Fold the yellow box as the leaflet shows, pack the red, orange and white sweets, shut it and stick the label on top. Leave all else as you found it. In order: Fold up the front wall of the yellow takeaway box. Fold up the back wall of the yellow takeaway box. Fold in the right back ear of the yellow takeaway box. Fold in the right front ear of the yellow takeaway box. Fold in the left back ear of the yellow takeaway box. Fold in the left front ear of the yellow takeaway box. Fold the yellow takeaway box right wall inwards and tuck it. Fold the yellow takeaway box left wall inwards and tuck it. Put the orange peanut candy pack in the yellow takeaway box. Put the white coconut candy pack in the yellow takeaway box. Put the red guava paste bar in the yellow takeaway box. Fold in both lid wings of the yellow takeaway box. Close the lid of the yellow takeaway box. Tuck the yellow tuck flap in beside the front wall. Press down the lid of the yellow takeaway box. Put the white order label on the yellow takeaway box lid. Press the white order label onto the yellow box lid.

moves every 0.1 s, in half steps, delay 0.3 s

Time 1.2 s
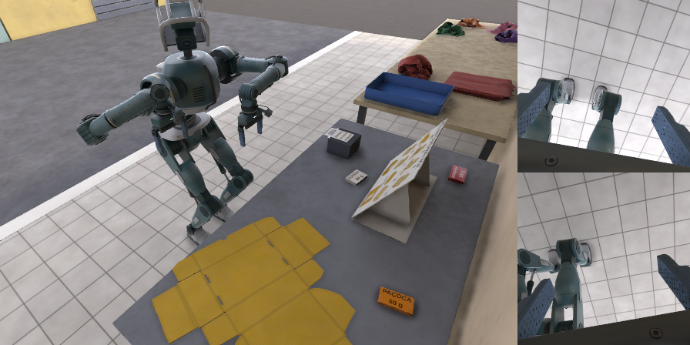C539 R416656495501600500441500419110e350635488 L487680536500600500441500419110e521626604

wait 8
Re500498500 Le498504502
hold
hold
hold
Re502502498 Le498504502
hold
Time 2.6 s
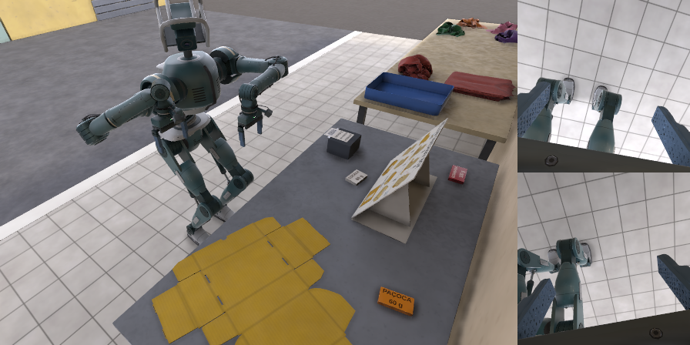C539 R416656495501600500441500419110e349635488 L487680536500600500441500419110e521626604

Re502502498 Le498504502
hold
Re502500500 Le498504500
Re502500500 Le498502500
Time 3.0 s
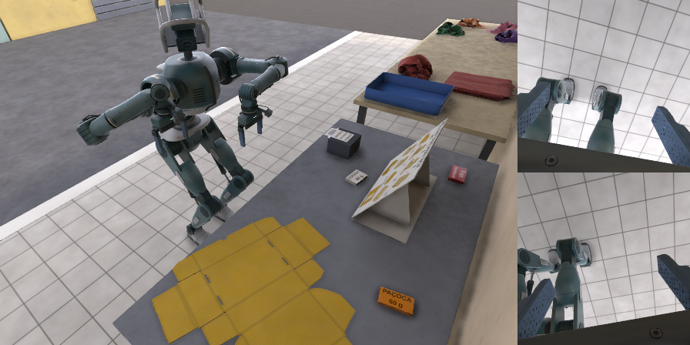C539 R416656495501600500441500419110e350636488 L487680536500600500441500419110e521627604

R500498500
Re504502498 Le498504502
Re504502500
Re502502498 Le498502500
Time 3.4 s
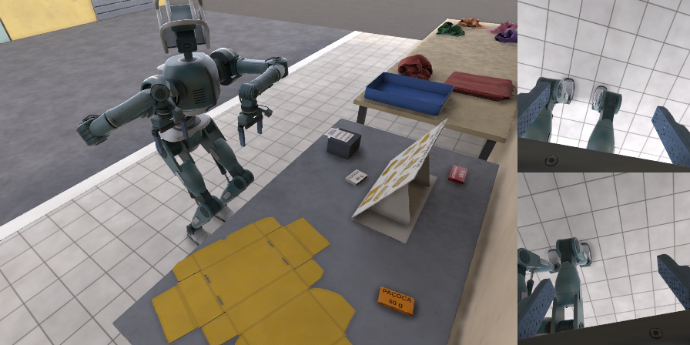C539 R416656495501600500441501419110e350636488 L487680536500600500441500419110e520627604

Re502500500 Le498502500
R500500498498500500500
Re502500500 Le498504502
Re502500502
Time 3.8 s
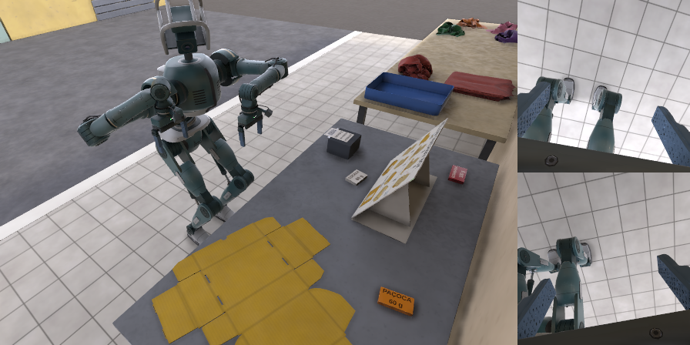C539 R416656495501600500441501419110e350636488 L487680536500600500441500419110e520628604

Re500500500 Le498502500
Re502498502
Re500498500 Le498504502
Re500498502
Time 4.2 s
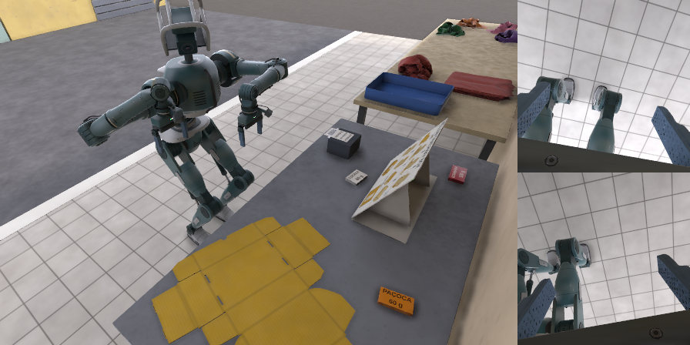C539 R416656495501600499441500419110e350636488 L487680536500600500441500419110e520628604

Re500498502 Le498502500
hold
hold
Re500498500 Le498502502
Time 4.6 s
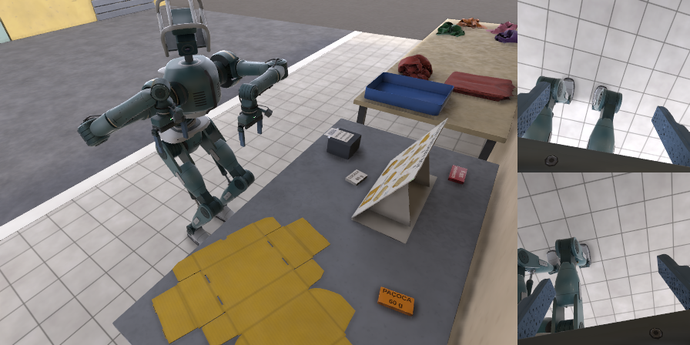C539 R416656495501600500441500419110e350636488 L487680536500600500441500419110e520629604

Re496492504
R500500500500500500500e498494502 Le498502502
Re498498502
hold
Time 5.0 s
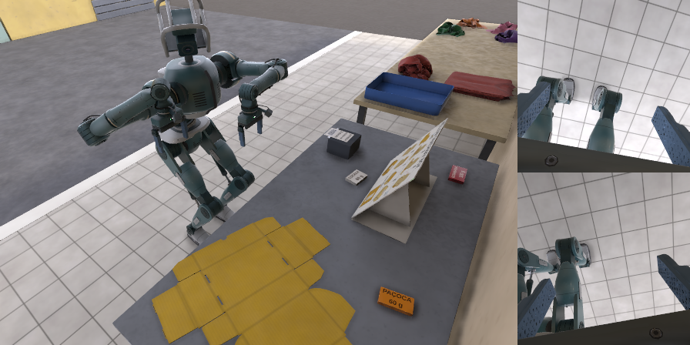C539 R416656495501600500441500419110e350635488 L487680536500600500441500419110e520629604

hold
hold
hold
hold
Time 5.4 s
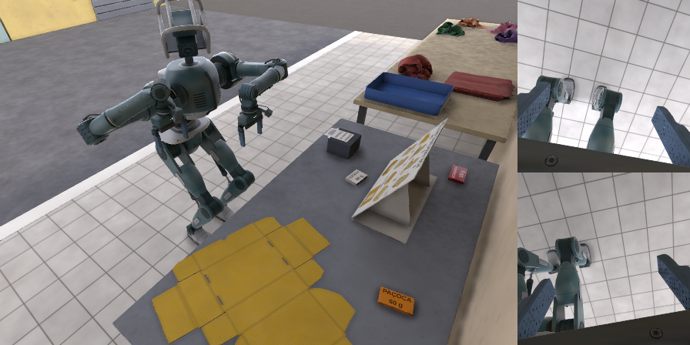C539 R416656495501600500441500419110e350635488 L487680536500600500441500419110e520629604

B501498499
B504495499
B507491498
B509488497
B511485496
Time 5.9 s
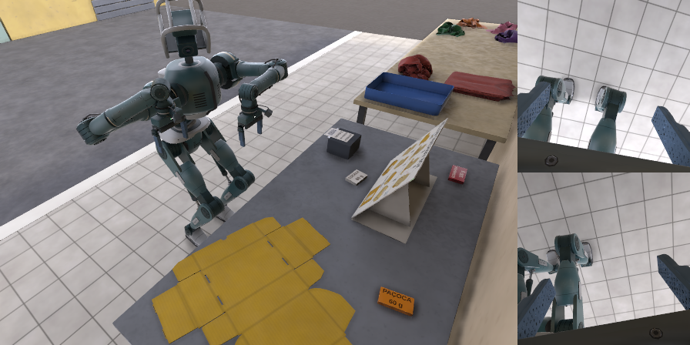C539 R416656494501600500441500419110e349635488 L487680535500600500441500419110e520629603

B514482495
B517479494
B518476493
B520473493
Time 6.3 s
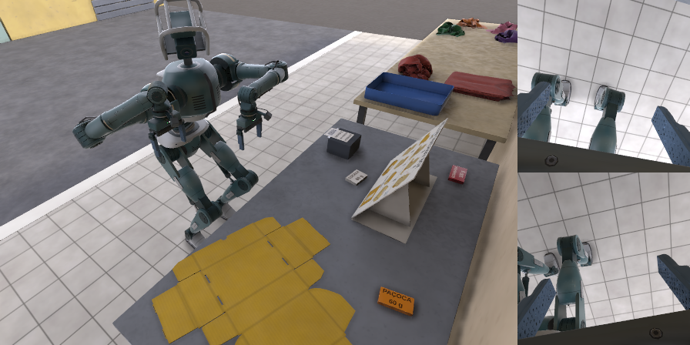C539 R415656487501600500440500420110e348635481 L486680527500600500440500420110e520629594

B522470492
B524468492
B525467491
B527465490
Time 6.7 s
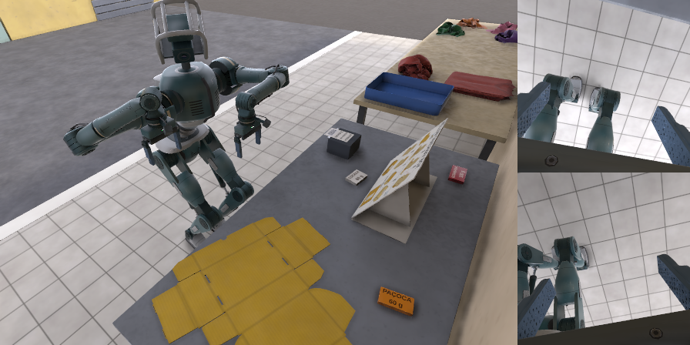C539 R413656473501600500438500421110e346635468 L485680511500600500438500421110e520629578

B528463490
B529461490
B530460489
B530460489
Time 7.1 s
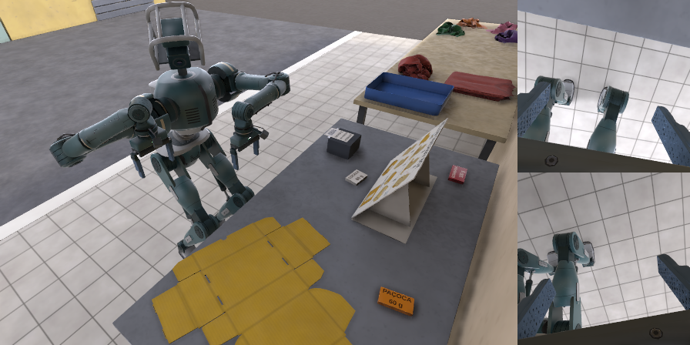C539 R409656454501600500436500423110e342635452 L482680491500600500436500423110e519629556

B530460489
B531459489
B531459489
B531459489
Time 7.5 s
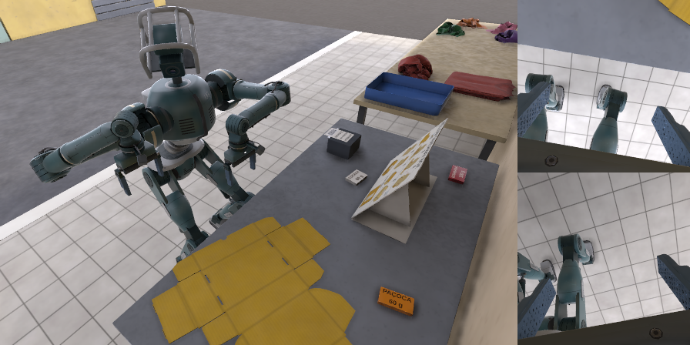C539 R404656433501600500434500425110e337635433 L478680467500600500434500425110e518629532

B530460489
B529462490
B528463490
B527464490
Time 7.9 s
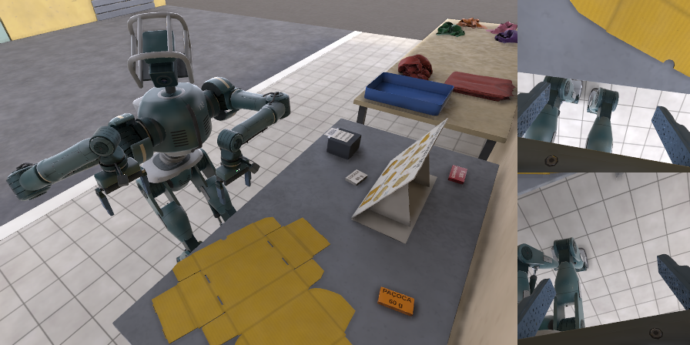C539 R399656412501600500431501427110e332635414 L474680444500600500431500427110e515629507

B526465491
B524468492
B523470492
B521473492
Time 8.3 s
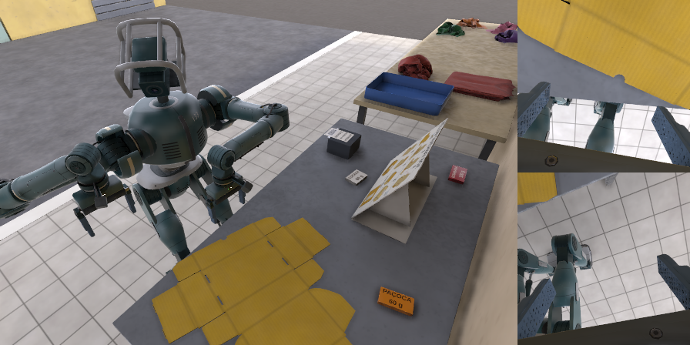C539 R393656393501600500429501429110e326635397 L469680423500600500429500429110e512629485

B519475493
B516478494
B514481495
B512484496
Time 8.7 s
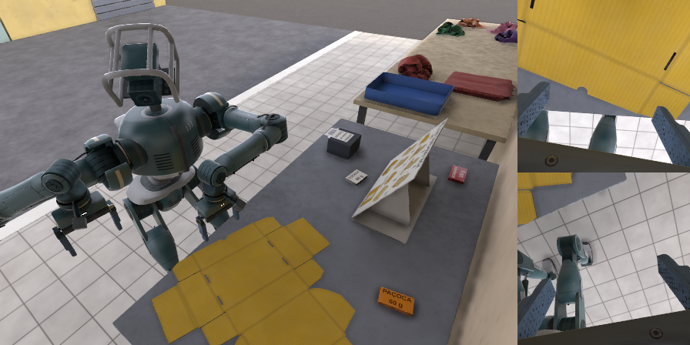C539 R389656379501600500428501431110e322635384 L465680407500600500428500431110e510629468

B510487497
B507491497
B505494498
hold
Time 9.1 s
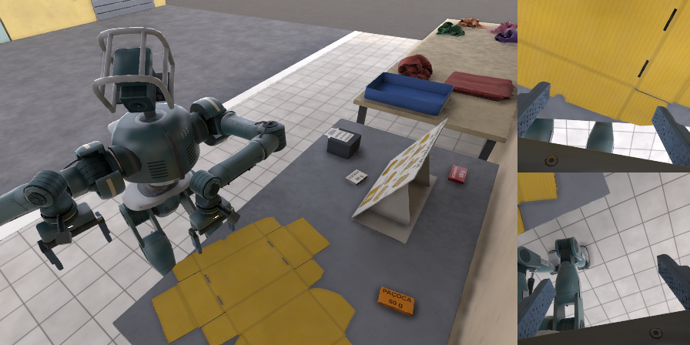C539 R386656370501600500427501432110e319635377 L463680397500600500427500432110e508629458

hold
hold
hold
hold
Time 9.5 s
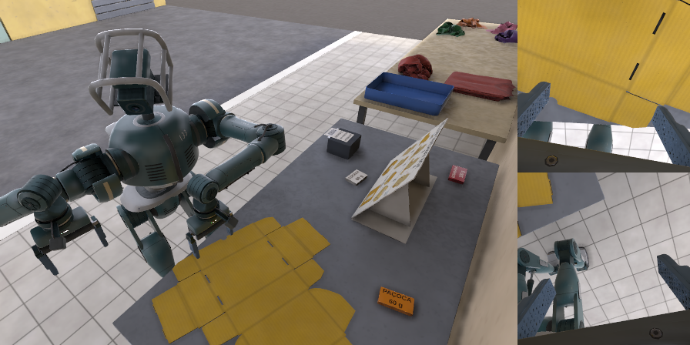C539 R385656369501600500427501432110e318635375 L462680395500600500427500432110e508629456

R528498489500494496490 L503502512500486500460
R557496475502484494500 L507504526500470500460
R584500458506472502500 L514508537498452500460
R598510447509460512500 L516508545498442500460
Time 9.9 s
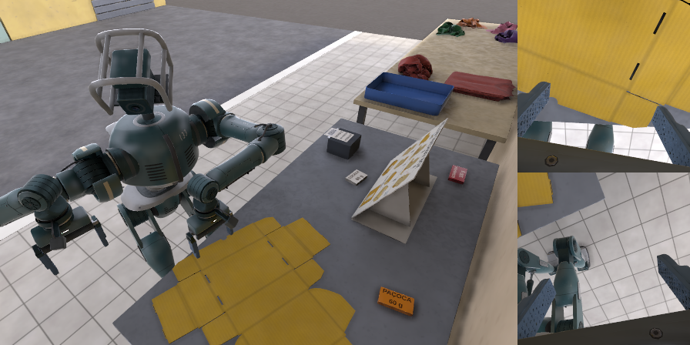C539 R387656368502600500428501431110e319634374 L462680396500600500429500430107e508629456

R606526449511454518500e614432453 L516508551498438500460
R608540459513452517500e624448458 L516510551498436500500
R607552473515456513500e625470466 L516510551500436500500
R605564485514462509500 L516510551500436502500
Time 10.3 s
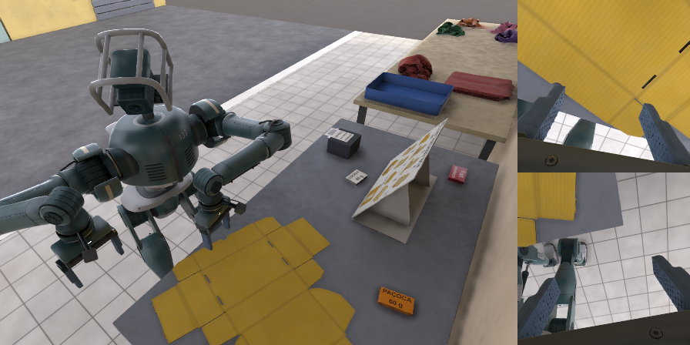C539 R406658358495600506448502415100e337621365 L465682405500600498461499408071e514628463

R602572493512476507500 L514508551498436502500
R602574495510490508500 L514508551498436500500
R604568493506502504500 L516510551500436500500
R610556493502510500500 L516510549500438500500
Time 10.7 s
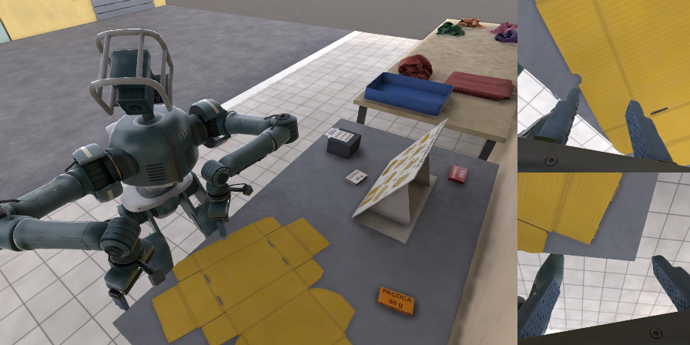C539 R428670354484598513471508405100e364618359 L469684416500600497507497400049e520628472

R611528509500522498500e605510515 L512508540500450500500
R608504531500534500500 L507504528500464500500
R601494553502548506500 L505502516500480500500
R591498570505558512500
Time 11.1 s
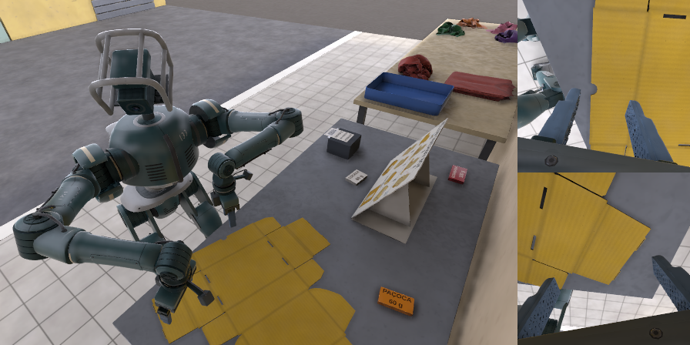C539 R451681353483597518465511407100e387623360 L472685426502600497547497412049e524628481

R584504584505560518500 L500500500
R574506591505556520500e578508542
R550504578505544522500
R522500553503528520500
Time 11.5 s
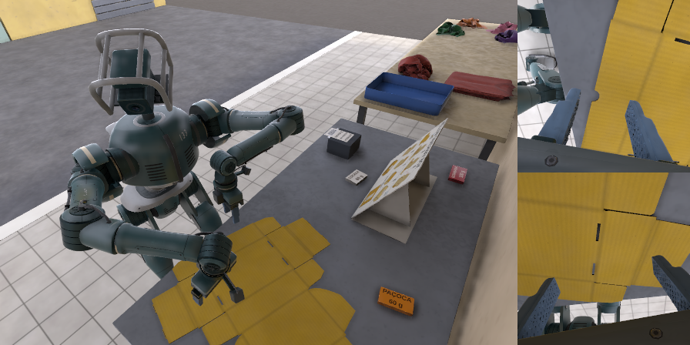C539 R471680367483595527431509428100e406624366 L473686428502600497555497417049e525628482

R505500526501512512500
R500500508500504504500
hold
R500500498
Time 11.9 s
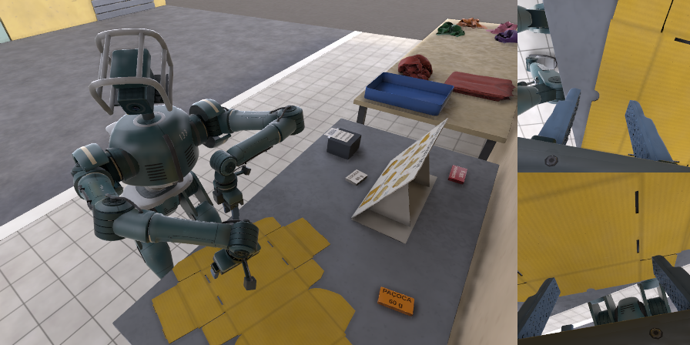C539 R478681379478592534417500445100e416625373 L473686428502600497555497417049e525628482

R500502498 L498502502
R502516502502500502500 L495514512
R502536506504500502500 L487530525502500502500e504508506
R504558508506500504500 L482546539506500504500e506516508
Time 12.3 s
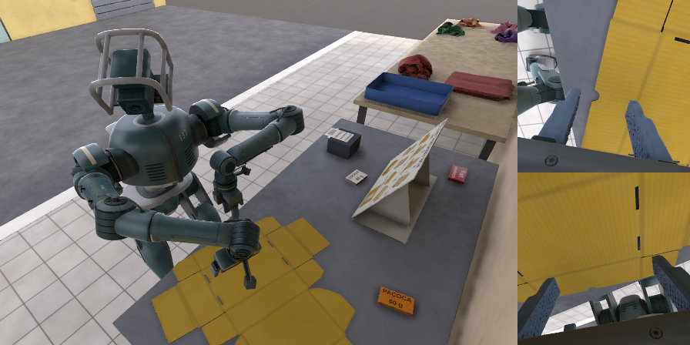C539 R478681379478591534416500445100e416626373 L472686428502600497555497417049e525628482

R504572508506500504500 L476558547506502506500
R504580510506500504500 L480568545506500504500
R502578508504500502500 L484570535504500502500
R500562504502500502500 L491558518
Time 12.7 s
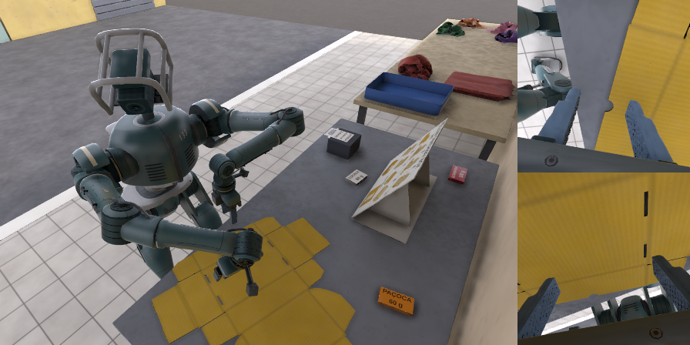C539 R478692380475589537416500445100e419633373 L469695435500600500554500416049e526631484

R500540500 L496540506
R500524500 L500524500
R500518498 L500516498
R500518498 L502510498
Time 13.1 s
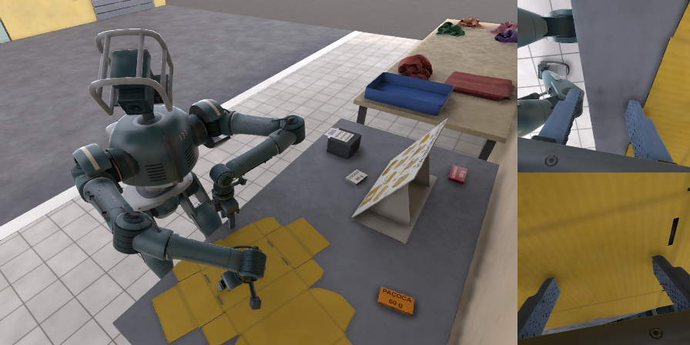C539 R479705381474588540416500445100e421641375 L467707440499600502554502416049e527638483

hold
L502508500502500502500
hold
R500518500 L502506498
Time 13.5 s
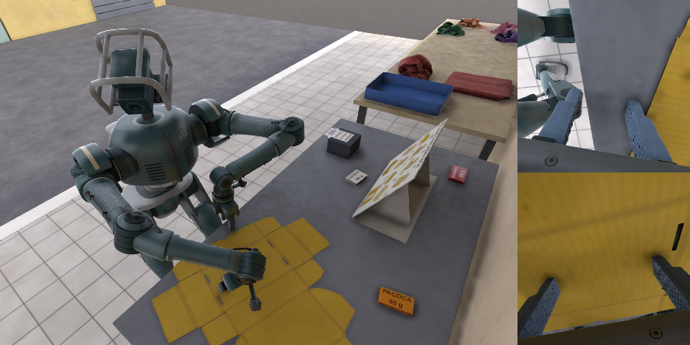C539 R479705381475588540416501445100e421641375 L467708440499600501554501416049e527639483

R498522502 L506506492
R496526506 L511504485
R494528506 L515504479
L515502479
L515502481
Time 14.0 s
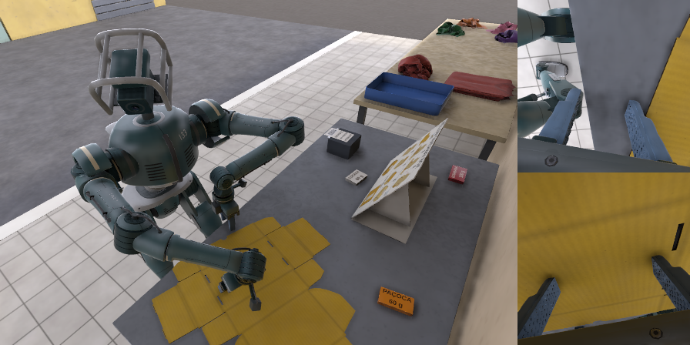C539 R479705381475588540416501445100e421641374 L467708440499600502554502416048e527639483

L511502485
L509496486
L511486485
L511476483
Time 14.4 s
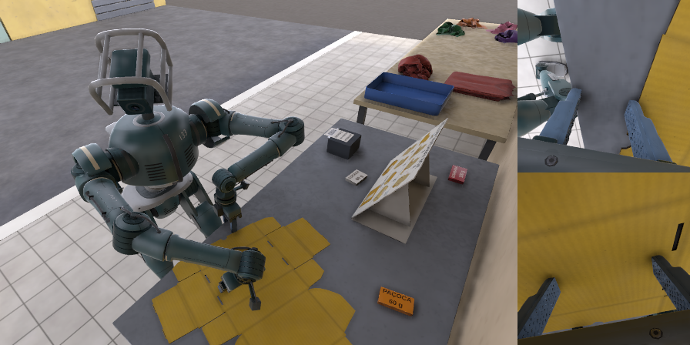C539 R479705381476589539416501445100e421641374 L468708437498600503554503416047e527639483

L513470479494500496500
L513472477483500489500e502472506
L515474475471500483500e498472506
L515476473465500480500e500474508
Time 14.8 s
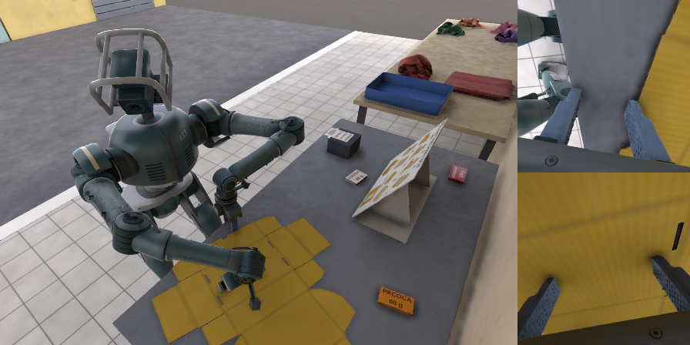C539 R479705381476589539416501446099e421641374 L469705437498600504554504416047e527638483

L517478469463500478500
L521480467465500476500
L524480461467500477500
L532480448477500487500
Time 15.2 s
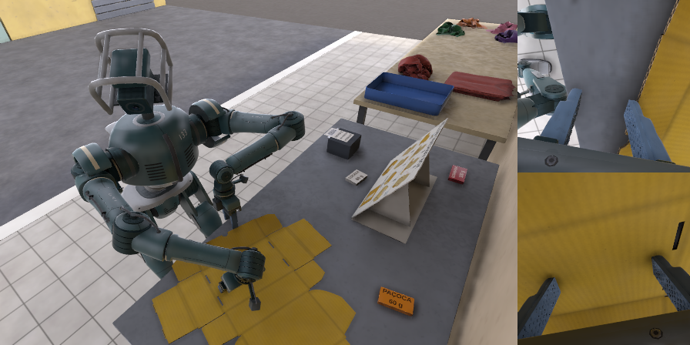C539 R479705381476589539416501446099e421641374 L471700434509599487554484417047e527633484

L539482438
L545492434
L545504434502500500500
L543518436508500506500e495508484
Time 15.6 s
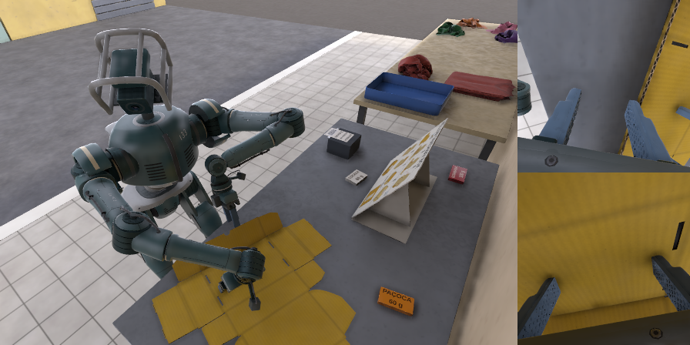C539 R479705381476589539416501446099e421641374 L475696427520593469551463422049e526631484

L539524442516500509500e495508480
L532526456517500511500e491512476
L525518469510498508500
L528484463500498500500
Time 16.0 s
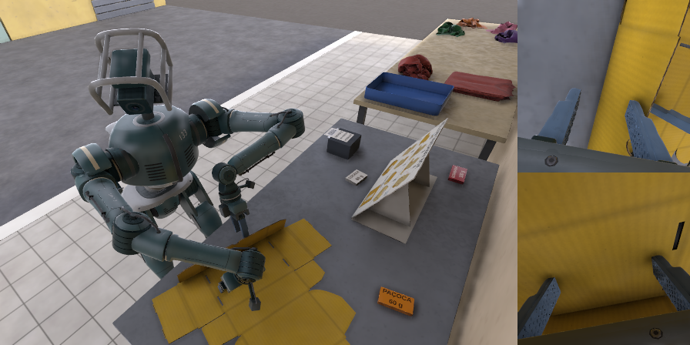C539 R479705381476589539416501446099e421641374 L483697414518594472551467421049e525632481

R494524506 L534456452492498492500
R494508498496498502500 L521466467492498494500
R493484484490500496500e483466489 L492502504500500502500
R490452464488506491500 L473526527506500506500
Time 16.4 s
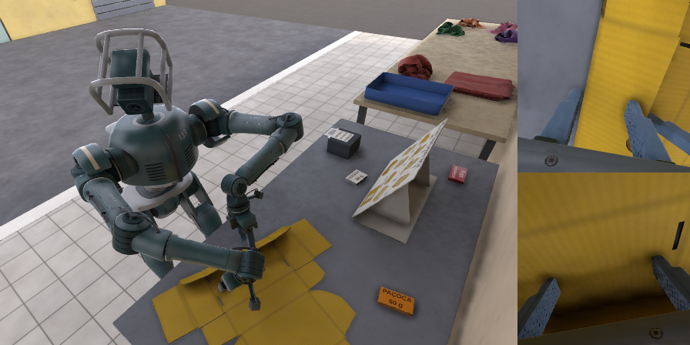C539 R479705381477589539416501446099e421641374 L488697407515596478552473419049e524631479

R488426449491518486500 L464538536510500506500
R479434445501532486500 L467534532510500506500
R471448445511542485500 L477524523506500504500
R470458447517546487500 L489512513
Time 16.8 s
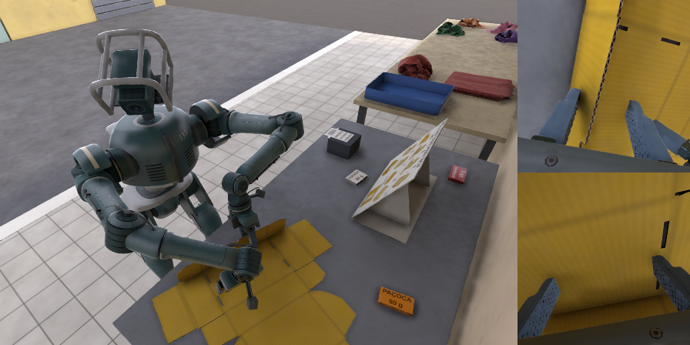C539 R478699376482592534414502449100e414632369 L486697408514597478553475419049e524633479

R470460451519546487500
R476468461516536489500
R483478471510524494500
R493490486506514498500
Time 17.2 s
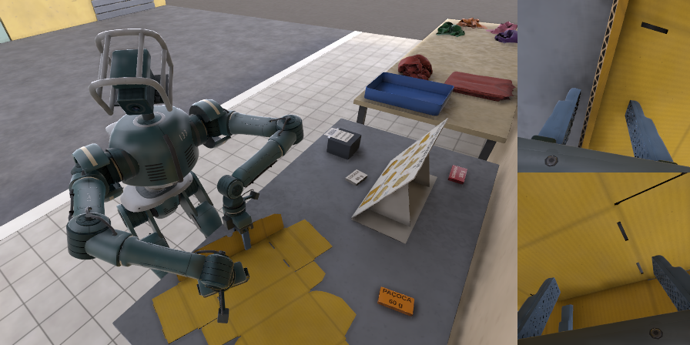C539 R472687365503590544404514478100e397629361 L482701413512598482553479418049e524634478

hold
R500502500500500500500
hold
R500502498500502500460 L500502500500500500460
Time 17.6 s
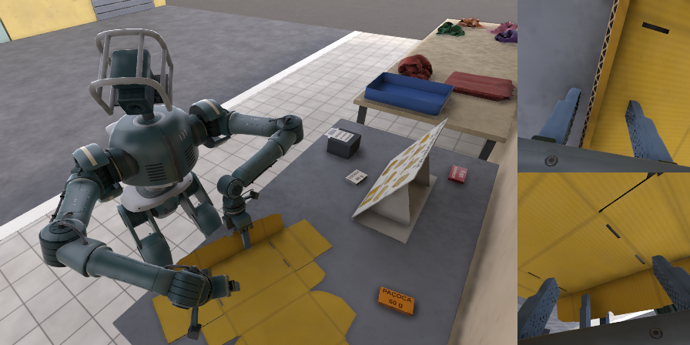C539 R469683360515586549402520495100e391630359 L482701413512598482553479418049e524634478

R494502490506512500460 L500502500500500500460
R487506479512524501460 L500502502498502498460
R480510465518538503460 L500500502494502496463
R476512455524550505460e459518488 L500500502492502496500
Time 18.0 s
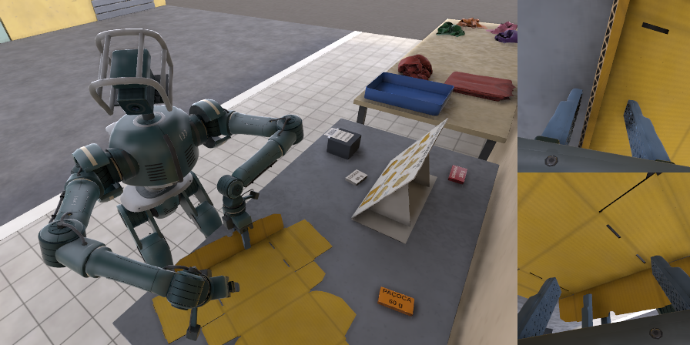C539 R468683359516586549402520498089e390630359 L482702413512598482553479418037e524634478

R474512451526554505460e452514490 L500500502494502496500
R474512451526554505460 L500500500496502496500
R474514451526554503460 L498504502
R478520451526552503460 L498500502
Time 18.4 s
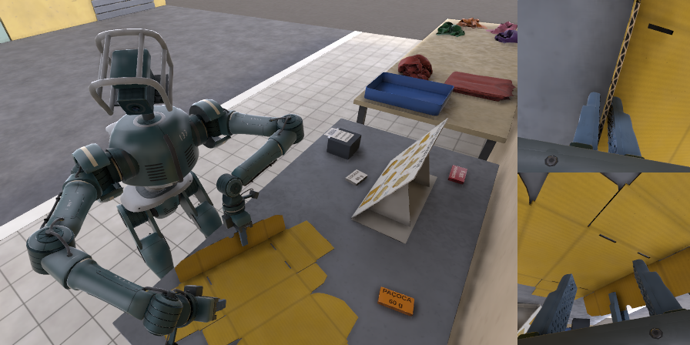C539 R464685350531578555407515533053e382633356 L482701413514596477551473418003e525634480

R494538462532544497465 L500486502
R511556475536532488500 L500464500
R520560493529516485500 L494442504500498500500
R522548503519504485500 L487430513500494500500
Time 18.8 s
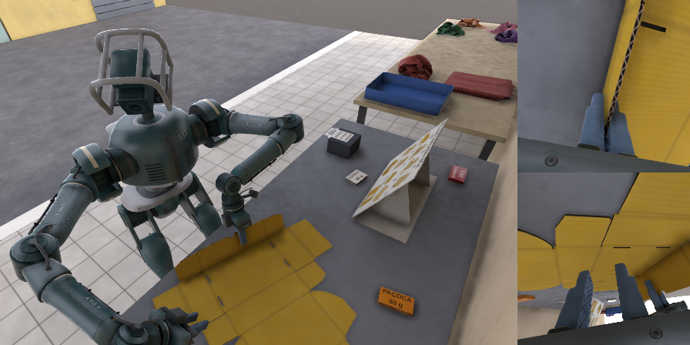C539 R460690341551566555425503566017e373640355 L482700413515596476551472418002e525633480

R516526507510498490500 L473432525500488500500e492456502
R506510504 L464440534500484500500e488454497
L454446540500482500500
R500500502 L454452540500484502500
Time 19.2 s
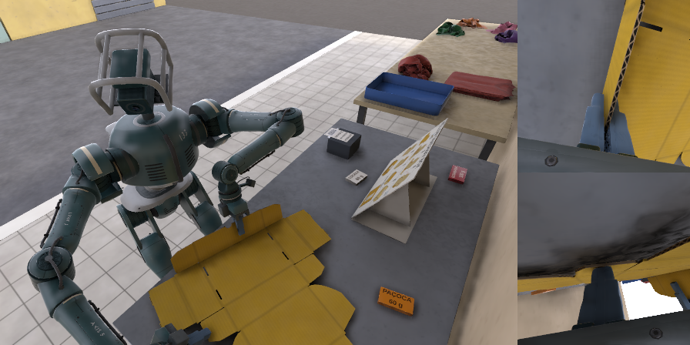C539 R463700340560551561429499571000e378651356 L479687416516596477555472421002e524626481

R512504509504500496500 L464464534500486502500
R525506521510500490500 L475474523500490500500
R542510538515498485500 L487488513
R552510550517496485500 L496496504
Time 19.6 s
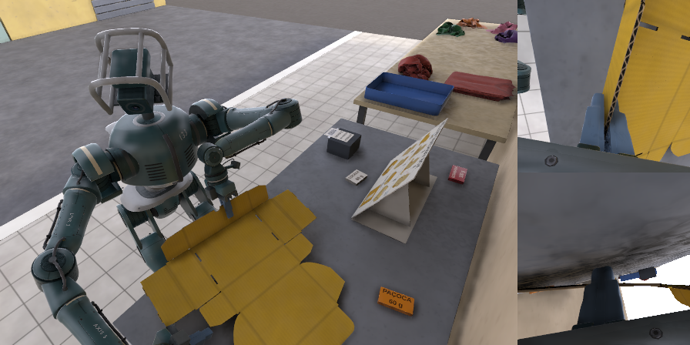C539 R464700341561550561429500571000e378652356 L470677424518596479564473428002e521618479

R557508559513496487500 L500500500
R553504560508498492500e522510505 L500504498
R542502548 L500518500
R530502535502498498500 L500538500
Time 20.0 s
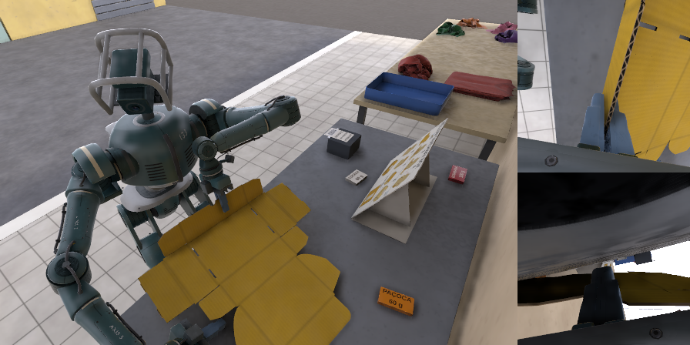C539 R474702350564537568427499569000e384659358 L469676426519596480565472429002e521617479

R515500517 L500560500
L500574496500500500500
L500582496e503540484
L498580498e501536484
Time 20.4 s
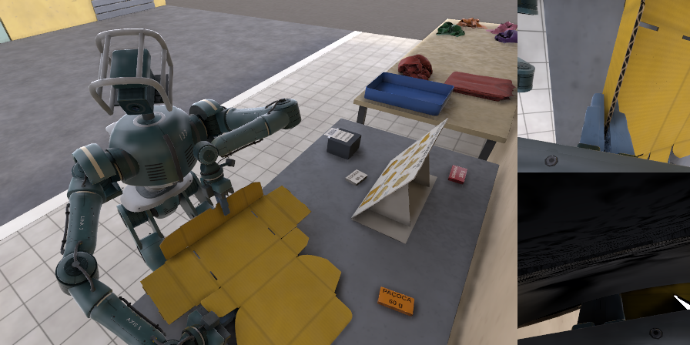C539 R481703357564534569427500568000e387659359 L469683426519596481566473430002e521621477

L498564500
L500544500
L500524500
hold
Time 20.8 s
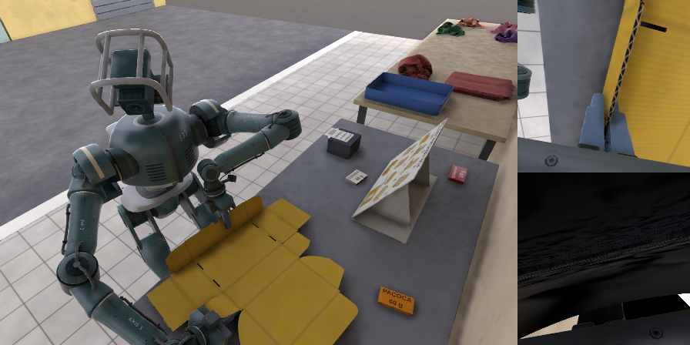C539 R481703358564534569427500568000e387659359 L469699426519596480566472430002e521629474

hold
hold
L496502504502502500540
L494502506502502500540
L492502508502502500540
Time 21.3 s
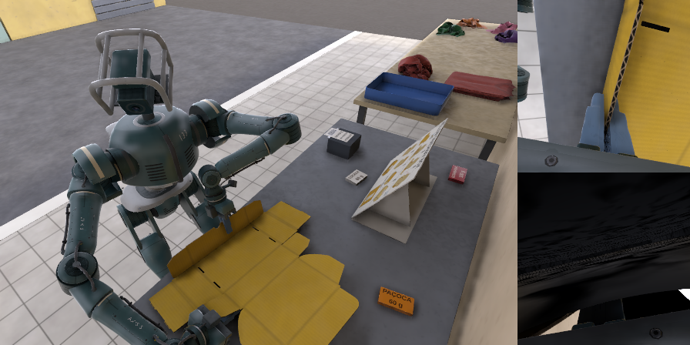C539 R481703358564534569427500568000e387659359 L469701425519596480566472430002e521630474

L492500508500502500540
L490494508500500500540
L490478508500500500540
L490436510500502500540
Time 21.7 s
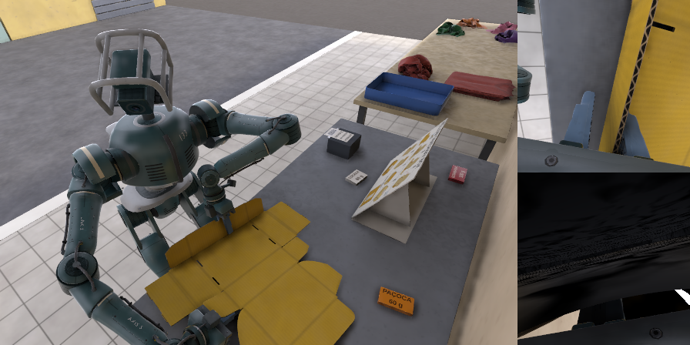C539 R481703358564534569427500568000e387659359 L467702427519596480565472430030e521631473

L492398510504506500540
L504410500512526493540
L519444485521546487534
L529474479527558485500
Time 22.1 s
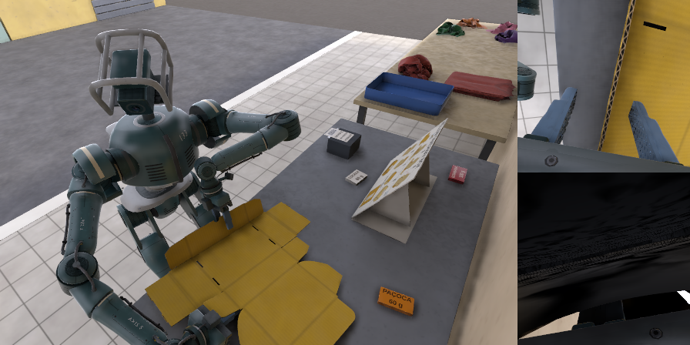C539 R481703358564534569427500568000e387659359 L465690429519596480564473428066e521624475

L531486477529560485500
L531496477527560485500
L529500477523562483500
L529508479519564483500e494496490
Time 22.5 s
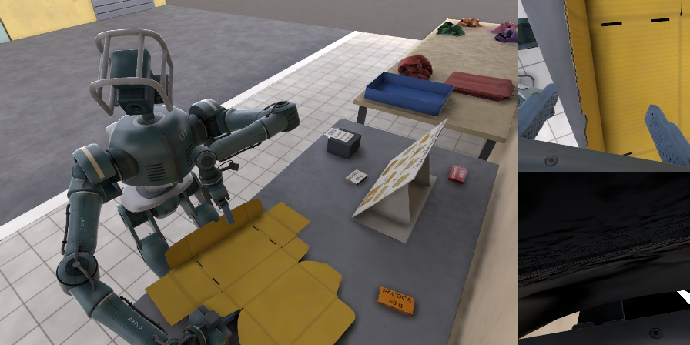C539 R481703358564534569427500568000e387659359 L470681425523597490530483406100e519620474

L525514481513564485500
L521522483507564488500
L519530487503566488500
L516538489502568490500
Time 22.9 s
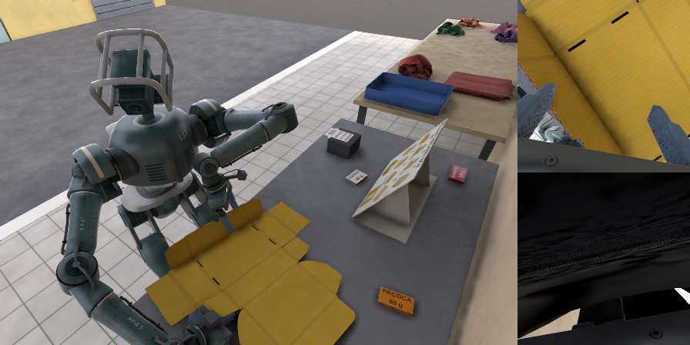C539 R481703358564534569427500568000e387659359 L476683421530595491484496401100e518619472

L512550491498564492500
L508578494498550494500
R502498502 L506598496498534496500
R502488504498498502500 L502584498498518498500
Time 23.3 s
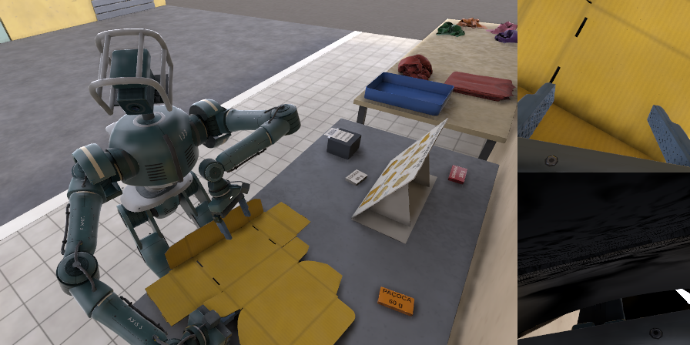C539 R481703358564534569427500568000e387659359 L479691418529593478440500420100e521624476

R502474506498494502500 L500554500
R489458515496492502500 L498532502
R477450527498492502500 L498538504
R464452542498492502500 L500538504504500502500
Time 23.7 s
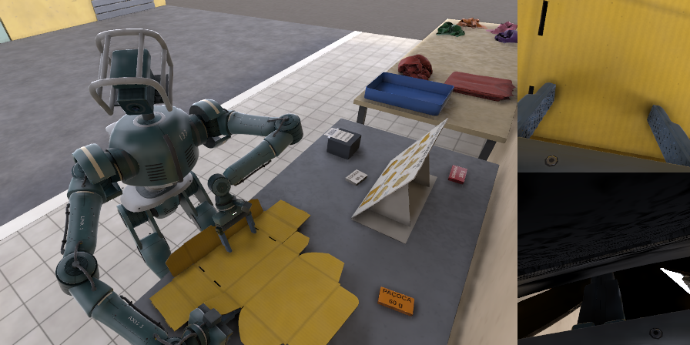C539 R481700359562536570425500567000e387657358 L480705417528591471428499431099e523633476

R456460548498492502500
R452476550498494502500
R452494548e442482495
R460508540 L502528504e498506494
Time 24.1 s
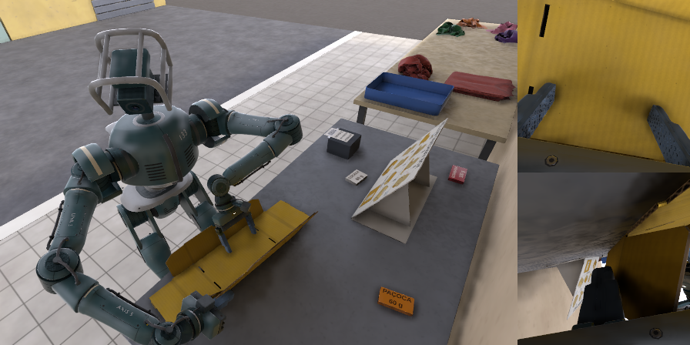C539 R474692366558539571422501563000e377651356 L480706417528591470427499432099e523634476

R473512527
R496508504
R519506483
R544506454504500502500 L504520502
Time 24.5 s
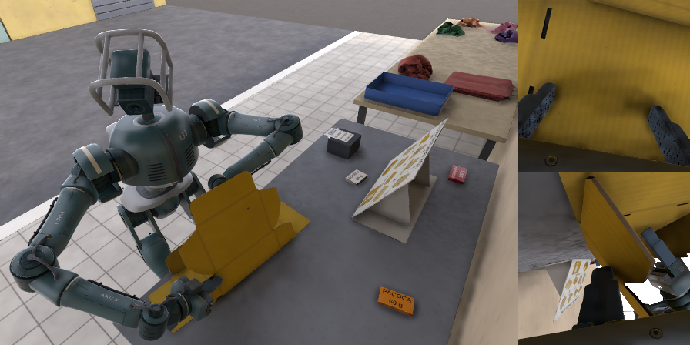C539 R467691373558540571422502563000e367648355 L479706417526591468426498433099e523633476

R555514441502502502500 L504514502
R541528432496506504500 L504512502
R517540431490506508500
R487546431483506513500
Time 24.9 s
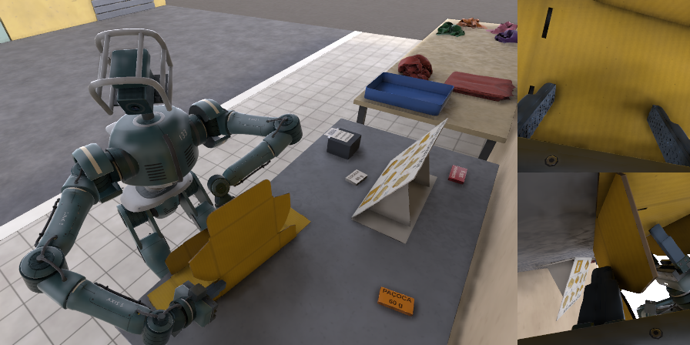C539 R474692366558539572422500563000e377650356 L479706417527592470426499432099e523633476

R471544437479504517500
R470534449481502515500
R480524465487502513500
R491512482
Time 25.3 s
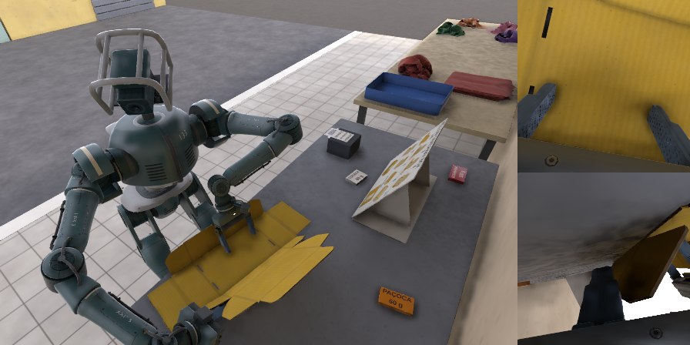C539 R473700352557551565424500565000e382651357 L479706417527592470426499432099e523633476

R498504494498500502500
R500502498
hold
hold
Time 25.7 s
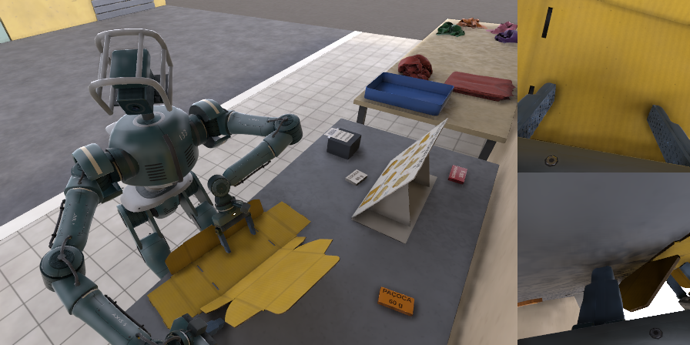C539 R470703348554557562425500566000e383650356 L479706417527592470426499432099e523633476

hold
hold
R502502500
hold
R502502500
R502502500
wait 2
R486492509500504500500e472482493
R471478519500508500500
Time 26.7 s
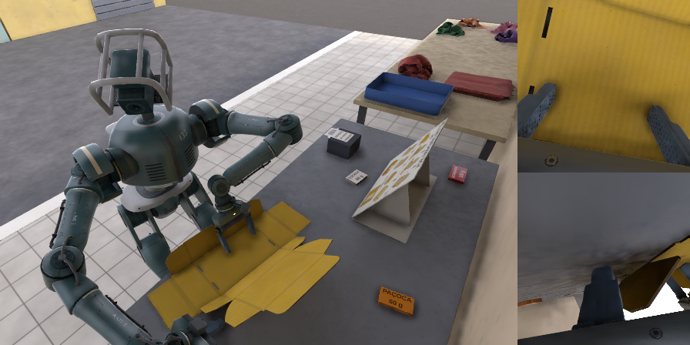C539 R470703348554557562425500566000e383651357 L479706417527592470426499432099e523633476

R459462532500512500500
R460452546498516502500
R473452559494524508500
R491460568489530515500
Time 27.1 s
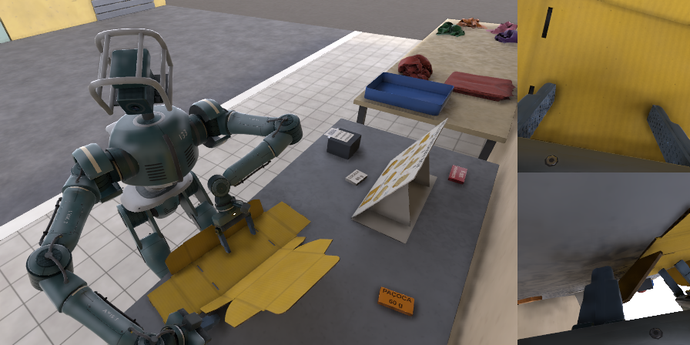C539 R465699352557557559428500570000e372646355 L479706417527592470426499432099e523633476

R515468571485536521500
R533476569483540527500e529394513
R551490562483542531500
R560506549485540531500e618382535
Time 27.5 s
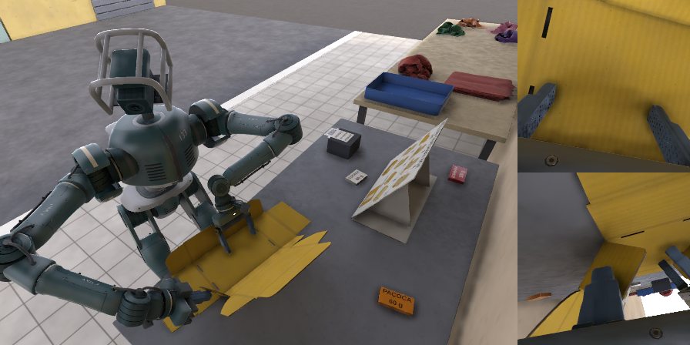C539 R463691365562567541445500583000e359633356 L479706417527592470426500432099e523633476

R567526531493528520500e611448525
R571540517498514510500e588514506
R556542503e556546493
R534530496e530538493
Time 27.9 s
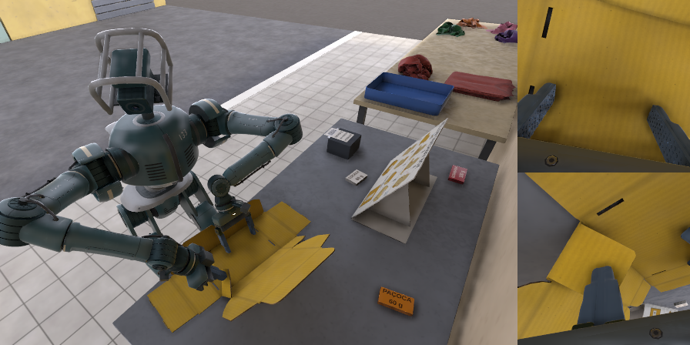C539 R475691376556581518468501595000e379612361 L479706417527592470427499432099e523632475

R498498500e494506496
R466466510e456486496
R437438517496492498500e418482494
R421428518490480496500e398484497
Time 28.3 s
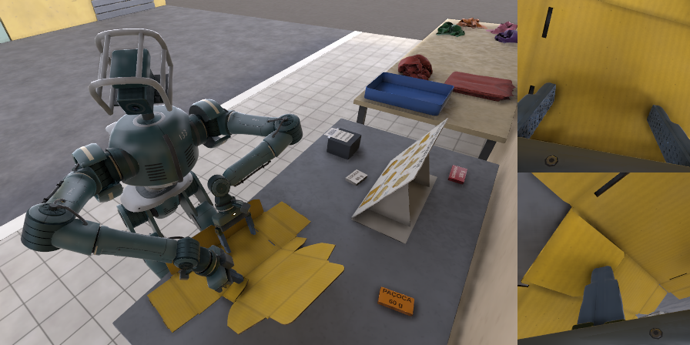C539 R482696376554582517470500595000e386618360 L479706417527592470427499432099e523632476

R422442512484462493500e404498498
R432462505478446491500
R440478501476440491500
R442482501474438491500
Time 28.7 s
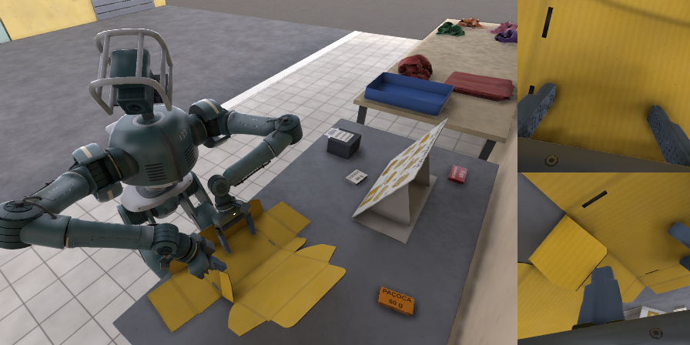C539 R467683380555582519457508590000e367615360 L479706417527592470427499432099e523633476

R442484501474438491500
R442486503474440491500
R438492507476440491500
R436496511476440491500e450516510
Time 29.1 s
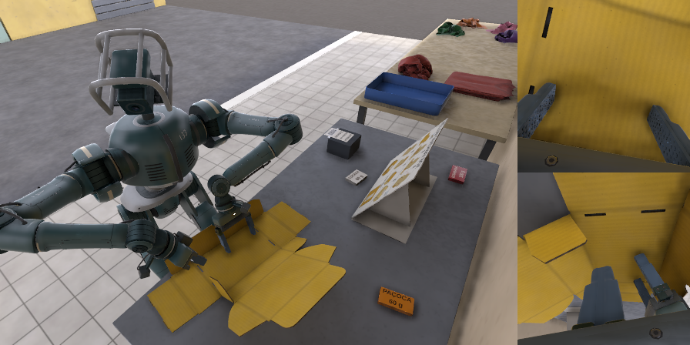C539 R455679380550583526425527560000e354621360 L479706417527592470427499432099e523633476

R435500517474438491500
R433504523474438491500
R429510527474440491500
R427514531474440491500
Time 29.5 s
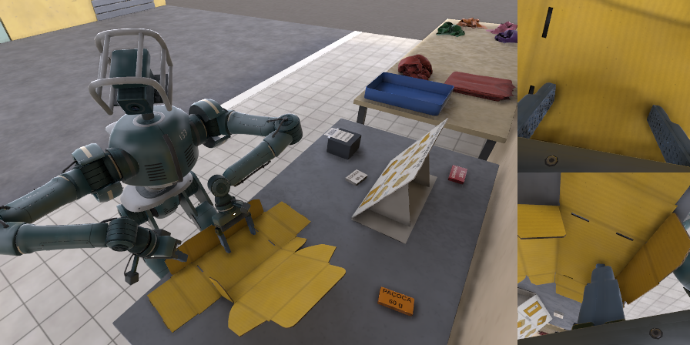C539 R441677383544585530410540517000e343625362 L479706417527592470427499432099e523632476

R427514533476440491500
R430518535476440491500
R448540544478446491500
R472564553482456493500
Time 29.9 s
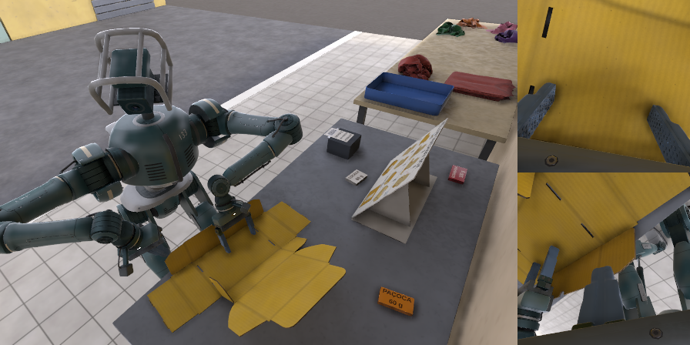C539 R425680389536588530416545469000e331631366 L479706417527592470427499432099e523632476

R507586558490474496500e541496478
R532588549
R536548502
R532502454
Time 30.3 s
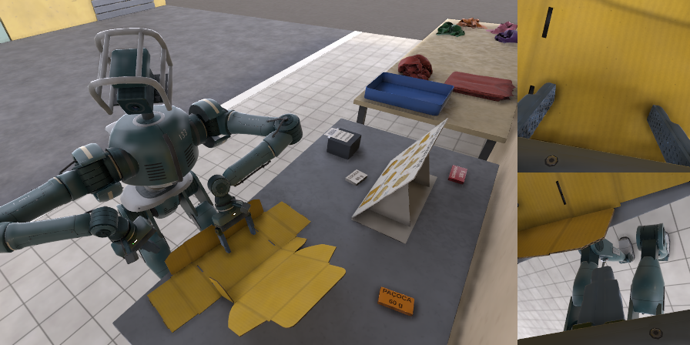C539 R419692400532591528433542440000e330634366 L479706417527592470427500432099e523633476

R537476432
R549474440
R564480455e559472481
R575488471
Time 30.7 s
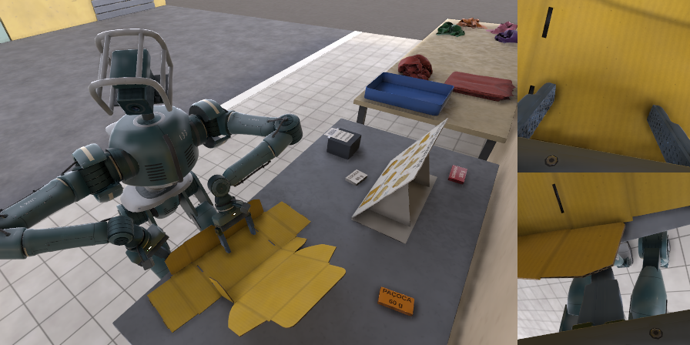C539 R426696395531591528433542439000e338633362 L479706417527592470427499432099e523633476

R580496492
R581504510
R572510533
R560516549e580488494
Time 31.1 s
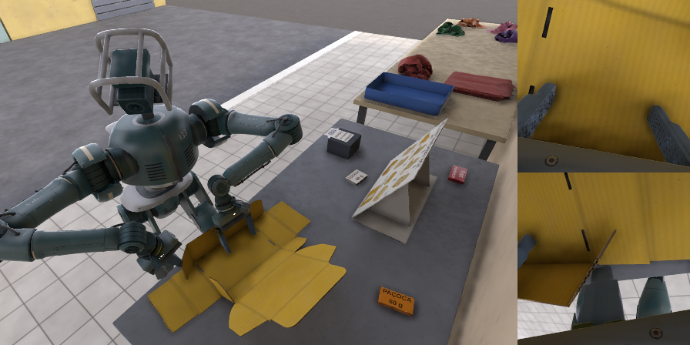C539 R441693388531591529433542439000e352628358 L480706417527592470427499432099e523632476

R541520562e572486501
R523522569
R507518560
R498514538
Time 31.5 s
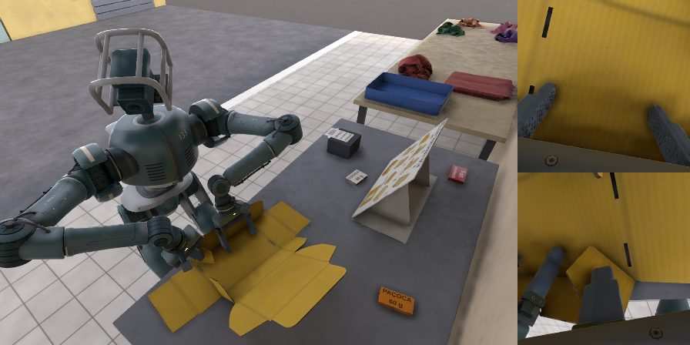C539 R454696398531591528433542439000e370625357 L480706417527592470427499432099e523633476

R496500494
R498480456
R499444440
R491414444498500502500
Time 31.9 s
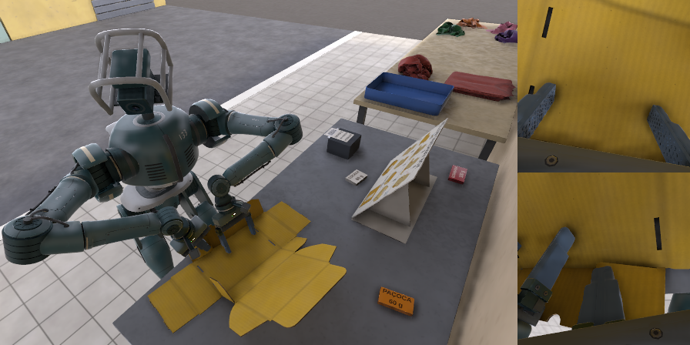C539 R454698405531591528433542439000e374625357 L480706417527592470427499432099e523633476

R467410445490500510500e451462512
R443424445485500517500e451460516
R440448453485500519500e457470514
R450470462487500517500
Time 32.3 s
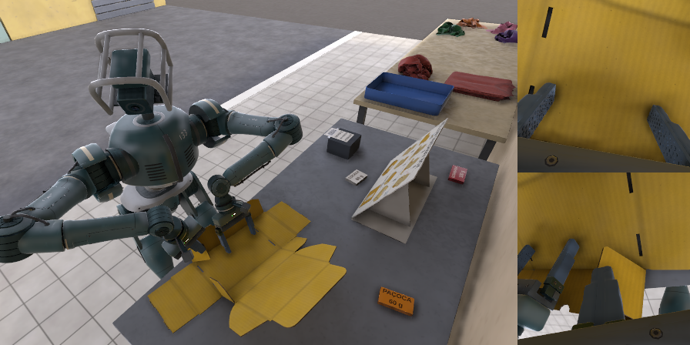C539 R451683394529592526432539438000e364620358 L480706417527592470427499432099e523633476

R473488479
hold
hold
hold
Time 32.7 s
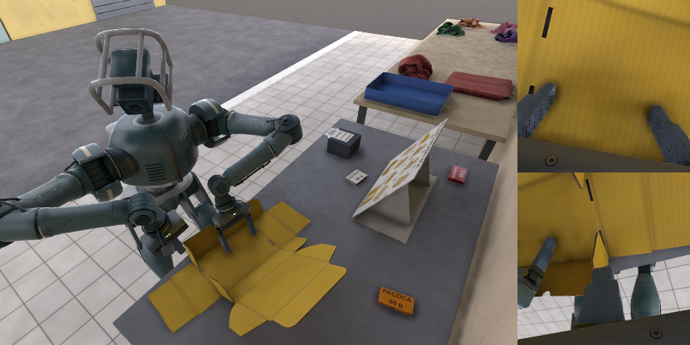C539 R440675386520596518428526436000e357616360 L480706417527592470427499432099e523633476

hold
R516502501498498506540 L504512502502496502460
R534502502497498514540 L504512502502496502460
R552502506495498522540 L504512502502498500460
R562504507495498526540 L502512500502498500460
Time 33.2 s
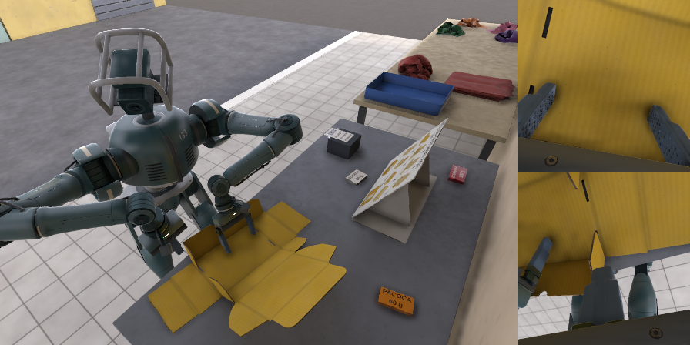C539 R441675386518597517428525435000e359616360 L480706417527592470427499431095e523633476

R567506511497498528540 L502512502502498500460
R567508513499498528540e619490527 L504512504502498502460
R563522513503498526540e609504529 L504512504502498502460
R557538513507498526539 L502512500502498500460
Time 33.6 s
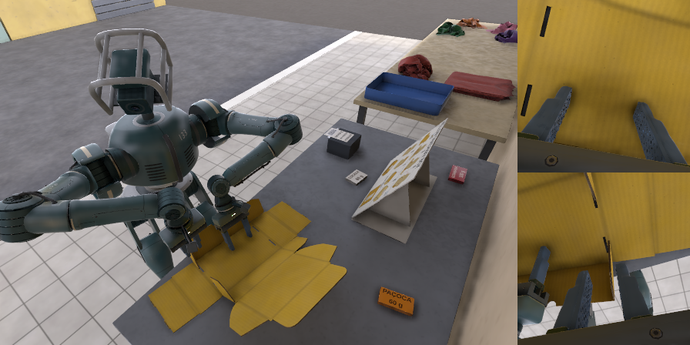C539 R453676388500599515426510434036e382611362 L480706417527592471427499431059e523633475

R545554512513500521500 L500512500502498500460
R535560512517500517500 L502512502502498500468
R525568513515500513500
R517572513510500510500
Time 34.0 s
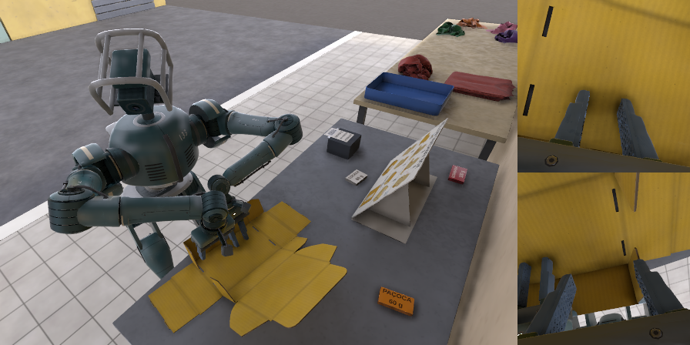C539 R465682391481596520426500433072e403616368 L480706417527592471427499431023e523633476

R507574512506500506500
R500572508e516536501 L504508502
R500560504502500500500e510526502 L508484506
R502544502 L517456511502496504500
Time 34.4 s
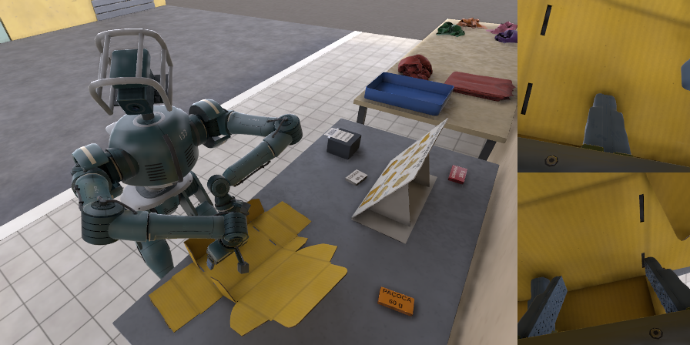C539 R469697394474592528426500433084e412627369 L480706417527592471428500431000e523633476

R500524502 L533428519501486518500
L547420526503474532500
L559432529504466542500
R498514500 L563450527504462548500
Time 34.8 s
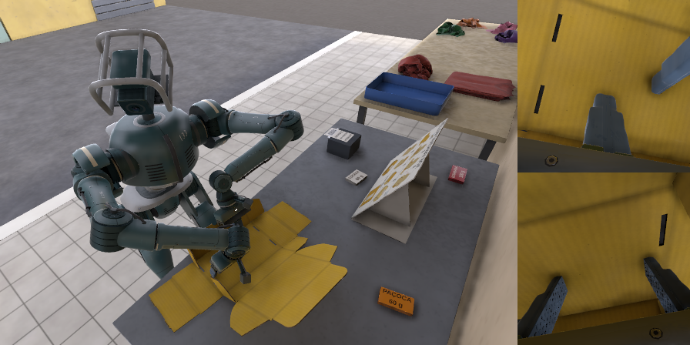C539 R469705394474592529426501433083e413631369 L483698420524593473430497428000e525629483

L567470525502460550500
L569486523504460550500
R498516500492500496500 L575500523504460550500
R498516500486500491500 L579510522504462550500
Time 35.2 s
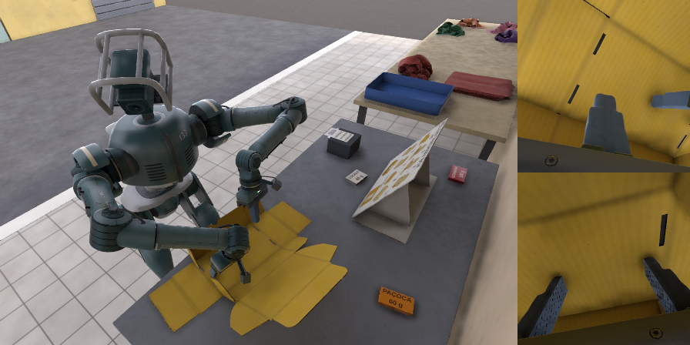C539 R469705394474592530426501433083e413631369 L496687426498598478456480413000e530630505

R498518500479500483500 L581516522502462550500
R498518500475500479500 L579518518504460550500e498528538
R498518500473500477500 L576522509504460550500e499524518
R498518500473500477500 L572526497504460550500
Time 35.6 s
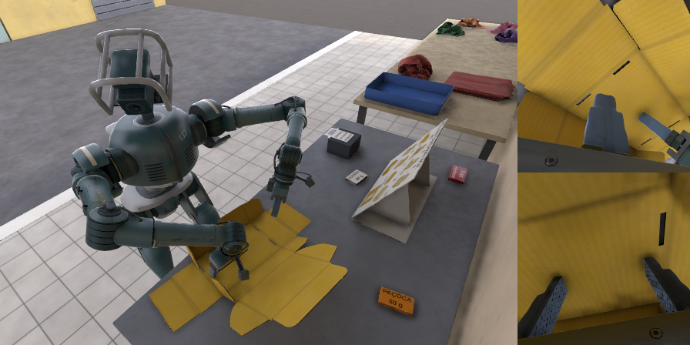C539 R469705394481596522426501433083e410628368 L512688430469592476491473404000e531637519

R498518500479500483500 L567534483504460548500
R498516500485500489500 L563538469504460548500
L558544455502462548500
R498514500498500500500 L554546449502462548500
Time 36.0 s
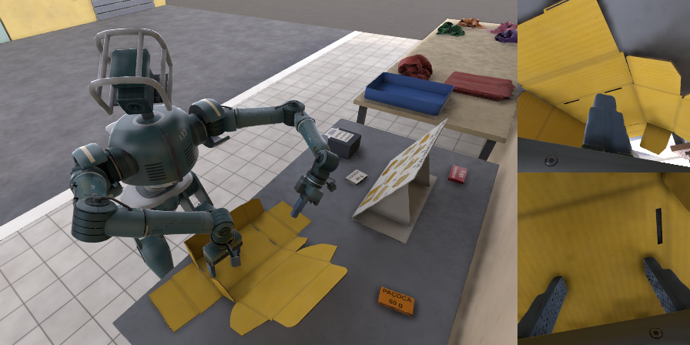C539 R469706394498600503426501433083e407620368 L527693430446577467529480406000e531643519

L542538456504468538500
L529526469503478526500
L515514483501488514500
L506508492
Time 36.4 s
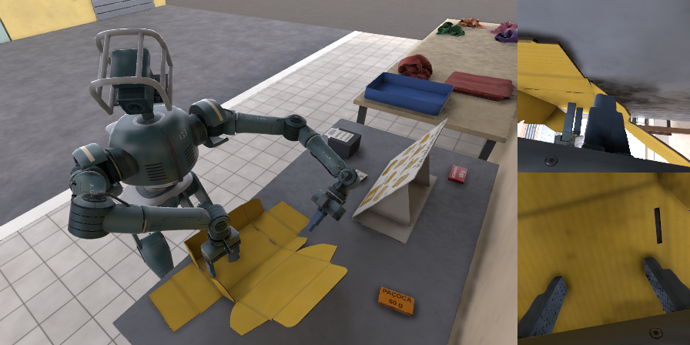C539 R469706394501600500426501433083e407619368 L538701421434558453556496417000e531653507

hold
hold
hold
hold
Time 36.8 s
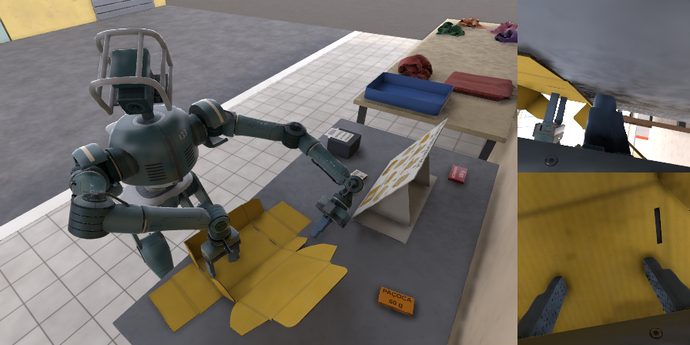C539 R469706394501600500426501433083e407619368 L540703419433554449560500420000e530656503

L502502500
L504502500
hold
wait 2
L477510473
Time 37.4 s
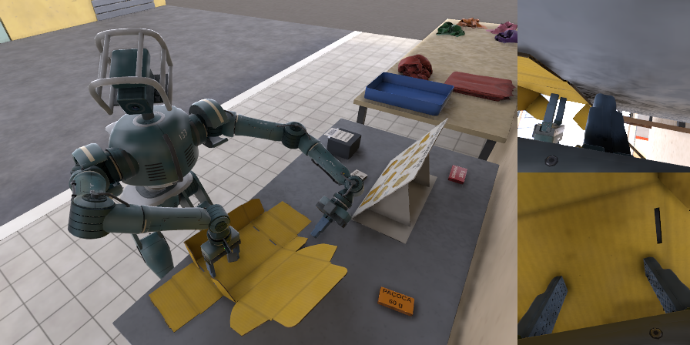C539 R469706394501600500426501433083e407619368 L540703419433554449560500420000e530655503

L458516450
L458502460504498496500
L475478489506496494500
L473456515504490496500e511460558
L459448524502482498500
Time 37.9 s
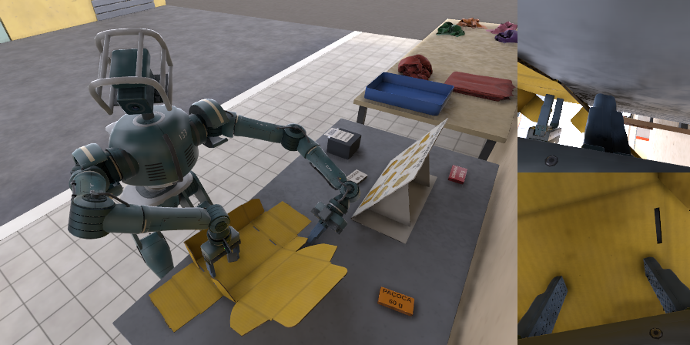C539 R469706394501600500426501433083e407619368 L533704412434555450561500420000e530656501

L445450519508474492500
L438458501517466485500
L433466479523462483500
L436478465525460483500
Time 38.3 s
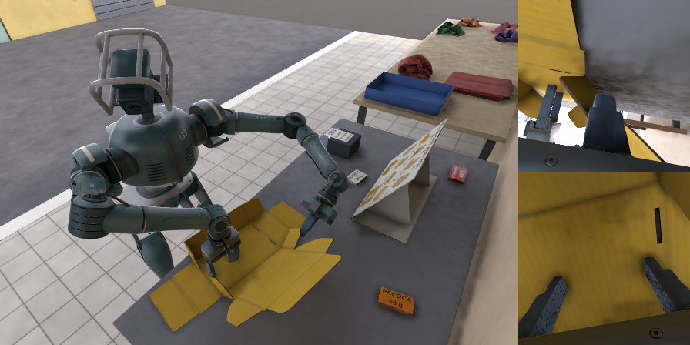C539 R469706394501600500426501433083e407619368 L526695416443561444570500429000e531647516

L442494451527460485500
L449510442527462487500
L463532438518474491500
L477546437508488498500e492488416
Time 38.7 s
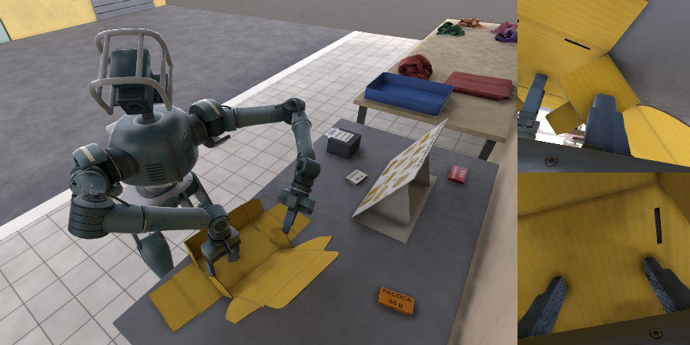C539 R469706394501600500426501433083e407619368 L512690410469577444587500451000e531635515

L492546452e495512442
L501532470e496512466
L500498502e500498502
L497462532498502500500
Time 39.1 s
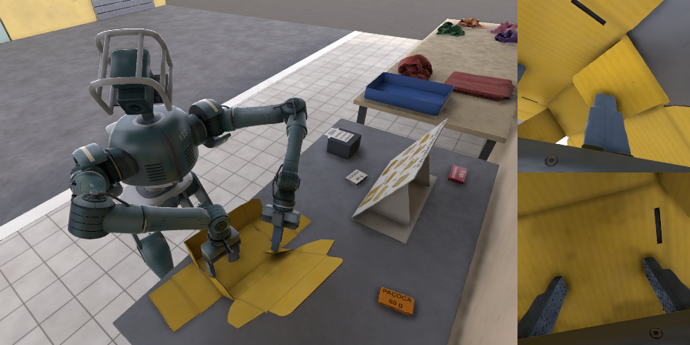C539 R469706394501600500426501433083e407619368 L506697398478582447592500462000e530631498

L495432562498510496500
L492422578496520490500
L494438578493538484500
L497464572491554478500
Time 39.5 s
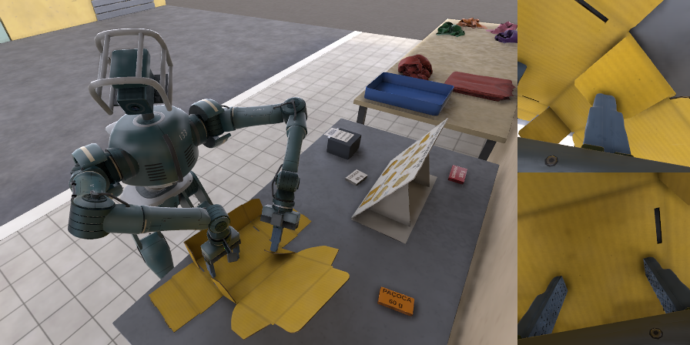C539 R469706394501600500426501433083e407619368 L506691403478582447591499459000e530628505

L501480566489562474500
L501484564489562474500
L499486564489560474500
L497488564489562474500e490510548
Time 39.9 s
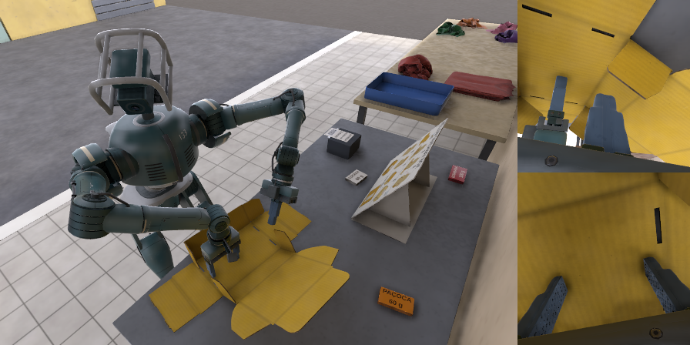C539 R469706394501600500426501433083e407619368 L505681419472582450571482432000e530629521

L493492566489562474500e488508547
L489496569489562474500e486512551
L485502571489560474500e484516551
L481508573489560472500e480514553
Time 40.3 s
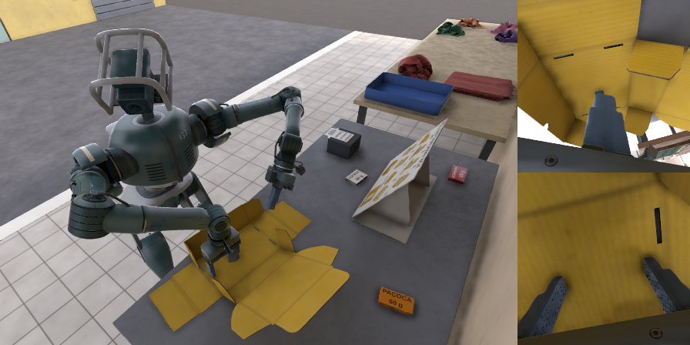C539 R469706394501600500426501433083e407619368 L504678433467584456531465411000e528632532

L477512575489562472500
L473516575489562474500
L471518575489560474500
L469522573489560474500
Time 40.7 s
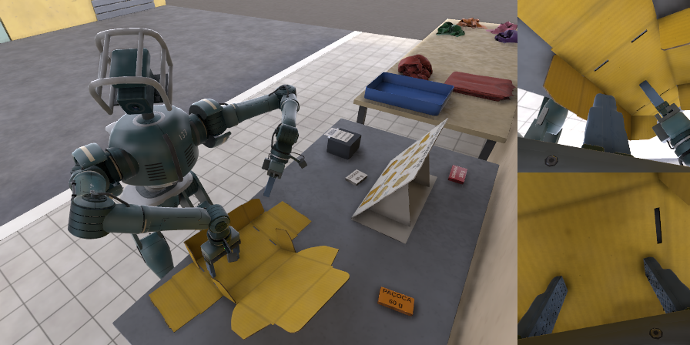C539 R469706394501600500426501433083e407619368 L500679448466587463483456412000e524635544

L460544554491552478500
L449572526493540484500
L444596495498522490500
L451596472500508496500
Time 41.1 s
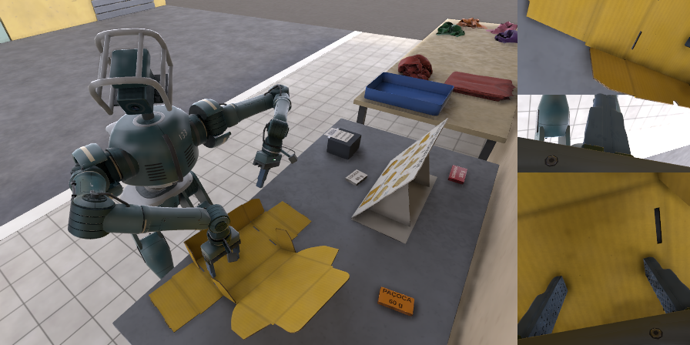C539 R469706394501600500426501433083e407619368 L493685463468590470441456432000e518640554

L492550466500502500500
L541498468
L562468463e509480480
L556464451
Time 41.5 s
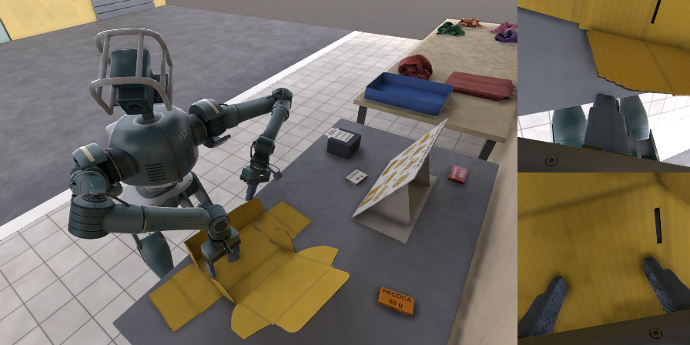C539 R469706394501600500426501433083e407619368 L485702460469591472433458439000e522641547

L539470434
L521478423
L500490420
L484498421
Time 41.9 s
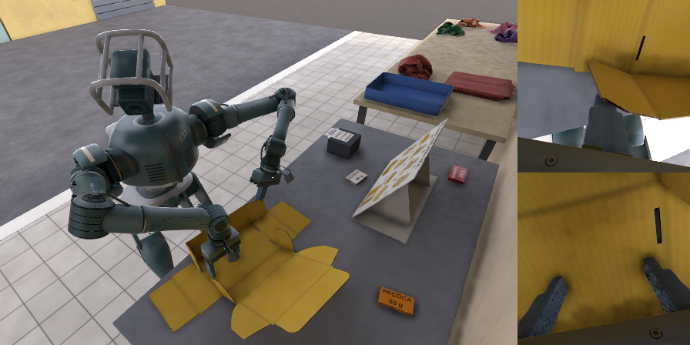C539 R469706394501600500426501433083e407619368 L496695450469591472433458439000e526637539

L465508430
L449514440
L434522463e505492434
L431526481
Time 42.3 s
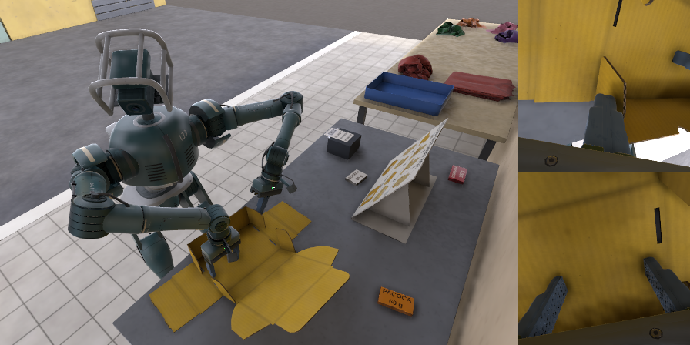C539 R469706394501600500426501433083e407619368 L492694434469591472433458439000e530634521

L444524497
L466518504
L504500504
L540478500
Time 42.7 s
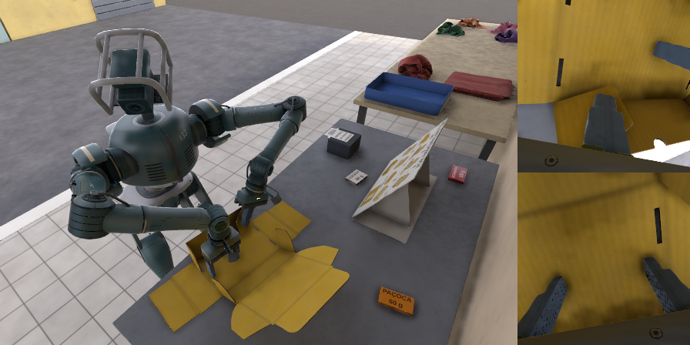C539 R469706394501600500426501433083e407619368 L479699429469591472433458439000e531633510

L556440499
L554412506502500500500
L557408527508500492500
L562426549515500485500e488460539
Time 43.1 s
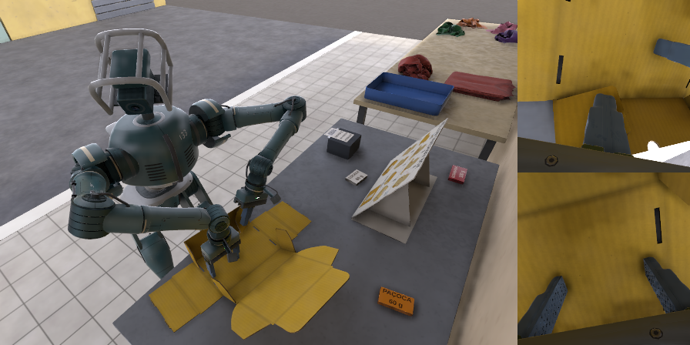C539 R469706394501600500426501433083e407619368 L484694430469591472433458439000e531632514

L558450553517500483500e490470535
L544472542515500485500e493482524
L525490523
L510500508504500496500
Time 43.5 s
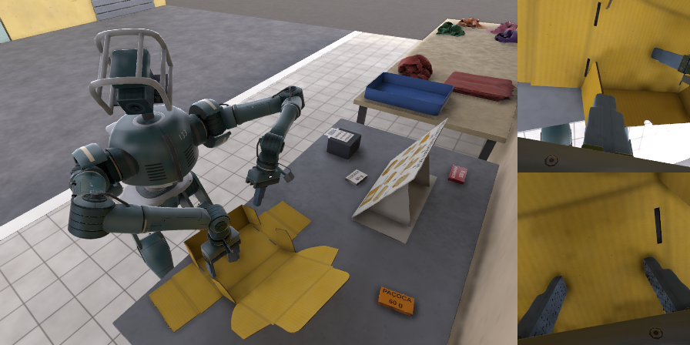C539 R469706394501600500426501433083e407619368 L496677438477595479430469436000e529626522

hold
hold
L506498492502486500540
L509496486504470498540
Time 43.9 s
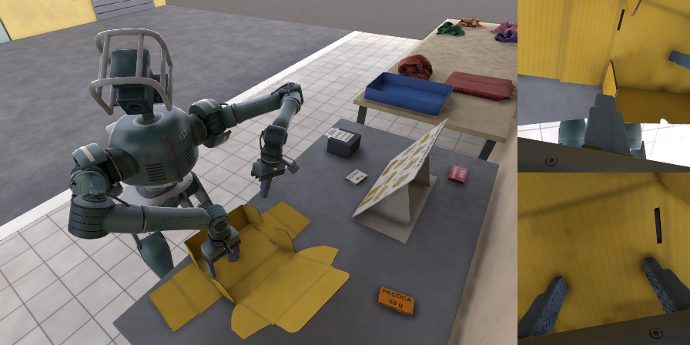C539 R469706394501600500426501433083e407619368 L499676441481597483429474435000e528625524

L513492479506456498540
L517490475508446498540
L519490471510438498540
L519490471512438495540e494468460
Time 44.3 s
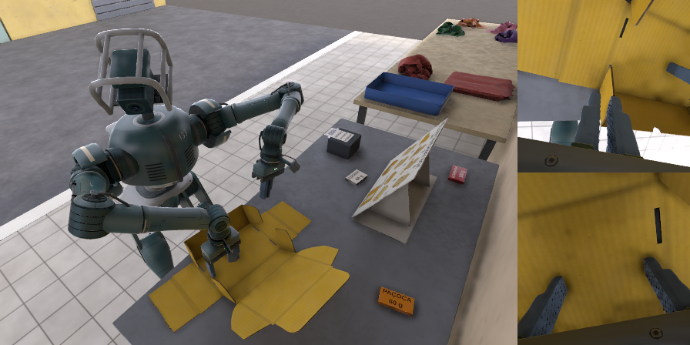C539 R469706394501600500426501433083e407619368 L501675439486597482442477422018e528623521

L519492469512438497540e492466456
L519494467512440499540
L520498463514440501540
L520500461516440501540
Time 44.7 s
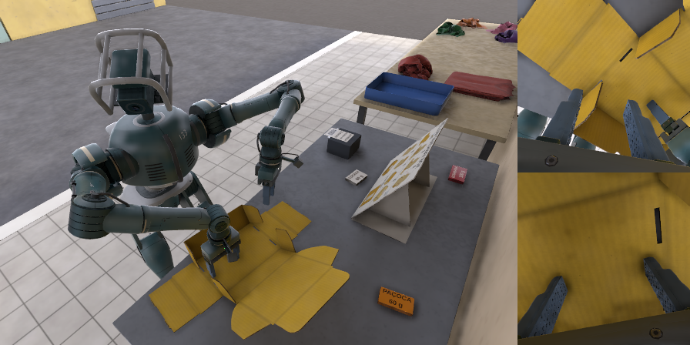C539 R469706394501600500426501433083e407619368 L505673433495599485481485403054e527617513

L520504459518440505538
L520506455520442507500
L522508453520442507500e483492427
L520516453518444505500e481496429
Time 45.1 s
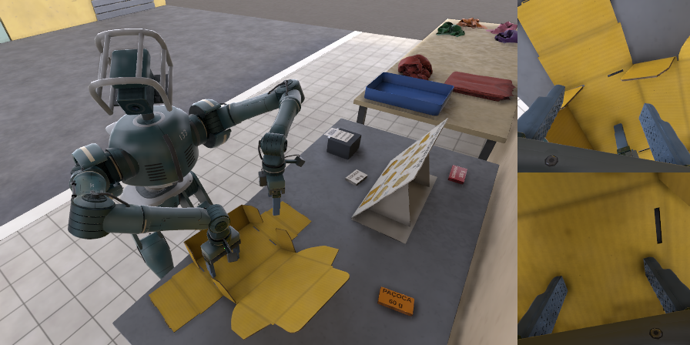C539 R469706394501600500426501433084e407619368 L509672425498600496525496403090e526614501

L520542457516454505500
L518570463512468505500
L515574477506482502500
L510562490502494500500
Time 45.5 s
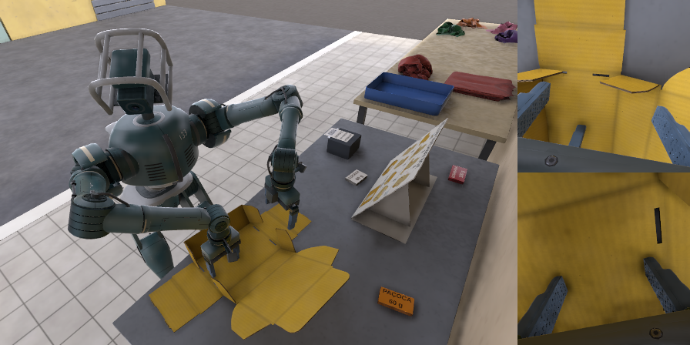C539 R469706394501600500426501433084e407619368 L512677415493599508560511421110e522614485

L504544494
L500530500
L487498515500500502500
L470472535504500504500
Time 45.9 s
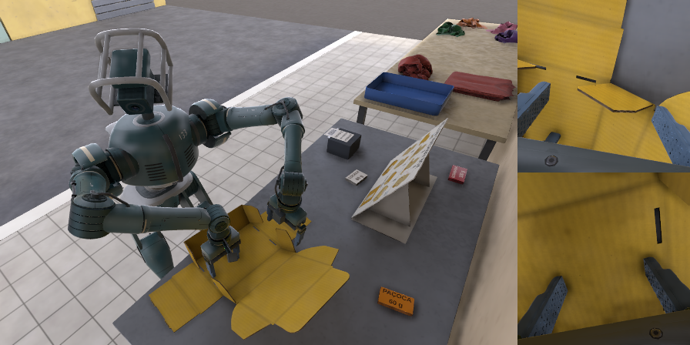C539 R469706394501600500426501433084e407619368 L514690412490599511566515426110e522621480

L456464546506502506500
L450474552508502508500e503476532
L448492554e506484534
L452506552504502504500e505490532
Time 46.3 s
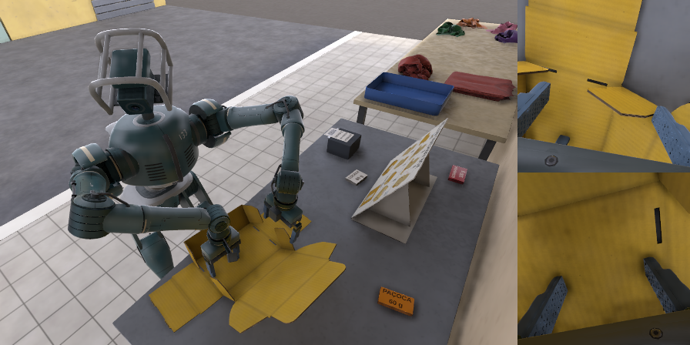C539 R469706394501600500426501433084e407619368 L509686418489599513565517426110e523618484

L462516540
L475518525500500500500
L489520513496500496500
L496520506492500492500
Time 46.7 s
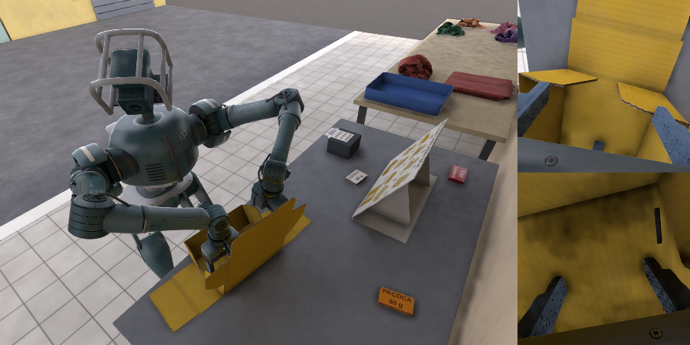C539 R469706394501600500426501433084e407619368 L499686428486598516564521426110e524616491

hold
L498512502500500500500
hold
hold
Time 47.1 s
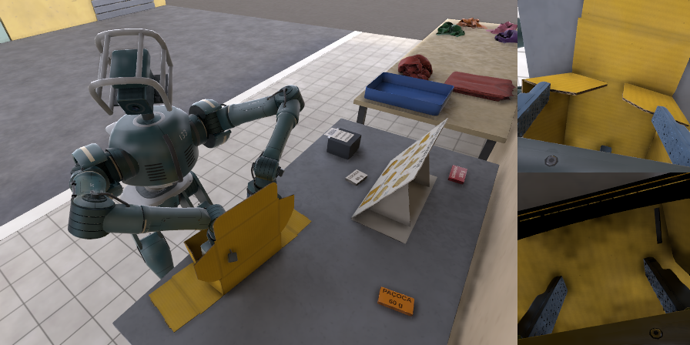C539 R469706394501600500426501433084e407619368 L498688430492599510565513425110e525615494

L506514496500496500460
L514518489496494496460
L515522487494496494460
L514522489494498492460
L512524489492498490500
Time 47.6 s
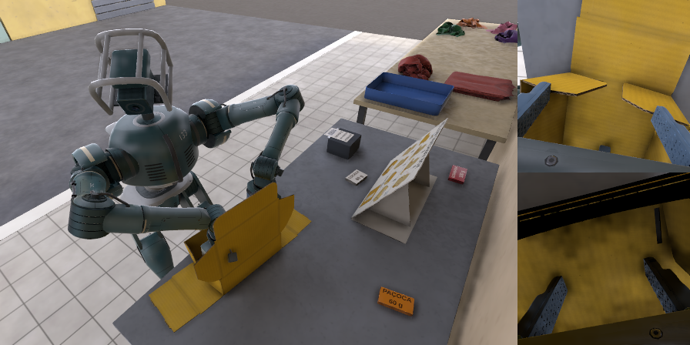C539 R469706394501600500426501433084e407619368 L498688429492599508566511426099e525615494

L510522490489498488500
L508516492492500492500
R498510500 L506512494498500498500
R496488502498500500500 L502512496
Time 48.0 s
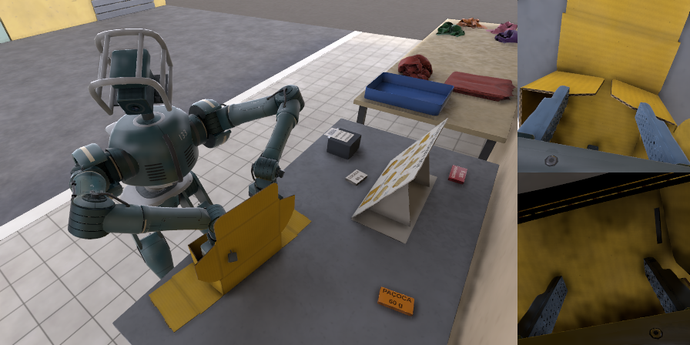C539 R469706394501600500426501433084e407619368 L501690427498600502568503427063e525615495

R492458506496500498500e486462507
R490416508492500494500 L502514496
R484392507492500494500
R463398486500500500500
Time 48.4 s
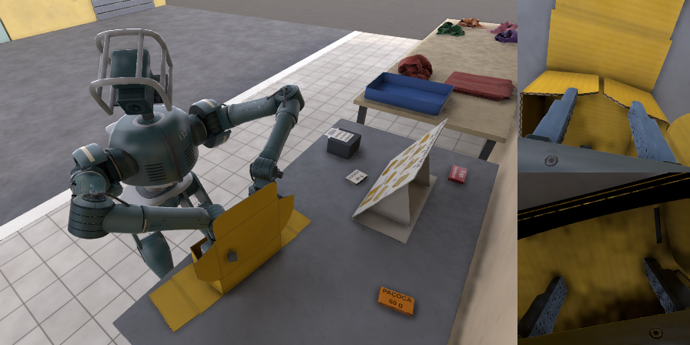C539 R468704395501600499426500433084e405616369 L501690426500600500568500427055e525615495

R442422459506500506500
R429452433510500504500e398494469
R424478419510500500500e390512467
R422494411510500498500e382526469
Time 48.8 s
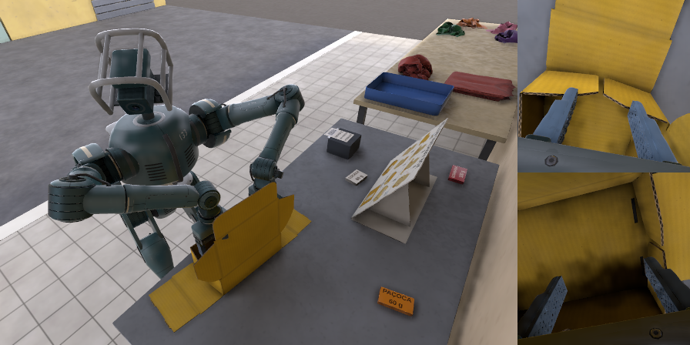C539 R462684394503600497426500433084e392606368 L501690426500600500568500427055e525615494

R420502410508500496500e385534477
R418512416506500496500e391536487
R410522422e396536497
R405536434498500502500e406542502
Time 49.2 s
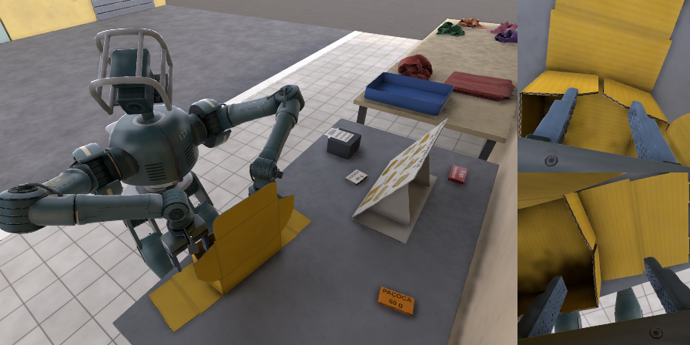C539 R446679377505600504426506433084e368611362 L501690426501600500568500427055e525615494

R403546444496500506500e410558504
R402554452494500508500e412562510
R404554456492500508500e419562516
R422544466494500506500e437552517
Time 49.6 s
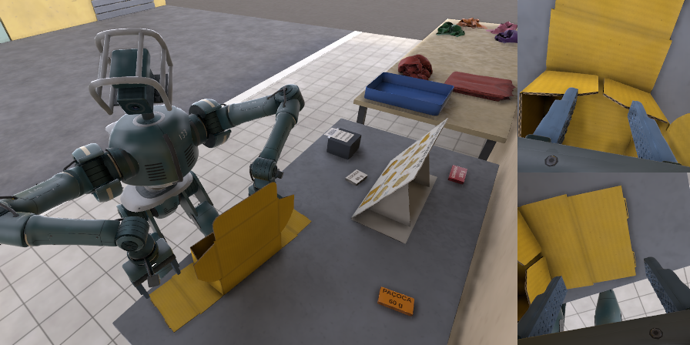C539 R426684362506600505427507433084e347620362 L501690426501600500568500427055e525615494

R447532476496500506500
R473518487
R492506494
hold
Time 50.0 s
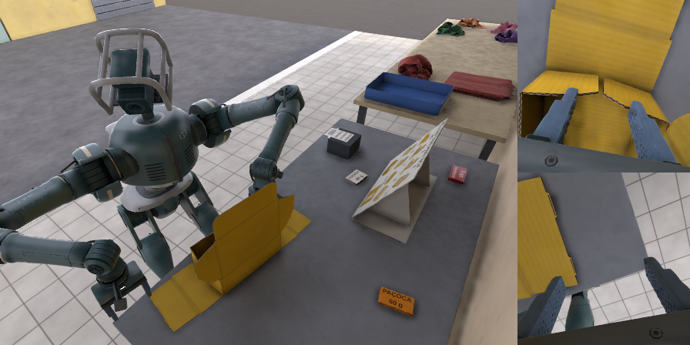C539 R408694354501600501426502433084e333631365 L501690426501600500568499427055e525615494

hold
hold
hold
R506536506498500502500 L502510494500500500510
R511566512496500504500 L504508494498500498500
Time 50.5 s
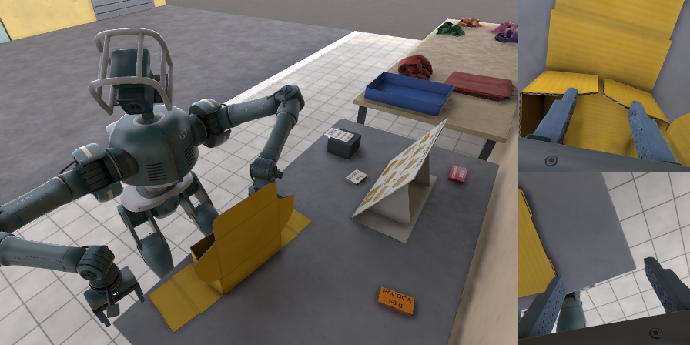C539 R406696353500600500426500432084e333632365 L501690426501600500568500427055e525615494

R511562512
R508536508 L504512498
R513516511e510512494
R519504515
R517494511
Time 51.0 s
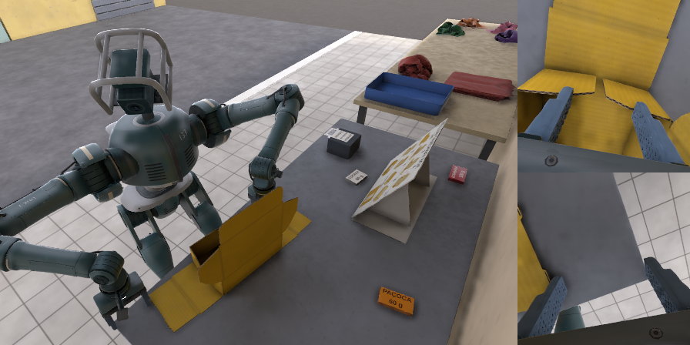C539 R407706355498600498426497433084e337633363 L501690425502600498568497427064e525614495

R512486509502500496500
R510478508513500485500
R510476508525500473500
R514478509530502465500
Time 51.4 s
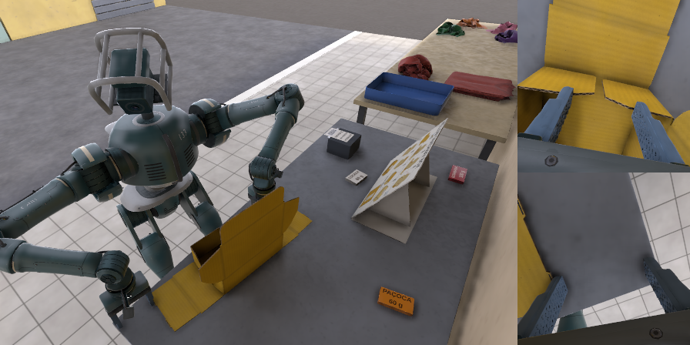C539 R409706357497600498426497433084e338634362 L501689425502600498568498427064e525614495

R517480511532502464500
R521480515532500464500
R523478519533500466500
R527474523529500471500
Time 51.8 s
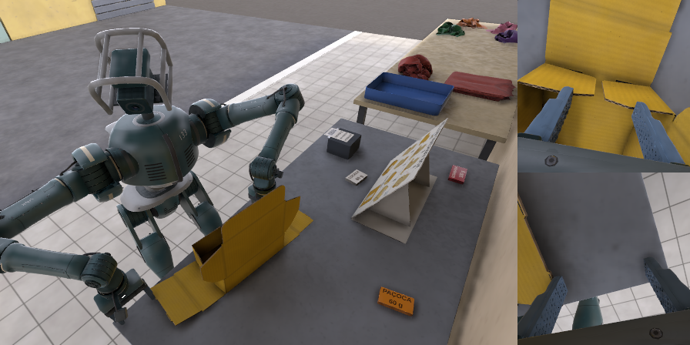C539 R411702359516598515428522435084e329637367 L501689425502600498568498427064e525614495

R531468527523500475500
R533466529515500483500
R535462530508500492500
R540456534498500500500
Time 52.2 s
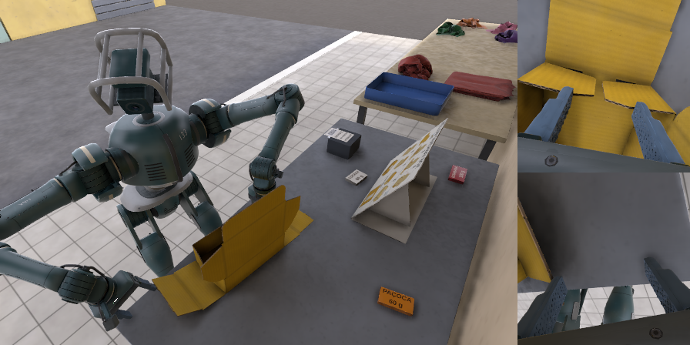C539 R415697363537586534436550442084e325639369 L501690425502600499568498427064e525614495

R544454538494500508500
R548456544496500510500e547466476
R550462548502500510500e553462476
R552470552506500508500
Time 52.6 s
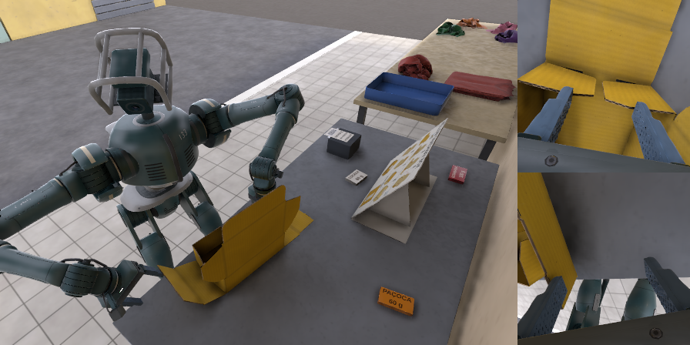C539 R423688369541584537438555444084e330637366 L501689425501600499568498427065e525614494

R555478556510500506500
R557490559516500505500
R555504562520502507500
R553520560522502507500e565498481
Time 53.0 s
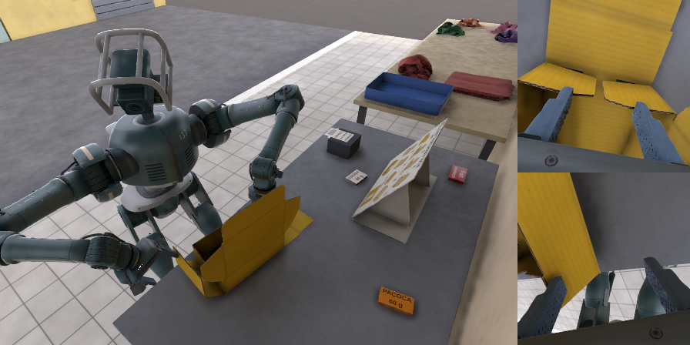C539 R433681379535585539435552445084e341630361 L501690425501600499568498427064e525614495

R547532556524502507500e565502485
R534532542522502507500e549514488
R521526529516502505500e534516492
R511516514508500502500
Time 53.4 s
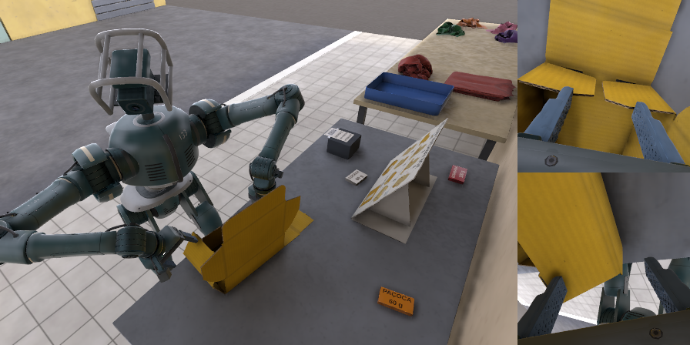C539 R445682392532580551432557454084e355629357 L501690425502600498568498427064e525614495

R504508504
hold
R500502500500500502500
hold
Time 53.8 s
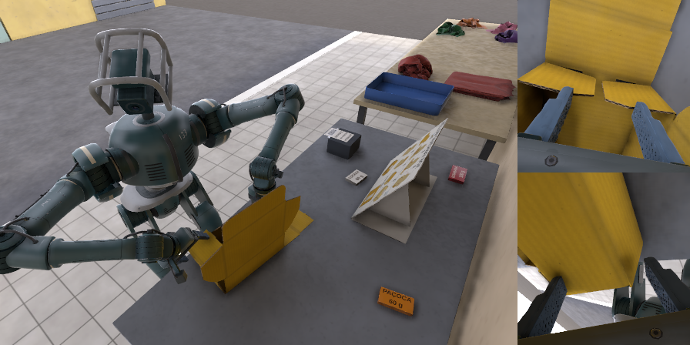C539 R449686397531575558430559460084e359631356 L501690425502600498568498427064e525614495

R504504500500500502460
R516512503497496512460
R530522507493492526460
R524538503486486541460
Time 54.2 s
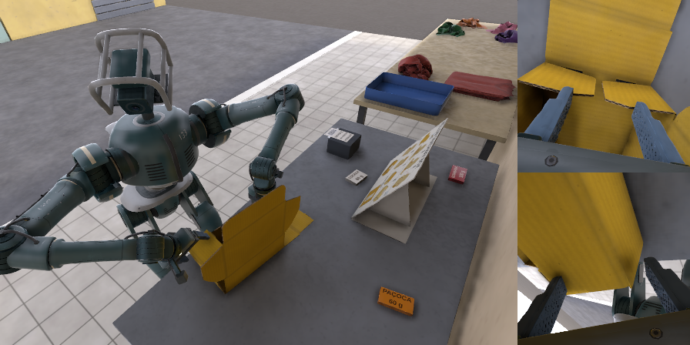C539 R449686397530575558430559460083e360631356 L501690425502600498568498427064e525614495

R508550496478482547460
R494552490468478550460e615466525
R486546491460474548460
R484538491456472546462
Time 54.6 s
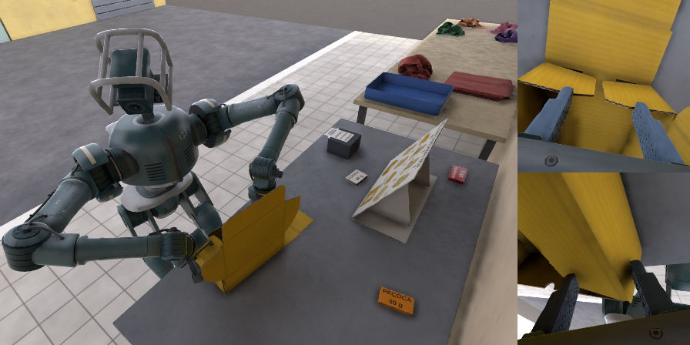C539 R453693398504585553422536449047e380628357 L501690425502600498568498427064e525614495

R483528489460474542500
R485516487473484527500
R483514487487492515500
R485512489494496506500 L502512498
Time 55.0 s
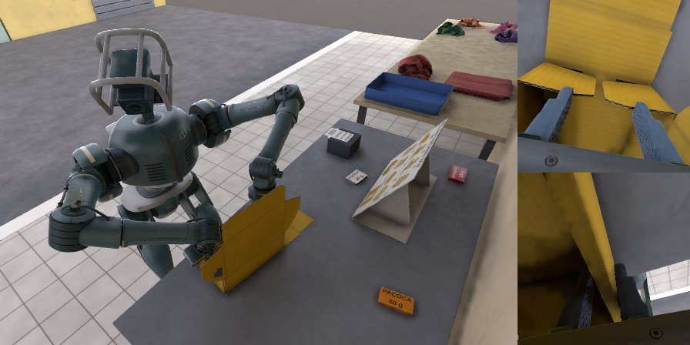C539 R451698397469591527428495431026e401621365 L501689425501600499568498427064e525614495

R490514494498500502500
R494518498502504496500
R500520504506506492500
R498520504502504496500
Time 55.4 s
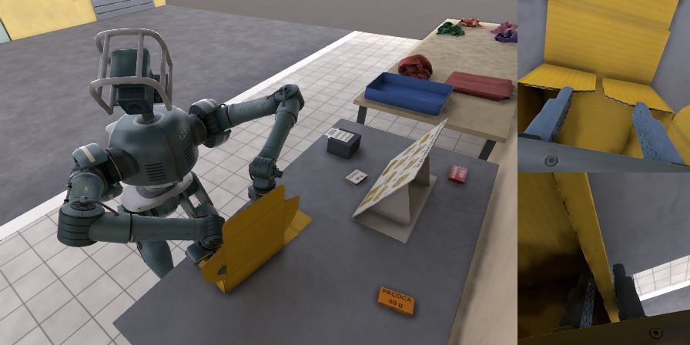C539 R450698395468591526428495431013e400622364 L501690425502600498568497427065e525614494

hold
hold
R498526504
R498532504500500500500
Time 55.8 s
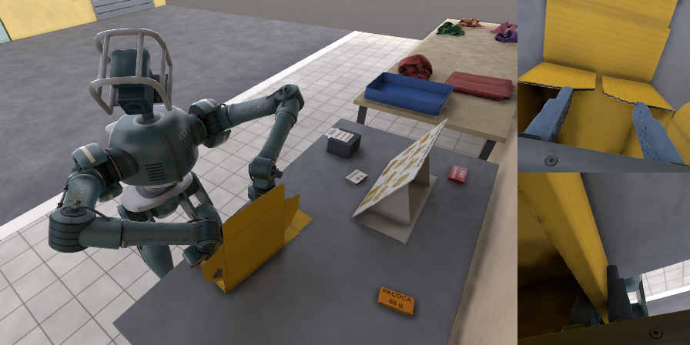C539 R450699395473591530426500433009e397623363 L501690425502600498568497427064e525614494

R496540506
R496548506
R494552506e508516500
R494552506
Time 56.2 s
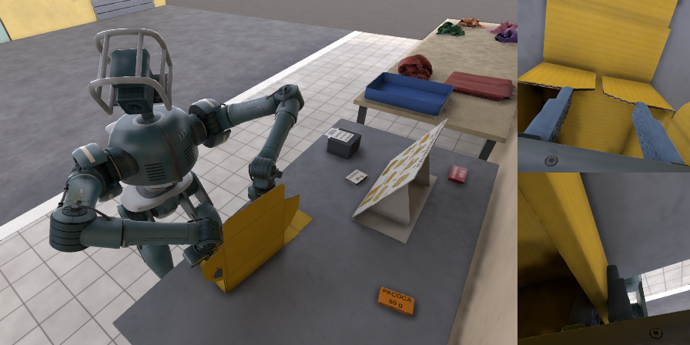C539 R450699395473591530426500432009e398623363 L501690425502600498568497427064e525614494

R494546508
hold
hold
hold
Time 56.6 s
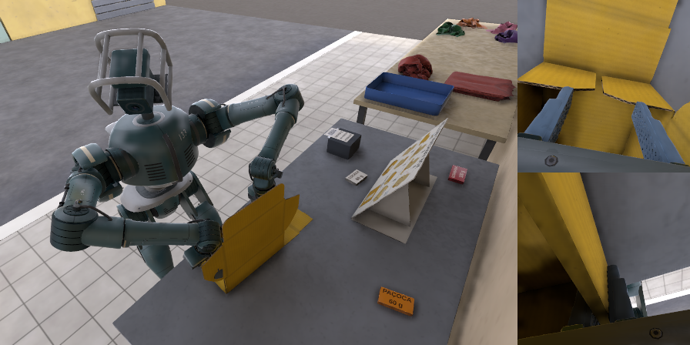C539 R450701395473592529427500432010e398623363 L501690425502600498568497427064e525615494

R494538508502502502508 L504510498500500502520
hold
R496530506502502502508
hold
hold
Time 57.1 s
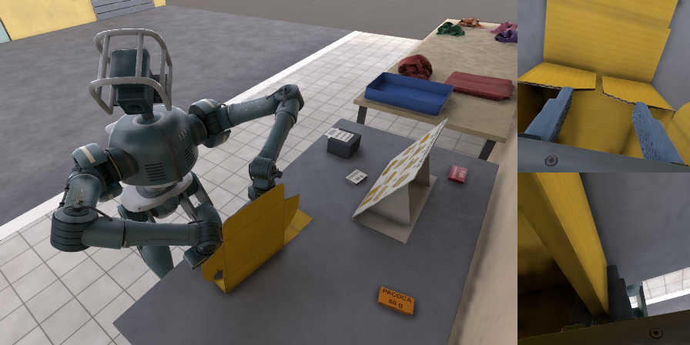C539 R450703396474592529426500433010e398624363 L501689425502600498568497427069e525615495

hold
R494520506
R494522508
R492526508 L500496504
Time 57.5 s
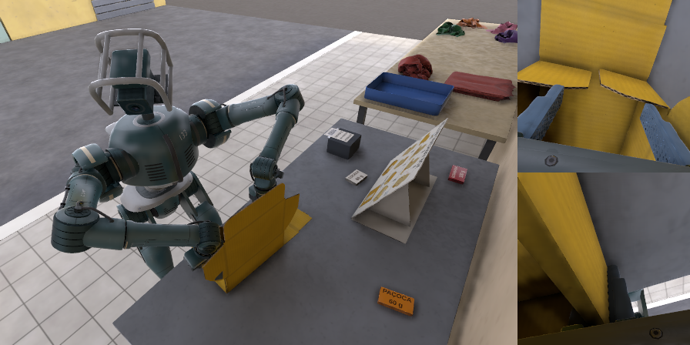C539 R450704395475593527426500432010e398623363 L502689425501600498568498427083e525615495

R492530508 L500468504500502500500
R490534510 L512448509498516498500
R490534510 L531450525498540498500e502486548
R488534511 L544468540498560498500
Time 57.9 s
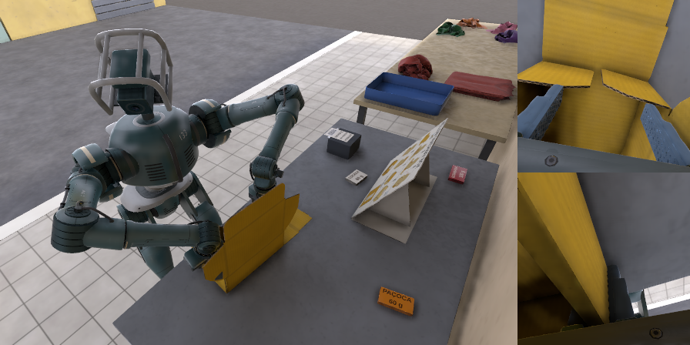C539 R450704395475593526426500432010e398623363 L501687426501600498568498427084e525614496

L548486546496566498500
R489534513510502510500 L550498550496568500500
L551506554498568500500
L551514560500568498500
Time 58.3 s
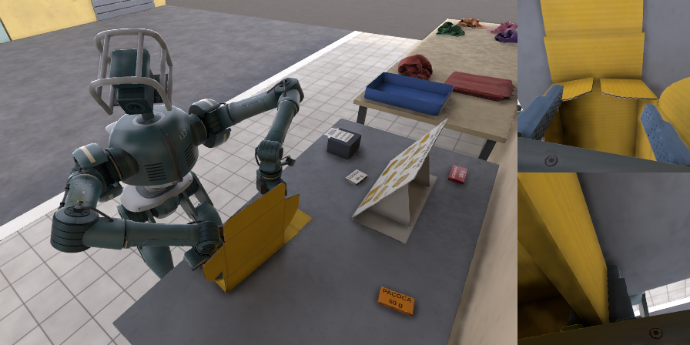C539 R451704395476594526426500432010e398623363 L509679433502600495537495407084e526614508

L553524568502568498500e499532574
L558536577504568498500e494534580
L558546587504568498500
R488528511 L560554595506568498500
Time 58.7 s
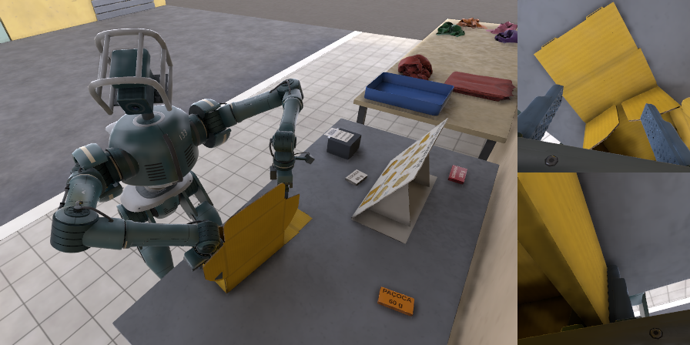C539 R451704395477594526426500432010e398623363 L520681446500600494489494401084e528622524

R490522510 L563558597508568498500
R490514508 L554552586506560498500
R492506508 L541538564504546498500
R492504506 L526524539504528498500
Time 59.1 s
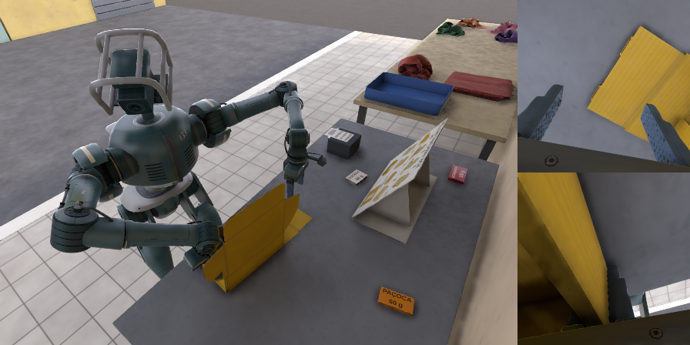C539 R451704395477594526426500433010e398623363 L532692466499600498443498418084e524632541

L511510516502512498500
L502502502
hold
hold
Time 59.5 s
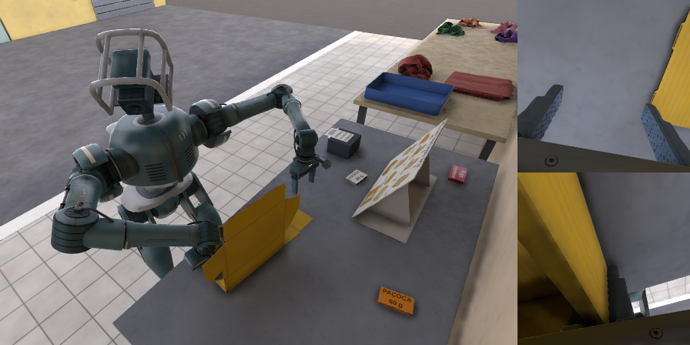C539 R450704396475593528426500433010e398624363 L538697475500600500426500433084e521636548

hold
R494508502506500506490 L490536500502498498500
L482566501504496496500
L484562501504496498500
L492536496
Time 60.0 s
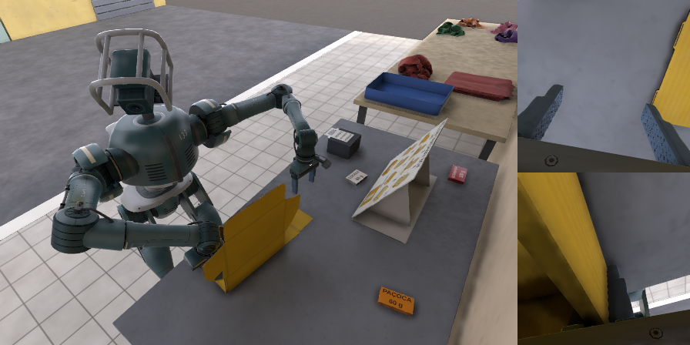C539 R450704396475593528426500433010e398624363 L537699475501600500426501433084e521637548

L489518488e507494484
L483506483e507488484
L483496483
L490488490498500502500
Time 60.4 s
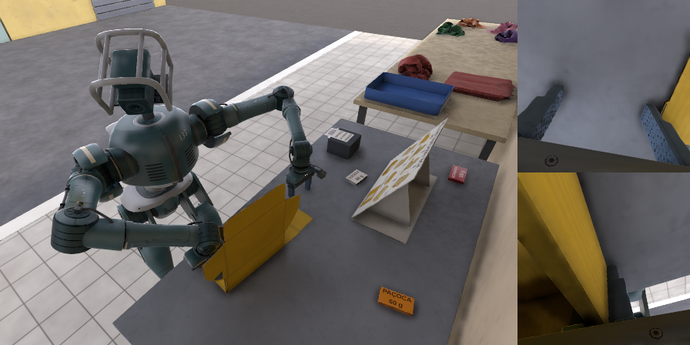C539 R450704396475593528426500433009e398624363 L535708475502600502427503431083e523637546

L494480490487500515500
R496508506 L492478490473500527500
L489478488467500534500
L487480487466500536500
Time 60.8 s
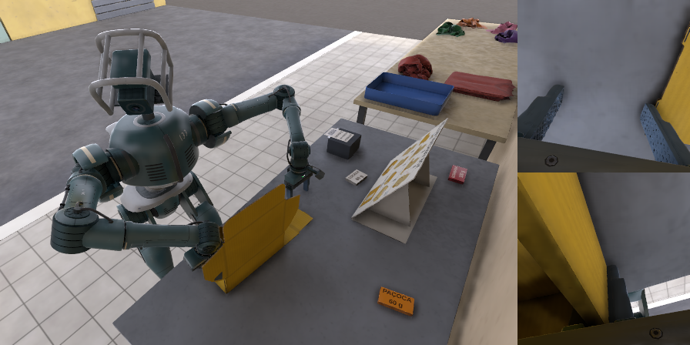C539 R450704395475593527426500433009e398624363 L533706473499600499428498431083e522637546

L483480483465500534500
L481478479467500534500
L477474475471500529500
L473470471475500525500
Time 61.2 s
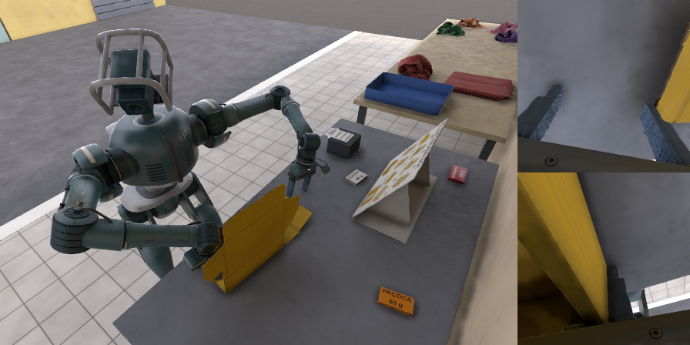C539 R450704395475593527426500433009e398624363 L531701471475594477432466435083e518640554

L469466469483500517500
L466462467
L462456464502500498500
L458452460508500494500
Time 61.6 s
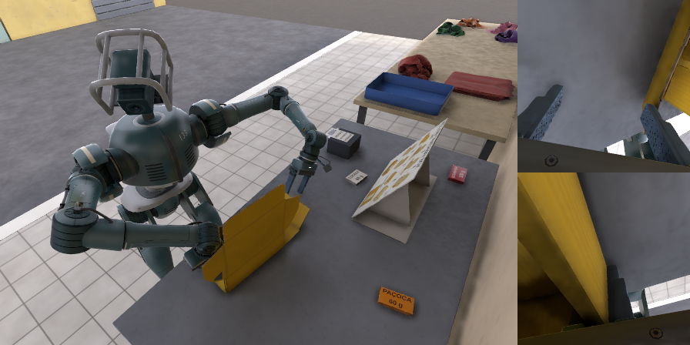C539 R450704395475593527426500433009e398624363 L525695466459583462440444443084e517641555

L454456456510500498500
L450462452510500502500e524466455
L444470449508500508500e524464453
L442478447507500512500e524468445
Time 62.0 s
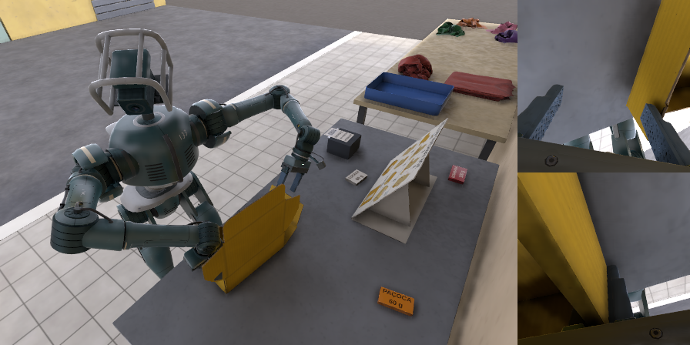C539 R450704395475593527426500433009e398624363 L517686458461585465439447441084e520638550

L440492449507500516500e522472445
L440504449507500518500e521482439
L440518451507498522500e519488439
L444530455509498526500e519500439
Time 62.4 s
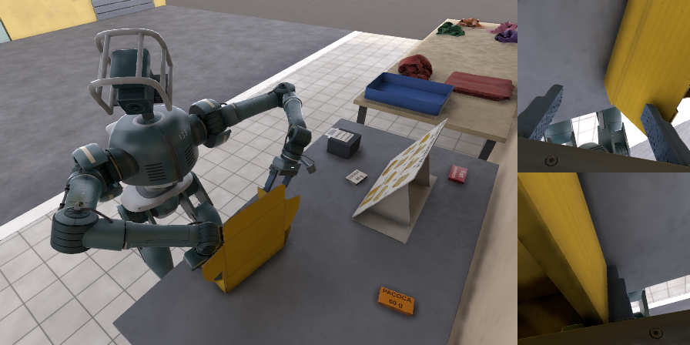C539 R450704395475593528426500433009e398624363 L504681447455584469443446438084e525631539

L456532468507498522500
L469526477505498516500
L483512489
L494504496502500502500
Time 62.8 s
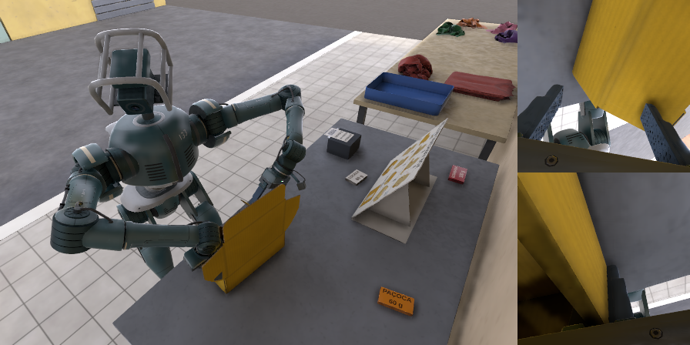C539 R450704395475593528426500433009e398623363 L493686438442577474453442434084e529630527

hold
hold
L499512486512506497460
L499524476526510493460
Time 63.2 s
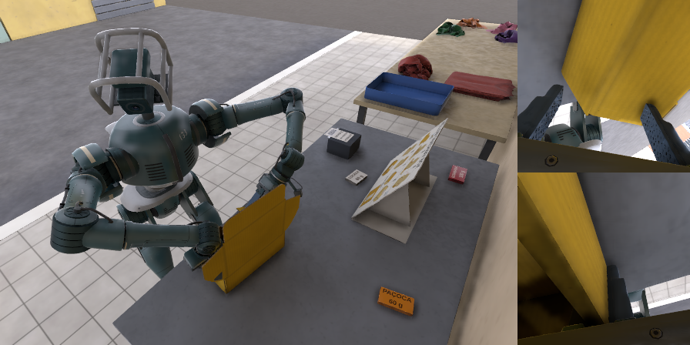C539 R450704395475593527426500433009e398623363 L491687437440575474455441433084e529631525

L503542480539514484460
L508552496547518474460e495470388
L510550506548524464460e483460383
L511542514546528456460e473460385
L513534517544528454460e465466393
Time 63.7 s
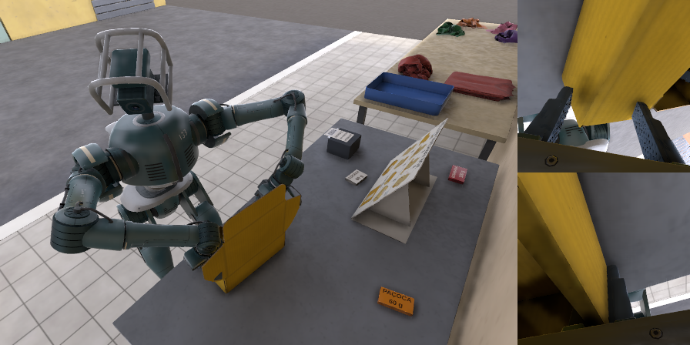C539 R450704396475593528425500433009e398623363 L491693434444583495446459427056e530627506

L515524517540524458466e462472406
L515512515527516473500
L517510515513508485500
L513510513508502494500
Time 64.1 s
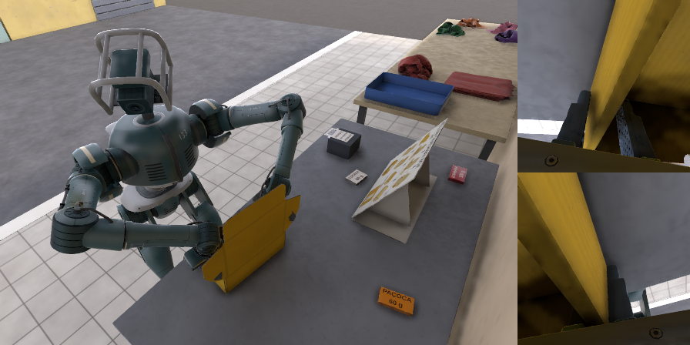C539 R450704396475593528425500433009e398624363 L492700436473591531426501432025e523619484

L509512512502500498500
L504516508496496502500
L500520504494494504500
L498520500496496502500
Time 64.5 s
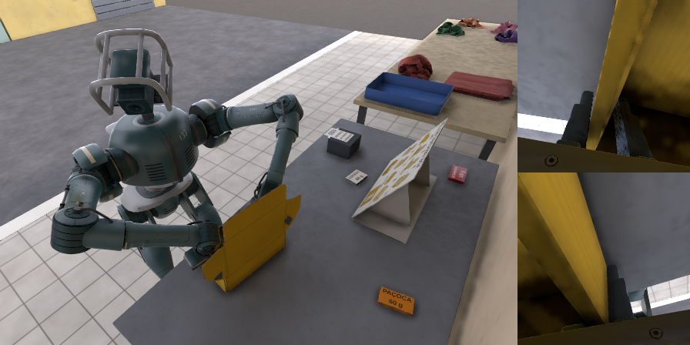C539 R451704396476593528425501434009e398624363 L493700437477591535425506434020e524619485

hold
hold
L498524502
L496530502
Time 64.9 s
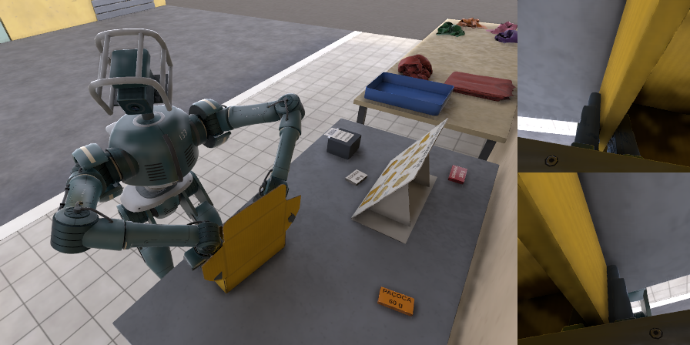C539 R450704396476593528425500434009e398624363 L494700437472591530427500432009e525620488

L496540502
L496548502
L494552504
L494550504
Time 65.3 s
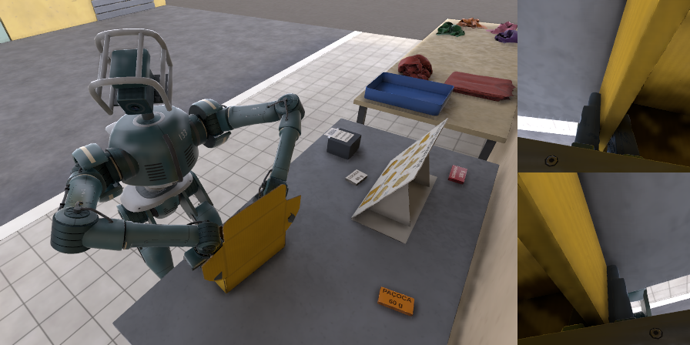C539 R450704396476593528425500434009e398624363 L494700437473591531427501432009e525620487

L494546506
hold
hold
hold
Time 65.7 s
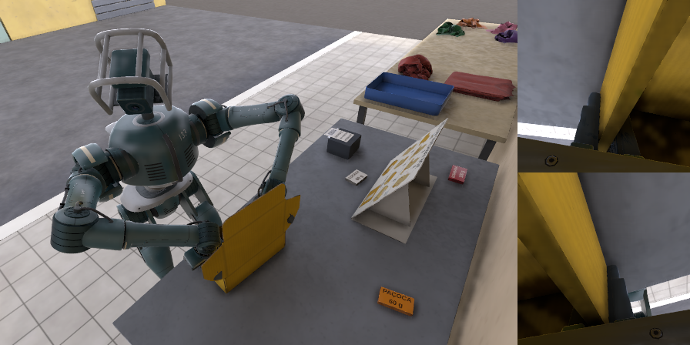C539 R450704396476593528425500434009e398624363 L494702437474592529426501432009e525621487

R494508502506498508508 L494538506502498504508
R494510502
R492516502 L492540506
R490524504 L492530506
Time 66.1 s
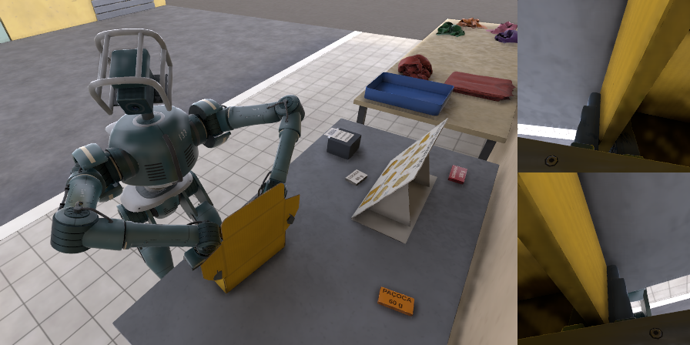C539 R450704396476593528425500434009e398624363 L494703437474592529427501432010e525622487

R490530504 L492534506
R490536506 L490536508
R488538507506498508508
hold
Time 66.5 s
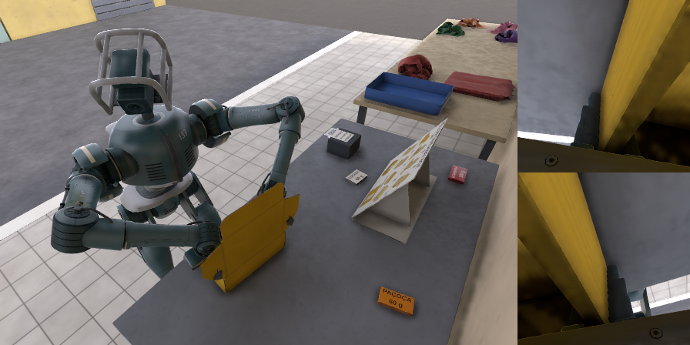C539 R450704396476593528425500434010e398624363 L494705436476593527427501432010e525622487

hold
hold
hold
hold
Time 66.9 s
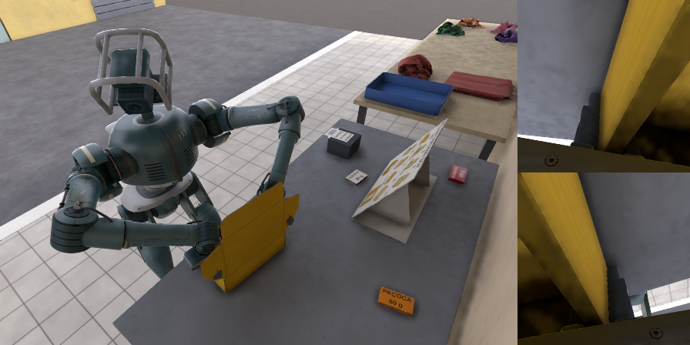C539 R451704396477594526425500433010e398624363 L494706436477594526427501432009e525622487

R490526506511498512540 L490526508509498512540
R492518506511498512540 L494518506509498512540
R496510504511498512540 L496510504509498512540
R498500502510498510540 L500500502508500510540e498500492
R504480496506498506536e500490502 L502476500504500504536
R506452492500496500500e494468506 L504444496498498498500
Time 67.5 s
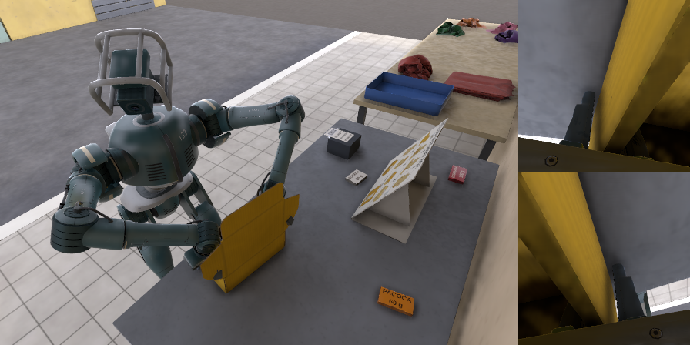C539 R451704396476593527425500433030e398624363 L494705436475593526427500432030e525622488

R504418496485496487500 L498406500483498485500
R494400494475498477500 L492384506473496473500
R476412467473508475500 L489376513477478473500
R459438436477518481500e404454496 L489376517485456481500e473428569
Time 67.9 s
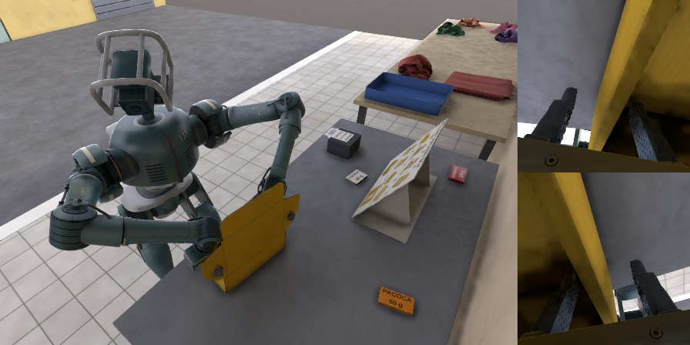C539 R452695395478595523427500432066e396617364 L495695436479595522427500431065e524615492

R448464410483526487500e400478493 L491376518493442488500e467432562
R443478400488530493500e404496492 L491374520498438490500e462440554
R443484396490530494500e410510494 L491376518498436492500e460448546
R445484398490528494500 L491376518498434492500e456448542
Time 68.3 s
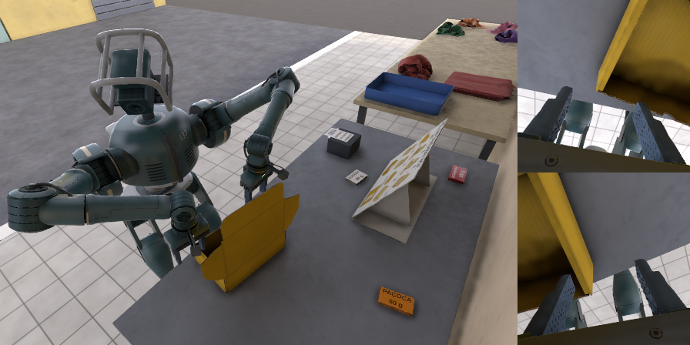C539 R444680383494600507419500441066e376607364 L492668439492599506449501414066e519599507

R456488418492522496500e436522495 L491374520498434492500e465462534
R469492443494516498500e458528494 L491380520500436492500e469470523
R485498471 L497406516500448494500e471472515
R496500490498504500500 L496434510500464496500e472476511
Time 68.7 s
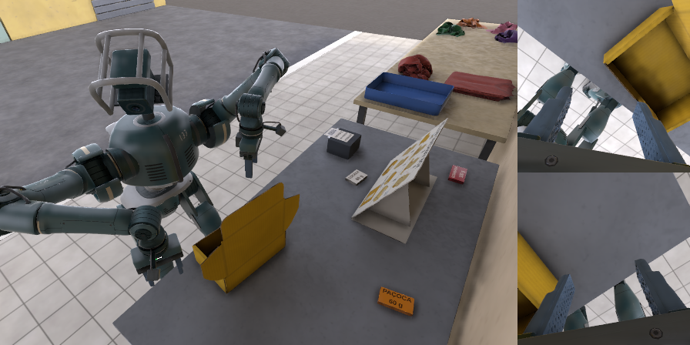C539 R432676363499600502409500458066e359610363 L490641443497600501494501400066e511589516

L498466506500482498500
hold
hold
hold
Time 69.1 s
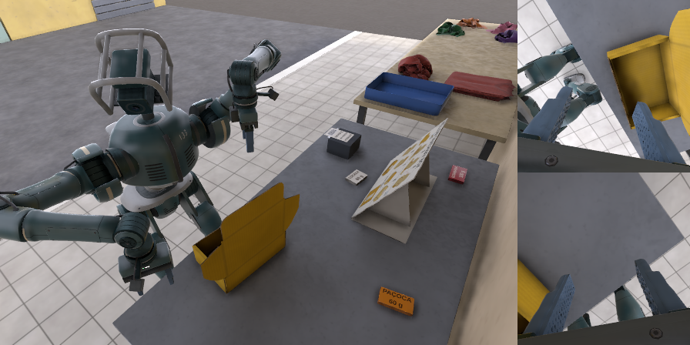C539 R430676359500600500408500462066e357612362 L489625446500600500522500402066e505584519

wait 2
B501501496
B503503485
B507506470
B511509454
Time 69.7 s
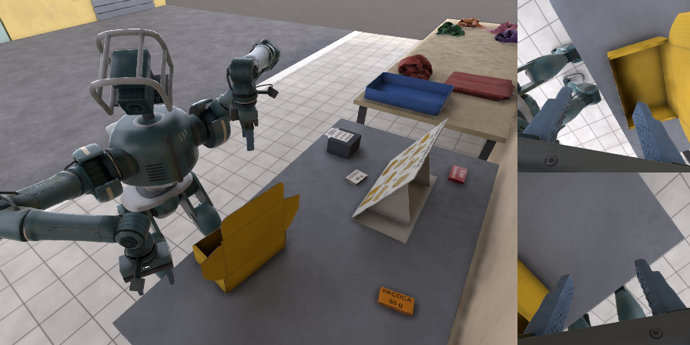C539 R431676359500600500408500462066e356612362 L490626446500600500522500402066e506585518

B515512441
B516514433
B517514428
B518514428
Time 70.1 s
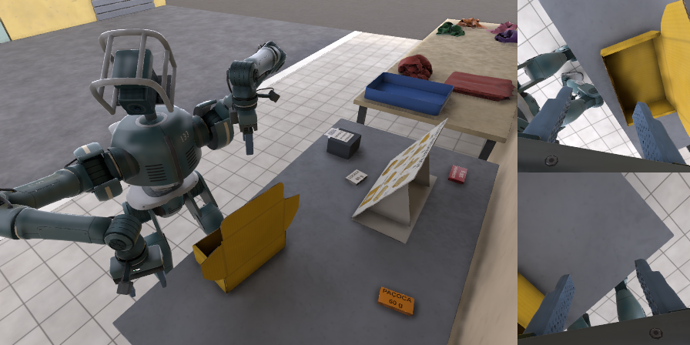C539 R423676357500600500404500471066e348612368 L490626437500600500512500401066e515585505

B517513431
B515512439
B512509450
B508507464
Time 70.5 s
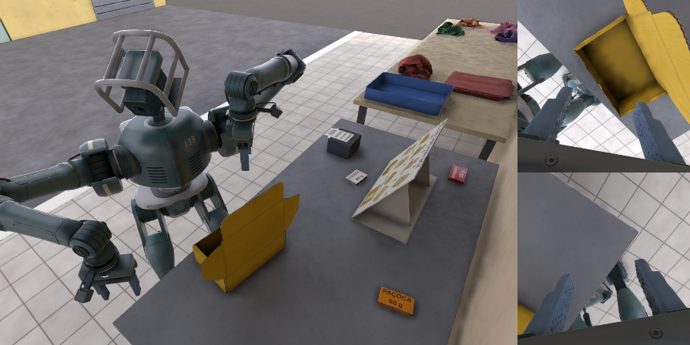C539 R406676354500600500400500492066e335612380 L488626418500600500491500400066e527585479

B504504480
hold
hold
hold
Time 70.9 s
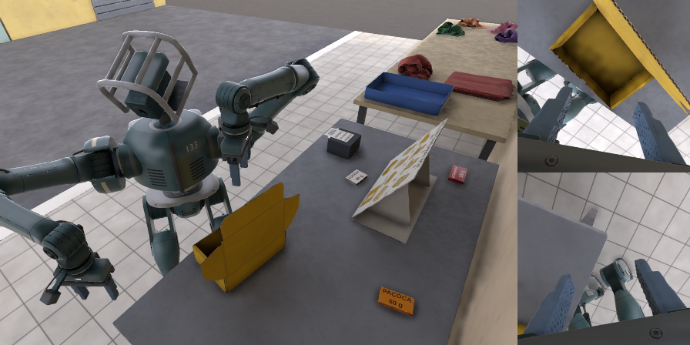C539 R394676353500600500400500505066e329612388 L485626406500600500478500403066e531585465

hold
hold
L524486491500502498503
L551470480500504496500
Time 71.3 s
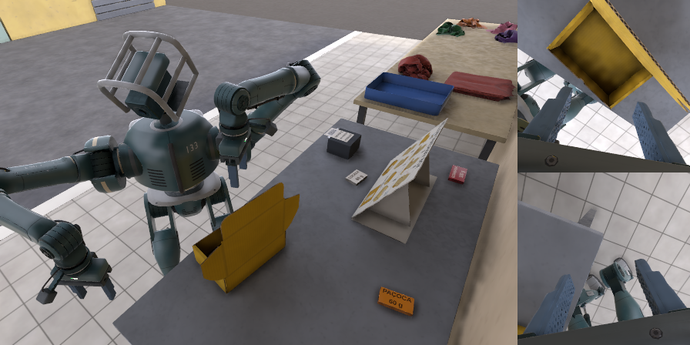C539 R394676354500600500400500506066e329612388 L485626406500600500477500403066e530585465

L579456468498504496500
L598450463498506494500e506506496
L610458459498506492500
L614476457498508490500
L612514455498508490500
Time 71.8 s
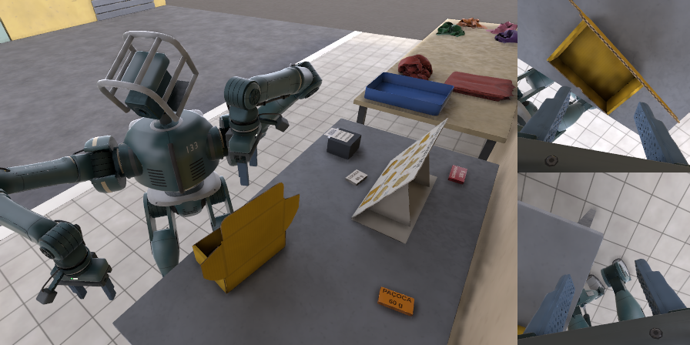C539 R394676354500600500400500506066e329612388 L497619401502600499475500403069e532586464

L608548457498506492500e528532491
L598574461498506492500e532536497
L589586466496506492500e534540498
L583594468496506492500e532542497
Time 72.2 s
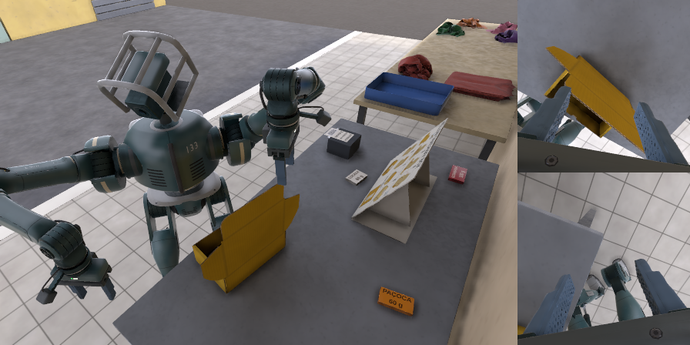C539 R394676354500600500400500506066e329612388 L520617392508600497470500405069e536591461

L583594468498504494500
L583592468498504494500
L583594466498506494500
L583594468498506494500e525554481
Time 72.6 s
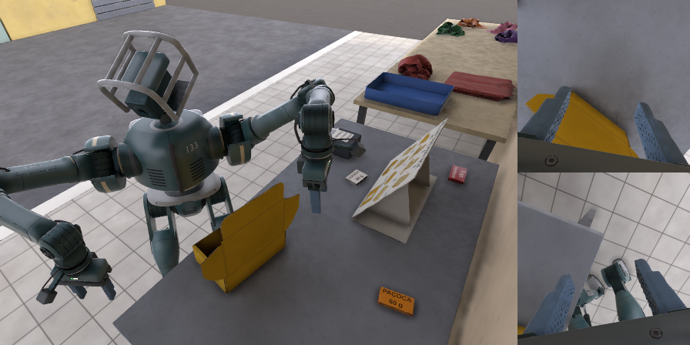C539 R394676354500600500400500506066e329612388 L539635385512599495466500406069e543600460

L583592468498504494500e521556479
L583592468496504494500e519558475
L583592466496506492500e513554471
L583590466498506492500
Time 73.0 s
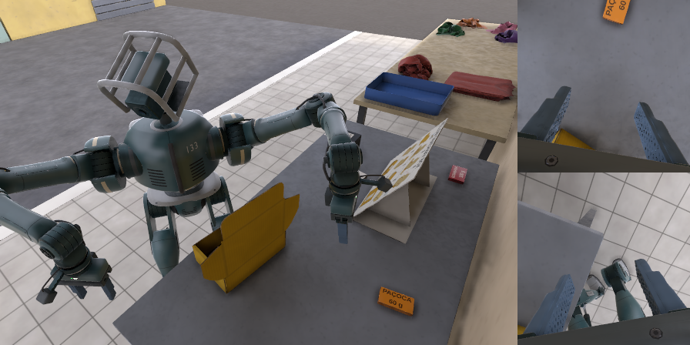C539 R394676354500600500400500506066e329612388 L556655378515599494462500407069e547611456

L581592466498506494500
L577594468498504494500
L569596473498504494500
L545582480
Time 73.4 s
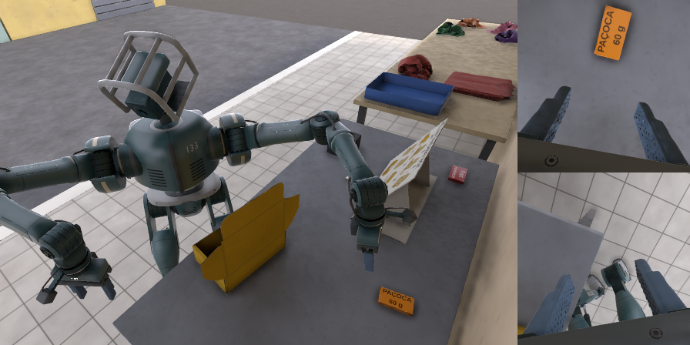C539 R394676354500600500400500506066e329612388 L574674371519598492459500409069e549621449

L520562489
L504532494
L500510498
hold
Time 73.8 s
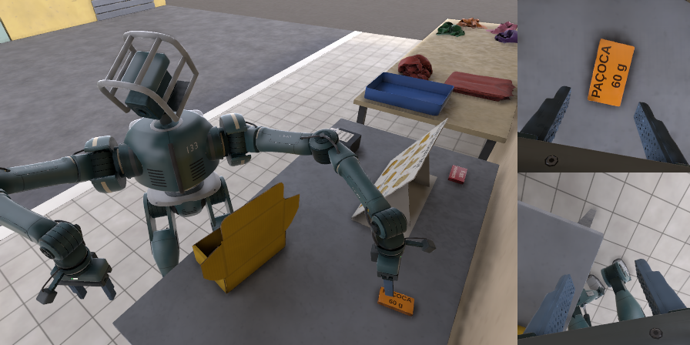C539 R394676354500600500400500506066e329612388 L586693366522597491456501410069e547631441

hold
hold
hold
hold
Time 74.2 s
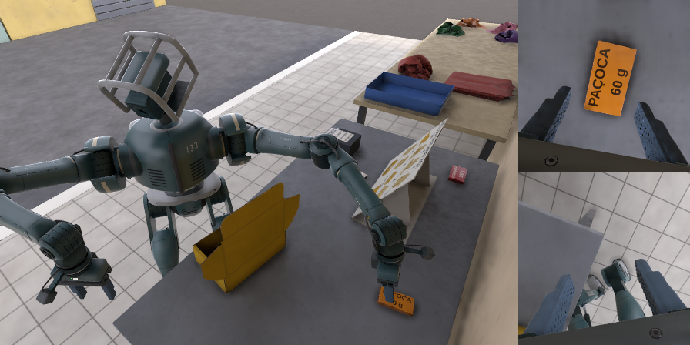C539 R394676354500600500400500506066e329612388 L586695366522597490457500410069e547631441

L498498500
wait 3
L506520494
L510540490
L508548490
L506544494
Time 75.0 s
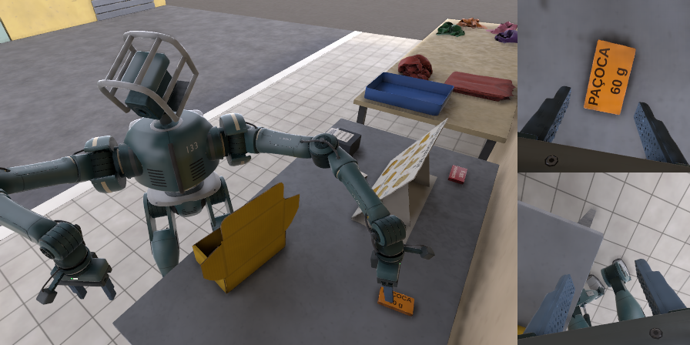C539 R394676354500600500400500506066e329612388 L586695366522597490457500410069e547632441

L504534496
L502524498
hold
L500502500
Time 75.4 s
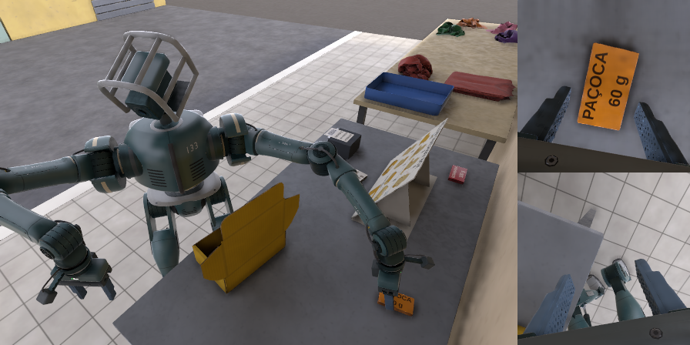C539 R394676354500600500400500506066e329612388 L587705364522597490457500410069e545637437

hold
hold
L502500500500500500497
hold
hold
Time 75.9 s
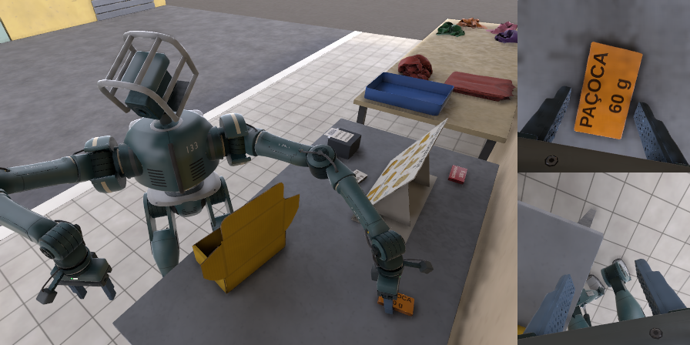C539 R394676354500600500400500506066e329612388 L587707364522597490457500410069e545638437

L498500500500500500497
hold
L500500500500500500497
hold
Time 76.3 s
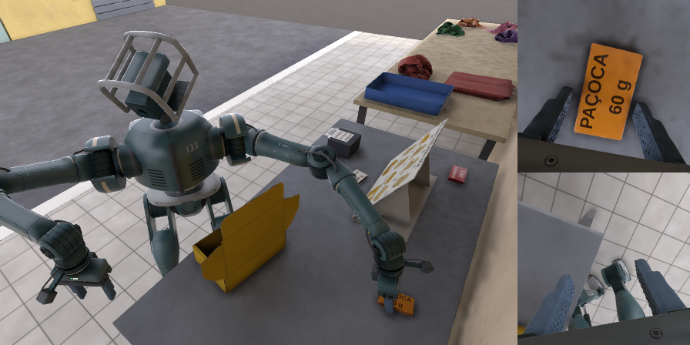C539 R394676354500600500400500506066e329612388 L588707364522597490457500410063e545638437

L500500500500500500497
hold
L500500500500500500497
hold
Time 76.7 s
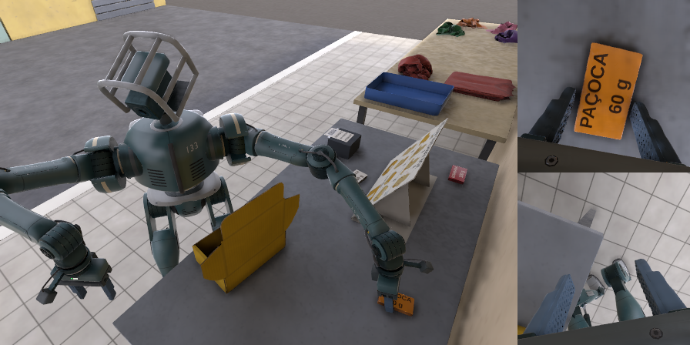C539 R394676354500600500400500506066e329612388 L588707364522597490457500410057e545638437

L500500500500500500497
hold
L500500500500500500497
hold
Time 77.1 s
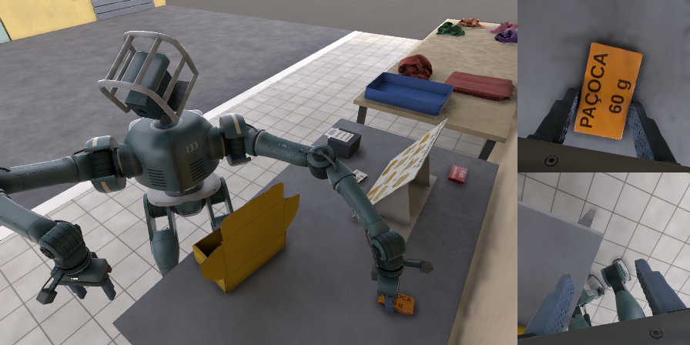C539 R394676354500600500400500506066e329612388 L588707364522597490457500410051e545638437

hold
L500494500500500500497
L498480502
L496464502
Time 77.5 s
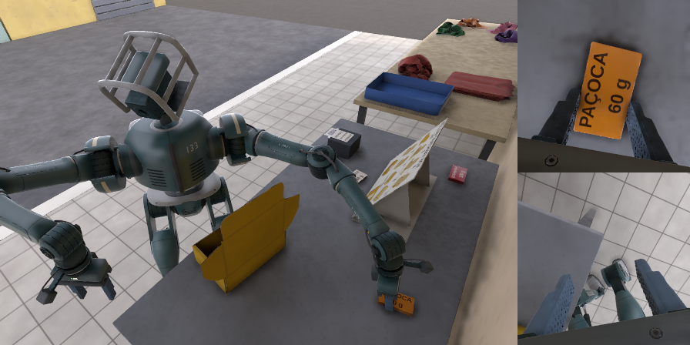C539 R394676354500600500400500506066e329612388 L588707364522597490457500410049e545638437

L494450502
L492450502
L496458502
L498476502
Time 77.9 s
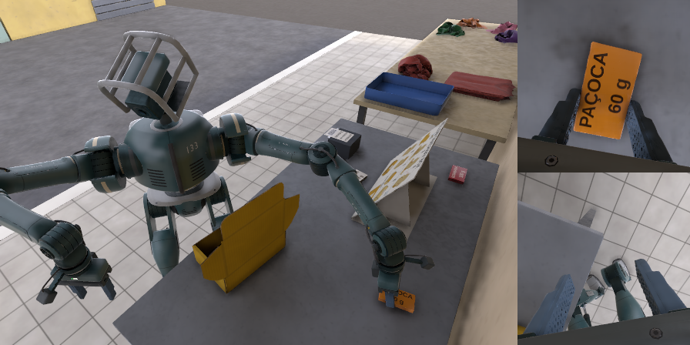C539 R394676354500600500400500506066e329612388 L587700364522597490457500410049e546635438

hold
L500498500
hold
hold
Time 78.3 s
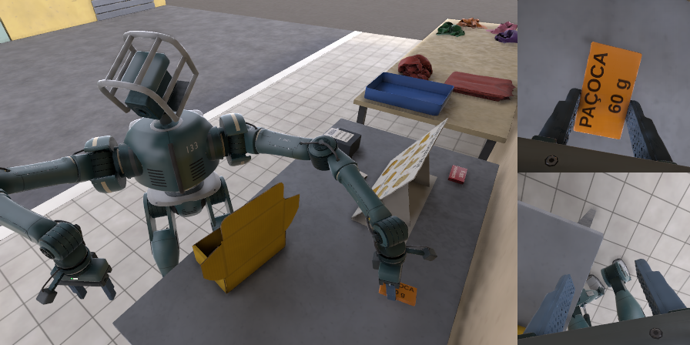C539 R394676354500600500400500506066e329612388 L586695365522597490457500410049e547632440

L480482507500504502500e505476516
L459460514502508502500e509460532
L435436523502512504500e516456543
L419426528504514506500
L413420530506516508500
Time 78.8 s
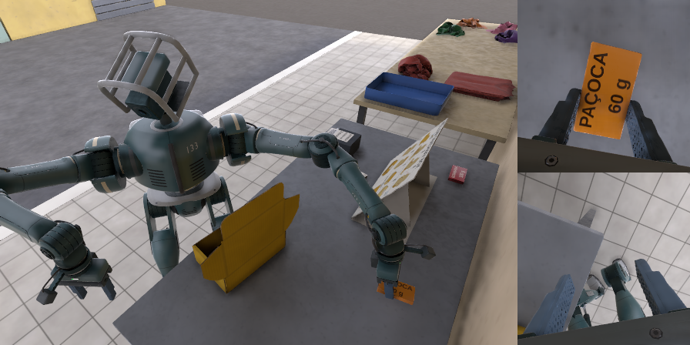C539 R394676354500600500400500506066e329612388 L582691366521597490454500411049e548628443

L411418530506516508500
L411416530506516508500
L411416530506516508500
L411418530506516508500
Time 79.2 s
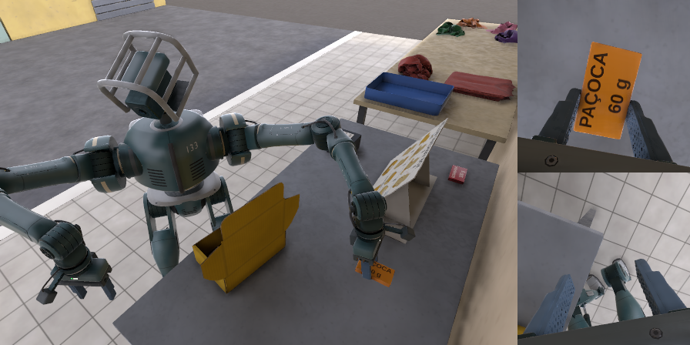C539 R394676354500600500400500506066e329612388 L565675372516598491445501417049e550620452

L411418530506516508500e489462515
L411416530506516508500
L411416530506518508500
L411416530506518508500
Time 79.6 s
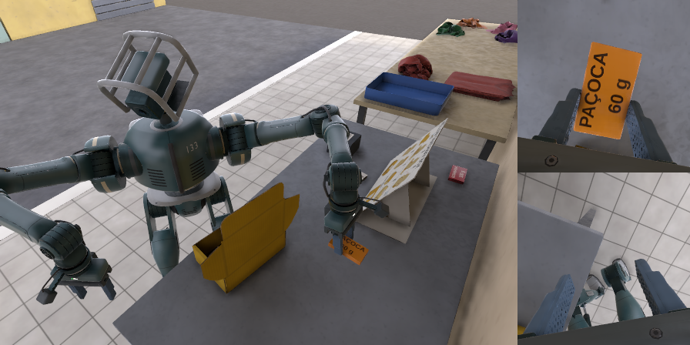C539 R394676354500600500400500506066e329612388 L547657379510599493435502424049e549613457

L411416530506516508500
L411416530506516508500
L413420530506516508500e472458493
L431436523504512506500e474462497
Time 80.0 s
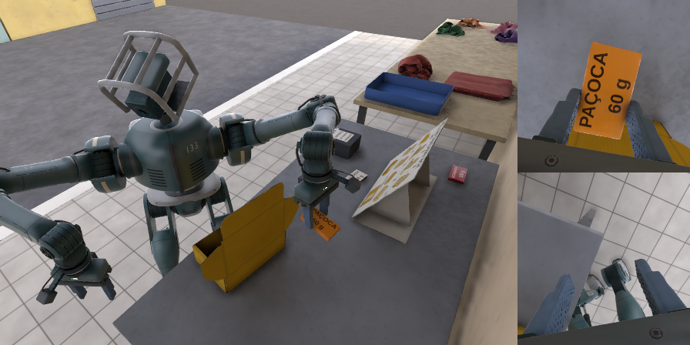C539 R394676354500600500400500506066e329612388 L529640385505600497427501432049e545605457

L453454516502508504500e478468501
L478478509502504504500e486482501
L494492502502502502500
L500500500
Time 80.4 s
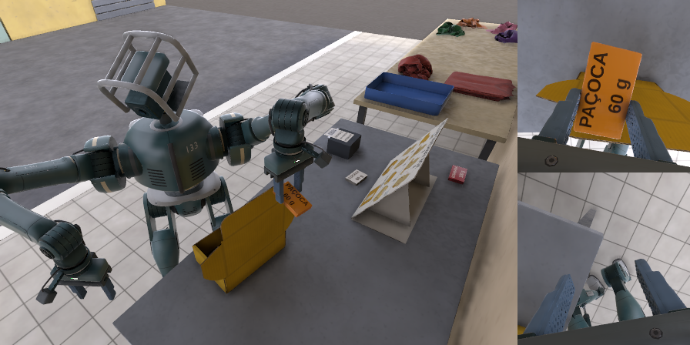C539 R394676354500600500400500506066e329612388 L514626391501600499421500439049e540598457

hold
hold
B495504500
B487511500
B478518500
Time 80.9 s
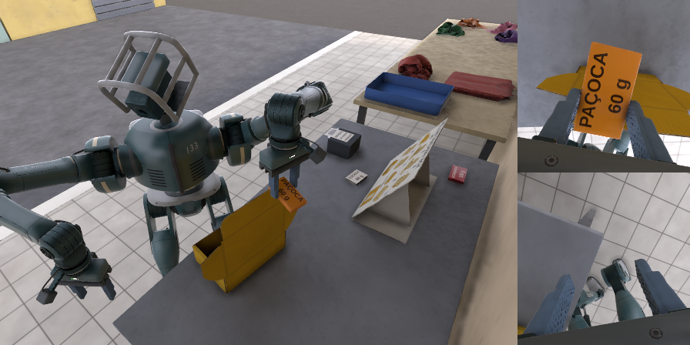C539 R394676354500600500400500506066e329612388 L513625391500600500420500440049e539597457

B470525501
B464530501
B460533500
B459534500
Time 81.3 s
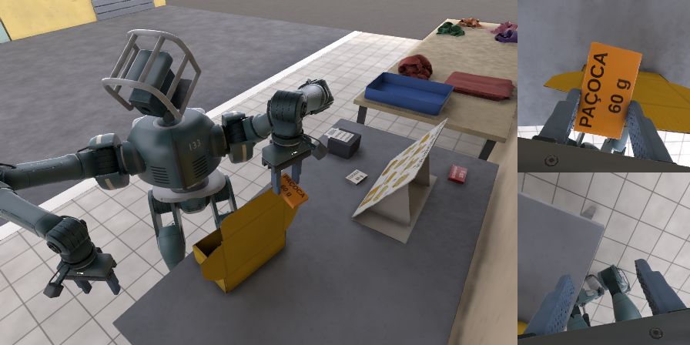C539 R397676361500600500400500506066e333612398 L516625398500600500420501440049e543597466

B461532500
B465529501
B471524500
B479518500
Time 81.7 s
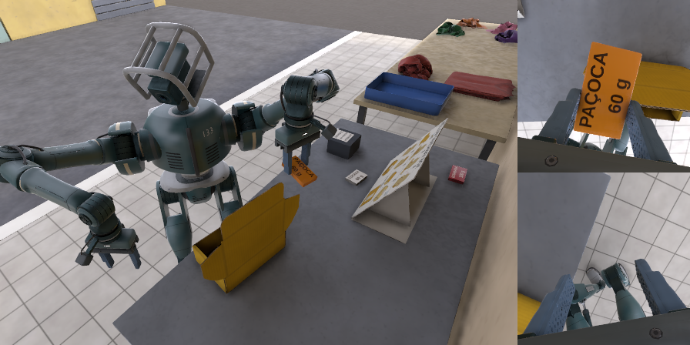C539 R406676381500600500400500505066e341612418 L525625419500600500420500440049e552597487

B488511500
hold
hold
hold
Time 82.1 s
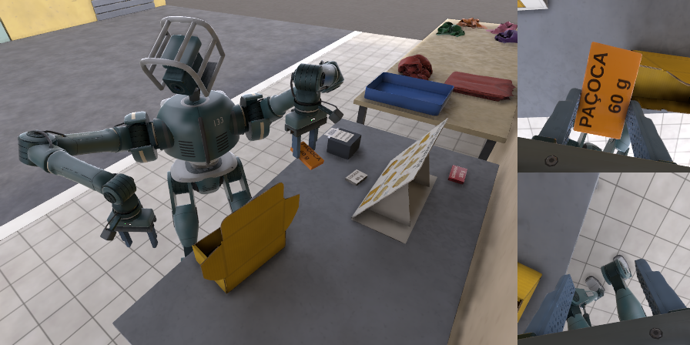C539 R412676395500600500400500505066e346612429 L531625433500600500420500440049e557597499

hold
hold
L500500500
hold
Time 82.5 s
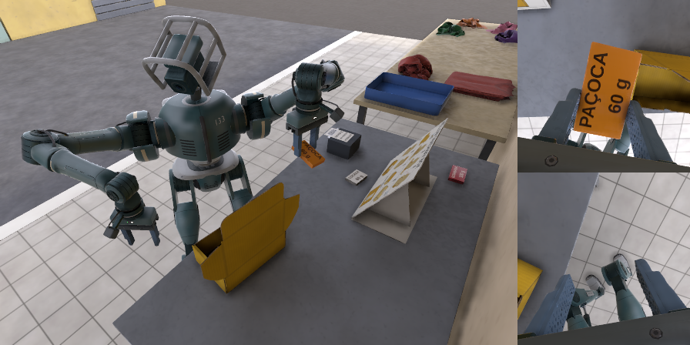C539 R412676395500600500400500505066e346612429 L531625433500600500420500440049e557597498

hold
L480520503498498498500
L458546506496498496500
L434570509494496494500
L418586510492496492500e500502496
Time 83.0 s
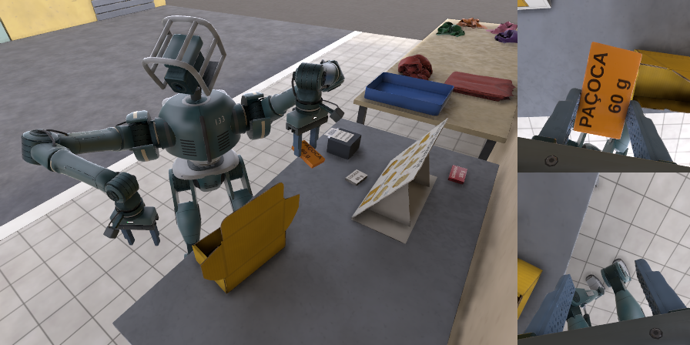C539 R412676395500600500400500505066e346612429 L529627433501600500421500439049e557597499

L410594508490496492500e489496484
L410594502490494492500e480492467
L413590480492494494500e465490442
L416586456492496494500e448490422
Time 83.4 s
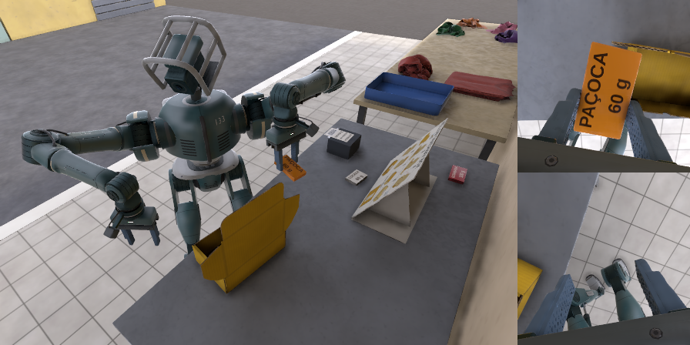C539 R412676395500600500400500505066e346613429 L514644435506600494422501437049e557598497

L417582438492496494500e434496409
L421578428492496494500e424504405
L422576423492496494500
L427574425492496494500
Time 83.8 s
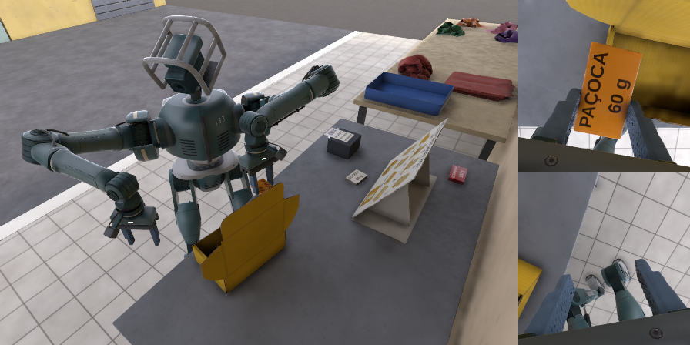C539 R412676395500600500400500505066e347612429 L496663428511599488425501434049e546596482

L439560439492496494500
L458542456494498496500
L479520475
L494506490498500500500
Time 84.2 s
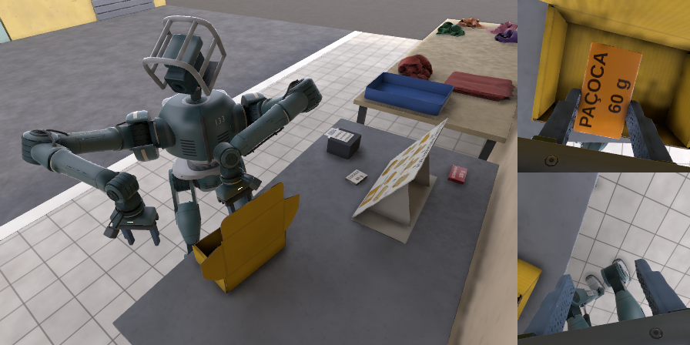C539 R412676395500600500400500505066e347612429 L481678414516597484427501432049e530600464

hold
hold
hold
hold
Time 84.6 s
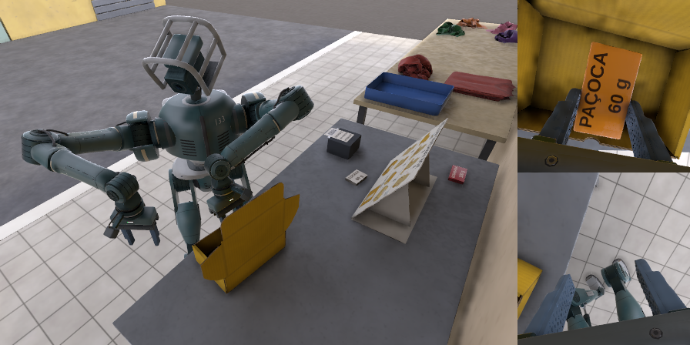C539 R412676395500600500400500505066e347612429 L478680411516597482427500432049e527602462

L502500498
hold
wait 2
L506524492
L513554483
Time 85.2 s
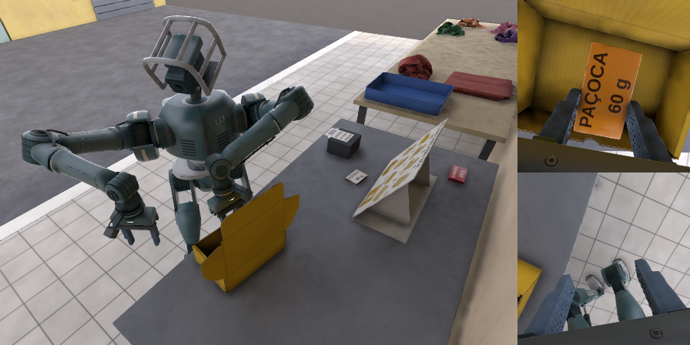C539 R412676395500600500400500505066e346612429 L478680410516597482427500432049e527602462

L523586477e499540476
L527598473
L519584481
L506560494
L500538500
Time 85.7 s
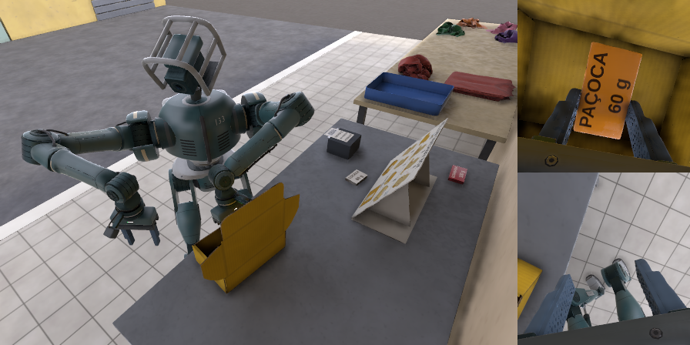C539 R412676395500600500400500505066e346613429 L481693407516597483427500432049e527610457

L500526502
L500512500
hold
hold
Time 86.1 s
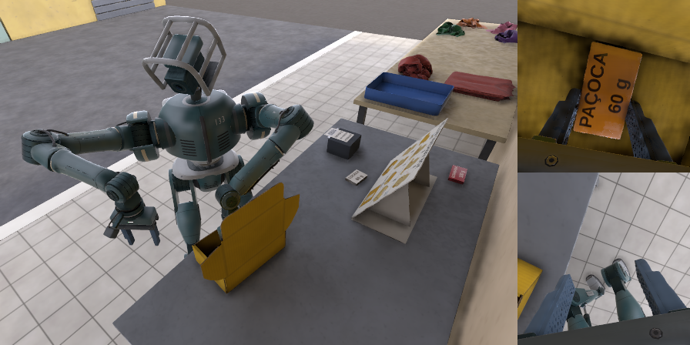C539 R412676395500600500400500505066e346613429 L483705405516597482427500432049e526615454

L500500500
L500500500500500500515
hold
hold
hold
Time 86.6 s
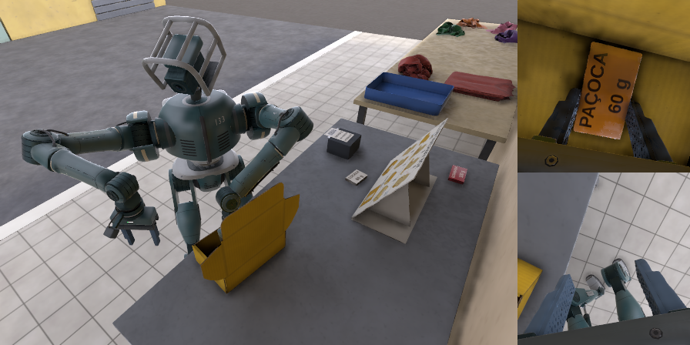C539 R412676395500600500400500505066e346613429 L483706405516597482427500432049e526615454

L500496500
L500470500
L500438500
L498402502
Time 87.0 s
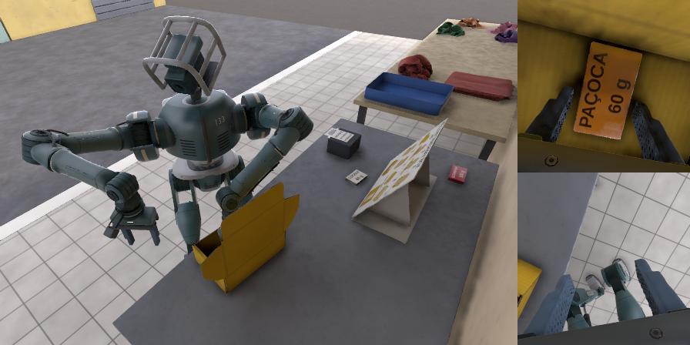C539 R412676395500600500400500505066e346613429 L483706405516597482427500432064e526615454

L501386512500496500500e510440536
L530402537500484502500e532440553
L565434561500472504500e561454567
L592460576500464506500e582470580
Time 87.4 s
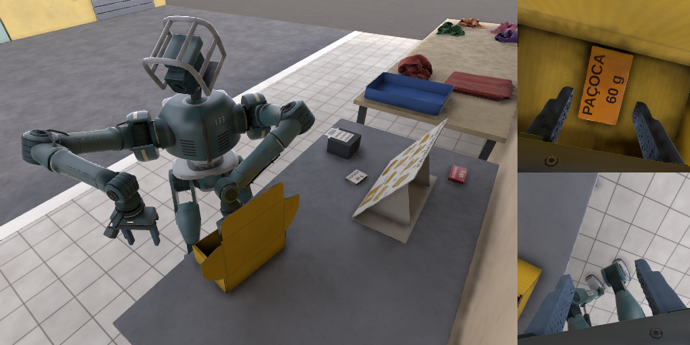C539 R412676395500600500400500505066e346612429 L483691405516597482427500432064e528606460

L600474582500462508500e586482590
L602480585502460508500e587492598
L602480585502458508500e581502604
L602480585502458506500e585528608
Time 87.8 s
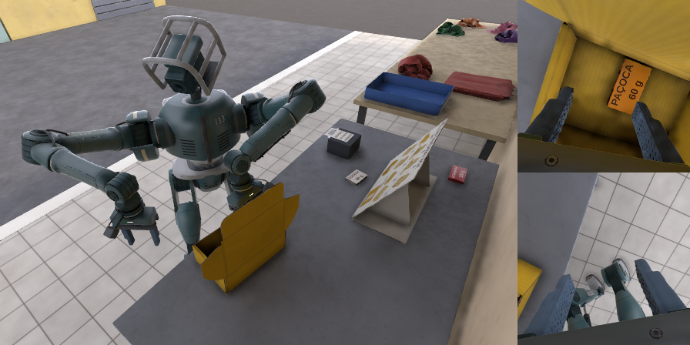C539 R412676395500600500400500505066e346612429 L497678418516597485442497418064e544599476

L602480583502458506500e585552612
L604480583502458506500e579570614
L604480583500460506500
L604480585500460506500
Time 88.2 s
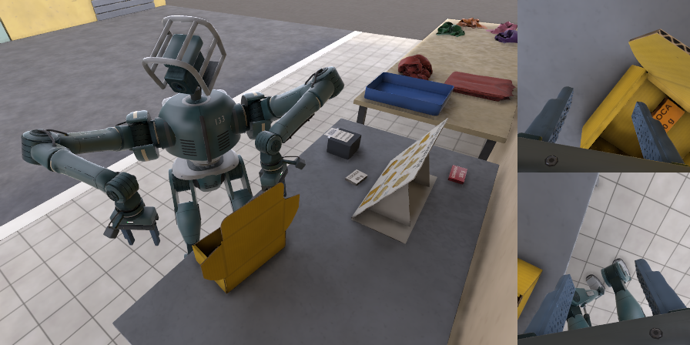C539 R412676395500600500400500505066e346613429 L518673436515598490469495405064e562604499

L602480583502458506500
L602484583502458506500
L604492585502458506500
L604506585502458508500
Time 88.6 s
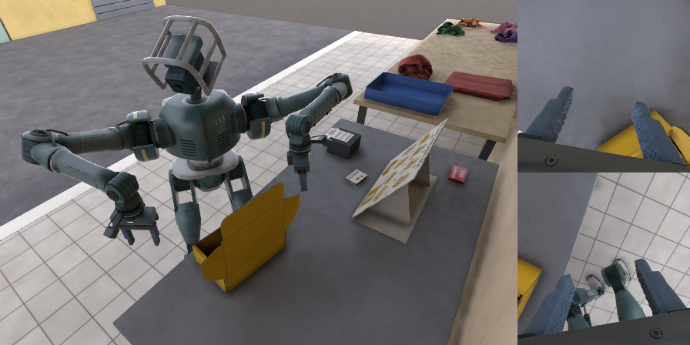C539 R412676395500600500400500505066e346612429 L540668453511599494498494400064e573621524

L602520583502458506500
L600538580504460506500e481588567
L598552578504462506500e471564573
L596562578502462506500e465540574
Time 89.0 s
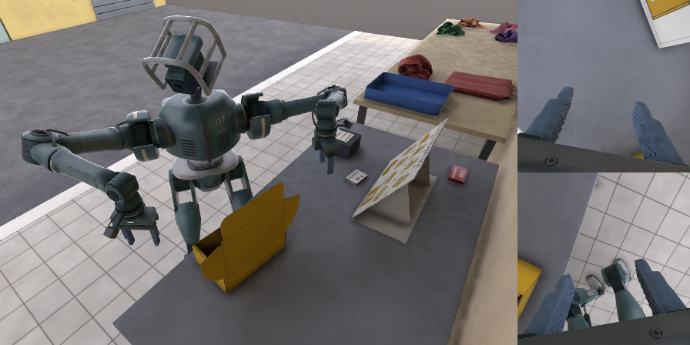C539 R412676395500600500400500505066e346612429 L561667470507600497527495404064e573643542

L594564576502462504500e463520574
L589572574502464504500e467494564
L581576566502468502500e470480555
L552572544502480500500e481484533
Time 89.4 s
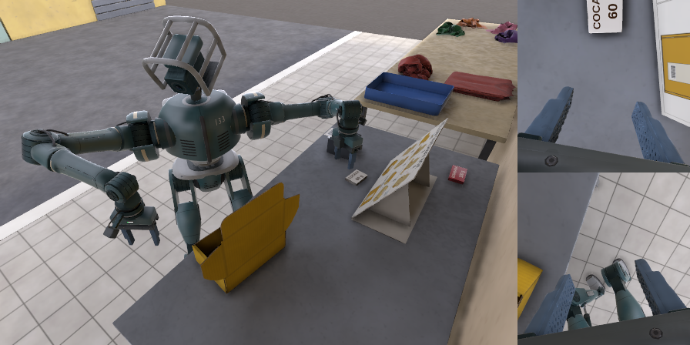C539 R412676395500600500400500505066e346612429 L580678486502600498552498415064e566653556

L523560517
L506538504
hold
L500502500
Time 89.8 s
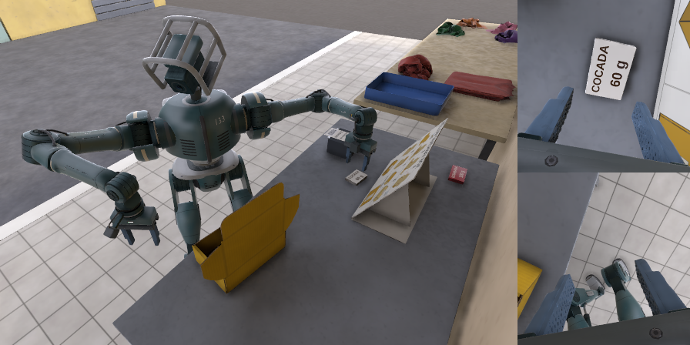C539 R412676395500600500400500505066e346612429 L594693497500600500567500426064e562651564

hold
L500504498500498500509
L504520498
L506538498500500500500
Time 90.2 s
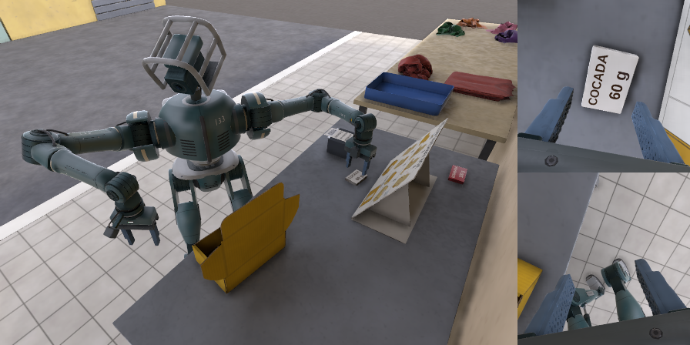C539 R412676395500600500400500505066e346612429 L594696497500600500567500426064e562651565

L506546498
L502544500
L500534500
L500524500
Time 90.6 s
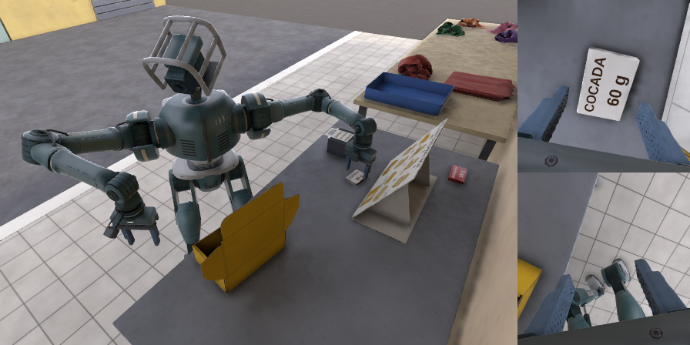C539 R412676395500600500400500505066e346612429 L595703496500600500567500426073e562650564

L500512500
hold
hold
L500502500500500500497
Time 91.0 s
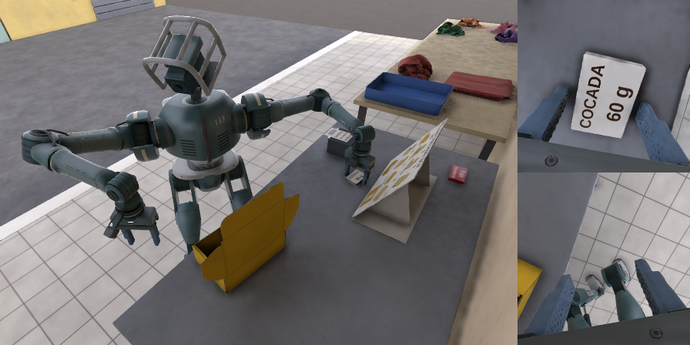C539 R412676395500600500400500505066e346612429 L595708496500600500567500426073e562650564

hold
L500502500500500500497
hold
L500502500500500500497
hold
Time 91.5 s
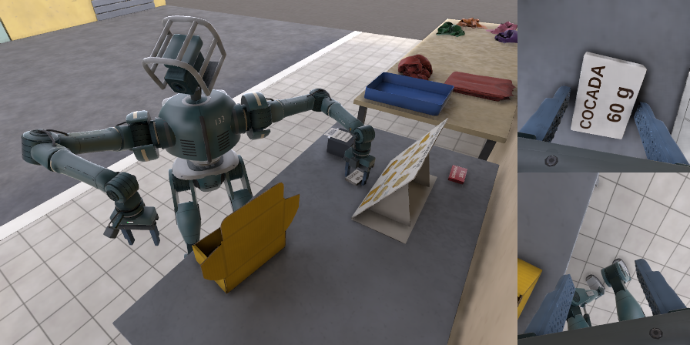C539 R412676395500600500400500505066e346612429 L595708496500600500567500426067e562650564

L500502500500500500497
hold
L500502500500500500497
hold
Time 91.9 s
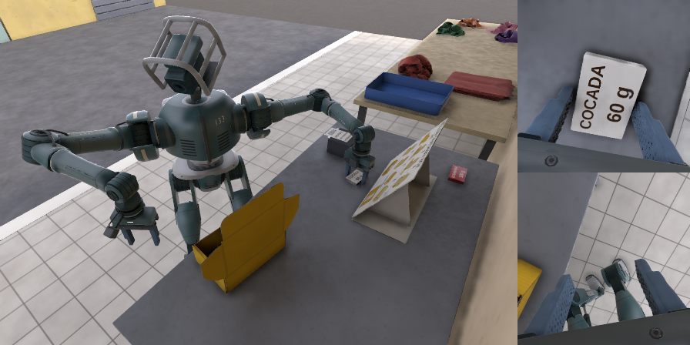C539 R412676395500600500400500505066e346612429 L595708496500600500567500426061e562650564

L500502500500500500497
hold
L500502500500500500497
hold
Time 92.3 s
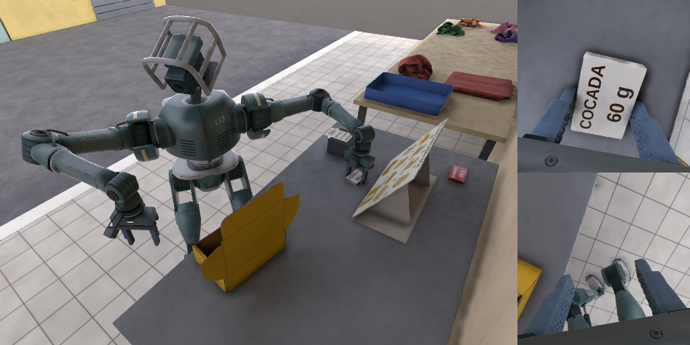C539 R412676395500600500400500505066e346612429 L595708496500600500567500426055e562650564

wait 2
L500494500
L500482500
L500464500e500508498
L500450500
L500448500
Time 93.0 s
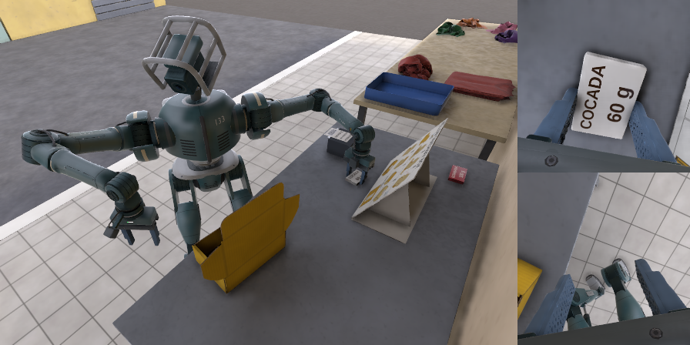C539 R412676395500600500400500505066e346612429 L595707496500600500567500426054e562649565

L500460500
L500476500
hold
L500498500
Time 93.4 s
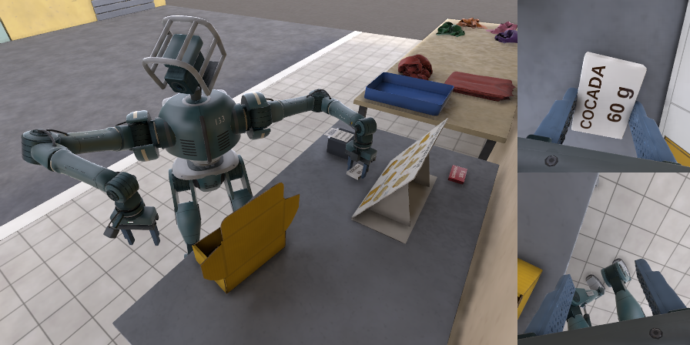C539 R412676395500600500400500505066e346612429 L595698497500600500567500426054e562650564

hold
hold
L479490483500508500500
L454480466500518500500
L430470447500530500500
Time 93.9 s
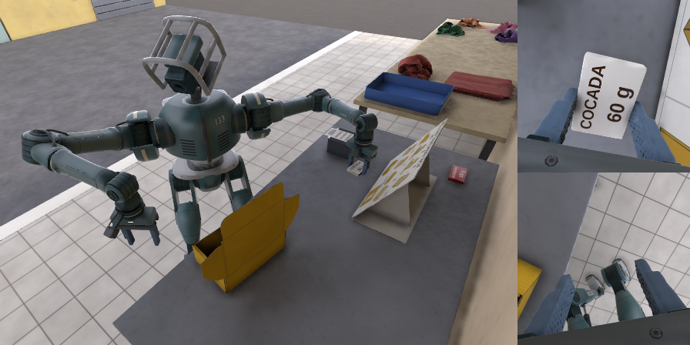C539 R412676395500600500400500505066e346612429 L595696497500600500567500426054e562650564

L413464436500536500500e522492465
L407460430500538500500e530488447
L405460428500538502500
L405460428500540502500
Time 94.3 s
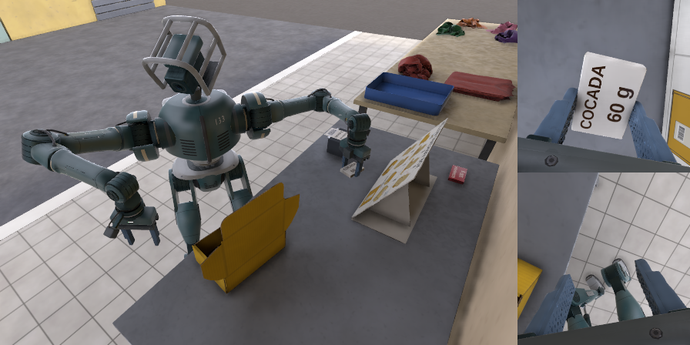C539 R412676395500600500400500505066e346612429 L581690487501600500552500415054e565648559

L405460428500540500500
L405460430500538500500
L405460430500538502500
L405460428500538502500e513450393
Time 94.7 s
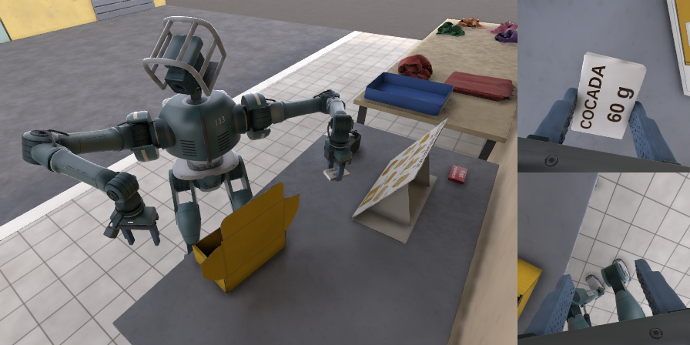C539 R412676395500600500400500505066e347613429 L561682472501600500526500403054e572643545

L405460428500538500500
L407458430498538500500
L407462430498538502500
L405464428500540502500
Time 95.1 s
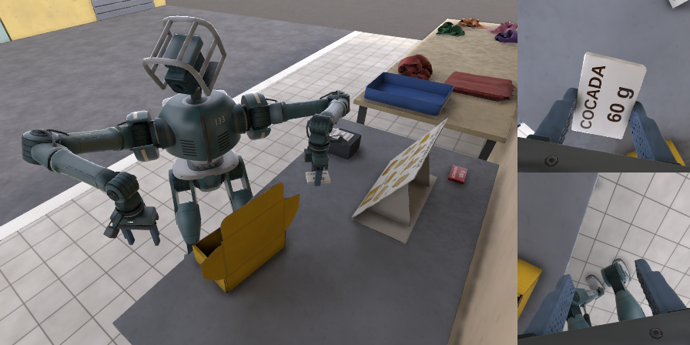C539 R412676395500600500400500505066e347612429 L541673457501600501498501400054e575633522

L403472428500540500500
L403494426498540500500e455468390
L405518428498538500500e449480396
L407536430500538500500e445494400
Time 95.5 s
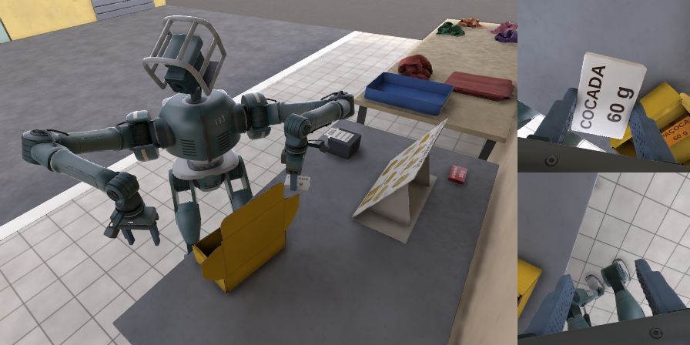C539 R412676395500600500400500505066e347612429 L521666443501600501470501405054e570625498

L407548430500538502500e439506403
L409552430498538502500
L413548432498536500500
L429538445498530500500
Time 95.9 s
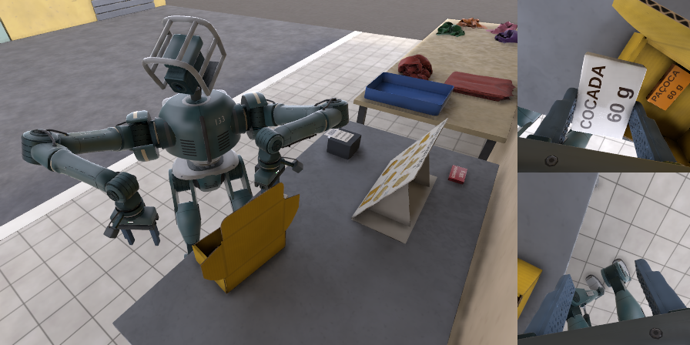C539 R412676395500600500400500505066e347612429 L501672428500600501445501417054e558623476

L452528462498520500500
L477516481498510500500
hold
hold
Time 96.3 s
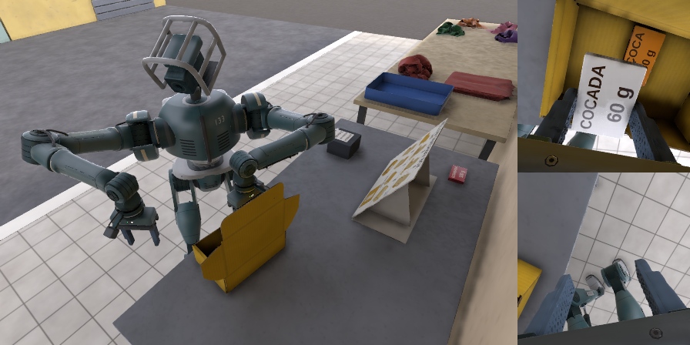C539 R412676395500600500400500505066e347612429 L485680417500600500428500431054e546626462

hold
hold
L502524510
L505554522
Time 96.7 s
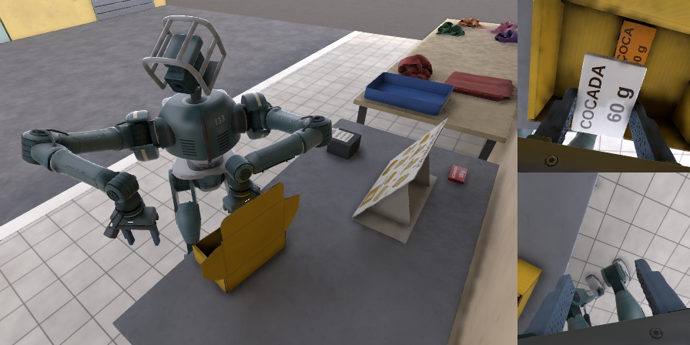C539 R412676395500600500400500505066e346612429 L484681416500600500427500432054e545627461

L506584534
L506596538
L503578528
L500548510e502516500
L500528500
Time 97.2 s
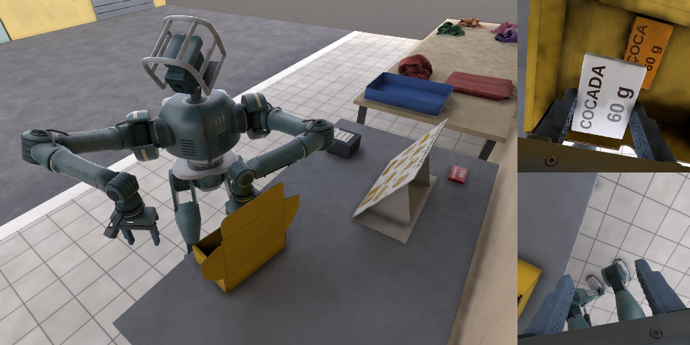C539 R412676395500600500400500505066e346612429 L485694421500600500427500432054e548634463

L500524498
L498522498
L494516496
L496508496
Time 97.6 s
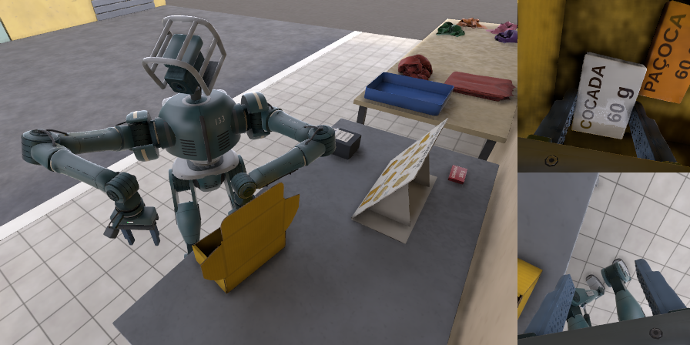C539 R412676395500600500400500505066e346612429 L485704423500600500427500432054e549637463

hold
hold
hold
L500500500500500500509
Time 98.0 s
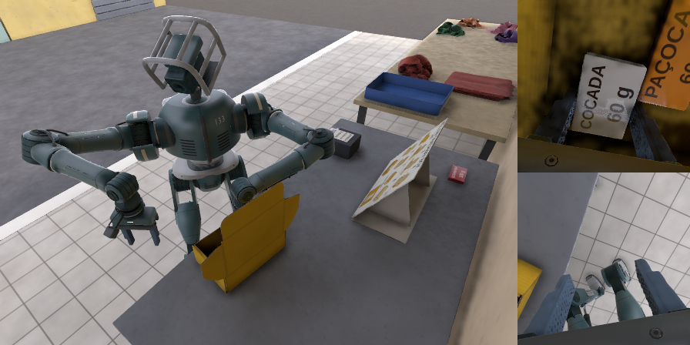C539 R412676395500600500400500505066e346612429 L485707423500600500427500432054e548638462

hold
hold
hold
L500484500
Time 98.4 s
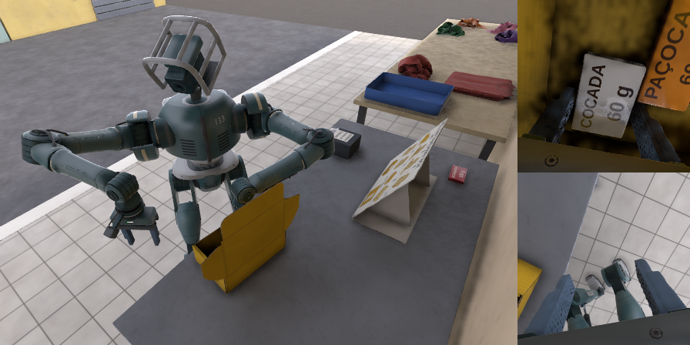C539 R412676395500600500400500505066e346612429 L485707423500600500427500432063e548638462

L498458500
L498424500
L500396500
L517396515500496500500
L542420544502490500500
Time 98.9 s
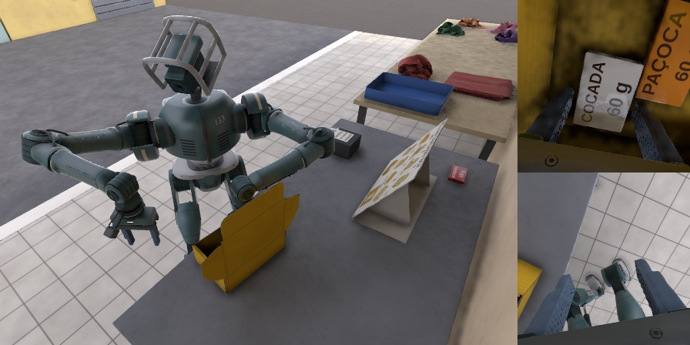C539 R412676395500600500400500505066e346612429 L485701423500600500427500432063e548634462

L567454571502482500500
L582478584500478500500e574490595
L586492590500478500500e575502609
L588496590502478500500e567510617
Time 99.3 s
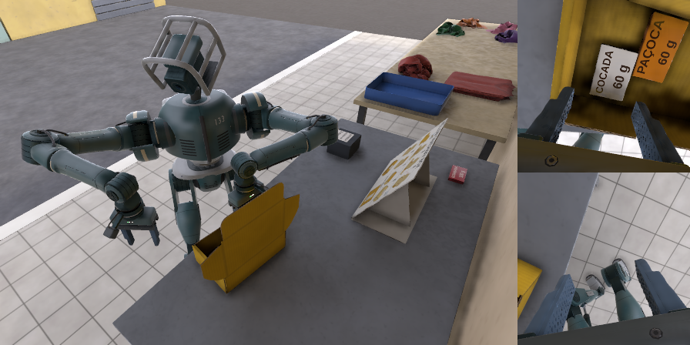C539 R412676395500600500400500505066e346612429 L490682428500600500430500428063e556627472

L588496592502478500500e558514627
L588494592502476500500
L588494592502476500500
L588496592502478500500
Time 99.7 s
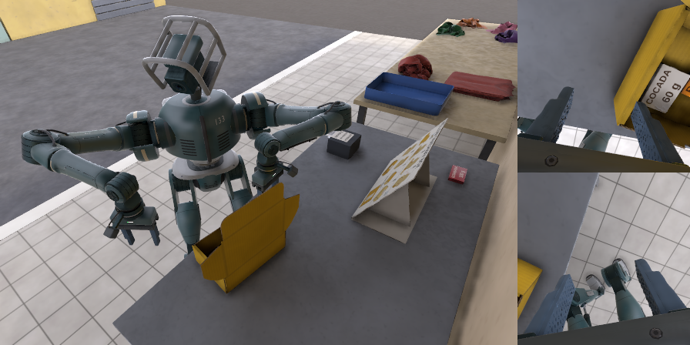C539 R412676395500600500400500505066e346612429 L509680447500600499443499418063e570628496

L588496592502478500500
L588494592500478500500
L590494592500478498500
L590496592502476498500
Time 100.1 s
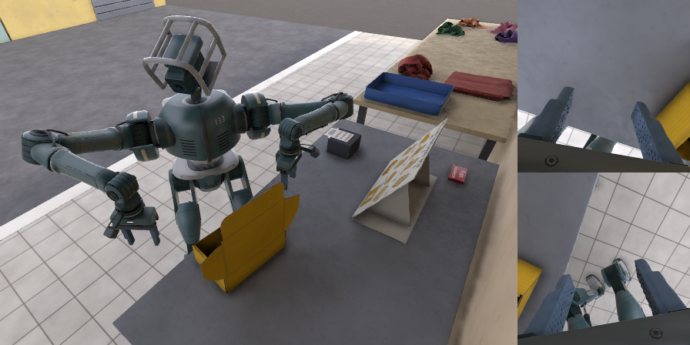C539 R412676395500600500400500505066e346612429 L527679466499600500457499410063e575636527

L578496583502480500500e455550604
L559496561502484500500e463536574
L538498538e476518541
L519500517502496498500
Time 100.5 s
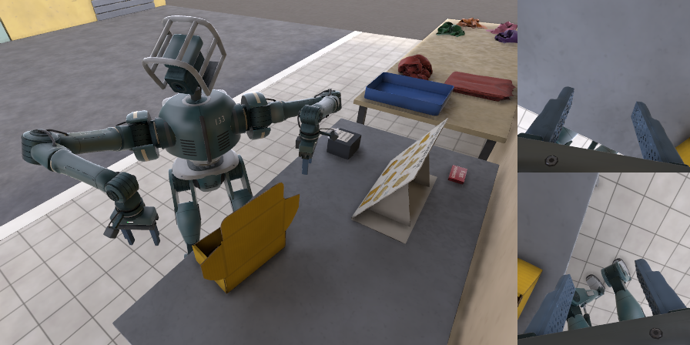C539 R412676395500600500400500505066e346612429 L545677485500600499472499404063e568647555

hold
hold
hold
B499501499
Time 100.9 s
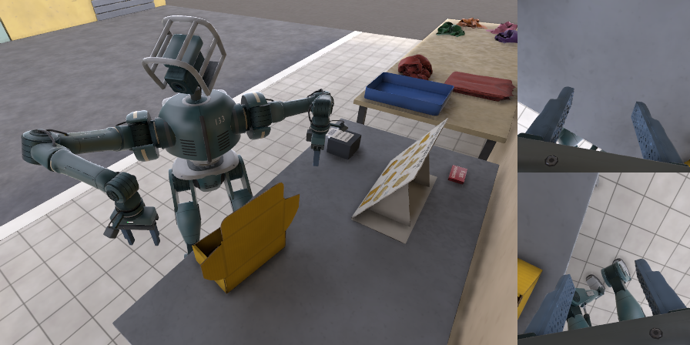C539 R412676395500600500400500505066e346612429 L552677491500600500478500403063e565650561

B496503496
B492508491
B487512487
B482517482
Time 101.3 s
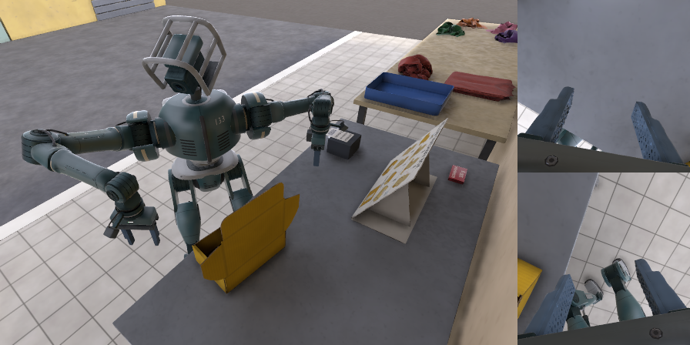C539 R412676396500600500400500506066e346612430 L552677491500600500477500403063e565650560

B478520478
B475524474
B471528470
B468531467
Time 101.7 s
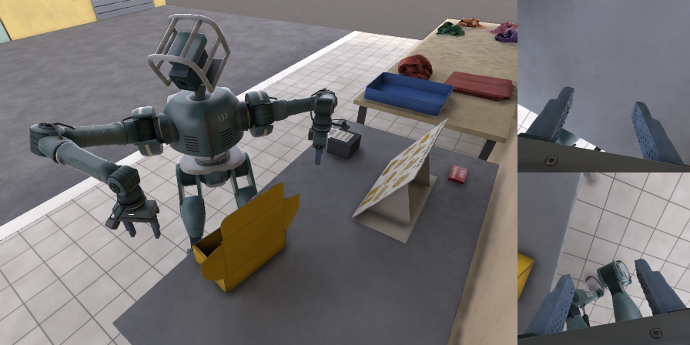C539 R410676406500600500401500511066e346612444 L555677494500600500472500404063e571649563

B465534464
B464536462
B462538459
B460539457
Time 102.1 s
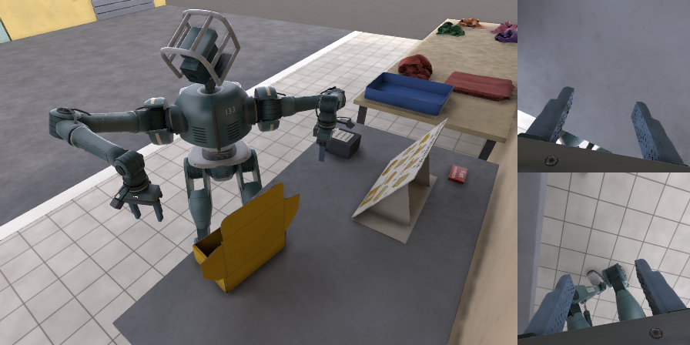C539 R408676425500600500402500520066e349612469 L561677500500600500464500407063e584649566

B458540456
B458541456
B458542456
B459541457
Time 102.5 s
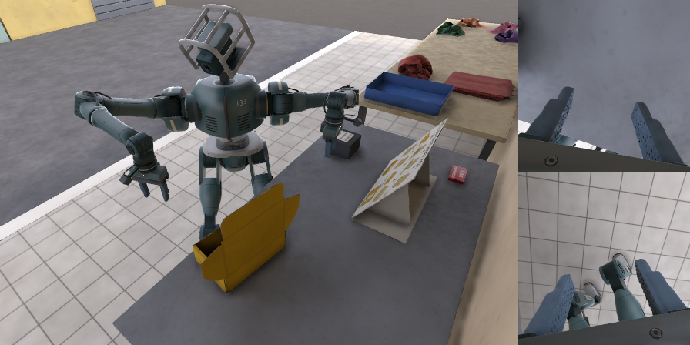C539 R408676451500600500405500532066e354612501 L569677505500600500452500412063e600649569

B459540457
B461538459
B462537460
B465535463
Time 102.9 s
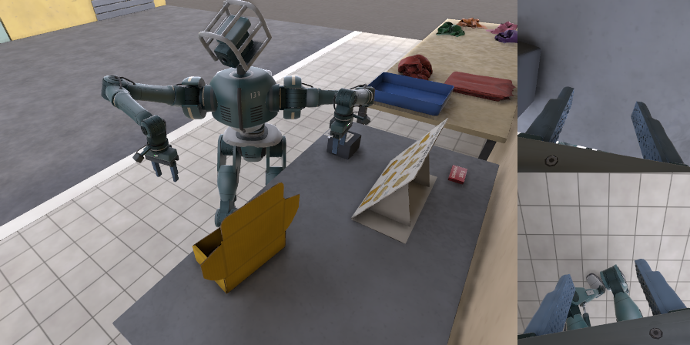C539 R412676477500600500410500544066e365612534 L579677511500600500441500419063e617649569

B467532466
B470528469
B474525473
B478522476
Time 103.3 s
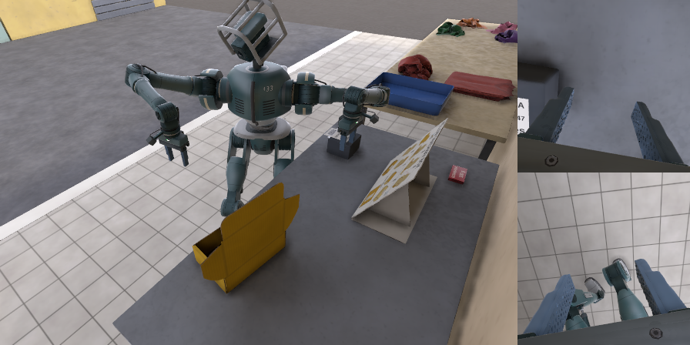C539 R418676498500600500416500553066e378612560 L587677514500600500433500426063e632649568

B481518480
B485514485
B489509490
B494505494
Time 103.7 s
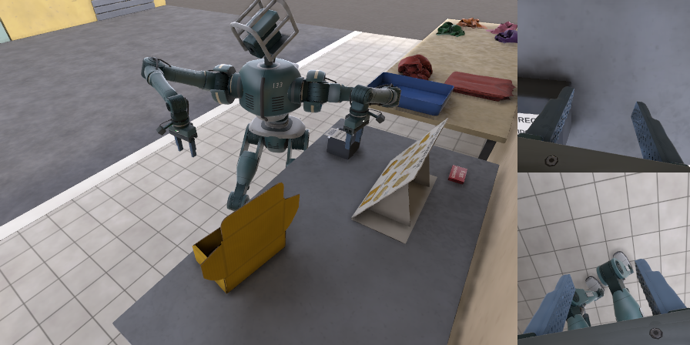C539 R423676512500600500420500559066e387612577 L593677515500600500428500431063e642649566

hold
hold
hold
hold
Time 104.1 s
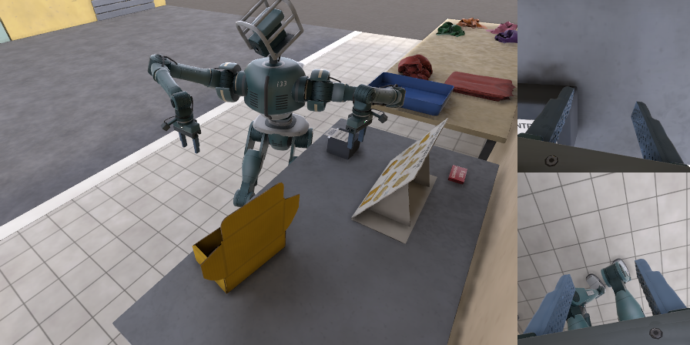C539 R425676516500600500421500561066e390612582 L595677516500600500426500433063e644650565

hold
L527502513500490502510e502504540
L557504527498478504500e498502584
L588506544498464506500e492492633
L606506551498456506500e479472653
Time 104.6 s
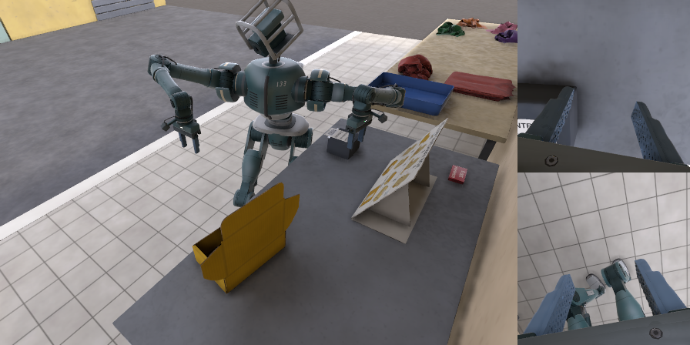C539 R425676516500600500421500561066e390612582 L595677516500600500427500432064e644650568

L619506557498452506500e463450652
L621504557496454506500e452448626
L621504555496454506500
L621506553496452506500
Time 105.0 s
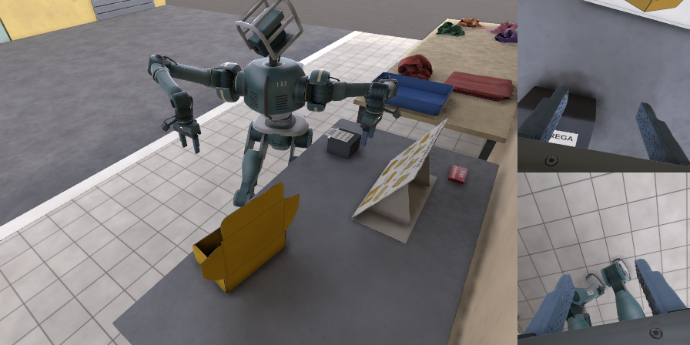C539 R425676516500600500421500561066e390612582 L614678525495600498448496415073e640645598

L624512542498452506500
L626516530498452506500
L629522510498452506500e511506483
L628526490498454506500e524510459
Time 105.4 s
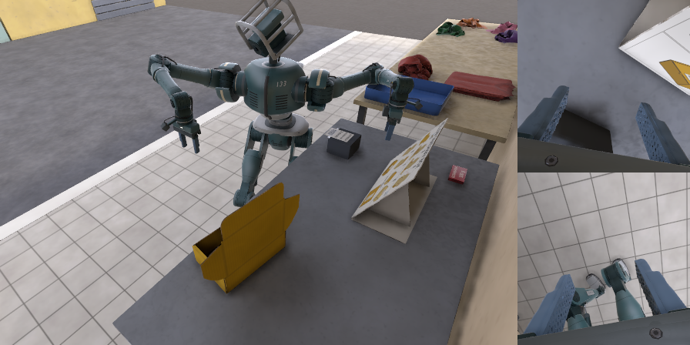C539 R425676516500600500421500561066e390612582 L640679536492599493480491402073e632641613

L627530472498456506500e535506438
L624532462498456506500e538504422
L620534450498456504500e538504408
L613534439498454504500e539506388
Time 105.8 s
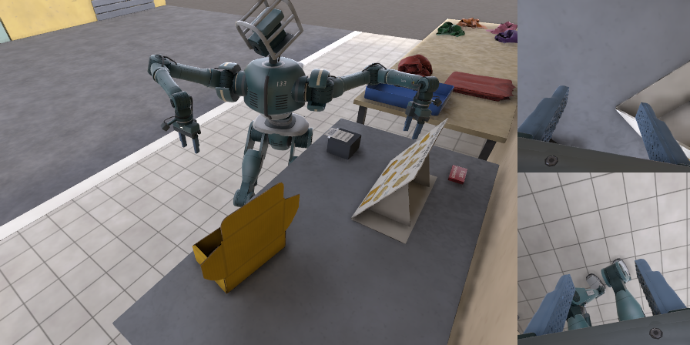C539 R425676516500600500421500561066e390613582 L667684538489599488514490402073e636642606

L592530414498448506500
L567528389496442508500
L532522370496442506500
L506516366498446506500
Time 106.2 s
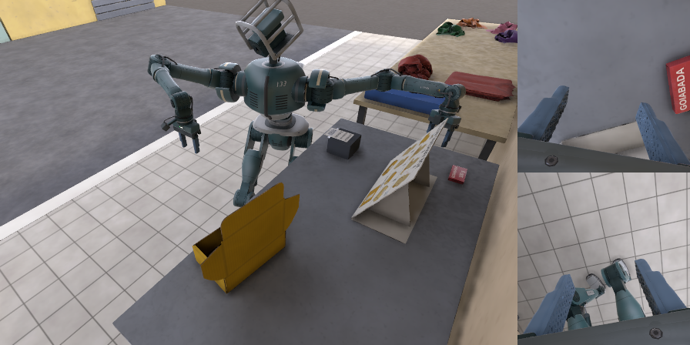C539 R425676516500600500421500561066e390612582 L692690527489598483546490412073e644643585

L493510386498458506500
L492506418498472504500
L496502456498486500500
hold
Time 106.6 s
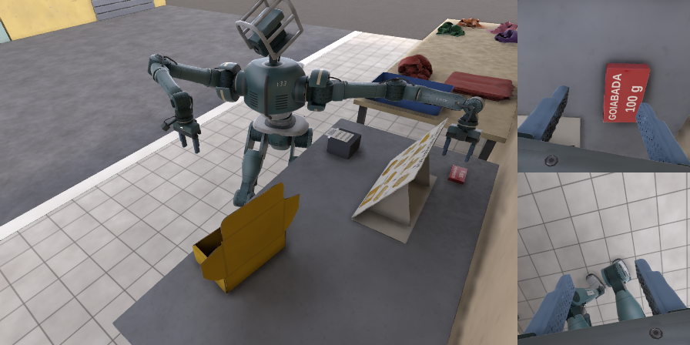C539 R425676516500600500421500561066e390612582 L697694502491597478577493437073e644643561

L498500498500498500500
hold
hold
L502520496500502500500
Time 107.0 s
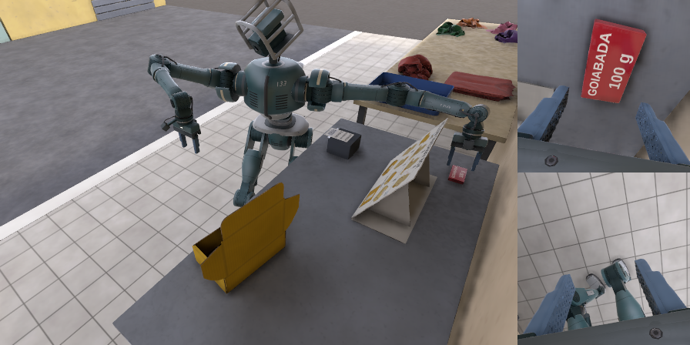C539 R425676516500600500421500561066e390612582 L697695495492597476583493445073e643642557

L504538494
L502546494
L498542496
L498534498
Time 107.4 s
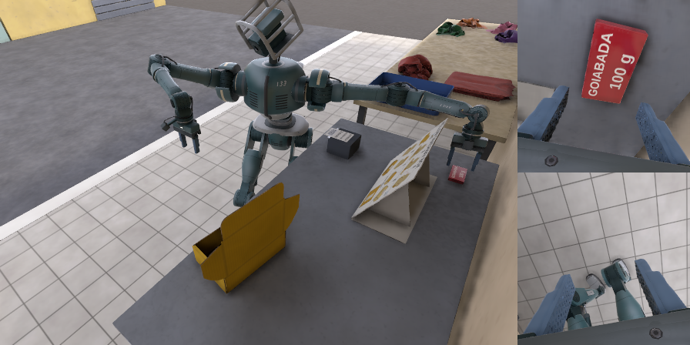C539 R425676516500600500421500561066e390612582 L697698494492597476583493445073e643643555

L500522498
L500512498
hold
hold
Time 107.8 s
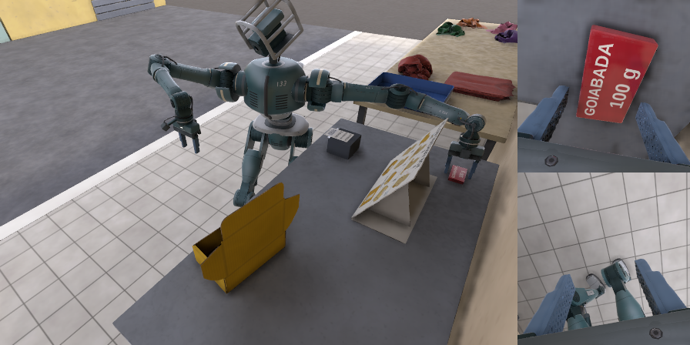C539 R425676516500600500421500561066e390612582 L697706494492597476583493445073e643644553

hold
L500500500500500500497
hold
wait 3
L500500500500500500497
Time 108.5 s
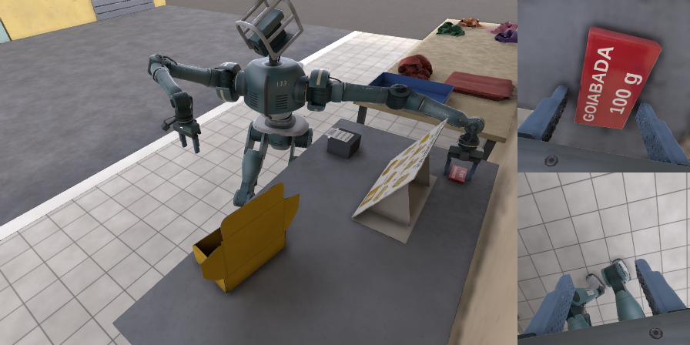C539 R425676516500600500421500561066e390612582 L697707493492597476583493445073e643644553

hold
L500500500500500500497
hold
L500500500500500500497
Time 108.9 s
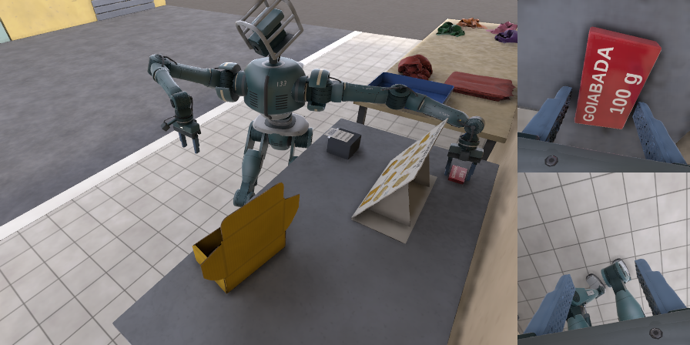C539 R425676516500600500421500561066e390612582 L697707493492597476583493445067e643644553

hold
L500500500500500500497
hold
L500500500500500500497
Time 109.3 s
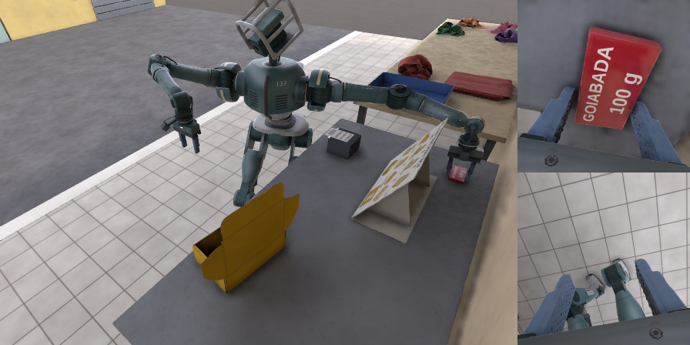C539 R425676516500600500421500561066e390612582 L697707493492597476583493445061e643644553

hold
L500500500500500500497
hold
hold
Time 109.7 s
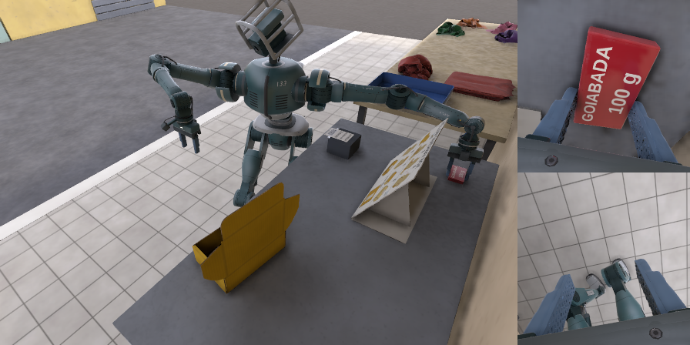C539 R425676516500600500421500561066e390612582 L697707493492597476583493445054e643644553

L500492500
L500480502
L502464504
L502450506
L504450506
L502460506
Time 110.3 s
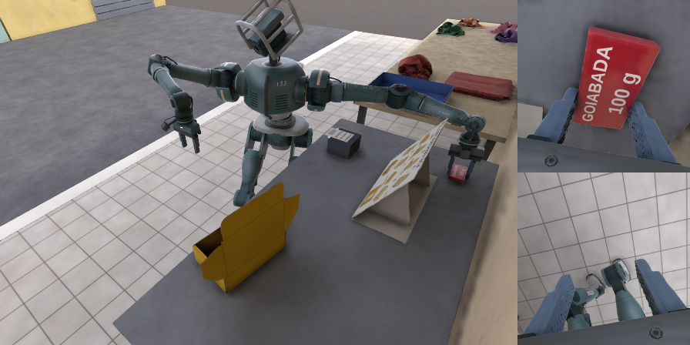C539 R425676516500600500421500561066e390612582 L697703494492597476583493445054e643643554

L502476502
L500490500e502504500
Le500506500
hold
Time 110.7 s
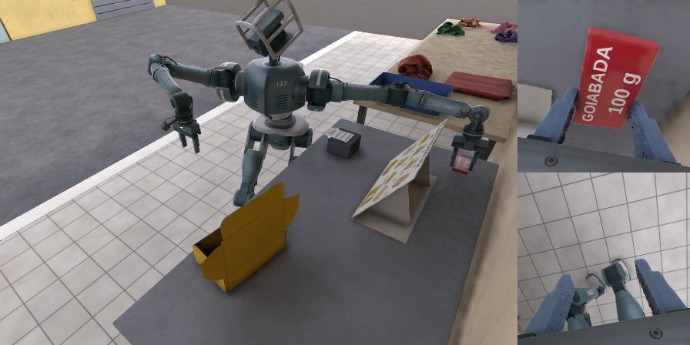C539 R425676516500600500421500561066e390612582 L698694495492597476583493445054e643642555

hold
L501496528500512498500
L503494560502524496500
Re498500500 L504492596502536494500e510506584
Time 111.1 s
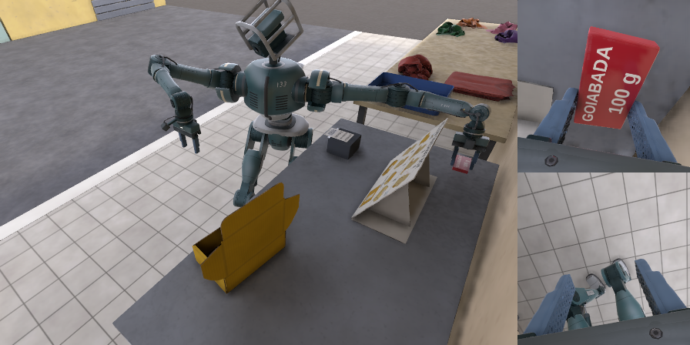C539 R425676516500600500421500561066e390613582 L697694495492597476583493445054e643643555

L499492612502546494500e504508598
L481488619504552494500e495504614
L457480610504554492500e488498623
L426474587504552492500e478498621
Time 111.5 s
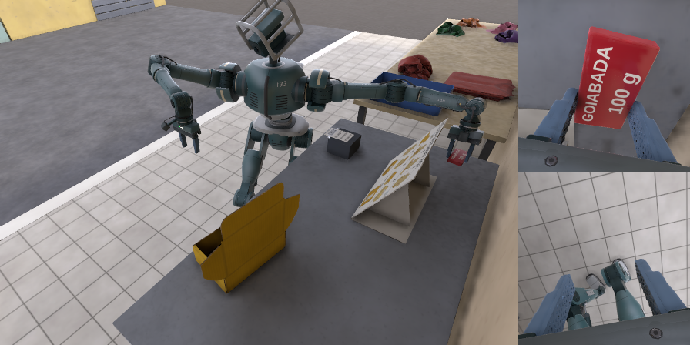C539 R425676516500600500421500561066e390613582 L698693512491597479567491426054e645643571

L401472567504548494500e471502609
L388470547504542496500
L384470537502540496500
L381470529502540496500
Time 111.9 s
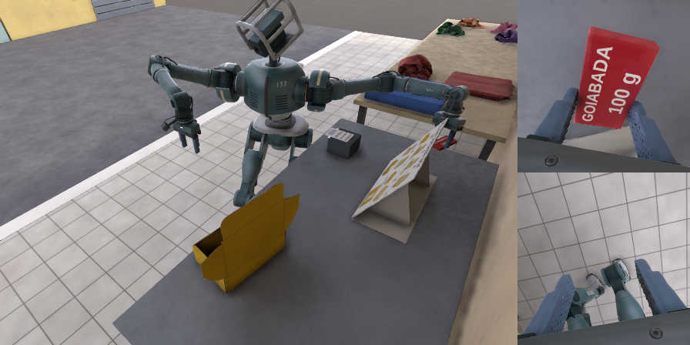C539 R425676516500600500421500561066e390613582 L684688531490598485535490407054e641643596

L379470524502540496500e470498553
L378474510504540496500e480500535
L378476494504540496500e491500516
L379480476502538496500e504496494
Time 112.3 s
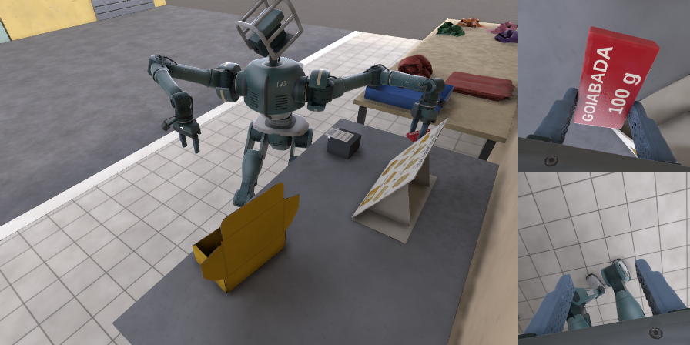C539 R425676516500600500421500561066e390613582 L660682539491599490506490401054e634642611

L382484463502536496500e515492473
L384486453502536496500e528490451
L386486449502536496500e535488434
L384486449502534496500e538484414
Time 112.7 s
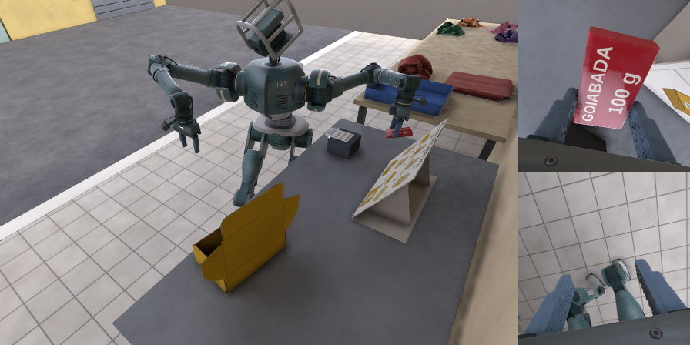C539 R425676516500600500421500561066e390613582 L635678535493600494478492403054e633642612

L386484451502534496500e536466404
L386484449502534496500e533464380
L386486449502536498500e528484359
L384488449504536498500
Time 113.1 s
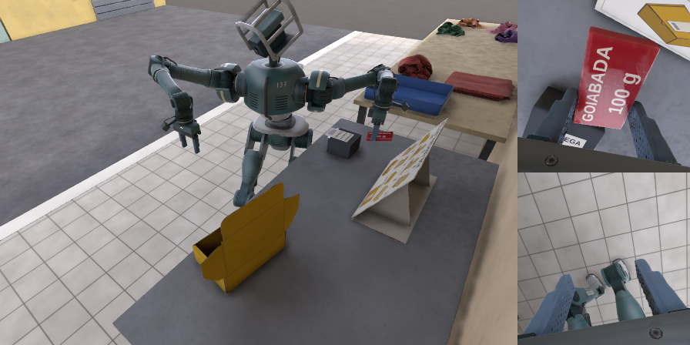C539 R425676516500600500421500561066e390613582 L611675526497600497454496412054e641638596

L390488451502534496500
L410490462502526498500
L437492473500518498500
L467496487500510500500
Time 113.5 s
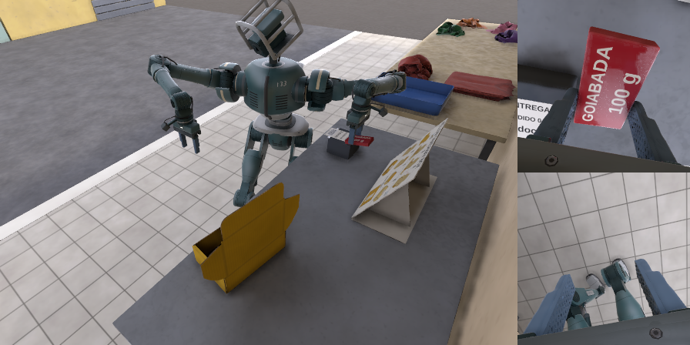C539 R425676516500600500421500561066e390613582 L588672516500600499432499426054e644637562

hold
hold
hold
hold
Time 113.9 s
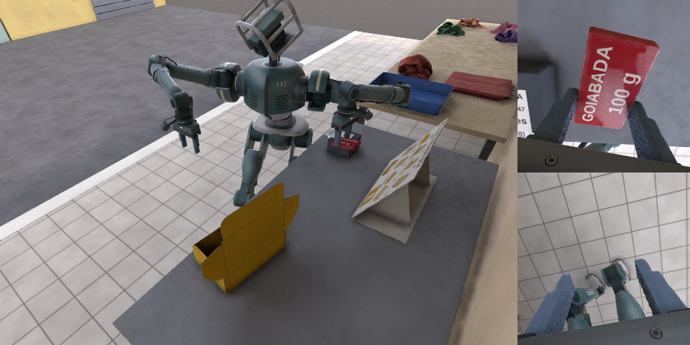C539 R425676516500600500421500561066e390613582 L579672512500600500426500433054e641639548

B501499501
B502497504
B503494506
B505491509
B506489511
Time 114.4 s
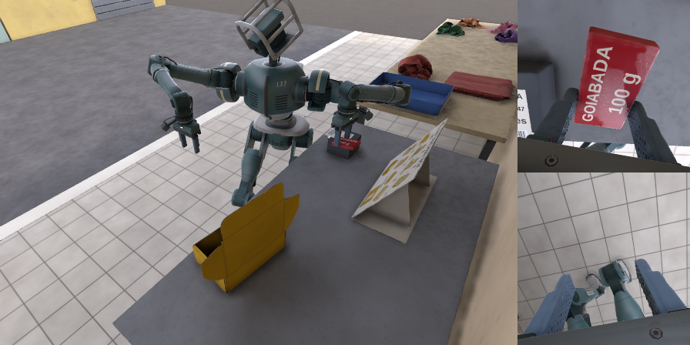C539 R425676516500600500421500561066e390613581 L579672512500600500427500432054e641639549

B507487514
B509484517
B510482519
B511480521
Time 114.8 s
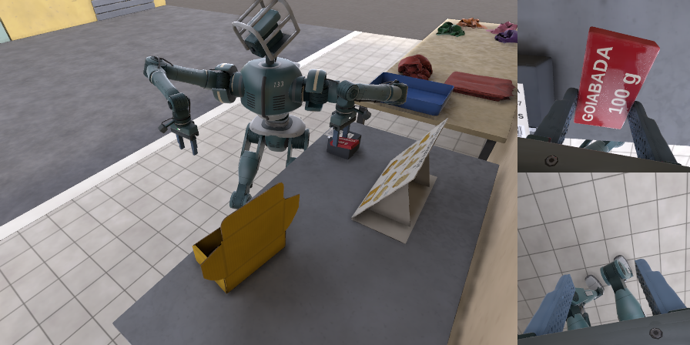C539 R422676512500600500419500558066e385613576 L577672513500600500429500430054e638639552

B512478523
B514476526
B515474528
B516472530
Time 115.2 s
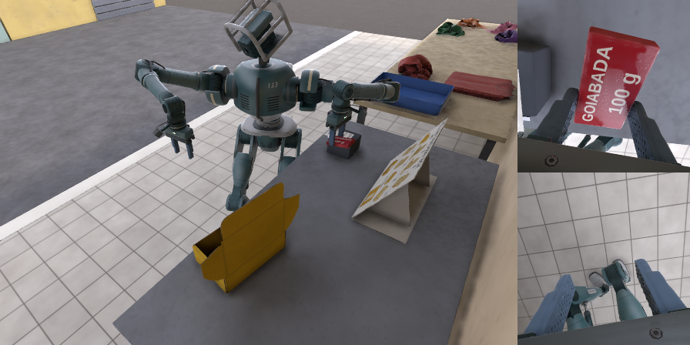C539 R419676504500600500415500553066e378613566 L573672515500600500433500426054e631639558

B517470532
B518469534
B519467535
B520466537
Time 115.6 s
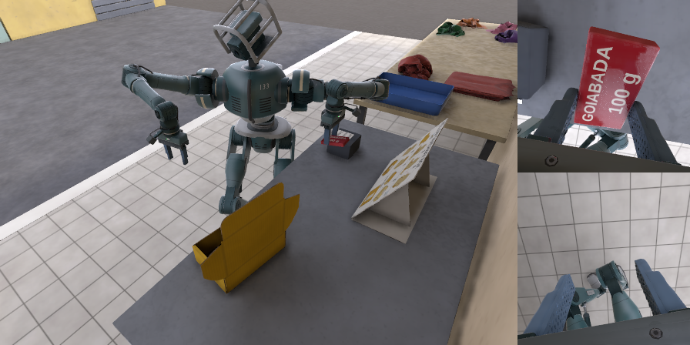C539 R414676493500600500411500546066e368613551 L567672518500600500440500420054e621639565

B521465538
B522464540
B522462540
B522461541
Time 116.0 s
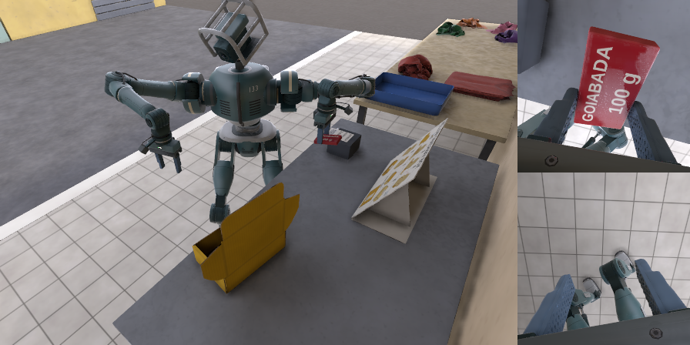C539 R410676479500600500407500536066e359613531 L560672519500600500449500414054e609639572

B523461542
B524460544
B524460544
B524460544
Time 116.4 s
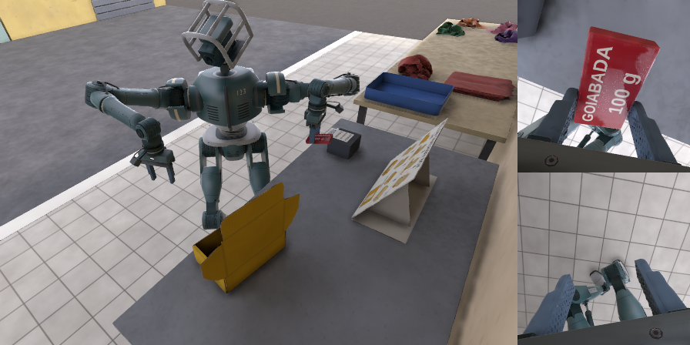C539 R408676462500600500403500524066e350613508 L551671521500600500460500409054e593639579

B524460544
B524459544
B524459543
B524460543
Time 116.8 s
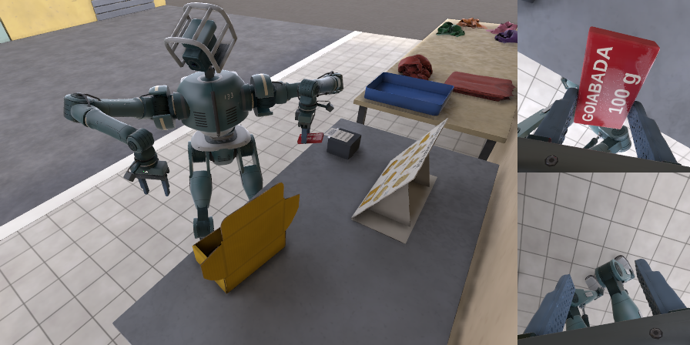C539 R408676444500600500401500511066e344613483 L542672521500600500472500404054e576639584

B524460543
B523460543
B523461542
B522462541
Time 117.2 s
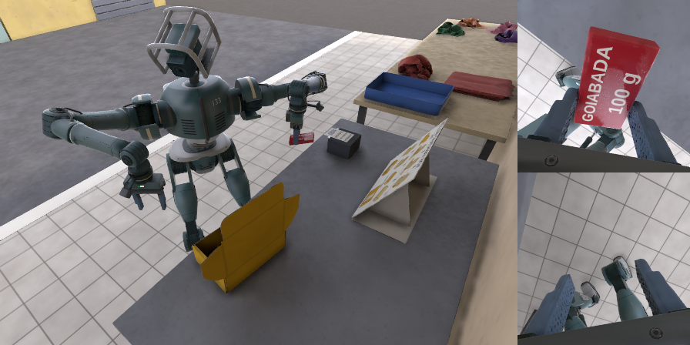C539 R409676427500600500400500499066e341613456 L533672519500600500484500401054e559639587

B521464540
B521464539
B520466537
B519467535
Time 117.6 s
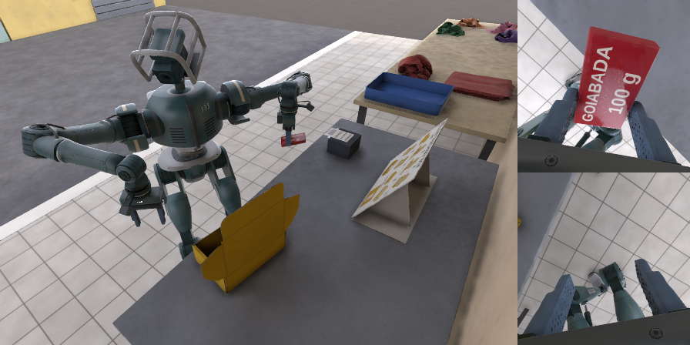C539 R413676410500600500401500487066e342613432 L524672518500600500496500400054e542639587

B518469534
B518470532
B517472530
B515473529
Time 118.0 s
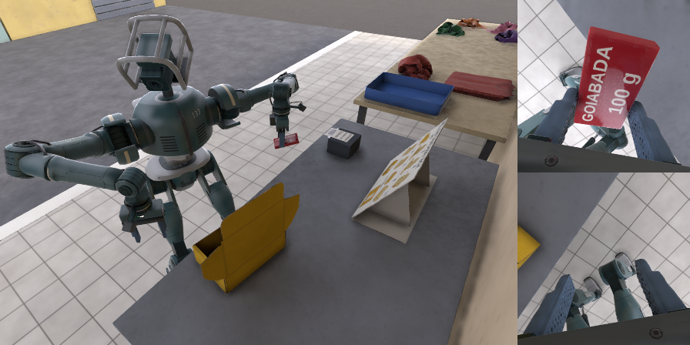C539 R418676397500600500403500476066e345613410 L517672515500600500507500400054e527639586

B513475527
B512477524
B512479521
B511482519
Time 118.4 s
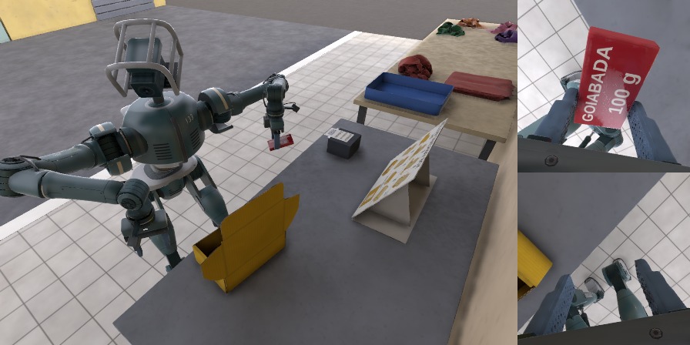C539 R422676386500600500405500468066e349613393 L511672512500600500515500401054e516639584

B509484518
B508487515
B506489512
B505491509
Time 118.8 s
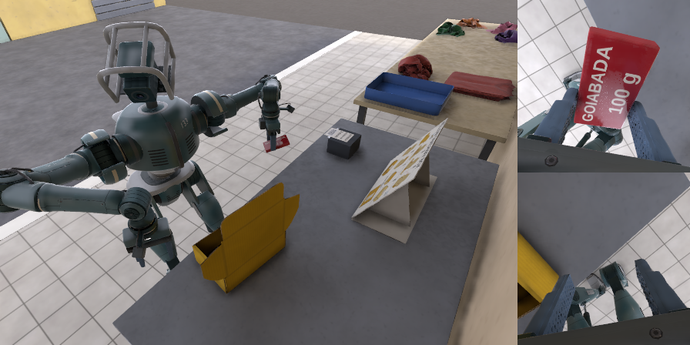C539 R426676379500600500407500462066e353613382 L508672510500600500521500402054e508639582

B503493507
B502496505
hold
hold
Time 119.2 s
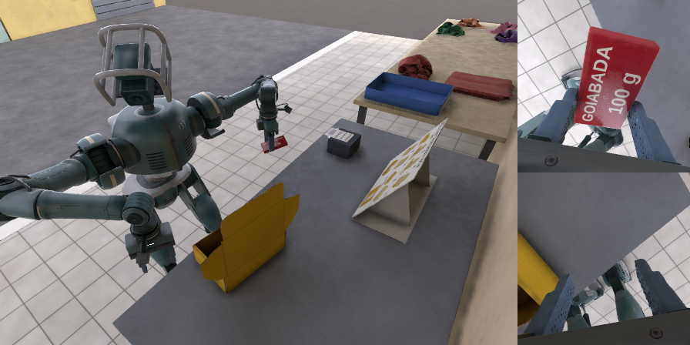C539 R429676375500600500408500460066e355613376 L506672509500600500524500403054e504639581

hold
hold
L491502472500508500500
L479504441500518502500
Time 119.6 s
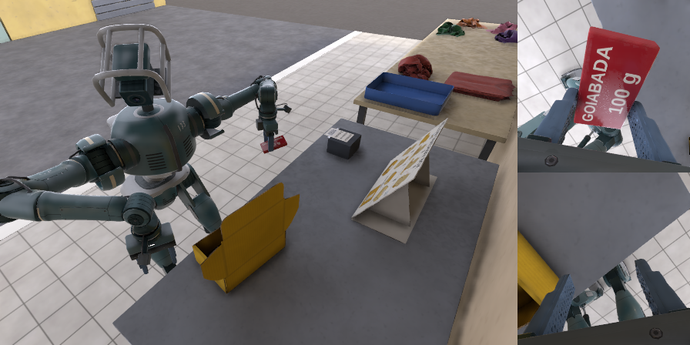C539 R429676375500600500409500459066e355613376 L506672509500600500524500403054e503639581

L470506407502526502500
L463506388502532504500
L458508378500536504500e571510351
Re500504498 L458508376500538504500e548476360
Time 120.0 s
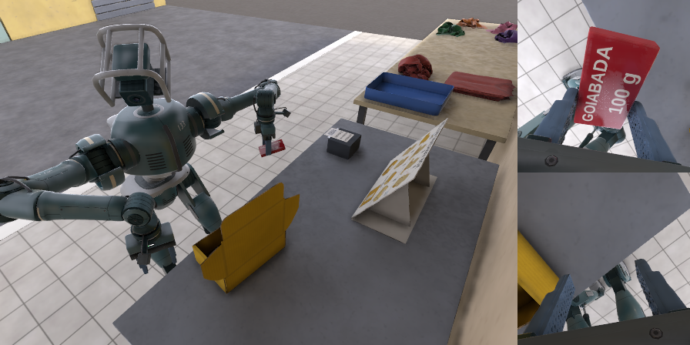C539 R429676375500600500409500459066e355613376 L502672498499600500514500401054e514643568

L458506376500536502500e530460362
L458506376500536504500e516462363
L458508376500536504500e504476366
L458506378498536504500e490470372
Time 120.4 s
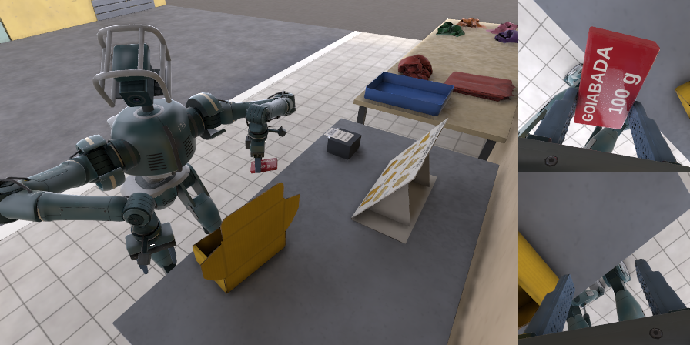C539 R429676375500600500409500459066e355613375 L493674473497600502487502401054e525641537

L458506376498538504500e478474373
L460506376498538504500e468488375
L460508376498536504500e458498378
L460508378500536504500
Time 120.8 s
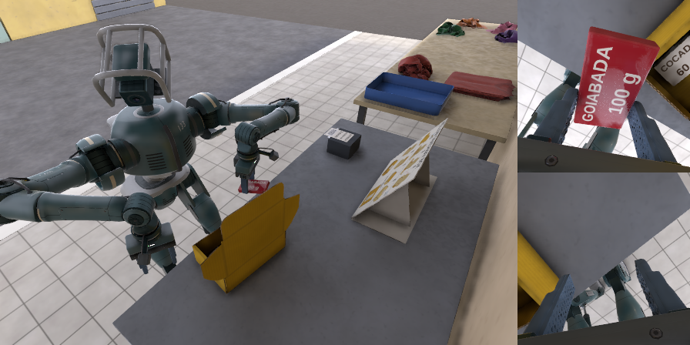C539 R429676375500600500409500459066e355613375 L484676447495600504462502408054e524635509

L460508376500536504500
L460508380498536504500
L470506403498528502500
L481504435498520502500
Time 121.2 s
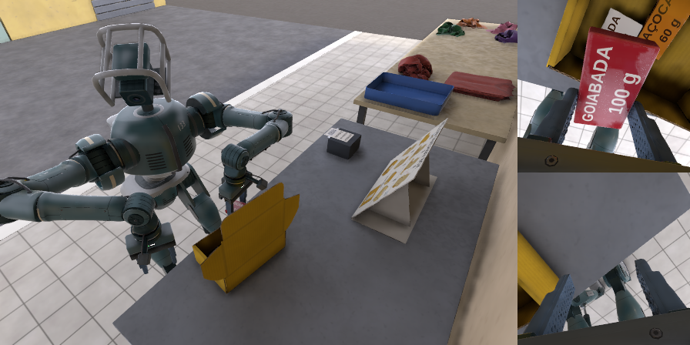C539 R429676375500600500409500459066e355613375 L475677421493600507439502421054e513635484

L492500466
L499500488498504500500
hold
hold
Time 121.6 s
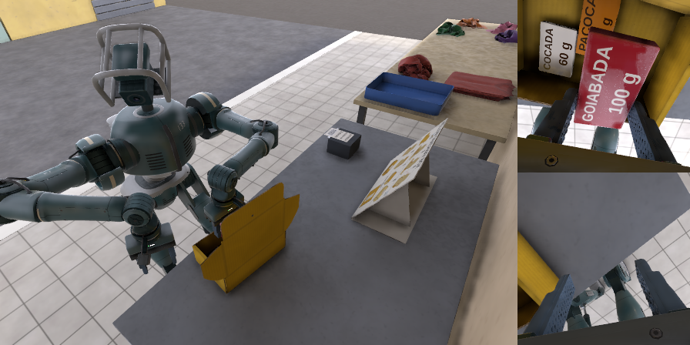C539 R429676375500600500409500459066e355613375 L470678406493599508427500431054e502635471

L494524496
L486552491
L473584487
L471598487
L480582493
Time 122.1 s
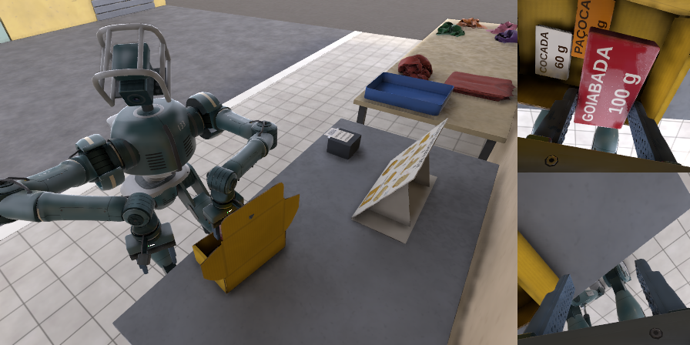C539 R429676375500600500409500459066e355613375 L469682406493599508427500432054e502638470

L492554498
L500538500
L500538500
L504528504
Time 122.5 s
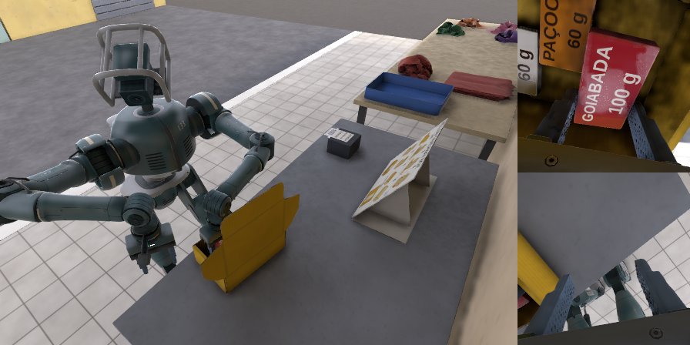C539 R429676375500600500409500459066e355613375 L464699404493599508427500432054e499646468

L506516506
L506508506
hold
hold
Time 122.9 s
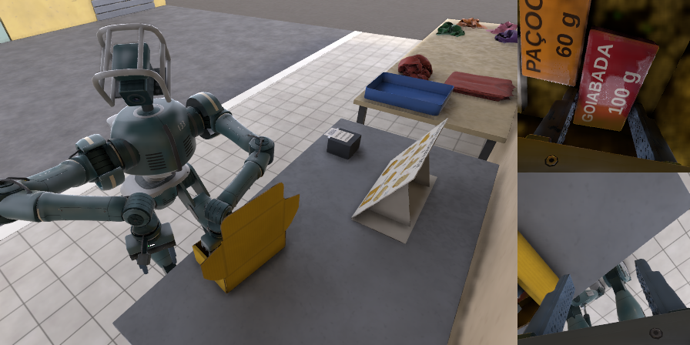C539 R429676375500600500409500459066e355613375 L465706404493599508427500432054e500649469

R500500500500500500494 L502504502502500500509
hold
hold
hold
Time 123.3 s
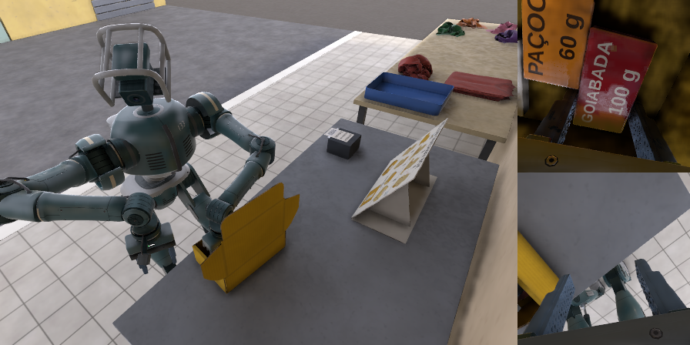C539 R429676375500600500409500459066e355613375 L465706404493599507427500432054e500649469

R502500500500502500500 L498494500
R506498498506512494500 L500472500
R510496498511524487500 L500442498
R514494495519538479500 L500408498
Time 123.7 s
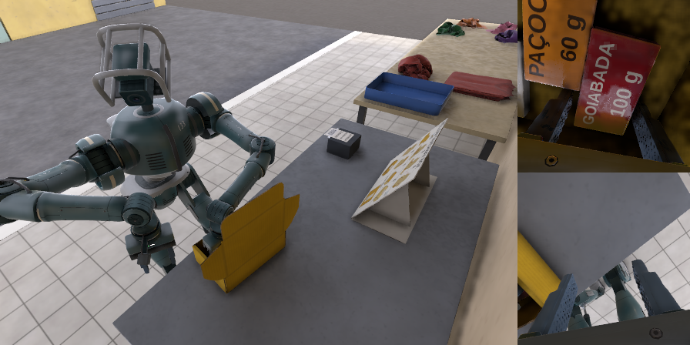C539 R429676375500600500409500459060e355613375 L465707405493599508427500432063e500649469

R520494493523548475500e466518502 L500390504498496502500
R522492491525552473500e464516504 L513404523492480510500
R524490493525552473500e462522502 L528434543487462519500
R526488491525554473500e460526502 L539464556483452525500
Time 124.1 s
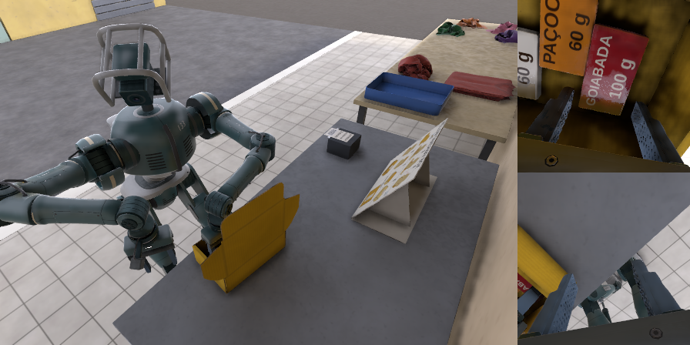C539 R431675374512599509403513480060e350616375 L465692404493599508427500432063e501641469

R524490489525554473500e460528504 L539482558483448527500
R522490489525552473500e462528506 L539488558483446527500
R522488489525552473500e460526508 L541488556481446529500
R523488487525554471500e462524510 L544488550481446529500
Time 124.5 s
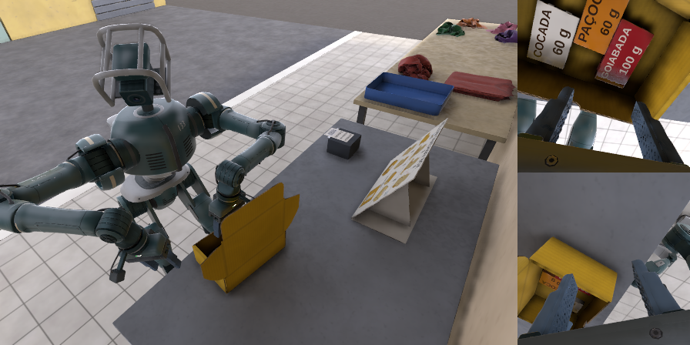C539 R436673372536592517408532522060e342621376 L471680414479598494450484415063e515641487

R521488485525554471500e464520512 L546488540481446527500
R521486483525552473500e464518512 L547486528483446527500
R519486483525552473500e470522509 L549486520481446527500
R521488483525552473500e474528507 L551486514481446529500
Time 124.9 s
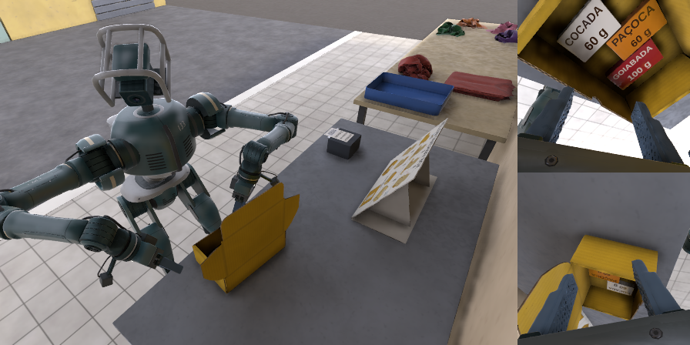C539 R441670369560579514432541560060e334626378 L480677424467589470491465407063e525647512

R519488481525552473500 L552486510481446527500
R517488479525554473500 L554486506481446527500
R517486479527554473500e490522502 L554486506481446527500
R517486481525552473500e496528498 L552486506483448527500
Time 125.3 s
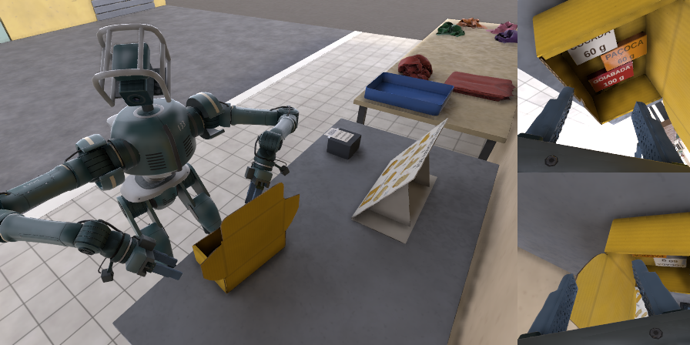C539 R445668365578563501468538587060e329631380 L491674428467577445535456417063e525651532

R513490481525550473500e502530496 L552486506483450525500
R513488481525550473500e506526494 L552486506483450525500
R513488479525550475500 L554486508481448525500
R511488481521544477500e519520487 L558486509481448527500
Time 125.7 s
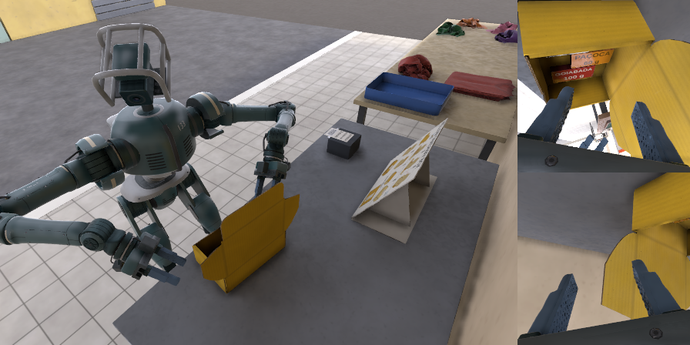C539 R448665361585549480510524597060e327636380 L502671429479563425571457444063e523652545

R507490484515534481500 L558484509481446527500
R504494490509520488500 L559486511481446527500
L559488511481446527500
L563486513481444527500
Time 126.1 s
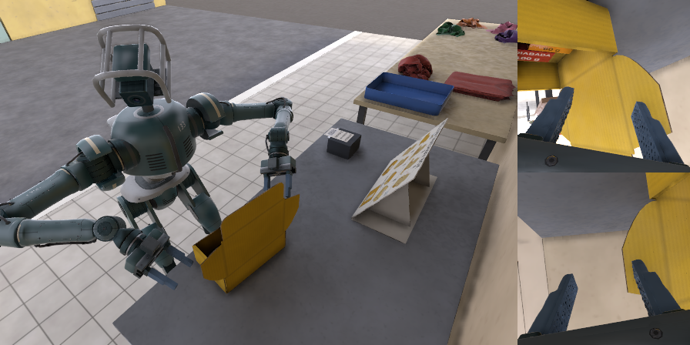C539 R450663357582539459543504590060e331640378 L514668431499550413593468480063e520652554

L561488513481444529500
L551490512483454525500
L539492510487466517500
L522494507492480508500
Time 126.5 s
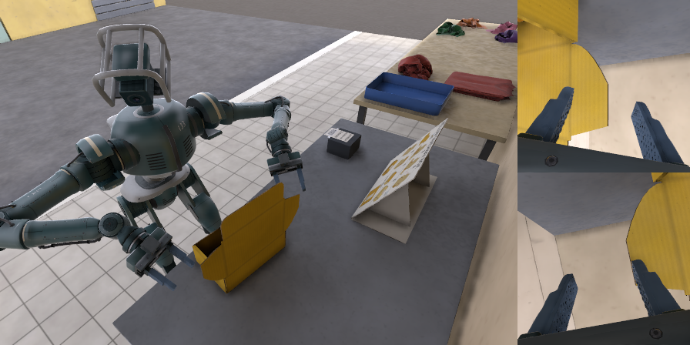C539 R451662356582537455548500588060e331640377 L526665434525540412597487522063e519654556

L508498504498490504500
hold
L500500498500500500500
hold
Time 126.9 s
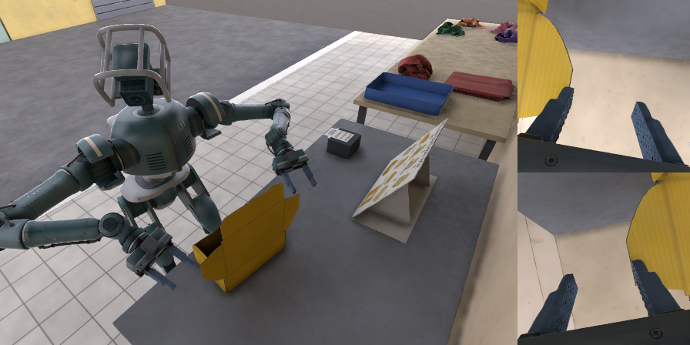C539 R451662356582537456548500588060e331640377 L533663435539537416591500542063e519656555

hold
hold
L498502502
R498502500
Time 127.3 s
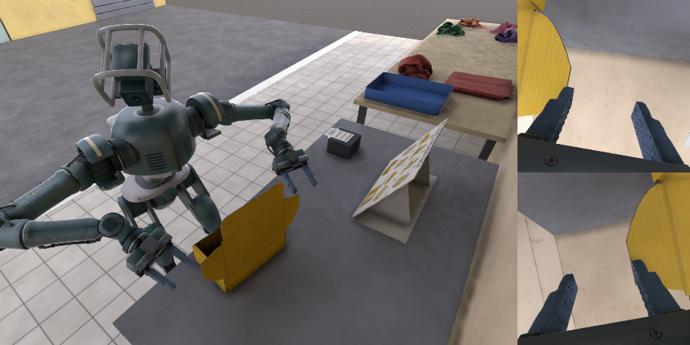C539 R451662356581537456548500588060e331640377 L533664435540537416590500543063e519656555

hold
L500500500
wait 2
R506500494 L506500492500500500497e504494494
R511500485 L511500483
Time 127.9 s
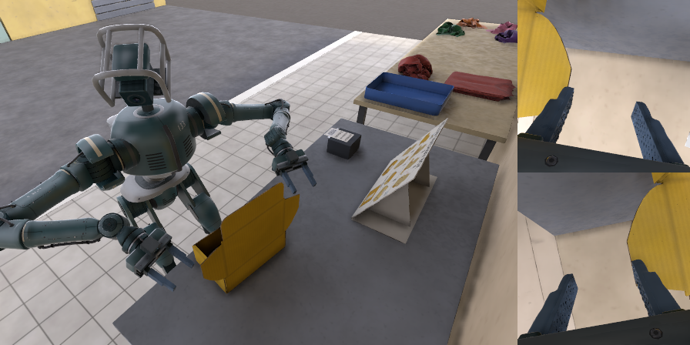C539 R451662356581537456548500588060e331640377 L533664435540537416590500543063e519656556

R519500477500502502500 L517500473500502500500
R525500473 L521502467
R527498475500502500500 L520500465500502500500
R525500481 L515500467500502500500
R520500497 L501498476
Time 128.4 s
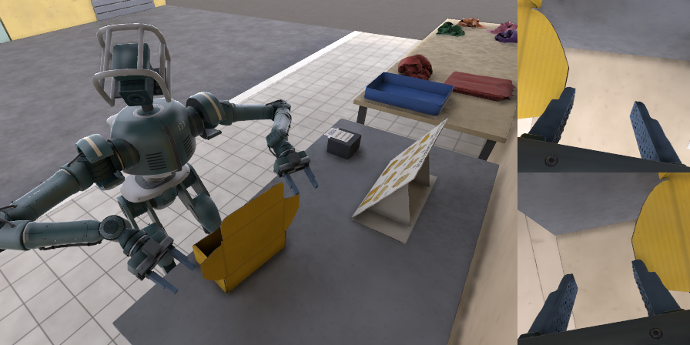C539 R453662353581538455549500587060e335640375 L536664431539537416591500542060e521657551

R511500512 L487500489
R497500524 L474500505
R486500539 L463502516500502500500
R481502561500496500500 L441502519500506500500
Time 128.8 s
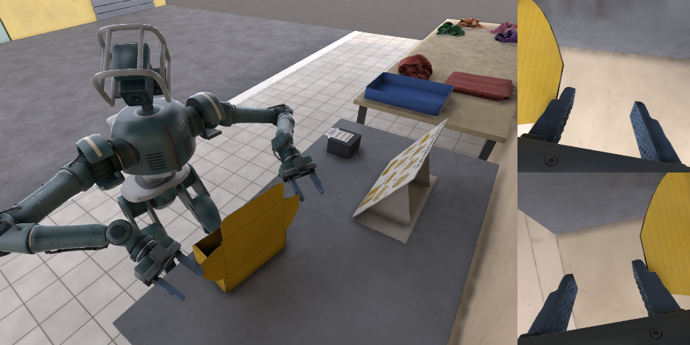C539 R458662350581538455549500587060e339640374 L537664425538537415591500541060e522658546

R483502577500492498500 L425502515500510500500
R502500582502484498500e498496502 L418500500500518500500e498506504
R517498571502478500500 L433500485502524500500e504494496
R524498549500464502500 L453500476502538502500
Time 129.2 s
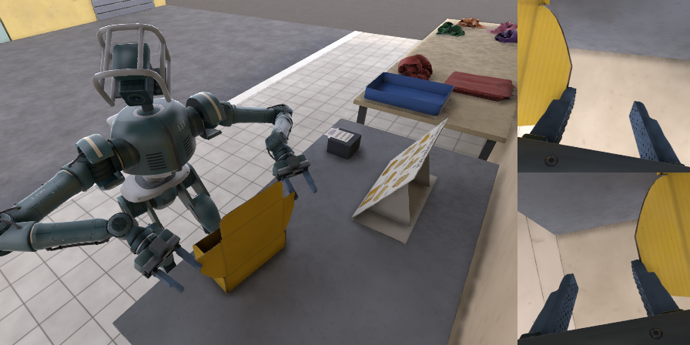C539 R454662359581537455549500587059e335641375 L529664429537537415592500540059e521658549

R523500525500454502500 L475502477500548502500
R520500509500458500500 L489500482498544500500
R516500507502466500500 L495500486500534500500
R514502507500470500500e510470500 L493500486500528500500
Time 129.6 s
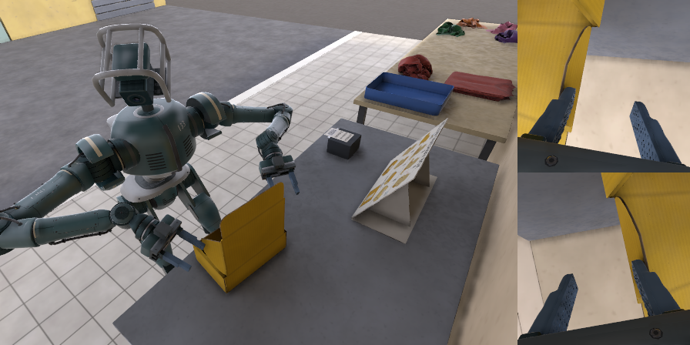C539 R458662371588538472531500595060e335639375 L517664426518538409598500519060e521656549

R512502505500474500500e510476498 L493500486500526500500
R512502503500476500500e512486495 L493500486500526500500e505506482
R512502503500476500500e516504493 L493500486500524500500e503516478
R514502503500476500500 L493500486500524500500
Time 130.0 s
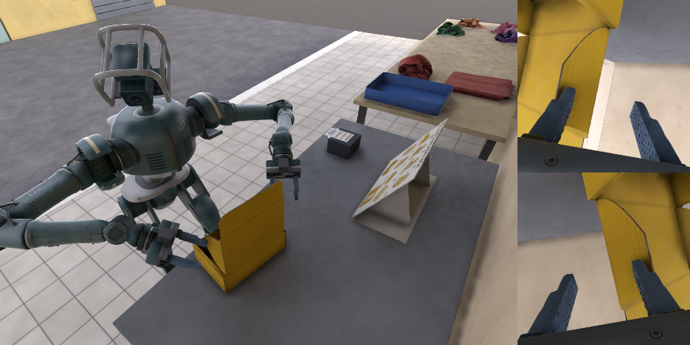C539 R461662372592538494506500600060e336634375 L516664423495537407600500495060e522654548

R514502505500474500500 L493500486500524500500
R516502507500470500500 L491502486500530500500
R520502509500458500500e543544486 L489502480500542500500e503516478
R525502513500448500500e561544483 L485502477500552500500e507522424
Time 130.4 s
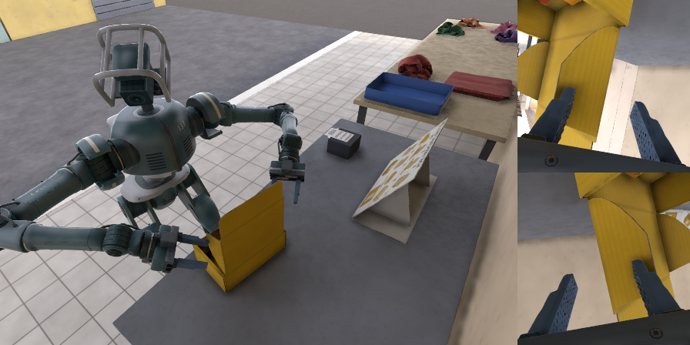C539 R464662373592538510489500599060e340637374 L515664421479538410597500477060e522657544

R525502513500446500500 L483500475500554498500e502528410
R529500519500448500500 L479500473500552500500e500516402
R535498526498456498500 L473498469500544500500e498498408
R537498530498468500500 L468496465500530500500e495496424
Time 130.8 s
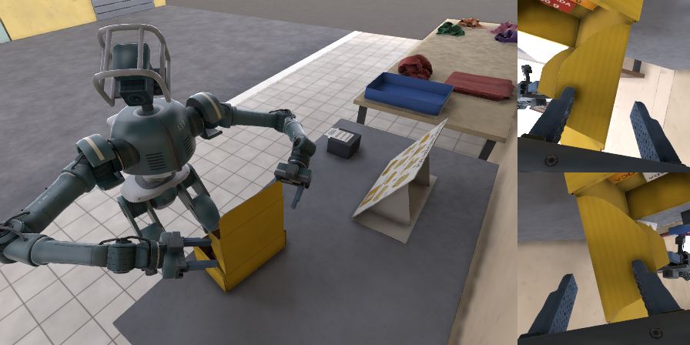C539 R468663375584538539458499591060e351646370 L512664417452537421585500448060e523662529

R535496526500482500500 L471496469500514498500
R525496519500492500500 L477498477500504498500
R512498509
R504500502
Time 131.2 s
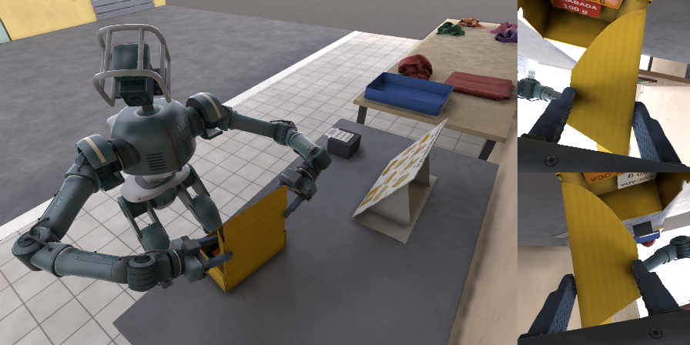C539 R475662380570537561434500575060e367647369 L507663410432537437568500426060e522662514

L500500500502500500497
L502500500500500500496
hold
L500500500500498500503
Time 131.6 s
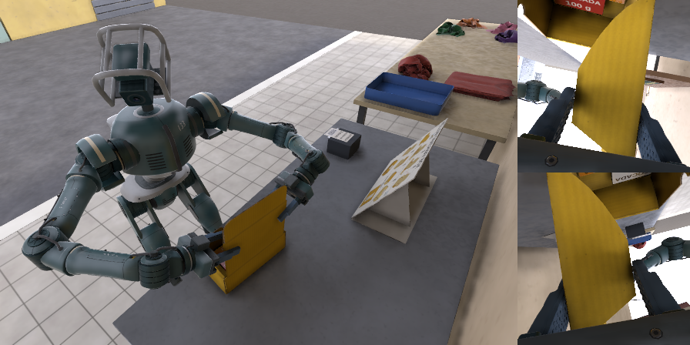C539 R477662382568537563432500574060e368647369 L504663408431537438567500426060e522662513

hold
hold
hold
R502500498498500498490 L502502496498500498490
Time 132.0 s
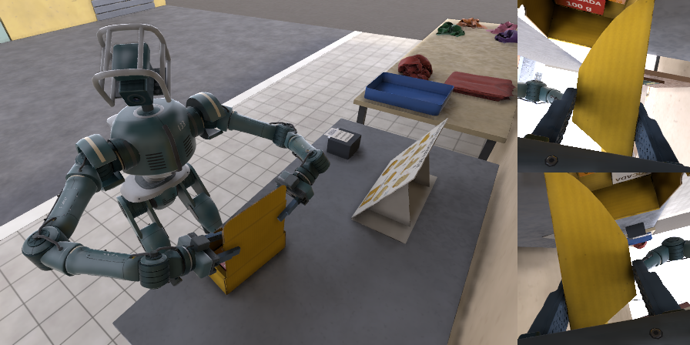C539 R477662382568537563433500574060e368647369 L504663408431537438567500426060e522662513

R506500496496500496490 L504502494496500496490
R508500494494500494490 L504500494494500494460
R506500496494500494490 L504500494494498494460
R506500496494500494460 L502500494496498494490
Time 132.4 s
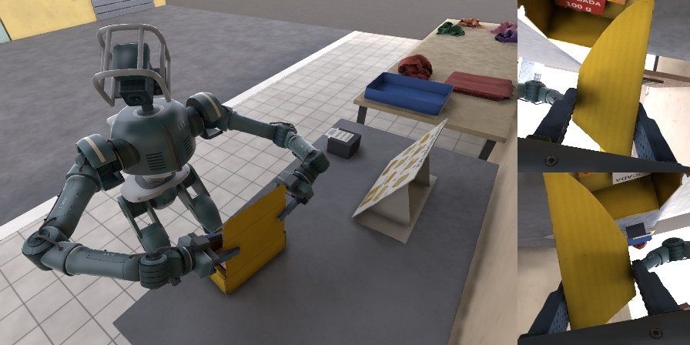C539 R478662381569537562433502574051e369647369 L505663408432537437567498426050e522662513

R506500496496500494460 L502500494496500496467
R508500496496500494467 L502500492494500496500
R506500498494500494500 L502502494494500494500
R498502506490500490500 L496502502490500490500
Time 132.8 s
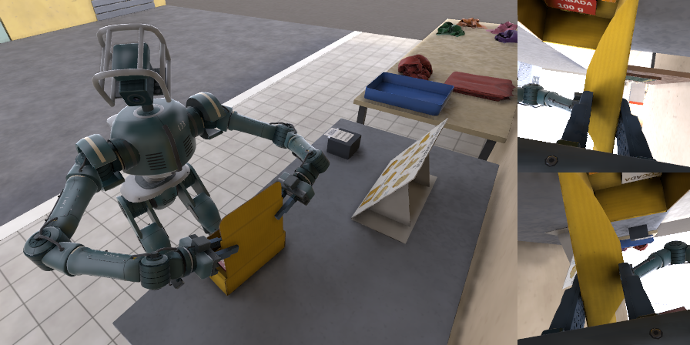C539 R479662381570537561432507573024e369648369 L506663407434538435568493427015e522662512

R489504513483500485500 L489504513485500485500
R483506519477502479500 L481508519477498477500
R477510523473502473500 L477510523471498473500
R475514525469502469500 L475514525467498469500
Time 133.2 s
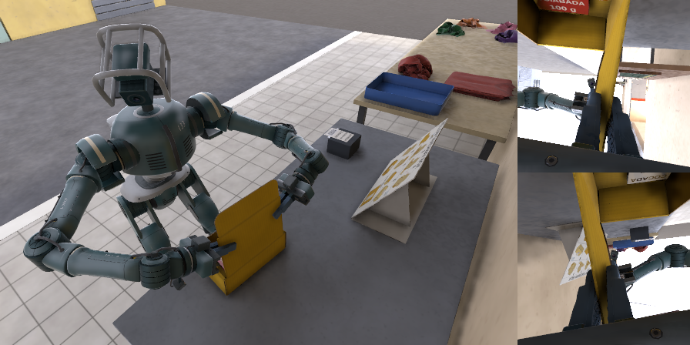C539 R478662381572537559433518572008e367649369 L505664407436537433566483427007e522663515

R477516525469502469500 L477518525467498469500
R477518525471500469500 L477522523467498469500
R479520525471500469500 L479524523467498471500
R479522523471500469500 L479526521467498471500
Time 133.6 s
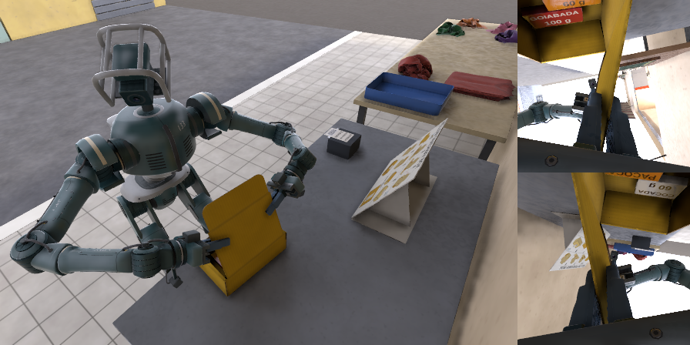C539 R474665387580534550439547564008e356652370 L500666413443534425560454434007e521668526

R481522521473500471500 L481528519469500471500
R485518517479500475500 L487524515475500477500
R491512512487500483500 L490518510481498485500
R496506506494500490500 L496512504490498492500
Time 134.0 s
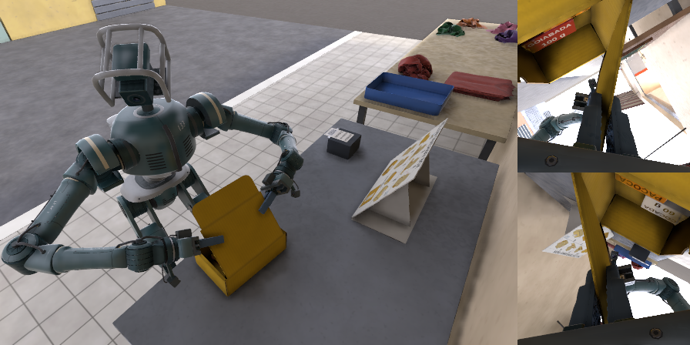C539 R469670391586527543452572550008e347657373 L496671417450527418547428448007e519674536

hold
hold
hold
hold
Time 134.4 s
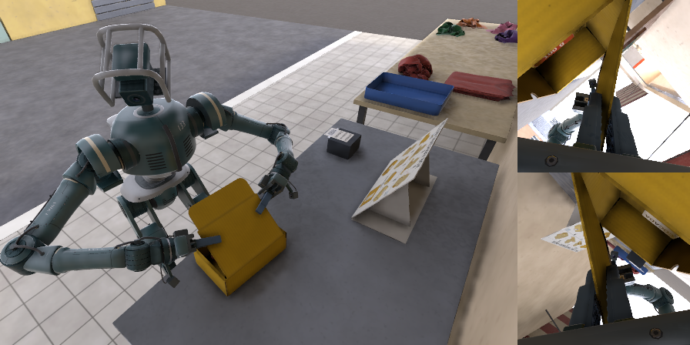C539 R468672393588524541458579544008e345659374 L494673419452524416541421454007e517676539

hold
R500494502504500498500
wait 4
L502504498500498500510
L502504498500498500506
hold
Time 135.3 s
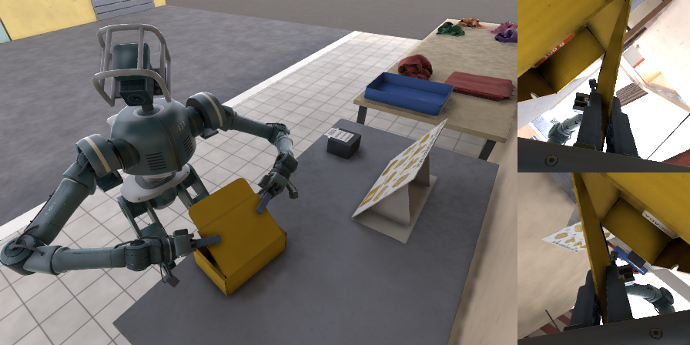C539 R468672393588525541457579544008e345659374 L494673419452523416541421454007e517676539

hold
hold
L500500500500500500496
hold
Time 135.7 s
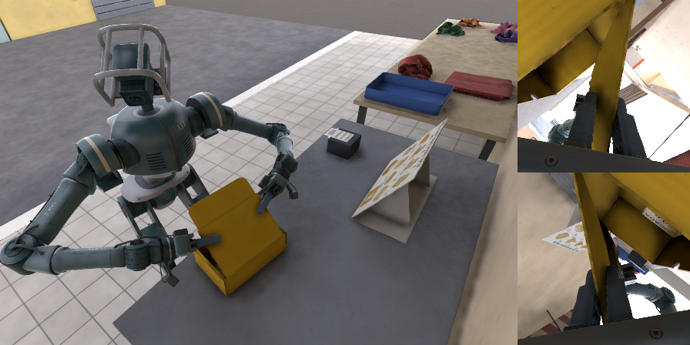C539 R468671392588524541457579545008e345659374 L494673419452524415541421455016e517676539

hold
L507498512
L517494531
L532482553
L541466568
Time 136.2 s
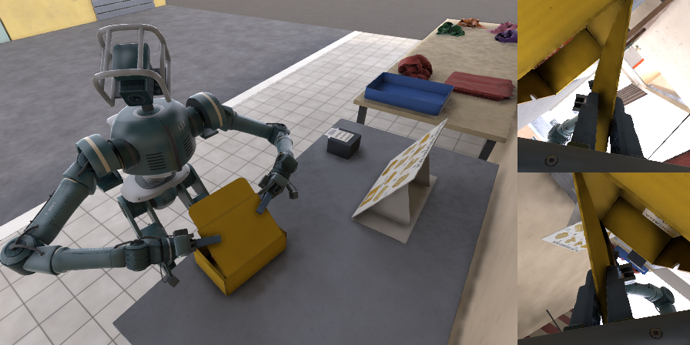C539 R468672393588524541457579545008e345659374 L494673419452524416541421454013e517676539

L527442557500498500500
L495420522506494498500
L467422489516486495500
L451448474524478493500
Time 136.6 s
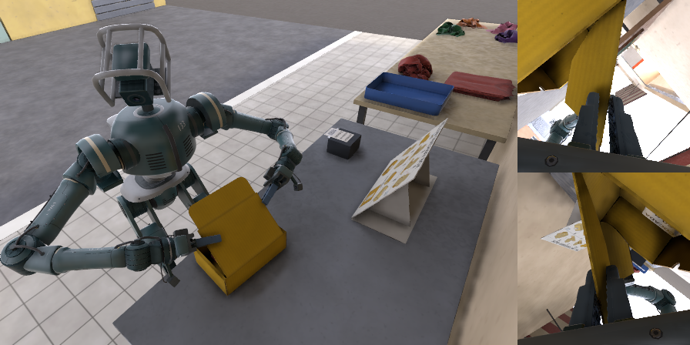C539 R468671393588524541457578545008e345659374 L501668430453524415542421455012e516671550

L441468469530472491500
L434478467534468488500
L434480465534464488500
L428484461532464489500
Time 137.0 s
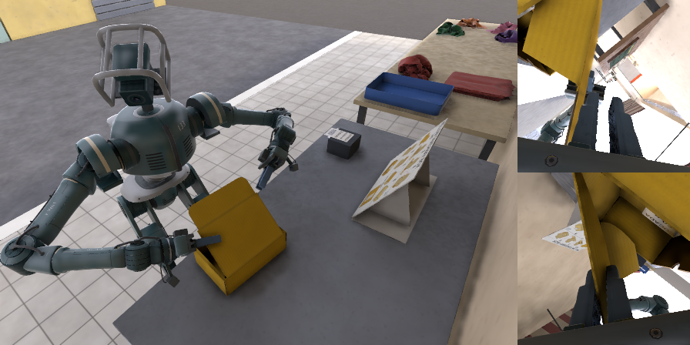C539 R468672393588524541458579545008e345659374 L494655428464537414544425450012e522659544

L420490456526470491500
L412504448516482493500
L414520452508492498500
L431536483
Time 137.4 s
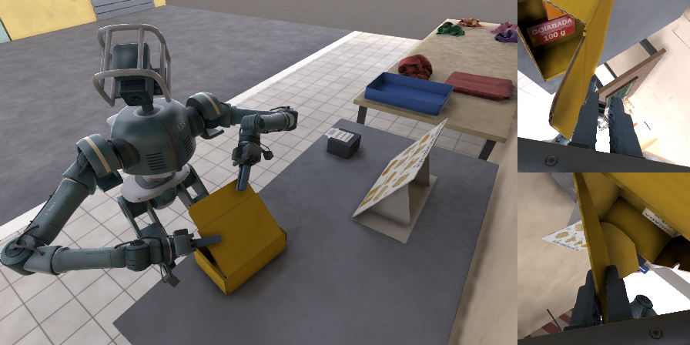C539 R468672393588524541457579545008e345659374 L479651421488558420550434444012e525648517

L453548518e493516484
Re500496498 L469564527e501530512
L481576519
L494582504
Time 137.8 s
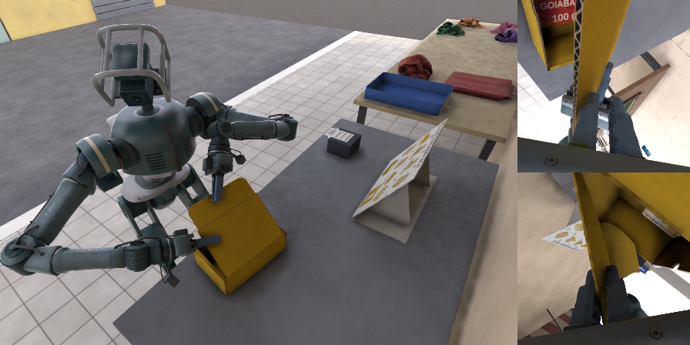C539 R468672393587524542457579544008e345660374 L463656414495563422552435444011e522648501

L508582494
L517564485
R502492500 L519546485
R500494502500500494500 L512536493
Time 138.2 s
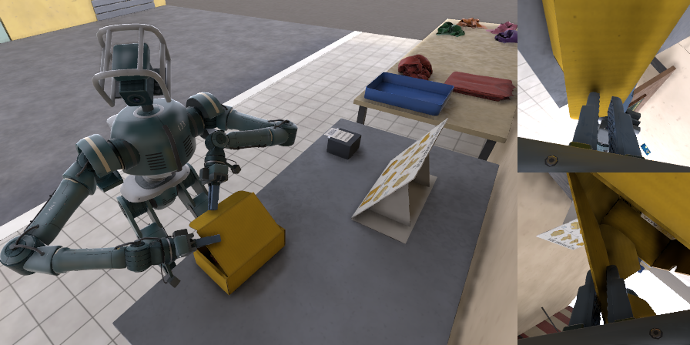C539 R468672393587524542457579543008e345659374 L461669416494562421552435445011e521657504

R496502506493498488500 L504530500
R492510510489498484500 L498534504
R491514512487498481500 L498540506
R491518512485498481500 L498542506
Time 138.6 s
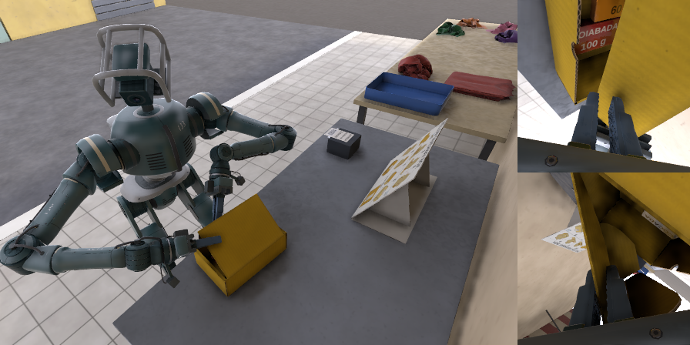C539 R468672392589524540459581543008e344659374 L463677414493562422551435444012e521660506

R491518512485498481500 L500542506
R492516510487498483500 L498540506
R494514508489498486500 L496538508
R496512508493498488500 L496530508
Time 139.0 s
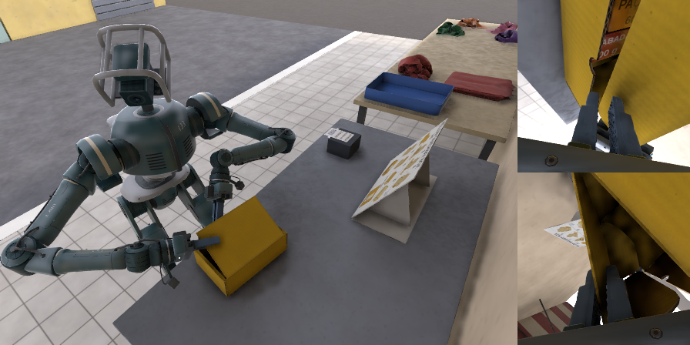C539 R467676394591518537469590532008e341665377 L462684415493562422552435444012e520665508

R496508508496498492500 L500522506
R498508504500498494500 L500518504
hold
hold
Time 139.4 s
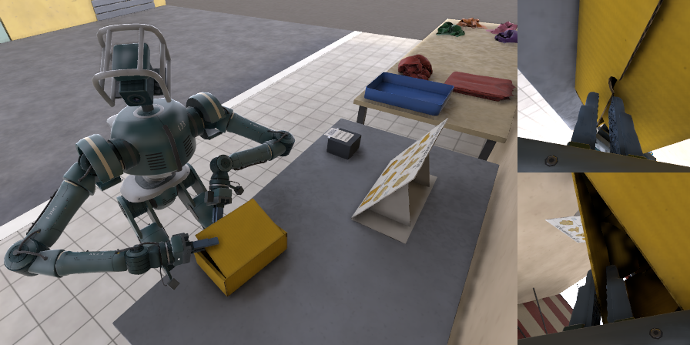C539 R466678395592514536477594524008e340669378 L461689416494562421552435445013e519669509

hold
R500502502504498498510
R500502502504498498505
hold
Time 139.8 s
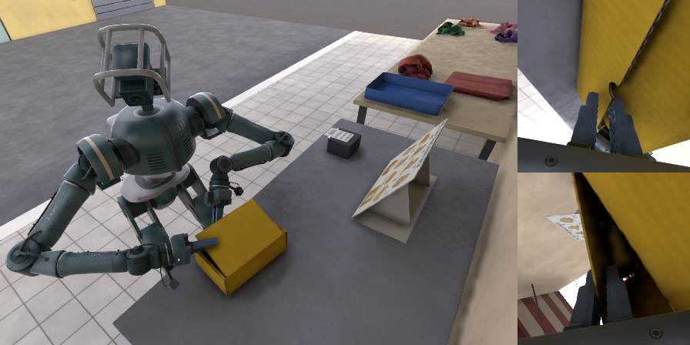C539 R465679395592513536478595523008e340669379 L460690416494561421552435445013e519669509

hold
R494500498500500500500
R484498493
R469494485
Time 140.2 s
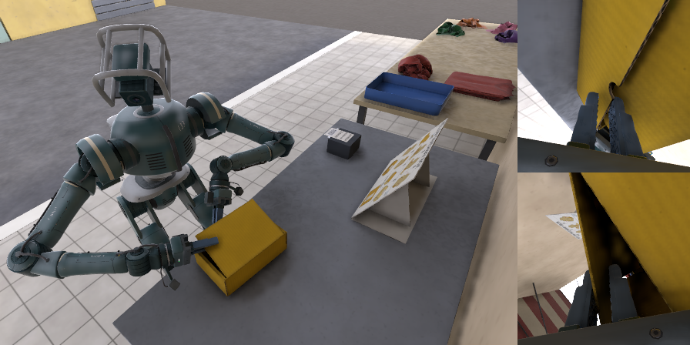C539 R465679396592512537478595524013e340670379 L461690416494561421552435445013e519669509

R455492480
R449494478
R445496476
R459492480504504508500
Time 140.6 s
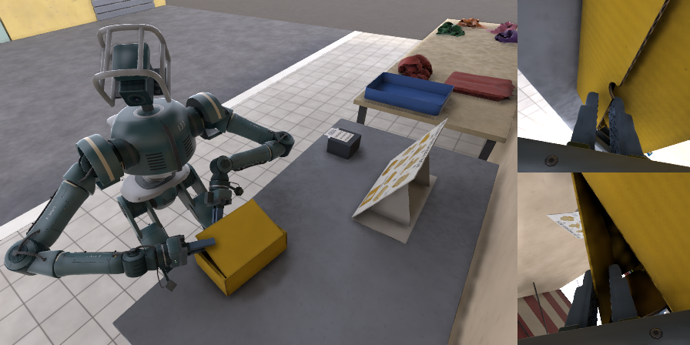C539 R461678394592512537478595524014e334669381 L460690416494561421552435445013e519669509

R485484489513512523500
R506476498518516535500
R510474498520518537500
R508474498520520537500
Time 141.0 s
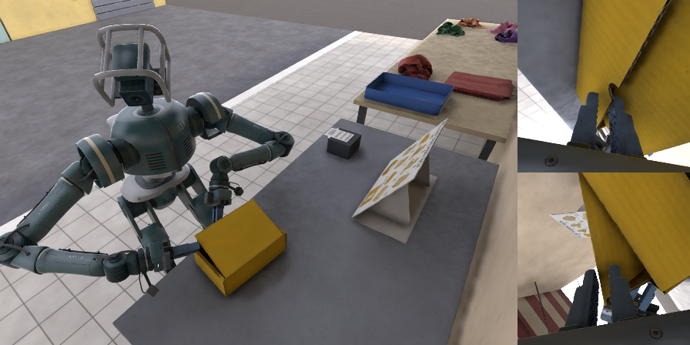C539 R451676390592515535475593526013e327661382 L460690416494562421552435445013e519669509

R512478501520520537500
R525480513520520539500e545466474
R535490524520520535500e561476471
R544512544e561488473
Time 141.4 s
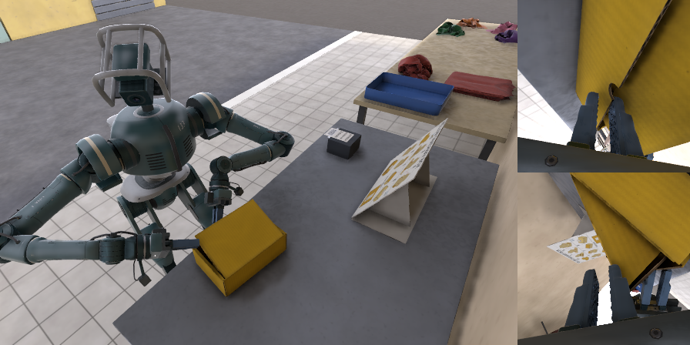C539 R453671390590535526457579543013e330651378 L461690416494562421552435445013e519669509

R543532554504504506500e555508479 Le502496500
R524534541
R503532522 L502502508
R493534512 L499484522
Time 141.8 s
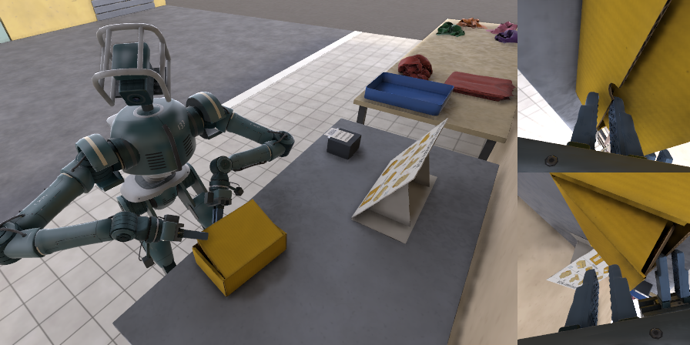C539 R461671396585549522448565556013e342649373 L460690416494561421552435445013e519669509

R492538510 L508462538504498502500
R494538506 L533448557508498504500
R494532504 L559450569516496505500
R496524502 L579462574520494507500
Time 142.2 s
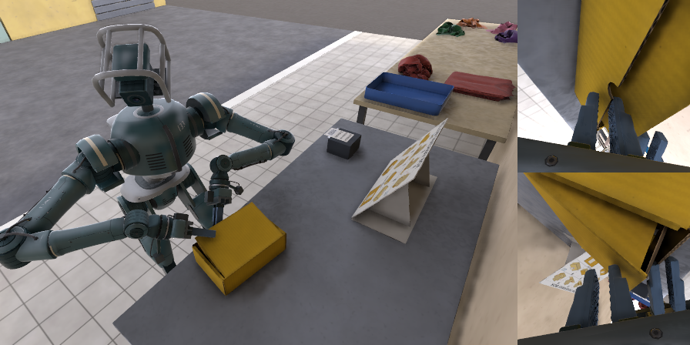C539 R462677401585548522448565556012e342651373 L460688419493563422552436444012e521666511

R496510500 L589470574522494507500
R498478498500500502500 L593474572524494509500
R498456492498496508500e508472496 L591472572524494509500
R493456480497488524500e522458491 L587474570522496509500
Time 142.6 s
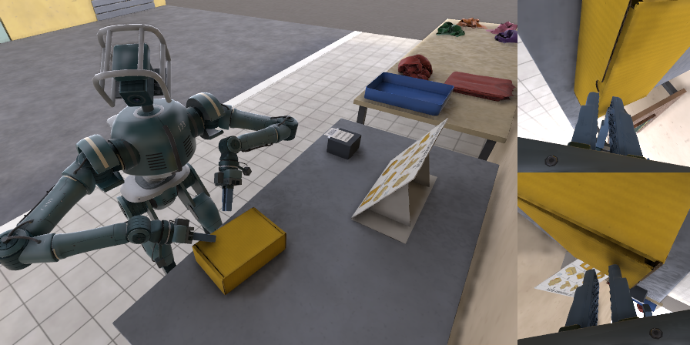C539 R462683402584549522448565556013e342653374 L473679433494571430556444439012e525654531

R489468468496478538500 L581476564520496507500
R484480465496470546500 L564482551516496507500
R480492463496468548500 L546486538512496505500
R478494461496468550500 L525492521508498502500
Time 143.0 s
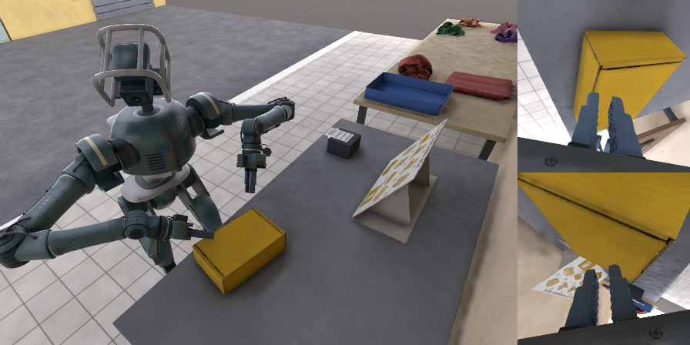C539 R460676399577559526438559552013e345646372 L492673448491581442561459433012e522646550

R476496461496470550500
R476496459496470550500 L502502500
R476494459494470550500
R480492467496476540500
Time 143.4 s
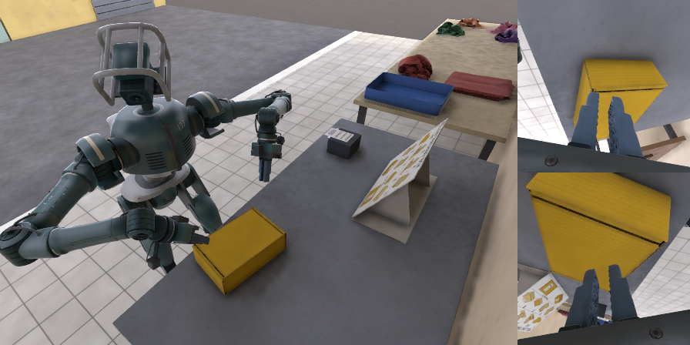C539 R456673391545581539412533534013e360641369 L501671455490585448564466431012e521645554

R487496477497484528500
R491500486497492514500
hold
hold
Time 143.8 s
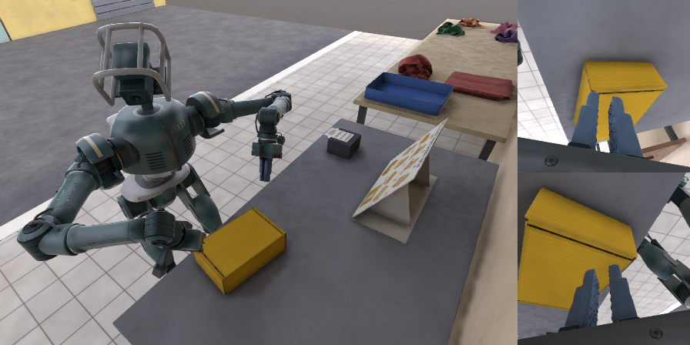C539 R452671384510590543401504515013e374636369 L501671454490585449564466431012e521645554

R500500500500500500500
hold
R498502500498498500500 L502500504498498502522
R486504495492490498500 L511498522494492510500
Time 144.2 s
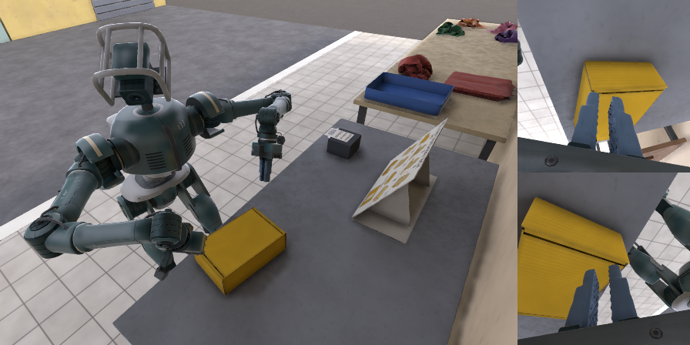C539 R451671383505591542401500512013e375636370 L501671454490585449564466431012e521645554

R467506487482478497500 L524498543489484523500
R447508480472464495500 L537498568482474535500
R435510475464456496500 L548498586478468543500e406470634
R429512473462452494500e438490501 L554494594474464545500e394462623
R431510473462452494500 L556494596474464547500e394466599
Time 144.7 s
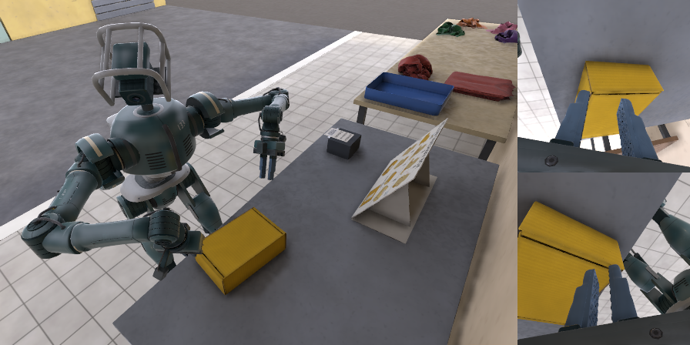C539 R446672381503594534400502501013e371635369 L504671460485581443573470438034e513643569

R447506476470462495500 L556492596474464547500
R463506484480472499500 L556494596474464547500
R482504493490486500500 L558494595474464547500
R494502498496496500500 L558494595474464547500
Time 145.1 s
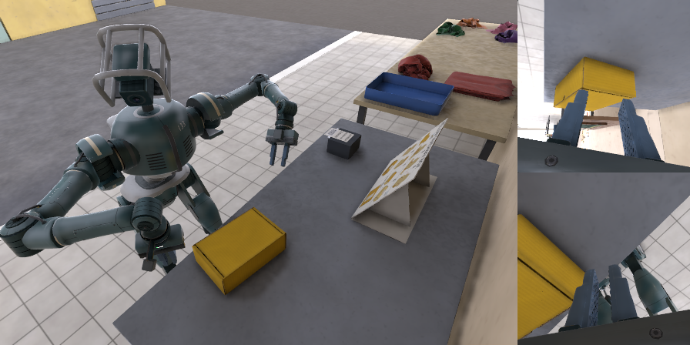C539 R432675376500600507405502467013e358634370 L515670480478562425593489464034e492636590

L558494595474464547500
L558494595474464547500
R500500500 L560494595476464547500
L563496597476466547500
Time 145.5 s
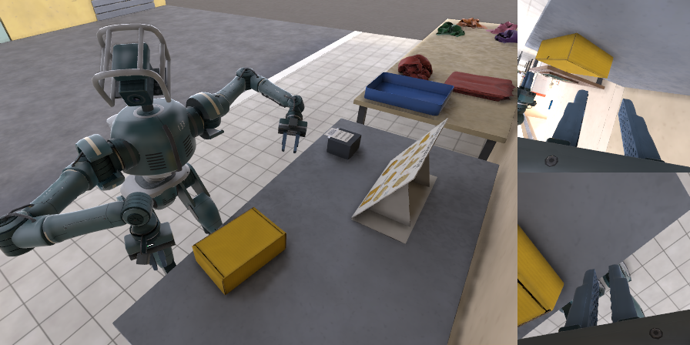C539 R429675374500600500409500459013e355634370 L528668500483540410598518489034e479635597

L563496599474466547500e484516507
L563496599474464547500
L565496599474464547500
L565498599476464547500
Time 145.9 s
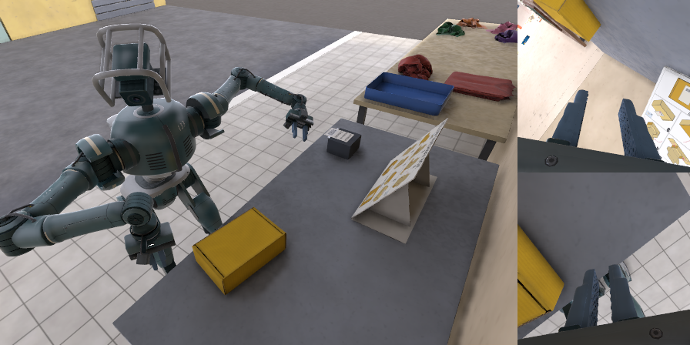C539 R429675374500600500409500459013e355634370 L541667521497519402586551507034e474637599

L565498599476464547500
L567498601474464547500
L567500603474464547500
L567502603476464547500
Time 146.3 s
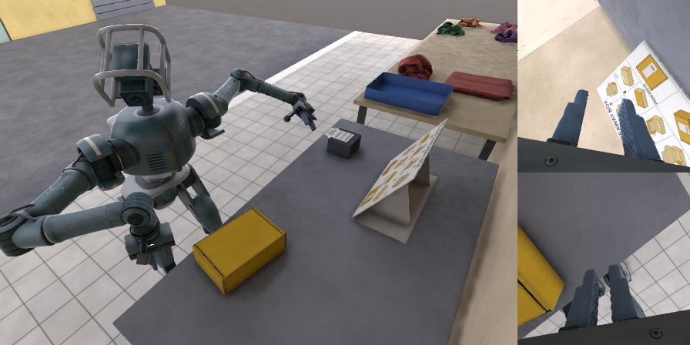C539 R429675374500600500409500459013e355634370 L555667542519504402560579515034e474638600

L565502605476462547500
L563502601476464545500
L552502582480470537500
L537502554487480525500
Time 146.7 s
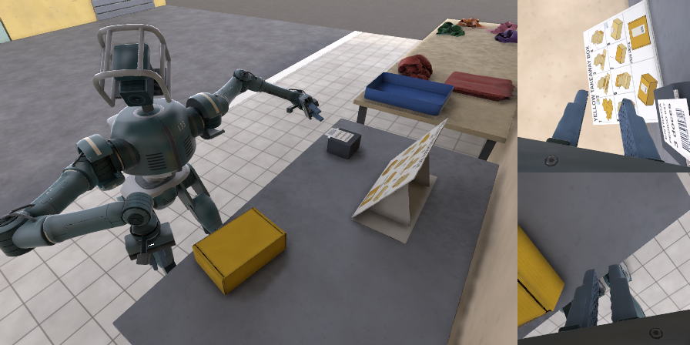C539 R429675374500600500409500459013e355634370 L569667564544498410526596510034e477638598

L519502527493490512500
L506502510498496504500
hold
hold
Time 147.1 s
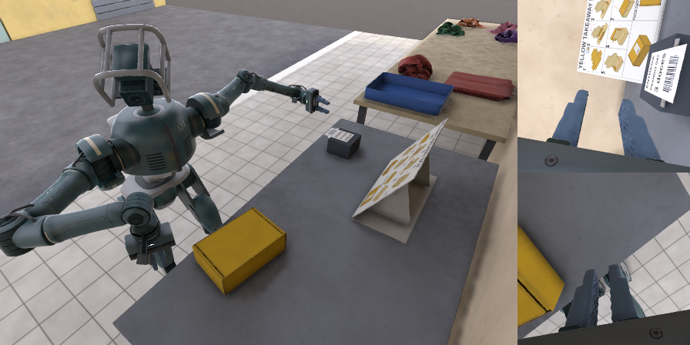C539 R429675374500600500409500459013e355634370 L579667579560500420501600500034e481639597

hold
hold
hold
R500502500
hold
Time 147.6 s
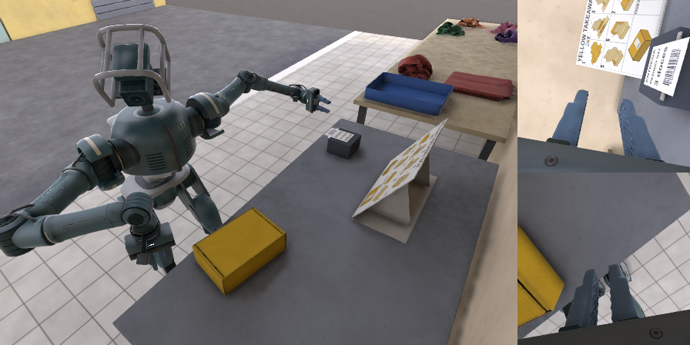C539 R429675374500600500409500459013e355634370 L579667580561500421501600500034e481639597

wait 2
L496516494
L489532488
L483552481500502500500
L479564477500504500500
L477570473
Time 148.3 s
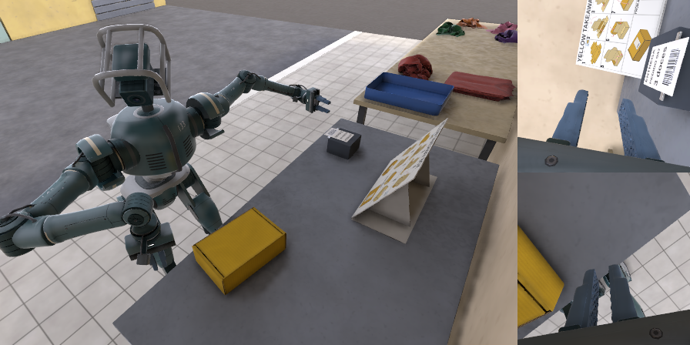C539 R429676374500600500409500459013e355634370 L578669579561500421501600500034e480640597

L481566473500502502500
L498554462500502502500
L518540451
L528522451
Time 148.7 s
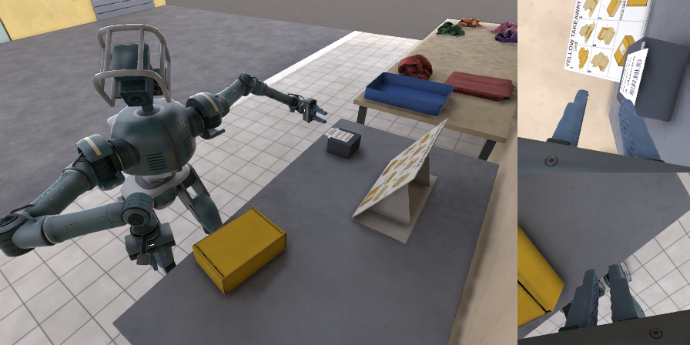C539 R429676374500600500409500459013e355634370 L574682574560499420501600500034e480644597

L526508461
L515502477
L506500492
hold
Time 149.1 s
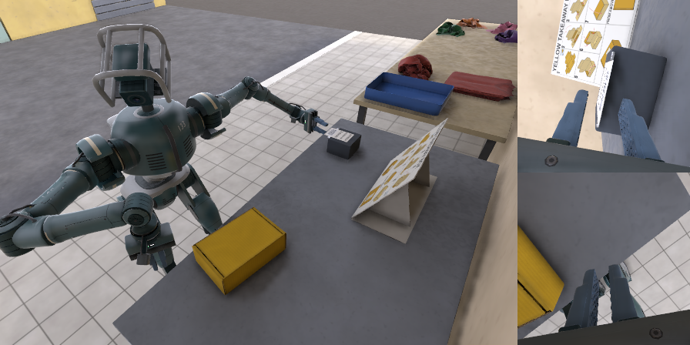C539 R429676374500600500409500459013e355634370 L577689565559500419500600500034e485646595

hold
hold
hold
hold
L502500502
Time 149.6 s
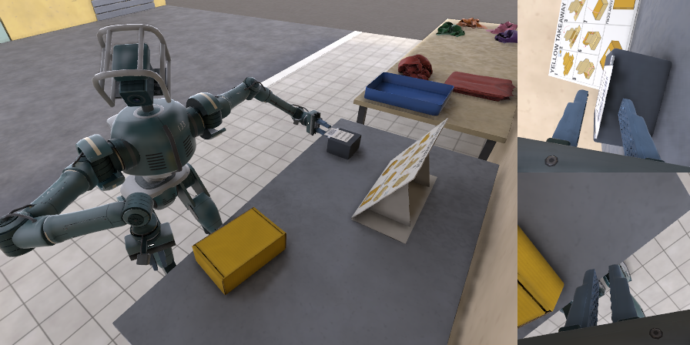C539 R429676374500600500409500459013e355634370 L578689563559500419500600500034e486646594

hold
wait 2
L500498500500500500466
hold
L498500500
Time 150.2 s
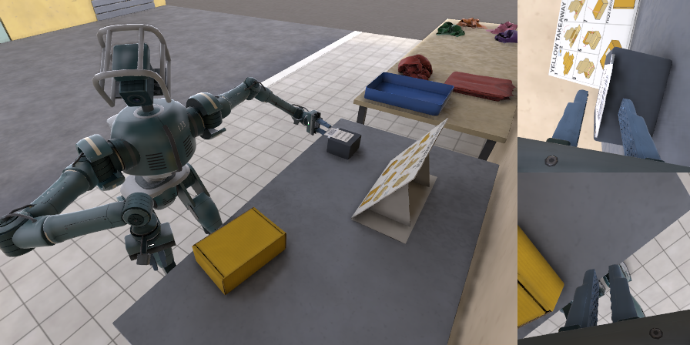C539 R429676374500600500409500459013e355634370 L579689563559500419500600500034e486646594

hold
hold
hold
hold
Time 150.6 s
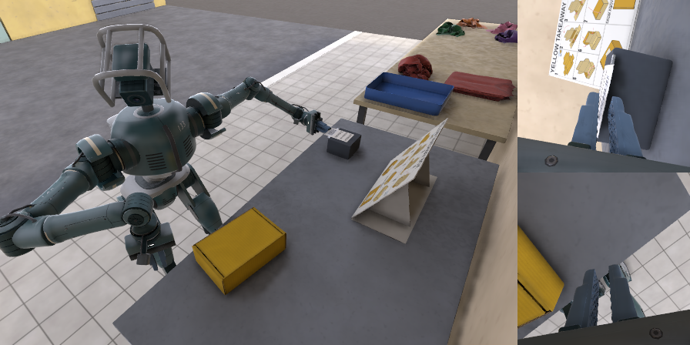C539 R429676374500600500409500459013e355634370 L578689563559500419500600500003e486646594

L500494502504500504500
L498482504508500510500
L491466514508500510500
L481452527506500508500
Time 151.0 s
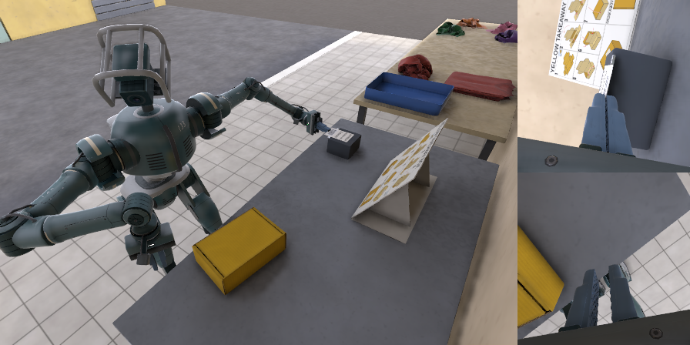C539 R429676374500600500409500459013e355634370 L579689563559501419499600500000e485646595

L473444533
L473446533500500498500
L479456529
L485470521
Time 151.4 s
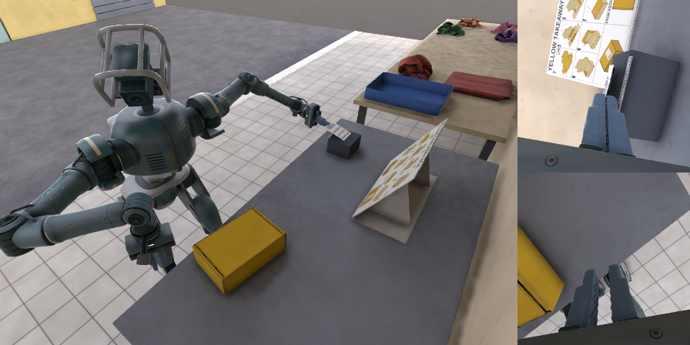C539 R429676374500600500409500459013e355634370 L575680568559508419493600505000e479639598

L492484508
L498496502
hold
hold
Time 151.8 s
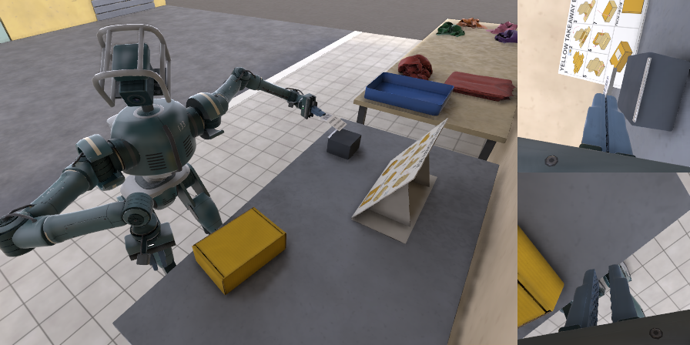C539 R429676374500600500409500459013e355634370 L572673572559507419494600505000e474636599

L487498479503510488500
L472496451511518475500
L457494426516528465500
L446492410522534459500
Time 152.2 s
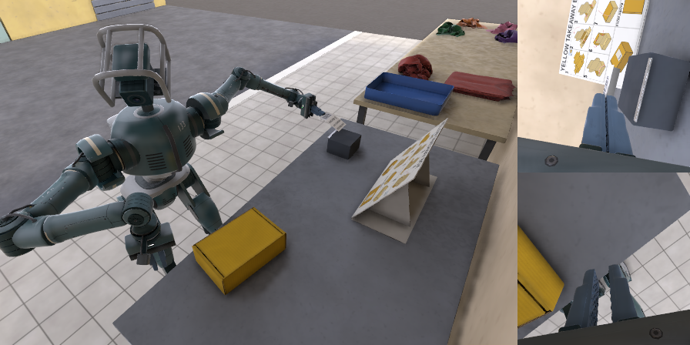C539 R429676374500600500409500459013e355634370 L571673571557506418498600506000e474636599

L441494403524538455500e486506505
L439496401524538453500
L439496401522538453500
L439496403524538453500
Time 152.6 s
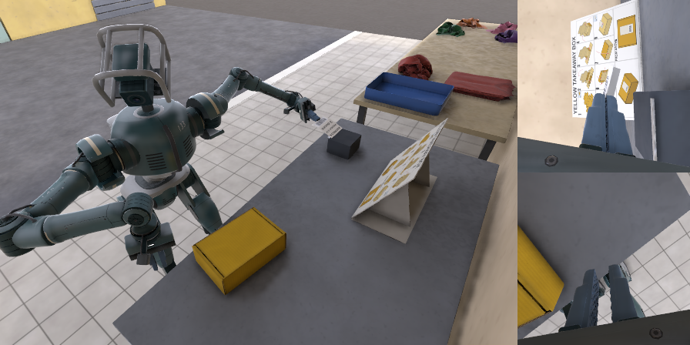C539 R429675374500600500409500459013e355634370 L560672553538505408528594517000e471637600

L439496403524540453500
L442498405524540453500
L442500405524538453500
L442500407524538453500
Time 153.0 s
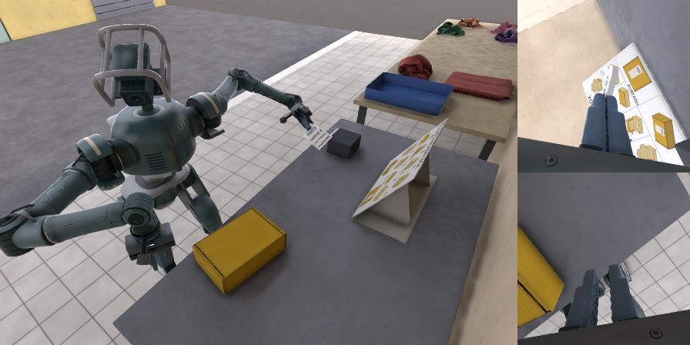C539 R429676374500600500409500459013e355634370 L547671533514512402564575518000e471637601

L442500409522538453500
L444500408522538455500
L444500406524538455500e532498489
L444500408524538453500
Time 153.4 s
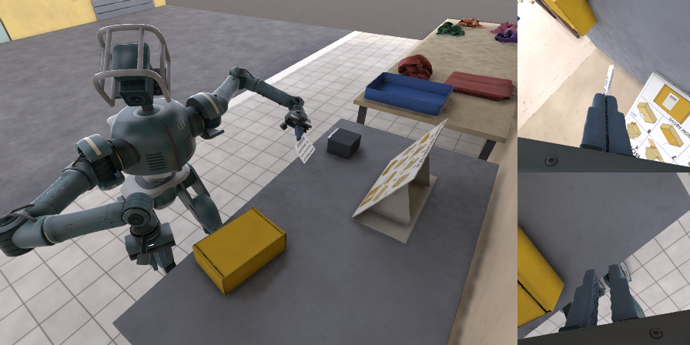C539 R429676374500600500409500459013e355634370 L535671513494527404589546507000e474635599

L446500410524538453500
L448500412524536453500
L448500410522536453500
L448502410524538453500
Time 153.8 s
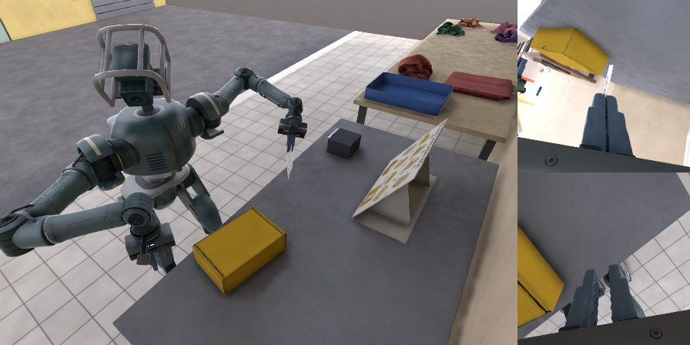C539 R429676374500600500409500459013e355634370 L523671493481548414598513485000e483634596

L450502412524538455500
L452502412524538455500
L452500412522538453500
L456498414522536453500e598544363
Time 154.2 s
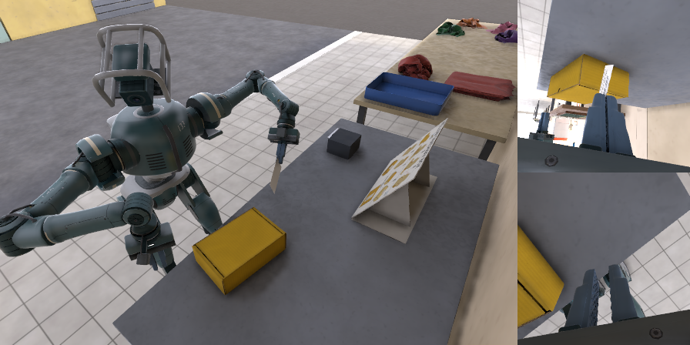C539 R429675374500600500409500459013e355634370 L512671475479568430590485459000e499637585

L465498430516528461500
L476498449513518473500
L487500477505510488500
L498500492502504496500
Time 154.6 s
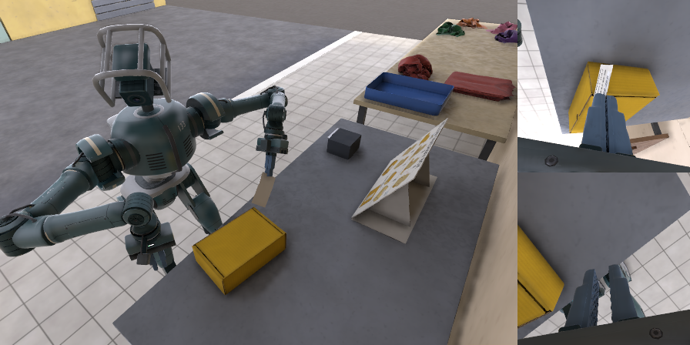C539 R429676374500600500409500459013e355634370 L502671458488583445569468435000e518646560

hold
L500500500
hold
hold
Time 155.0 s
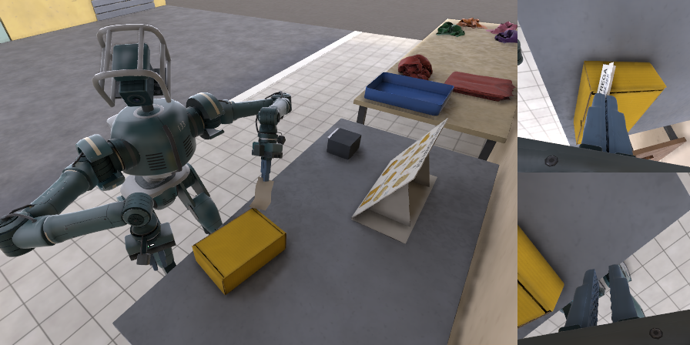C539 R429675374500600500409500459013e355634370 L501671455490585448564465431000e521647553

L498502500
hold
hold
hold
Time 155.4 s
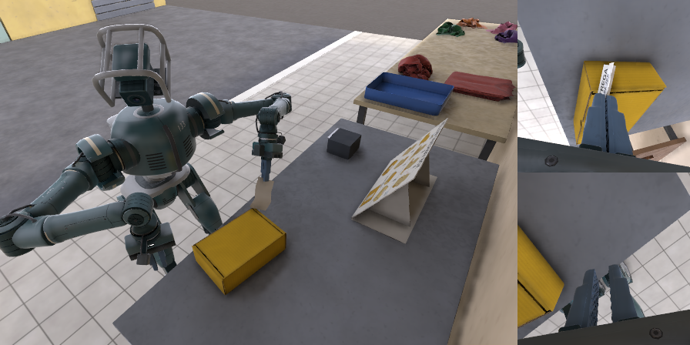C539 R429676374500600500409500459013e355634370 L501671455490585448564466431000e521647553

B499499503
B495494511
B489487523
B482480536
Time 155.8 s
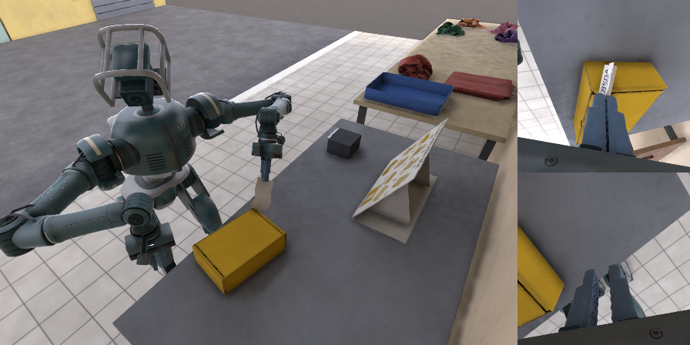C539 R429676374500600500409500459013e355634370 L501671455490585448564466431000e521647554

B478474546
B474469555
B472465561
B470463565
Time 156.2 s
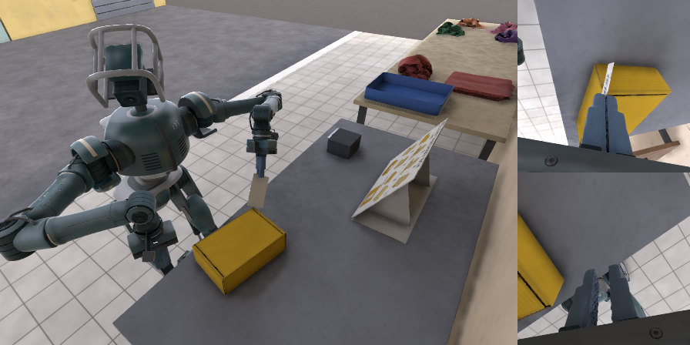C539 R430675377500600500413500451013e358634366 L494671464495585448570466438000e505647564

B469462566
B470463565
B472465562
B475469555
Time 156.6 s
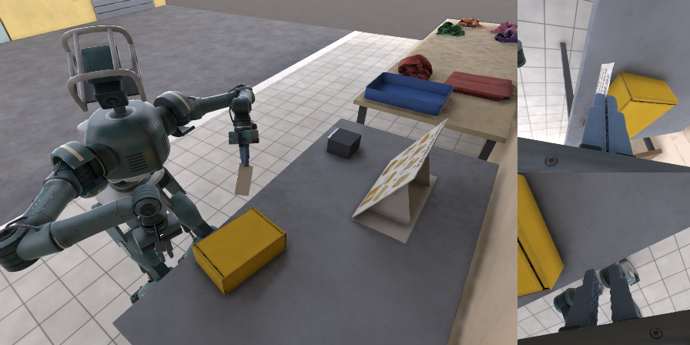C539 R432675383500600500424500435013e363634358 L479671480505585448580466452000e471647580

B479474546
B483480536
B488487525
B494494513
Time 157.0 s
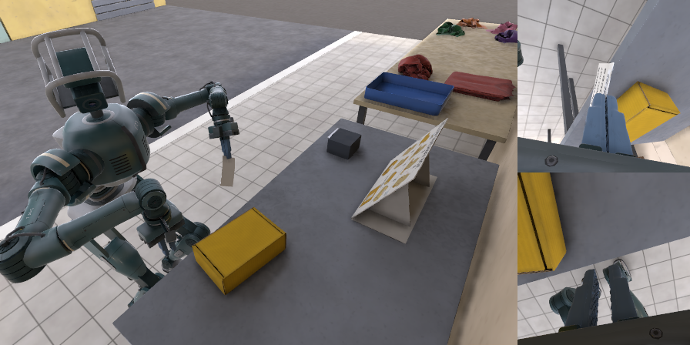C539 R433675388500600500435500424013e369634352 L463671491514585449587465466000e439647589

B500496503
B505490499
B508481499
B510474500
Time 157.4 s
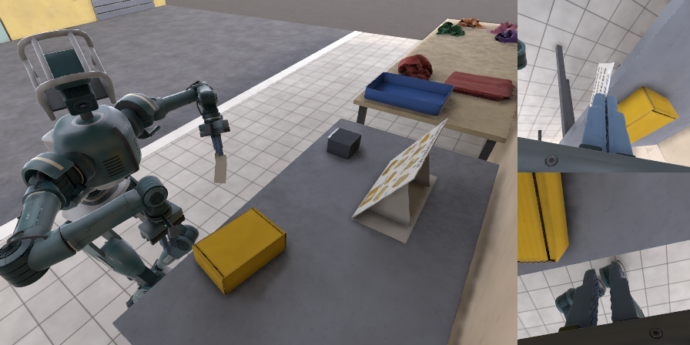C539 R433675389500600500439500421013e371634350 L459671494516585450589465470000e429647590

B512471501
B512472501
B510475500
L500500500 B506482500
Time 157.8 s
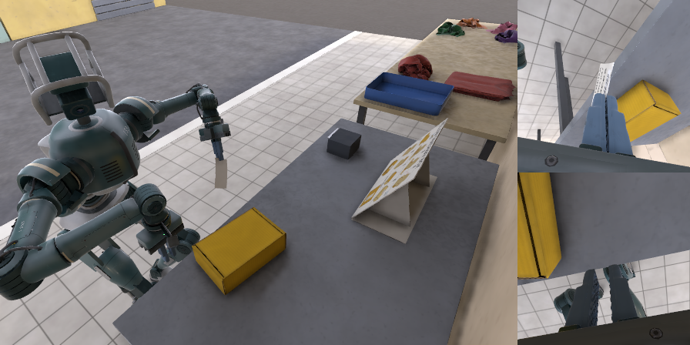C539 R434675379500600500439500421013e372634340 L460671483516585450589466470000e431647580

B503491500
hold
hold
R500500500
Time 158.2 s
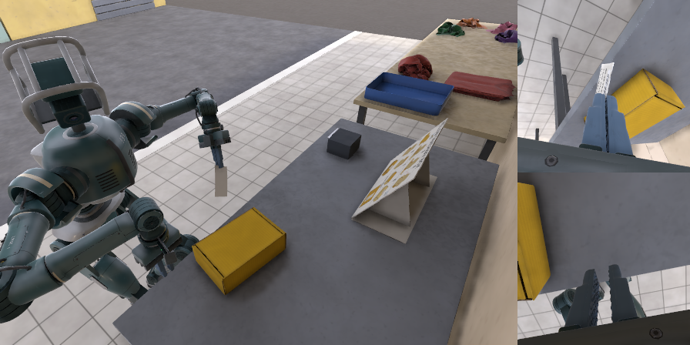C539 R435676370500600500439500421013e372634331 L460671474516585450589466470000e431647571

hold
hold
R516498507502512498507 L501492486492492510500
R535494514502524496500 L501484470485484523500
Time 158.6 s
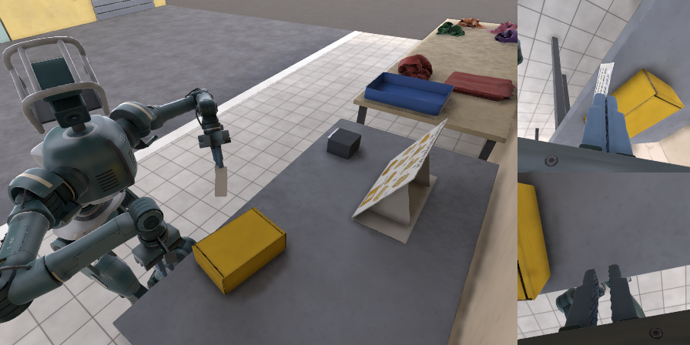C539 R435676370500600500439500421013e372634332 L460671475516585450589466470000e431647571

R557492521504536496500 L502474452475476533500
R569490525504546494500 L503466442470468539500
R573490527504550494500 L505462438468464546500
R571490527504548494500 L505464436468466546500
R559490521504538494500 L505466436466466546500
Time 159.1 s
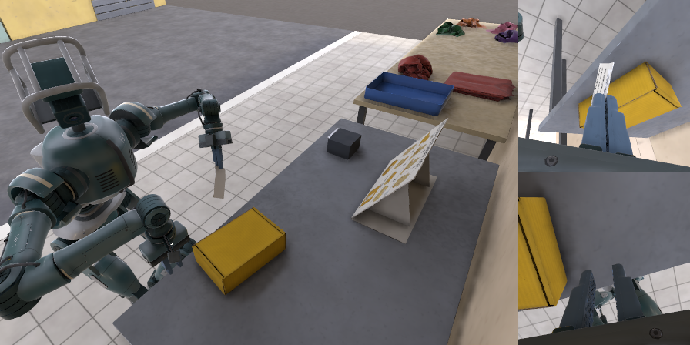C539 R443674373502600502425503434020e381633335 L460667468508580441597480486000e435648567

R541494516502528494500 L507468438466464546500
R520496507502514496500 L507472438466464546500
L507478438466466544500
R500500500500500500500 L509488438468466546500
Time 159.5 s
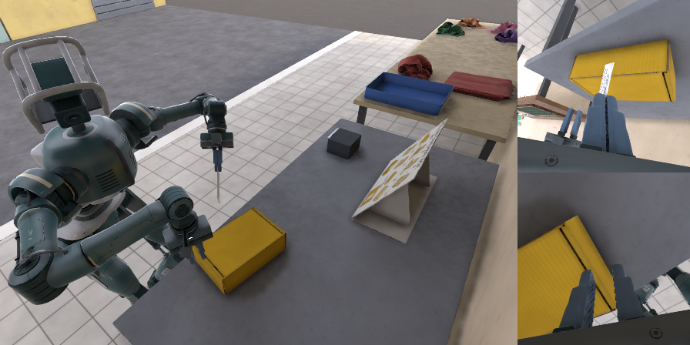C539 R457672378507600503408508461020e390632341 L462659454500566425598513512000e440651562

L511496439468464546500
R500500500 L511504439466464546500
L511510441466464544500
L511520441468466546500
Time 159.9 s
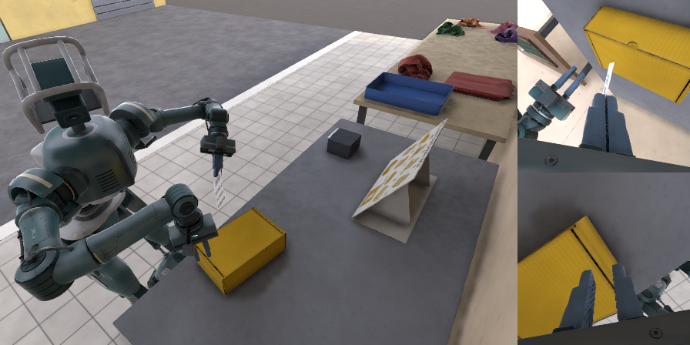C539 R458672379508600503407509465020e390632341 L463655441502547412583549528000e442656557

L511528441468466546500
L513534441468466546500
L513538441466464546500
L515540443466464546500
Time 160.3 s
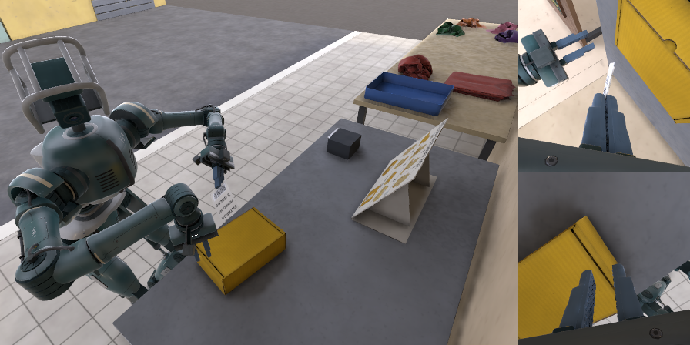C539 R458672379508600503407509465020e390632341 L466658428513528405554579530000e444664551

L516544447468464546500
L518560451476466543500
L516578457484470539500
L507572478497482530500e439566445
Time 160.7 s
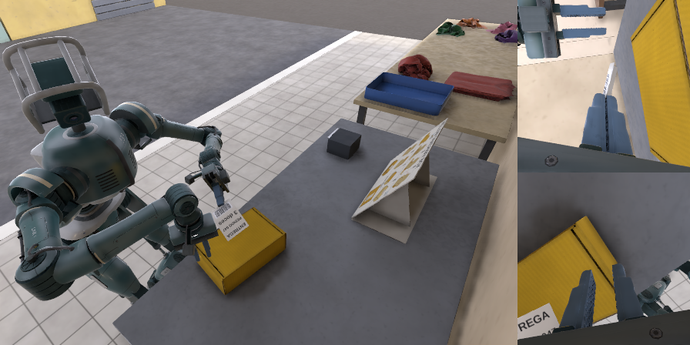C539 R459672379508600503407509465020e390632341 L468666416530512405518597518000e438690535

L498554500511494522500e473524481
L494534508515500513500e496502500
L496522506512500509500e504496502
L498512502e504498500
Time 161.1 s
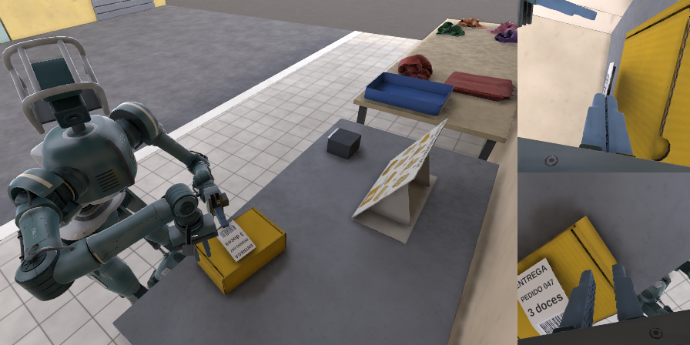C539 R458672379508600503407509465020e390632341 L470680409543514411490599511000e426705523

Le502498500
hold
hold
R517506511
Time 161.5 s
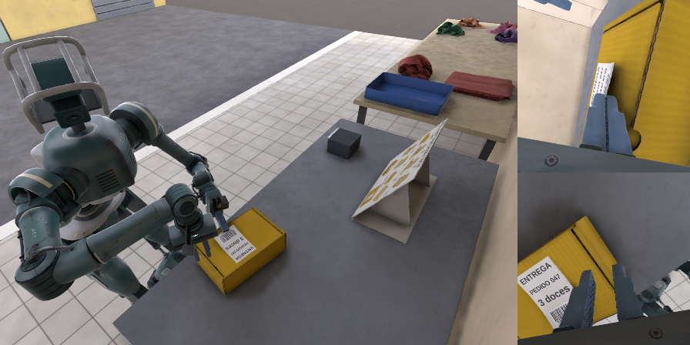C539 R458672379508600503407509465020e390632341 L470684410542523412484597518000e426704523

R537510524498500504500
R560514539498500506500
R572518547496500506500
R578520550496500506500
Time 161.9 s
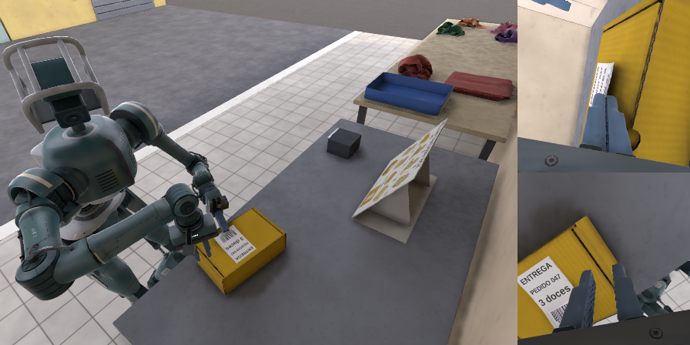C539 R461672380508600503407508465020e394632344 L470684410542523412484597518000e426704523

R578522550496500506500
R564540541498500504500
R545556530498500502500
R525552515
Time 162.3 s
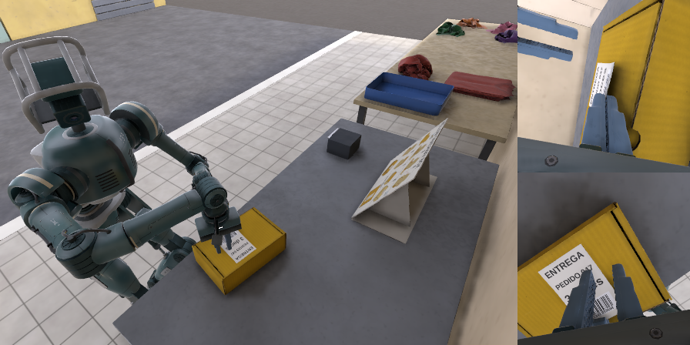C539 R476676390502600501407502465020e409632361 L470684410542523412484597518000e426704523

R508534506500500500500
R502522500
R500514500
R500512498
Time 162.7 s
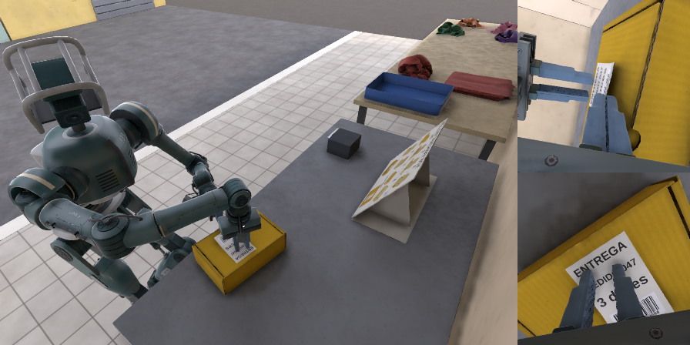C539 R484686395500600500406500465020e414637368 L470684410542523412484597518000e426704523

hold
R500512498
hold
L498500500502500500522
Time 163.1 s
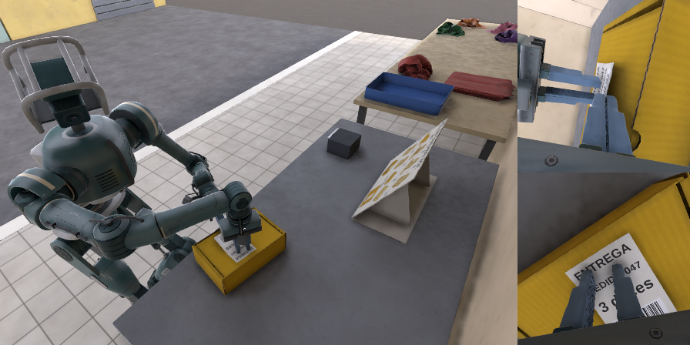C539 R484687395501600500406500465020e414637368 L470684410542523412484597518000e426704523

L500496500
L500490500504500502500
L498488500
L498492504504500504500
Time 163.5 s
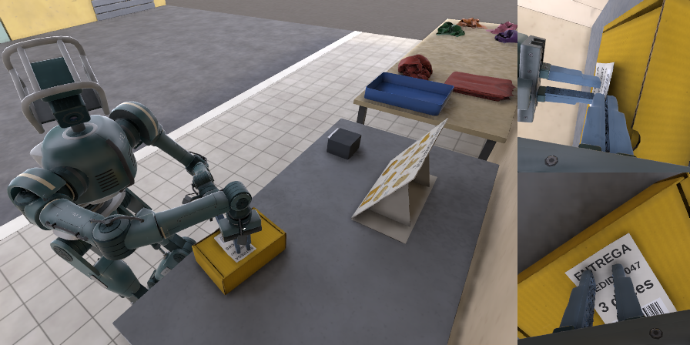C539 R484687395501600500406501465020e414637368 L470684410542524412484597518010e426704523

L491492512
L483494527
L490494545498500498500
R500510500 L509490560e499486566
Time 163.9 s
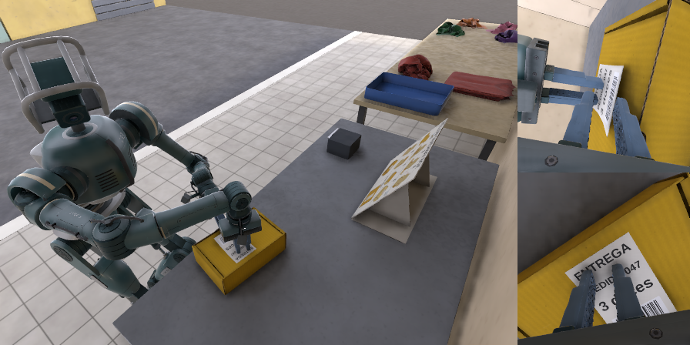C539 R484687395501600500406501465020e414637368 L469682411541526413482596521022e427703523

R500500500 L527488565496500496500e505474574
R498488502 L541486562496500496500
R487482515 L545488560494500496500
R473484527 L545486560494500494500
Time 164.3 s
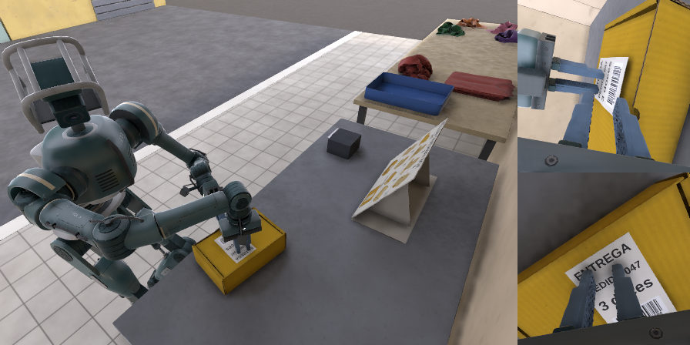C539 R484687395501600500406500465020e414637368 L469680421542525413483597519022e427701535

R469498533 L545488562496500494500
R473510531 L543488560496500496500e503450564
R485518519 L534490548496500496500
R494518506 L524494533
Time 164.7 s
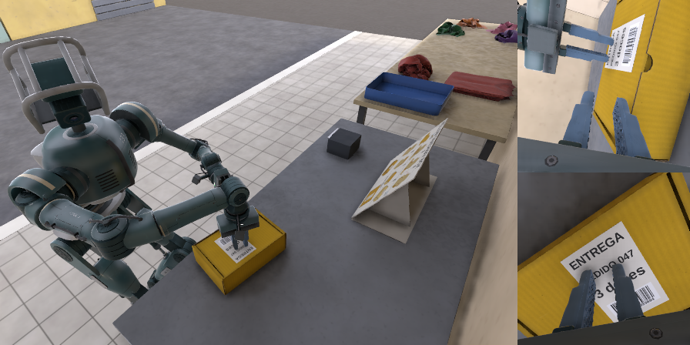C539 R481684399500600500406500465020e413636366 L478677434543520412487598516022e427694548

R498512500 L513498515
hold
R500494500 L500500500498500500500
R496484502
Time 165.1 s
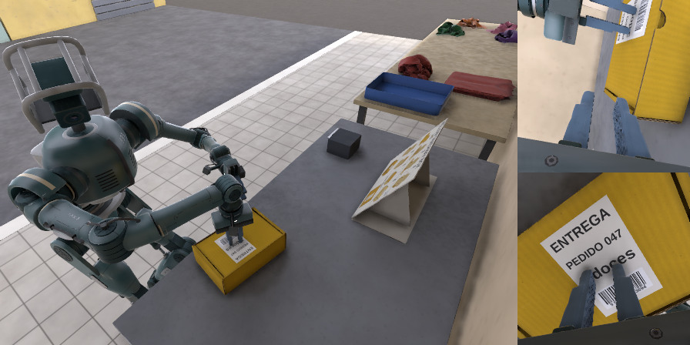C539 R478687402500600500406500465020e413637366 L484676443543517411489598514022e427687556

R487480515 L500500500
R475486529e494486494
R471500533
R473512529
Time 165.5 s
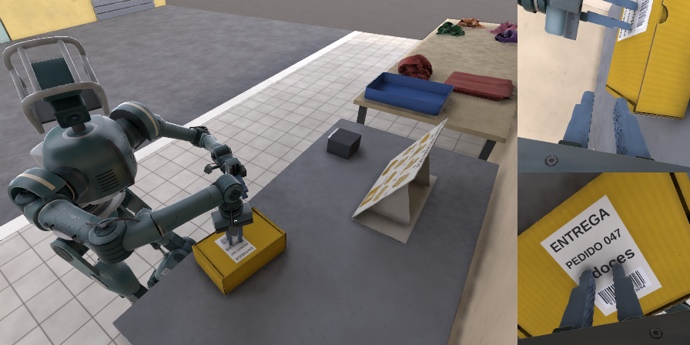C539 R477685403500600500406500465020e413636365 L484675443543516411489599513022e427687556

R483522517
R494522506
R500514500
hold
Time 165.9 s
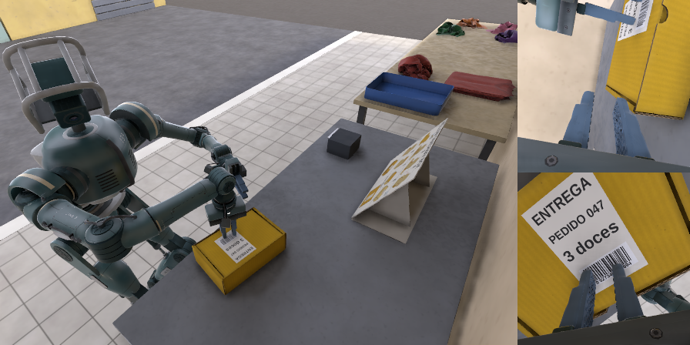C539 R472686409500600500406500465020e412636365 L484676443543516411489599513022e427687556

hold
R500478500500500500540 L502502500500500500540
R496448496500500500540 L502500500500500500540
R467428485500500500540 L500500500500500500540
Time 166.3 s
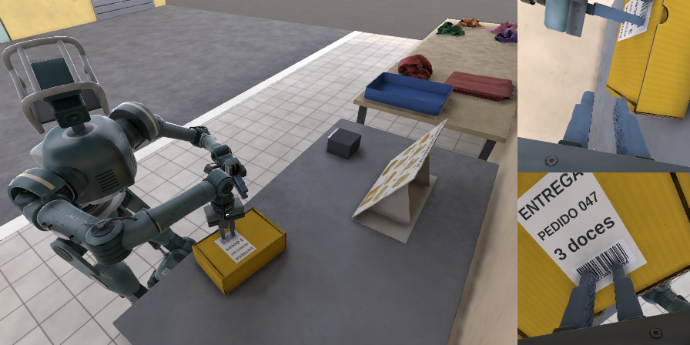C539 R472687409500600500406500465020e412636364 L484675443543516411489599513022e427687556

R433430471500500500536 L498500500500500500537
R406442458
R394456453
R388464451500500502500
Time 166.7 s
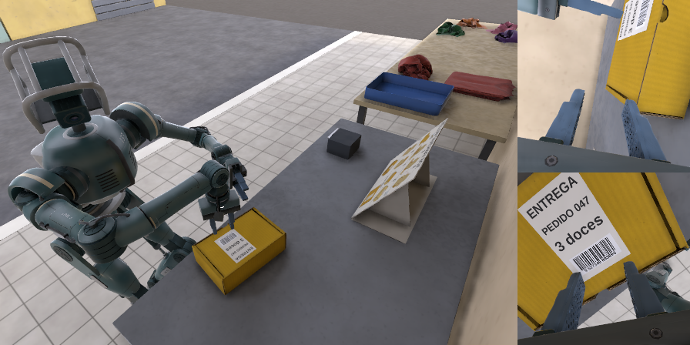C539 R465675407501600500406500465052e408630359 L485676443543516411489599513050e427687556

R392466455
R412472464
R439482475
R467492485
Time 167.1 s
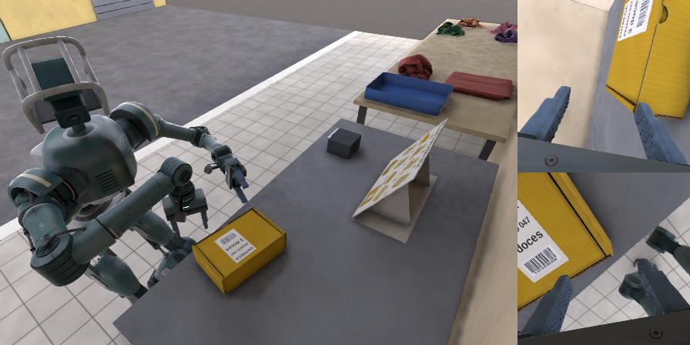C539 R442667397501600500406501465070e392628344 L484676443543516411489599513069e427687556

hold
hold
hold
hold
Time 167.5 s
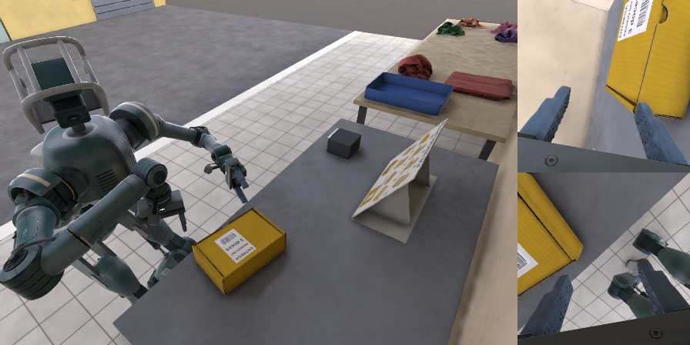C539 R434664394500600500406500465070e386628339 L484676443543516411489599513069e427687556

hold
hold
hold
hold
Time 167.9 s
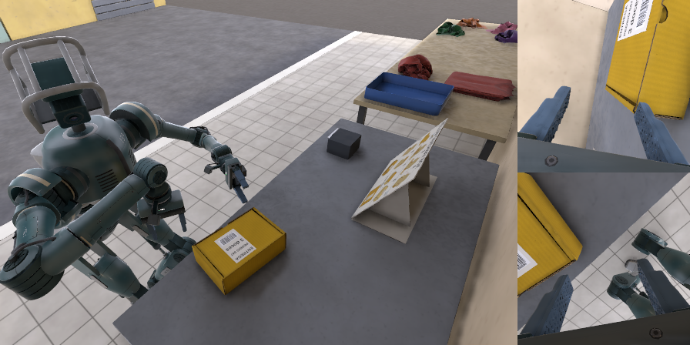C539 R434664394500600500406500465070e386628339 L484676443543516411489599513069e427687556

hold
hold
hold
hold
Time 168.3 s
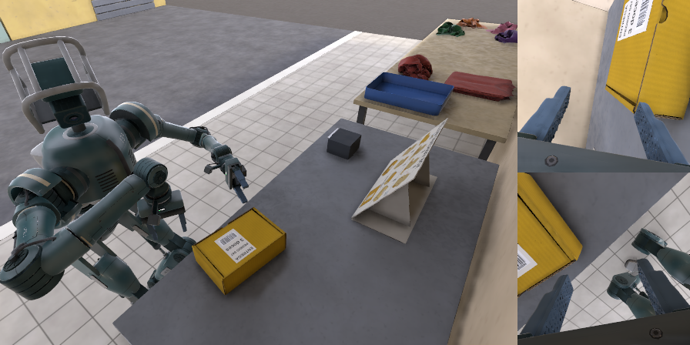C539 R434664394500600500406500465070e386628339 L484676443543516411489599513069e427687556

done
